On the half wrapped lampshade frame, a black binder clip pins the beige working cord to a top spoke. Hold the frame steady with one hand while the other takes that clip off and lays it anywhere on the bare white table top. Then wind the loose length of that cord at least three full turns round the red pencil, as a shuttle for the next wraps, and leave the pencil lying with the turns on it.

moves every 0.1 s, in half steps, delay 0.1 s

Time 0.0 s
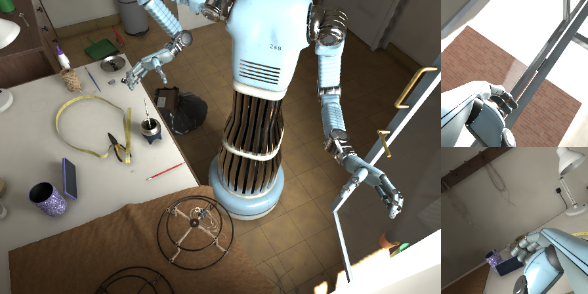C555 R434708469518535408402505483108t516523626i525655627m507655627r489656622l472656603e428632523 L609698339447513416422531554108t516477626i525345627m507345627r489344622l472344603e613716470

hold
Ri499500500m500498500
Ri497500500m499478502r500488503l500497502
Ri494500500m498444491r499453501l502470515
Ri493500500m500428471r500421477l507429508
Rm502441455r501426450l509413472
Ri497500500r501458453l504441448
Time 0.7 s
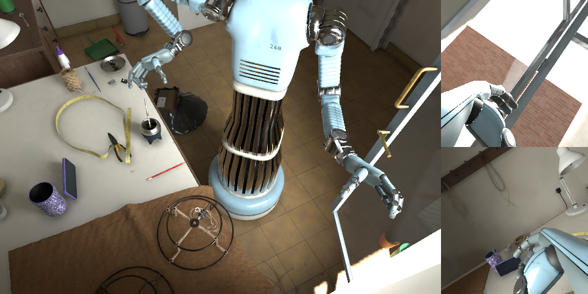C555 R434708469518535408402505483082t516523626i518655627m505587609r488589612l477601617e428632523 L609698339447513416422531554108t516477626i525345627m507345627r489344622l472344603e613716470

Rr501488477l502478458
Rm500498495r501499496l501497482
Rm500499498r501499497l502500497
Rr501499497l502500497
Rl501500497
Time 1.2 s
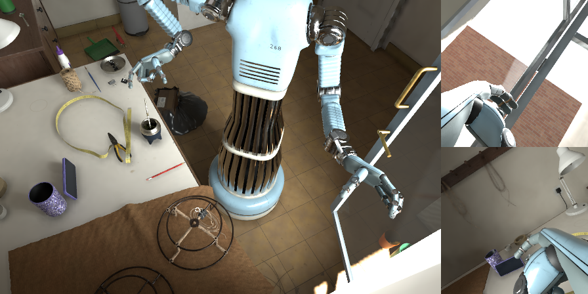C555 R434708469518535408402505483073t516523626i516655627m507569582r490564575l479560567e428632523 L609698339447513416422531554108t516477626i525345627m507345627r489344622l472344603e613716470

R500500493497498500500r500499497
R503498480493492502500l501500498
R506498466488486506500l501500498
R509498452484480508500
R513494437481474511500e496532492
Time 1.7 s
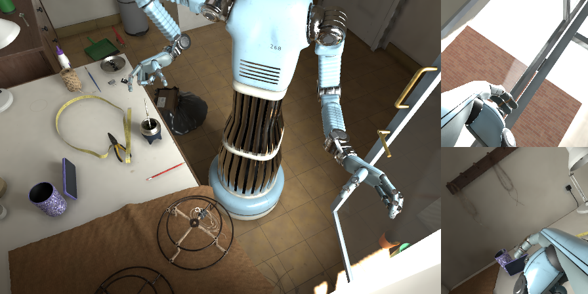C555 R435708463524529407403501475073t516523626i516655627m507569582r491563572l480560564e428634524 L609698339447513416422531554108t516477626i525345627m507345627r489344622l472344603e613716470

R517492425476468514500e493538487
R523490414474464518500e493544487
R532486406472460524500e493548480
R541484401471456528500e490550464
R549484397470454532500e488550453
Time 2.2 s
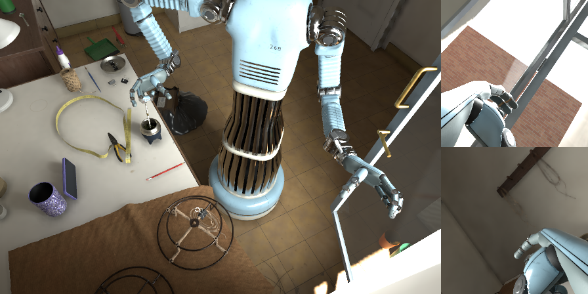C555 R443704440551514415419475447073t516523626i516655627m507569582r491563572l480560563e426645520 L609698340447513416422531554108t516477626i525345627m507345627r489344622l472344603e614717470

R555484396471452538500e492554445
R559486394471452544500e492548438
R563488392473454548500e493542427
R563490392474458550500e495534415
R559492394474462556500e497522409
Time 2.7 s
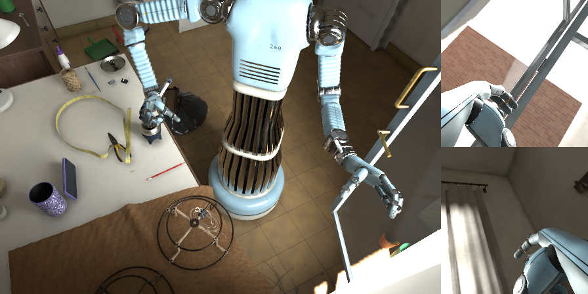C555 R460701412578520441466434433073t516523626i516655627m507569582r491563572l480560563e424660504 L609698339447513416422531554108t516477626i525345627m507345627r489344622l472344603e613716470

R555494396476464557500e500512404
R547498400480468555500e503502404
R536500404484474553500e507490409
R526502411489478550500e509482416
R515500421493482548500e509474426
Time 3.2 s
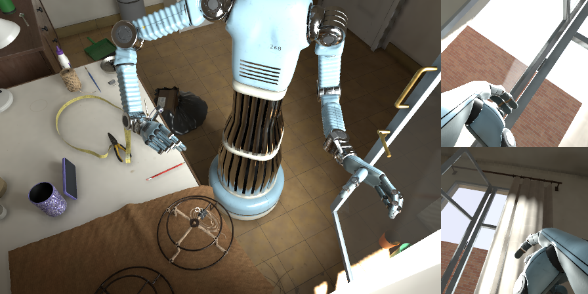C555 R473702385576551459525419447073t516523626i516655627m507569582r491563572l480560563e424663477 L609698339447513416422531554108t516477626i525345627m507345627r489344622l472344603e613716470

R507500429495486542500e511470433
R498498438496490538500e511468443
R493496447497494533500e510468455
R492496458499496527500
R492494468500498520500
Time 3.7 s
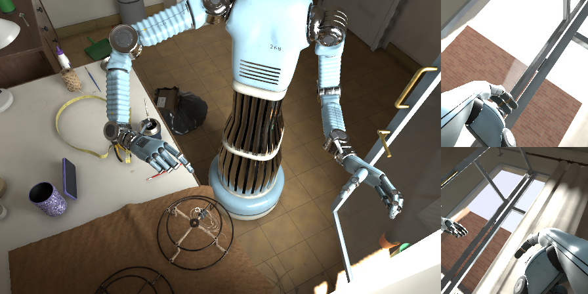C555 R473703368557574464559433455073t516523626i516655627m507569582r491563572l480560563e428656459 L609698339447513416422531554108t516477626i525345627m507345627r489344622l472344603e613717470

R494494478500500513500
R496496489501500508500
R498498496
hold
hold
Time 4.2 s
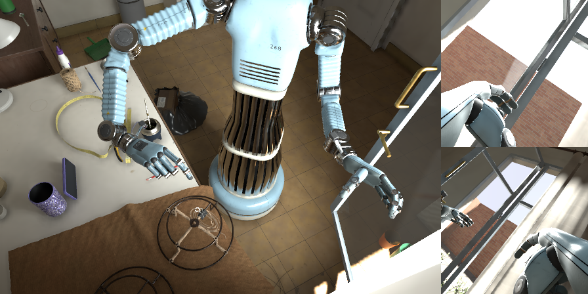C555 R471703364551579465565439455073t516523626i516655627m507569582r491563572l480560563e429652455 L609698339447513416422531554108t516477626i525345627m507345627r489344622l472344603e613716470

hold
R500506500 L500504500e510502500
R500518500e497530508 L500516500e522508497
R502532501e495552514 L500532500e528520496
R499544502e496560512 L500544500e522530497
R499552502e498564506 L500552500e514534498
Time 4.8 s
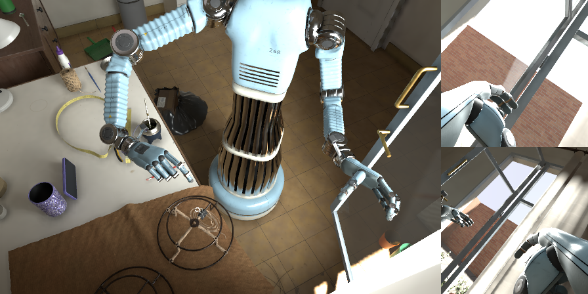C555 R471708364550579465565439455073t516523626i516655627m507569582r491563572l480560563e428658456 L609703339447513416422531554108t516477626i525345627m507345627r489344622l472344603e617719470

R500546500e498558506 L500548500e511534499
R500538500e496550505 L500540500e511534499
R500536500e495546504 L500536500e511534499
R500538500e495546504 L502538501e511534499
R500540500e495548504 L500540500e508534499
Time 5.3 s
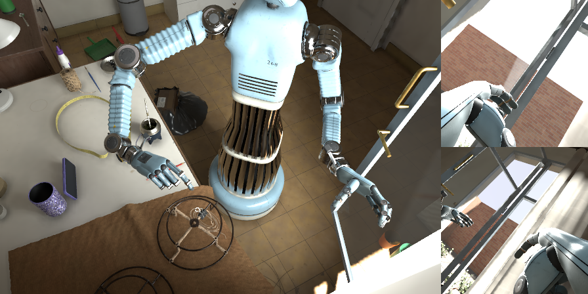C555 R471721363550579465565439455073t516523626i516655627m507569582r491563572l480560563e428674458 L609716339447513416422531554108t516477626i525345627m507345627r489344622l472344603e620728469

R502538501e495546504 L500538500e508534499
R502538501e495548504 L500538500e508534499
R502536501e494548505 L500536500e508534499
R500532500e492546507 L500532500e510534497
R500524500e491540508 L500524500e516532495
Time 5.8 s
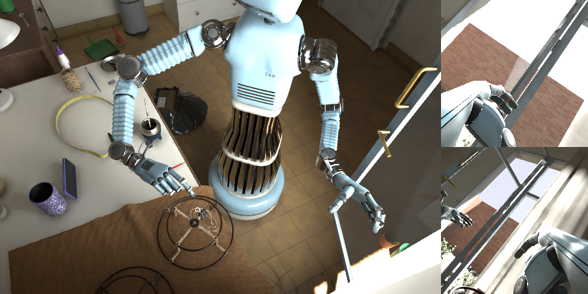C555 R471731364550579465565439455073t516523626i516655627m507569582r491563572l480560563e426687459 L609726339447513416422531554108t516477626i525345627m507345627r489344622l472344603e622738469

Re494526508 Le515516497
hold
R499496502 L500498503
hold
hold
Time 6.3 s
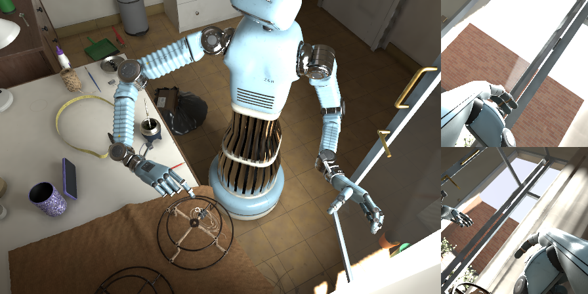C555 R471733364550579465565439455073t516523626i516655627m507569582r491563572l480560563e425692460 L609728340447513416422531554108t516477626i525345627m507345627r489344622l472344603e625742468

hold
Le479510504
Le450522512
Le433526511
Le431524510
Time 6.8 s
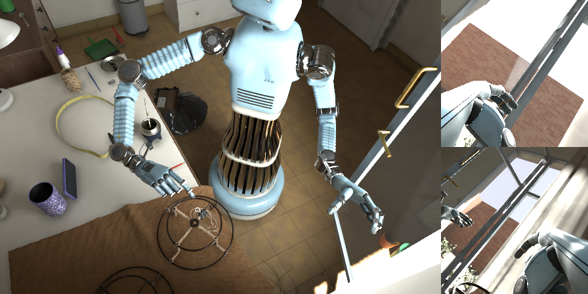C555 R471733364551579465565439455073t516523626i516655627m507569582r491563572l480560563e425692460 L609728339447513416422531554108t516477626i525345627m507345627r489344622l472344603e620744470

Le434520507
Le450512502
hold
hold
R503504500t500501500i500498500 L497500500498502499500t500499500i500501500m500501500r500501500l500501501
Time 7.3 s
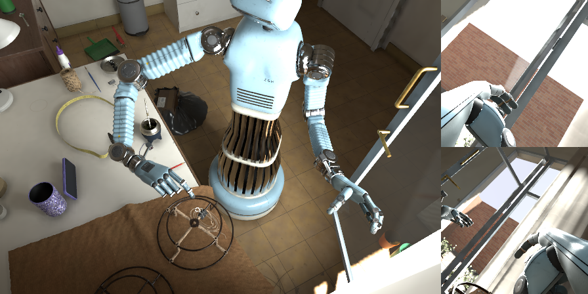C555 R471733364551579465565439455073t516523626i516655627m507569582r491563572l480560563e425692460 L609728339447513416422531554108t516477626i525345627m507345627r489344622l472344603e607748471

R512520491t500508502i500488500 L479498504496510489500t500492502i500512500m500512500r500512500l500507503
R521536486498500499500t500510502i500488500 L458498505493518480500t500490502l500509503
R519528489t500510500i500488500 L451498505493522477500t500489500i500512500m500512500r500512500l500511501
Rt500511499i500488500 L448498505493524477500t500489499i500512500m500512500r500512500l500511499e421510495
Rt500511499i500488500 L447498507493524477500t500490499i500512500m500512500r500512500l500511499e439506491
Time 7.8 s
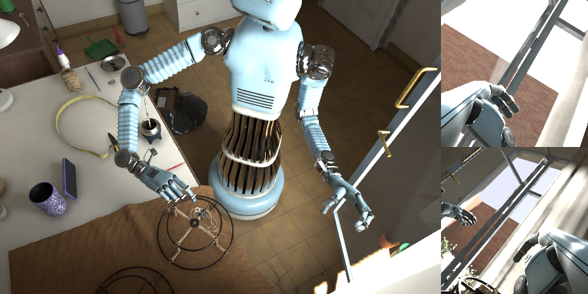C555 R475739361551578465564438455054t516534628i516641627m507569582r491563572l480560563e427697457 L599728341438518423436545562091t516466628i525359627m506359627r489358622l472357607e599749472

Rt500507500i500488500 L447498507491524478500t500492499i500512500m500512500r500512500l500511500e479502494
Ri500488500 L448496508490524477500t500493499i500512500m500512500r500512500l500512500e511500496
Ri500488500 L448496508491524475500t500490500i500512500m500512500r500512500l500512500e531500496
Rt500504498i500495500 L448496508491524475500t500488500i500512500m500512500r500512500l500512500e542498492
Rt500509500i500495500 L448496505493526477500t500488500i500511500m500511500r500510500l500505500e543498487
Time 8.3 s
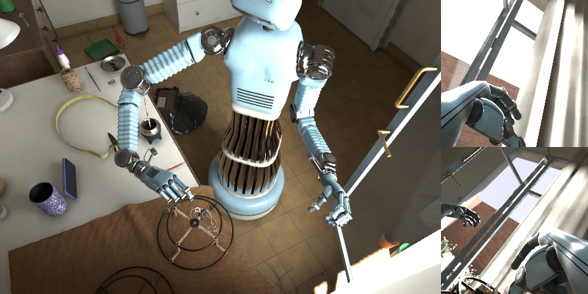C555 R474739361551578465564438455036t516542628i516621627m507569582r491563572l480560563e427697458 L584728343427528437463562569057t516453628i525379627m506379627r489378622l472376606e594750470

Rt500512500 L448496505493526477500t500488499i500505500m500505500r500505500l500505500e546496483
Rt500512500 L447496507491524475500t500488499i500503500m500504500r500503500l500504500e555494482
L447496507491524475500t500499500i500502500m500501500e560490478
Rt499501500i500496500m500499498r500500498l500501498 L447496507493524477500t500496500i500506499m500504499e552490472
Rt499504499i500499500m500499500r500501500l500501500 L448496505491524478500t500498500i500501500m500501500r500501500e542490469
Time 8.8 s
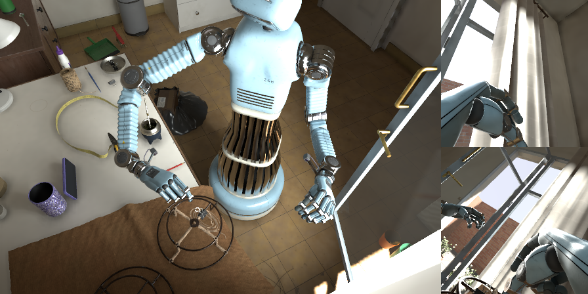C555 R474739361551578465564438455021t517556628i516618627m507570582r491563572l480560563e427697458 L569727346422541452496572569035t516439627i525388627m506387627r489386622l472384606e608749465

L447496507490524477500t500492499i500502500m500501500e538490464
Rt499505499r500500501 L445494506491524475500t500501500i500498501e539488459
Rt499500500i500499500m500499499l501500499 L445494506493524477500t500497500i500501500m500501500
Rt499501500i500501500m500499500l501500500 L447494507493524477500t500500499i500498500m500499500
L447496507491524475500t500499499
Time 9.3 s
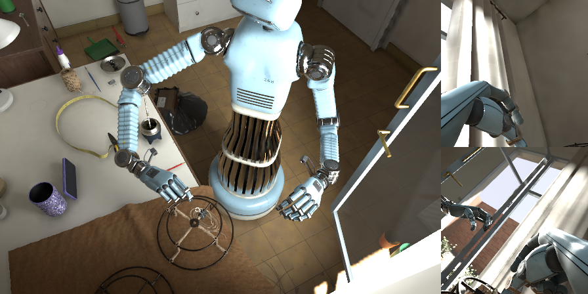C555 R474739361551578465564438455017t517559627i516616627m507570582r491563572l479561563e427697458 L553727348424555466527575560029t516435627i525390627m506389627r489387622l472384606e618745455

L444494507491524475500
L444494507493524477500t500501500
L444496507493524477500
L444496507491524475500
L444494507490524477500
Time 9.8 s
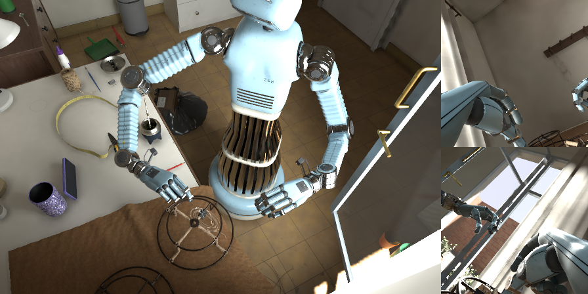C555 R474739361551578465564438455018t517559627i516617627m507569582r491563572l479561563e427697458 L538727350432570478557569545029t516434626i525388627m506388627r489387622l472384606e626740439

L445494508491524478500
L447500507493524477500
L448506505493522477500
L448518502493516482500
L447530500496510489500
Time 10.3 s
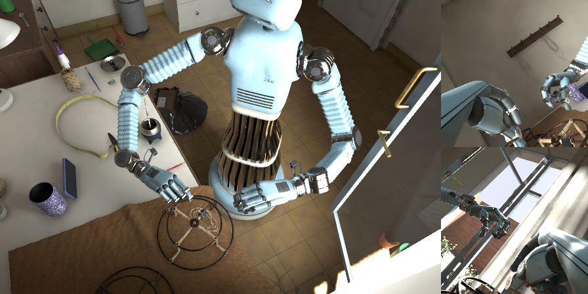C555 R474739361551578465564438455018t517559627i516617627m507569582r491563572l479561563e427697458 L524728352445582486579557524029t516434626i525388627m506388627r489387622l472384606e625732421

L452544496
L459554494498502499500
L468548493
L476534494
L490516497
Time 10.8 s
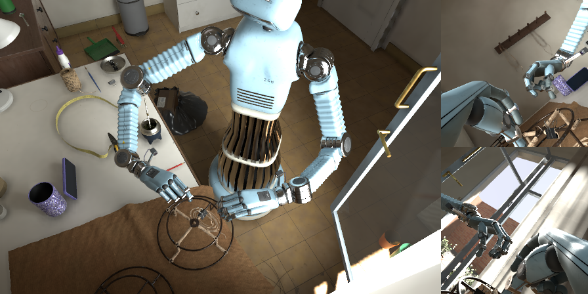C555 R474739361551578465564438455018t517559627i516617627m507569582r491563572l479561563e427697458 L512741351447584487581554521029t516434626i525388627m506388627r489387622l472384606e615735416

hold
L502500501
hold
hold
Le484512511
Le462528523
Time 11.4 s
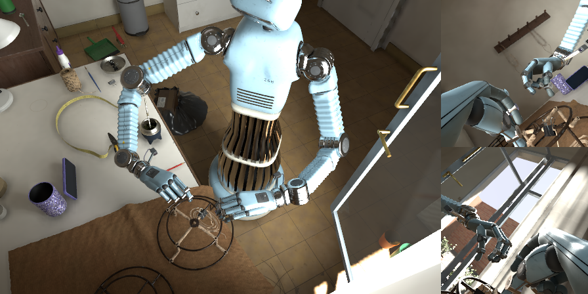C555 R474739361551578465564438455018t517559627i516617627m507569582r491563572l479561563e427697458 L511742350447584487581554521029t516434626i525388627m506388627r489387622l472384606e614736417

Le447534530
Le441530530
Le438524528
Le443520524
hold
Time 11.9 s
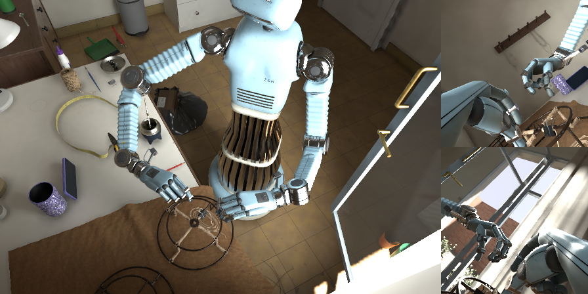C555 R474739361551578465564438455018t517559627i516617627m507569582r491563572l479561563e427697458 L511742350447584487581554521029t516434626i525388627m506388627r489387622l472384606e600744424

hold
hold
hold
hold
R514506501 L492522497
R527510501500502500500 L485546493
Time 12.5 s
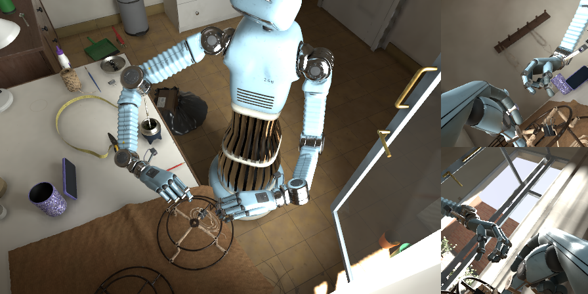C555 R474739361551578465564438455018t517559627i516617627m507569582r491563572l479561563e427697458 L511742350447584487581554521029t516434626i525388627m506388627r489387622l472384606e596745425

R522508501 L480554493500502500500e495500496
L482550494e499496492
R500498500 L491530495e498498496
Le498500499
L500500500
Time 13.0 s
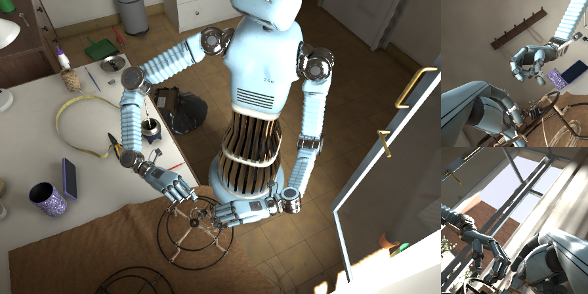C555 R478740361551578464564438455018t517559627i516617627m507569582r491563572l479561563e427698458 L507754349447584487582554520029t516434626i525388627m506388627r489387622l472384606e594745424

hold
Lt500497501i500505500m500505500r500505500l500505500
Lt500495500
Lt500494500i500505500m500505500r500505500l500505500
Lt500495499i500505500m500505500r500505500l500505500
Li500505500m500505500r500505500l500505500
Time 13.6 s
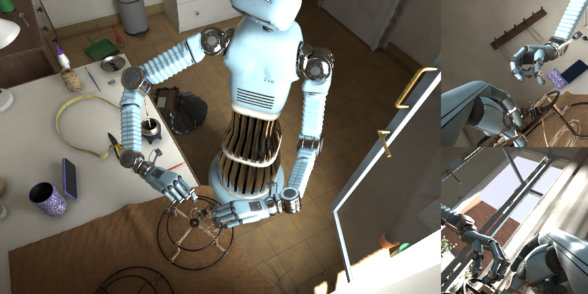C555 R478740361551578464564438455018t517559627i516617627m507569582r491563572l479561563e427698458 L507754349447584487582554520020t516429627i525393627m506393627r489392622l472389606e594745424

Li500505500m500505500r500505500l500505500
Li500505500m500505500r500505500l500505500
Lr500504500
Lt500499500
Lt500498500m500499500
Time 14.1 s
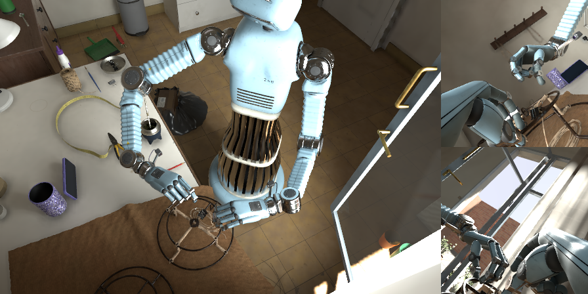C555 R478740361551578464564438455018t517559627i516617627m507569582r491563572l479561563e427698458 L507754349447584487582554520008t517425626i525400627m506400627r489399623l472397606e594745424

Lt500495499i500502500m500501500
Lt500497500i500501500m500500501
Lt500497499i500502499m500501500r500506500l500506500
R500500500 Lt500495498i499503499m500502499
Lt500493497i499504499m500503499
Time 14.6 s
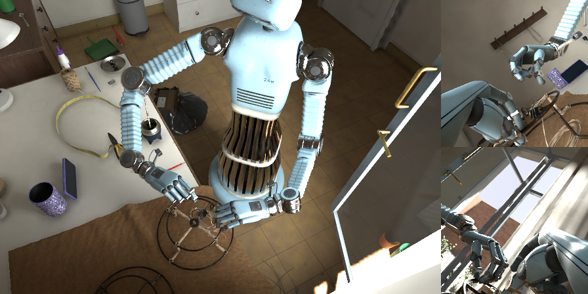C555 R478740361551578464564438455018t517559627i516617627m507569582r491563572l479561563e427698458 L507754349447584487582554520005t516423627i525402627m506400628r489401623l472399606e594745424

Lt501493497i499504499
Lt501495498
hold
Lt500499500i500501500
R503502500 Lt500501500m500501500
R511518496
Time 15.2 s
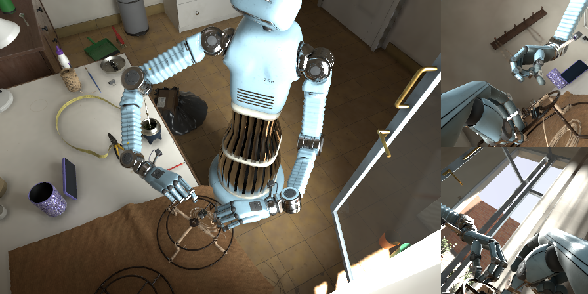C555 R478740361551578464564438455018t517559627i516617627m507569582r491563572l479561563e427698458 L507754349447584487582554520001t516421625i524404627m506402627r489406622l472403606e594745424

R520534493 Li500501500
R525540491500502500500 Li501500500
R525536491 Lt501498500
R522530491
R516524492 Li499500500
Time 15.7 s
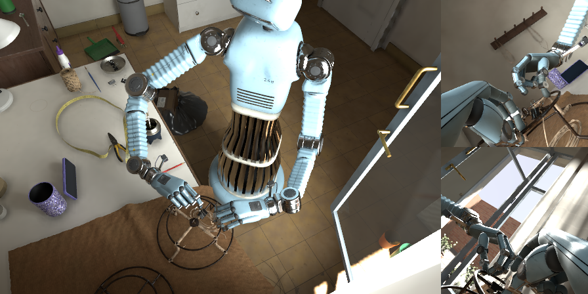C555 R483748359550578464564438454018t517559627i516617627m507569582r491563572l479561563e431704455 L507754349447584487582554520003t516422626i525404627m507402627r489406622l472403606e594745424

R509514495
hold
hold
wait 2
Rt499505499i500495500
hold
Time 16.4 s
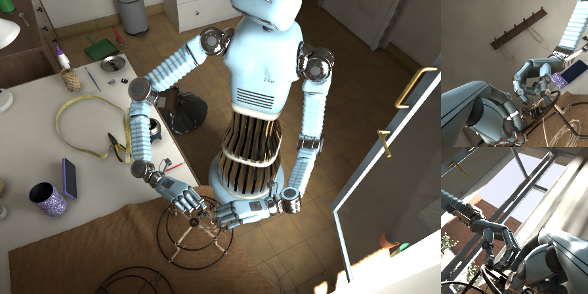C555 R486752358550578464564438454017t517559627i516617627m507569582r491563572l479561563e433706453 L507754349447584487582554520003t516422626i524403627m507402627r489406622l472403606e594745424

Ri500495500
Rt499505499i500495500
Rt499505499i500495500
Rt499505501i500495500
Rt499505500i500495500
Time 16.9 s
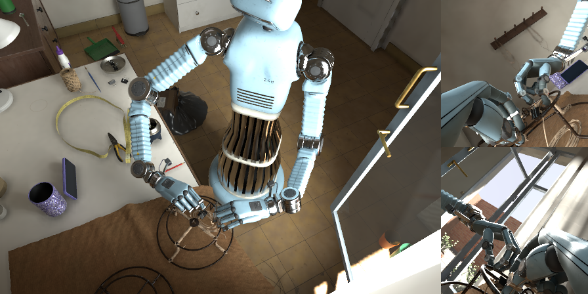C555 R486752358550578464564438454006t517566626i516609627m507569582r491563572l479561563e433706454 L507754349447584487582554520003t516422626i524403627m507402627r489406622l472403606e594745424

Rt499506499i500495500
Rt499504500i500497499m500500499l501500499
Rt500510499i502490498m500499496r500500497l501500497
Rt500515497i503482496r500499496l501500496
R500498500t500515496i504480495m501499496
R502496501t499514496i503481494m501499496r499500496l501500496
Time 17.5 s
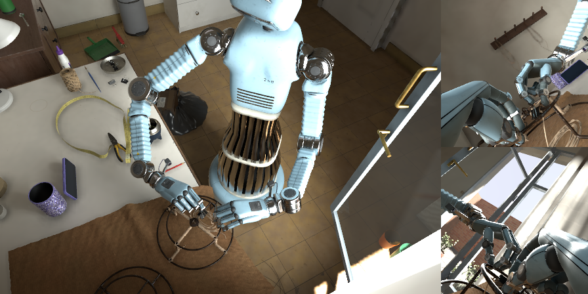C555 R485752358550579464564438454000t518572627i517606627m506568581r491563569l480561560e433706454 L507754349447584487582554520003t516422626i524403627m507402627r489406622l472403606e594745424

Rt499511495i503481495m501499496r499500496
Rm501499496r500500496l501500497 Li500501500
Rt499511494i503480494m501499496r500500496l500500497
Rt499513494i503478493m501499496r500500496l500500497
R498498503t499512495i503479493r499500496l500500497
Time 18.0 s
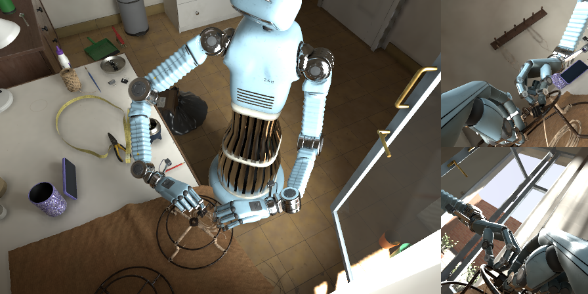C555 R486751358550578464564438455000t518578626i518603628m506565581r491562564l479561555e433706453 L507754349447584487582554520002t517421626i524403627m507401627r489406622l472403606e594745424

R488484509m501499496r499501497l500501497
R478470516
R474464518
R475466519m501499495r500502499l501500499
R482472514
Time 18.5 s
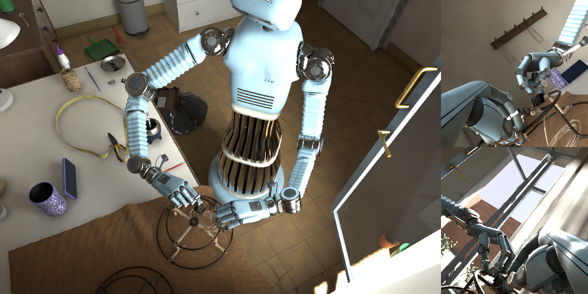C555 R482746361550578464564438454000t518578626i518603628m506564581r490562559l478562552e430702457 L507754349447584487582554520002t517421626i524403627m507401627r489406622l472403606e594745424

R488480509
R495490504r499502499
hold
R500500500 Lt499500500
hold
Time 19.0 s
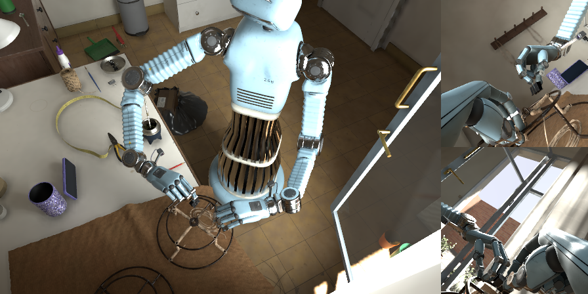C555 R479742363550578464564438454000t518578626i518603628m506564581r490565558l479562551e427699459 L507754349447584487582554520003t516422626i524403627m507401627r489406622l472403606e594745424

hold
Re496480492
Re495462481
Re494458478
Re497460478
Re500462474
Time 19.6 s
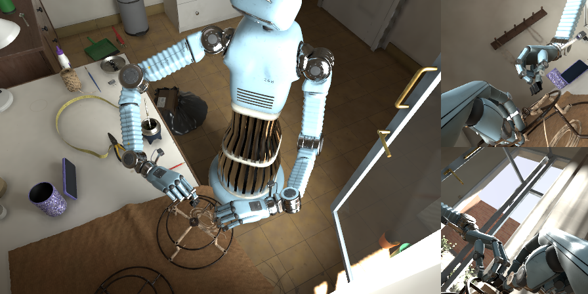C555 R479742363550578464564438454000t518578626i518603628m506564581r490565558l478562551e426693456 L507754349447584487582554520003t516422626i524403627m507402627r489406622l472403606e594745424

Re502460474
Re505460471 Lt501499500
Re508462471
Re510464467
Re512466469 Lt500497499i500503500m500503500r500503500l500503500
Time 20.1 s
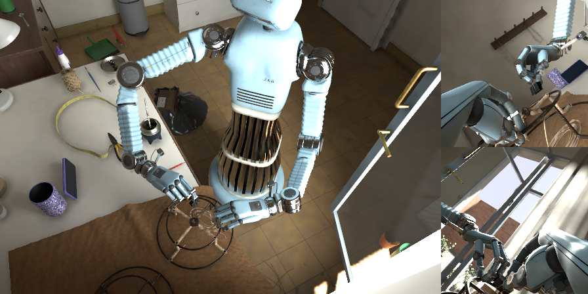C555 R479742363550578463563438454000t518578626i518603628m506564581r490565558l478562551e427682448 L507754349447584487582554520003t516422626i524403627m507402627r489406622l472403606e594744424

Re515466464
R502500501e518466463 Lt500497499
Re521468463
Re525470461 Li500502499
Re527474462
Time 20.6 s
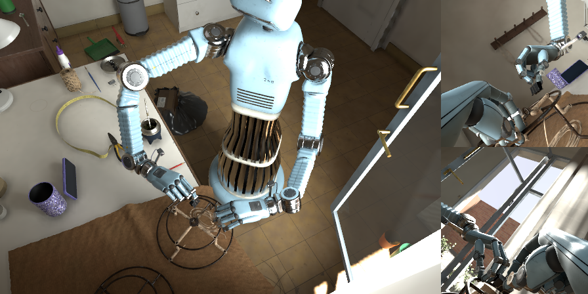C555 R479742363551578463563438454000t518578626i518603628m506564581r490565558l478562551e432673439 L507754349447584487582554520001t516421626i525405627m507402627r489409622l472406606e594745424

Lt500498500i500501500
R500500500502500501500 Lt500499500
hold
Lm500501500
hold
R486494505 Lt500499500i499500500
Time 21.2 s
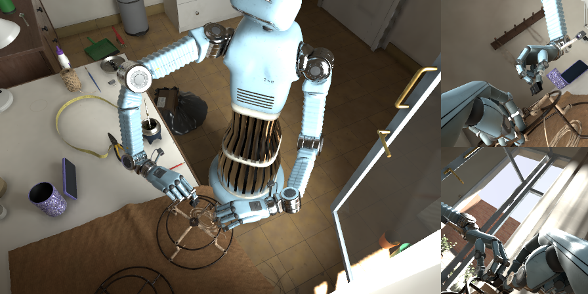C555 R479742363550579464564438454000t518578626i518603628m506564581r490565558l478562551e435670434 L507754349447584487582554520002t516422627i525404627m507403628r489409622l472406606e594745424

R448480518e476494534 Lt501500500i500501500
R416472526500502500500e460502558 Lt500501500i500498500m500498500r500498500l500498500
R401482530500510500500e458510571 Lt500503501i500496500m500496500r500496500l500496500
R401498527502520501500e461516573 Lt500507500i501490500m500492500r500490500l500490500
R402510525502526501500e469518570 Lt500510502i500483500m500490500r500483500l500484501
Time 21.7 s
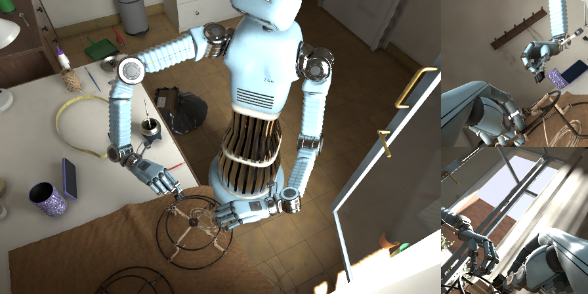C555 R463737367549579462562438452000t518578626i518603628m506564581r490565558l478562551e428670445 L507754349447584487582554520005t516423627i525402628m507400628r489407622l472404606e594745424

R402518525502530501500e478516554 L507490500t500508500i500487500m500489500r500486500l501486501
R403524524503532502500 L519468505t500504499i499494499r500487500l500489499
R404524522503532502500 L534454506t500502499m500497500r500494500l500494499
R404522522503532502500 L540458498504498501500t500501498i500501500
R402522523503532502500t499511495i502479492 L537470488510494500500t500502498
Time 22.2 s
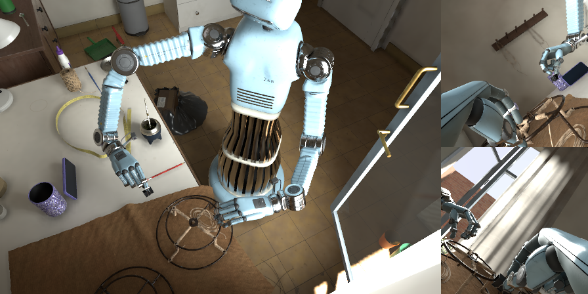C555 R435742374535581453547441435000t518578626i518603628m506564581r490565558l478562551e422674460 L511748349448584487582554520028t516432629i525387627m507387628r489387623l472385606e598744425

R404524522503530502500e495516519 L529482485520488500500
R406526521502530501500e499522514 L522494484527484501500
R411536520500530503500e501534511 L519500482530482500500
R423548519502524504500e507550500 L520500480530482500500
R445564513502514501500e519578485 L519502479527484501500
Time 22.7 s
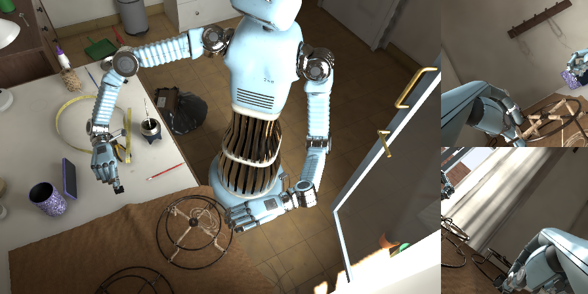C555 R408750380519582446527443423000t519577626i517602627m506563580r490565558l478562551e421681465 L519744346448586498578548540030t516434627i525388627m507388628r489387623l472384606e602743424

R463574509 L520504477524484501500
R481562505 L521506476526482500500
R493538502 L523506477528482499500
R500522500 L523506477528482499500
R503516500 L524506476528482499500
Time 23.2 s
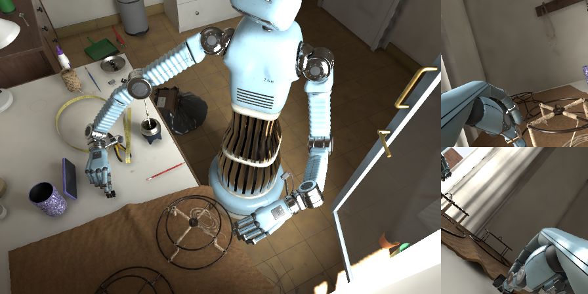C555 R398765382516583446523444421000t519577626i517602627m506563580r490565558l478562551e429705461 L524745340447584512569534563030t516434627i525388627m507388628r489387623l472384606e604742422

R501508498 L524506476530482500500
R501502498 L524506476530482500500
L519506479524484498500
L514504485517488498500
L508500493508494499500
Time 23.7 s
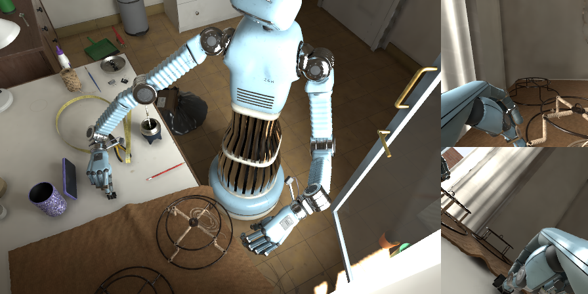C555 R398767382516583446523444421000t519577626i517602627m506563580r490565558l478562551e432709460 L530747334444579526557514581030t516434627i525388627m507388628r489387623l472384606e604740418

hold
hold
Rt498509496i503483494m501499497l500500499
Rt499504499i501493498m500500499l500500499
Rt500499500i500501500m500501500l500500501
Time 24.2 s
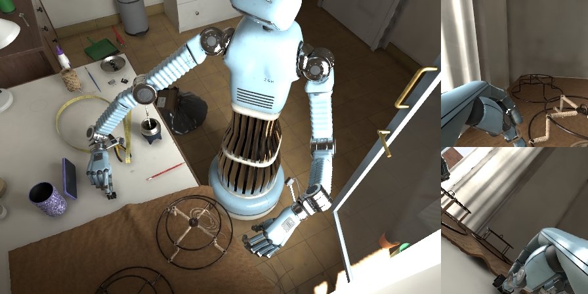C555 R398767382516583446523444421000t519576626i517602627m506563581r490565558l478562551e432709460 L531747333444578527555511583030t516434627i525388627m507388628r489387623l472384606e604739417

Rt500498499i499503500m500501499l500500501
Rt500498501i500503500
Rt498484501i500512500m501502500r500501503l501500502
Rt498488500i501513500m501502500r500498508l502499506
Rt497492498m501504501r501496508l501499504
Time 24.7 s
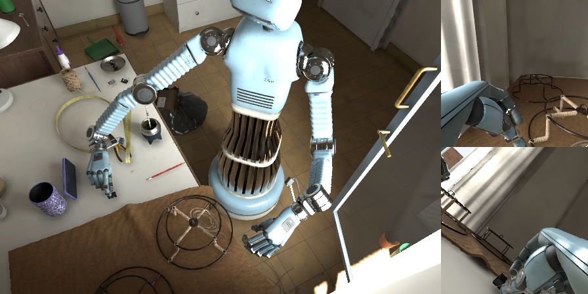C555 R398767382516583446523444421006t519566628i516613628m506564581r490565559l478562553e432709460 L531747333444578527555511583030t516434627i525388627m507388628r489387623l472384606e604739417

Rt498498500i500502500m500504500r500499507l502498505
Ri500498500m500503500r500502504l501499505
Rt500502500r500502504l501500505
Rt500502498r500500503l501500502
Rl501500502
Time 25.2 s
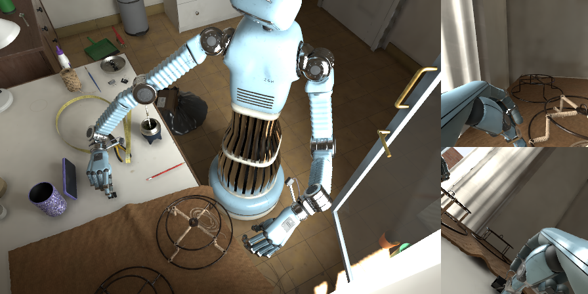C555 R398767382516583446523444421017t517560628i517618628m507570581r491564570l479561562e432709460 L531747333444578527555511583030t516434627i525388627m507388628r489387623l472384606e604739417

Rr500499502l501500501
hold
hold
R496496515
R492488529
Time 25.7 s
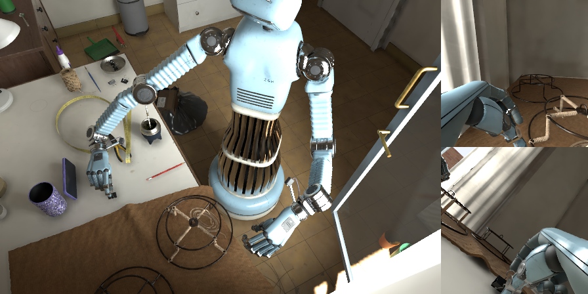C555 R398767382516583446523444421017t517560627i517617628m507570581r491563572l479560563e432709460 L531747333444578527555511583030t516434627i525388627m507388628r489387623l472384606e604739417

R490468533
R493450525500498500500
R499434514502496501500
R506428505506492502500
R511438499512484504500
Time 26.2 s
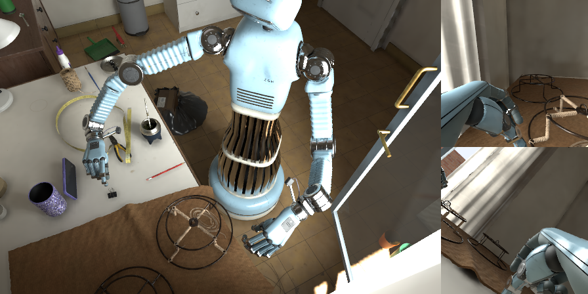C555 R397755389516583447525445420017t517560627i517617628m507570581r491563572l479560563e423691467 L531747333444578527555511583030t516434627i525388627m507388628r489387623l472384606e604739417

R512454494515478507500
R512462491518476506500
R513466493518476506500 L500500500
R512472494514480505500
R509480495509486505500
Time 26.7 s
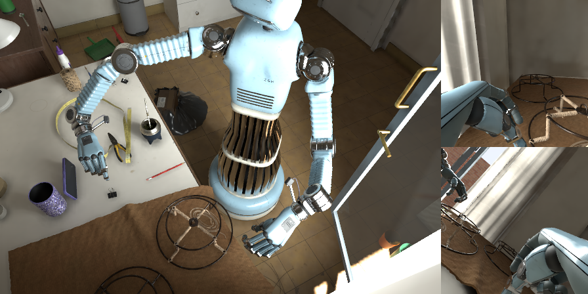C555 R400744388519591463544459420017t517560627i517617628m507570581r491563572l479560563e421677465 L531747333444578527555511583030t516434627i525388627m507388628r489387623l472384606e604739417

R504490498506492502500
hold
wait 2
Rt499500500i500502500m500499501
Rt499491501i501511502m500504513
Rt499481502i504522502m498526536
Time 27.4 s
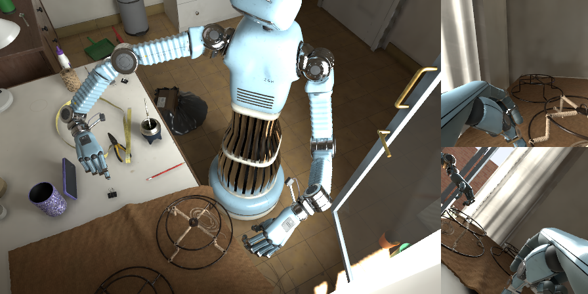C555 R401742388520593468548462421017t517560627i517618628m507570581r491563572l479560563e421675463 L531747333444578527555511583030t516434627i525388627m507388628r489387623l472384606e604739417

Rt500472501i507531500m498561545
Rt500474499i506522498m500571532
Ri505515498m502551510
Rt500488497i503507498m502527498
Rt500494498m501515497
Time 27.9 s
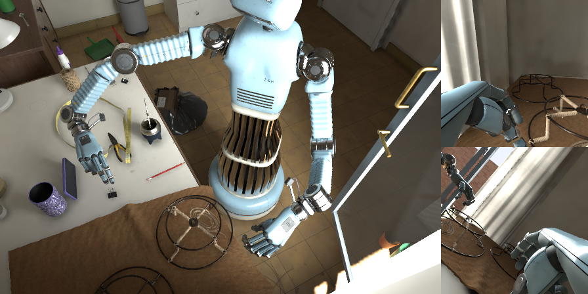C555 R401742388520593468548462421101t516528628i524651628m506641630r491563572l479560563e421675463 L531747333444578527555511583030t516434627i525388627m507388628r489387623l472384606e604739417

hold
hold
hold
hold
hold
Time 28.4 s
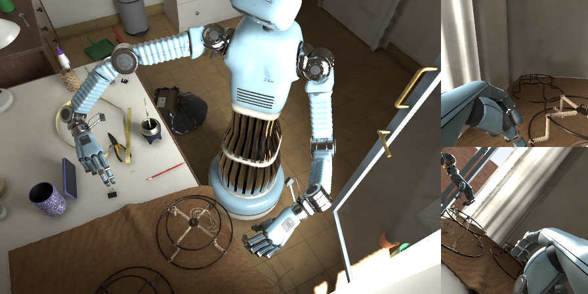C555 R401742388520593468548462421108t516522626i526656627m507655627r491563572l479560563e421675463 L531747333444578527555511583030t516434627i525388627m507388628r489387623l472384606e604739417

R533504513505502504500t500508500i500491500m500492500
R568510527512502507500t500509502i500487500m500488500e486428567
R586508536514500508500t500511500i500488500m500488500
R590510537513500510500t500511500i500488500m500488500
R592512535515500509500t500512500i500487500m500488500
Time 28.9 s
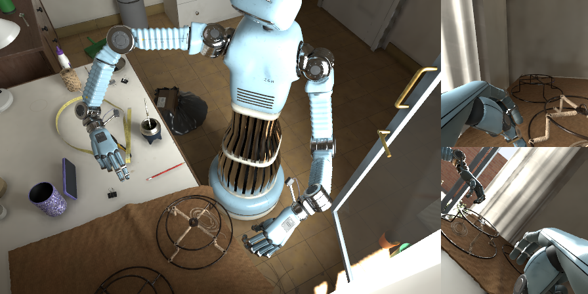C555 R415745394514596475549472417093t516533627i526642627m507643627r491563572l479560563e419664474 L531747333444578527555511583030t516434627i525388627m507388628r489387623l472384606e604740417

R592512538517500508500i500487500m500488500
R592512538517500508500i500487500m500488500
R590516537515500509500t500505498i500487500m500488500
R578532533512500507500t500506500i500488500m500488500
R563552526509500505500t500512500i500488500m500488500
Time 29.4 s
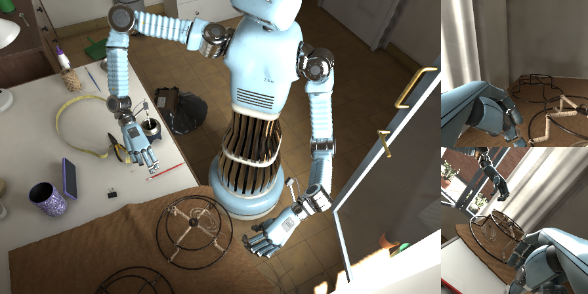C555 R439750404505599490549489414061t516544628i526621627m507623627r491563572l479560563e421654488 L531747333444578527555511583030t516434627i525388627m507388628r489387623l472384606e604739417

R539560515506500502500t500512500i500490500m500488500
R515556507t500512499i500495500m500495500
R503536502t500512499i500497500m500495500
Rt500512499
R500500500t500509501i500500501m501500500
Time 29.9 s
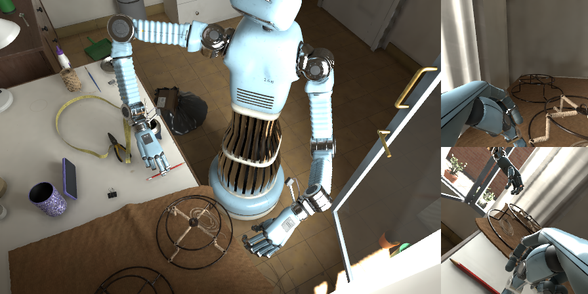C555 R446763407504600494549493413032t516562627i526609627m507610627r491563572l479560563e419661485 L531747333444578527555511583030t516434627i525388627m507388628r489387623l472384606e604740417

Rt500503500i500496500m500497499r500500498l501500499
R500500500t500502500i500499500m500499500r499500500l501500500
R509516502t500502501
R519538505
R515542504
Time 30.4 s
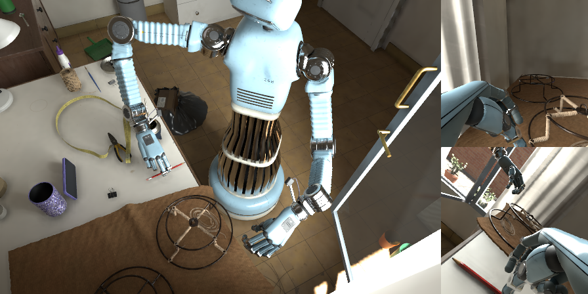C555 R447765408503600493549493413021t516570628i526608627m507608627r490563572l479560563e419662484 L531747333444578527555511583030t516434627i525388627m507388628r489387623l472384606e604739417

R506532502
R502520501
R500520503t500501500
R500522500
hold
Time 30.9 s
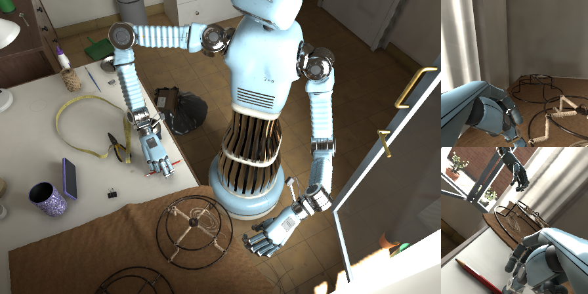C555 R449770408503600493549493413021t515570629i526608627m507608627r490563572l479560563e419667483 L531747334444578527555511583030t516434627i525388627m507388628r489387623l472384606e604739417

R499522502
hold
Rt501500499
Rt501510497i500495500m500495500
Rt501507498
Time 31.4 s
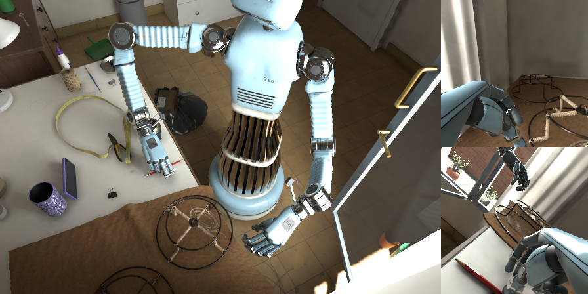C555 R449770408503600494550493413020t516571628i526608627m507608627r490563572l479560563e419667483 L532747333444578527555511583030t516434627i525388627m507388628r489387623l472384606e604740417

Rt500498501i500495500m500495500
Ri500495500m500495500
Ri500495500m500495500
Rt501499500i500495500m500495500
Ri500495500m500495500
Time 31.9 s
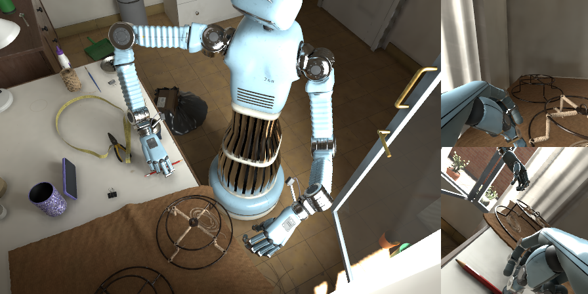C555 R449770408503600494550493413013t515570628i526599627m507599627r490563572l479560563e419667483 L532747333444578527555511583030t516434627i525388627m507388628r489387623l472384606e604740417

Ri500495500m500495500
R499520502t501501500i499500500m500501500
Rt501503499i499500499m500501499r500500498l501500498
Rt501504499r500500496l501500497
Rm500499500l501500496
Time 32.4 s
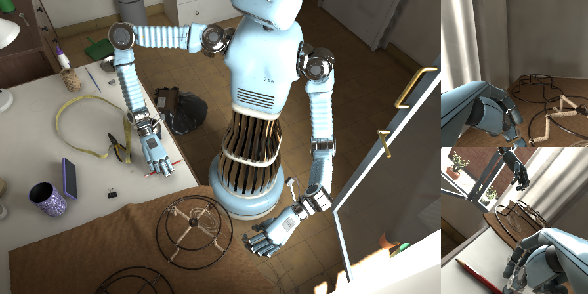C555 R449770408503600494550493413008t515571628i525596627m507597627r490563571l479560562e419667483 L532747333444578527555511583030t516434627i525388627m507388628r489387623l472384606e604740417

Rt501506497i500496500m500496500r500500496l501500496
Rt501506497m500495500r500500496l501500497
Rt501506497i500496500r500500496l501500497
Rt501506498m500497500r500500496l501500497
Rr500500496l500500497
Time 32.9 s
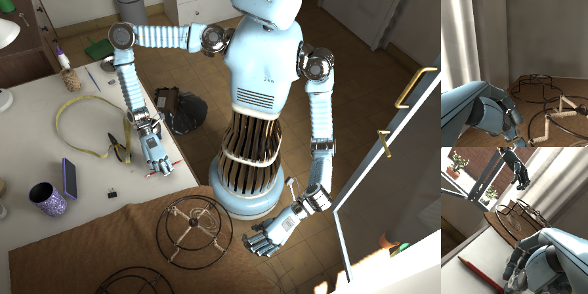C555 R449770409502600494549494413000t515575626i525591626m507592626r491562565l479561556e419667483 L531747334444578527555511583030t516434627i525388627m507388628r489387623l472384606e604740417

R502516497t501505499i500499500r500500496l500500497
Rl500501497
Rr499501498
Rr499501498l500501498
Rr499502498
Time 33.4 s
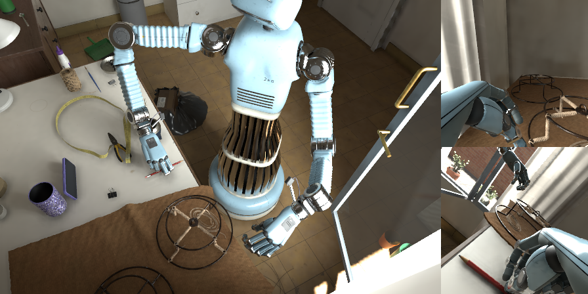C555 R449770409503600494549494413000t515577626i525590626m507590626r491562560l479562552e419667483 L531747334444578527555511583030t516434627i525388627m507388628r489387623l472384606e604739417

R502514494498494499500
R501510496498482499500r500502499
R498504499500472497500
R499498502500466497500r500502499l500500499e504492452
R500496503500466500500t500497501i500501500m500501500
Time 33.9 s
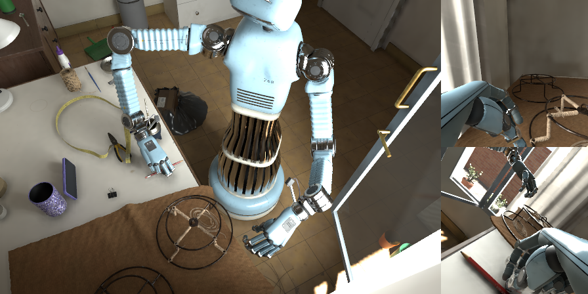C555 R449771407505600494563492422000t516580625i525591627m507591627r491564558l478562551e419667477 L532747333444578527555511583030t516434627i525388627m507388628r489387623l472384606e605740417

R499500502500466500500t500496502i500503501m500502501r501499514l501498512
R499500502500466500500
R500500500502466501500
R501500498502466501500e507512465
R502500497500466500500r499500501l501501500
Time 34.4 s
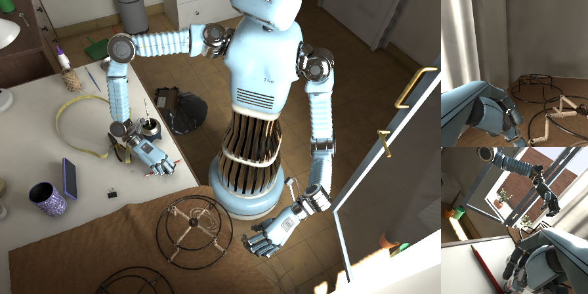C555 R449771408506600496584493447001t516576627i525593628m507593628r492563571l479560563e420666466 L531747333444578527555511583030t516434627i525388627m507388628r489387623l472384606e604740417

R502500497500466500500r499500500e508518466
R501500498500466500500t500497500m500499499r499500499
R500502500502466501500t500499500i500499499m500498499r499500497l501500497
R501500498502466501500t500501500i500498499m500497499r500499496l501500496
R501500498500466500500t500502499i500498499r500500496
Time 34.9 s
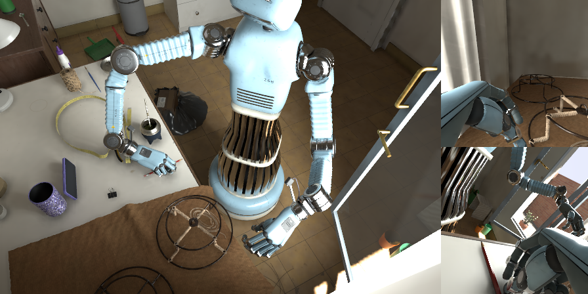C555 R449771408507600498597493477002t516574627i525593627m507592627r490563570l479561561e423671456 L531747333444578527555511583030t516434627i525388627m507388628r489387623l472384606e604740417

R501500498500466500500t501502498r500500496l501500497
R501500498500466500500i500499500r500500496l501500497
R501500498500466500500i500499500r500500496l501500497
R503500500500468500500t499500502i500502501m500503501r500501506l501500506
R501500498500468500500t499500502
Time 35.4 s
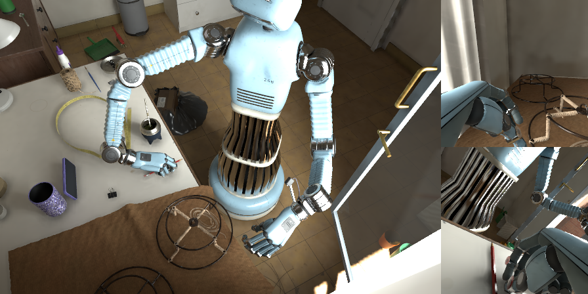C555 R449771408508600501599492510000t517576625i525591626m507590626r491562564l479561556e428676446 L531747333444578527555511583030t516434627i525388627m507388628r489387623l472384606e604740417

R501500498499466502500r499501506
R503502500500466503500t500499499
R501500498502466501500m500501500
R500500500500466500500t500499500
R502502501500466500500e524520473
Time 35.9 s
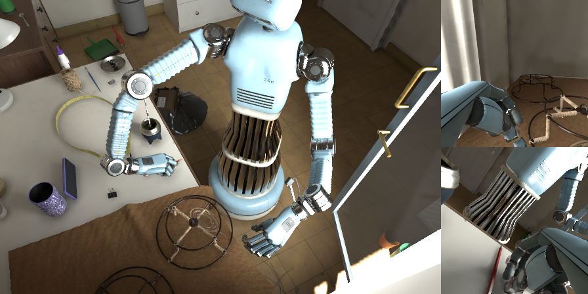C555 R449771407507600503591493541001t516576626i525593627m507593627r490563572l480561563e435680436 L531747333444578527555511583030t516434627i525388627m507388628r489387623l472384606e604739417

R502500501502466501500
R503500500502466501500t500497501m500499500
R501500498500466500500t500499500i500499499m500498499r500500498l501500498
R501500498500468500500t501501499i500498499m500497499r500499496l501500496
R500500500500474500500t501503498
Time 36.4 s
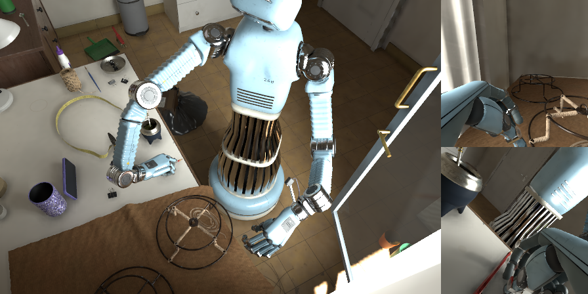C555 R450771407506600505573492568002t516574627i525593627m507592627r491563571l480561562e442684428 L531747333444578527555511583030t516434627i525388627m507388628r489387623l472384606e604739417

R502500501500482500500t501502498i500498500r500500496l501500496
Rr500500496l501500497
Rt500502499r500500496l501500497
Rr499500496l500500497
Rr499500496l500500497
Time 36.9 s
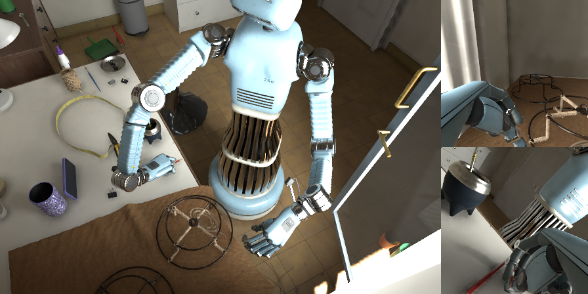C555 R450771407505600506565492576000t517577625i525590627m507590626r491562565l479561556e445684426 L531747333444578527555511583030t516434627i525388627m507388628r489387623l472384606e604739417

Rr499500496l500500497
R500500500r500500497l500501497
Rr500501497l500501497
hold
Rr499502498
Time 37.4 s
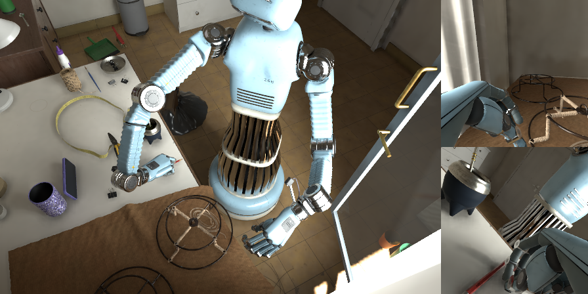C555 R450771407505600506565492576000t517578624i525591627m507590626r491562559l478562552e445684426 L531747333444578527555511583030t516434627i525388627m507388628r489387623l472384606e604739417

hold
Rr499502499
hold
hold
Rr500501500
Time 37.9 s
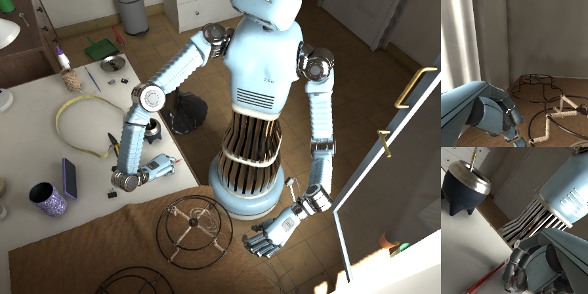C555 R450771407505600506565492576000t517578624i525591627m507590626r490564558l478563551e445684426 L531747333444578527555511583030t516434627i525388627m507388628r489387623l472384606e604739417

Rr501501500
R500498500l499500500
R499478502499504502500t500499501i500503500m500503500r501500502l500499501
R498454506499512502500t499494504i501511501m500512501r500500505l501498504
R497460508500522500500t499489503i501517501m500517501r500500508l502497508
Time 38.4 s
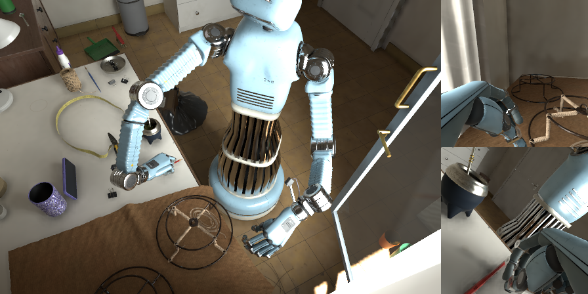C555 R450768407505600505567493574000t517577625i525592627m507592626r491565559l477562552e443682426 L531747333444578527555511583030t516434627i525388627m507388628r489387623l472384606e604740417

R496484505501530498500t500491500i500517500m500517500r500499511l501499509
R498496503501536498500t501498498m500510500
R496498505500536500500t501500498r500499505l500501503
R498496506500536500500i500501500l501501502
R498498506500536500500t500498499r499500501
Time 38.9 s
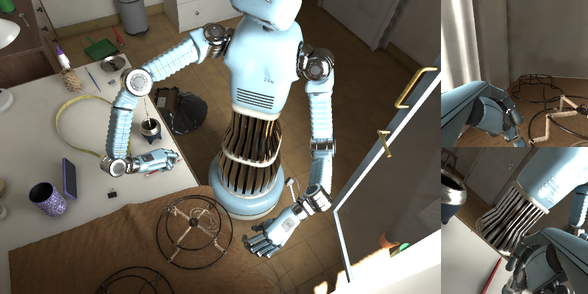C555 R449764408506600504586493551025t517569627i525611627m507611627r491563571l479560562e435676435 L531747333444578527555511583030t516434627i525388627m507388628r489387623l472384606e604739417

R496498505500536500500t499495499l501500501
R496498505500536500500t500501498
R498498503500536500500l501500500
R498498506500534500500e481478538
R497498508500534500500
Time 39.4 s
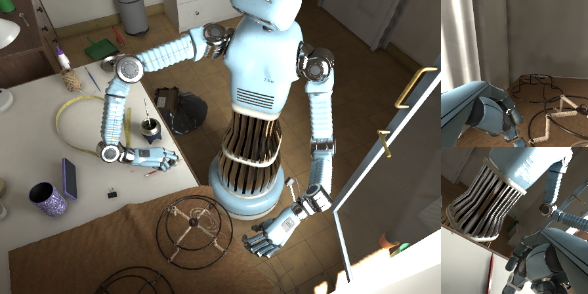C555 R448763409506600502598494518028t516567626i526611627m507611627r491563572l479561563e428672446 L531747333444578527555511583030t516434627i525388627m507388628r489387623l472384606e604739417

R496498505497536500500
R496500505498536499500
R498500506500536500500
R499500504500534500500
R498500506500534500500
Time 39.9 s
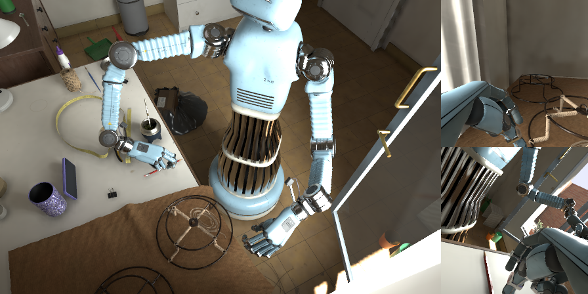C555 R447763411506600500599494484027t516568626i526611627m507611627r491563572l479561563e423667458 L531747333444578527555511583030t516434627i525388627m507388628r489387623l472384606e604740417

R496500505500536500500
R498498503499536502500
R499500504499534502500
R499500504498534499500
R499500504498536499500
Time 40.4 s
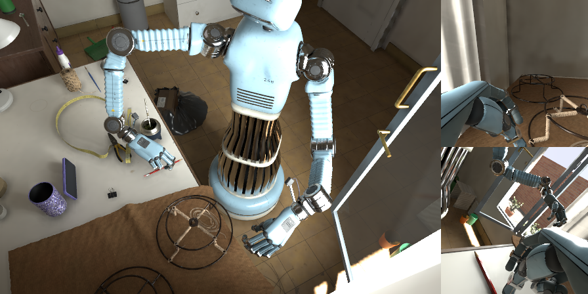C555 R447764412505600498588495452027t516568626i526611627m507611627r491563572l479561563e420663470 L531747333444578527555511583030t516434627i525388627m507388628r489387623l472384606e604740417

R499502504498536499500
R498504506498534499500
R496508505498534499500
R498510503497536500500
R500510503497536500500
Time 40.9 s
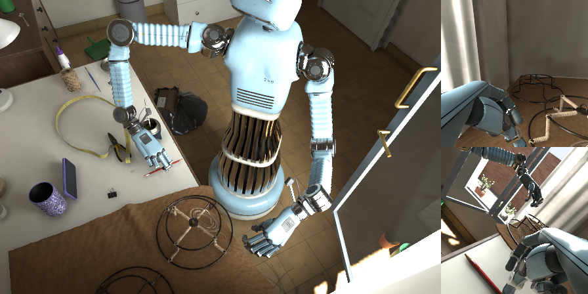C555 R446765412504600495566493425027t516568626i526611627m507611627r491563572l479561563e419662482 L531747333444578527555511583030t516434627i525388627m507388628r489387623l472384606e604740417

R502508501498528499500
R500506500498520499500
R499504502500512500500
hold
hold
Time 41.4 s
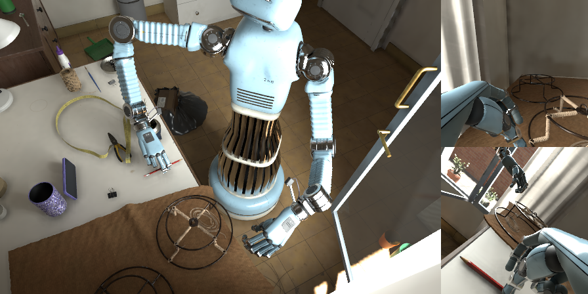C555 R446767413504600494549493413027t516568626i526611627m507611627r491563572l479561563e419664489 L531747333444578527555511583030t516434627i525388627m507388628r489387623l472384606e604740417

hold
R502514501
R502524501
R500524500
R501516498
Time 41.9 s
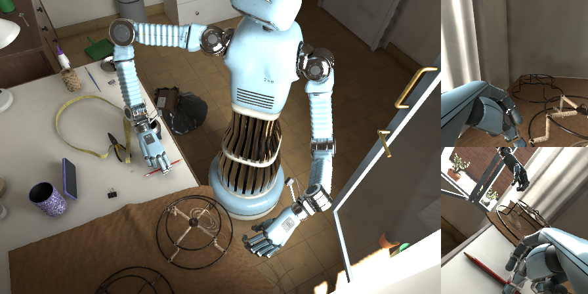C555 R446771413504600494550493413027t516568626i526611627m507611627r491563572l479561563e419666488 L531747333444578527555511583030t516434627i525388627m507388628r489387623l472384606e604740417

hold
hold
Rt500499500
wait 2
R499502502
R499504502
hold
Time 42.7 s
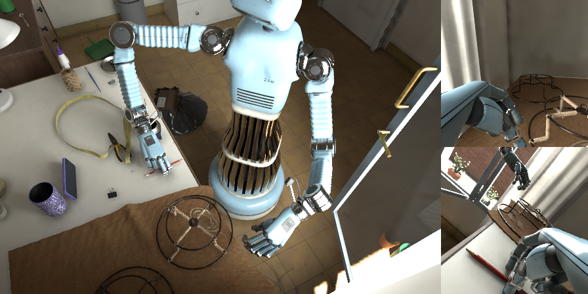C555 R446772413504600494550493413027t516567626i526611627m507611627r491563572l479561563e419668487 L531747333444578527555511583030t516434627i525388627m507388628r489387623l472384606e604740417

hold
R502504501
R500506500
R500506500
hold
Rt500498500
hold
Rt500501502i500495500m500495500
Rt500504500
Rt500506500i500495500m500495500
R500510500t500507499i500495500m500495500
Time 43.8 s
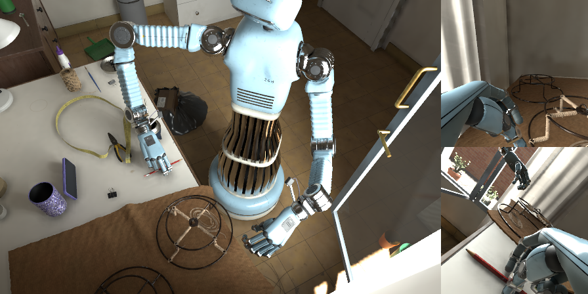C555 R446772413503600494550493413024t516567627i526607627m507608627r491563572l479561563e419668487 L531747333444578527555511583030t516434627i525388627m507388628r489387623l472384606e604740417

Ri500495500m500495500
Ri500495500m500495500
Ri500495500m500495500
R500510500t500506500i500495500m500495500
Rt501508499i500495500m500495500
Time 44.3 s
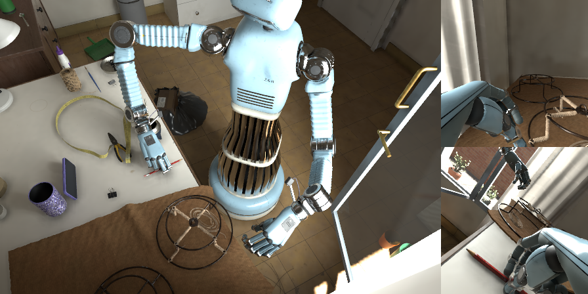C555 R446772413503600494550494413011t516573627i526600627m507600627r491563572l479561563e419668487 L531747333444578527555511583030t516434627i525388627m507388628r489387623l472384606e604740417

Rt501507499i500495500m500495500
Rt501500499 L498500499
Rt500503499i499500500m500499500
Rt501505498i499500499m500499499r500500498l501500498
R499510502r500499496l501500496
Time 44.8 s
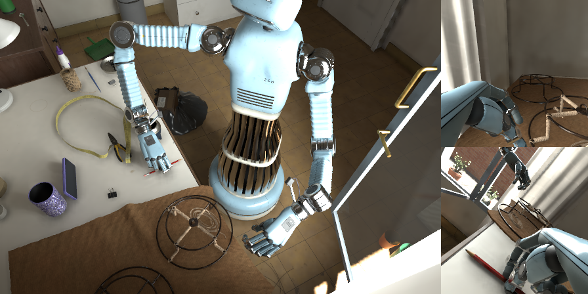C555 R446772413503600494550493414000t516578626i526595627m507595627r491563572l479561563e419668487 L532747333444578527555511583030t516434627i525388627m507388628r489387623l472384606e604740417

Ri500499500 L498500499
Ri500498500m499498499r500500496l501500497
Rr500500496l500500497
Rl500500497
hold
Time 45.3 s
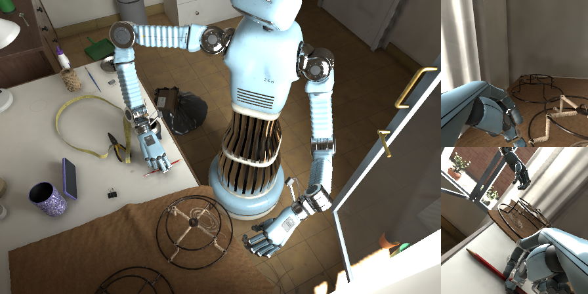C555 R446772413503600494550493413000t516580625i525595627m507596627r491562566l479561558e419668487 L531747333444578527555511583030t516434627i525388627m507388628r489387623l472384606e604740417

R501508498500498500500t500503500r499501498
R506506492500486500500
R509504485500472500500e499500452
R510506480500466500500
R509506482500466500500
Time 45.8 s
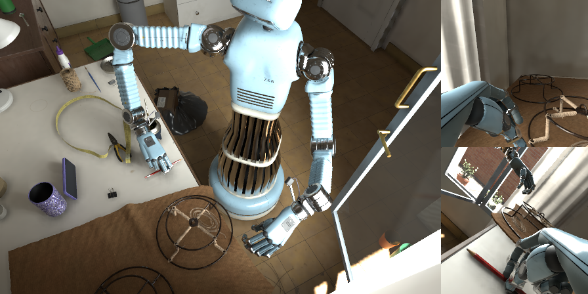C555 R447772412504600494558493419000t516580626i526595627m506596627r491563564l479561556e419668482 L531747333444578527555511583030t516434627i525388627m507388628r489387623l472384606e604739417

R509506485500466500500
R508506486500464500500
R507506490500464500500
R505506494500464500500
R502506497500466500500
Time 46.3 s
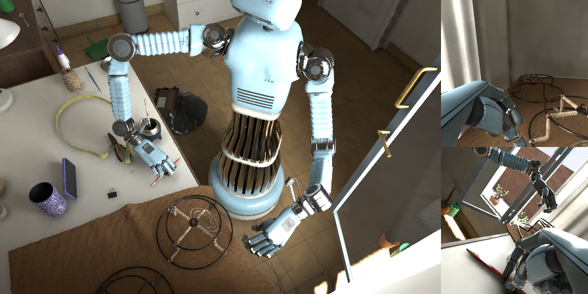C555 R449772408506600495582493443000t516580626i526595627m506596627r490563564l479561556e420669469 L531747333444578527555511583030t516434627i525388627m507388628r489387623l472384606e604739417

R501506496500466500500
R501506496500464500500
R501506496500464500500
R501506496500466500500
R501506496502466501500
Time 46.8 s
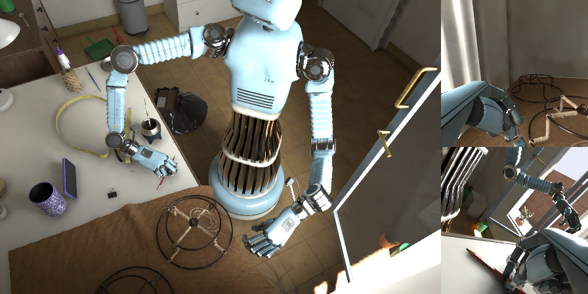C555 R450772407507600498596492472000t516580626i526596627m506596627r490563564l479561556e423672457 L531747333444578527555511583030t516434627i525388627m507388628r489387623l472384606e604739417

R501506496502464501500e523516450
R502506497500464500500
R501506498500464500500
R501506498500464500500
R500506497500466500500
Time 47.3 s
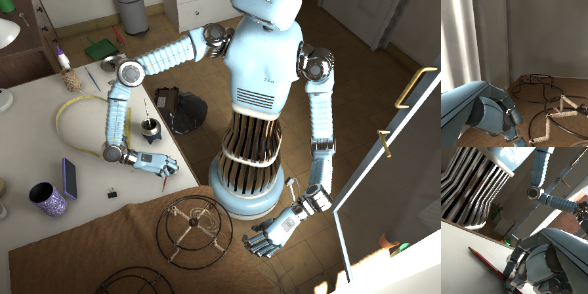C555 R450772407508600501600492505000t516581626i526596627m506596627r490563564l479561556e428677446 L531747333444578527555511583030t516434627i525388627m507388628r489387623l472384606e604739417

R501506498499466502500
R501506498499464502500
R501506498500464500500
R501506498500464500500
R500506500500464500500
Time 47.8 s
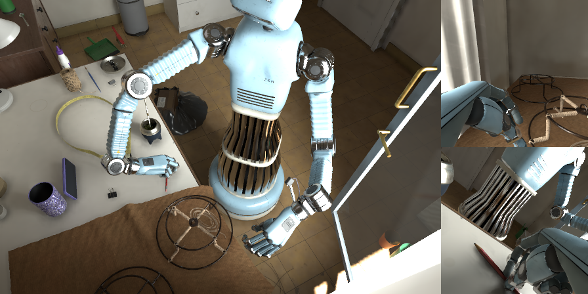C555 R450772407507600503593493536000t517581626i526598628m506595627r490563564l479561556e435681436 L531747333444578527555511583030t516434627i525388627m507388628r489387623l472384606e604739417

R500506500500464500500
R500506500500464500500
R501508498500464500500
R501508498500464500500
R500506500500470500500
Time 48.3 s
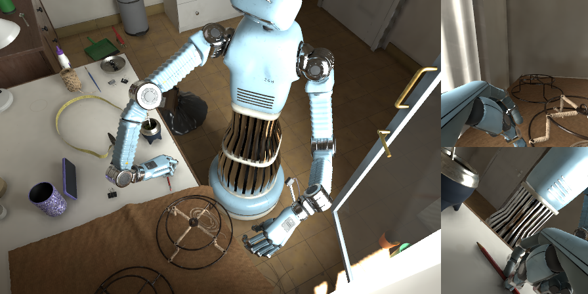C555 R450772406506600505576492564000t517580626i526598628m506594626r490563564l479561556e443685428 L531747333444578527555511583030t516434627i525388627m507388628r489387623l472384606e604739417

R502506501500480500500
R502508501499488502500
hold
R500506500500498500500
hold
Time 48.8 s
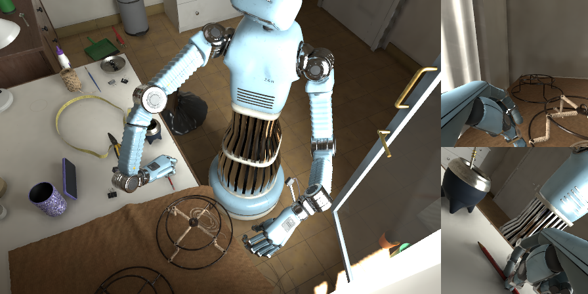C555 R450772406505600505565493576000t517580626i526598628m506594626r490563564l479561556e446685425 L531747333444578527555511583030t516434627i525388627m507388628r489387623l472384606e604739417

hold
R502504501t498502499i499496499
R502500501t499501500i500499500
Rt500499500i500501500m500501500l500501500
Rt501498500i500504500m500503500l500501500
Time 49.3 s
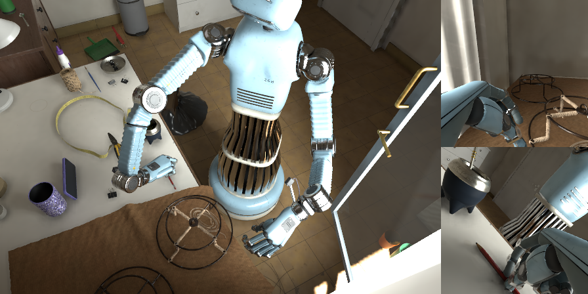C555 R450772407505600505565493576000t517580626i526598628m506594626r490563564l479561556e446685425 L531747333444578527555511583030t516434627i525388627m507388628r489387623l472384606e604739417

Rt501499499i500506500m500506500l500499500
R501500498500502500500t500490502i500517499m500518500r500500503l501499503
R505498491501514498500t499481501i500516500m500518501r500500506l502499504
R509498482501526498500t499484501m500515501r500500506l502500505
R516500477501530498500r500500503l501500503
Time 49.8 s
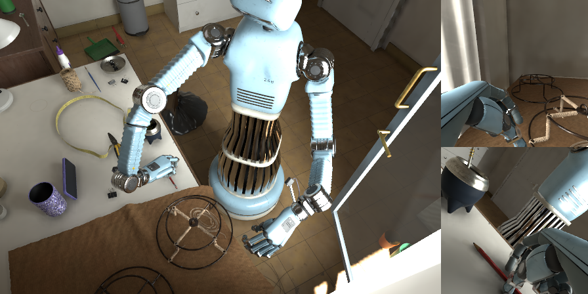C555 R451772406506600506568492573026t517570628i526614628m506610627r491562567l479561558e446686425 L531747333444578527555511583030t516434627i525388627m507388628r489387623l472384606e604739417

R521502473502530497500r500501502l501500502
R528504471502530497500
R530502470501528498500t499501497r500500502l501500501
R524500476501522498500r500500501
R518500483500514497500t499501498
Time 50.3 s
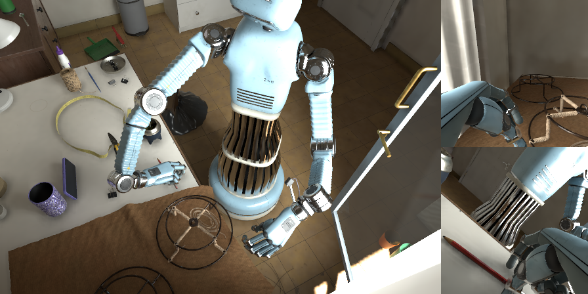C555 R457772398508600505586490551040t516560627i526617628m506617627r491563571l479561562e446689426 L531747333444578527555511583030t516434627i525388627m507388628r489387623l472384606e604739417

R521500496t500497500
R527500508500496500500
R529500512500488500500
R527500514500484500500t500496501
R527500514500484500500
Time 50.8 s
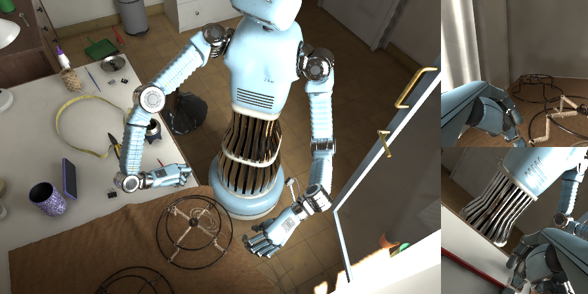C555 R463772397509599505586489549038t516562627i526617628m506617627r491563572l479560562e445687426 L531747333444578527555511583030t516434627i525388627m507388628r489387623l472384606e604739417

R528500516500484500500t500498500
R527500518500484500500
R525500520500484497500
R523500523501484498500t500501500
R520500523500484500500
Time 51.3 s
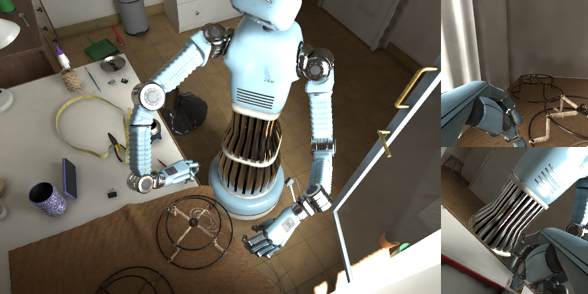C555 R471772402508599506578490562041t516559627i526617628m506617627r491563572l479560562e445682425 L531747333444578527555511583030t516434627i525388627m507388628r489387623l472384606e604739417

R519500525500484500500
R518500526501486498500t499501500
R516500525501486498500
R513500525500486500500t500502500
R509500517500490500500
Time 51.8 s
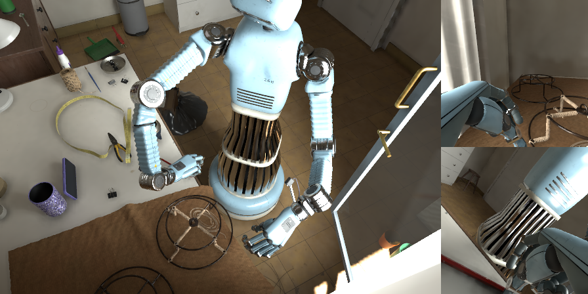C555 R475772408507599508568489573041t516560627i526617628m506617627r491563572l479560562e445679424 L531747333444578527555511583030t516434627i525388627m507388628r489387623l472384606e604739417

R502500507
hold
hold
hold
hold
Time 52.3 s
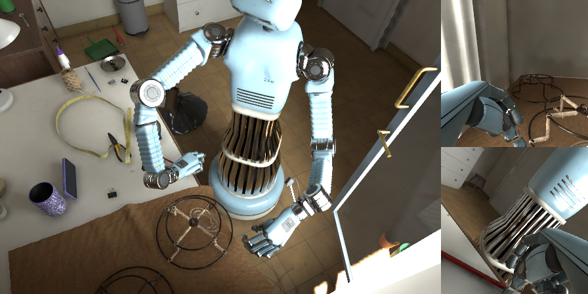C555 R476772410507599508564490576040t516561627i526617628m506617627r491563572l479560562e445678424 L531747333444578527555511583030t516434627i525388627m507388628r489387623l472384606e604739417

hold
hold
hold
hold
hold
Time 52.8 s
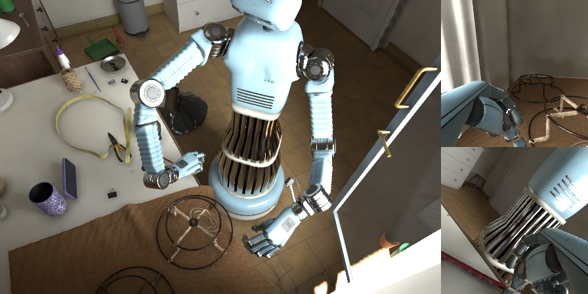C555 R476772410507599508564490576040t516561627i526617628m506617627r491563572l479560562e445678424 L531747333444578527555511583030t516434627i525388627m507388628r489387623l472384606e604739417

hold
R489500501500494500500t501505499i500495500m500495500
R476498502499490502500
R470498502499488502500i500495500m500495500
R470498507499486502500t500501500i500499500m500499500
R465500516499486502500t500504499i499497499m500497499r500500499l501500499
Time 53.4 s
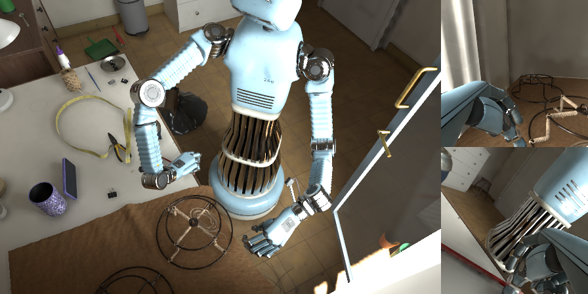C555 R472771411506600508560490580030t517566626i526613628m506612628r491563572l479560562e446678424 L531747333444578527555511583030t516434627i525388627m507388628r489387623l472384606e604739417

R460500522497488500500t500501500i500499500m501500500r499500500l501500500
R456500527497488500500t500504499i500497499m500498499r500500499l501500499
R460500525499490502500t500506499i500496499m500496499r500500496l501500497
R478500516499494502500t499500500i500499500m500499500r500501500l501500500
R494500505t500502500i500498500m500498500r500500498l500500499
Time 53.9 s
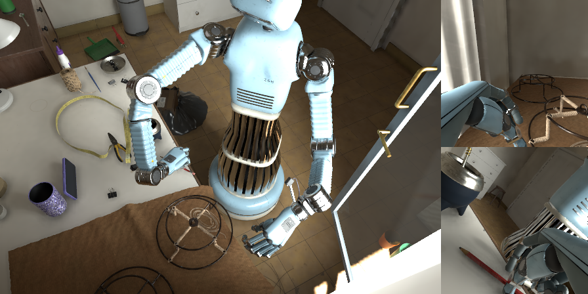C555 R461772416504600506550492586022t517571626i526609627m507609626r491563570l480561561e442676427 L531747333444578527555511583030t516434627i525388627m507388628r489387623l472384606e604739417

Rt500497501i500501501m500501501r500500503l500500502
hold
Rl501500502
R502506501
R502512501
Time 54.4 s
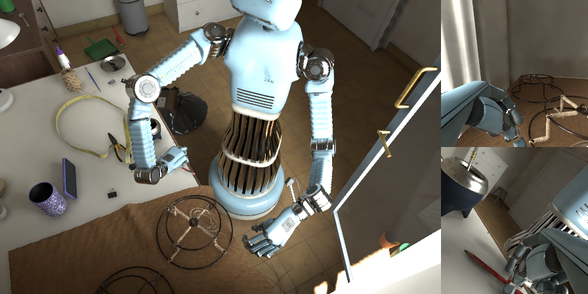C555 R460772417504600506549493587023t516569626i526609628m507609627r491563572l479560563e442676427 L531747333444578527555511583030t516434627i525388627m507388628r489387623l472384606e604739417

R500510500
hold
hold
Rt500503501i500495500m500495500
Rt500504500
Ri500495500m500495500
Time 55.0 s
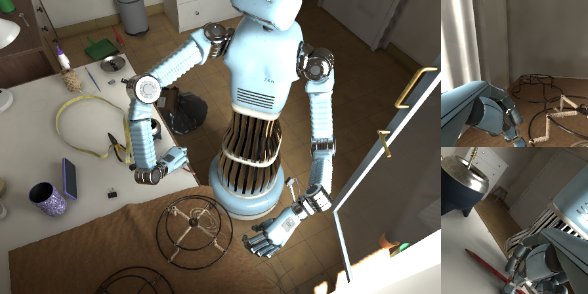C555 R460772417503600506549493587020t517570627i526607627m507607627r491563572l480560563e442676427 L531747333444578527555511583030t516434627i525388627m507388628r489387623l472384606e604739417

Rt500503499i500495500m500495500
Ri500495500m500495500
Rt500503499i500495500m500495500
Rt500507499i500495500m500495500
Rt500506500i500495500m500495500
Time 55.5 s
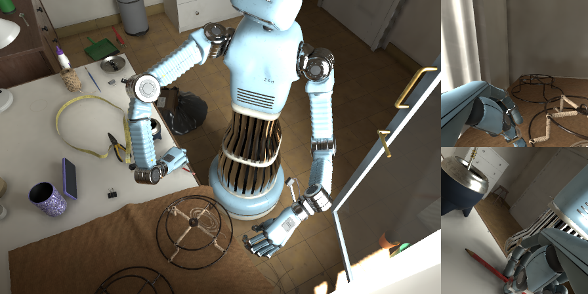C555 R460772416503600505549494587009t516574626i526599627m507599627r491563572l480560563e442675427 L532747333444578527555511583030t516434627i525388627m507388628r489387623l472384606e604739417

Ri500495500m500495500
Rt500500499
Rt500504499i500499500m500500499
Rt500506498m500500499r499500498l501500499
Ri499499499m500499499r499499496l501500497
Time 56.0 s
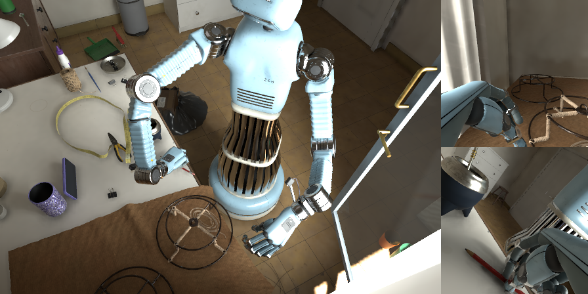C555 R460772416503600505549494587000t516578627i526594627m507595627r491563572l480560563e442676427 L531747333444578527555511583030t516434627i525388627m507388628r489387623l472384606e604739417

Rl501500496
Rr500500496l501500496
R502510504503492500500r500500496l501500497
R502508501503480500500l501500497
R502506497501472498500
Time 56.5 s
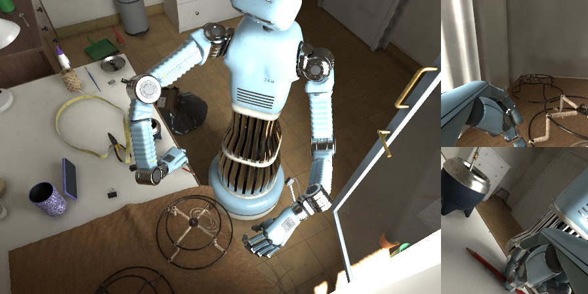C555 R460772416503600506545493589000t516580626i525595627m507596627r491562566l479561558e442676426 L531747333444578527555511583030t516434627i525388627m507388628r489387623l472384606e604739417

R504506495501470498500r500501498l500501498
R505506494500470500500
R503506492500470500500 L500500500
R505506491500470500500
R505506491500468500500i499495499r499501499l501500500
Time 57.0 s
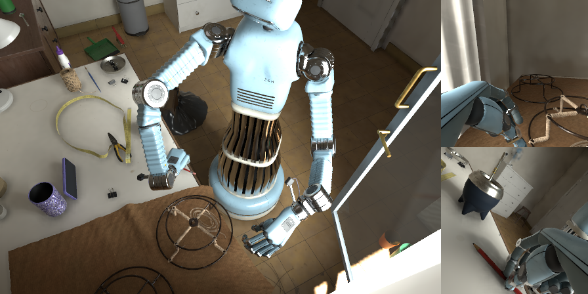C555 R461772415501600507520493598000t517581626i526597627m507595627r491563564l479562555e448676421 L531747333444578527555511583030t516434627i525388627m507388628r489387623l472384606e604739417

R505506491500468500500
R505506491500470500500
R507506490501470498500
R507506490500468497500
R510506490498468499500
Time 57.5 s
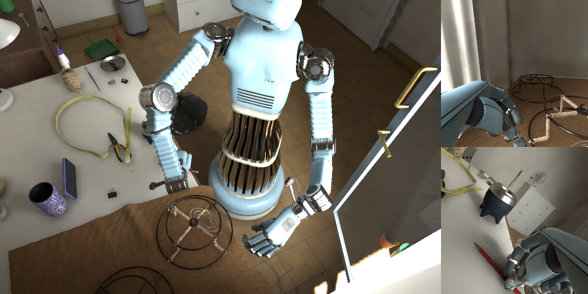C555 R462772412499600508491492599000t517581626i526598628m507595627r490563563l479562555e455675416 L531747333444578527555511583030t516434627i525388627m507388628r489387623l472384606e604739417

R510506490500468500500
R511506489500468500500
R511506489500470500500e520506490
R511506489500470500500e515508494
R510506490500468500500
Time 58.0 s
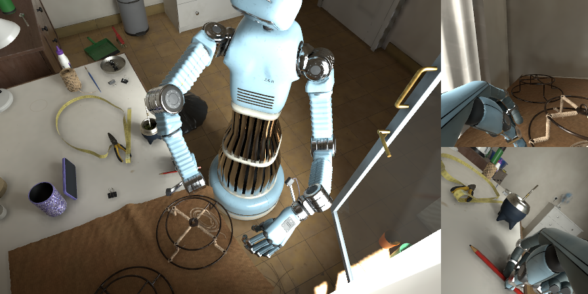C555 R464772409497600507463492593000t517581626i526596627m507595627r490563563l479562555e461674413 L531747333444578527555511583030t516434627i525388627m507388628r489387623l472384606e604739417

R513506490498468499500
R513506490500470497500
R512506491501474498500
R508506493500478500500
R505506496500486500500
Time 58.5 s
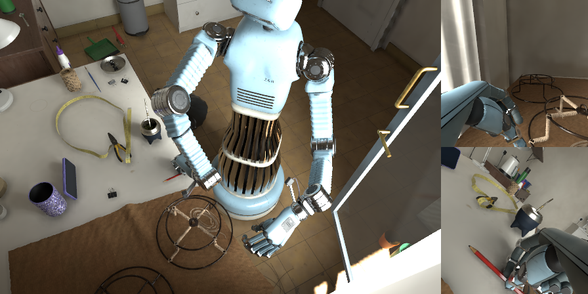C555 R467772407495600506440492580000t516581626i526596627m507596627r490563563l479562555e466673410 L531747333444578527555511583030t516434627i525388627m507388628r489387623l472384606e604739417

R504506498
hold
hold
R500502500t499501500i500497499
R500498500t500501500i500499500m500499500l501500500
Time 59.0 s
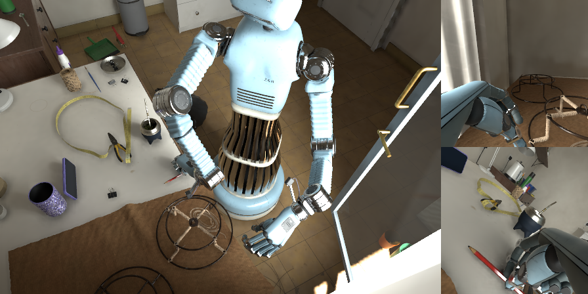C555 R467772406495600506437492577000t516581626i526596627m507596627r490563563l479562555e467673409 L531747333444578527555511583030t516434627i525388627m507388628r489387623l472384606e604739417

R502496501t500499500i500501500m500501500l500501500
R502490501t501499499i500504500m500503499l500500501
R500480500t500495499i500506500m500505500l500499500
R500472500500502500500t500490503i500512500m500513500r500500503l501500502
R503470502500514500500t500493501m500511500r500501504l501500502
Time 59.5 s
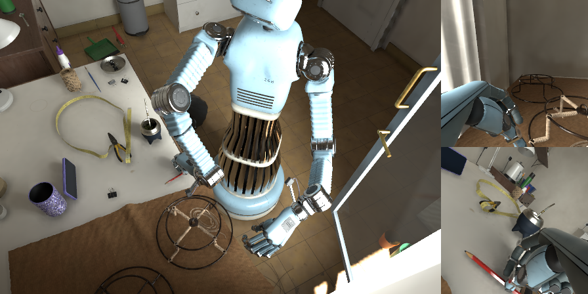C555 R467769406495600506437493577006t516578625i526601627m507600627r490563563l478562556e467671410 L531747333444578527555511583030t516434627i525388627m507388628r489387623l472384606e604739417

R505474504500528500500t500494501m500507500r500501504
R506484505498542499500t500495499r500500503l501500502
R506494505498554499500t500497500r500500503l501500502
R506498505500560500500t500499500r500500503l501500502
R507500508500560500500t500499500l501500502 L502500501
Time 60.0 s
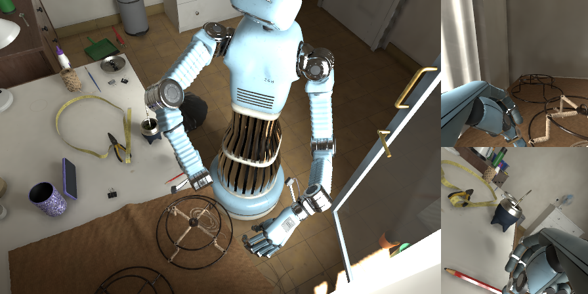C555 R469764407498600506469494595024t516568627i526609627m507609627r491563569l479562559e461669412 L531747333444578527555511583030t516434627i525388627m507388628r489387623l472384606e604739417

R508500506498560499500t500502499r500500502
R508500506498560499500t501503498l501500501
R508500506498558499500t500501499l501499501e462500526
R507500508498558499500
R507498508499560502500l501499501
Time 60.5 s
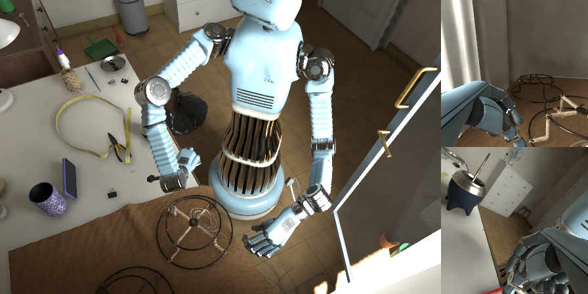C555 R471764409501600505526495596024t516569626i526609627m507609627r491563572l479561562e451672418 L531747333444578527555511583030t516434627i525388627m507388628r489387623l472384606e604739417

R510500507499560502500
R510500507498558499500
R507500508498558499500
R507500508498560499500
R510498507498560499500
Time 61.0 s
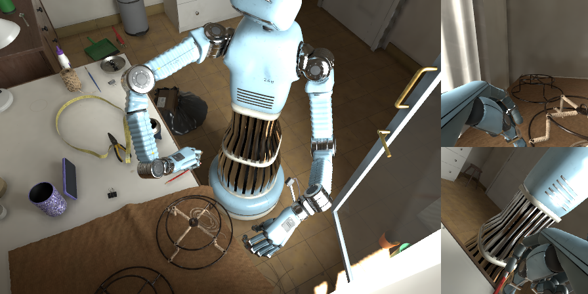C555 R474764411502600503574496567024t516569626i526609627m507609627r491563572l479561562e438670430 L531747333444578527555511583030t516434627i525388627m507388628r489387623l472384606e604739417

R510498507499560502500
R508500509499558502500e461480563
R508500509498558499500e467478563
R510500507498560499500e469484567
R511500509499560502500e470486575
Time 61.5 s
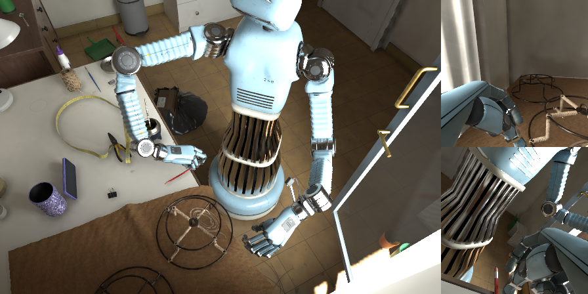C555 R476764412503600501599497515024t516569626i526609627m507609627r491563572l479561562e427666447 L531747333444578527555511583030t516434627i525388627m507388628r489387623l472384606e604740417

R510502510499558502500e475488572
R508504509500558500500e479494570
R510504507500558500500
R512504507499560502500
R512506507497558500500 L500498500
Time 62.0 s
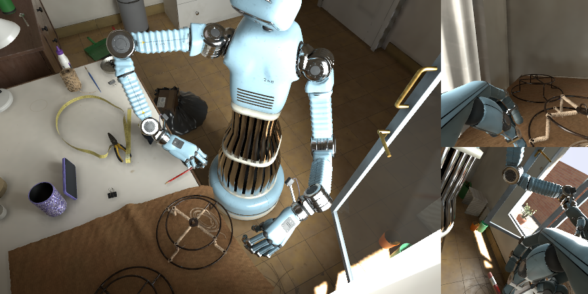C555 R478765414501600500591499459024t516569626i526609627m507609627r491563572l479561562e421663466 L531747333444578527555511583030t516434627i525388627m507388628r489387623l472384606e604740417

R511506509497552500500
R510506507500548500500
R508504506500542500500
R505504506499534502500
R505502504499524502500
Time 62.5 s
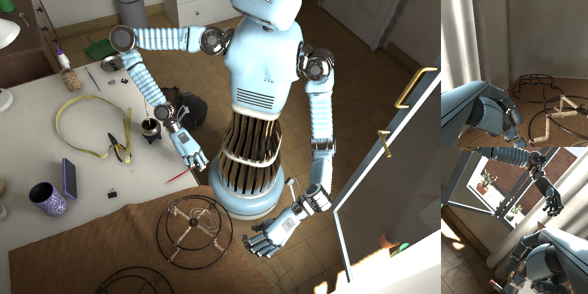C555 R481766415501600501562500422024t516569626i526609627m507609627r491563572l479561562e418671485 L531747333444578527555511583030t516434627i525388627m507388628r489387623l472384606e604739417

R504500501497512500500
hold
hold
hold
R501514498500496500500
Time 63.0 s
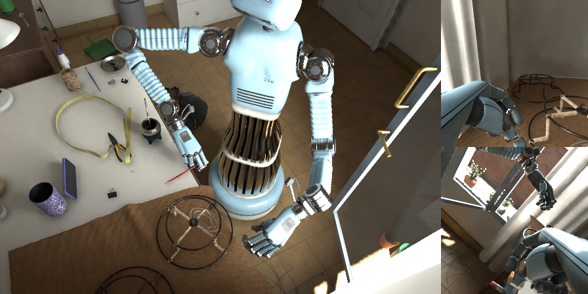C555 R481767416500600499556499417024t516569626i526609627m507609627r491563572l479561562e419676491 L531747333444578527555511583030t516434627i525388627m507388628r489387623l472384606e604739417

R503526500500492500500
R503530500
R502530501
R500518500
hold
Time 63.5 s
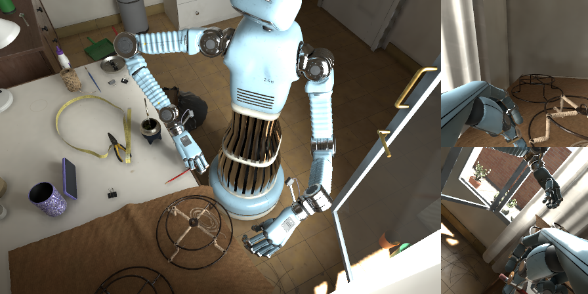C555 R481774416500600500559499419024t516569626i526609627m507609627r491563572l479561562e419681489 L531747333444578527555511583030t516434627i525388627m507388628r489387623l472384606e604739417

hold
hold
hold
R502498501
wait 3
Rt500504501i500495500m500495500
Rt500505500
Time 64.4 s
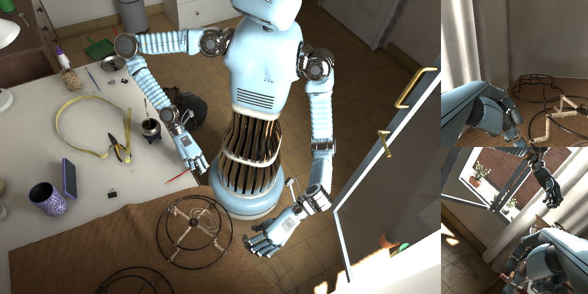C555 R481773416500600499559499419024t516569626i526609627m507609627r491563572l480561562e419682489 L531747333444578527555511583030t516434627i525388627m507388628r489387623l472384606e604739417

Ri500495500m500495500
Ri500495500m500495500
Ri500495500m500495500
Rt500500499i500495500m500495500
Rt500505499i500495500m500495500
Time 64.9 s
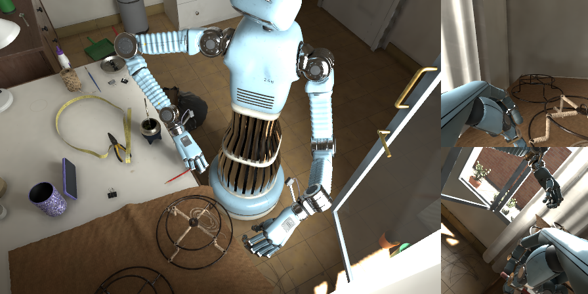C555 R481773416500600499559499419009t516575627i526601627m507601627r491563572l480561562e419682489 L531747333444578527555511583030t516434627i525388627m507388628r489387623l472384606e604739417

Rt500505500i500495500m500495500
Rt500503500i500497500m500499500
Rt500501499i499499499m500499499r500500499
Rt501503498i499498499m500498499r500499496l501500497
Rt501504498
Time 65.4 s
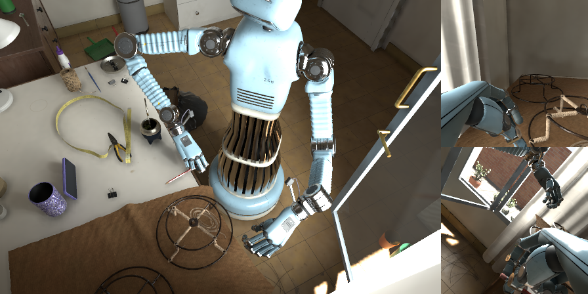C555 R481773416500600499559499419004t516576627i526597628m507598628r491563572l480561562e419682489 L531747333444578527555511583030t516434627i525388627m507388628r489387623l472384606e604739417

Ri499497499m499497499r500500496l501500496
Rt500504499r500500496l501500497
Rr500500496l501500497
Rr499500496l500500497
Rr499500496l500500497
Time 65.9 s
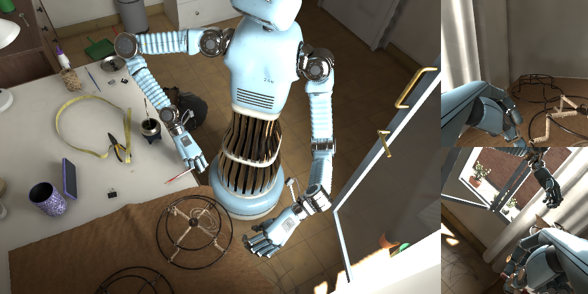C555 R481773416500600499559499419004t516577626i525597627m506597627r491562566l480561557e419682489 L531747333444578527555511583030t516434627i525388627m507388628r489387623l472384606e604739417

R498494499
R497482498r500500496l500501497
R493474492
R488472483
R481472473r499502498l500501498
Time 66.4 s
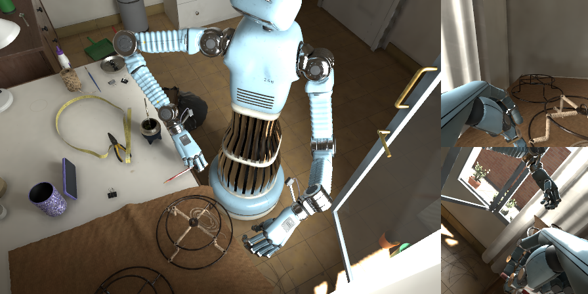C555 R481770415500600499559499419004t516577626i525597627m506597627r491562561l478562552e419678488 L531747333444578527555511583030t516434627i525388627m507388628r489387623l472384606e604739417

R478474466
R482478468
R486484476r500502499
R491490485
R495494494
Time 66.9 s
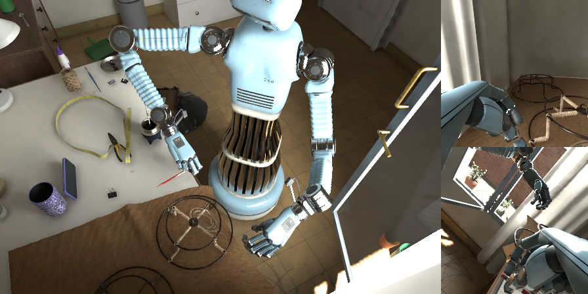C555 R476764407500600499559499419004t516577626i525597627m506597627r490563558l478563551e418671482 L531747333444578527555511583030t516434627i525388627m507388628r489387623l472384606e604740417

R498498499
hold
hold
Rt500502500i499496499m500497499
hold
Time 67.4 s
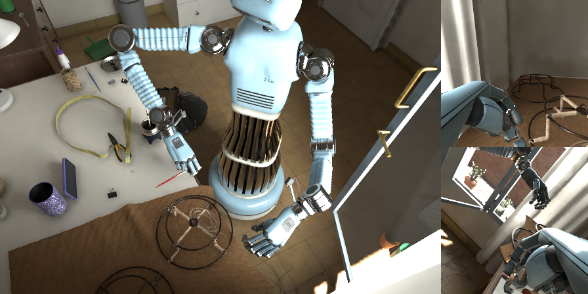C555 R475763406500600499559499419004t516577626i525597627m506597627r491564558l478563551e418670482 L531747333444578527555511583030t516434627i525388627m507388628r489387623l472384606e604739417

Rm500496499
Rt500502500i499497499
Rm500497499
hold
hold
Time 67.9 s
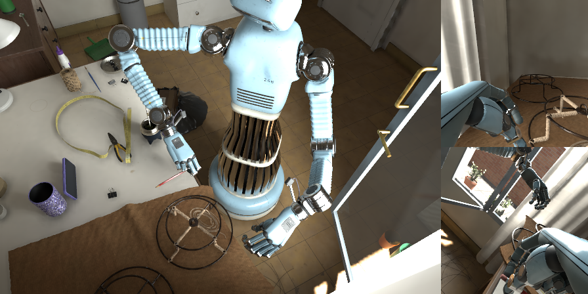C555 R475763406500600499559499419004t515574628i524595627m506595627r491564558l478563551e418670482 L531747333444578527555511583030t516434627i525388627m507388628r489387623l472384606e604739417

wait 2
Lt500501500i500498500m500501499
Lt500510503i499488503m499511496r500506498l500501500
Lt500524503i496477502m499528482r499522491l502516498
Lt500533501i495466500m500537468r500542471l505540485
Lt500531498i494471497m499530463r501540458l506549467
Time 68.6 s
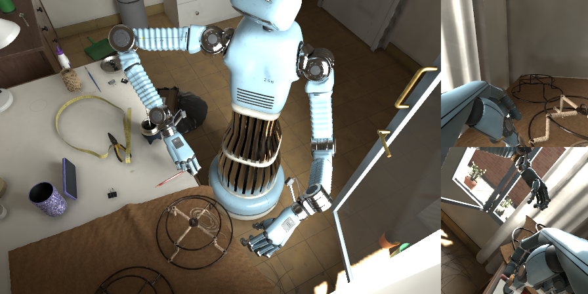C555 R475763406500600499559499419004t515574628i524595627m507595627r491564558l478563551e418670482 L531747333444578527555511583043t516449630i524370630m507409616r488403616l474395605e604739417

Lt501521497r502525461l504535463
Lt500513497i496492498m502505491r501508479l503515474
Lm501501495r501502493
Lr500501498l501501496
Ll501500497
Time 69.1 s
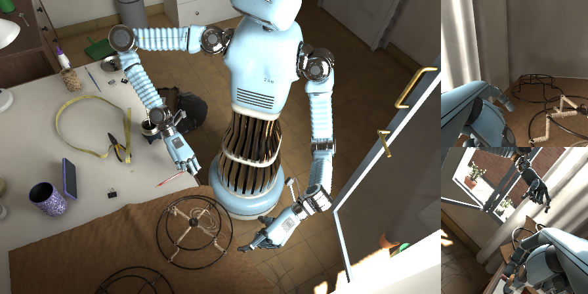C555 R475763406500600499559499419004t515574628i524595627m507595627r491564558l478563551e418670482 L531747333444578527555511583074t516478626i516345627m507431584r490437573l479439566e604739417

Lr500500499l501500498
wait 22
R517474498t501508498i500500499m500500499 Lt500497501i500504500
R535448497t501510497m499500498 Lt500481502i500513500
R550442493500498500500 Lt500479501
R553452493t501509497i500496498m499498497e502476474 Li500512500
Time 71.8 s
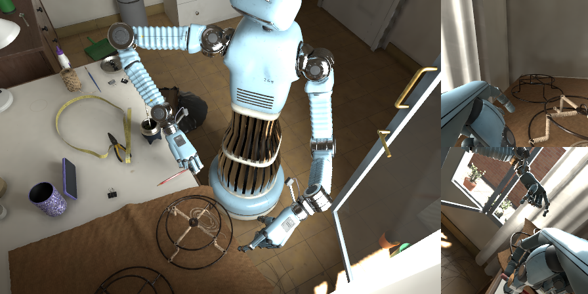C555 R479758406500600499559499419003t516577627i525597626m506596626r491564558l478563551e419666481 L531747333444578527555511583065t516472628i516350627m507431582r491437572l479439563e604739417

R535474497500498497500t501507498i499493498m500496498 Li500513500e496502502
R513492500t501506498i499492497m500493498 Lt500499500i500513500
Lt500499498i500512500
R500498500 Lt500497498i500512500
Lt500492500i500512500
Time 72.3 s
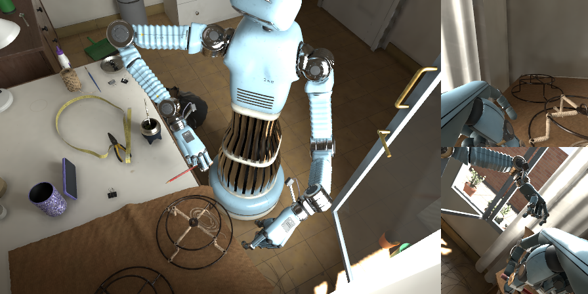C555 R486751405501600499560498420002t516576627i525595625m506595625r491564558l478563551e419664478 L531747333444578527555511583041t516458628i516371627m507431582r491437572l479439563e604740417

Lt500488500i500512500
Lt500488500i500512500
Lt500488499i500512500
Lt500488499i500505500
Lt500488499i500504500
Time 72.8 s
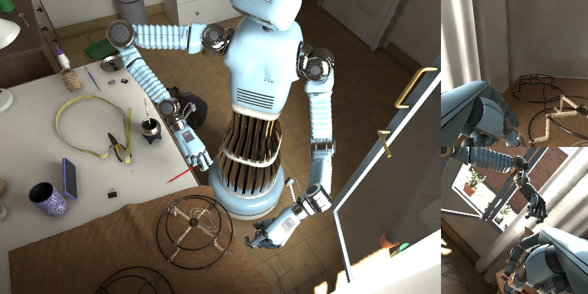C555 R486751405502600499560498420002t516576627i525594625m506595625r491564558l478563551e419664478 L531747333444578527555511583018t517445628i516391627m507430582r491437572l479439563e604740417

Lt499489501
Lt499491501i500501500
Lt498498500i500505500m500501497r500500498l501500497
R507498498 Lt498501500i500502500m500500499r500499500l501501499
R542492495498496496500 Lt498497498i500501500r500500501
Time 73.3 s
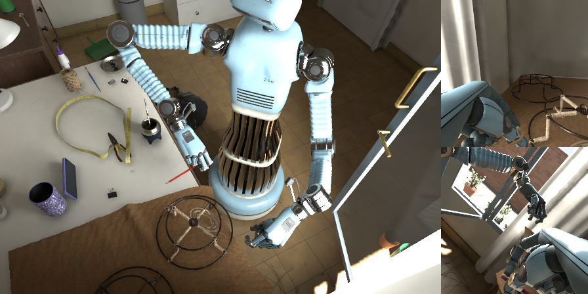C555 R486751405502600499560498420002t516576627i525594625m506595625r491564558l478563551e419664478 L531747333444578527555511583002t518430628i516394627m507431582r491437571l479439563e604740417

R579486490496490492500 Lt498496500i500502500m500500498r499500500l501500500
R595486488496490489500 Lt499497499i500501500m500500499r500500501l501500500
R598488487494490488500 Lt499498500r500500499
R597490489493490490500e515552438 Li500502500m501501496r500500497l501500498
R597490486494490488500e522554436 Lt498502500i499500500m501500500r500499500l501500500
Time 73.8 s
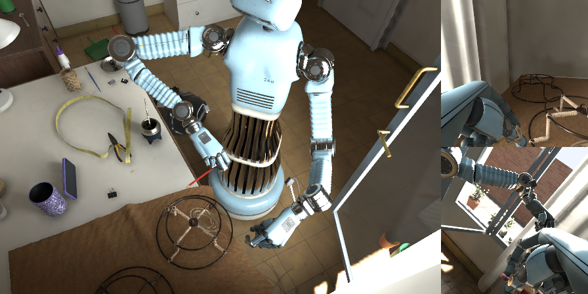C555 R506749402509600497565491424002t516576627i525594625m506595625r491564558l478563551e420673467 L531747333444578527555511583000t518427627i517395627m507432582r491437572l479439562e604740417

R595492482495490486500e526556437 Lt498502499m500499500r500500501
R586498478497490485500 Li500499500
R564504469499488479500 Lt498501499m500499500
R544512463502486471500 L497502500
R526518457503484470500 L482516507504498495500
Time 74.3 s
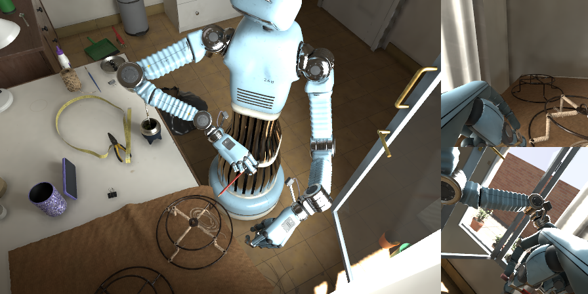C555 R531748396523597495570480432002t516576627i525594625m506595625r491564558l478563551e427687450 L531747333444578527555511583000t517428626i517394627m507431581r491437572l480439562e604740417

R513522454505484471500 L465534513509496489500
R500524454503490480500 L458540515509494485500
R492526458500496490500 L458540515509494485500
R485528463 L458540515509494485500
R480528464 L459540514508494486500
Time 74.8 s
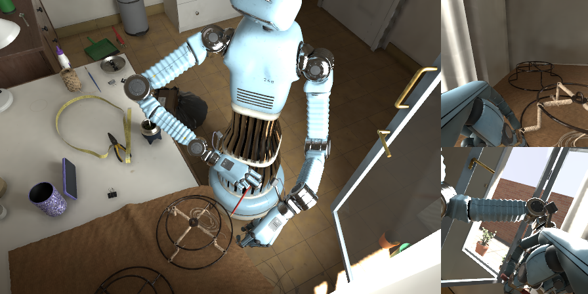C555 R535753384544590502572467439002t516576627i525594625m506594625r491564558l478563551e433694444 L523756336451582531552499585000t517427626i517394627m507431581r491437572l480439562e599741418

R479524471500502500500 L466532512507496488500
R485516481 L477522510505498491500
R493508492500500500500 L488510506
L496502502
R500500500
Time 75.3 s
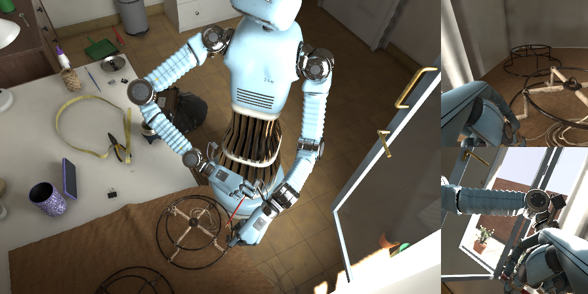C555 R531759377544590502572466439002t516576627i525594625m506594625r491564558l478563551e435696441 L515764339458584534549490586000t517428626i517394627m507431581r491437572l480439562e593742418

hold
R498500499 L500502500
R497508498500502500500 L495514506
R495518496 L487524513
R494522495499504502500 L486526515
R492518494 L489524511
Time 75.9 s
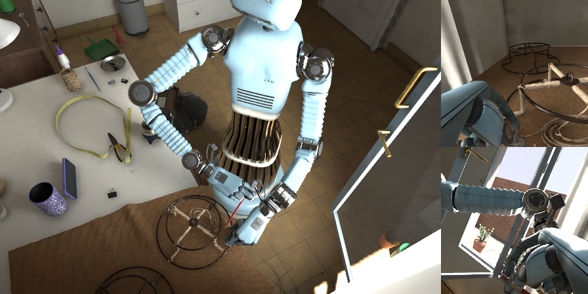C555 R530762377544590502571466438002t516576627i525594625m506594625r491564558l478563551e436697442 L514767341458584534549490586000t517428626i517394627m507431581r491437572l480439562e592742419

R497512498 L491518508
R500504497 L494512505
R493500492 L498506503
R490498487
R488498483 L499502502501500498500
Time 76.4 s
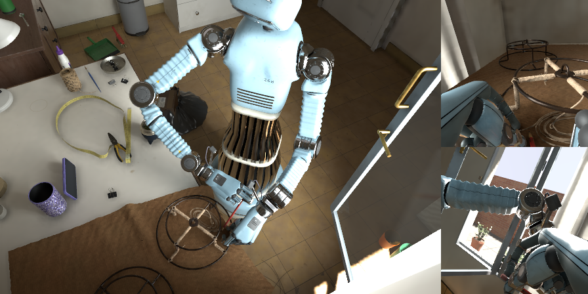C555 R528764375543590501571466438002t516576627i525594625m506594625r491564558l478563551e436699442 L512771342458584534549490587000t517428626i517394627m507431581r491437572l480439562e591743421

R488500483 Li499501500
R488500483
R488500483
R488500483
R489500484 Li500501500
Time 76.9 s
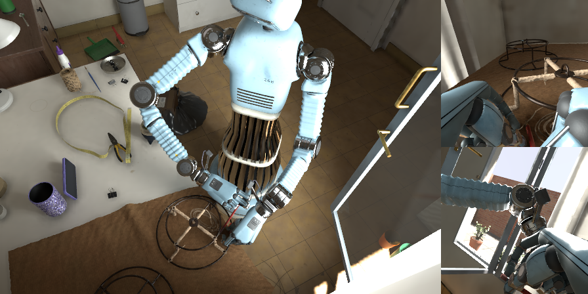C555 R525764370543590501571466438002t516576627i525594625m506594625r491564558l478563551e437697439 L512771342458584534549490587000t517428626i516394627m507431581r491437572l480439562e591743421

hold
R498498499 Li500502501
hold
hold
hold
R497504500496500512500 Lt499502500i499500500
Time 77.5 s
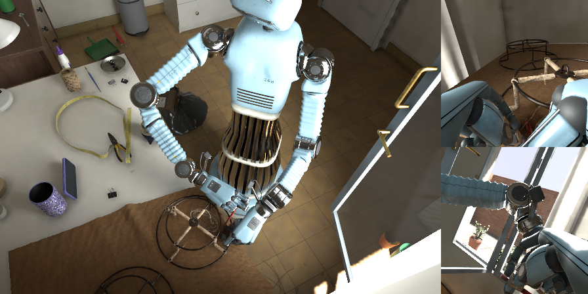C555 R524764368543590501571467438002t516576627i525594625m506594625r491564558l478563551e438697438 L512771342458584534549490587000t517428626i516394628m507431581r491437572l480439562e591743421

R496508499492498524500 L502502501i499499500
R494508498489498527500 L506496499
R494508501490498525500 L509490495499500502500t500501500i500499500
R496504502493498515500 L509482485497498508500
L507478480493498515500
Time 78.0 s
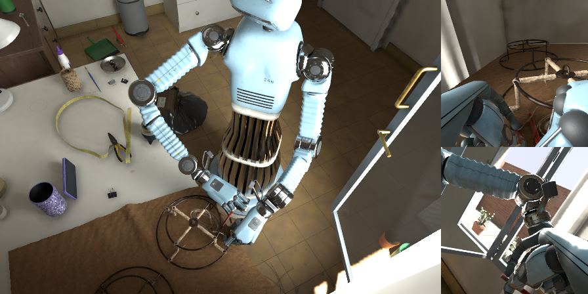C555 R522766368526596495577476441002t516576627i525594625m506594625r491564558l478563551e437691436 L513770342458584534549490587001t516430626i516393628m507431581r491437572l480439562e591743421

L503476480490500520500
L503478480490498520500t500499500
L503488487495498514500
Lt500501501
hold
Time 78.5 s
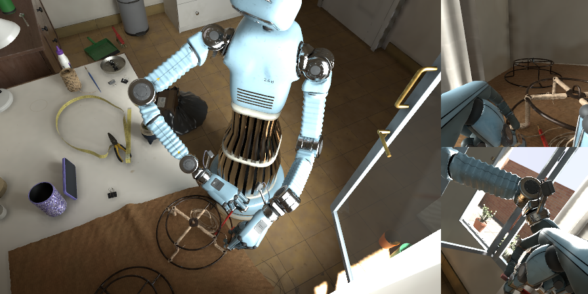C555 R522766368524597494578477441002t516576627i525594625m506594625r491564558l478563551e437691436 L513764336445579527549503587001t516429626i516393628m507431582r491437572l480439562e593743421

Lt500501500
L499500502
R500500500 L492504507
L485510513
L483512515
L485512513e498504509
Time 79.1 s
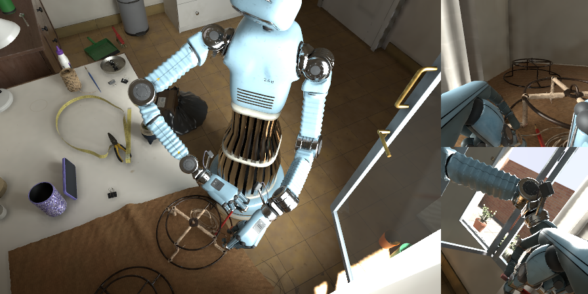C555 R522766368524597494578477441002t516576627i525594625m506594625r491564558l478563551e437691436 L512766338445579527548503587002t516431627i516393628m507431582r491437572l480439562e592744422

L490508510e502502504
Le503500502
hold
hold
Lt500494500i501505500
Lt500490500
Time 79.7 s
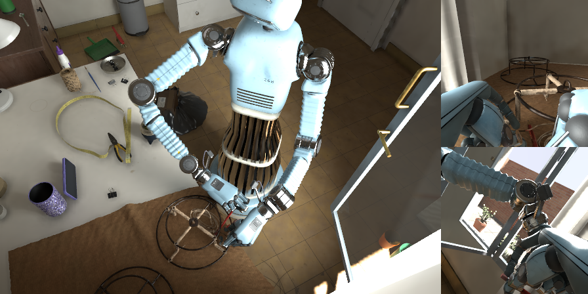C555 R521766368524597494578477441002t516576627i525594625m506594625r491564558l478563551e437691436 L509767340445579527548504587002t516431627i516393628m507431582r491437572l480439562e592744423

Li500505500
Lt500492499i500505500
Lt499497499i500505500
Lt499491497i501505500
Li501506500
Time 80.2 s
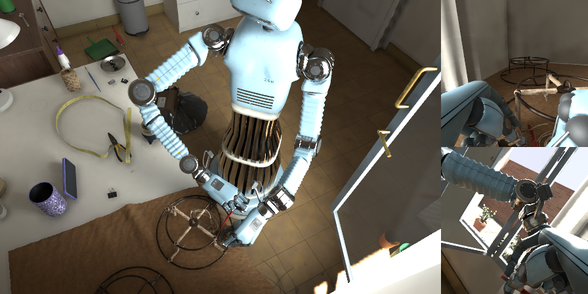C555 R522766368524597494578477441002t516576627i525594625m506594625r491564558l478563551e437691436 L509767340445579527548504587000t517424627i517399628m507429582r491437572l480439562e592744423

hold
Lt498496499i500502500
Lt499496498i501504498m500503499r499500499l500500499
Lt499489496i501512496m500502496r500500497l500500497
Lt500483493i503518493r500500496l501500496
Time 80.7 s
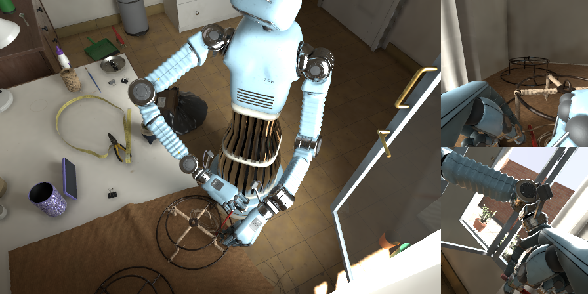C555 R522766368524597494578477441002t516576627i525594625m506594625r491564558l478563551e437691436 L509767340445579527548504587000t518420626i518403628m507429582r491437571l480439562e592744423

Lm500501496r500500496
Lt500485493i502516494r500500496l501500496
Lm501501496r499500496
Lr499500496l501500497
Li494512495m501501496r499500496l500500497
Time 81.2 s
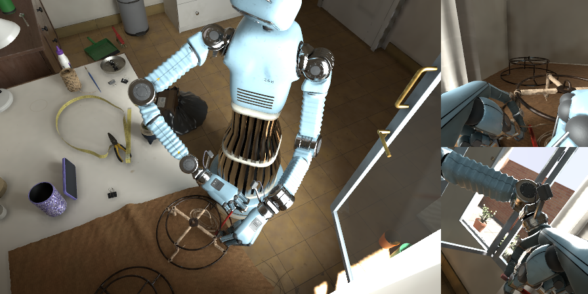C555 R522766368524597494578477441002t516576627i525594625m506594625r491564558l478563551e437691436 L509767340445579527548504587000t518415624i527409626m506430581r491438565l479439557e592744423

Li493511496r500500496l500500497
Li494512495l500500497
Li498516494r500499497l500499497
L500498500i500517493m501501496
L501494498i502517493r499498499
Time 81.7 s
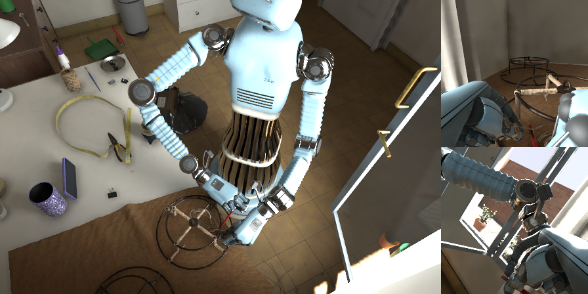C555 R522766368524597494578477441002t516576627i525594625m506594625r491564558l478563551e437691436 L509767340445579527548504587000t516415625i519407627m506431581r491438560l478439552e592744423

R505498506 L502490497r499498499
R519496525 L504490498t501487494
R528496539 L503492500r500498499
R530496546
R531494552
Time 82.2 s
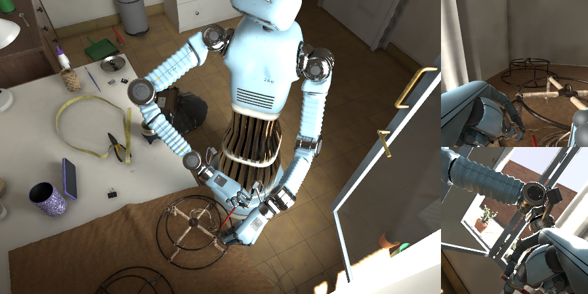C555 R525766373524597494577477441002t516576627i525594625m506594625r491564558l478563551e436692438 L510766339445579527548504587000t516415625i523408627m506430581r490436558l478438551e592744423

R535488562
R530480569500496503500 L507498500
R510476569499488504500 L522494501
R490472563500480507500 L536492502
R471468554497472510500 L540492503
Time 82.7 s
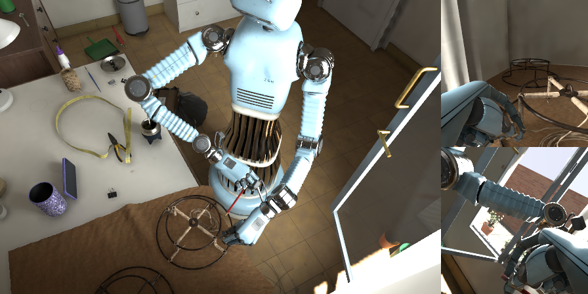C555 R532762389522597494580478444002t516576627i525594625m506594625r491564558l478563551e432692444 L512765339445579527548503587000t516415625i523408627m506430581r491435558l478438551e594744423

R459466547497468513500 L540490503
R455464546499466512500 L540484503
R453464545499466512500 L542480505503502502500
R451466541499466514500 L544474506504506505500
R451470531499466514500 L544468506504508505500
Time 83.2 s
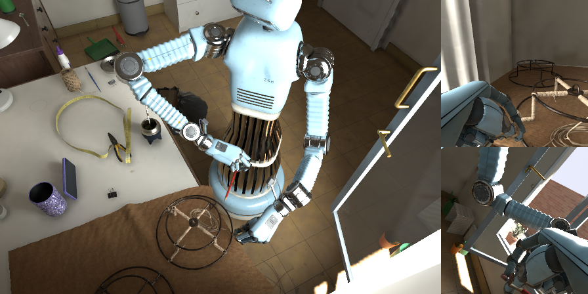C555 R521752403514599496594486470002t516576627i525594625m506594625r491564558l478563551e429667444 L523761340444578528549503587000t516415625i523408627m506430581r491435558l478438551e602744425

R453476519496466512500 L544466509505506504500t501490495i498512495m501501496r499499498l500499498
R450480509494466511500e510454500 L540464511505506504500t500495497i497506498m501500496r499499497l500499497
R448482502494466511500e512460497 L532458514505506504500t499500498i497501499r500499497e526490495
R447484500496466512500e516462492 L525452520505506504500t500502499i499498500m501499496r500499499l500500499
R447486500496466512500 L519450522505506504500t499503499m501499496r501501503l501501503
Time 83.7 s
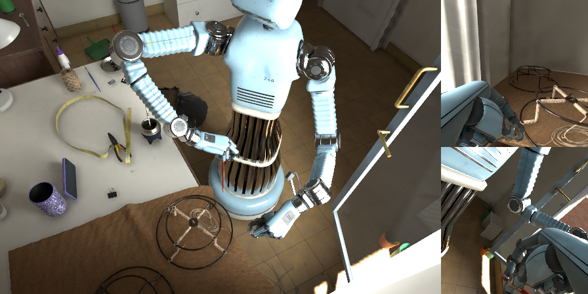C555 R508746408505600493600495501002t516576627i525594625m506594625r491564558l478563551e431650444 L534751343443575534554502584000t517416624i519406627m505432581r490435555l477437549e611740424

R447482500494466511500 L510442523505506504500i500499500r501501506l501501505
R446482501494466511500e503484502 L505440526505504504500t498506501i500499501m500497502r501502513l502502511
R444482500494466511500e502492501 L506442525505504504500t498508502r500501514l501502511
R444484500494466511500e503486502 L506444525505506504500i499500501
R447484500494466511500e506486499 L504450524m501499502
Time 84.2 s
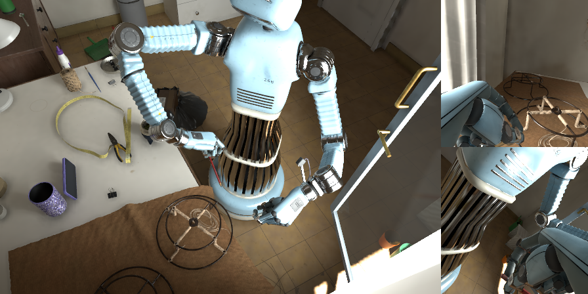C555 R493741409499599487594505533002t516576627i525594625m506594625r491564558l478563551e432644445 L538736350442572539557501582000t517422624i519403628m506430581r492437568l479440559e616738422

R447482500494466511500e500494503 L505460519503504502500r500500501
R450482499494468511500e498496506 L503472512t500499501l501499501
R459488501495476509500e500496503 L501488506t500497501r499500500
R473492499497484508500e503494500 Lt500496500l501500500
R486496499
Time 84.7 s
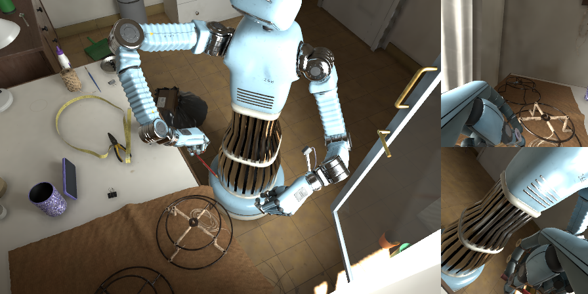C555 R480737409496598481580515558002t516576627i525594625m506594625r491564558l478563551e432643446 L538726354442570543559500581000t516426626i518403629m507428582r491437572l479439563e618736420

Lt499495499
Ll501500500
Lm500502500
R508500499503504500500 Lt499502499i498489500
R529506502509516495500 Lt500501498
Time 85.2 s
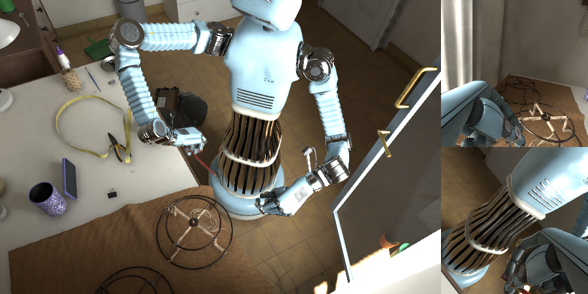C555 R478737409494598480578517560002t516576627i525594625m506594625r491564558l478563551e433642446 L539727354442570543559500580000t516424627i518403629m507426582r490437572l479439563e618736420

R545510504513526490500 Lt499504499
R546510505514528488500 Lt499504500m500500501
R546510505516528489500 Lm500500501
R549510505516530489500 Lt500501500
R549510505514530488500 L497506498500500497500t500499500
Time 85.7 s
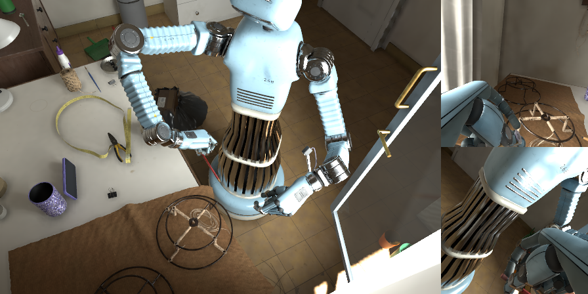C555 R489739410499600493590504543002t516576627i525594625m506594625r491564558l478563551e432646444 L539727354442570543559500580002t515428626i517392629m507429583r490437572l479439563e618736420

R548510504514530488500 L487522490500500493500
R546510503514530488500 L479538481501498488500
R546512500513530490500 L474542478503498487500t500500501
R544512496514528488500 L476542479503498487500
R543512490514528485500 L476542479500498487500
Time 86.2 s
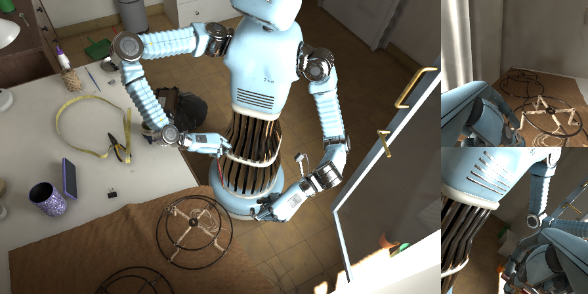C555 R503743411508599506598491515002t516576627i525594625m506594625r491564558l478563551e431652443 L535734351448573543559494581001t515428626i517392629m507429583r490437572l479439563e616736417

R539514485514530485500 L476542479500498487500
R537516478512530484500 L476540479501498486500
R535518471512528484500 L477542480501498486500
R533518467512528484500 L476542479501498486500
R530518468511528483500 L476542482501498486500
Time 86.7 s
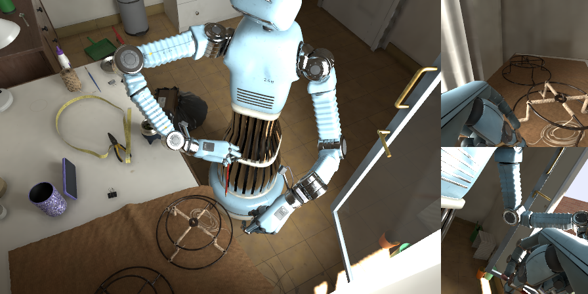C555 R514747406525596515596477487002t516576627i525594625m506594625r491564558l478563551e430663442 L529746345457579544556486581002t515429627i517392629m507428583r490437572l479439563e610735412

R527520468511528483500 L475540486500498487500
R521522466511526486500 L475538490500498490500
R515522464507520490500 L477534497
R508524461502512494500 L478530503
R499528459 L480530507
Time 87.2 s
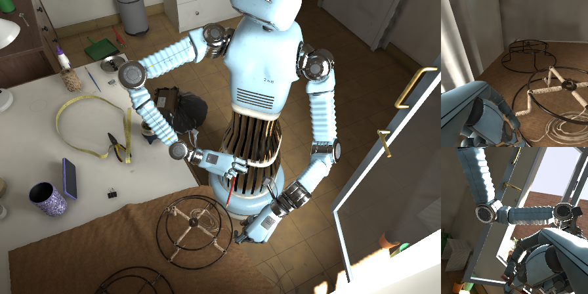C555 R522752397541590518587468462002t516576627i525594625m506594625r491564558l478563551e431677441 L522757341464582544554479582003t515429627i517392629m507428583r490437572l479439563e603734409

R492528461 L478526509
R490520470 L484520508
R495514481 L491514505
L495506504
hold
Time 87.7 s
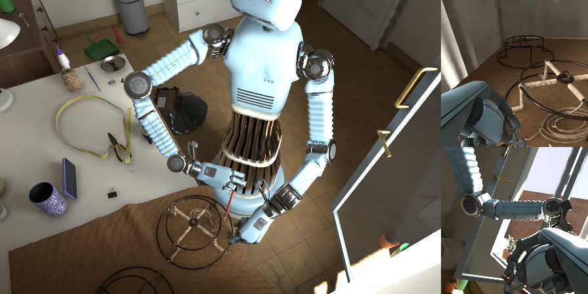C555 R521758388542589517586467460002t516576627i525594625m506594625r491564558l478563551e435683436 L517764343464582544553479582003t515429627i517391629m507428583r490437572l479439563e600736411

hold
hold
hold
R498508493 L498512509t500498499m500501500
R497516488 L497524518t500500499
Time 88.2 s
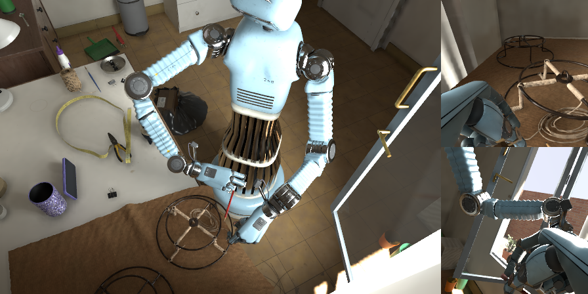C555 R521759388542589517586467460002t516576627i525594625m506594625r491564558l478563551e435683436 L517764343464582544553479582004t516430628i517391629m507427583r490437572l479439563e600736411

R497520485497500500500 L494526518t500497499m500501500
R498518486 L495518514t500497500m500501501
R498512493499500502500 L497514510t500495500
R500504497 L497512508t499497499
R497500490 L496506505t500496498
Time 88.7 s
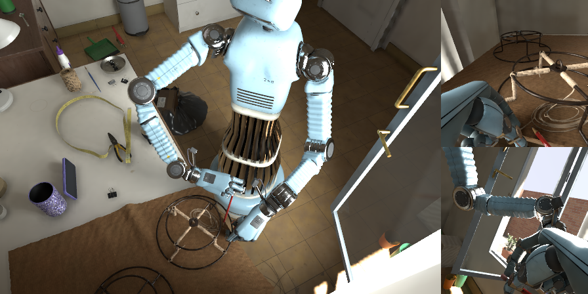C555 R520763384541590516586467461002t516576627i525594625m506594625r491564558l478563551e437687434 L516770347464582544553479582003t517429628i517391629m507427583r490437572l479439563e600739414

R493500480 Lt499500500i500502499
R491500475 Li500503499
R491500475 Li500504499m500502500
R493498477 Li500504499
R493498477 Lt499498499i499504499m500501499
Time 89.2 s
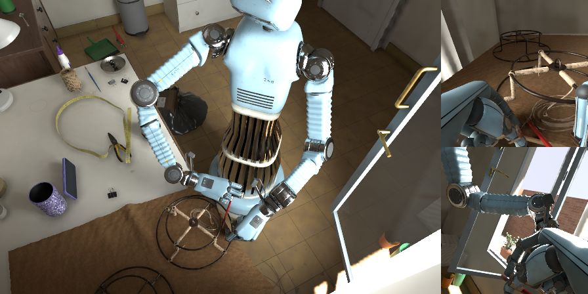C555 R518763379541590516586467461002t516576627i525594625m506594625r491564558l478563551e439687432 L515770347464582544553479582001t517428628i517393628m507429583r490437572l479439563e600739415

R495500486 Lt499499499m500501499
Lt498501500m500501499
Li499502500m500501499
R500498500 Lt499502500i500501500
R500500500499502502500 Lt499503500i499497501
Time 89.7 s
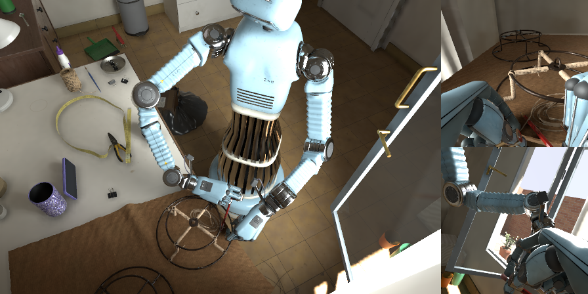C555 R517763376541590516586467461002t516576627i525594625m506594625r491564558l478563551e441688430 L515770347464582544553479582000t517428627i517397627m507430582r490437572l479439563e600739415

R506504499491504511500 Li500496500
R511510499483508519500
R511510499480510523500 L505494496t500499499i500497500
R510512500483510522500 L509488492499500502500
R506506499489506514500 L509484492495494506500
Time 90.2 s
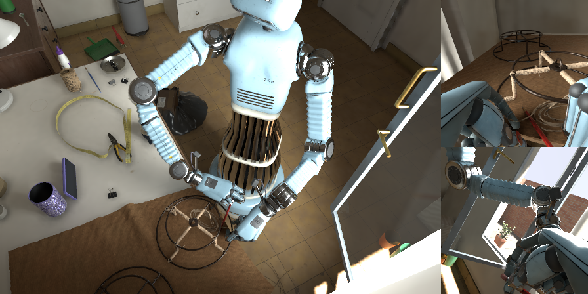C555 R519766375528596502588475459002t516576627i525594625m506594625r491564558l478563551e439685432 L516770347464582544553479582001t516430627i517393627m507431581r490437572l479439563e600739415

L506484492491488511500
L502486491489484514500i500501500
L500486490488482516500t500501500
L502486491488482516500
L500486493488482516500t500500501
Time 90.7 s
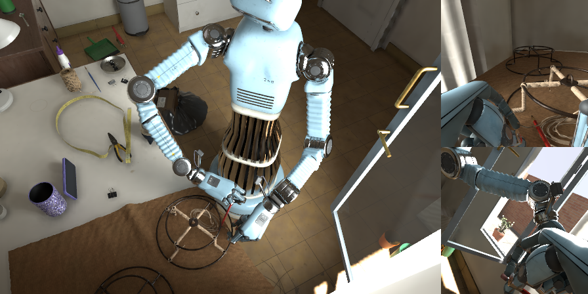C555 R519766375524597499588477458002t516576627i525594625m506594625r491564558l478563551e438685433 L516765343450581531544493590001t516430626i517393627m507431581r490437572l479439563e601742421

L501492496493490510500t500499500
L500498500498496503500t500499500
hold
hold
L490508503497506500500
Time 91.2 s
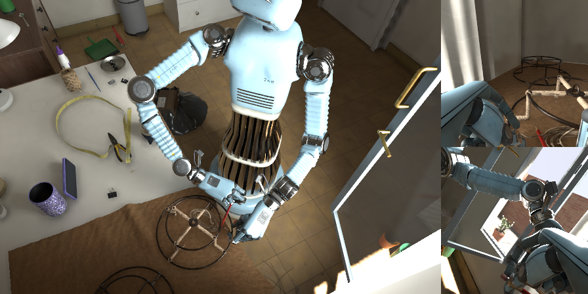C555 R519766375525597499588477458002t516576627i525594625m506594625r491564558l478563551e438685433 L516764342443579523538500593001t516429626i517393627m507431581r490437572l479439563e600745426

L480514507496512502500
L475516509496514502500
L478514509496514502500
L486508505496508502500
hold
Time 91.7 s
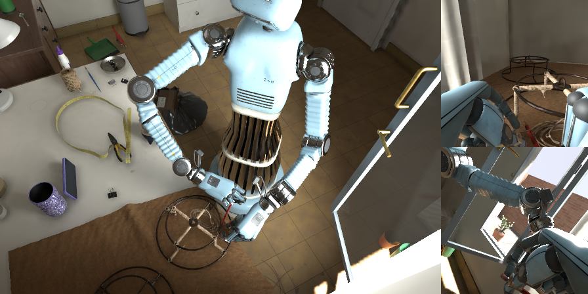C555 R519766375525597499588477458002t516576627i525594625m506594625r491564558l478563551e438685433 L511768344445579527547503588001t516429626i517393627m507431581r490437572l479439563e600744424

hold
L502500501
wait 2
Lt500492500i500504500
hold
Lt500492499i500505500
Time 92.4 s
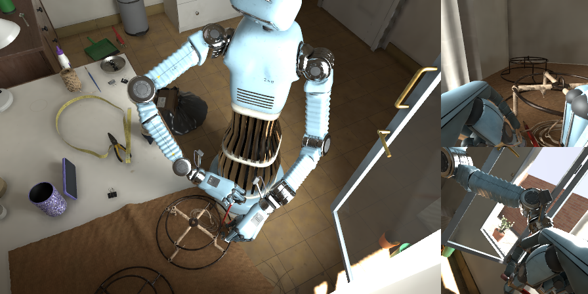C555 R519766375525597499588477458002t516576627i525594625m506594625r491564558l478563551e438685433 L511768344444579526547504588000t516427627i517394627m507430581r490437572l479439563e600744424

Lt500499499i500504500
Lt499497499i500505500
Lt499498499i500505500
Lt499500499i500505500
Li501505500
Li501505500
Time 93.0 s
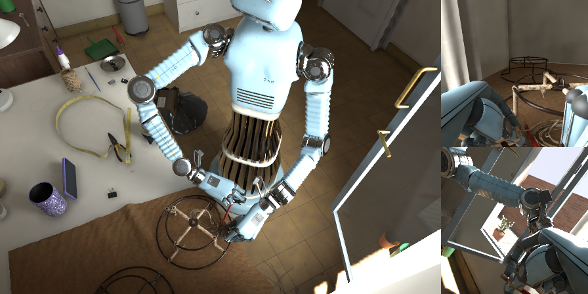C555 R519766375525597499588477458002t516576627i525594625m506594625r491564558l478563551e438685433 L511768344444579526547504588000t517424627i517399628m507430581r490437572l479439563e600744424

Lt499495500i501505500
Li501505500
Lm499501500
Lt499499500
Lt499496499
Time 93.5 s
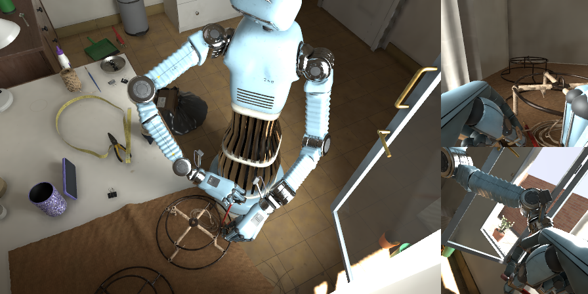C555 R519766375525597499588477458002t516576627i525594625m506594625r491564558l478563551e438685433 L511768344444579526547504588000t517423627i519405628m506429581r490437572l479439563e600744424

Lt499492497i501505498m500502498r500500498l501500499
Lt500486495i502512496m501501496r500501496l501500496
Lt501482493i503518493
Lt500484493m501501496r500500496l501500496
Li503516494m501501496r500500496l501500497
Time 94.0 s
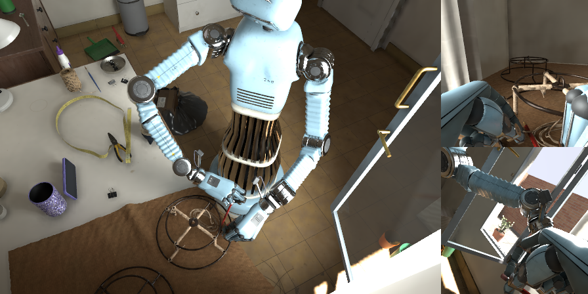C555 R519766375525597499588477458002t516576627i525594625m506594625r491564558l478563551e438685433 L511768344444579526547504588000t517419626i519409626m506429580r491438569l480439559e600744424

Lt500484493r500500496l501500497
Lr500500496l500500497
Lr499500496l500500497
Lm500501497
R500500497 L500502503t500487495i503514495
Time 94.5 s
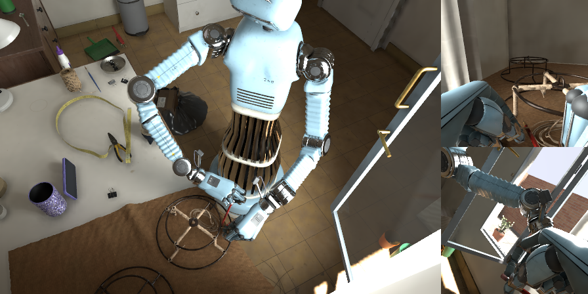C555 R519766375525597499588477458002t516576627i525594625m506594625r491564558l478563551e438685433 L511768344444579526547504588000t518418626i518408627m507429580r491438563l479439555e600744424

R497500490 L502504504t499498499i501503498m501502499r500500503l501501503
R497500490 Lt500498498i498492500m501502501r500498506l501500505
Lt498506501i495488501m501502501r500498506l501500504
L500500500r500499505
Lm500502501l501500502
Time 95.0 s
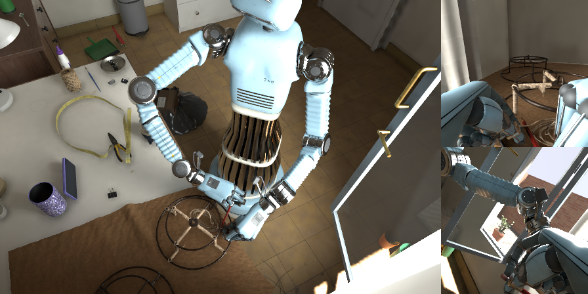C555 R518766373525597499588477458002t516576627i525594625m506594625r491564558l478563551e438685432 L511768344444579526547504588000t518422626i518402627m507429581r491437567l479439558e600744425

L500498500t498503501r500500503
L498494499l500500502
L498492499t498502500l500500502
L498492499t498505501
L500494500t498502500l501500502
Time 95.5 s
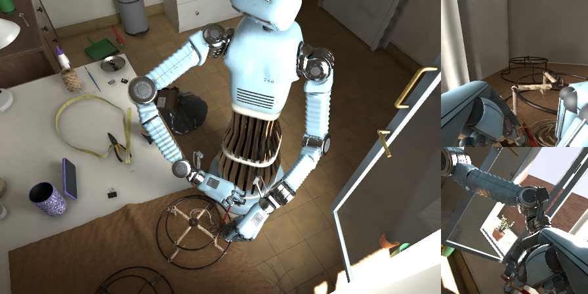C555 R518766373525597499588477458002t516576627i525594625m506594625r491564558l478563551e438685432 L511768344444579526547504588000t518423627i517397628m507433582r491437571l479439561e600744424

L500496500
hold
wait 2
L500498497
L496498495
L496498495
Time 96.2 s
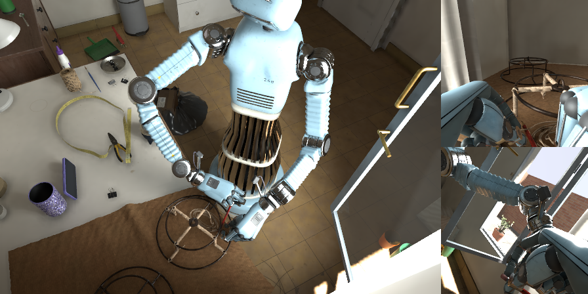C555 R518766373525597499588477458002t516576627i525594625m506594625r491564558l478563551e438685432 L511767344444579526547504588000t518424627i517397628m507432582r491437572l479439563e600744424

hold
hold
hold
Lt498495499i500506499
hold
Li501505500
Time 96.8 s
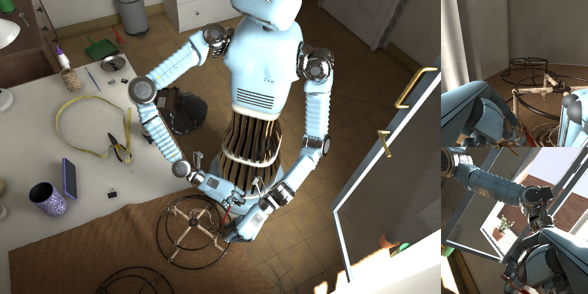C555 R518766373525597499588477458002t516576627i525594625m506594625r491564558l478563551e438685432 L510767343444579526547504588000t518423627i517398628m507431582r491437572l479439563e599743423

Lt498503500i501505500
Li501505500m500501500
Li501505500
Lt498498500
Lt498495500m500499499
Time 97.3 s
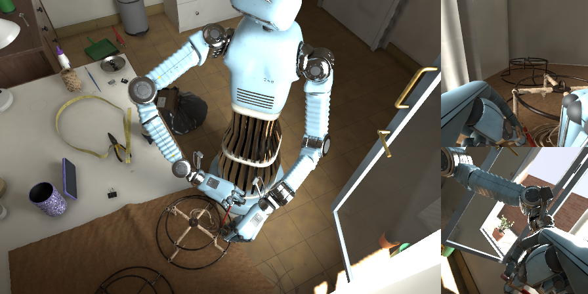C555 R518766373525597499588477458002t516576627i525594625m506594625r491564558l478563551e438685432 L510767343444579526547504588000t518424626i518404628m507432582r491437572l479439563e599743423

hold
Lt498501499i500505500
Lt499493498
hold
Lt499496499
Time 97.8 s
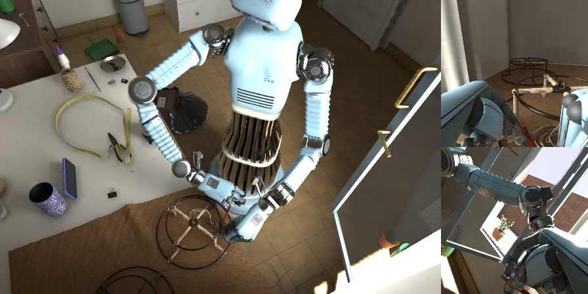C555 R518766373525597499588477458002t516576627i525594625m506594625r491564558l478563551e438685432 L510767343444579526547504588000t518421627i519407628m506430582r491437572l479439563e599743423

Lt498495498
hold
R507498518 L502498501
R516498538 L503494500t499499500i500503499
R519498547 L504492498t499493497i501510496m501502497r500500497l501500498
R521496549 L502492497t500487495i503517493m501501496r500501496l501500496
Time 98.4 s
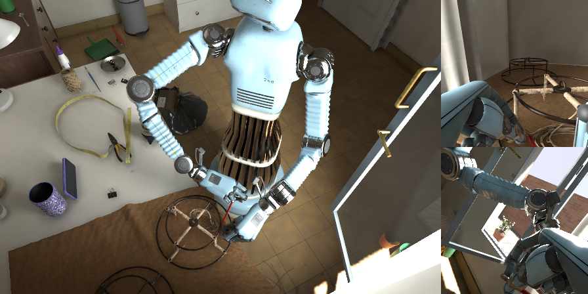C555 R521766379525597499588477458002t516576627i525594625m506594625r491564558l478563551e437685434 L511766343444579526547504588000t518421627i518407628m506429582r491437572l479439563e600743423

R519492557 Lt500483493i504519492m500501496
R517484569 L503496500m500501496r500500496l501500497
R507474569498494503500 L513496500m500501496r499500496l501500497
R492466562497486508500 L528494496r499500496l501500497
R480462553497476510500 L535494494m500501496r499500496l500500497e519496502
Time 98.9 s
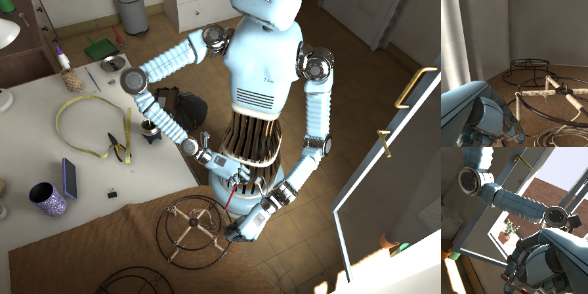C555 R524762395523597498589478461002t516576627i525594625m506594625r491564558l478563551e431683442 L513765342444579526547504588000t518419626i518409627m507430581r491438566l480439557e601743422

R470460545496470512500 L535494494500502500500r500500496l500500497e519496502
R463460542496468515500 L536490495r500500496l500500497
R461460541496468515500 L537486498502502501500r500499497l500500497
R460464532495468514500 L538478499503504502500l500499498
R457470520496468512500e515430494 L542472502505504504500r499498498l500499498e521492496
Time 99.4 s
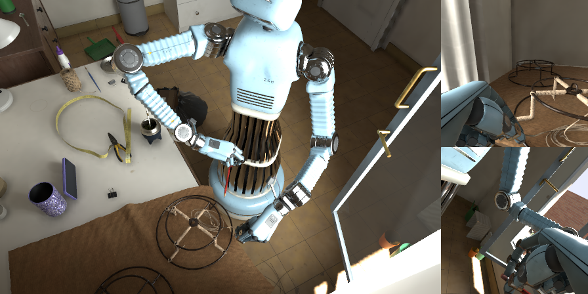C555 R515751408511599497598488487002t516576627i525594625m506594625r491564558l478563551e429662443 L523762341444578528549504587000t518419626i518409627m507430581r491438560l479439552e607742423

R453474509496468512500 L540472503505506504500e535486497
R450478502493468512500 L538470507505506504500
R450482499493468512500 L535464510505506504500r500498499
R448482498494468511500 L529460512505506504500
R448482498494468511500e503486502 L519456515505506504500
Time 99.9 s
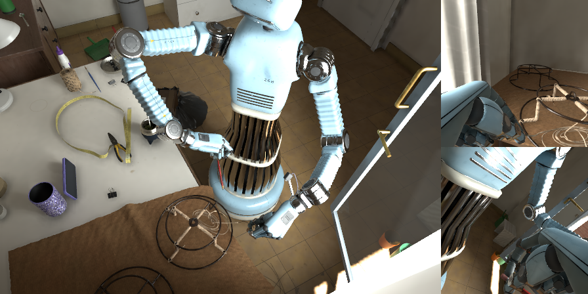C555 R501745410503600492599498517002t516576627i525594625m506594625r491564558l478563551e432648443 L534753343443575534553502585000t518419626i518409627m507430581r491436558l478438551e616738422

R447482497493468512500 L514454518505504504500r499499499
R447482497493468512500e503488502 L506454522503504502500
R448482498494468511500e500496503 L503454522503506502500
R448482498493468512500e502490504 L500452523503506502500
R448482498491468511500 L499452524503504502500
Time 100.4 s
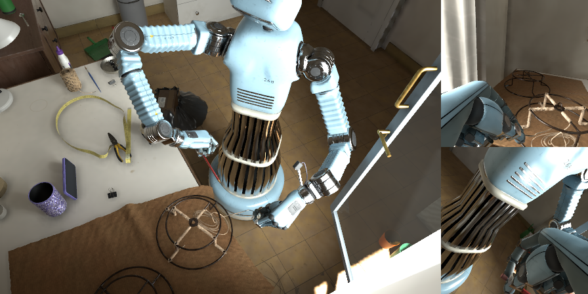C555 R487740409497599485589509545002t516576627i525594625m506594625r491564558l478563551e432645445 L536740348443572539557501582000t518419626i518409627m507430581r490435557l478438551e622735421

R456484499494474508500 L502452524503504502500
R467488497497480508500 L501452521502504504500
R481494498498488506500 L501460518503504502500
L502470514503502502500
L501484508
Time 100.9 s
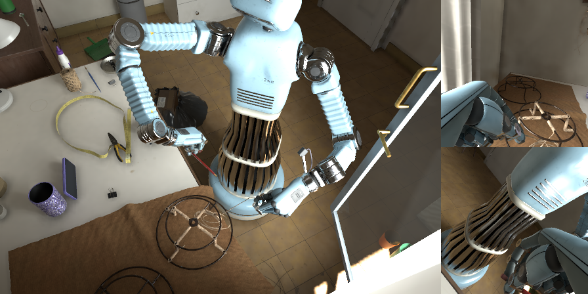C555 R478737409495598480578517560002t516576627i525594625m506594625r491564558l478563551e433642446 L536728354443570542559500581000t518419626i518409627m507430581r490435557l478438551e625732419

hold
L499500502500502500500
hold
hold
Le492504501
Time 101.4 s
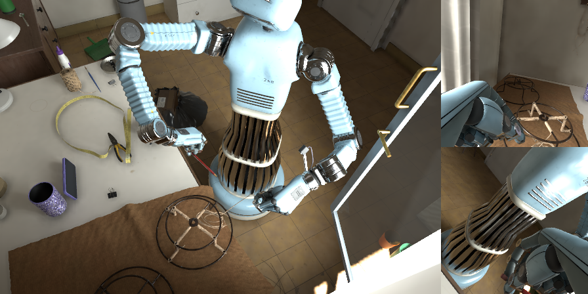C555 R478737409494598480578517560002t516576627i525594625m506594625r491564558l478563551e433642446 L536727355443570543560500580000t518419626i518409627m507430581r490435557l478438551e625731418

L500498500e471520505
Le450532509
Le440534509
Le438530508
L500500500e442524506
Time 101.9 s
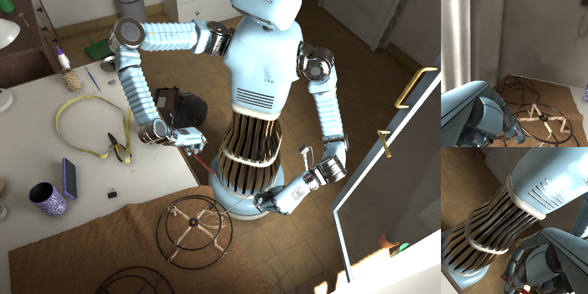C555 R478737409494598480578517560002t516576627i525594625m506594625r491564558l478563551e433642446 L536726355442570543559500580000t518419626i518409627m507430581r490435557l478438551e616737420

Le466514502
hold
hold
R500498500 L499496502
L496476505499498502500
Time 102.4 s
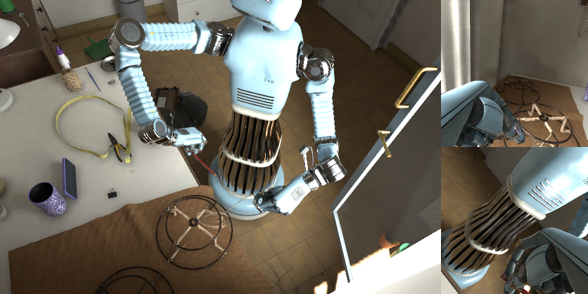C555 R478737409494598480578517560002t516576627i525594625m506594625r491564558l478563551e433642446 L536726355442570543560500580000t518419626i518409627m507430581r490435557l478438551e608741421

L492454507
L491444508496498502500
L491442508496496502500
L491444508
L488444509498498503500
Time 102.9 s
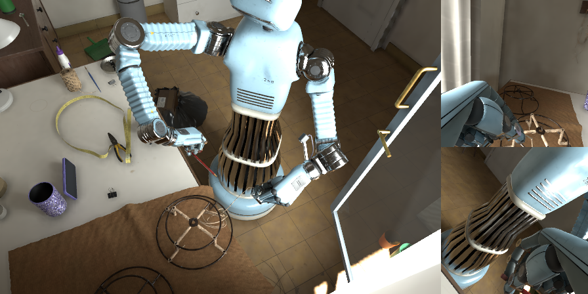C555 R478737408494598480578517560002t516576627i525594625m506594625r491564558l478563551e433642446 L534713357440570539557503582000t518419626i518409627m507430581r490435557l478438551e608738416

L488444509496498502500
L491444508496498502500e486482472
L491444508498498503500e485482471
L490444510498498503500
L491444508496496502500
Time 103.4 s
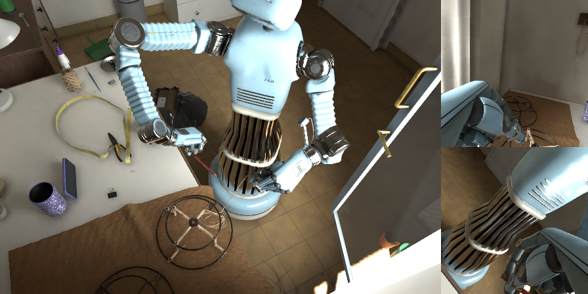C555 R478737408494598480578517560002t516576627i525594625m506594625r491564558l478563551e433642446 L531698359438570536555506583000t518419626i518409627m507430581r490435557l478438551e605733408

L491446508
L492456507499498502500
L494468505
L498484503499500502500
hold
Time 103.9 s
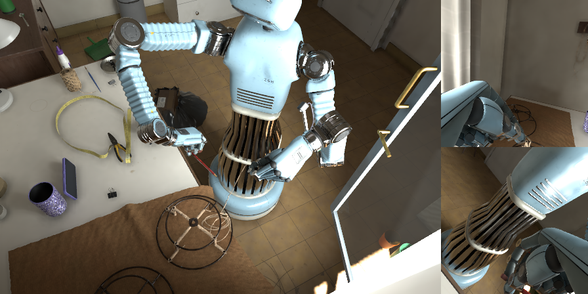C555 R478737408494598480578517560002t516576627i525594625m506594625r491564558l478563551e433642446 L529686360436570533553508584000t518419626i518409627m507430581r490435557l478438551e603726399

hold
hold
L498492499506498492500
L498484499512498484500
L496482499515498481500e507440452
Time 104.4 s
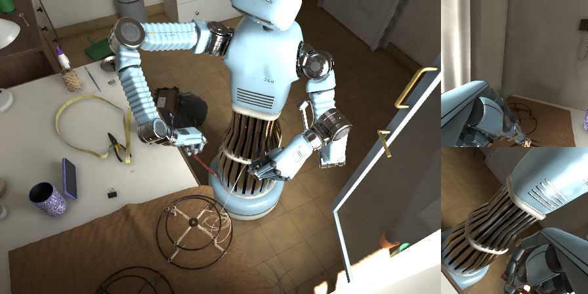C555 R478737408494598480578517560002t516576627i525594625m506594625r491564558l478563551e433642446 L529685360439571535553504585000t518419626i518409627m507430581r490435557l478438551e603724398

L497484498516496479500e520432455
L498484499516496479500e525428458
L500484497515496484500e521432466
L501490498509498489500e512458481
Le504486495
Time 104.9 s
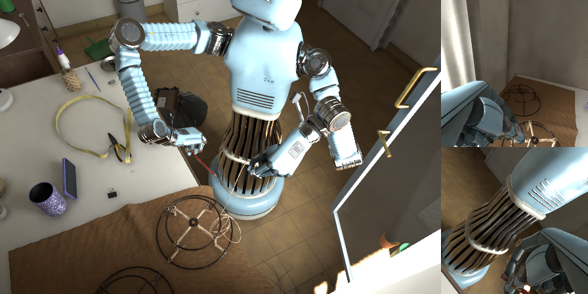C555 R478737408494598480578517560002t516576627i525594625m506594625r491564558l478563551e433642446 L529681360450575544549483586000t518419626i518409627m507430581r490435557l478438551e607707386

L500498503500500500500
hold
hold
hold
L497482500499500502500e512482494
L494466501498500503500e521464489
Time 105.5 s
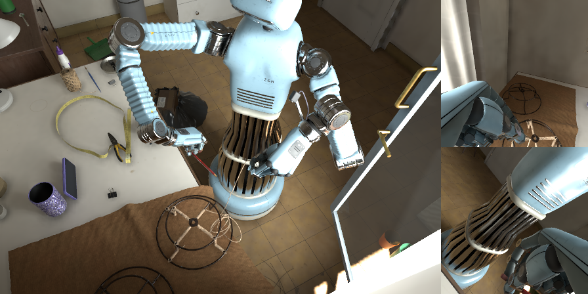C555 R478737408494598480578517560002t516576627i525594625m506594625r491564558l478563551e433642445 L529681360451575544549482585000t518419626i518409627m507430581r490435557l478438551e608705385

L494460501496500505500e523456490
L496460502496500505500e519460492
L496460502e506464489
L494460501498500503500e496472489
L494460501496502505500
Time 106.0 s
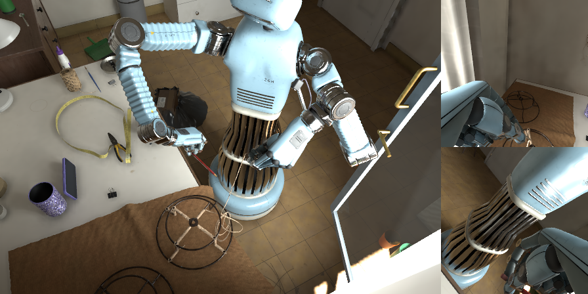C555 R478737408494598480578517560002t516576627i525594625m506594625r491564558l478563551e433642446 L527670360449575542549486586000t518419626i518409627m507430581r490435557l478438551e612694382

L496462502
L499476502499500502500
hold
L499500502499500502500
hold
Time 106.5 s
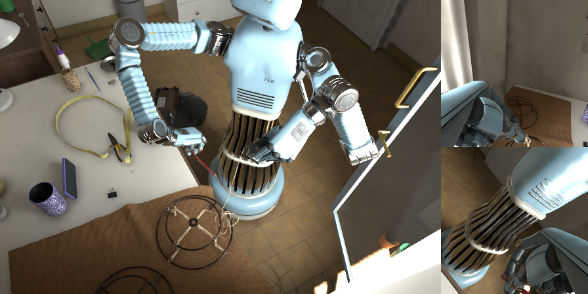C555 R478737408494598480578517560002t516576627i525594625m506594625r491564558l478563551e433642445 L526664360447575541550488586000t518419626i518409627m507430581r490435557l478438551e610689380

hold
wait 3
R499486492498502503500 L489488501491502511500
R498470483495502506500 L476476502482504524500
R496464482494502508500 L472470504479504527500
R496466482495502506500 L475468503478504526500
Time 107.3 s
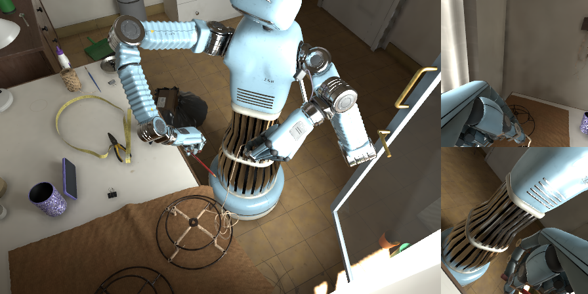C555 R478734406492597478578520559002t516576627i525594625m506594625r491564558l478563551e434640446 L523661360441572537552499585000t518419626i518409627m507430581r490435557l478438551e609693381

R495466481495502506500 L480466503478506526500
R496466479494504508500 L488464503480504525500
R497466480494504508500 L494460505483504522500
R496466482495502506500 L499458504487504517500
R495466481495502506500 L503460502489502514500
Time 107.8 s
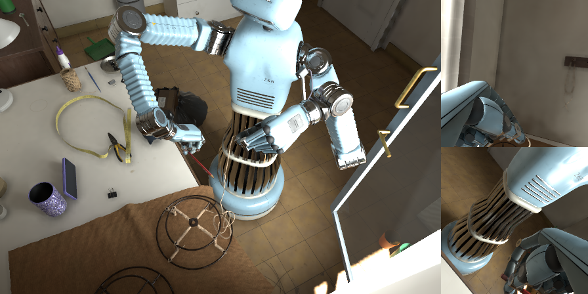C555 R476724401485595474578528556002t516576627i525594625m506594625r491564558l478563551e435634448 L518651361427563526553527580000t518419626i518409627m507430581r490435557l478438551e606700383

R496468479494504508500 L506458502489502514500
R499472484495502506500 L508456503489502514500
R499480492498500503500 L508458503490502513500
R498490496499502502500 L509458502490502513500
L509460502490502513500
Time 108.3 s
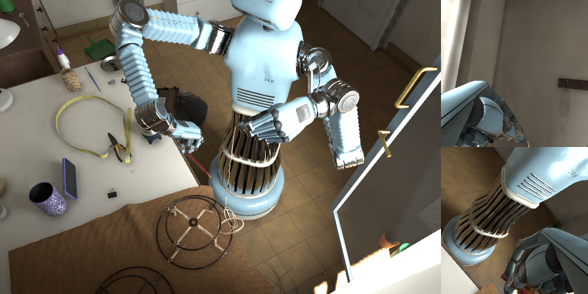C555 R475716396479593470577535553002t516576627i525594625m506594625r491564558l478563551e437630449 L519639361420556522550542576000t518419626i518409627m507430581r490435557l478438551e605700382

L509460505490502513500
L509458505489502514500
L508458503490502513500
R500500500 L509460502490502513500e484498495
L509468502491502511500
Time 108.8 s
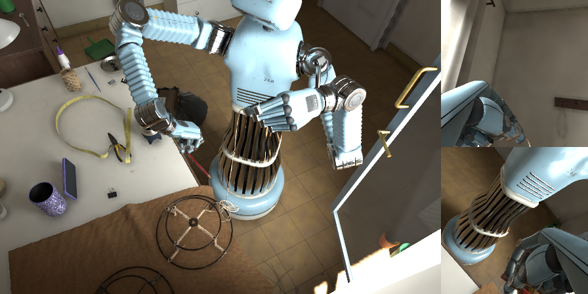C555 R475716396478593470578535552002t516576627i525594625m506594625r491564558l478563551e437630449 L521627361414548518546555570000t518419626i518409627m507430581r490435557l478438551e603698381

L504478501494502508500
L502488501
L500496503
hold
hold
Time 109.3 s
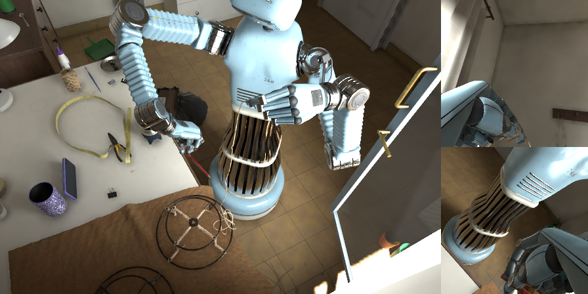C555 R475716396479593470578535552002t516576627i525594625m506594625r491564558l478563551e437630449 L522622361412544517543561566000t518419626i518409627m507430581r490435557l478438551e600698381

hold
hold
hold
hold
hold
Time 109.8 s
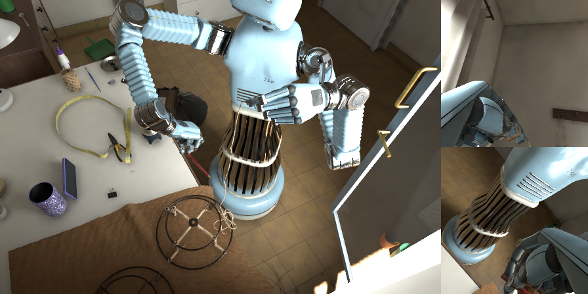C555 R475716396479593470578535552002t516576627i525594625m506594625r491564558l478563551e437630449 L522622362412544517543561567000t518419626i518409627m507430581r490435557l478438551e600698381

hold
hold
hold
L502496501
L502482501
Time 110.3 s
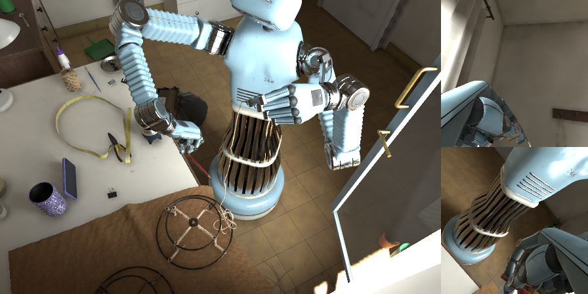C555 R475716396479593470578535552002t516576627i525594625m506594625r491564558l478563551e437630449 L522622362412544517543561567000t518419626i518409627m507430581r490435557l478438551e600698381

L500468500
L500464500
L500464500
L502462501
L502462501
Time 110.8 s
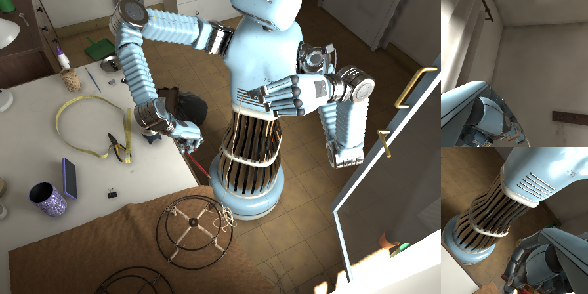C555 R475716396478593470578535552002t516576627i525594625m506594625r491564558l478563551e437630449 L522614361412544517543561566000t518419626i518409627m507430581r490435557l478438551e600691378

L500462500
L500466500
L502478501
L502492501
hold
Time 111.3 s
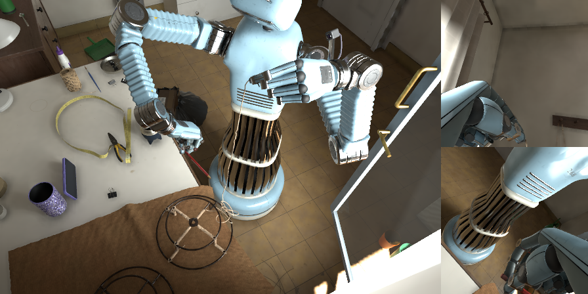C555 R475716396478593470578535552002t516576627i525594625m506594625r491564558l478563551e437630449 L522605361412544517543561566000t518419626i518409627m507430581r490435557l478438551e599682376

hold
hold
hold
hold
hold
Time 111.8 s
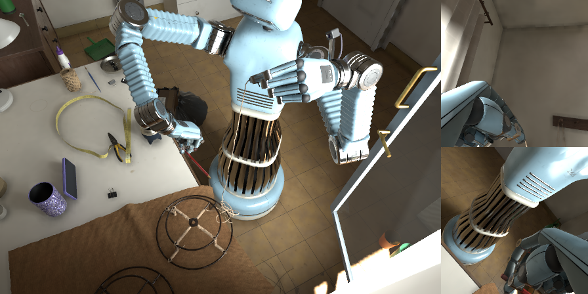C555 R475716396479593470578535552002t516576627i525594625m506594625r491564558l478563551e437630449 L522605361412544517543561567000t518419626i518409627m507430581r490435557l478438551e599682376

hold
hold
hold
Le477508497
Le455512496
Le454510497
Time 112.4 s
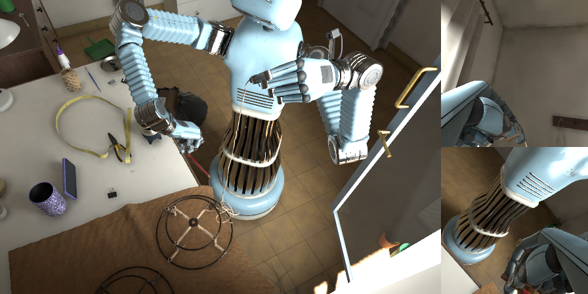C555 R475716396478593470578535552002t516576627i525594625m506594625r491564558l478563551e437630449 L522605361412544517543561567000t518419626i518409627m507430581r490435557l478438551e597683376

hold
hold
hold
hold
hold
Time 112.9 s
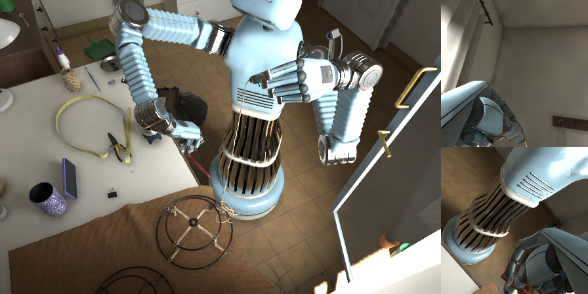C555 R475716396478593470578535552002t516576627i525594625m506594625r491564558l478563551e437630449 L522605361412544517543561567000t518419626i518409627m507430581r490435557l478438551e591684375

hold
R515506517498502499500 L501510498500498500500
R532514534500504497500 L499522494499496502500
R546522545501506496500 L499534492499494502500
R559528548499508494500 L501542488500490500500
R570524534500510493500e496508499 L501546488498488499500
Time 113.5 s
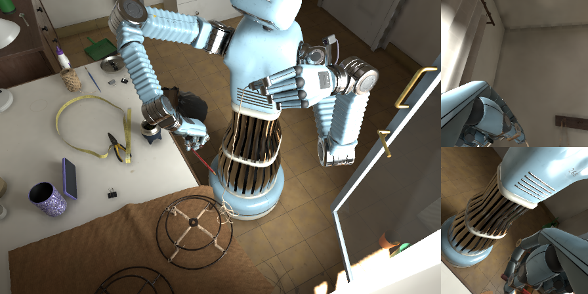C555 R481719402479593470580534550002t516576627i525594625m506594625r491564558l478563551e436629452 L522610360411543514541562567000t518419626i518409627m507430581r490435557l478438551e591689376

R577516514500512493500 L500544490498490499500
R576510483499510494500 L499538492500494500500
R571504457500506497500 L499530492500498500500
R562500436500506500500 L499522494
R550500425499506502500 L500516497
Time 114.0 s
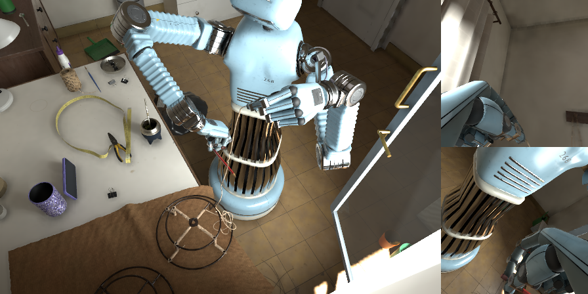C555 R501723402480594472585531543002t516576627i525594625m506594625r491564558l478563551e440630443 L522621357410544507536562570000t518419626i518409627m507430581r490435557l478438551e593699380

R541500421498504499500 L500510500
R534500420498504499500 L500506500
R524498433
R517498452497502500500
R507500475 L500500503
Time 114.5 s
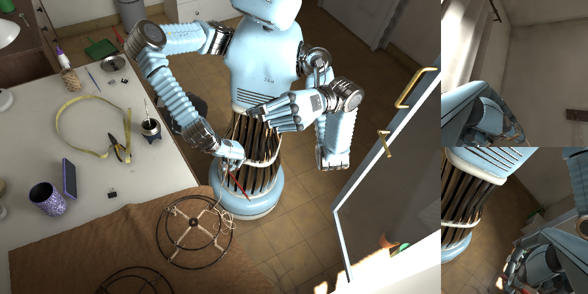C555 R512723382478594473587531539002t516576627i525594625m506594625r491564558l478563551e452633428 L522624356410544507536562570000t518419626i518409627m507430581r490435557l478438551e594702381

hold
L499500502
hold
hold
hold
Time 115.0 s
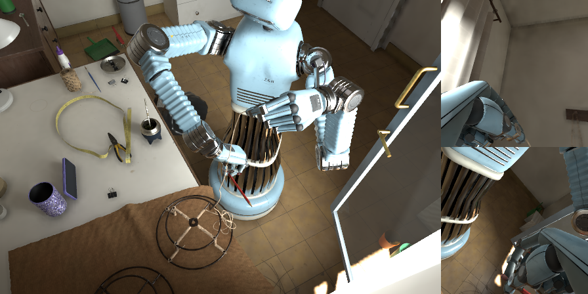C555 R512723378478593472587532538002t516576627i525594625m506594625r491564558l478563551e454634426 L522624356410544508536562570000t518419626i518409627m507430581r490435557l478438551e594702381

R495498484500502500500 L502500501
R490498464500506500500 L506502502500498500500
R485500448499508502500 L513508500
R480500441499510502500 L522512501500498500500
R468500450499514502500 L533520503500496500500e516522512
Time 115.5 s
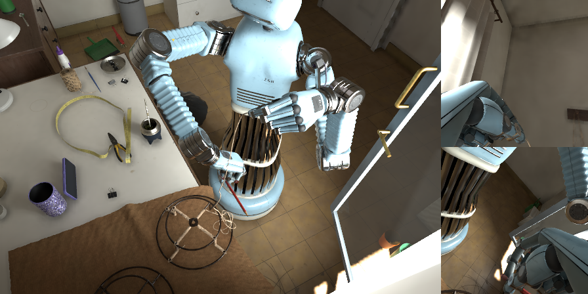C555 R510723370476593473588532534002t516576627i525594625m506594625r491564558l478563551e455637423 L523625356410544507535562570000t518419626i518409627m507430581r490435557l478438551e595703382

R452500463499516502500 L543526503500496500500
R439500484499516502500 L545530504500496500500
R434500497499514502500 L545532504500496500500
R438500502500512500500 L545540504501494496500
R444500504500512500500 L543548503503494492500
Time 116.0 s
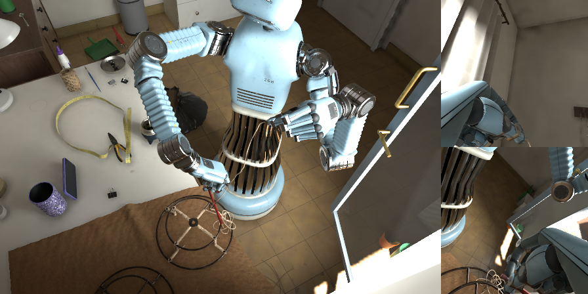C555 R495723363472593476592533522002t516576627i525594625m506594625r491564558l478563551e452639425 L535633357410544502532562572000t518419626i518409627m507430581r490435557l478438551e601711387

R452500506500510500500 L538554499505492491500
R462498506499508502500 L533556500505492491500
R474498505 L526546500
R485498503500504500500 L517532501502498497500e507522520
R493500502 L508518499502498497500
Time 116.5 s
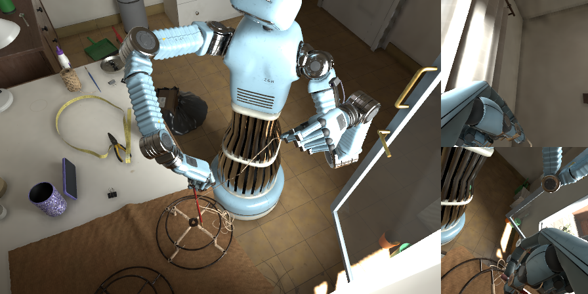C555 R484723365470593478593533515002t516576627i525594625m506594625r491564558l478563551e446640430 L545647356413549498531558576000t518419626i518409627m507430581r490435557l478438551e610720396

hold
hold
hold
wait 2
R497500500 L502522501502500497500
R494500501 L504548501508500493500
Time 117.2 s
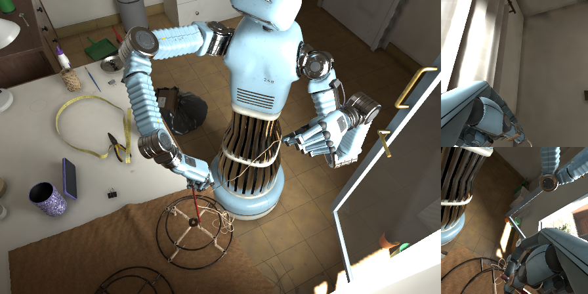C555 R483723365470593479593533514002t516576627i525594625m506594625r491564558l478563551e445640431 L545649356413550498531557576000t518419626i518409627m507430581r490435557l478438551e610721397

R493498500 L508570499513500490500
L508584499514500488500
R497496500 L507590500515500487500e511536549
R497496500 L506590502515500487500e509532547
R497496500500498500500 L504590501515502487500e513528545
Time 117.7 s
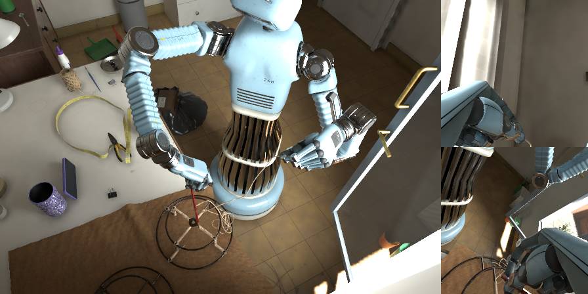C555 R482723365470593479593533514002t516576627i525594625m506594625r491564558l478563551e445640431 L547669356418558504536545582000t518419626i518409627m507430581r490435557l478438551e614730408

R500496500500494500500e506496495 L502590501517502485500e511524544
R506496502499490502500 L500590503517502485500e510522543
R511494506497488500500 L500590503515504487500
R517494511498486499500 L500590503517504488500
R524492511498486499500 L499590502517504488500
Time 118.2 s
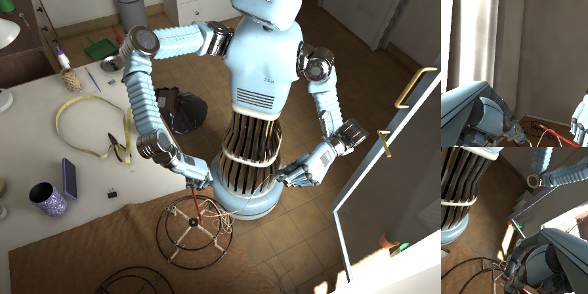C555 R483722365472593476592533520002t516576627i525594625m506594625r491564558l478563551e446639430 L548694357427566515542527587000t518419626i518409627m507430581r490435557l478438551e617737421

R529492512498482499500 L500586503515504487500
R530492513498478499500 L500580503514504488500e500510526
R538492517498472499500 L498574503515506491500
R545492517497470498500 L493566502513506493500
R542492515497476498500 L496550502509504495500
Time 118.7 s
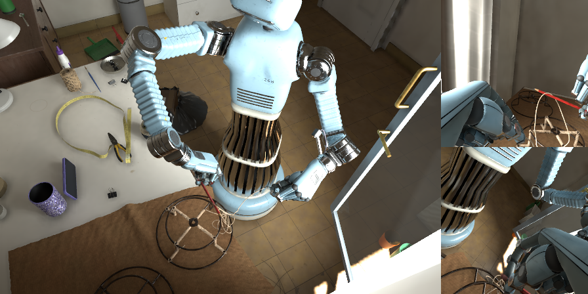C555 R491720368478593469587533537002t516576627i525594625m506594625r491564558l478563551e448638429 L548718359435570529548509587000t518419626i518409627m507430581r490435557l478438551e618741429

R531494512498484499500 L497532500505504496500
R515496507498492499500 L497514500
L499504502
R500500500500500500500
hold
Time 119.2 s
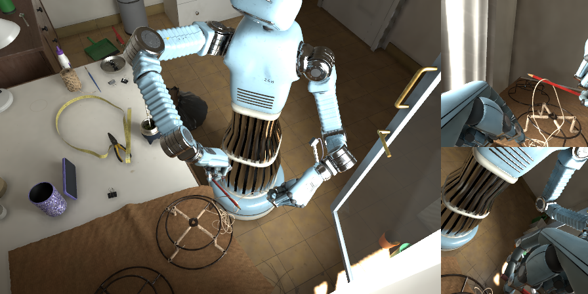C555 R499718370484592465581533548002t516576627i525594625m506594625r491564558l478563551e450638427 L547726359437570534551503586000t518419626i518409627m507430581r490435557l478438551e618741431

hold
hold
R515498504498492499500 L495510496503502502500
R531498506495482496500 L489524491505504504500
R541500506494476495500 L482528484506508505500
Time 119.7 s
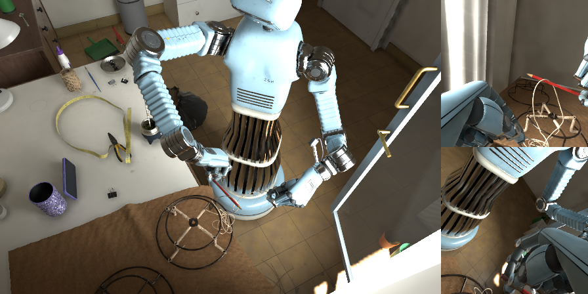C555 R500718370485592464580533550002t516576627i525594625m506594625r491564558l478563551e450638427 L547727359437569535551503586000t518419626i518409627m507430581r490435557l478438551e618741431

R539500508495472494500 L474524475508508506500
R529504515495472494500 L462512461508508506500
R517510521495474494500 L452498451506508505500
R510514520496478495500 L444482442503506502500e454480432
R505516516498484496500 L440470441500502503500
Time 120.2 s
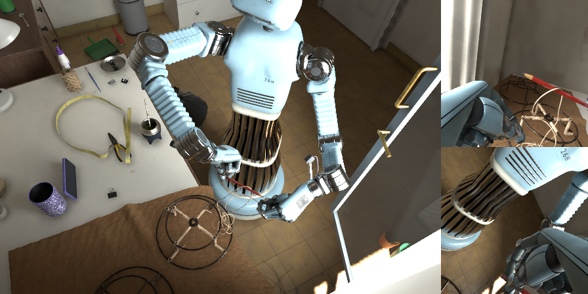C555 R510719373500590457567532567002t516576627i525594625m506594625r491564558l478563551e452640424 L538731350437563545558500581000t518419626i518409627m507430581r490435557l478438551e611740422

R501516511497490498500 L441452459496500505500
R495514506497494498500 L441432482494496505500
R492510504 L447420497491494505500
R492510504 L455414506490494507500
R493510502500502497500 L466412512488496509500
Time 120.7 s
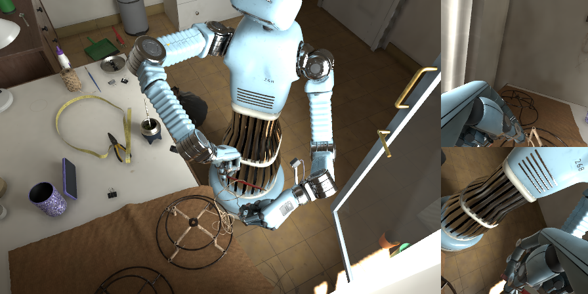C555 R509723376506589455562532572002t516576627i525594625m506594625r491564558l478563551e451643424 L522716341434562543558505581000t518419626i518409627m507430581r490435557l478438551e600734408

R493508502 L474410518485496509500
R494506501500504500500 L481410528484496511500
R496506499 L489412537486496512500e480498493
R495508496500504500500 L495414542485496513500
R494508495500506500500 L497416543483496512500
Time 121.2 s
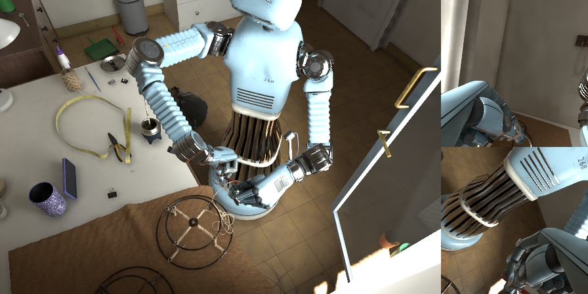C555 R508726376506589455564531570002t516576627i525594625m506594625r491564558l478563551e449644425 L515692347427561532553521582000t518419626i518409627m507430581r490435557l478438551e595731403

R495506496 L497414543484498511500
R497504498500504503500 L500414543486498512500
R497504498500506503500 L501414541486498512500
R497502498502506501500 L501414541486498512500
R497502498502506501500 L501414541486498512500e475470470
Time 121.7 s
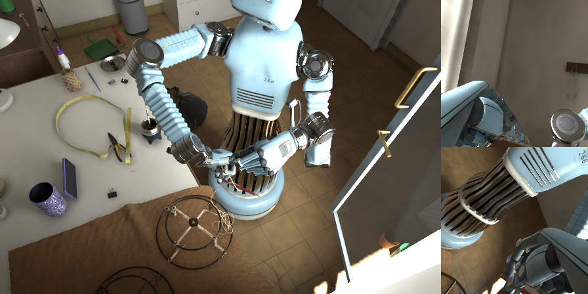C555 R506728375503589455567532567002t516576627i525594625m506594625r491564558l478563551e449645424 L514668358420556521547538579000t518419626i518409627m507430581r490435557l478438551e592727398

R497504498500506503500 L501416541487498510500
R498502499500504503500 L500432533490498510500
R500500500502504501500 L502452524492500507500
R500500500 L501476511
hold
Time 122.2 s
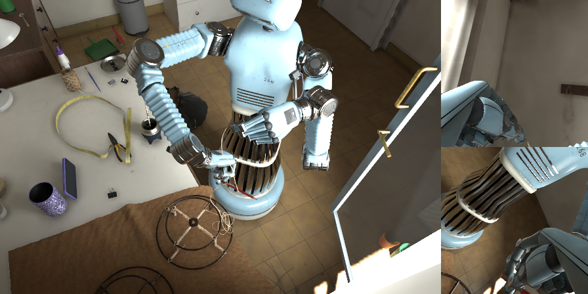C555 R506728374499590456569532564002t516576627i525594625m506594625r491564558l478563551e449645424 L514648367415551513542550576000t518419626i518409627m507430581r490435557l478438551e587718390

hold
L502500501
hold
hold
hold
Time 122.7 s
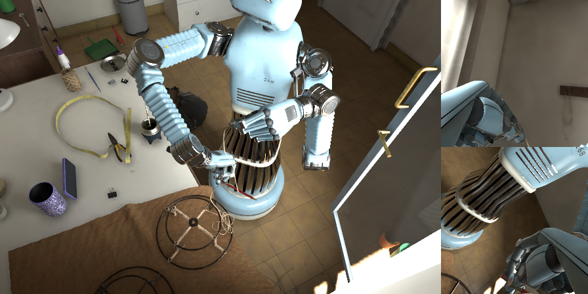C555 R506728374499590457570532564002t516576627i525594625m506594625r491564558l478563551e449645424 L514647367415551513542551575000t518419626i518409627m507430581r490435557l478438551e587718390

hold
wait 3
R500498500 L498488503499500502500
L494476505498500503500
R503496500500502500500 L492468507496500505500
R503494500e506490499 L492462507495500504500
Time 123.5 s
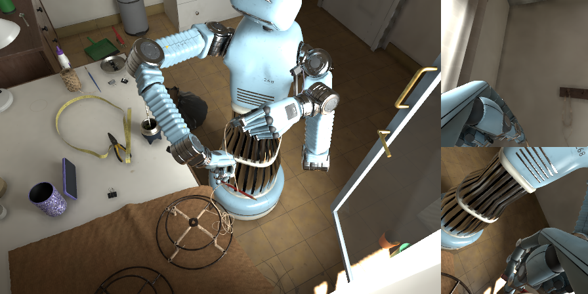C555 R506728374499590457570532564002t516576627i525594625m506594625r491564558l478563551e449645424 L514645368414550513541552575000t518419626i518409627m507430581r490435557l478438551e586716389

R503494500 L491460508495500504500
R503494500500502500500 L490460507496498505500
R501496498 L490460507496498505500
R501494498 L491458508495500504500
R503494500 L492458507495500504500
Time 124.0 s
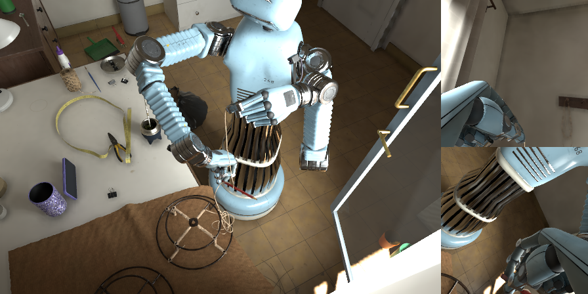C555 R506727374498590457571532563002t516576627i525594625m506594625r491564558l478563551e450643424 L511634369412547510539556573000t518419626i518409627m507430581r490435557l478438551e581708384

R503494500500502500500 L492458507496500505500
R503496500 L491458508496500505500
R501496498500502500500 L491460508495498504500
R501496498 L494468505
R503496500 L495478504498500503500
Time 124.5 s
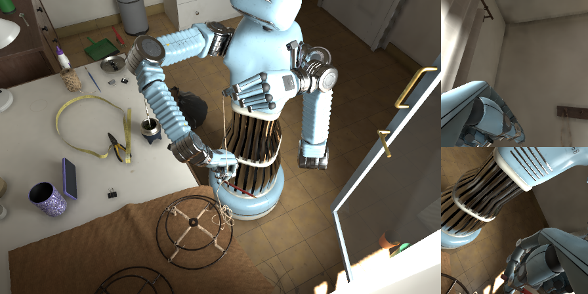C555 R507726373497590457572532562002t516576627i525594625m506594624r491564558l478563551e450643424 L509622371411545508537561570000t518419626i518409627m507430581r490435557l478438551e577699380

R502498501 L498488503
hold
hold
R500500500
hold
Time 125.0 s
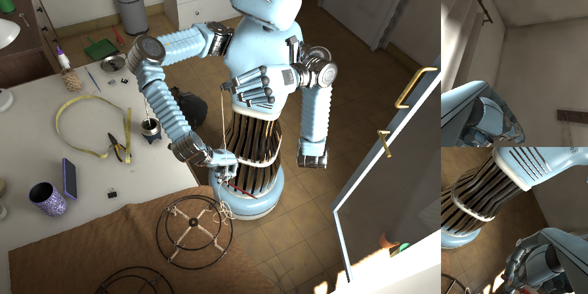C555 R507725373497590457572532562002t516576627i525594625m506594624r491564558l478563551e450642424 L508619371410544507536562570000t518419626i518409627m507430581r490435557l478438551e576697379

hold
hold
L499506502
L499514502
L502518501e497520510
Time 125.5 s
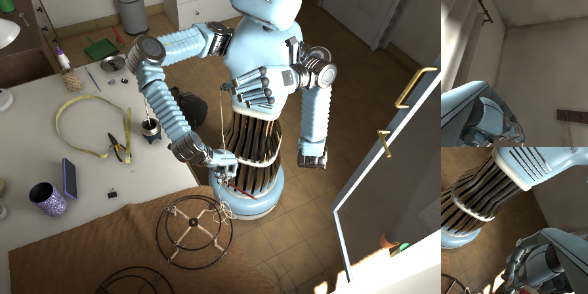C555 R507725373497590457572532562002t516576627i525594625m506594624r491564558l478563551e450642424 L508620371410544507536562570000t518419626i518409627m507430581r490435557l478438551e576697380

L502516501
L500510500
hold
hold
hold
R505492496 L504498498
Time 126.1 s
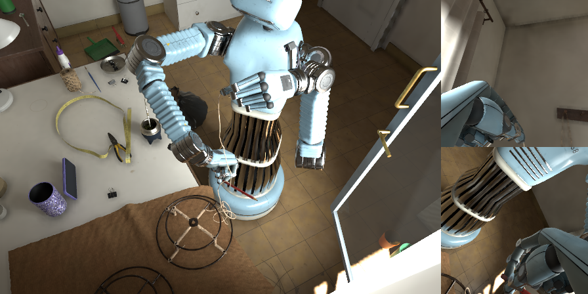C555 R507725373497590457572532562002t516576627i525594625m506594625r491564558l478563551e451642424 L508623371410544507536562570000t518419626i518409627m507430581r490435557l478438551e576701381

R510484490498500499500 L506498495
R515476487 L509498492
R517472485498500499500 L510498490
R518470483497500498500 L513498490
R517470485 L514500488
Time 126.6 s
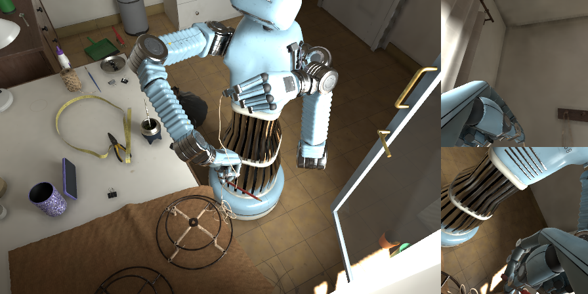C555 R510720370498590456572532562002t516576627i525594625m506594625r491564558l478563551e453641423 L509623370410544507536562570000t518419626i518409627m507430581r490435557l478438551e578701381

R517468485498500499500 L513500487
R515468487 L513500487
R513466487 L515498487
R513466487498500499500 L515498487
R514464488 L515500487
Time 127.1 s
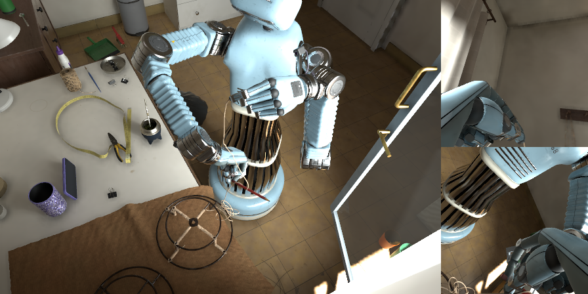C555 R514712366499589455572532561002t516576627i525594625m506594625r491564558l478563551e456638422 L513623366410544507536562570000t518419626i518409627m507430581r490435557l478438551e580702381

R511466489 L515500487
R509472492 L514500488
R506480495 L509500492
L505500496
R500496500
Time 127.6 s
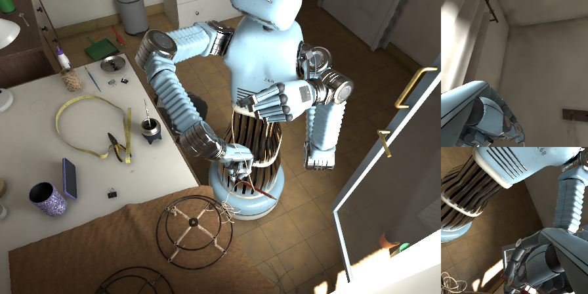C555 R517704363499589454572532561002t516576627i525594625m506594625r491564558l478563551e460636421 L517623362410544507536562570000t518419626i518409627m507430581r490435557l478438551e583702381

hold
hold
hold
hold
L499500502
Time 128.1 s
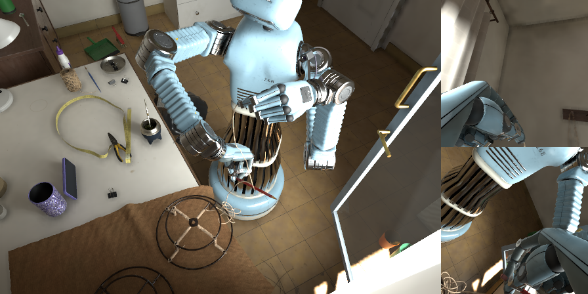C555 R517703363500589454572532561002t516576627i525594625m506594625r491564558l478563551e460636421 L517623362410544507536562570000t518419626i518409627m507430581r490435557l478438551e583702381

hold
hold
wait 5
L496494505
L493490510
L489486511
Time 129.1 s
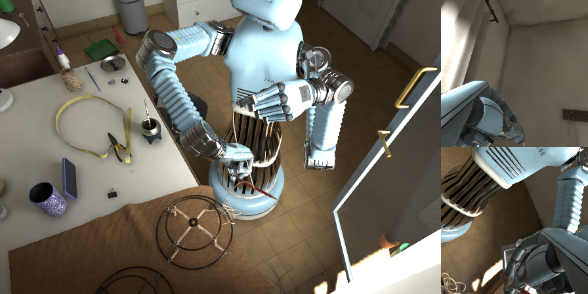C555 R517703363500589454572532561002t516576627i525594625m506594625r491564558l478563551e460636421 L517622362410544507536562570000t518419626i518409627m507430581r490435557l478438551e583702381

L487484513
L489486511
L491490508
hold
hold
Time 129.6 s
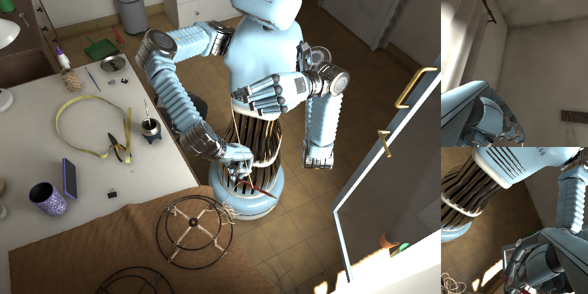C555 R517703363500589454572532561002t516576627i525594625m506594625r491564558l478563551e460636421 L514619365410544507536562570000t518419626i518409627m507430581r490435557l478438551e581698379

hold
R503492500 L504498498
R507482498 L508498496
R509474495 L513496493
R510468493 L516496489
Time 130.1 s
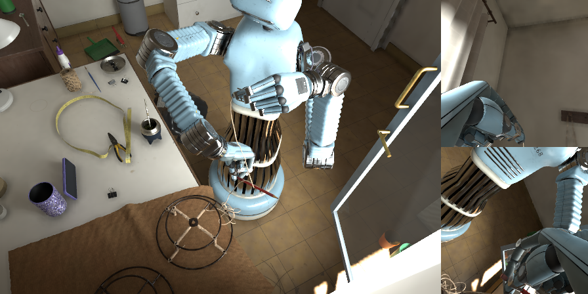C555 R518701362500589454572532561002t516576627i525594625m506594625r491564558l478563551e460635421 L515619364410544507536562570000t518419626i518409627m507430581r490435557l478438551e581698379

R510466493 L516494489
R509468495 L515496491
R508474496 L510496493
R507482498 L506496495
R504490498 L504498498
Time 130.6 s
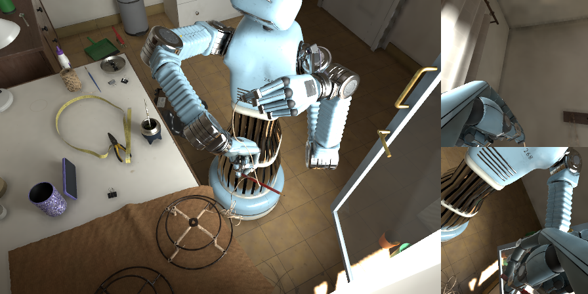C555 R520693361500589454572532561002t516576627i525594625m506594625r491564558l478563551e464632420 L518618361410544507536562570000t518419626i518409627m507430581r490435557l478438551e584697379

hold
hold
hold
hold
hold
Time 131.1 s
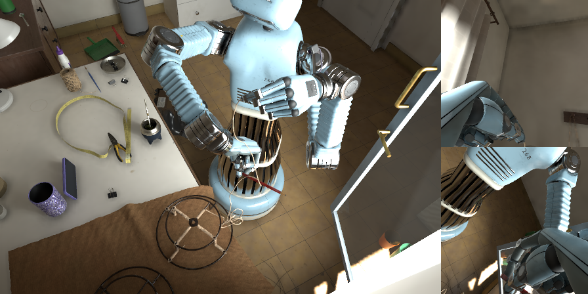C555 R521692360500589454572532561002t516576627i525594625m506594625r491564558l478563551e464632420 L519618361410544507536562570000t518419626i518409627m507430581r490435557l478438551e584697379

hold
hold
hold
hold
hold
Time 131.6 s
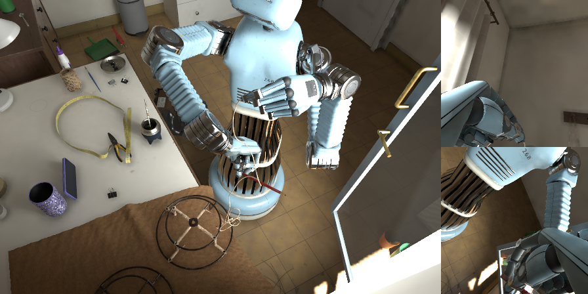C555 R521692360500589454572532561002t516576627i525594625m506594625r491564558l478563551e464632420 L519618361410544507536562570000t518419626i518409627m507430581r490435557l478438551e584697379

hold
hold
hold
hold
hold
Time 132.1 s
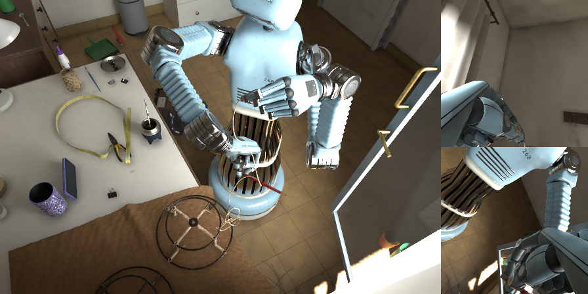C555 R520692360500589454572532561002t516576627i525594625m506594625r491564558l478563551e464632420 L519618361410544507536562570000t518419626i518409627m507430581r490435557l478438551e584697379

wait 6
R499494502 L500492503
R500482503e499492502 L500482503e514480501
R500468503e499484502 L500470503e525468507
R500458503e499476502 L502458504e525458510
R500452503e502472501 L502450504e524448508
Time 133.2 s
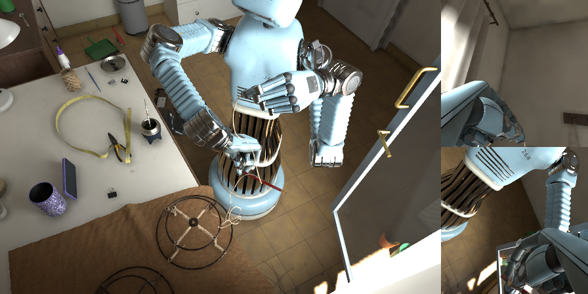C555 R520688361500589454572532561002t516576627i525594625m506594625r491564558l478563551e464630420 L519614361410544507536562570000t518419626i518409627m507430581r490435557l478438551e587693379

R500444500e503468502 L500444503e522442504
R500450500e506466502 L500450500e518448506
R502456501e505466504 L500456500e514454508
R500458500e503466502 L500458500e512458507
R500458500e503468502 L500458500e512458507
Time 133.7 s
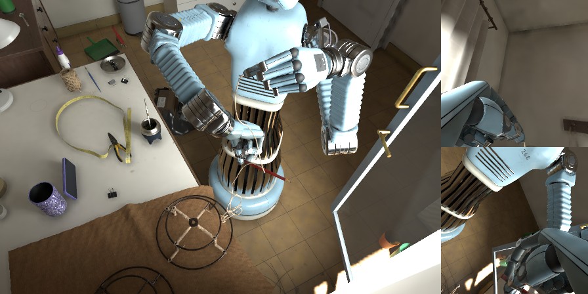C555 R521674361500589454572532561002t516576627i525594625m506594625r491564558l478563551e465621421 L519600362410544508536562570000t518419626i518409627m507430581r490435557l478438551e592678381

R500460500e503468502 L500460500e512458507
R500458500e503468502 L500458500e511456506
R500460500e503468502 L500460500e511458506
R500460500e502468501 L500460500e511458506
R500460500e502468501 L500460500e511458506
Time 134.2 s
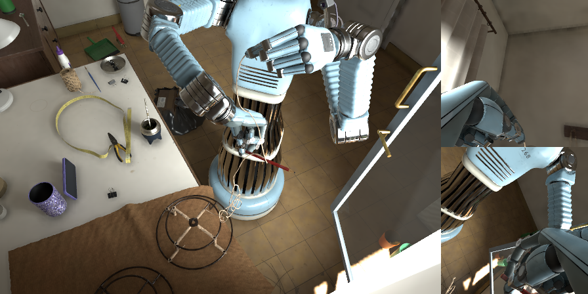C555 R521663361500589454572532561002t516576627i525594625m506594625r491564558l478563551e467612421 L519589362410544507536562570000t518419626i518409627m507430581r490435557l478438551e595665383

R500460500e502468501 L499460502e514456505
R500464500e502470501 L499462502e515460507
R500472500e500474500 L500472500e515468509
R500482500e498488499 L501484498e515480507
Le509492502
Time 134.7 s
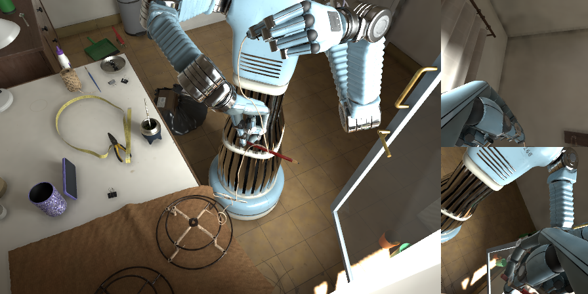C555 R521653360500589454572532561002t516576627i525594625m506594625r491564558l478563551e467604421 L519579361410544507536562570000t518419626i518409627m507430581r490435557l478438551e599654385

hold
hold
hold
R500498503
hold
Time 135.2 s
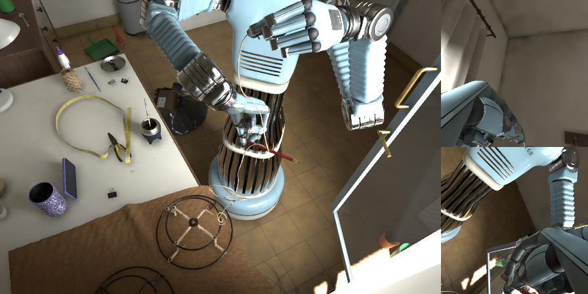C555 R520652360500589454572532561002t516576627i525594625m506594625r491564558l478563551e467604421 L519578361410544507536562570000t518419626i518409627m507430581r490435557l478438551e600653385

hold
hold
hold
hold
hold
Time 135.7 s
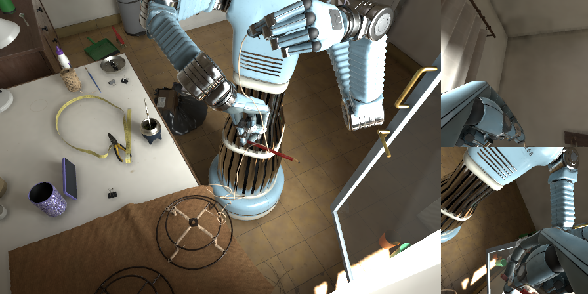C555 R520652360500589454572532561002t516576627i525594625m506594625r491564558l478563551e467604421 L519578361410544507536562570000t518419626i518409627m507430581r490435557l478438551e600653385

hold
hold
hold
hold
hold
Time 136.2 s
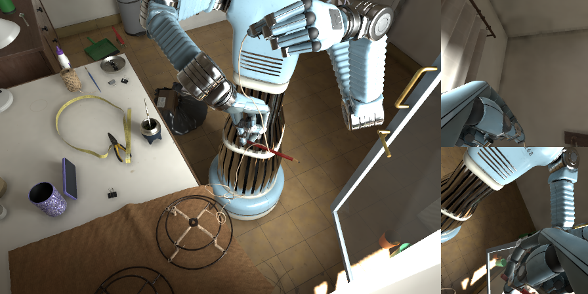C555 R520652360500589454572532561002t516576627i525594625m506594625r491564558l478563551e467604421 L519578361410544507536562570000t518419626i518409627m507430581r490435557l478438551e600653385

hold
hold
hold
hold
hold
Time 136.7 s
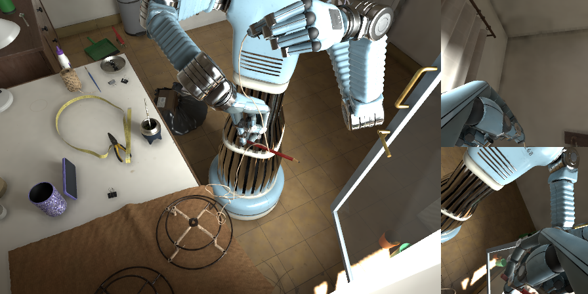C555 R520652360499589454572532561002t516576627i525594625m506594625r491564558l478563551e467604421 L519578361410544507536562570000t518419626i518409627m507430581r490435557l478438551e600653385

hold
hold
hold
hold
hold
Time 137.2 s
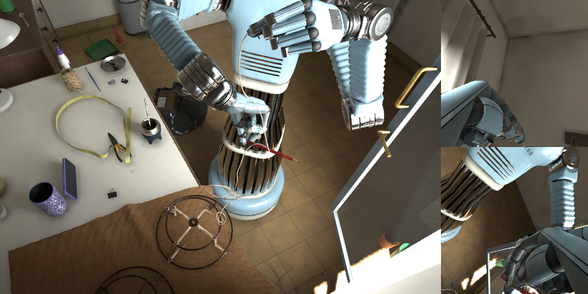C555 R520652360500589454572532561002t516576627i525594625m506594625r491564558l478563551e467604421 L519578361410544507536562570000t518419626i518409627m507430581r490435557l478438551e600653385

hold
hold
hold
hold
R486504495500504500500 L497494520501504498500
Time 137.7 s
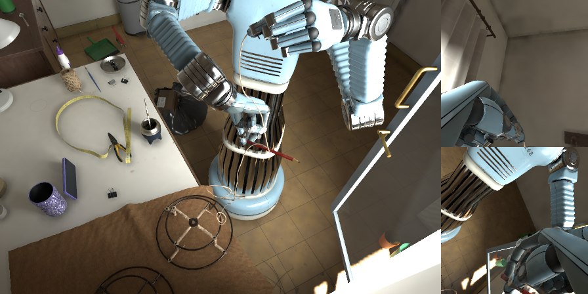C555 R520652360500589454572532561002t516576627i525594625m506594625r491564558l478563551e467604421 L519578361410544507536562570000t518419626i518409627m507430581r490435557l478438551e600653385

R467510487497510500500 L495488542501508496500
R447516480496516502500 L500490553502512494500
R436520471495518504500 L505502552503516492500
R431524465493520502500 L518526539503518492500
R431526465493520502500 L526548525505520494500
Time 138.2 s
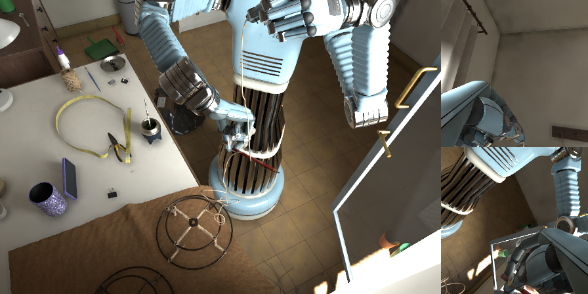C555 R510655356493588452578534552002t516576627i525594625m506594625r491564558l478563551e463605422 L519577372413547516544559567000t518419626i518409627m507430581r490435557l478438551e601650384

R428518472494518505500 L529562518505520494500
R423508479494518505500 L529566518503518492500
R420498489494518505500 L528568516505518491500
R420490499495518506500 L525568514506518492500
R421484505495516506500 L523568510506516492500
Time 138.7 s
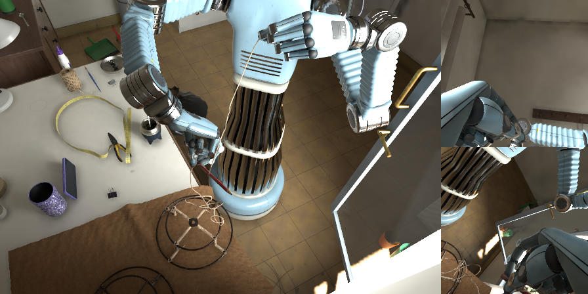C555 R488659349482584450585540536002t516576627i525594625m506594625r491564558l478563551e456608426 L527594378421552532559553561000t518419626i518409627m507430581r490435557l478438551e609663391

R424482507495514506500 L522564507506514492500e511544529
R440482509496510505500 L518552506505512494500
R458484508498506503500 L512536504504508495500
R478492506500504503500 L506518502
L503504500
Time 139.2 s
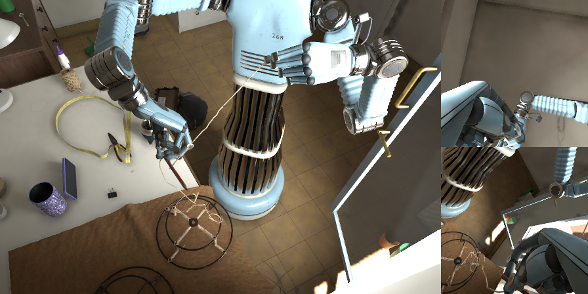C555 R470655350472582449586544524002t516576627i525594625m506594625r491564558l478563551e449605433 L532609381428554544568547556000t518419626i518409627m507430581r490435557l478438551e612674398

R502500501500500500500
hold
hold
L499500502500502500500
hold
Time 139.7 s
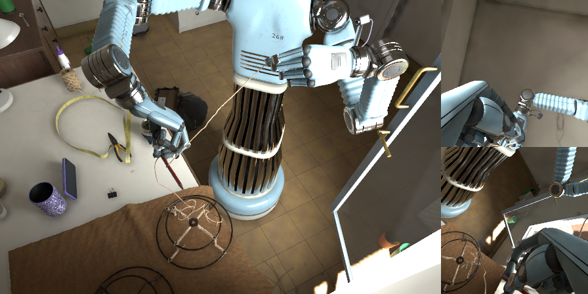C555 R469655351472582450586545524002t516576627i525594625m506594625r491564558l478563551e449605433 L533610380428554544569546556000t518419626i518409627m507430581r490435557l478438551e612674398

hold
hold
R500498500
hold
hold
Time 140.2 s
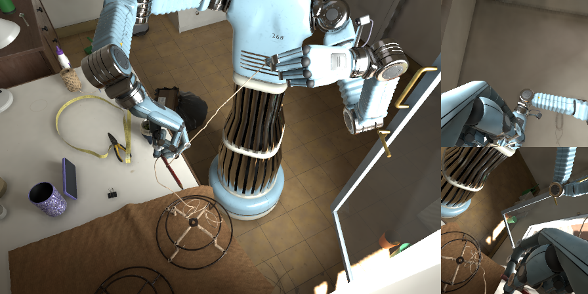C555 R469655351472582450586545524002t516576627i525594625m506594625r491564558l478563551e449605433 L533610380429554544569546555000t518419626i518409627m507430581r490435557l478438551e612674398

hold
hold
hold
hold
hold
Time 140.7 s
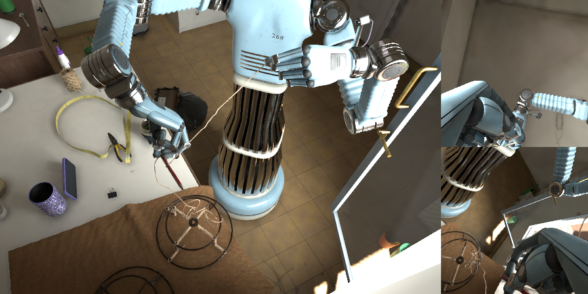C555 R469654350472582450586545524002t516576627i525594625m506594625r491564558l478563551e449605433 L533610380429554544569546555000t518419626i518409627m507430581r490435557l478438551e612674398

hold
hold
hold
hold
hold
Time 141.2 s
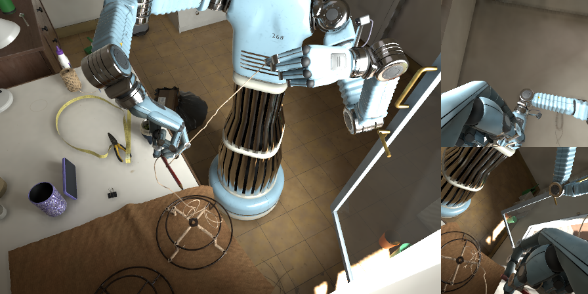C555 R469654350472582450586545524002t516576627i525594625m506594625r491564558l478563551e449605433 L533610380429554544569546555000t518419626i518409627m507430581r490435557l478438551e612674398

R488500506 L507522500502498501500
R475498509 L516548499503498502500
R466494514500502500500 L520570497506500505500
R464492518 L519584495508500506500
R464488518 L516592495507498508500
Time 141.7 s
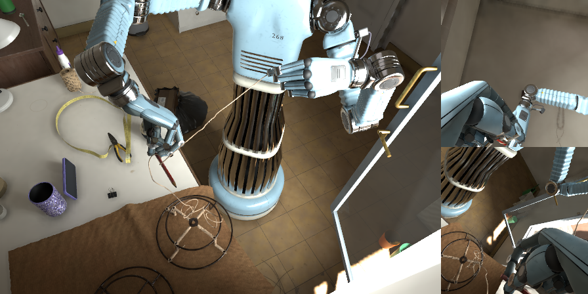C555 R464654352471582450586545523002t516576627i525594625m506594625r491564558l478563551e447605434 L535619380427551545568546557000t518419626i518409627m507430581r490435557l478438551e613682405

R469486517500500503500 L512594494507498508500e487566579
R478482516 L509592495509498505500e484556573
R486478515 L506592495509500502500
R494468518 L506592489505500496500
R500460523500498500500 L503590482505498491500
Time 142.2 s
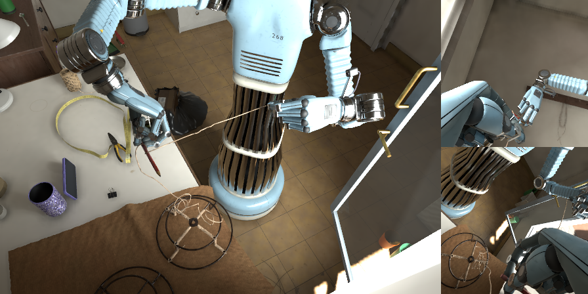C555 R457650357470581450586546523002t516576627i525594625m506594625r491564558l478563551e444603438 L538645378423543547564546562000t518419626i518409627m507430581r490435557l478438551e611700427

R504452528 L498586473507498488500
R506450532500496500500 L491584465507500488500
R507454533500494500500 L481580463506500489500
R512462534500494500500 L474578462506498489500
R519466535500492500500 L468576463504498488500
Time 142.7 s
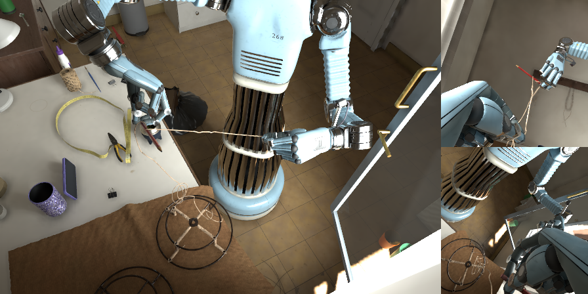C555 R458637364472581448585546526002t516576627i525594625m506594625r491564558l478563551e442597445 L537669371427547550567536565000t518419626i518409627m507430581r490435557l478438551e610702432

R528470536501490498500 L463574466503498490500e472502491
R533478538501490498500 L458572463503498490500e467502487
R537484544500488500500 L455568460503498490500
R541492549500486500500e488486531 L449562455503496490500
R544496551501484498500 L441554452505496491500
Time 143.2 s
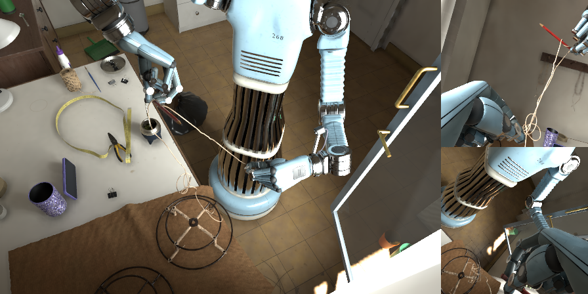C555 R466630375477581446582546533002t516576627i525594625m506594625r491564558l478563551e439593452 L526690360431551552570527566000t518419626i518409627m507430581r490435557l478438551e602702428

R547500557501484498500 L435538450503496492500
R546500561501484498500 L430520443502496491500
R547498564501482498500 L430494443500496493500
R545500563501482498500 L434470444499496494500
R540500559500484500500 L439450448
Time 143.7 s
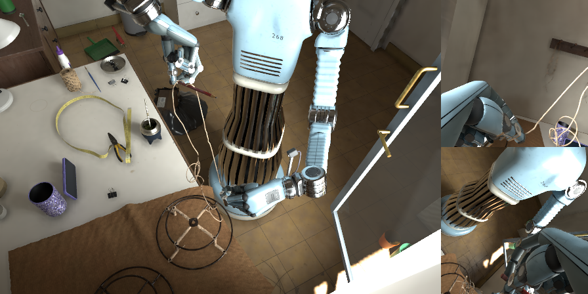C555 R479630390485581443576546545002t516576627i525594625m506594625r491564558l478563551e435591462 L508698346434554552570520568000t518419626i518409627m507430581r490435557l478438551e590696415

R535502552501486498500 L443436453500496497500
R531508549501488498500 L443428459500496497500
R529516545503488500500 L447424464
R525526540503488500500 L450422469
R520532533501490498500e493504515 L455424470501498498500
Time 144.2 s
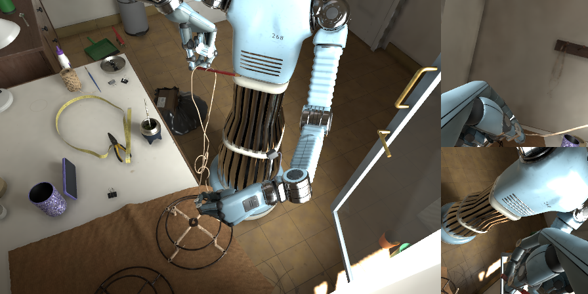C555 R489632405492581441569547555002t516576627i525594625m506594625r491564558l478563551e433591468 L492682334435555552570518569000t518419626i518409627m507430581r490435557l478438551e579682401

R513530525501492498500e495504514 L466436479
R509522517501494498500 L477452487498498499500
R505512509 L489476494
hold
R500500500
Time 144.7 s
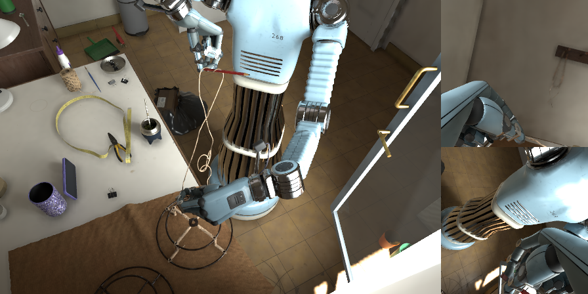C555 R492639411496581442566546560002t516576627i525594625m506594625r491564558l478563551e431593471 L484668329435556551570517570000t518419626i518409627m507430581r490435557l478438551e573671394

hold
hold
hold
hold
hold
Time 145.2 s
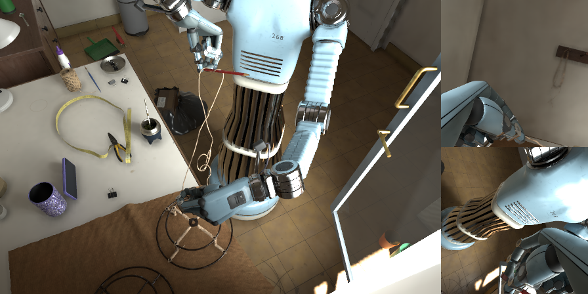C555 R492639411497581442566546560002t516576627i525594625m506594625r491564558l478563551e431593471 L484668329435556551569518570000t518419626i518409627m507430581r490435557l478438551e573671394

L500498500
hold
hold
R504508505500498500500 L494480498
R504518511500496500500 L485456493
R505530514500494500500 L475430493500502503500
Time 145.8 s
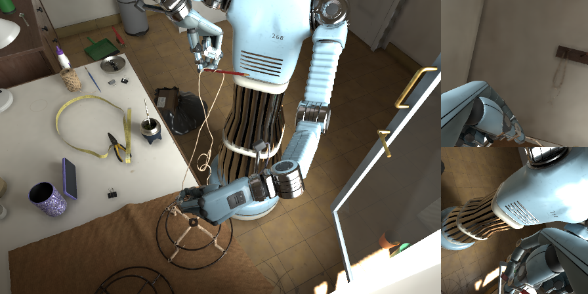C555 R493639411497581442566546560002t516576627i525594625m506594625r491564558l478563551e431593471 L483666328435556551569518570000t518419626i518409627m507430581r490435557l478438551e573670394

R506538515500492500500 L470414497
R504542511500490500500 L470406502500502503500
R501546506500490500500 L475404509
R498550496500492500500 L477406517500502503500
R495552491499494502500 L478408526500506503500
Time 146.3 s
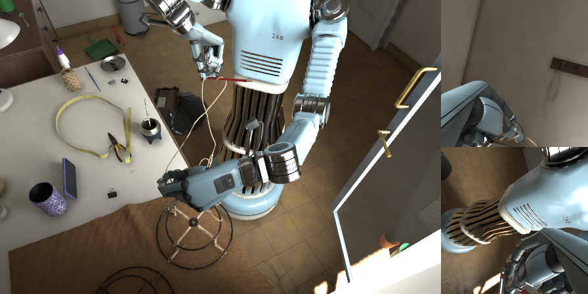C555 R494650414501581442561546565002t516576627i525594625m506594625r491564558l478563551e430597471 L476643328435554553570519569000t518419626i518409627m507430581r490435557l478438551e567657388

R494552485498496503500 L480410535500506503500
R493548480496496502500 L485410542500506503500
R495542474e503508480 L489414547500506503500
R497534468499504502500e506508472 L492416549500506503500
R505526454500508500500e509510462 L497420556501506506500
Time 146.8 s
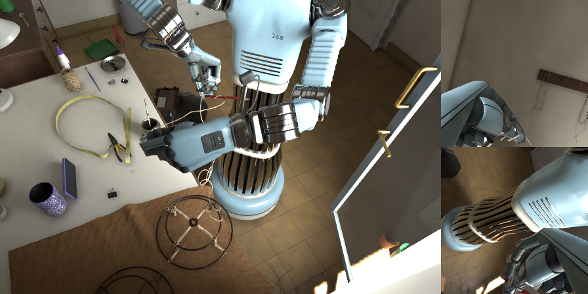C555 R492664408503580440557548567002t516576627i525594625m506594625r491564558l478563551e429601466 L471618338436553556573520565000t518419626i518409627m507430581r490435557l478438551e563646386

R512524441500510500500 L501424561501506506500
R509518433500512500500 L506428565501508506500
R501512427498514499500 L511432567501508506500
R489506423498516499500 L519438573501506506500
R477500422500518500500 L529444578501506506500
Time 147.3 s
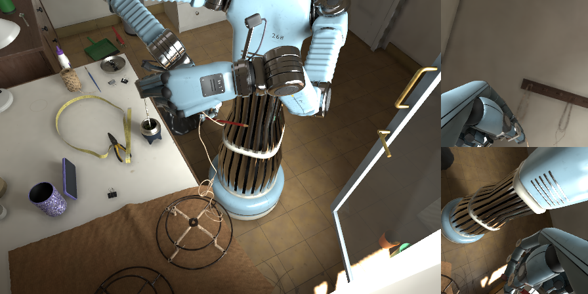C555 R493670392497581441564547561002t516576627i525594625m506594625r491564558l478563551e433604453 L471598356437550560576523561000t518419626i518409627m507430581r490435557l478438551e563642386

R467498422500520500500 L543464579501508506500
R461500422497522500500 L553484579502508504500
R454498429497522500500 L561506572500508503500
R444496439498520503500 L567524564
R438496450498520503500 L568540553502506501500
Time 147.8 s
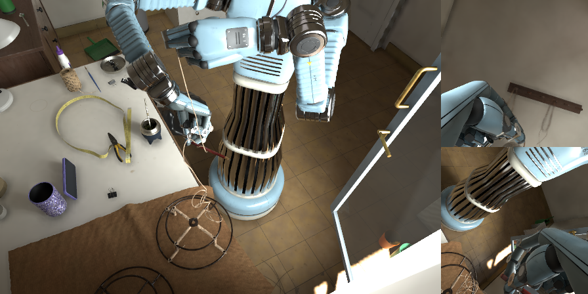C555 R483671371487581443574546548002t516576627i525594625m506594625r491564558l478563551e438608443 L483590377438547563578526557000t518419626i518409627m507430581r490435557l478438551e568648386

R435496460498520503500 L571552542
R432490473498518503500 L572562531503506500500e543570520
R433480481496516502500 L571568522503504500500e545572527
R435468490496516502500 L566574516504502498500e547572534
R440458496499514502500 L563576510e548570539
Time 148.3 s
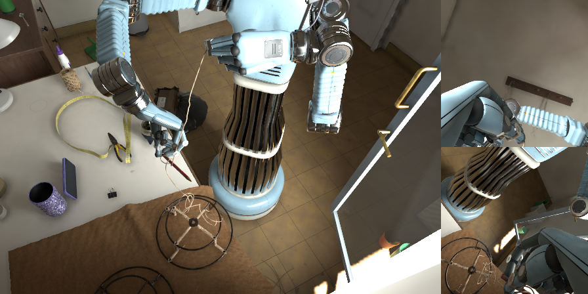C555 R464668361476580445581548534002t516576627i525594625m506594625r491564558l478563551e439609441 L503604388438545565578526556000t518419626i518409627m507430581r490435557l478438551e580667390

R447454507499512502500 L559580502504500498500e546570545
R453450515498512503500 L555584494504498498500
R457446520498510503500 L544590489504498498500
R463444525499508502500 L535592484506498499500
R473452522500506500500 L525578481506498499500
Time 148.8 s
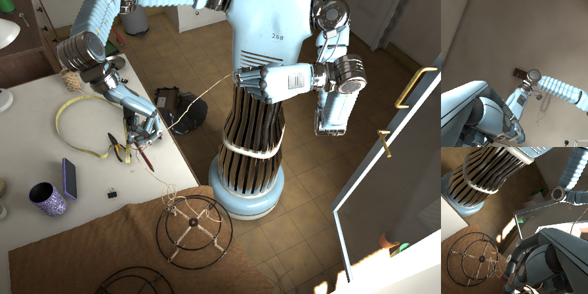C555 R449656363468578447583550524002t516576627i525594625m506594625r491564558l478563551e437605447 L518627388438543565577523559000t518419626i518409627m507430581r490435557l478438551e592686404

R484464518502504501500 L513558483504498498500
R493478510 L506532489
R498492503500502500500 L502512497
L500502500
hold
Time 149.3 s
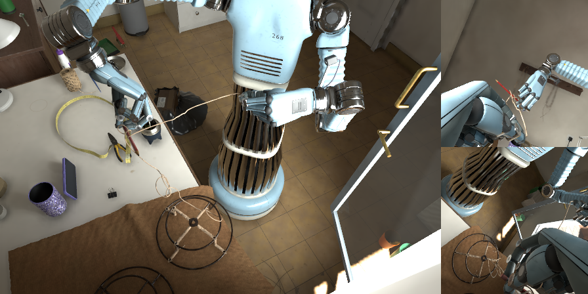C555 R445647367466578448584550521002t516576627i525594625m506594625r491564558l478563551e436601450 L521640384437541565577521561000t518419626i518409627m507430581r490435557l478438551e596694413

hold
hold
hold
hold
hold
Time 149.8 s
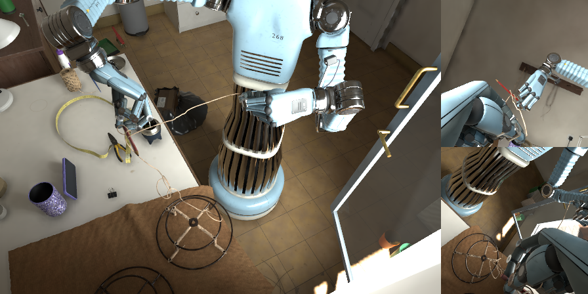C555 R445647367466578448584550521002t516576627i525594625m506594625r491564558l478563551e436601450 L521640384437541565577521561000t518419626i518409627m507430581r490435557l478438551e596694413

hold
hold
hold
hold
hold
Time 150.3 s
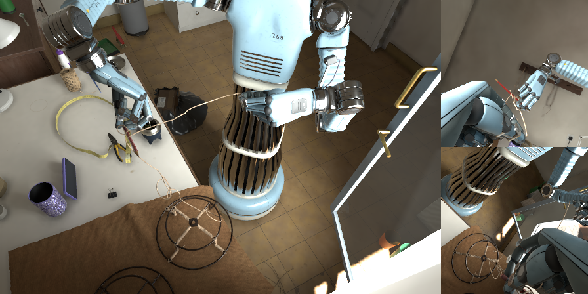C555 R445647367466578448584550521002t516576627i525594625m506594625r491564558l478563551e436601450 L521640384437542565577521561000t518419626i518409627m507430581r490435557l478438551e596694413

hold
hold
hold
hold
hold
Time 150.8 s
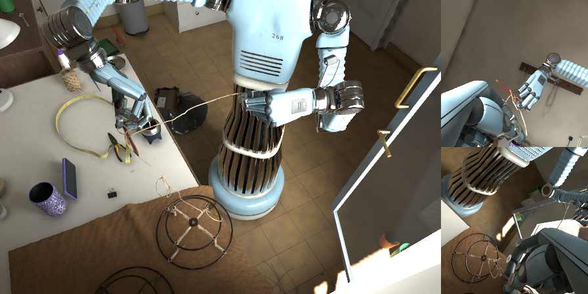C555 R445647367466578448584550521002t516576627i525594625m506594625r491564558l478563551e436601450 L521640384437542565577521561000t518419626i518409627m507430581r490435557l478438551e596694413

hold
hold
hold
hold
hold
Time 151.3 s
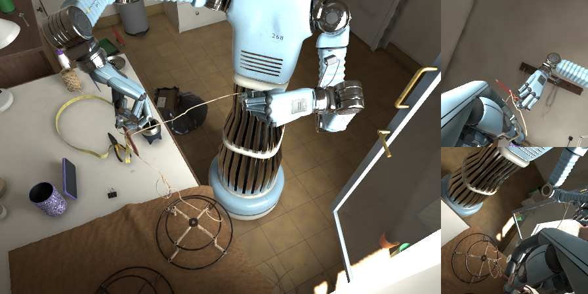C555 R445647367466578448584550521002t516576627i525594625m506594625r491564558l478563551e436601450 L521640384437541565577521561000t518419626i518409627m507430581r490435557l478438551e596694413

hold
hold
hold
hold
hold
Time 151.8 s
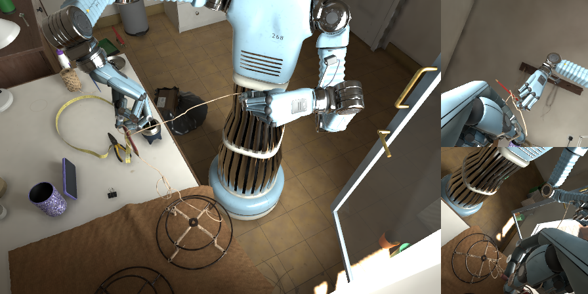C555 R445647367466578448584550521002t516576627i525594625m506594625r491564558l478563551e436601450 L521640384437541565577521561000t518419626i518409627m507430581r490435557l478438551e596694413

hold
hold
hold
hold
hold
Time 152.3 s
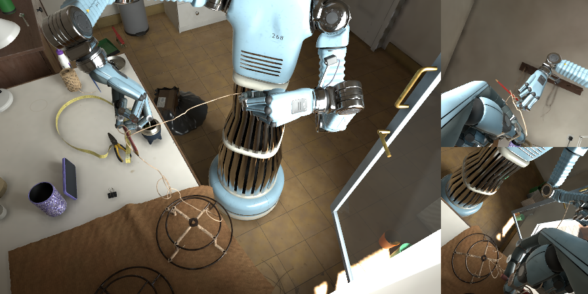C555 R445647367466578448584550521002t516576627i525594625m506594625r491564558l478563551e436601450 L521640384437541565577521561000t518419626i518409627m507430581r490435557l478438551e596694413

hold
hold
hold
hold
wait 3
R501494506 L502514497500498500500e494508511
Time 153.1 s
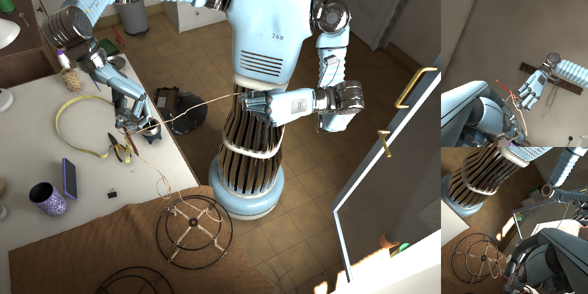C555 R445647367466578448584550521002t516576627i525594625m506594625r491564558l478563551e436601450 L521640384437541565577521561000t518419626i518409627m507430581r490435557l478438551e596694413

R501486511e500486510 L503530492501498498500
R502480514499498502500 L505544491503498500500
R503476515 L507554488503498500500
R502474517500498500500 L508558486502498497500
R502476517 L507558488502498497500
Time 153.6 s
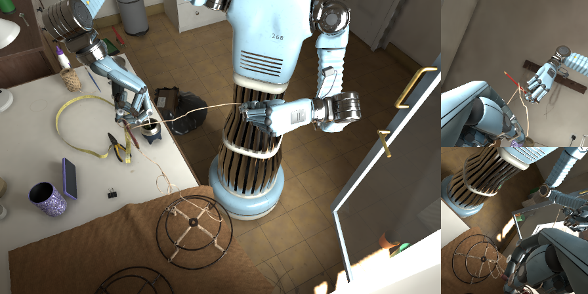C555 R446643369466578447583551521002t516576627i525594625m506594625r491564558l478563551e436598453 L522649382436541565576520562000t518419626i518409627m507430581r490435557l478438551e597698419

R502476517500498500500 L505558486504496498500
R502476517 L507556488
R502480514500498500500 L506546489501498498500
R503486510 L503532492501498498500
L502516497e495504509
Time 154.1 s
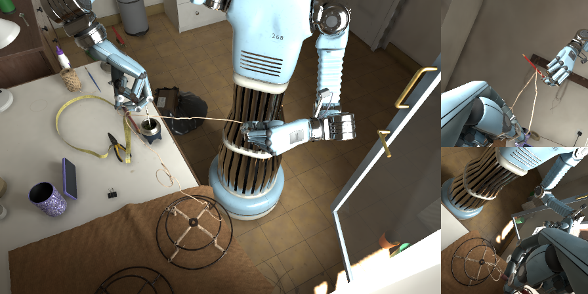C555 R446637374467578447583551523002t516576627i525594625m506594625r491564558l478563551e435596456 L524664378435540565575517564000t518419626i518409627m507430581r490435557l478438551e599702427

hold
hold
hold
hold
L500500500
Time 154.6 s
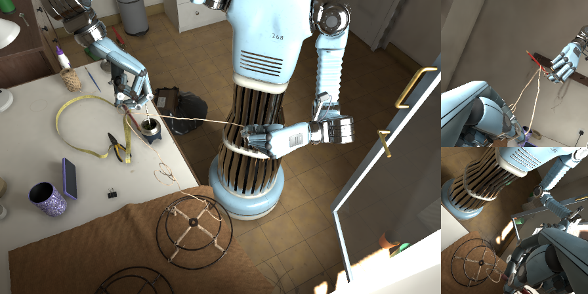C555 R446636374467578447583551523002t516576627i525594625m506594625r491564558l478563551e435596456 L524666378435540564574516565000t518419626i518409627m507430581r490435557l478438551e598703428

hold
hold
hold
hold
hold
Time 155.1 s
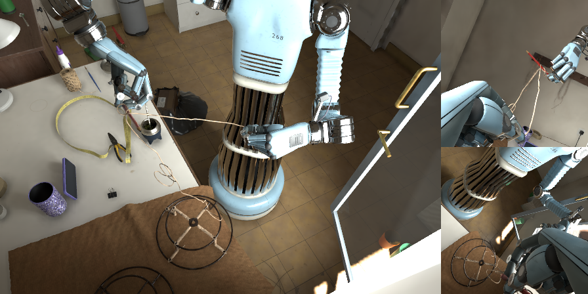C555 R446636374467578447583551523002t516576627i525594625m506594625r491564558l478563551e435596456 L524667378435540564574516565000t518419626i518409627m507430581r490435557l478438551e598703428

hold
hold
hold
hold
hold
hold
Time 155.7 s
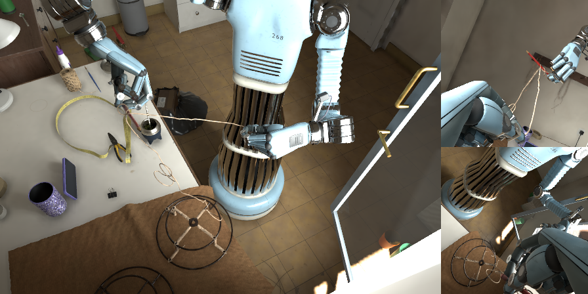C555 R446636374467578447583551523002t516576627i525594625m506594625r491564558l478563551e435596456 L524667378435540564574516565000t518419626i518409627m507430581r490435557l478438551e598703428

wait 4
R508490509500496500500 L495524494501498498500
R518480519500492500500 L488550483
R530474530500490500500 L478570473501498498500e509504512
R541474539499488502500 L471582462501496498500e506502505
R549482548500486500500 L467584454502494497500e486500499
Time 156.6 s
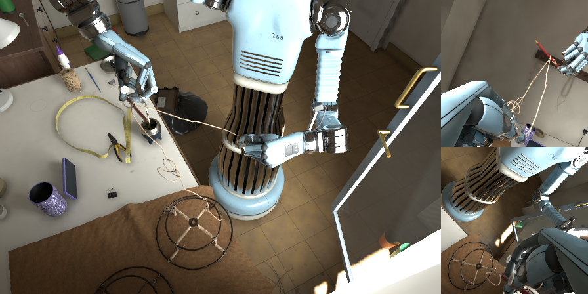C555 R450633378470578445582551527002t516576627i525594625m506594625r491564558l478563551e435594459 L521676374435540564574515566000t518419626i518409627m507430581r490435557l478438551e598704430

R554490554501482498500 L459578448502492497500e484494485
R559496558501478498500 L448564440502492497500e483486469
R561498562501476498500 L442548435502492497500e467482457
R563498566502476497500 L438514430500492500500e467470444
R562500570502476497500 L439482428497492500500e472460435
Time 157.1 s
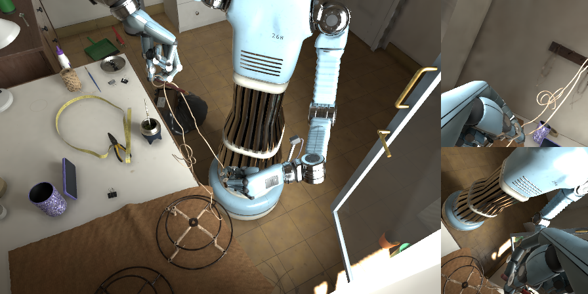C555 R466630392479577440575552541002t516576627i525594625m506594625r491564558l478563551e432592469 L508695359432539562571512570000t518419626i518409627m507430581r490435557l478438551e593701423

R556500566504478498500 L448452430497492500500
R549502558504480498500 L452432438499494502500
R542508553502482497500 L456420446499494502500
R536518548502484497500 L461414452498494503500
R532526540504484498500 L465408458496496505500
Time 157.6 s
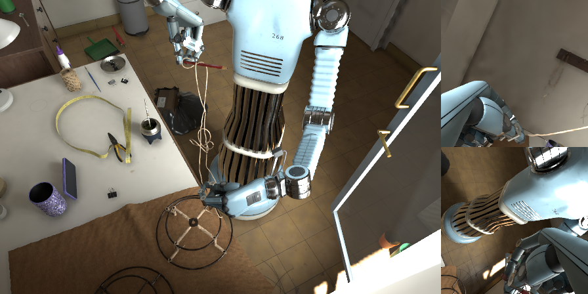C555 R481631409492578438566550555002t516576627i525594625m506594625r491564558l478563551e430592476 L494683341429539559567513573000t518419626i518409627m507430581r490435557l478438551e583688406

R528532529504484498500 L468406463
R524536518504486498500 L470406467499498504500
R520538510504490498500 L472406474498498506500
R518540506502490497500 L475402483498500506500
R515542504501490498500 L479402491498500506500
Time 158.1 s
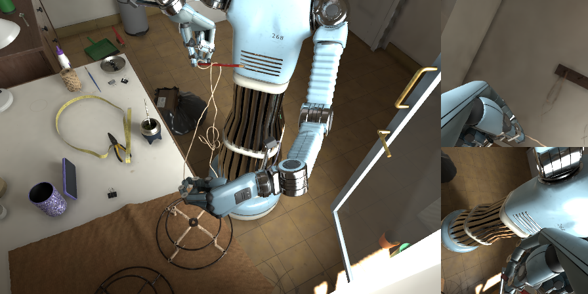C555 R488640416501580440559548565002t516576627i525594625m506594625r491564558l478563551e429594477 L485657331427537557566517573000t518419626i518409627m507430581r490435557l478438551e575673395

R510536500501492498500e501504488 L483418499
R508526499 L489442504499500504500
R506512499500498500500 L496470505
hold
hold
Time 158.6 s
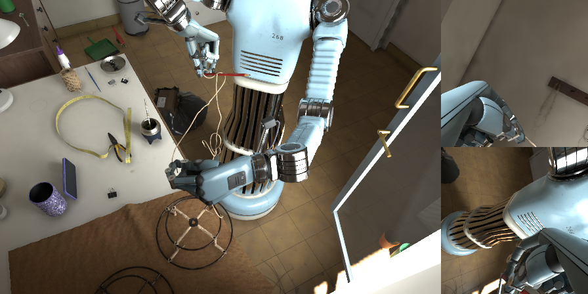C555 R491648417505581441556547569002t516576627i525594625m506594625r491564558l478563551e429596474 L481639330426534557565521573000t518419626i518409627m507430581r490435557l478438551e572664390

hold
hold
hold
R502502501 L499494502
R504516498 L495472506499502502500
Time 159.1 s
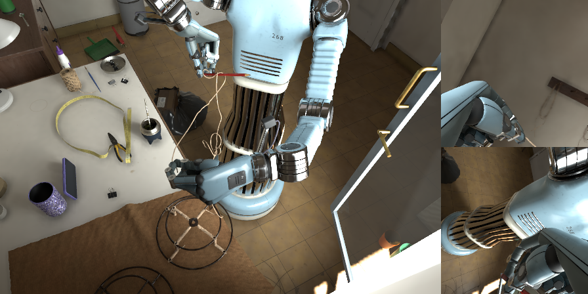C555 R491648416505581441556547569002t516576627i525594625m506594625r491564558l478563551e429596474 L481639330425534557565521573000t518419626i518409627m507430581r490435557l478438551e572665391

R506530492500498500500 L487446513498504503500
R509542485 L483424525498504503500
R513550477500498500500 L483410538499506504500
R516550469499500502500 L491406548498508506500
R519548459499504502500 L496410558497508508500
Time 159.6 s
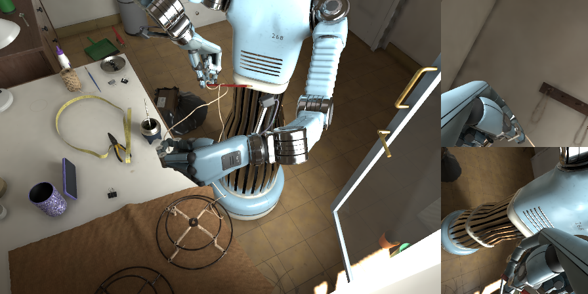C555 R493658413506581441555547570002t516576627i525594625m506594625r491564558l478563551e429598469 L477623336427533559567523570000t518419626i518409627m507430581r490435557l478438551e570659388

R518546443500508500500 L498418564497508508500
R515540428498510499500 L502422570497510508500
R504528417498512499500e522514441 L507424573498510509500
R492516413500516500500e525508448 L514428577497510510500
R481508410500518500500e525506454 L528438582497512508500
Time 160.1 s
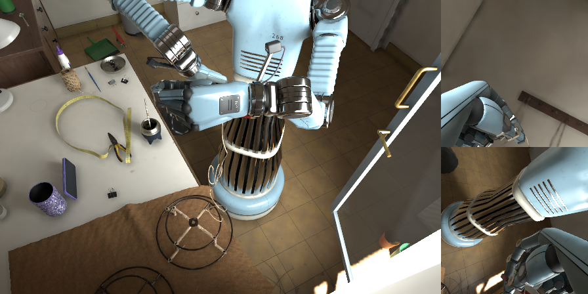C555 R497669396501581441560547566002t516576627i525594625m506594625r491564558l478563551e434603453 L477600354429530564571530564000t518419626i518409627m507430581r490435557l478438551e569655387

R474502409497520500500e523512457 L541454585497512508500
R467498409497520500500e522512461 L552480583497510508500
R460498414497520500500 L562506580498510506500
R449496425496520502500 L569528571498510503500
R439494438496520502500 L573544559499510502500
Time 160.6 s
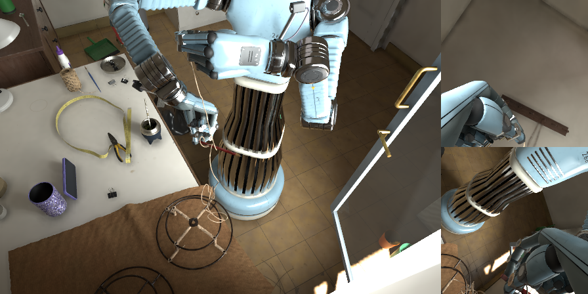C555 R488671371491581442570546554002t516576627i525594625m506594625r491564558l478563551e441606441 L489591377433527569573537557000t518419626i518409627m507430581r490435557l478438551e574661389

R435492453496520502500 L573560546
R434490464498518503500 L573570533499506502500
R435478473498514503500 L572576525
R441468482498512503500 L569582518501502498500
R446460494498512503500 L566586513
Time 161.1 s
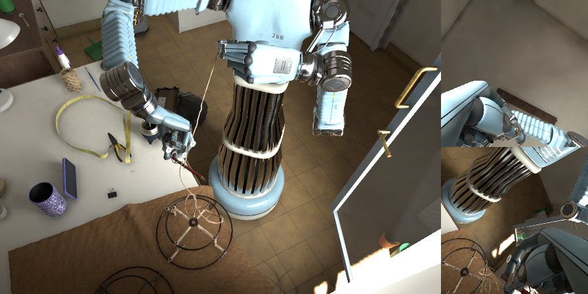C555 R470668359481580443577548541002t516576627i525594625m506594625r491564558l478563551e443609437 L509607389435526571575539554000t518419626i518409627m507430581r490435557l478438551e588680398

R452456506499512502500 L564586506503500500500
R459452514497510500500 L560592498503498500500e538560575
R465448519499506502500 L552598492504496498500e532556580
R476446522499504502500 L540602488504494498500e526548578
R486444522500504500500 L531604483502492497500e517540576
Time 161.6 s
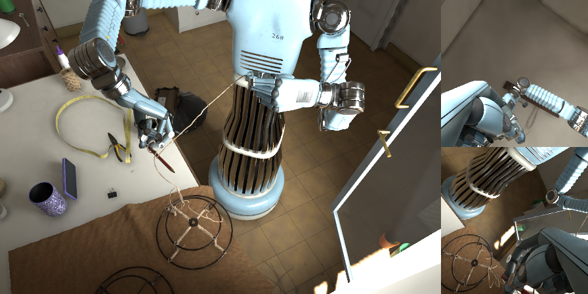C555 R458656360475579444580549533002t516576627i525594625m506594625r491564558l478563551e441604442 L525631390433525570574536557000t518419626i518409627m507430581r490435557l478438551e600697418

R494444528 L523604477504492495500
R502444534500500500500 L515604471506492495500
R508448542500498500500 L506602466506494495500
R515448547500496500500 L495598461504494495500
R525450552500492500500 L481594455504494495500
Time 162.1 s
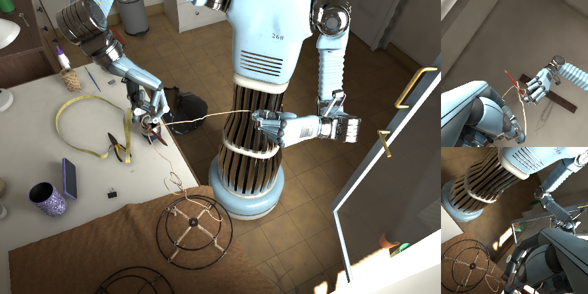C555 R456641369474579444581550532002t516576627i525594625m506594625r491564558l478563551e438597450 L530660383429523566570531564000t518419626i518409627m507430581r490435557l478438551e603705436

R537456554500488500500 L473592454505494494500e491500498
R548468559501484498500 L466586449503496492500e496494482
R554480567503482500500 L462580441502494491500e486490469
R559492574504480498500 L449560432502494494500e469486456
R561498578504480495500 L438536427502494494500e467478442
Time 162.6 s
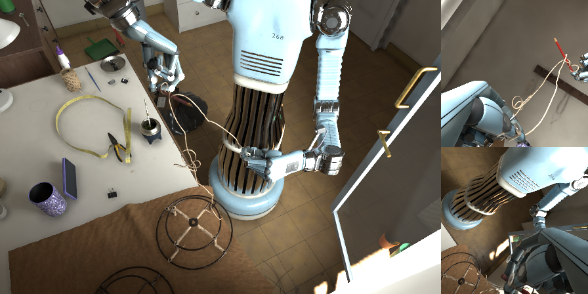C555 R468630385481578441576550541002t516576627i525594625m506594625r491564558l478563551e435592461 L523685369427524564569526568000t518419626i518409627m507430581r490435557l478438551e599705434

R560498576504480495500 L436500426e467470432
R559500574504480498500e496490532 L442466425500494497500
R556502568504480498500 L447438431498494499500
R549506561505482496500 L450418441497496500500
R542518550505484496500 L453408449498498503500
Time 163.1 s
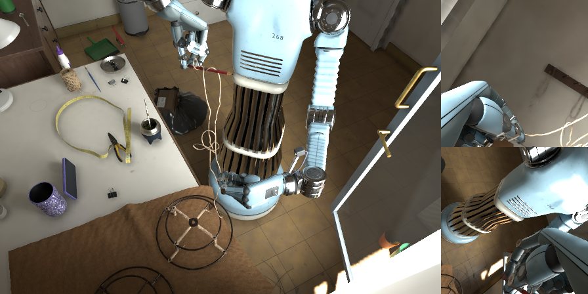C555 R484630405492580440568548556002t516576627i525594625m506594625r491564558l478563551e433590471 L506683349426525562567524570000t518419626i518409627m507430581r490435557l478438551e589696415

R537530541505486496500 L459408458
R528530529502488497500 L470422470499498502500
R518524519502492497500 L481442483499498502500
R508514509 L490468493
hold
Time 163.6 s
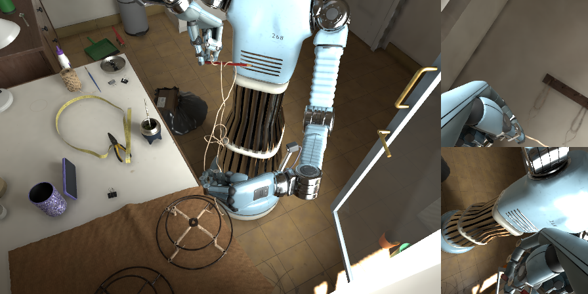C555 R493637415501581442562545564002t516576627i525594625m506594625r491564558l478563551e431591473 L497662339425525562567526570000t518419626i518409627m507430581r490435557l478438551e582684403

hold
hold
L500498500
R503504502500498500500 L497488498
R511514506500496500500 L489466494499500502500
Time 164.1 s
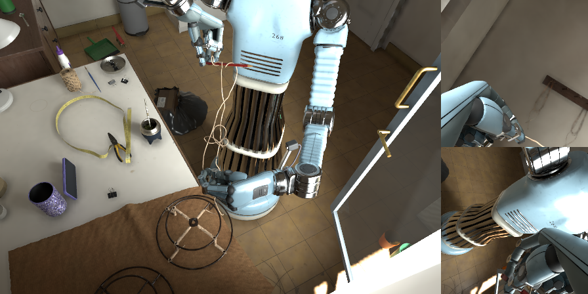C555 R494637415502582443562545565002t516576627i525594625m506594625r491564558l478563551e431592473 L496661339425524562566526570000t518419626i518409627m507430581r490435557l478438551e582684402

R515526509501494498500 L483440492498502503500
R518536509504492498500 L476416494496502505500
R520544503504490498500 L474400500497504508500
R520550497501490498500 L477396510497506508500
R516552489500492500500 L483396522495506506500
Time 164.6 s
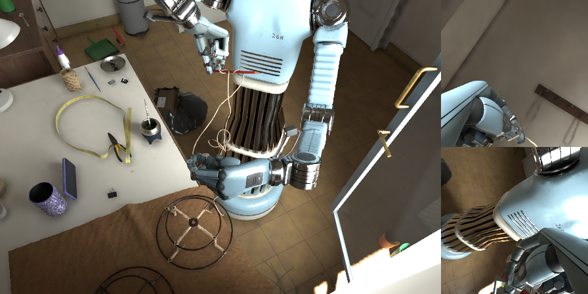C555 R498647417506583445557542570002t516576627i525594625m506594625r491564558l478563551e431594469 L490640338426523563567531568000t518419626i518409627m507430581r490435557l478438551e578676396

R512554484500494500500e505510471 L488400536495506506500
R513554477 L492404547497508508500
R517552465500500500500 L497410556497508508500
R519550449501506498500 L500416563495508509500
R518548428501510498500 L505424569495508509500
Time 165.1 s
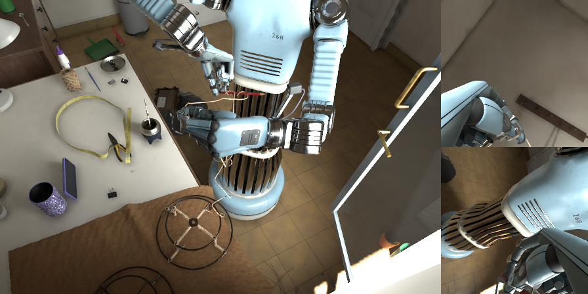C555 R503662409508584446555542572002t516576627i525594625m506594625r491564558l478563551e433598460 L488613350429521567569538562000t518419626i518409627m507430581r490435557l478438551e575668392

R510538412501514498500 L511430574495510509500
R494524407501516498500 L520436579495510509500
R481512407501518498500 L532446583495510509500
R475504405501522498500 L548468585495510509500
R468502407500522500500 L560494582495510506500
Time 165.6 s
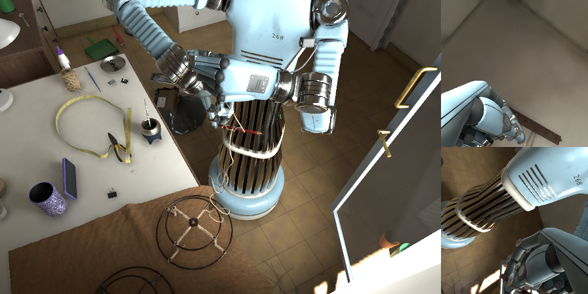C555 R501670385502585448566538565002t516576627i525594625m506594625r491564558l478563551e439605443 L494596372433518572570546554000t518419626i518409627m507430581r490435557l478438551e576668392

R457500419497520500500 L571520572496508505500
R447496431496520502500 L574540562498508503500
R442494448496518502500 L573558549
R439488458496516502500e505494496 L573570536499504502500
R439476468498514503500e504488501 L573576526
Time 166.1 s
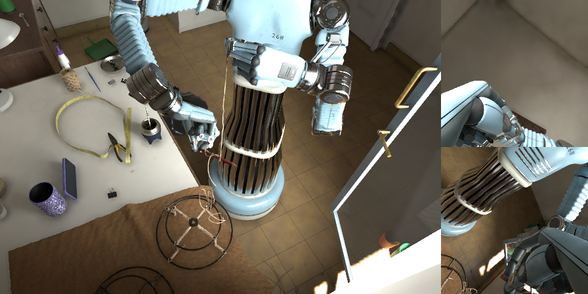C555 R488670366493585447576539552002t516576627i525594625m506594625r491564558l478563551e444609436 L513605389435518574571549550000t518419626i518409627m507430581r490435557l478438551e588682400

R444464477498514503500 L571580519502502501500
R452458493498512503500 L565584514503500500500
R458454505498510503500 L561588509501498498500
R462448513498506503500 L557594501502496497500e529544580
R468442518499504502500 L548600494504494498500
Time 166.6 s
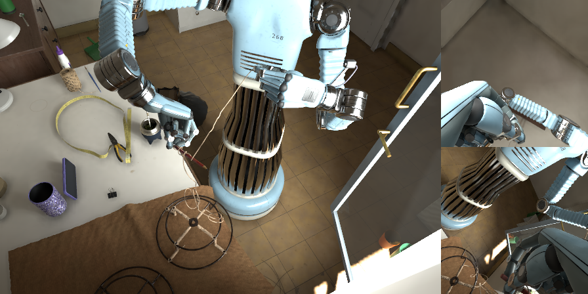C555 R473660363485583447580542543002t516576627i525594625m506594625r491564558l478563551e443605438 L531628393434517573570549552000t518419626i518409627m507431581r490435557l478438551e600698420

R477440520499504502500 L535604487504492498500
R489440524 L524606478505490496500
R499440534 L518602471505490496500
R507440543 L510600467502492497500e516508538
R515444549500496500500 L497598462504492495500e516502522
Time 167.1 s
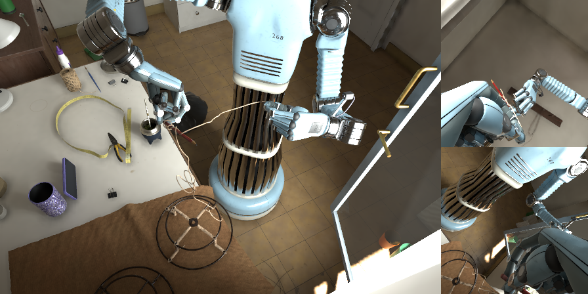C555 R470643370483583446581543541002t516576627i525594625m506594625r491564558l478563551e441598446 L538656388428514568566545561000t518419626i518409627m507431581r490435557l478438551e603707441

R526450555500492500500 L486594456503492492500
R539456561500488500500 L475588450502494491500
R548464565500484500500 L464578445500494493500e485496473
R555478573500480500500 L454566435500494493500e493488457
R557490580501478498500 L448544427500494493500e484482442
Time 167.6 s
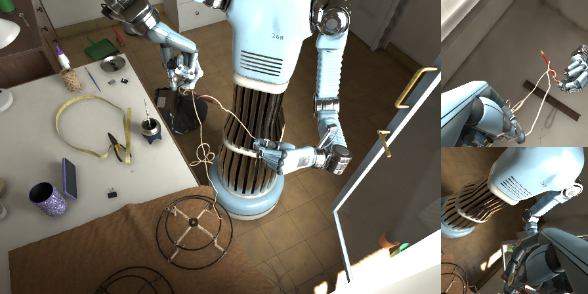C555 R480631387488582444576544549002t516576627i525594625m506594625r491564558l478563551e437591457 L531680374425516564564540565000t518419626i518409627m507431581r490435557l478438551e602707440

R558496582501476498500 L443510423499494494500
R556500578503478500500 L442476425496494495500
R550502569504480498500 L447444431
R546508561504480498500e498494516 L455424437497496498500
R541522552504482498500 L459414445497496500500
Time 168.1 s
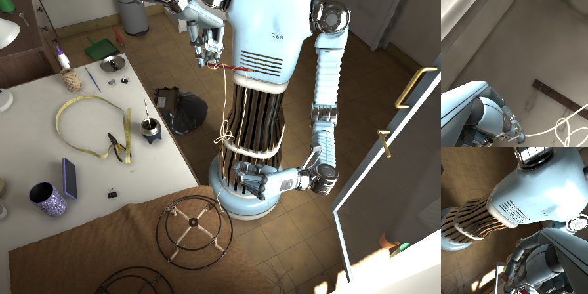C555 R495630407500582443564544563002t516576627i525594624m506594625r491564558l478563551e435589466 L516677354424520562564539567000t518419626i518409627m507431581r490435557l478438551e594700422

R534530541502486497500 L465416458
R522532527502488497500 L473430469497498500500
R513524515502492497500 L483450482
R507512508 L495476494
L500492500
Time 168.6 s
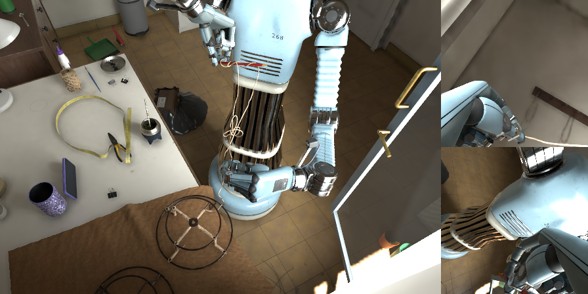C555 R502637416507583445558542570002t516576627i525594624m506594625r491564558l478563551e434590467 L509660345423521560563540566000t518419626i518409627m507431581r490435557l478438551e589691409

hold
hold
hold
hold
hold
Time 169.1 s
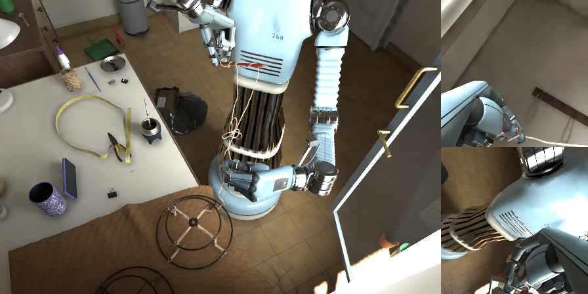C555 R502637416507583445558541570002t516576627i525594624m506594625r491564558l478563551e434590467 L509659345423521560563540567000t518419626i518409627m507431581r490435557l478438551e589691409

hold
L500500500
hold
hold
hold
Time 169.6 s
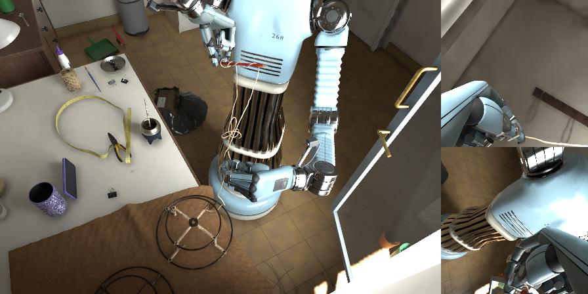C555 R502637416507583445558541570002t516576627i525594624m506594625r491564558l478563551e434590467 L509659345423520560562541567000t518419626i518409627m507431581r490435557l478438551e589691408

hold
R506512499503500500500 L485482491498498499500
R511524496 L465464480
R510536493504502498500 L449446478498496496500
R509544492506504495500 L439434481496494495500
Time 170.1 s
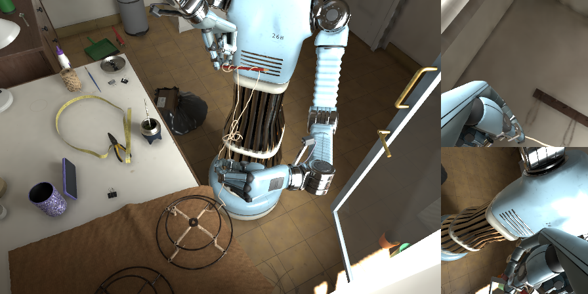C555 R503641415507584447558540571002t516576627i525594624m506594625r491564558l478563551e434591465 L504654342422522559562540567000t518419626i518409627m507431581r490435557l478438551e587688406

R506548489506502495500 L438424492496494495500
R500550487505502496500 L438422505496494495500
R495550484504504498500 L439422516496490492500
R486550482500506500500 L442422526493488490500
R477550474496508502500e494514498 L445422536493488490500
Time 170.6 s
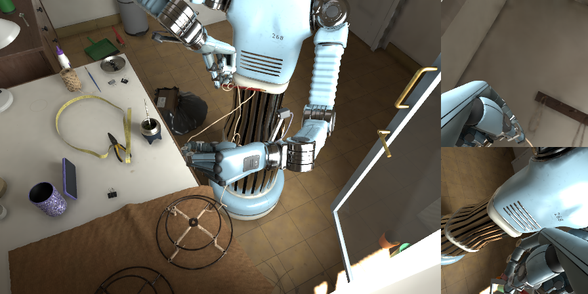C555 R503655411508587451562534571002t516576627i525594625m506594625r491564558l478563551e433596460 L486634342420529553560539570000t518419626i518409627m507431581r490435557l478438551e579678397

R469546468496508502500e494516498 L448424541493488490500
R467542464499510502500e496514495 L453424545493486487500
R466536459499516502500e498514493 L459424549491486485500
R467526454499518502500 L469426560490486487500
R467522452502522501500 L477432569491486488500
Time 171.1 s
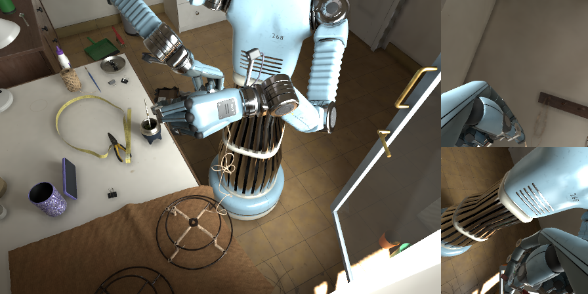C555 R494667401501586449569536562002t516576627i525594625m506594625r491564558l478563551e432601459 L473613353419543540556537574000t518419626i518409627m507431581r490435557l478438551e574667391

R466520446503526500500 L488442574493486487500
R461520442503528500500 L501454574493486487500
R457518444503530500500 L518468572494490488500
R458514450504532498500 L530484569493492490500
R457510457505532496500 L539500561496494489500
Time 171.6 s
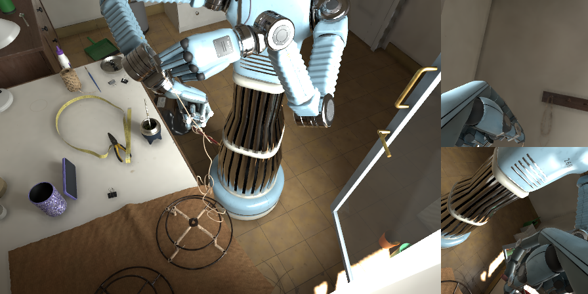C555 R483673386489588454583533544002t516576627i525594625m506594625r491564558l478563551e432605454 L474601373420555526551537578000t518419626i518409627m507431581r490435557l478438551e569657388

R452508461505530496500 L547512551499496489500
R447506467505530496500 L556528538505500486500
R445504473506528495500 L565538527511504486500
R455500483506522495500 L558538517510504487500
R469498491502516497500 L542532507507504490500
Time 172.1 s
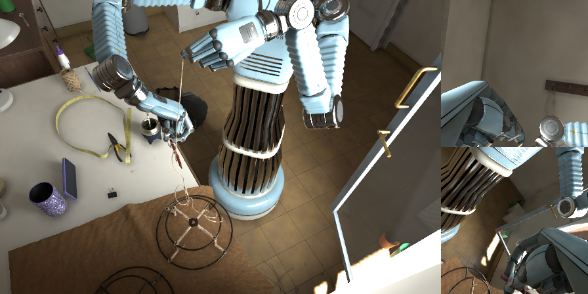C555 R468675377482592464594527521002t516576627i525594625m506594624r491564558l478563551e432609453 L488608384426562526552529580000t518419626i518409627m507431581r490435557l478438551e575657387

R484498498 L520518503
R494500501500502500500 L507506500
R500500500
hold
hold
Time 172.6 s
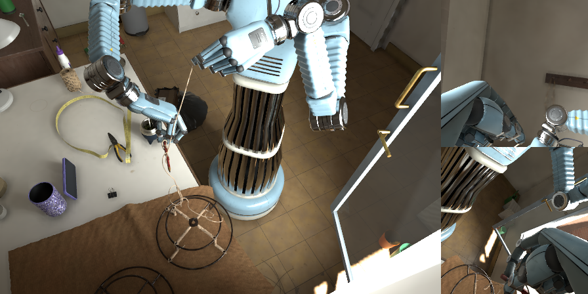C555 R465675377481592466595525516002t516576627i525594625m506594624r491564558l478563551e431610453 L493611385428563528554526580000t518419626i518409627m507431581r490435557l478438551e579659387

hold
R502498501
R502498501
hold
hold
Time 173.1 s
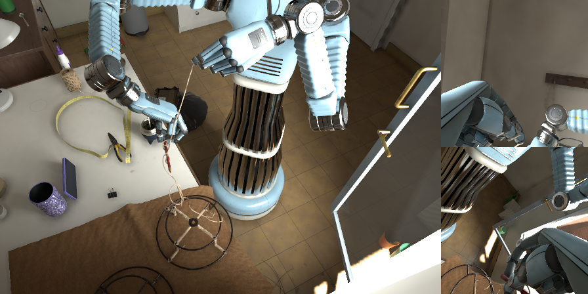C555 R465675377481592466595525516002t516576627i525594625m506594624r491564558l478563551e431610453 L493611385428563529554525580000t518419626i518409627m507431581r490435557l478438551e579659387

hold
hold
hold
hold
hold
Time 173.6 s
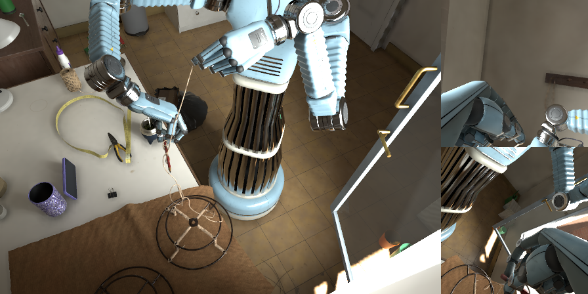C555 R465675377481592466595525516002t516576627i525594625m506594624r491564558l478563551e431610454 L493611385428563529554525580000t518419626i518409627m507431581r490435557l478438551e579659387

hold
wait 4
R502518501502502501500 L507520500501502498500
R502536504503506500500 L514544498501504496500
R502552504504508498500 L520562493502504494500
R499562504504510498500 L522574491505506494500
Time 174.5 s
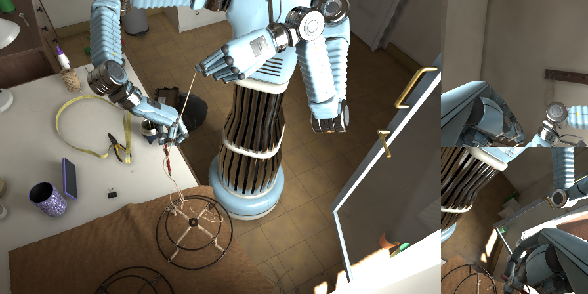C555 R465680377480593468596525514002t516576627i525594625m506594624r491564558l478563551e431611453 L495618384430565530556524579000t518419626i518409627m507431581r490435557l478438551e582663388

R495566506503512500500e497518498 L522582491506506492500
R494566508501512498500e496520499 L519584495503506492500
R494566508502510497500e496528499 L515584497503508492500
R491566508504510498500e496534499 L512586497503508492500
R488566509504512498500 L508586496505506491500
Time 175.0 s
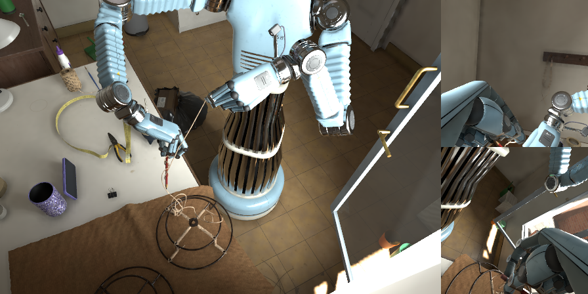C555 R464699379479594473597523505002t516576627i525594625m506594624r491564558l478563551e430618453 L500641383437568537562516576000t518419626i518409627m507431581r490435557l478438551e594679397

R489564511504512498500 L504584501505506491500e523542543
R488564516504512498500 L502584501503508492500
R484564521502512497500 L502586501503508492500
R482564524504514495500 L502586501502508491500
R479562527505514496500 L500586500502508491500
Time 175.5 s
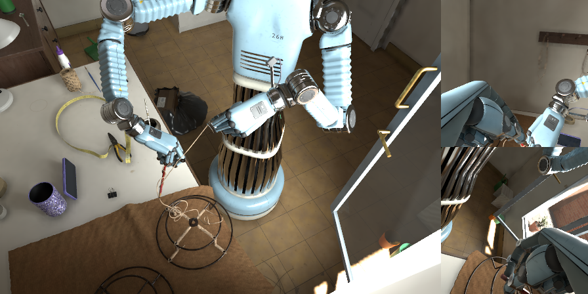C555 R460717384479596479598520495002t516576627i525594625m506594624r491564558l478563551e429628454 L501665383445571544569509572000t518419626i518409627m507431581r490435557l478438551e601690409

R480562530505512496500 L500586500503506492500
R481562531505512496500 L500586500503506492500
R482560529505514496500 L499588502502508491500
R482558529505514496500 L497588500502508491500
R484558528504514495500 L498586499500508493500
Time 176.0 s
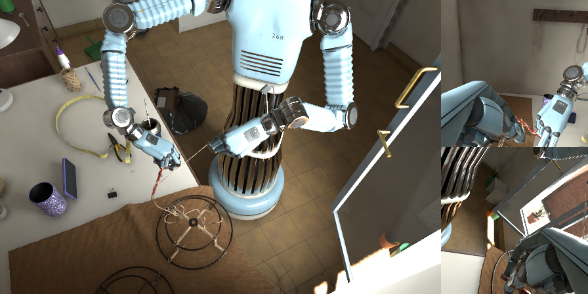C555 R455734392481597487597517483002t516576627i525594625m506594624r491564558l478563551e427638458 L501690383454574549574502567000t518419626i518409627m507431581r490435557l478438551e607695418

R485556529505514494500 L498584499498508496500
R487554530508514493500 L497586500495508496500
R487552530508514493500 L496584499495510496500
R487552530508514493500 L496586499495510496500
R490554530508514493500 L493586500497510498500e488512516
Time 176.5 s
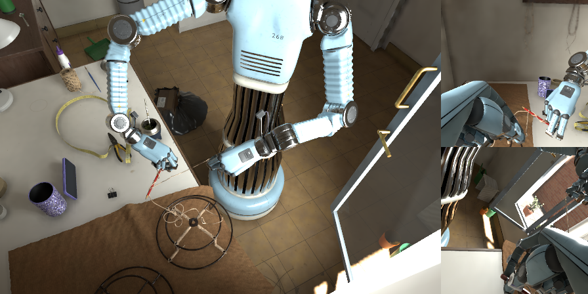C555 R451750401486599496595512471002t516576627i525594625m506594625r491564558l478563551e428649462 L500714383462577551580500560000t518419626i518409627m507431581r490435557l478438551e608698423

R492554527508514493500 L491586498497510498500
R492552524509514492500 L491582498495508496500
R495544519510512493500 L494566498494506498500
R499530512508508496500 L495548496496504499500
R501514506504504498500 L498526499498502499500
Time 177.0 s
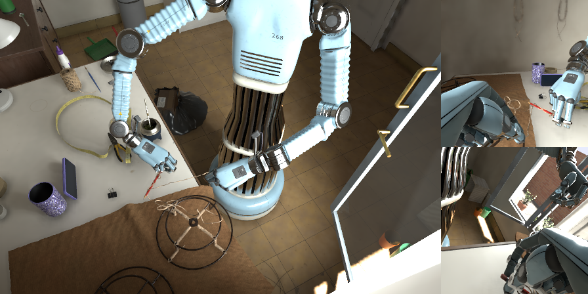C555 R449764408493600506591509460002t516576627i525594625m506594625r491564558l478563551e431661463 L498735382468580551585501553000t518419626i518409627m507431581r490435557l478438551e604700425

R499504502 L500506500
hold
hold
hold
hold
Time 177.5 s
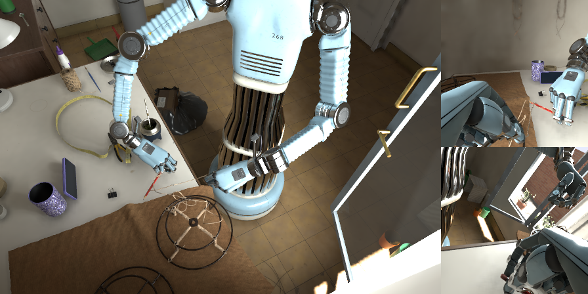C555 R449765408494600507591509459002t516576627i525594625m506594625r491564558l478563551e432662463 L498737382468580551585500552000t518419626i518409627m507431581r490435557l478438551e603700425

hold
hold
hold
R502500501
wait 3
R500504500500500497500 L510516510
R500510500501500496500 L520530520498502499500
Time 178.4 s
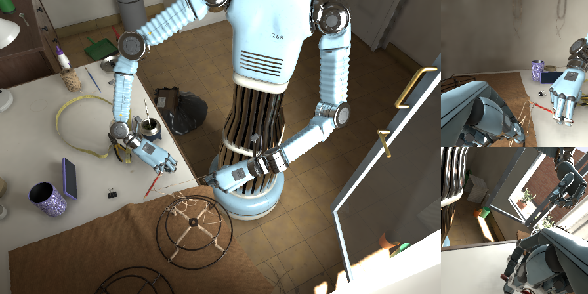C555 R449765408494600507591509459002t516576627i525594625m506594625r491564558l478563551e432662463 L498737382468580551585500552000t518419626i518409627m507431581r490435557l478438551e603700425

R500512500501500496500 L523536526
R498512499501500496500 L523538526498502499500
R498518499502500497500 L519550525498502499500
R500522500 L514562524498504499500
R500520500503502500500 L513568523498504499500
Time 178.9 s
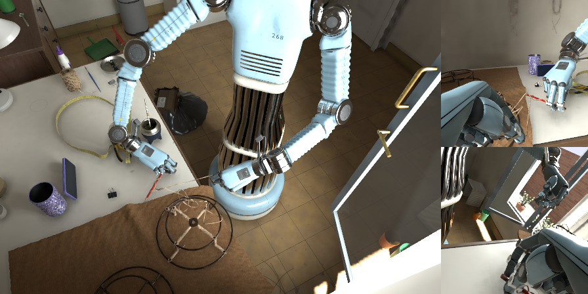C555 R449768408498600508591505460002t516576627i525594625m506594625r491564558l478563551e437669460 L504748388470581550586500551000t518419626i518409627m507431581r490435557l478438551e607703431

R500514500 L511564516497502498500
R500506500 L503566510
R500502500500500500500 L498566506
L498540503
L499512502
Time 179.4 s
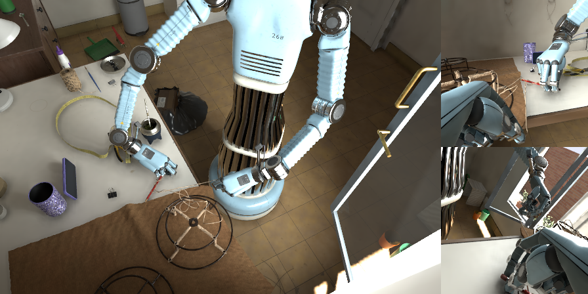C555 R449772408498600509591505459002t516576627i525594625m506594625r491564558l478563551e440672458 L505767392472582550587500549000t518419626i518409627m507431581r490435557l478438551e602705435

R500498500
hold
hold
hold
hold
R498500499
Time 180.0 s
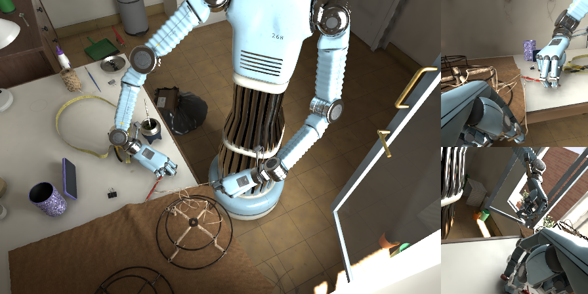C555 R449772408498600509591505459002t516576627i525594625m506594625r491564558l478563551e440672458 L505768393472582550587500549000t518419626i518409627m507431581r490435557l478438551e601705435

hold
hold
hold
R496496505496502502500 L498500499
R491494511493504502500 L494500498
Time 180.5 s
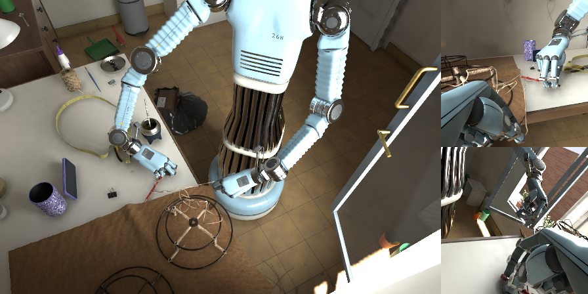C555 R449772408498600509591505459002t516576627i525594625m506594625r491564558l478563551e441673458 L505768392472582550587500549000t518419626i518409627m507431581r490435557l478438551e601705435

R488494516496506502500 L487500497
R487498517500508500500 L483500499
R488504509505506496500 L484500498
R493506502509502495500 L488500499
hold
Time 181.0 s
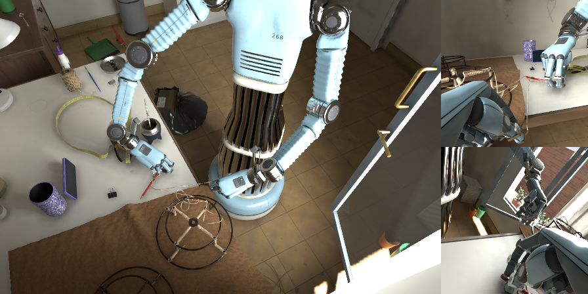C555 R445771411499600509589505454002t516576627i525594625m506594625r491564558l478563551e437671463 L501768392472582550587500549000t518419626i518409627m507431581r490435557l478438551e598705434

L499500502
R499500502
L500500500
hold
Lm501501497
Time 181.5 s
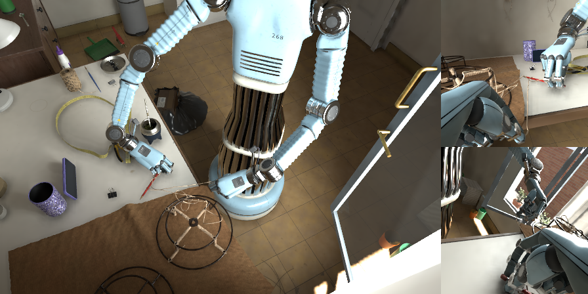C555 R445772411500599511589505454002t516576627i525594625m506594625r491564558l478563551e439673460 L501769392472582550587500549000t518419626i518409627m507431581r490435557l478438551e597705434

Lt499491497i502510496r500500502l501500502
Lt498503500i499494499m500501499r500501509l501501504
Lt499508500i498483500m500500501r500500509l502501509
Lt498510500i497481500r500501510l501501505
Lt497511501i498485500
Lt497510501i499496500r500501504l501500502
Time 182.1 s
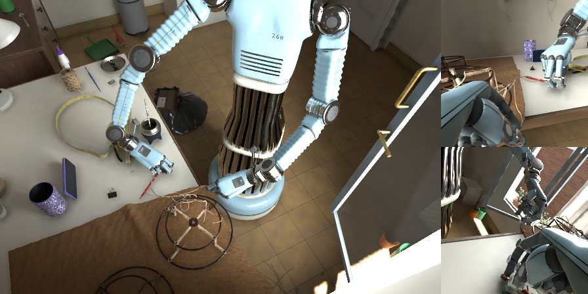C555 R445772411500599511589505454002t516576627i525594625m506594625r491564558l478563551e439673460 L501769392472582550587500549000t517426626i516392627m507431582r490437568l479439559e597705434

Lt499503500r500500502l501500502
Lt500500501l501500502
Lt500501501i500501500l501500502
Lt501499499l501500502
hold
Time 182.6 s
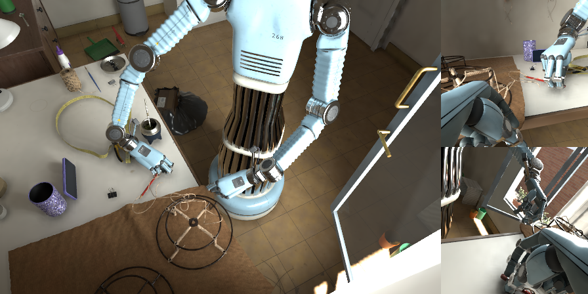C555 R445772411500599511589505454002t516576627i525594625m506594625r491564558l478563551e439673460 L501769392472582550587500549009t516435629i516390627m507429582r490437571l479439561e597705434

L503498502
L518494503
L532490507
L539486508
L542482507
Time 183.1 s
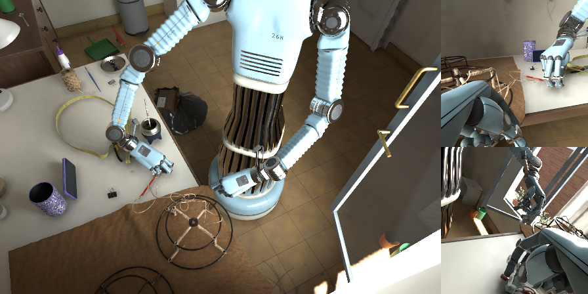C555 R445772411500599511589505454002t516576627i525594625m506594625r491564558l478563551e439673460 L506767393472582550587500549006t517432627i516390627m507430582r490437572l479439562e601705435

L547472508
L552462508
L556450506
L559442502
L562432498497496498500
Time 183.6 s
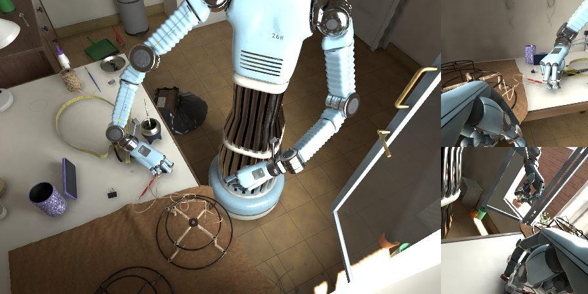C555 R445772411500599511589505454002t516576627i525594625m506594625r491564558l478563551e439673460 L520757395472582549587500550006t517432627i516390627m507430582r490437572l479439562e616703439

L564424496494488495500
L565420492491486495500
L564420489489486494500
L564420489490484493500
L560422491490484493500
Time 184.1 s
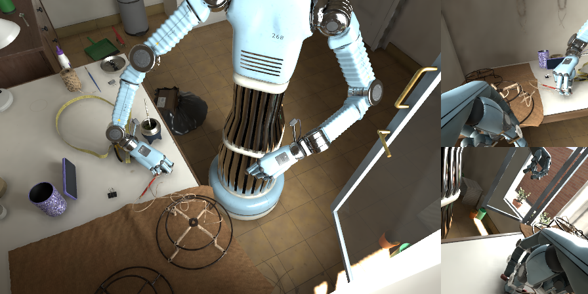C555 R445772411500599511589505454002t516576627i525594625m506594625r491564558l478563551e439673460 L538736392471588538580500560006t517432627i516390627m507430582r490437572l479439562e635695445

L549438492492488494500
L536456492495492496500
L519476495
Lt500499499
hold
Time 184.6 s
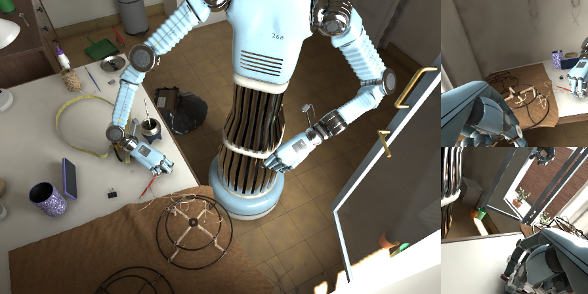C555 R445772411500599511589505454002t516576627i525594625m506594625r491564558l478563551e439673460 L548723390472591531575500566006t517432627i516390627m507430582r490437572l479439562e645688450

hold
hold
Rt500502500i500500501m500500501
Rt500501500i500500501m500500501
Rt500499500i500502500m500502500
Rt500497500i500503499m500503499
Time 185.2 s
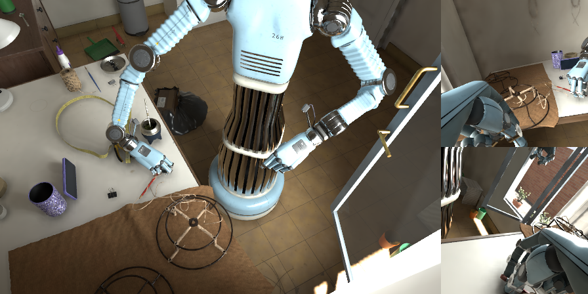C555 R445772411500599511589505454004t515574628i525595626m506595625r491564558l478563551e439673460 L547723390472591532575500566005t518432626i516390627m507430582r490437572l479439562e645688449

Rt500495500i501509500m500508500r501499502l500499502
Rt501492500i500513501m500513501r500497505l501498506 Lm499501500
Rt501495499i500511502m501511502r500499509l501499504
Rt501498499r499500506l502499507
Rt500501499r500500504l501501504
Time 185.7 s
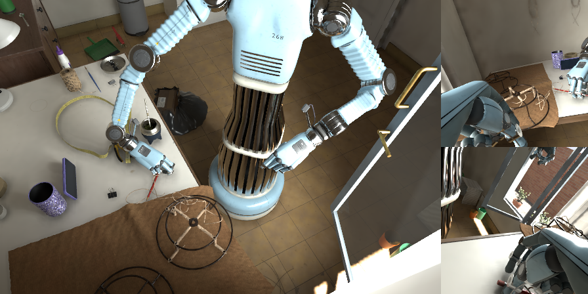C555 R445772411500599511589505454025t516566628i525608626m506607626r491562563l478561555e439673460 L547723390472591532575500566005t518432626i516390627m506430582r490437572l479439562e645688449

Rr500500503l500501503
Rt500500498m500501500r500500503l500500502
Rl501500502
Rr500500503
Rr500501502l501500501 Lt499500500
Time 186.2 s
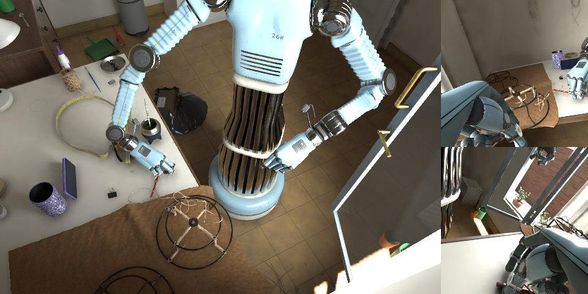C555 R445772411500599511589505454026t516568627i525610627m507610627r491562570l479561561e439673460 L547723390472591532575500566005t518432626i516390627m506430582r490437572l479439562e645688449

Rl501499501 Lm501501500
hold
R502496501l500499501 Lt499499500
R502486504l500500501
R501476506
R501472506
R501472506 Lm500499500
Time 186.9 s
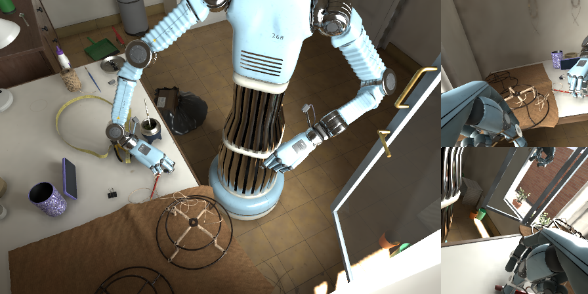C555 R445769412500599511589505454025t516568627i525610627m507610627r491563571l479561563e436669463 L547723390472591532575500566005t517432626i516390627m507431582r490437572l479439562e645688449

R501466506502500501500
R500454503502500504500 Lt500500499
R498436503504500508500 Lt500501500
R498424506505500509500e467410517 Lt500501500
R498420506505500509500 Lt500501500
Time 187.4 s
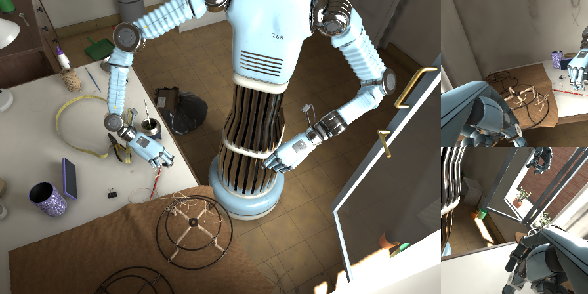C555 R445757413496599513588510454025t516568627i525610627m507610627r491563571l479561563e428655468 L547723390472591532575500566005t517431626i516390627m507430581r490437572l479439562e645688449

R496426505505500509500
R498442503505500506500 Lm499500500
R498462503504500505500
R499482502
Li500501500
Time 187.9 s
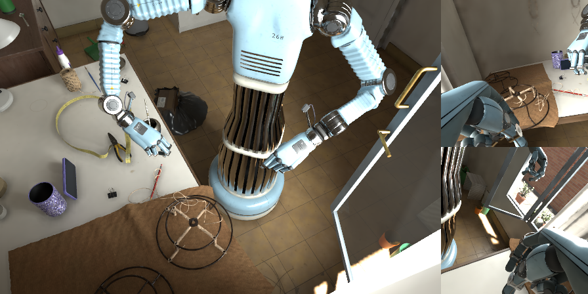C555 R444740414487598517587519455025t516568627i525610627m507610627r491563571l479561563e423636471 L547723390472591532575500566005t518432626i516390627m506430581r490437572l479439562e645688449

Lt499500500
hold
Lm500501500
Lt499499500m501501500
hold
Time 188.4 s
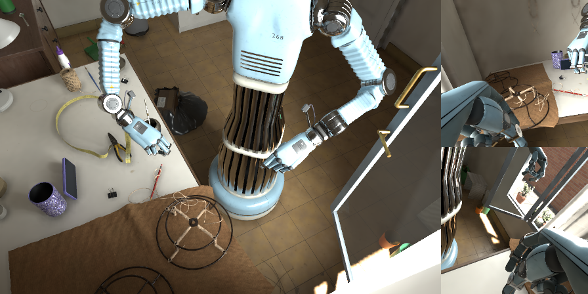C555 R444739414487598517587519455025t516568627i525610627m507610627r491563571l479561563e423636472 L547723390472591532575500566005t517432626i516390627m506430581r490437572l479439562e645688449

hold
hold
hold
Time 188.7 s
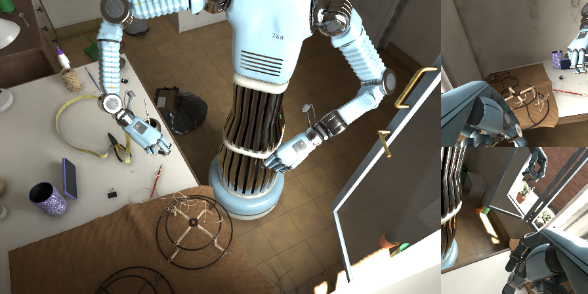C555 R444739414487598517587519455025t516568627i525610627m507610627r491563571l479561563e423636472 L547723390472591532575500566004t517431626i516390627m507431581r490437572l479439562e645688449

hold
hold
hold
hold
Lt500501500
Lt500501500
Lm499500500
hold
Lt500499500
hold
hold
hold
Lt499500500
Lt499500500
Lt499499500m501500500
Lt499499500
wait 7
Lt500500499
done
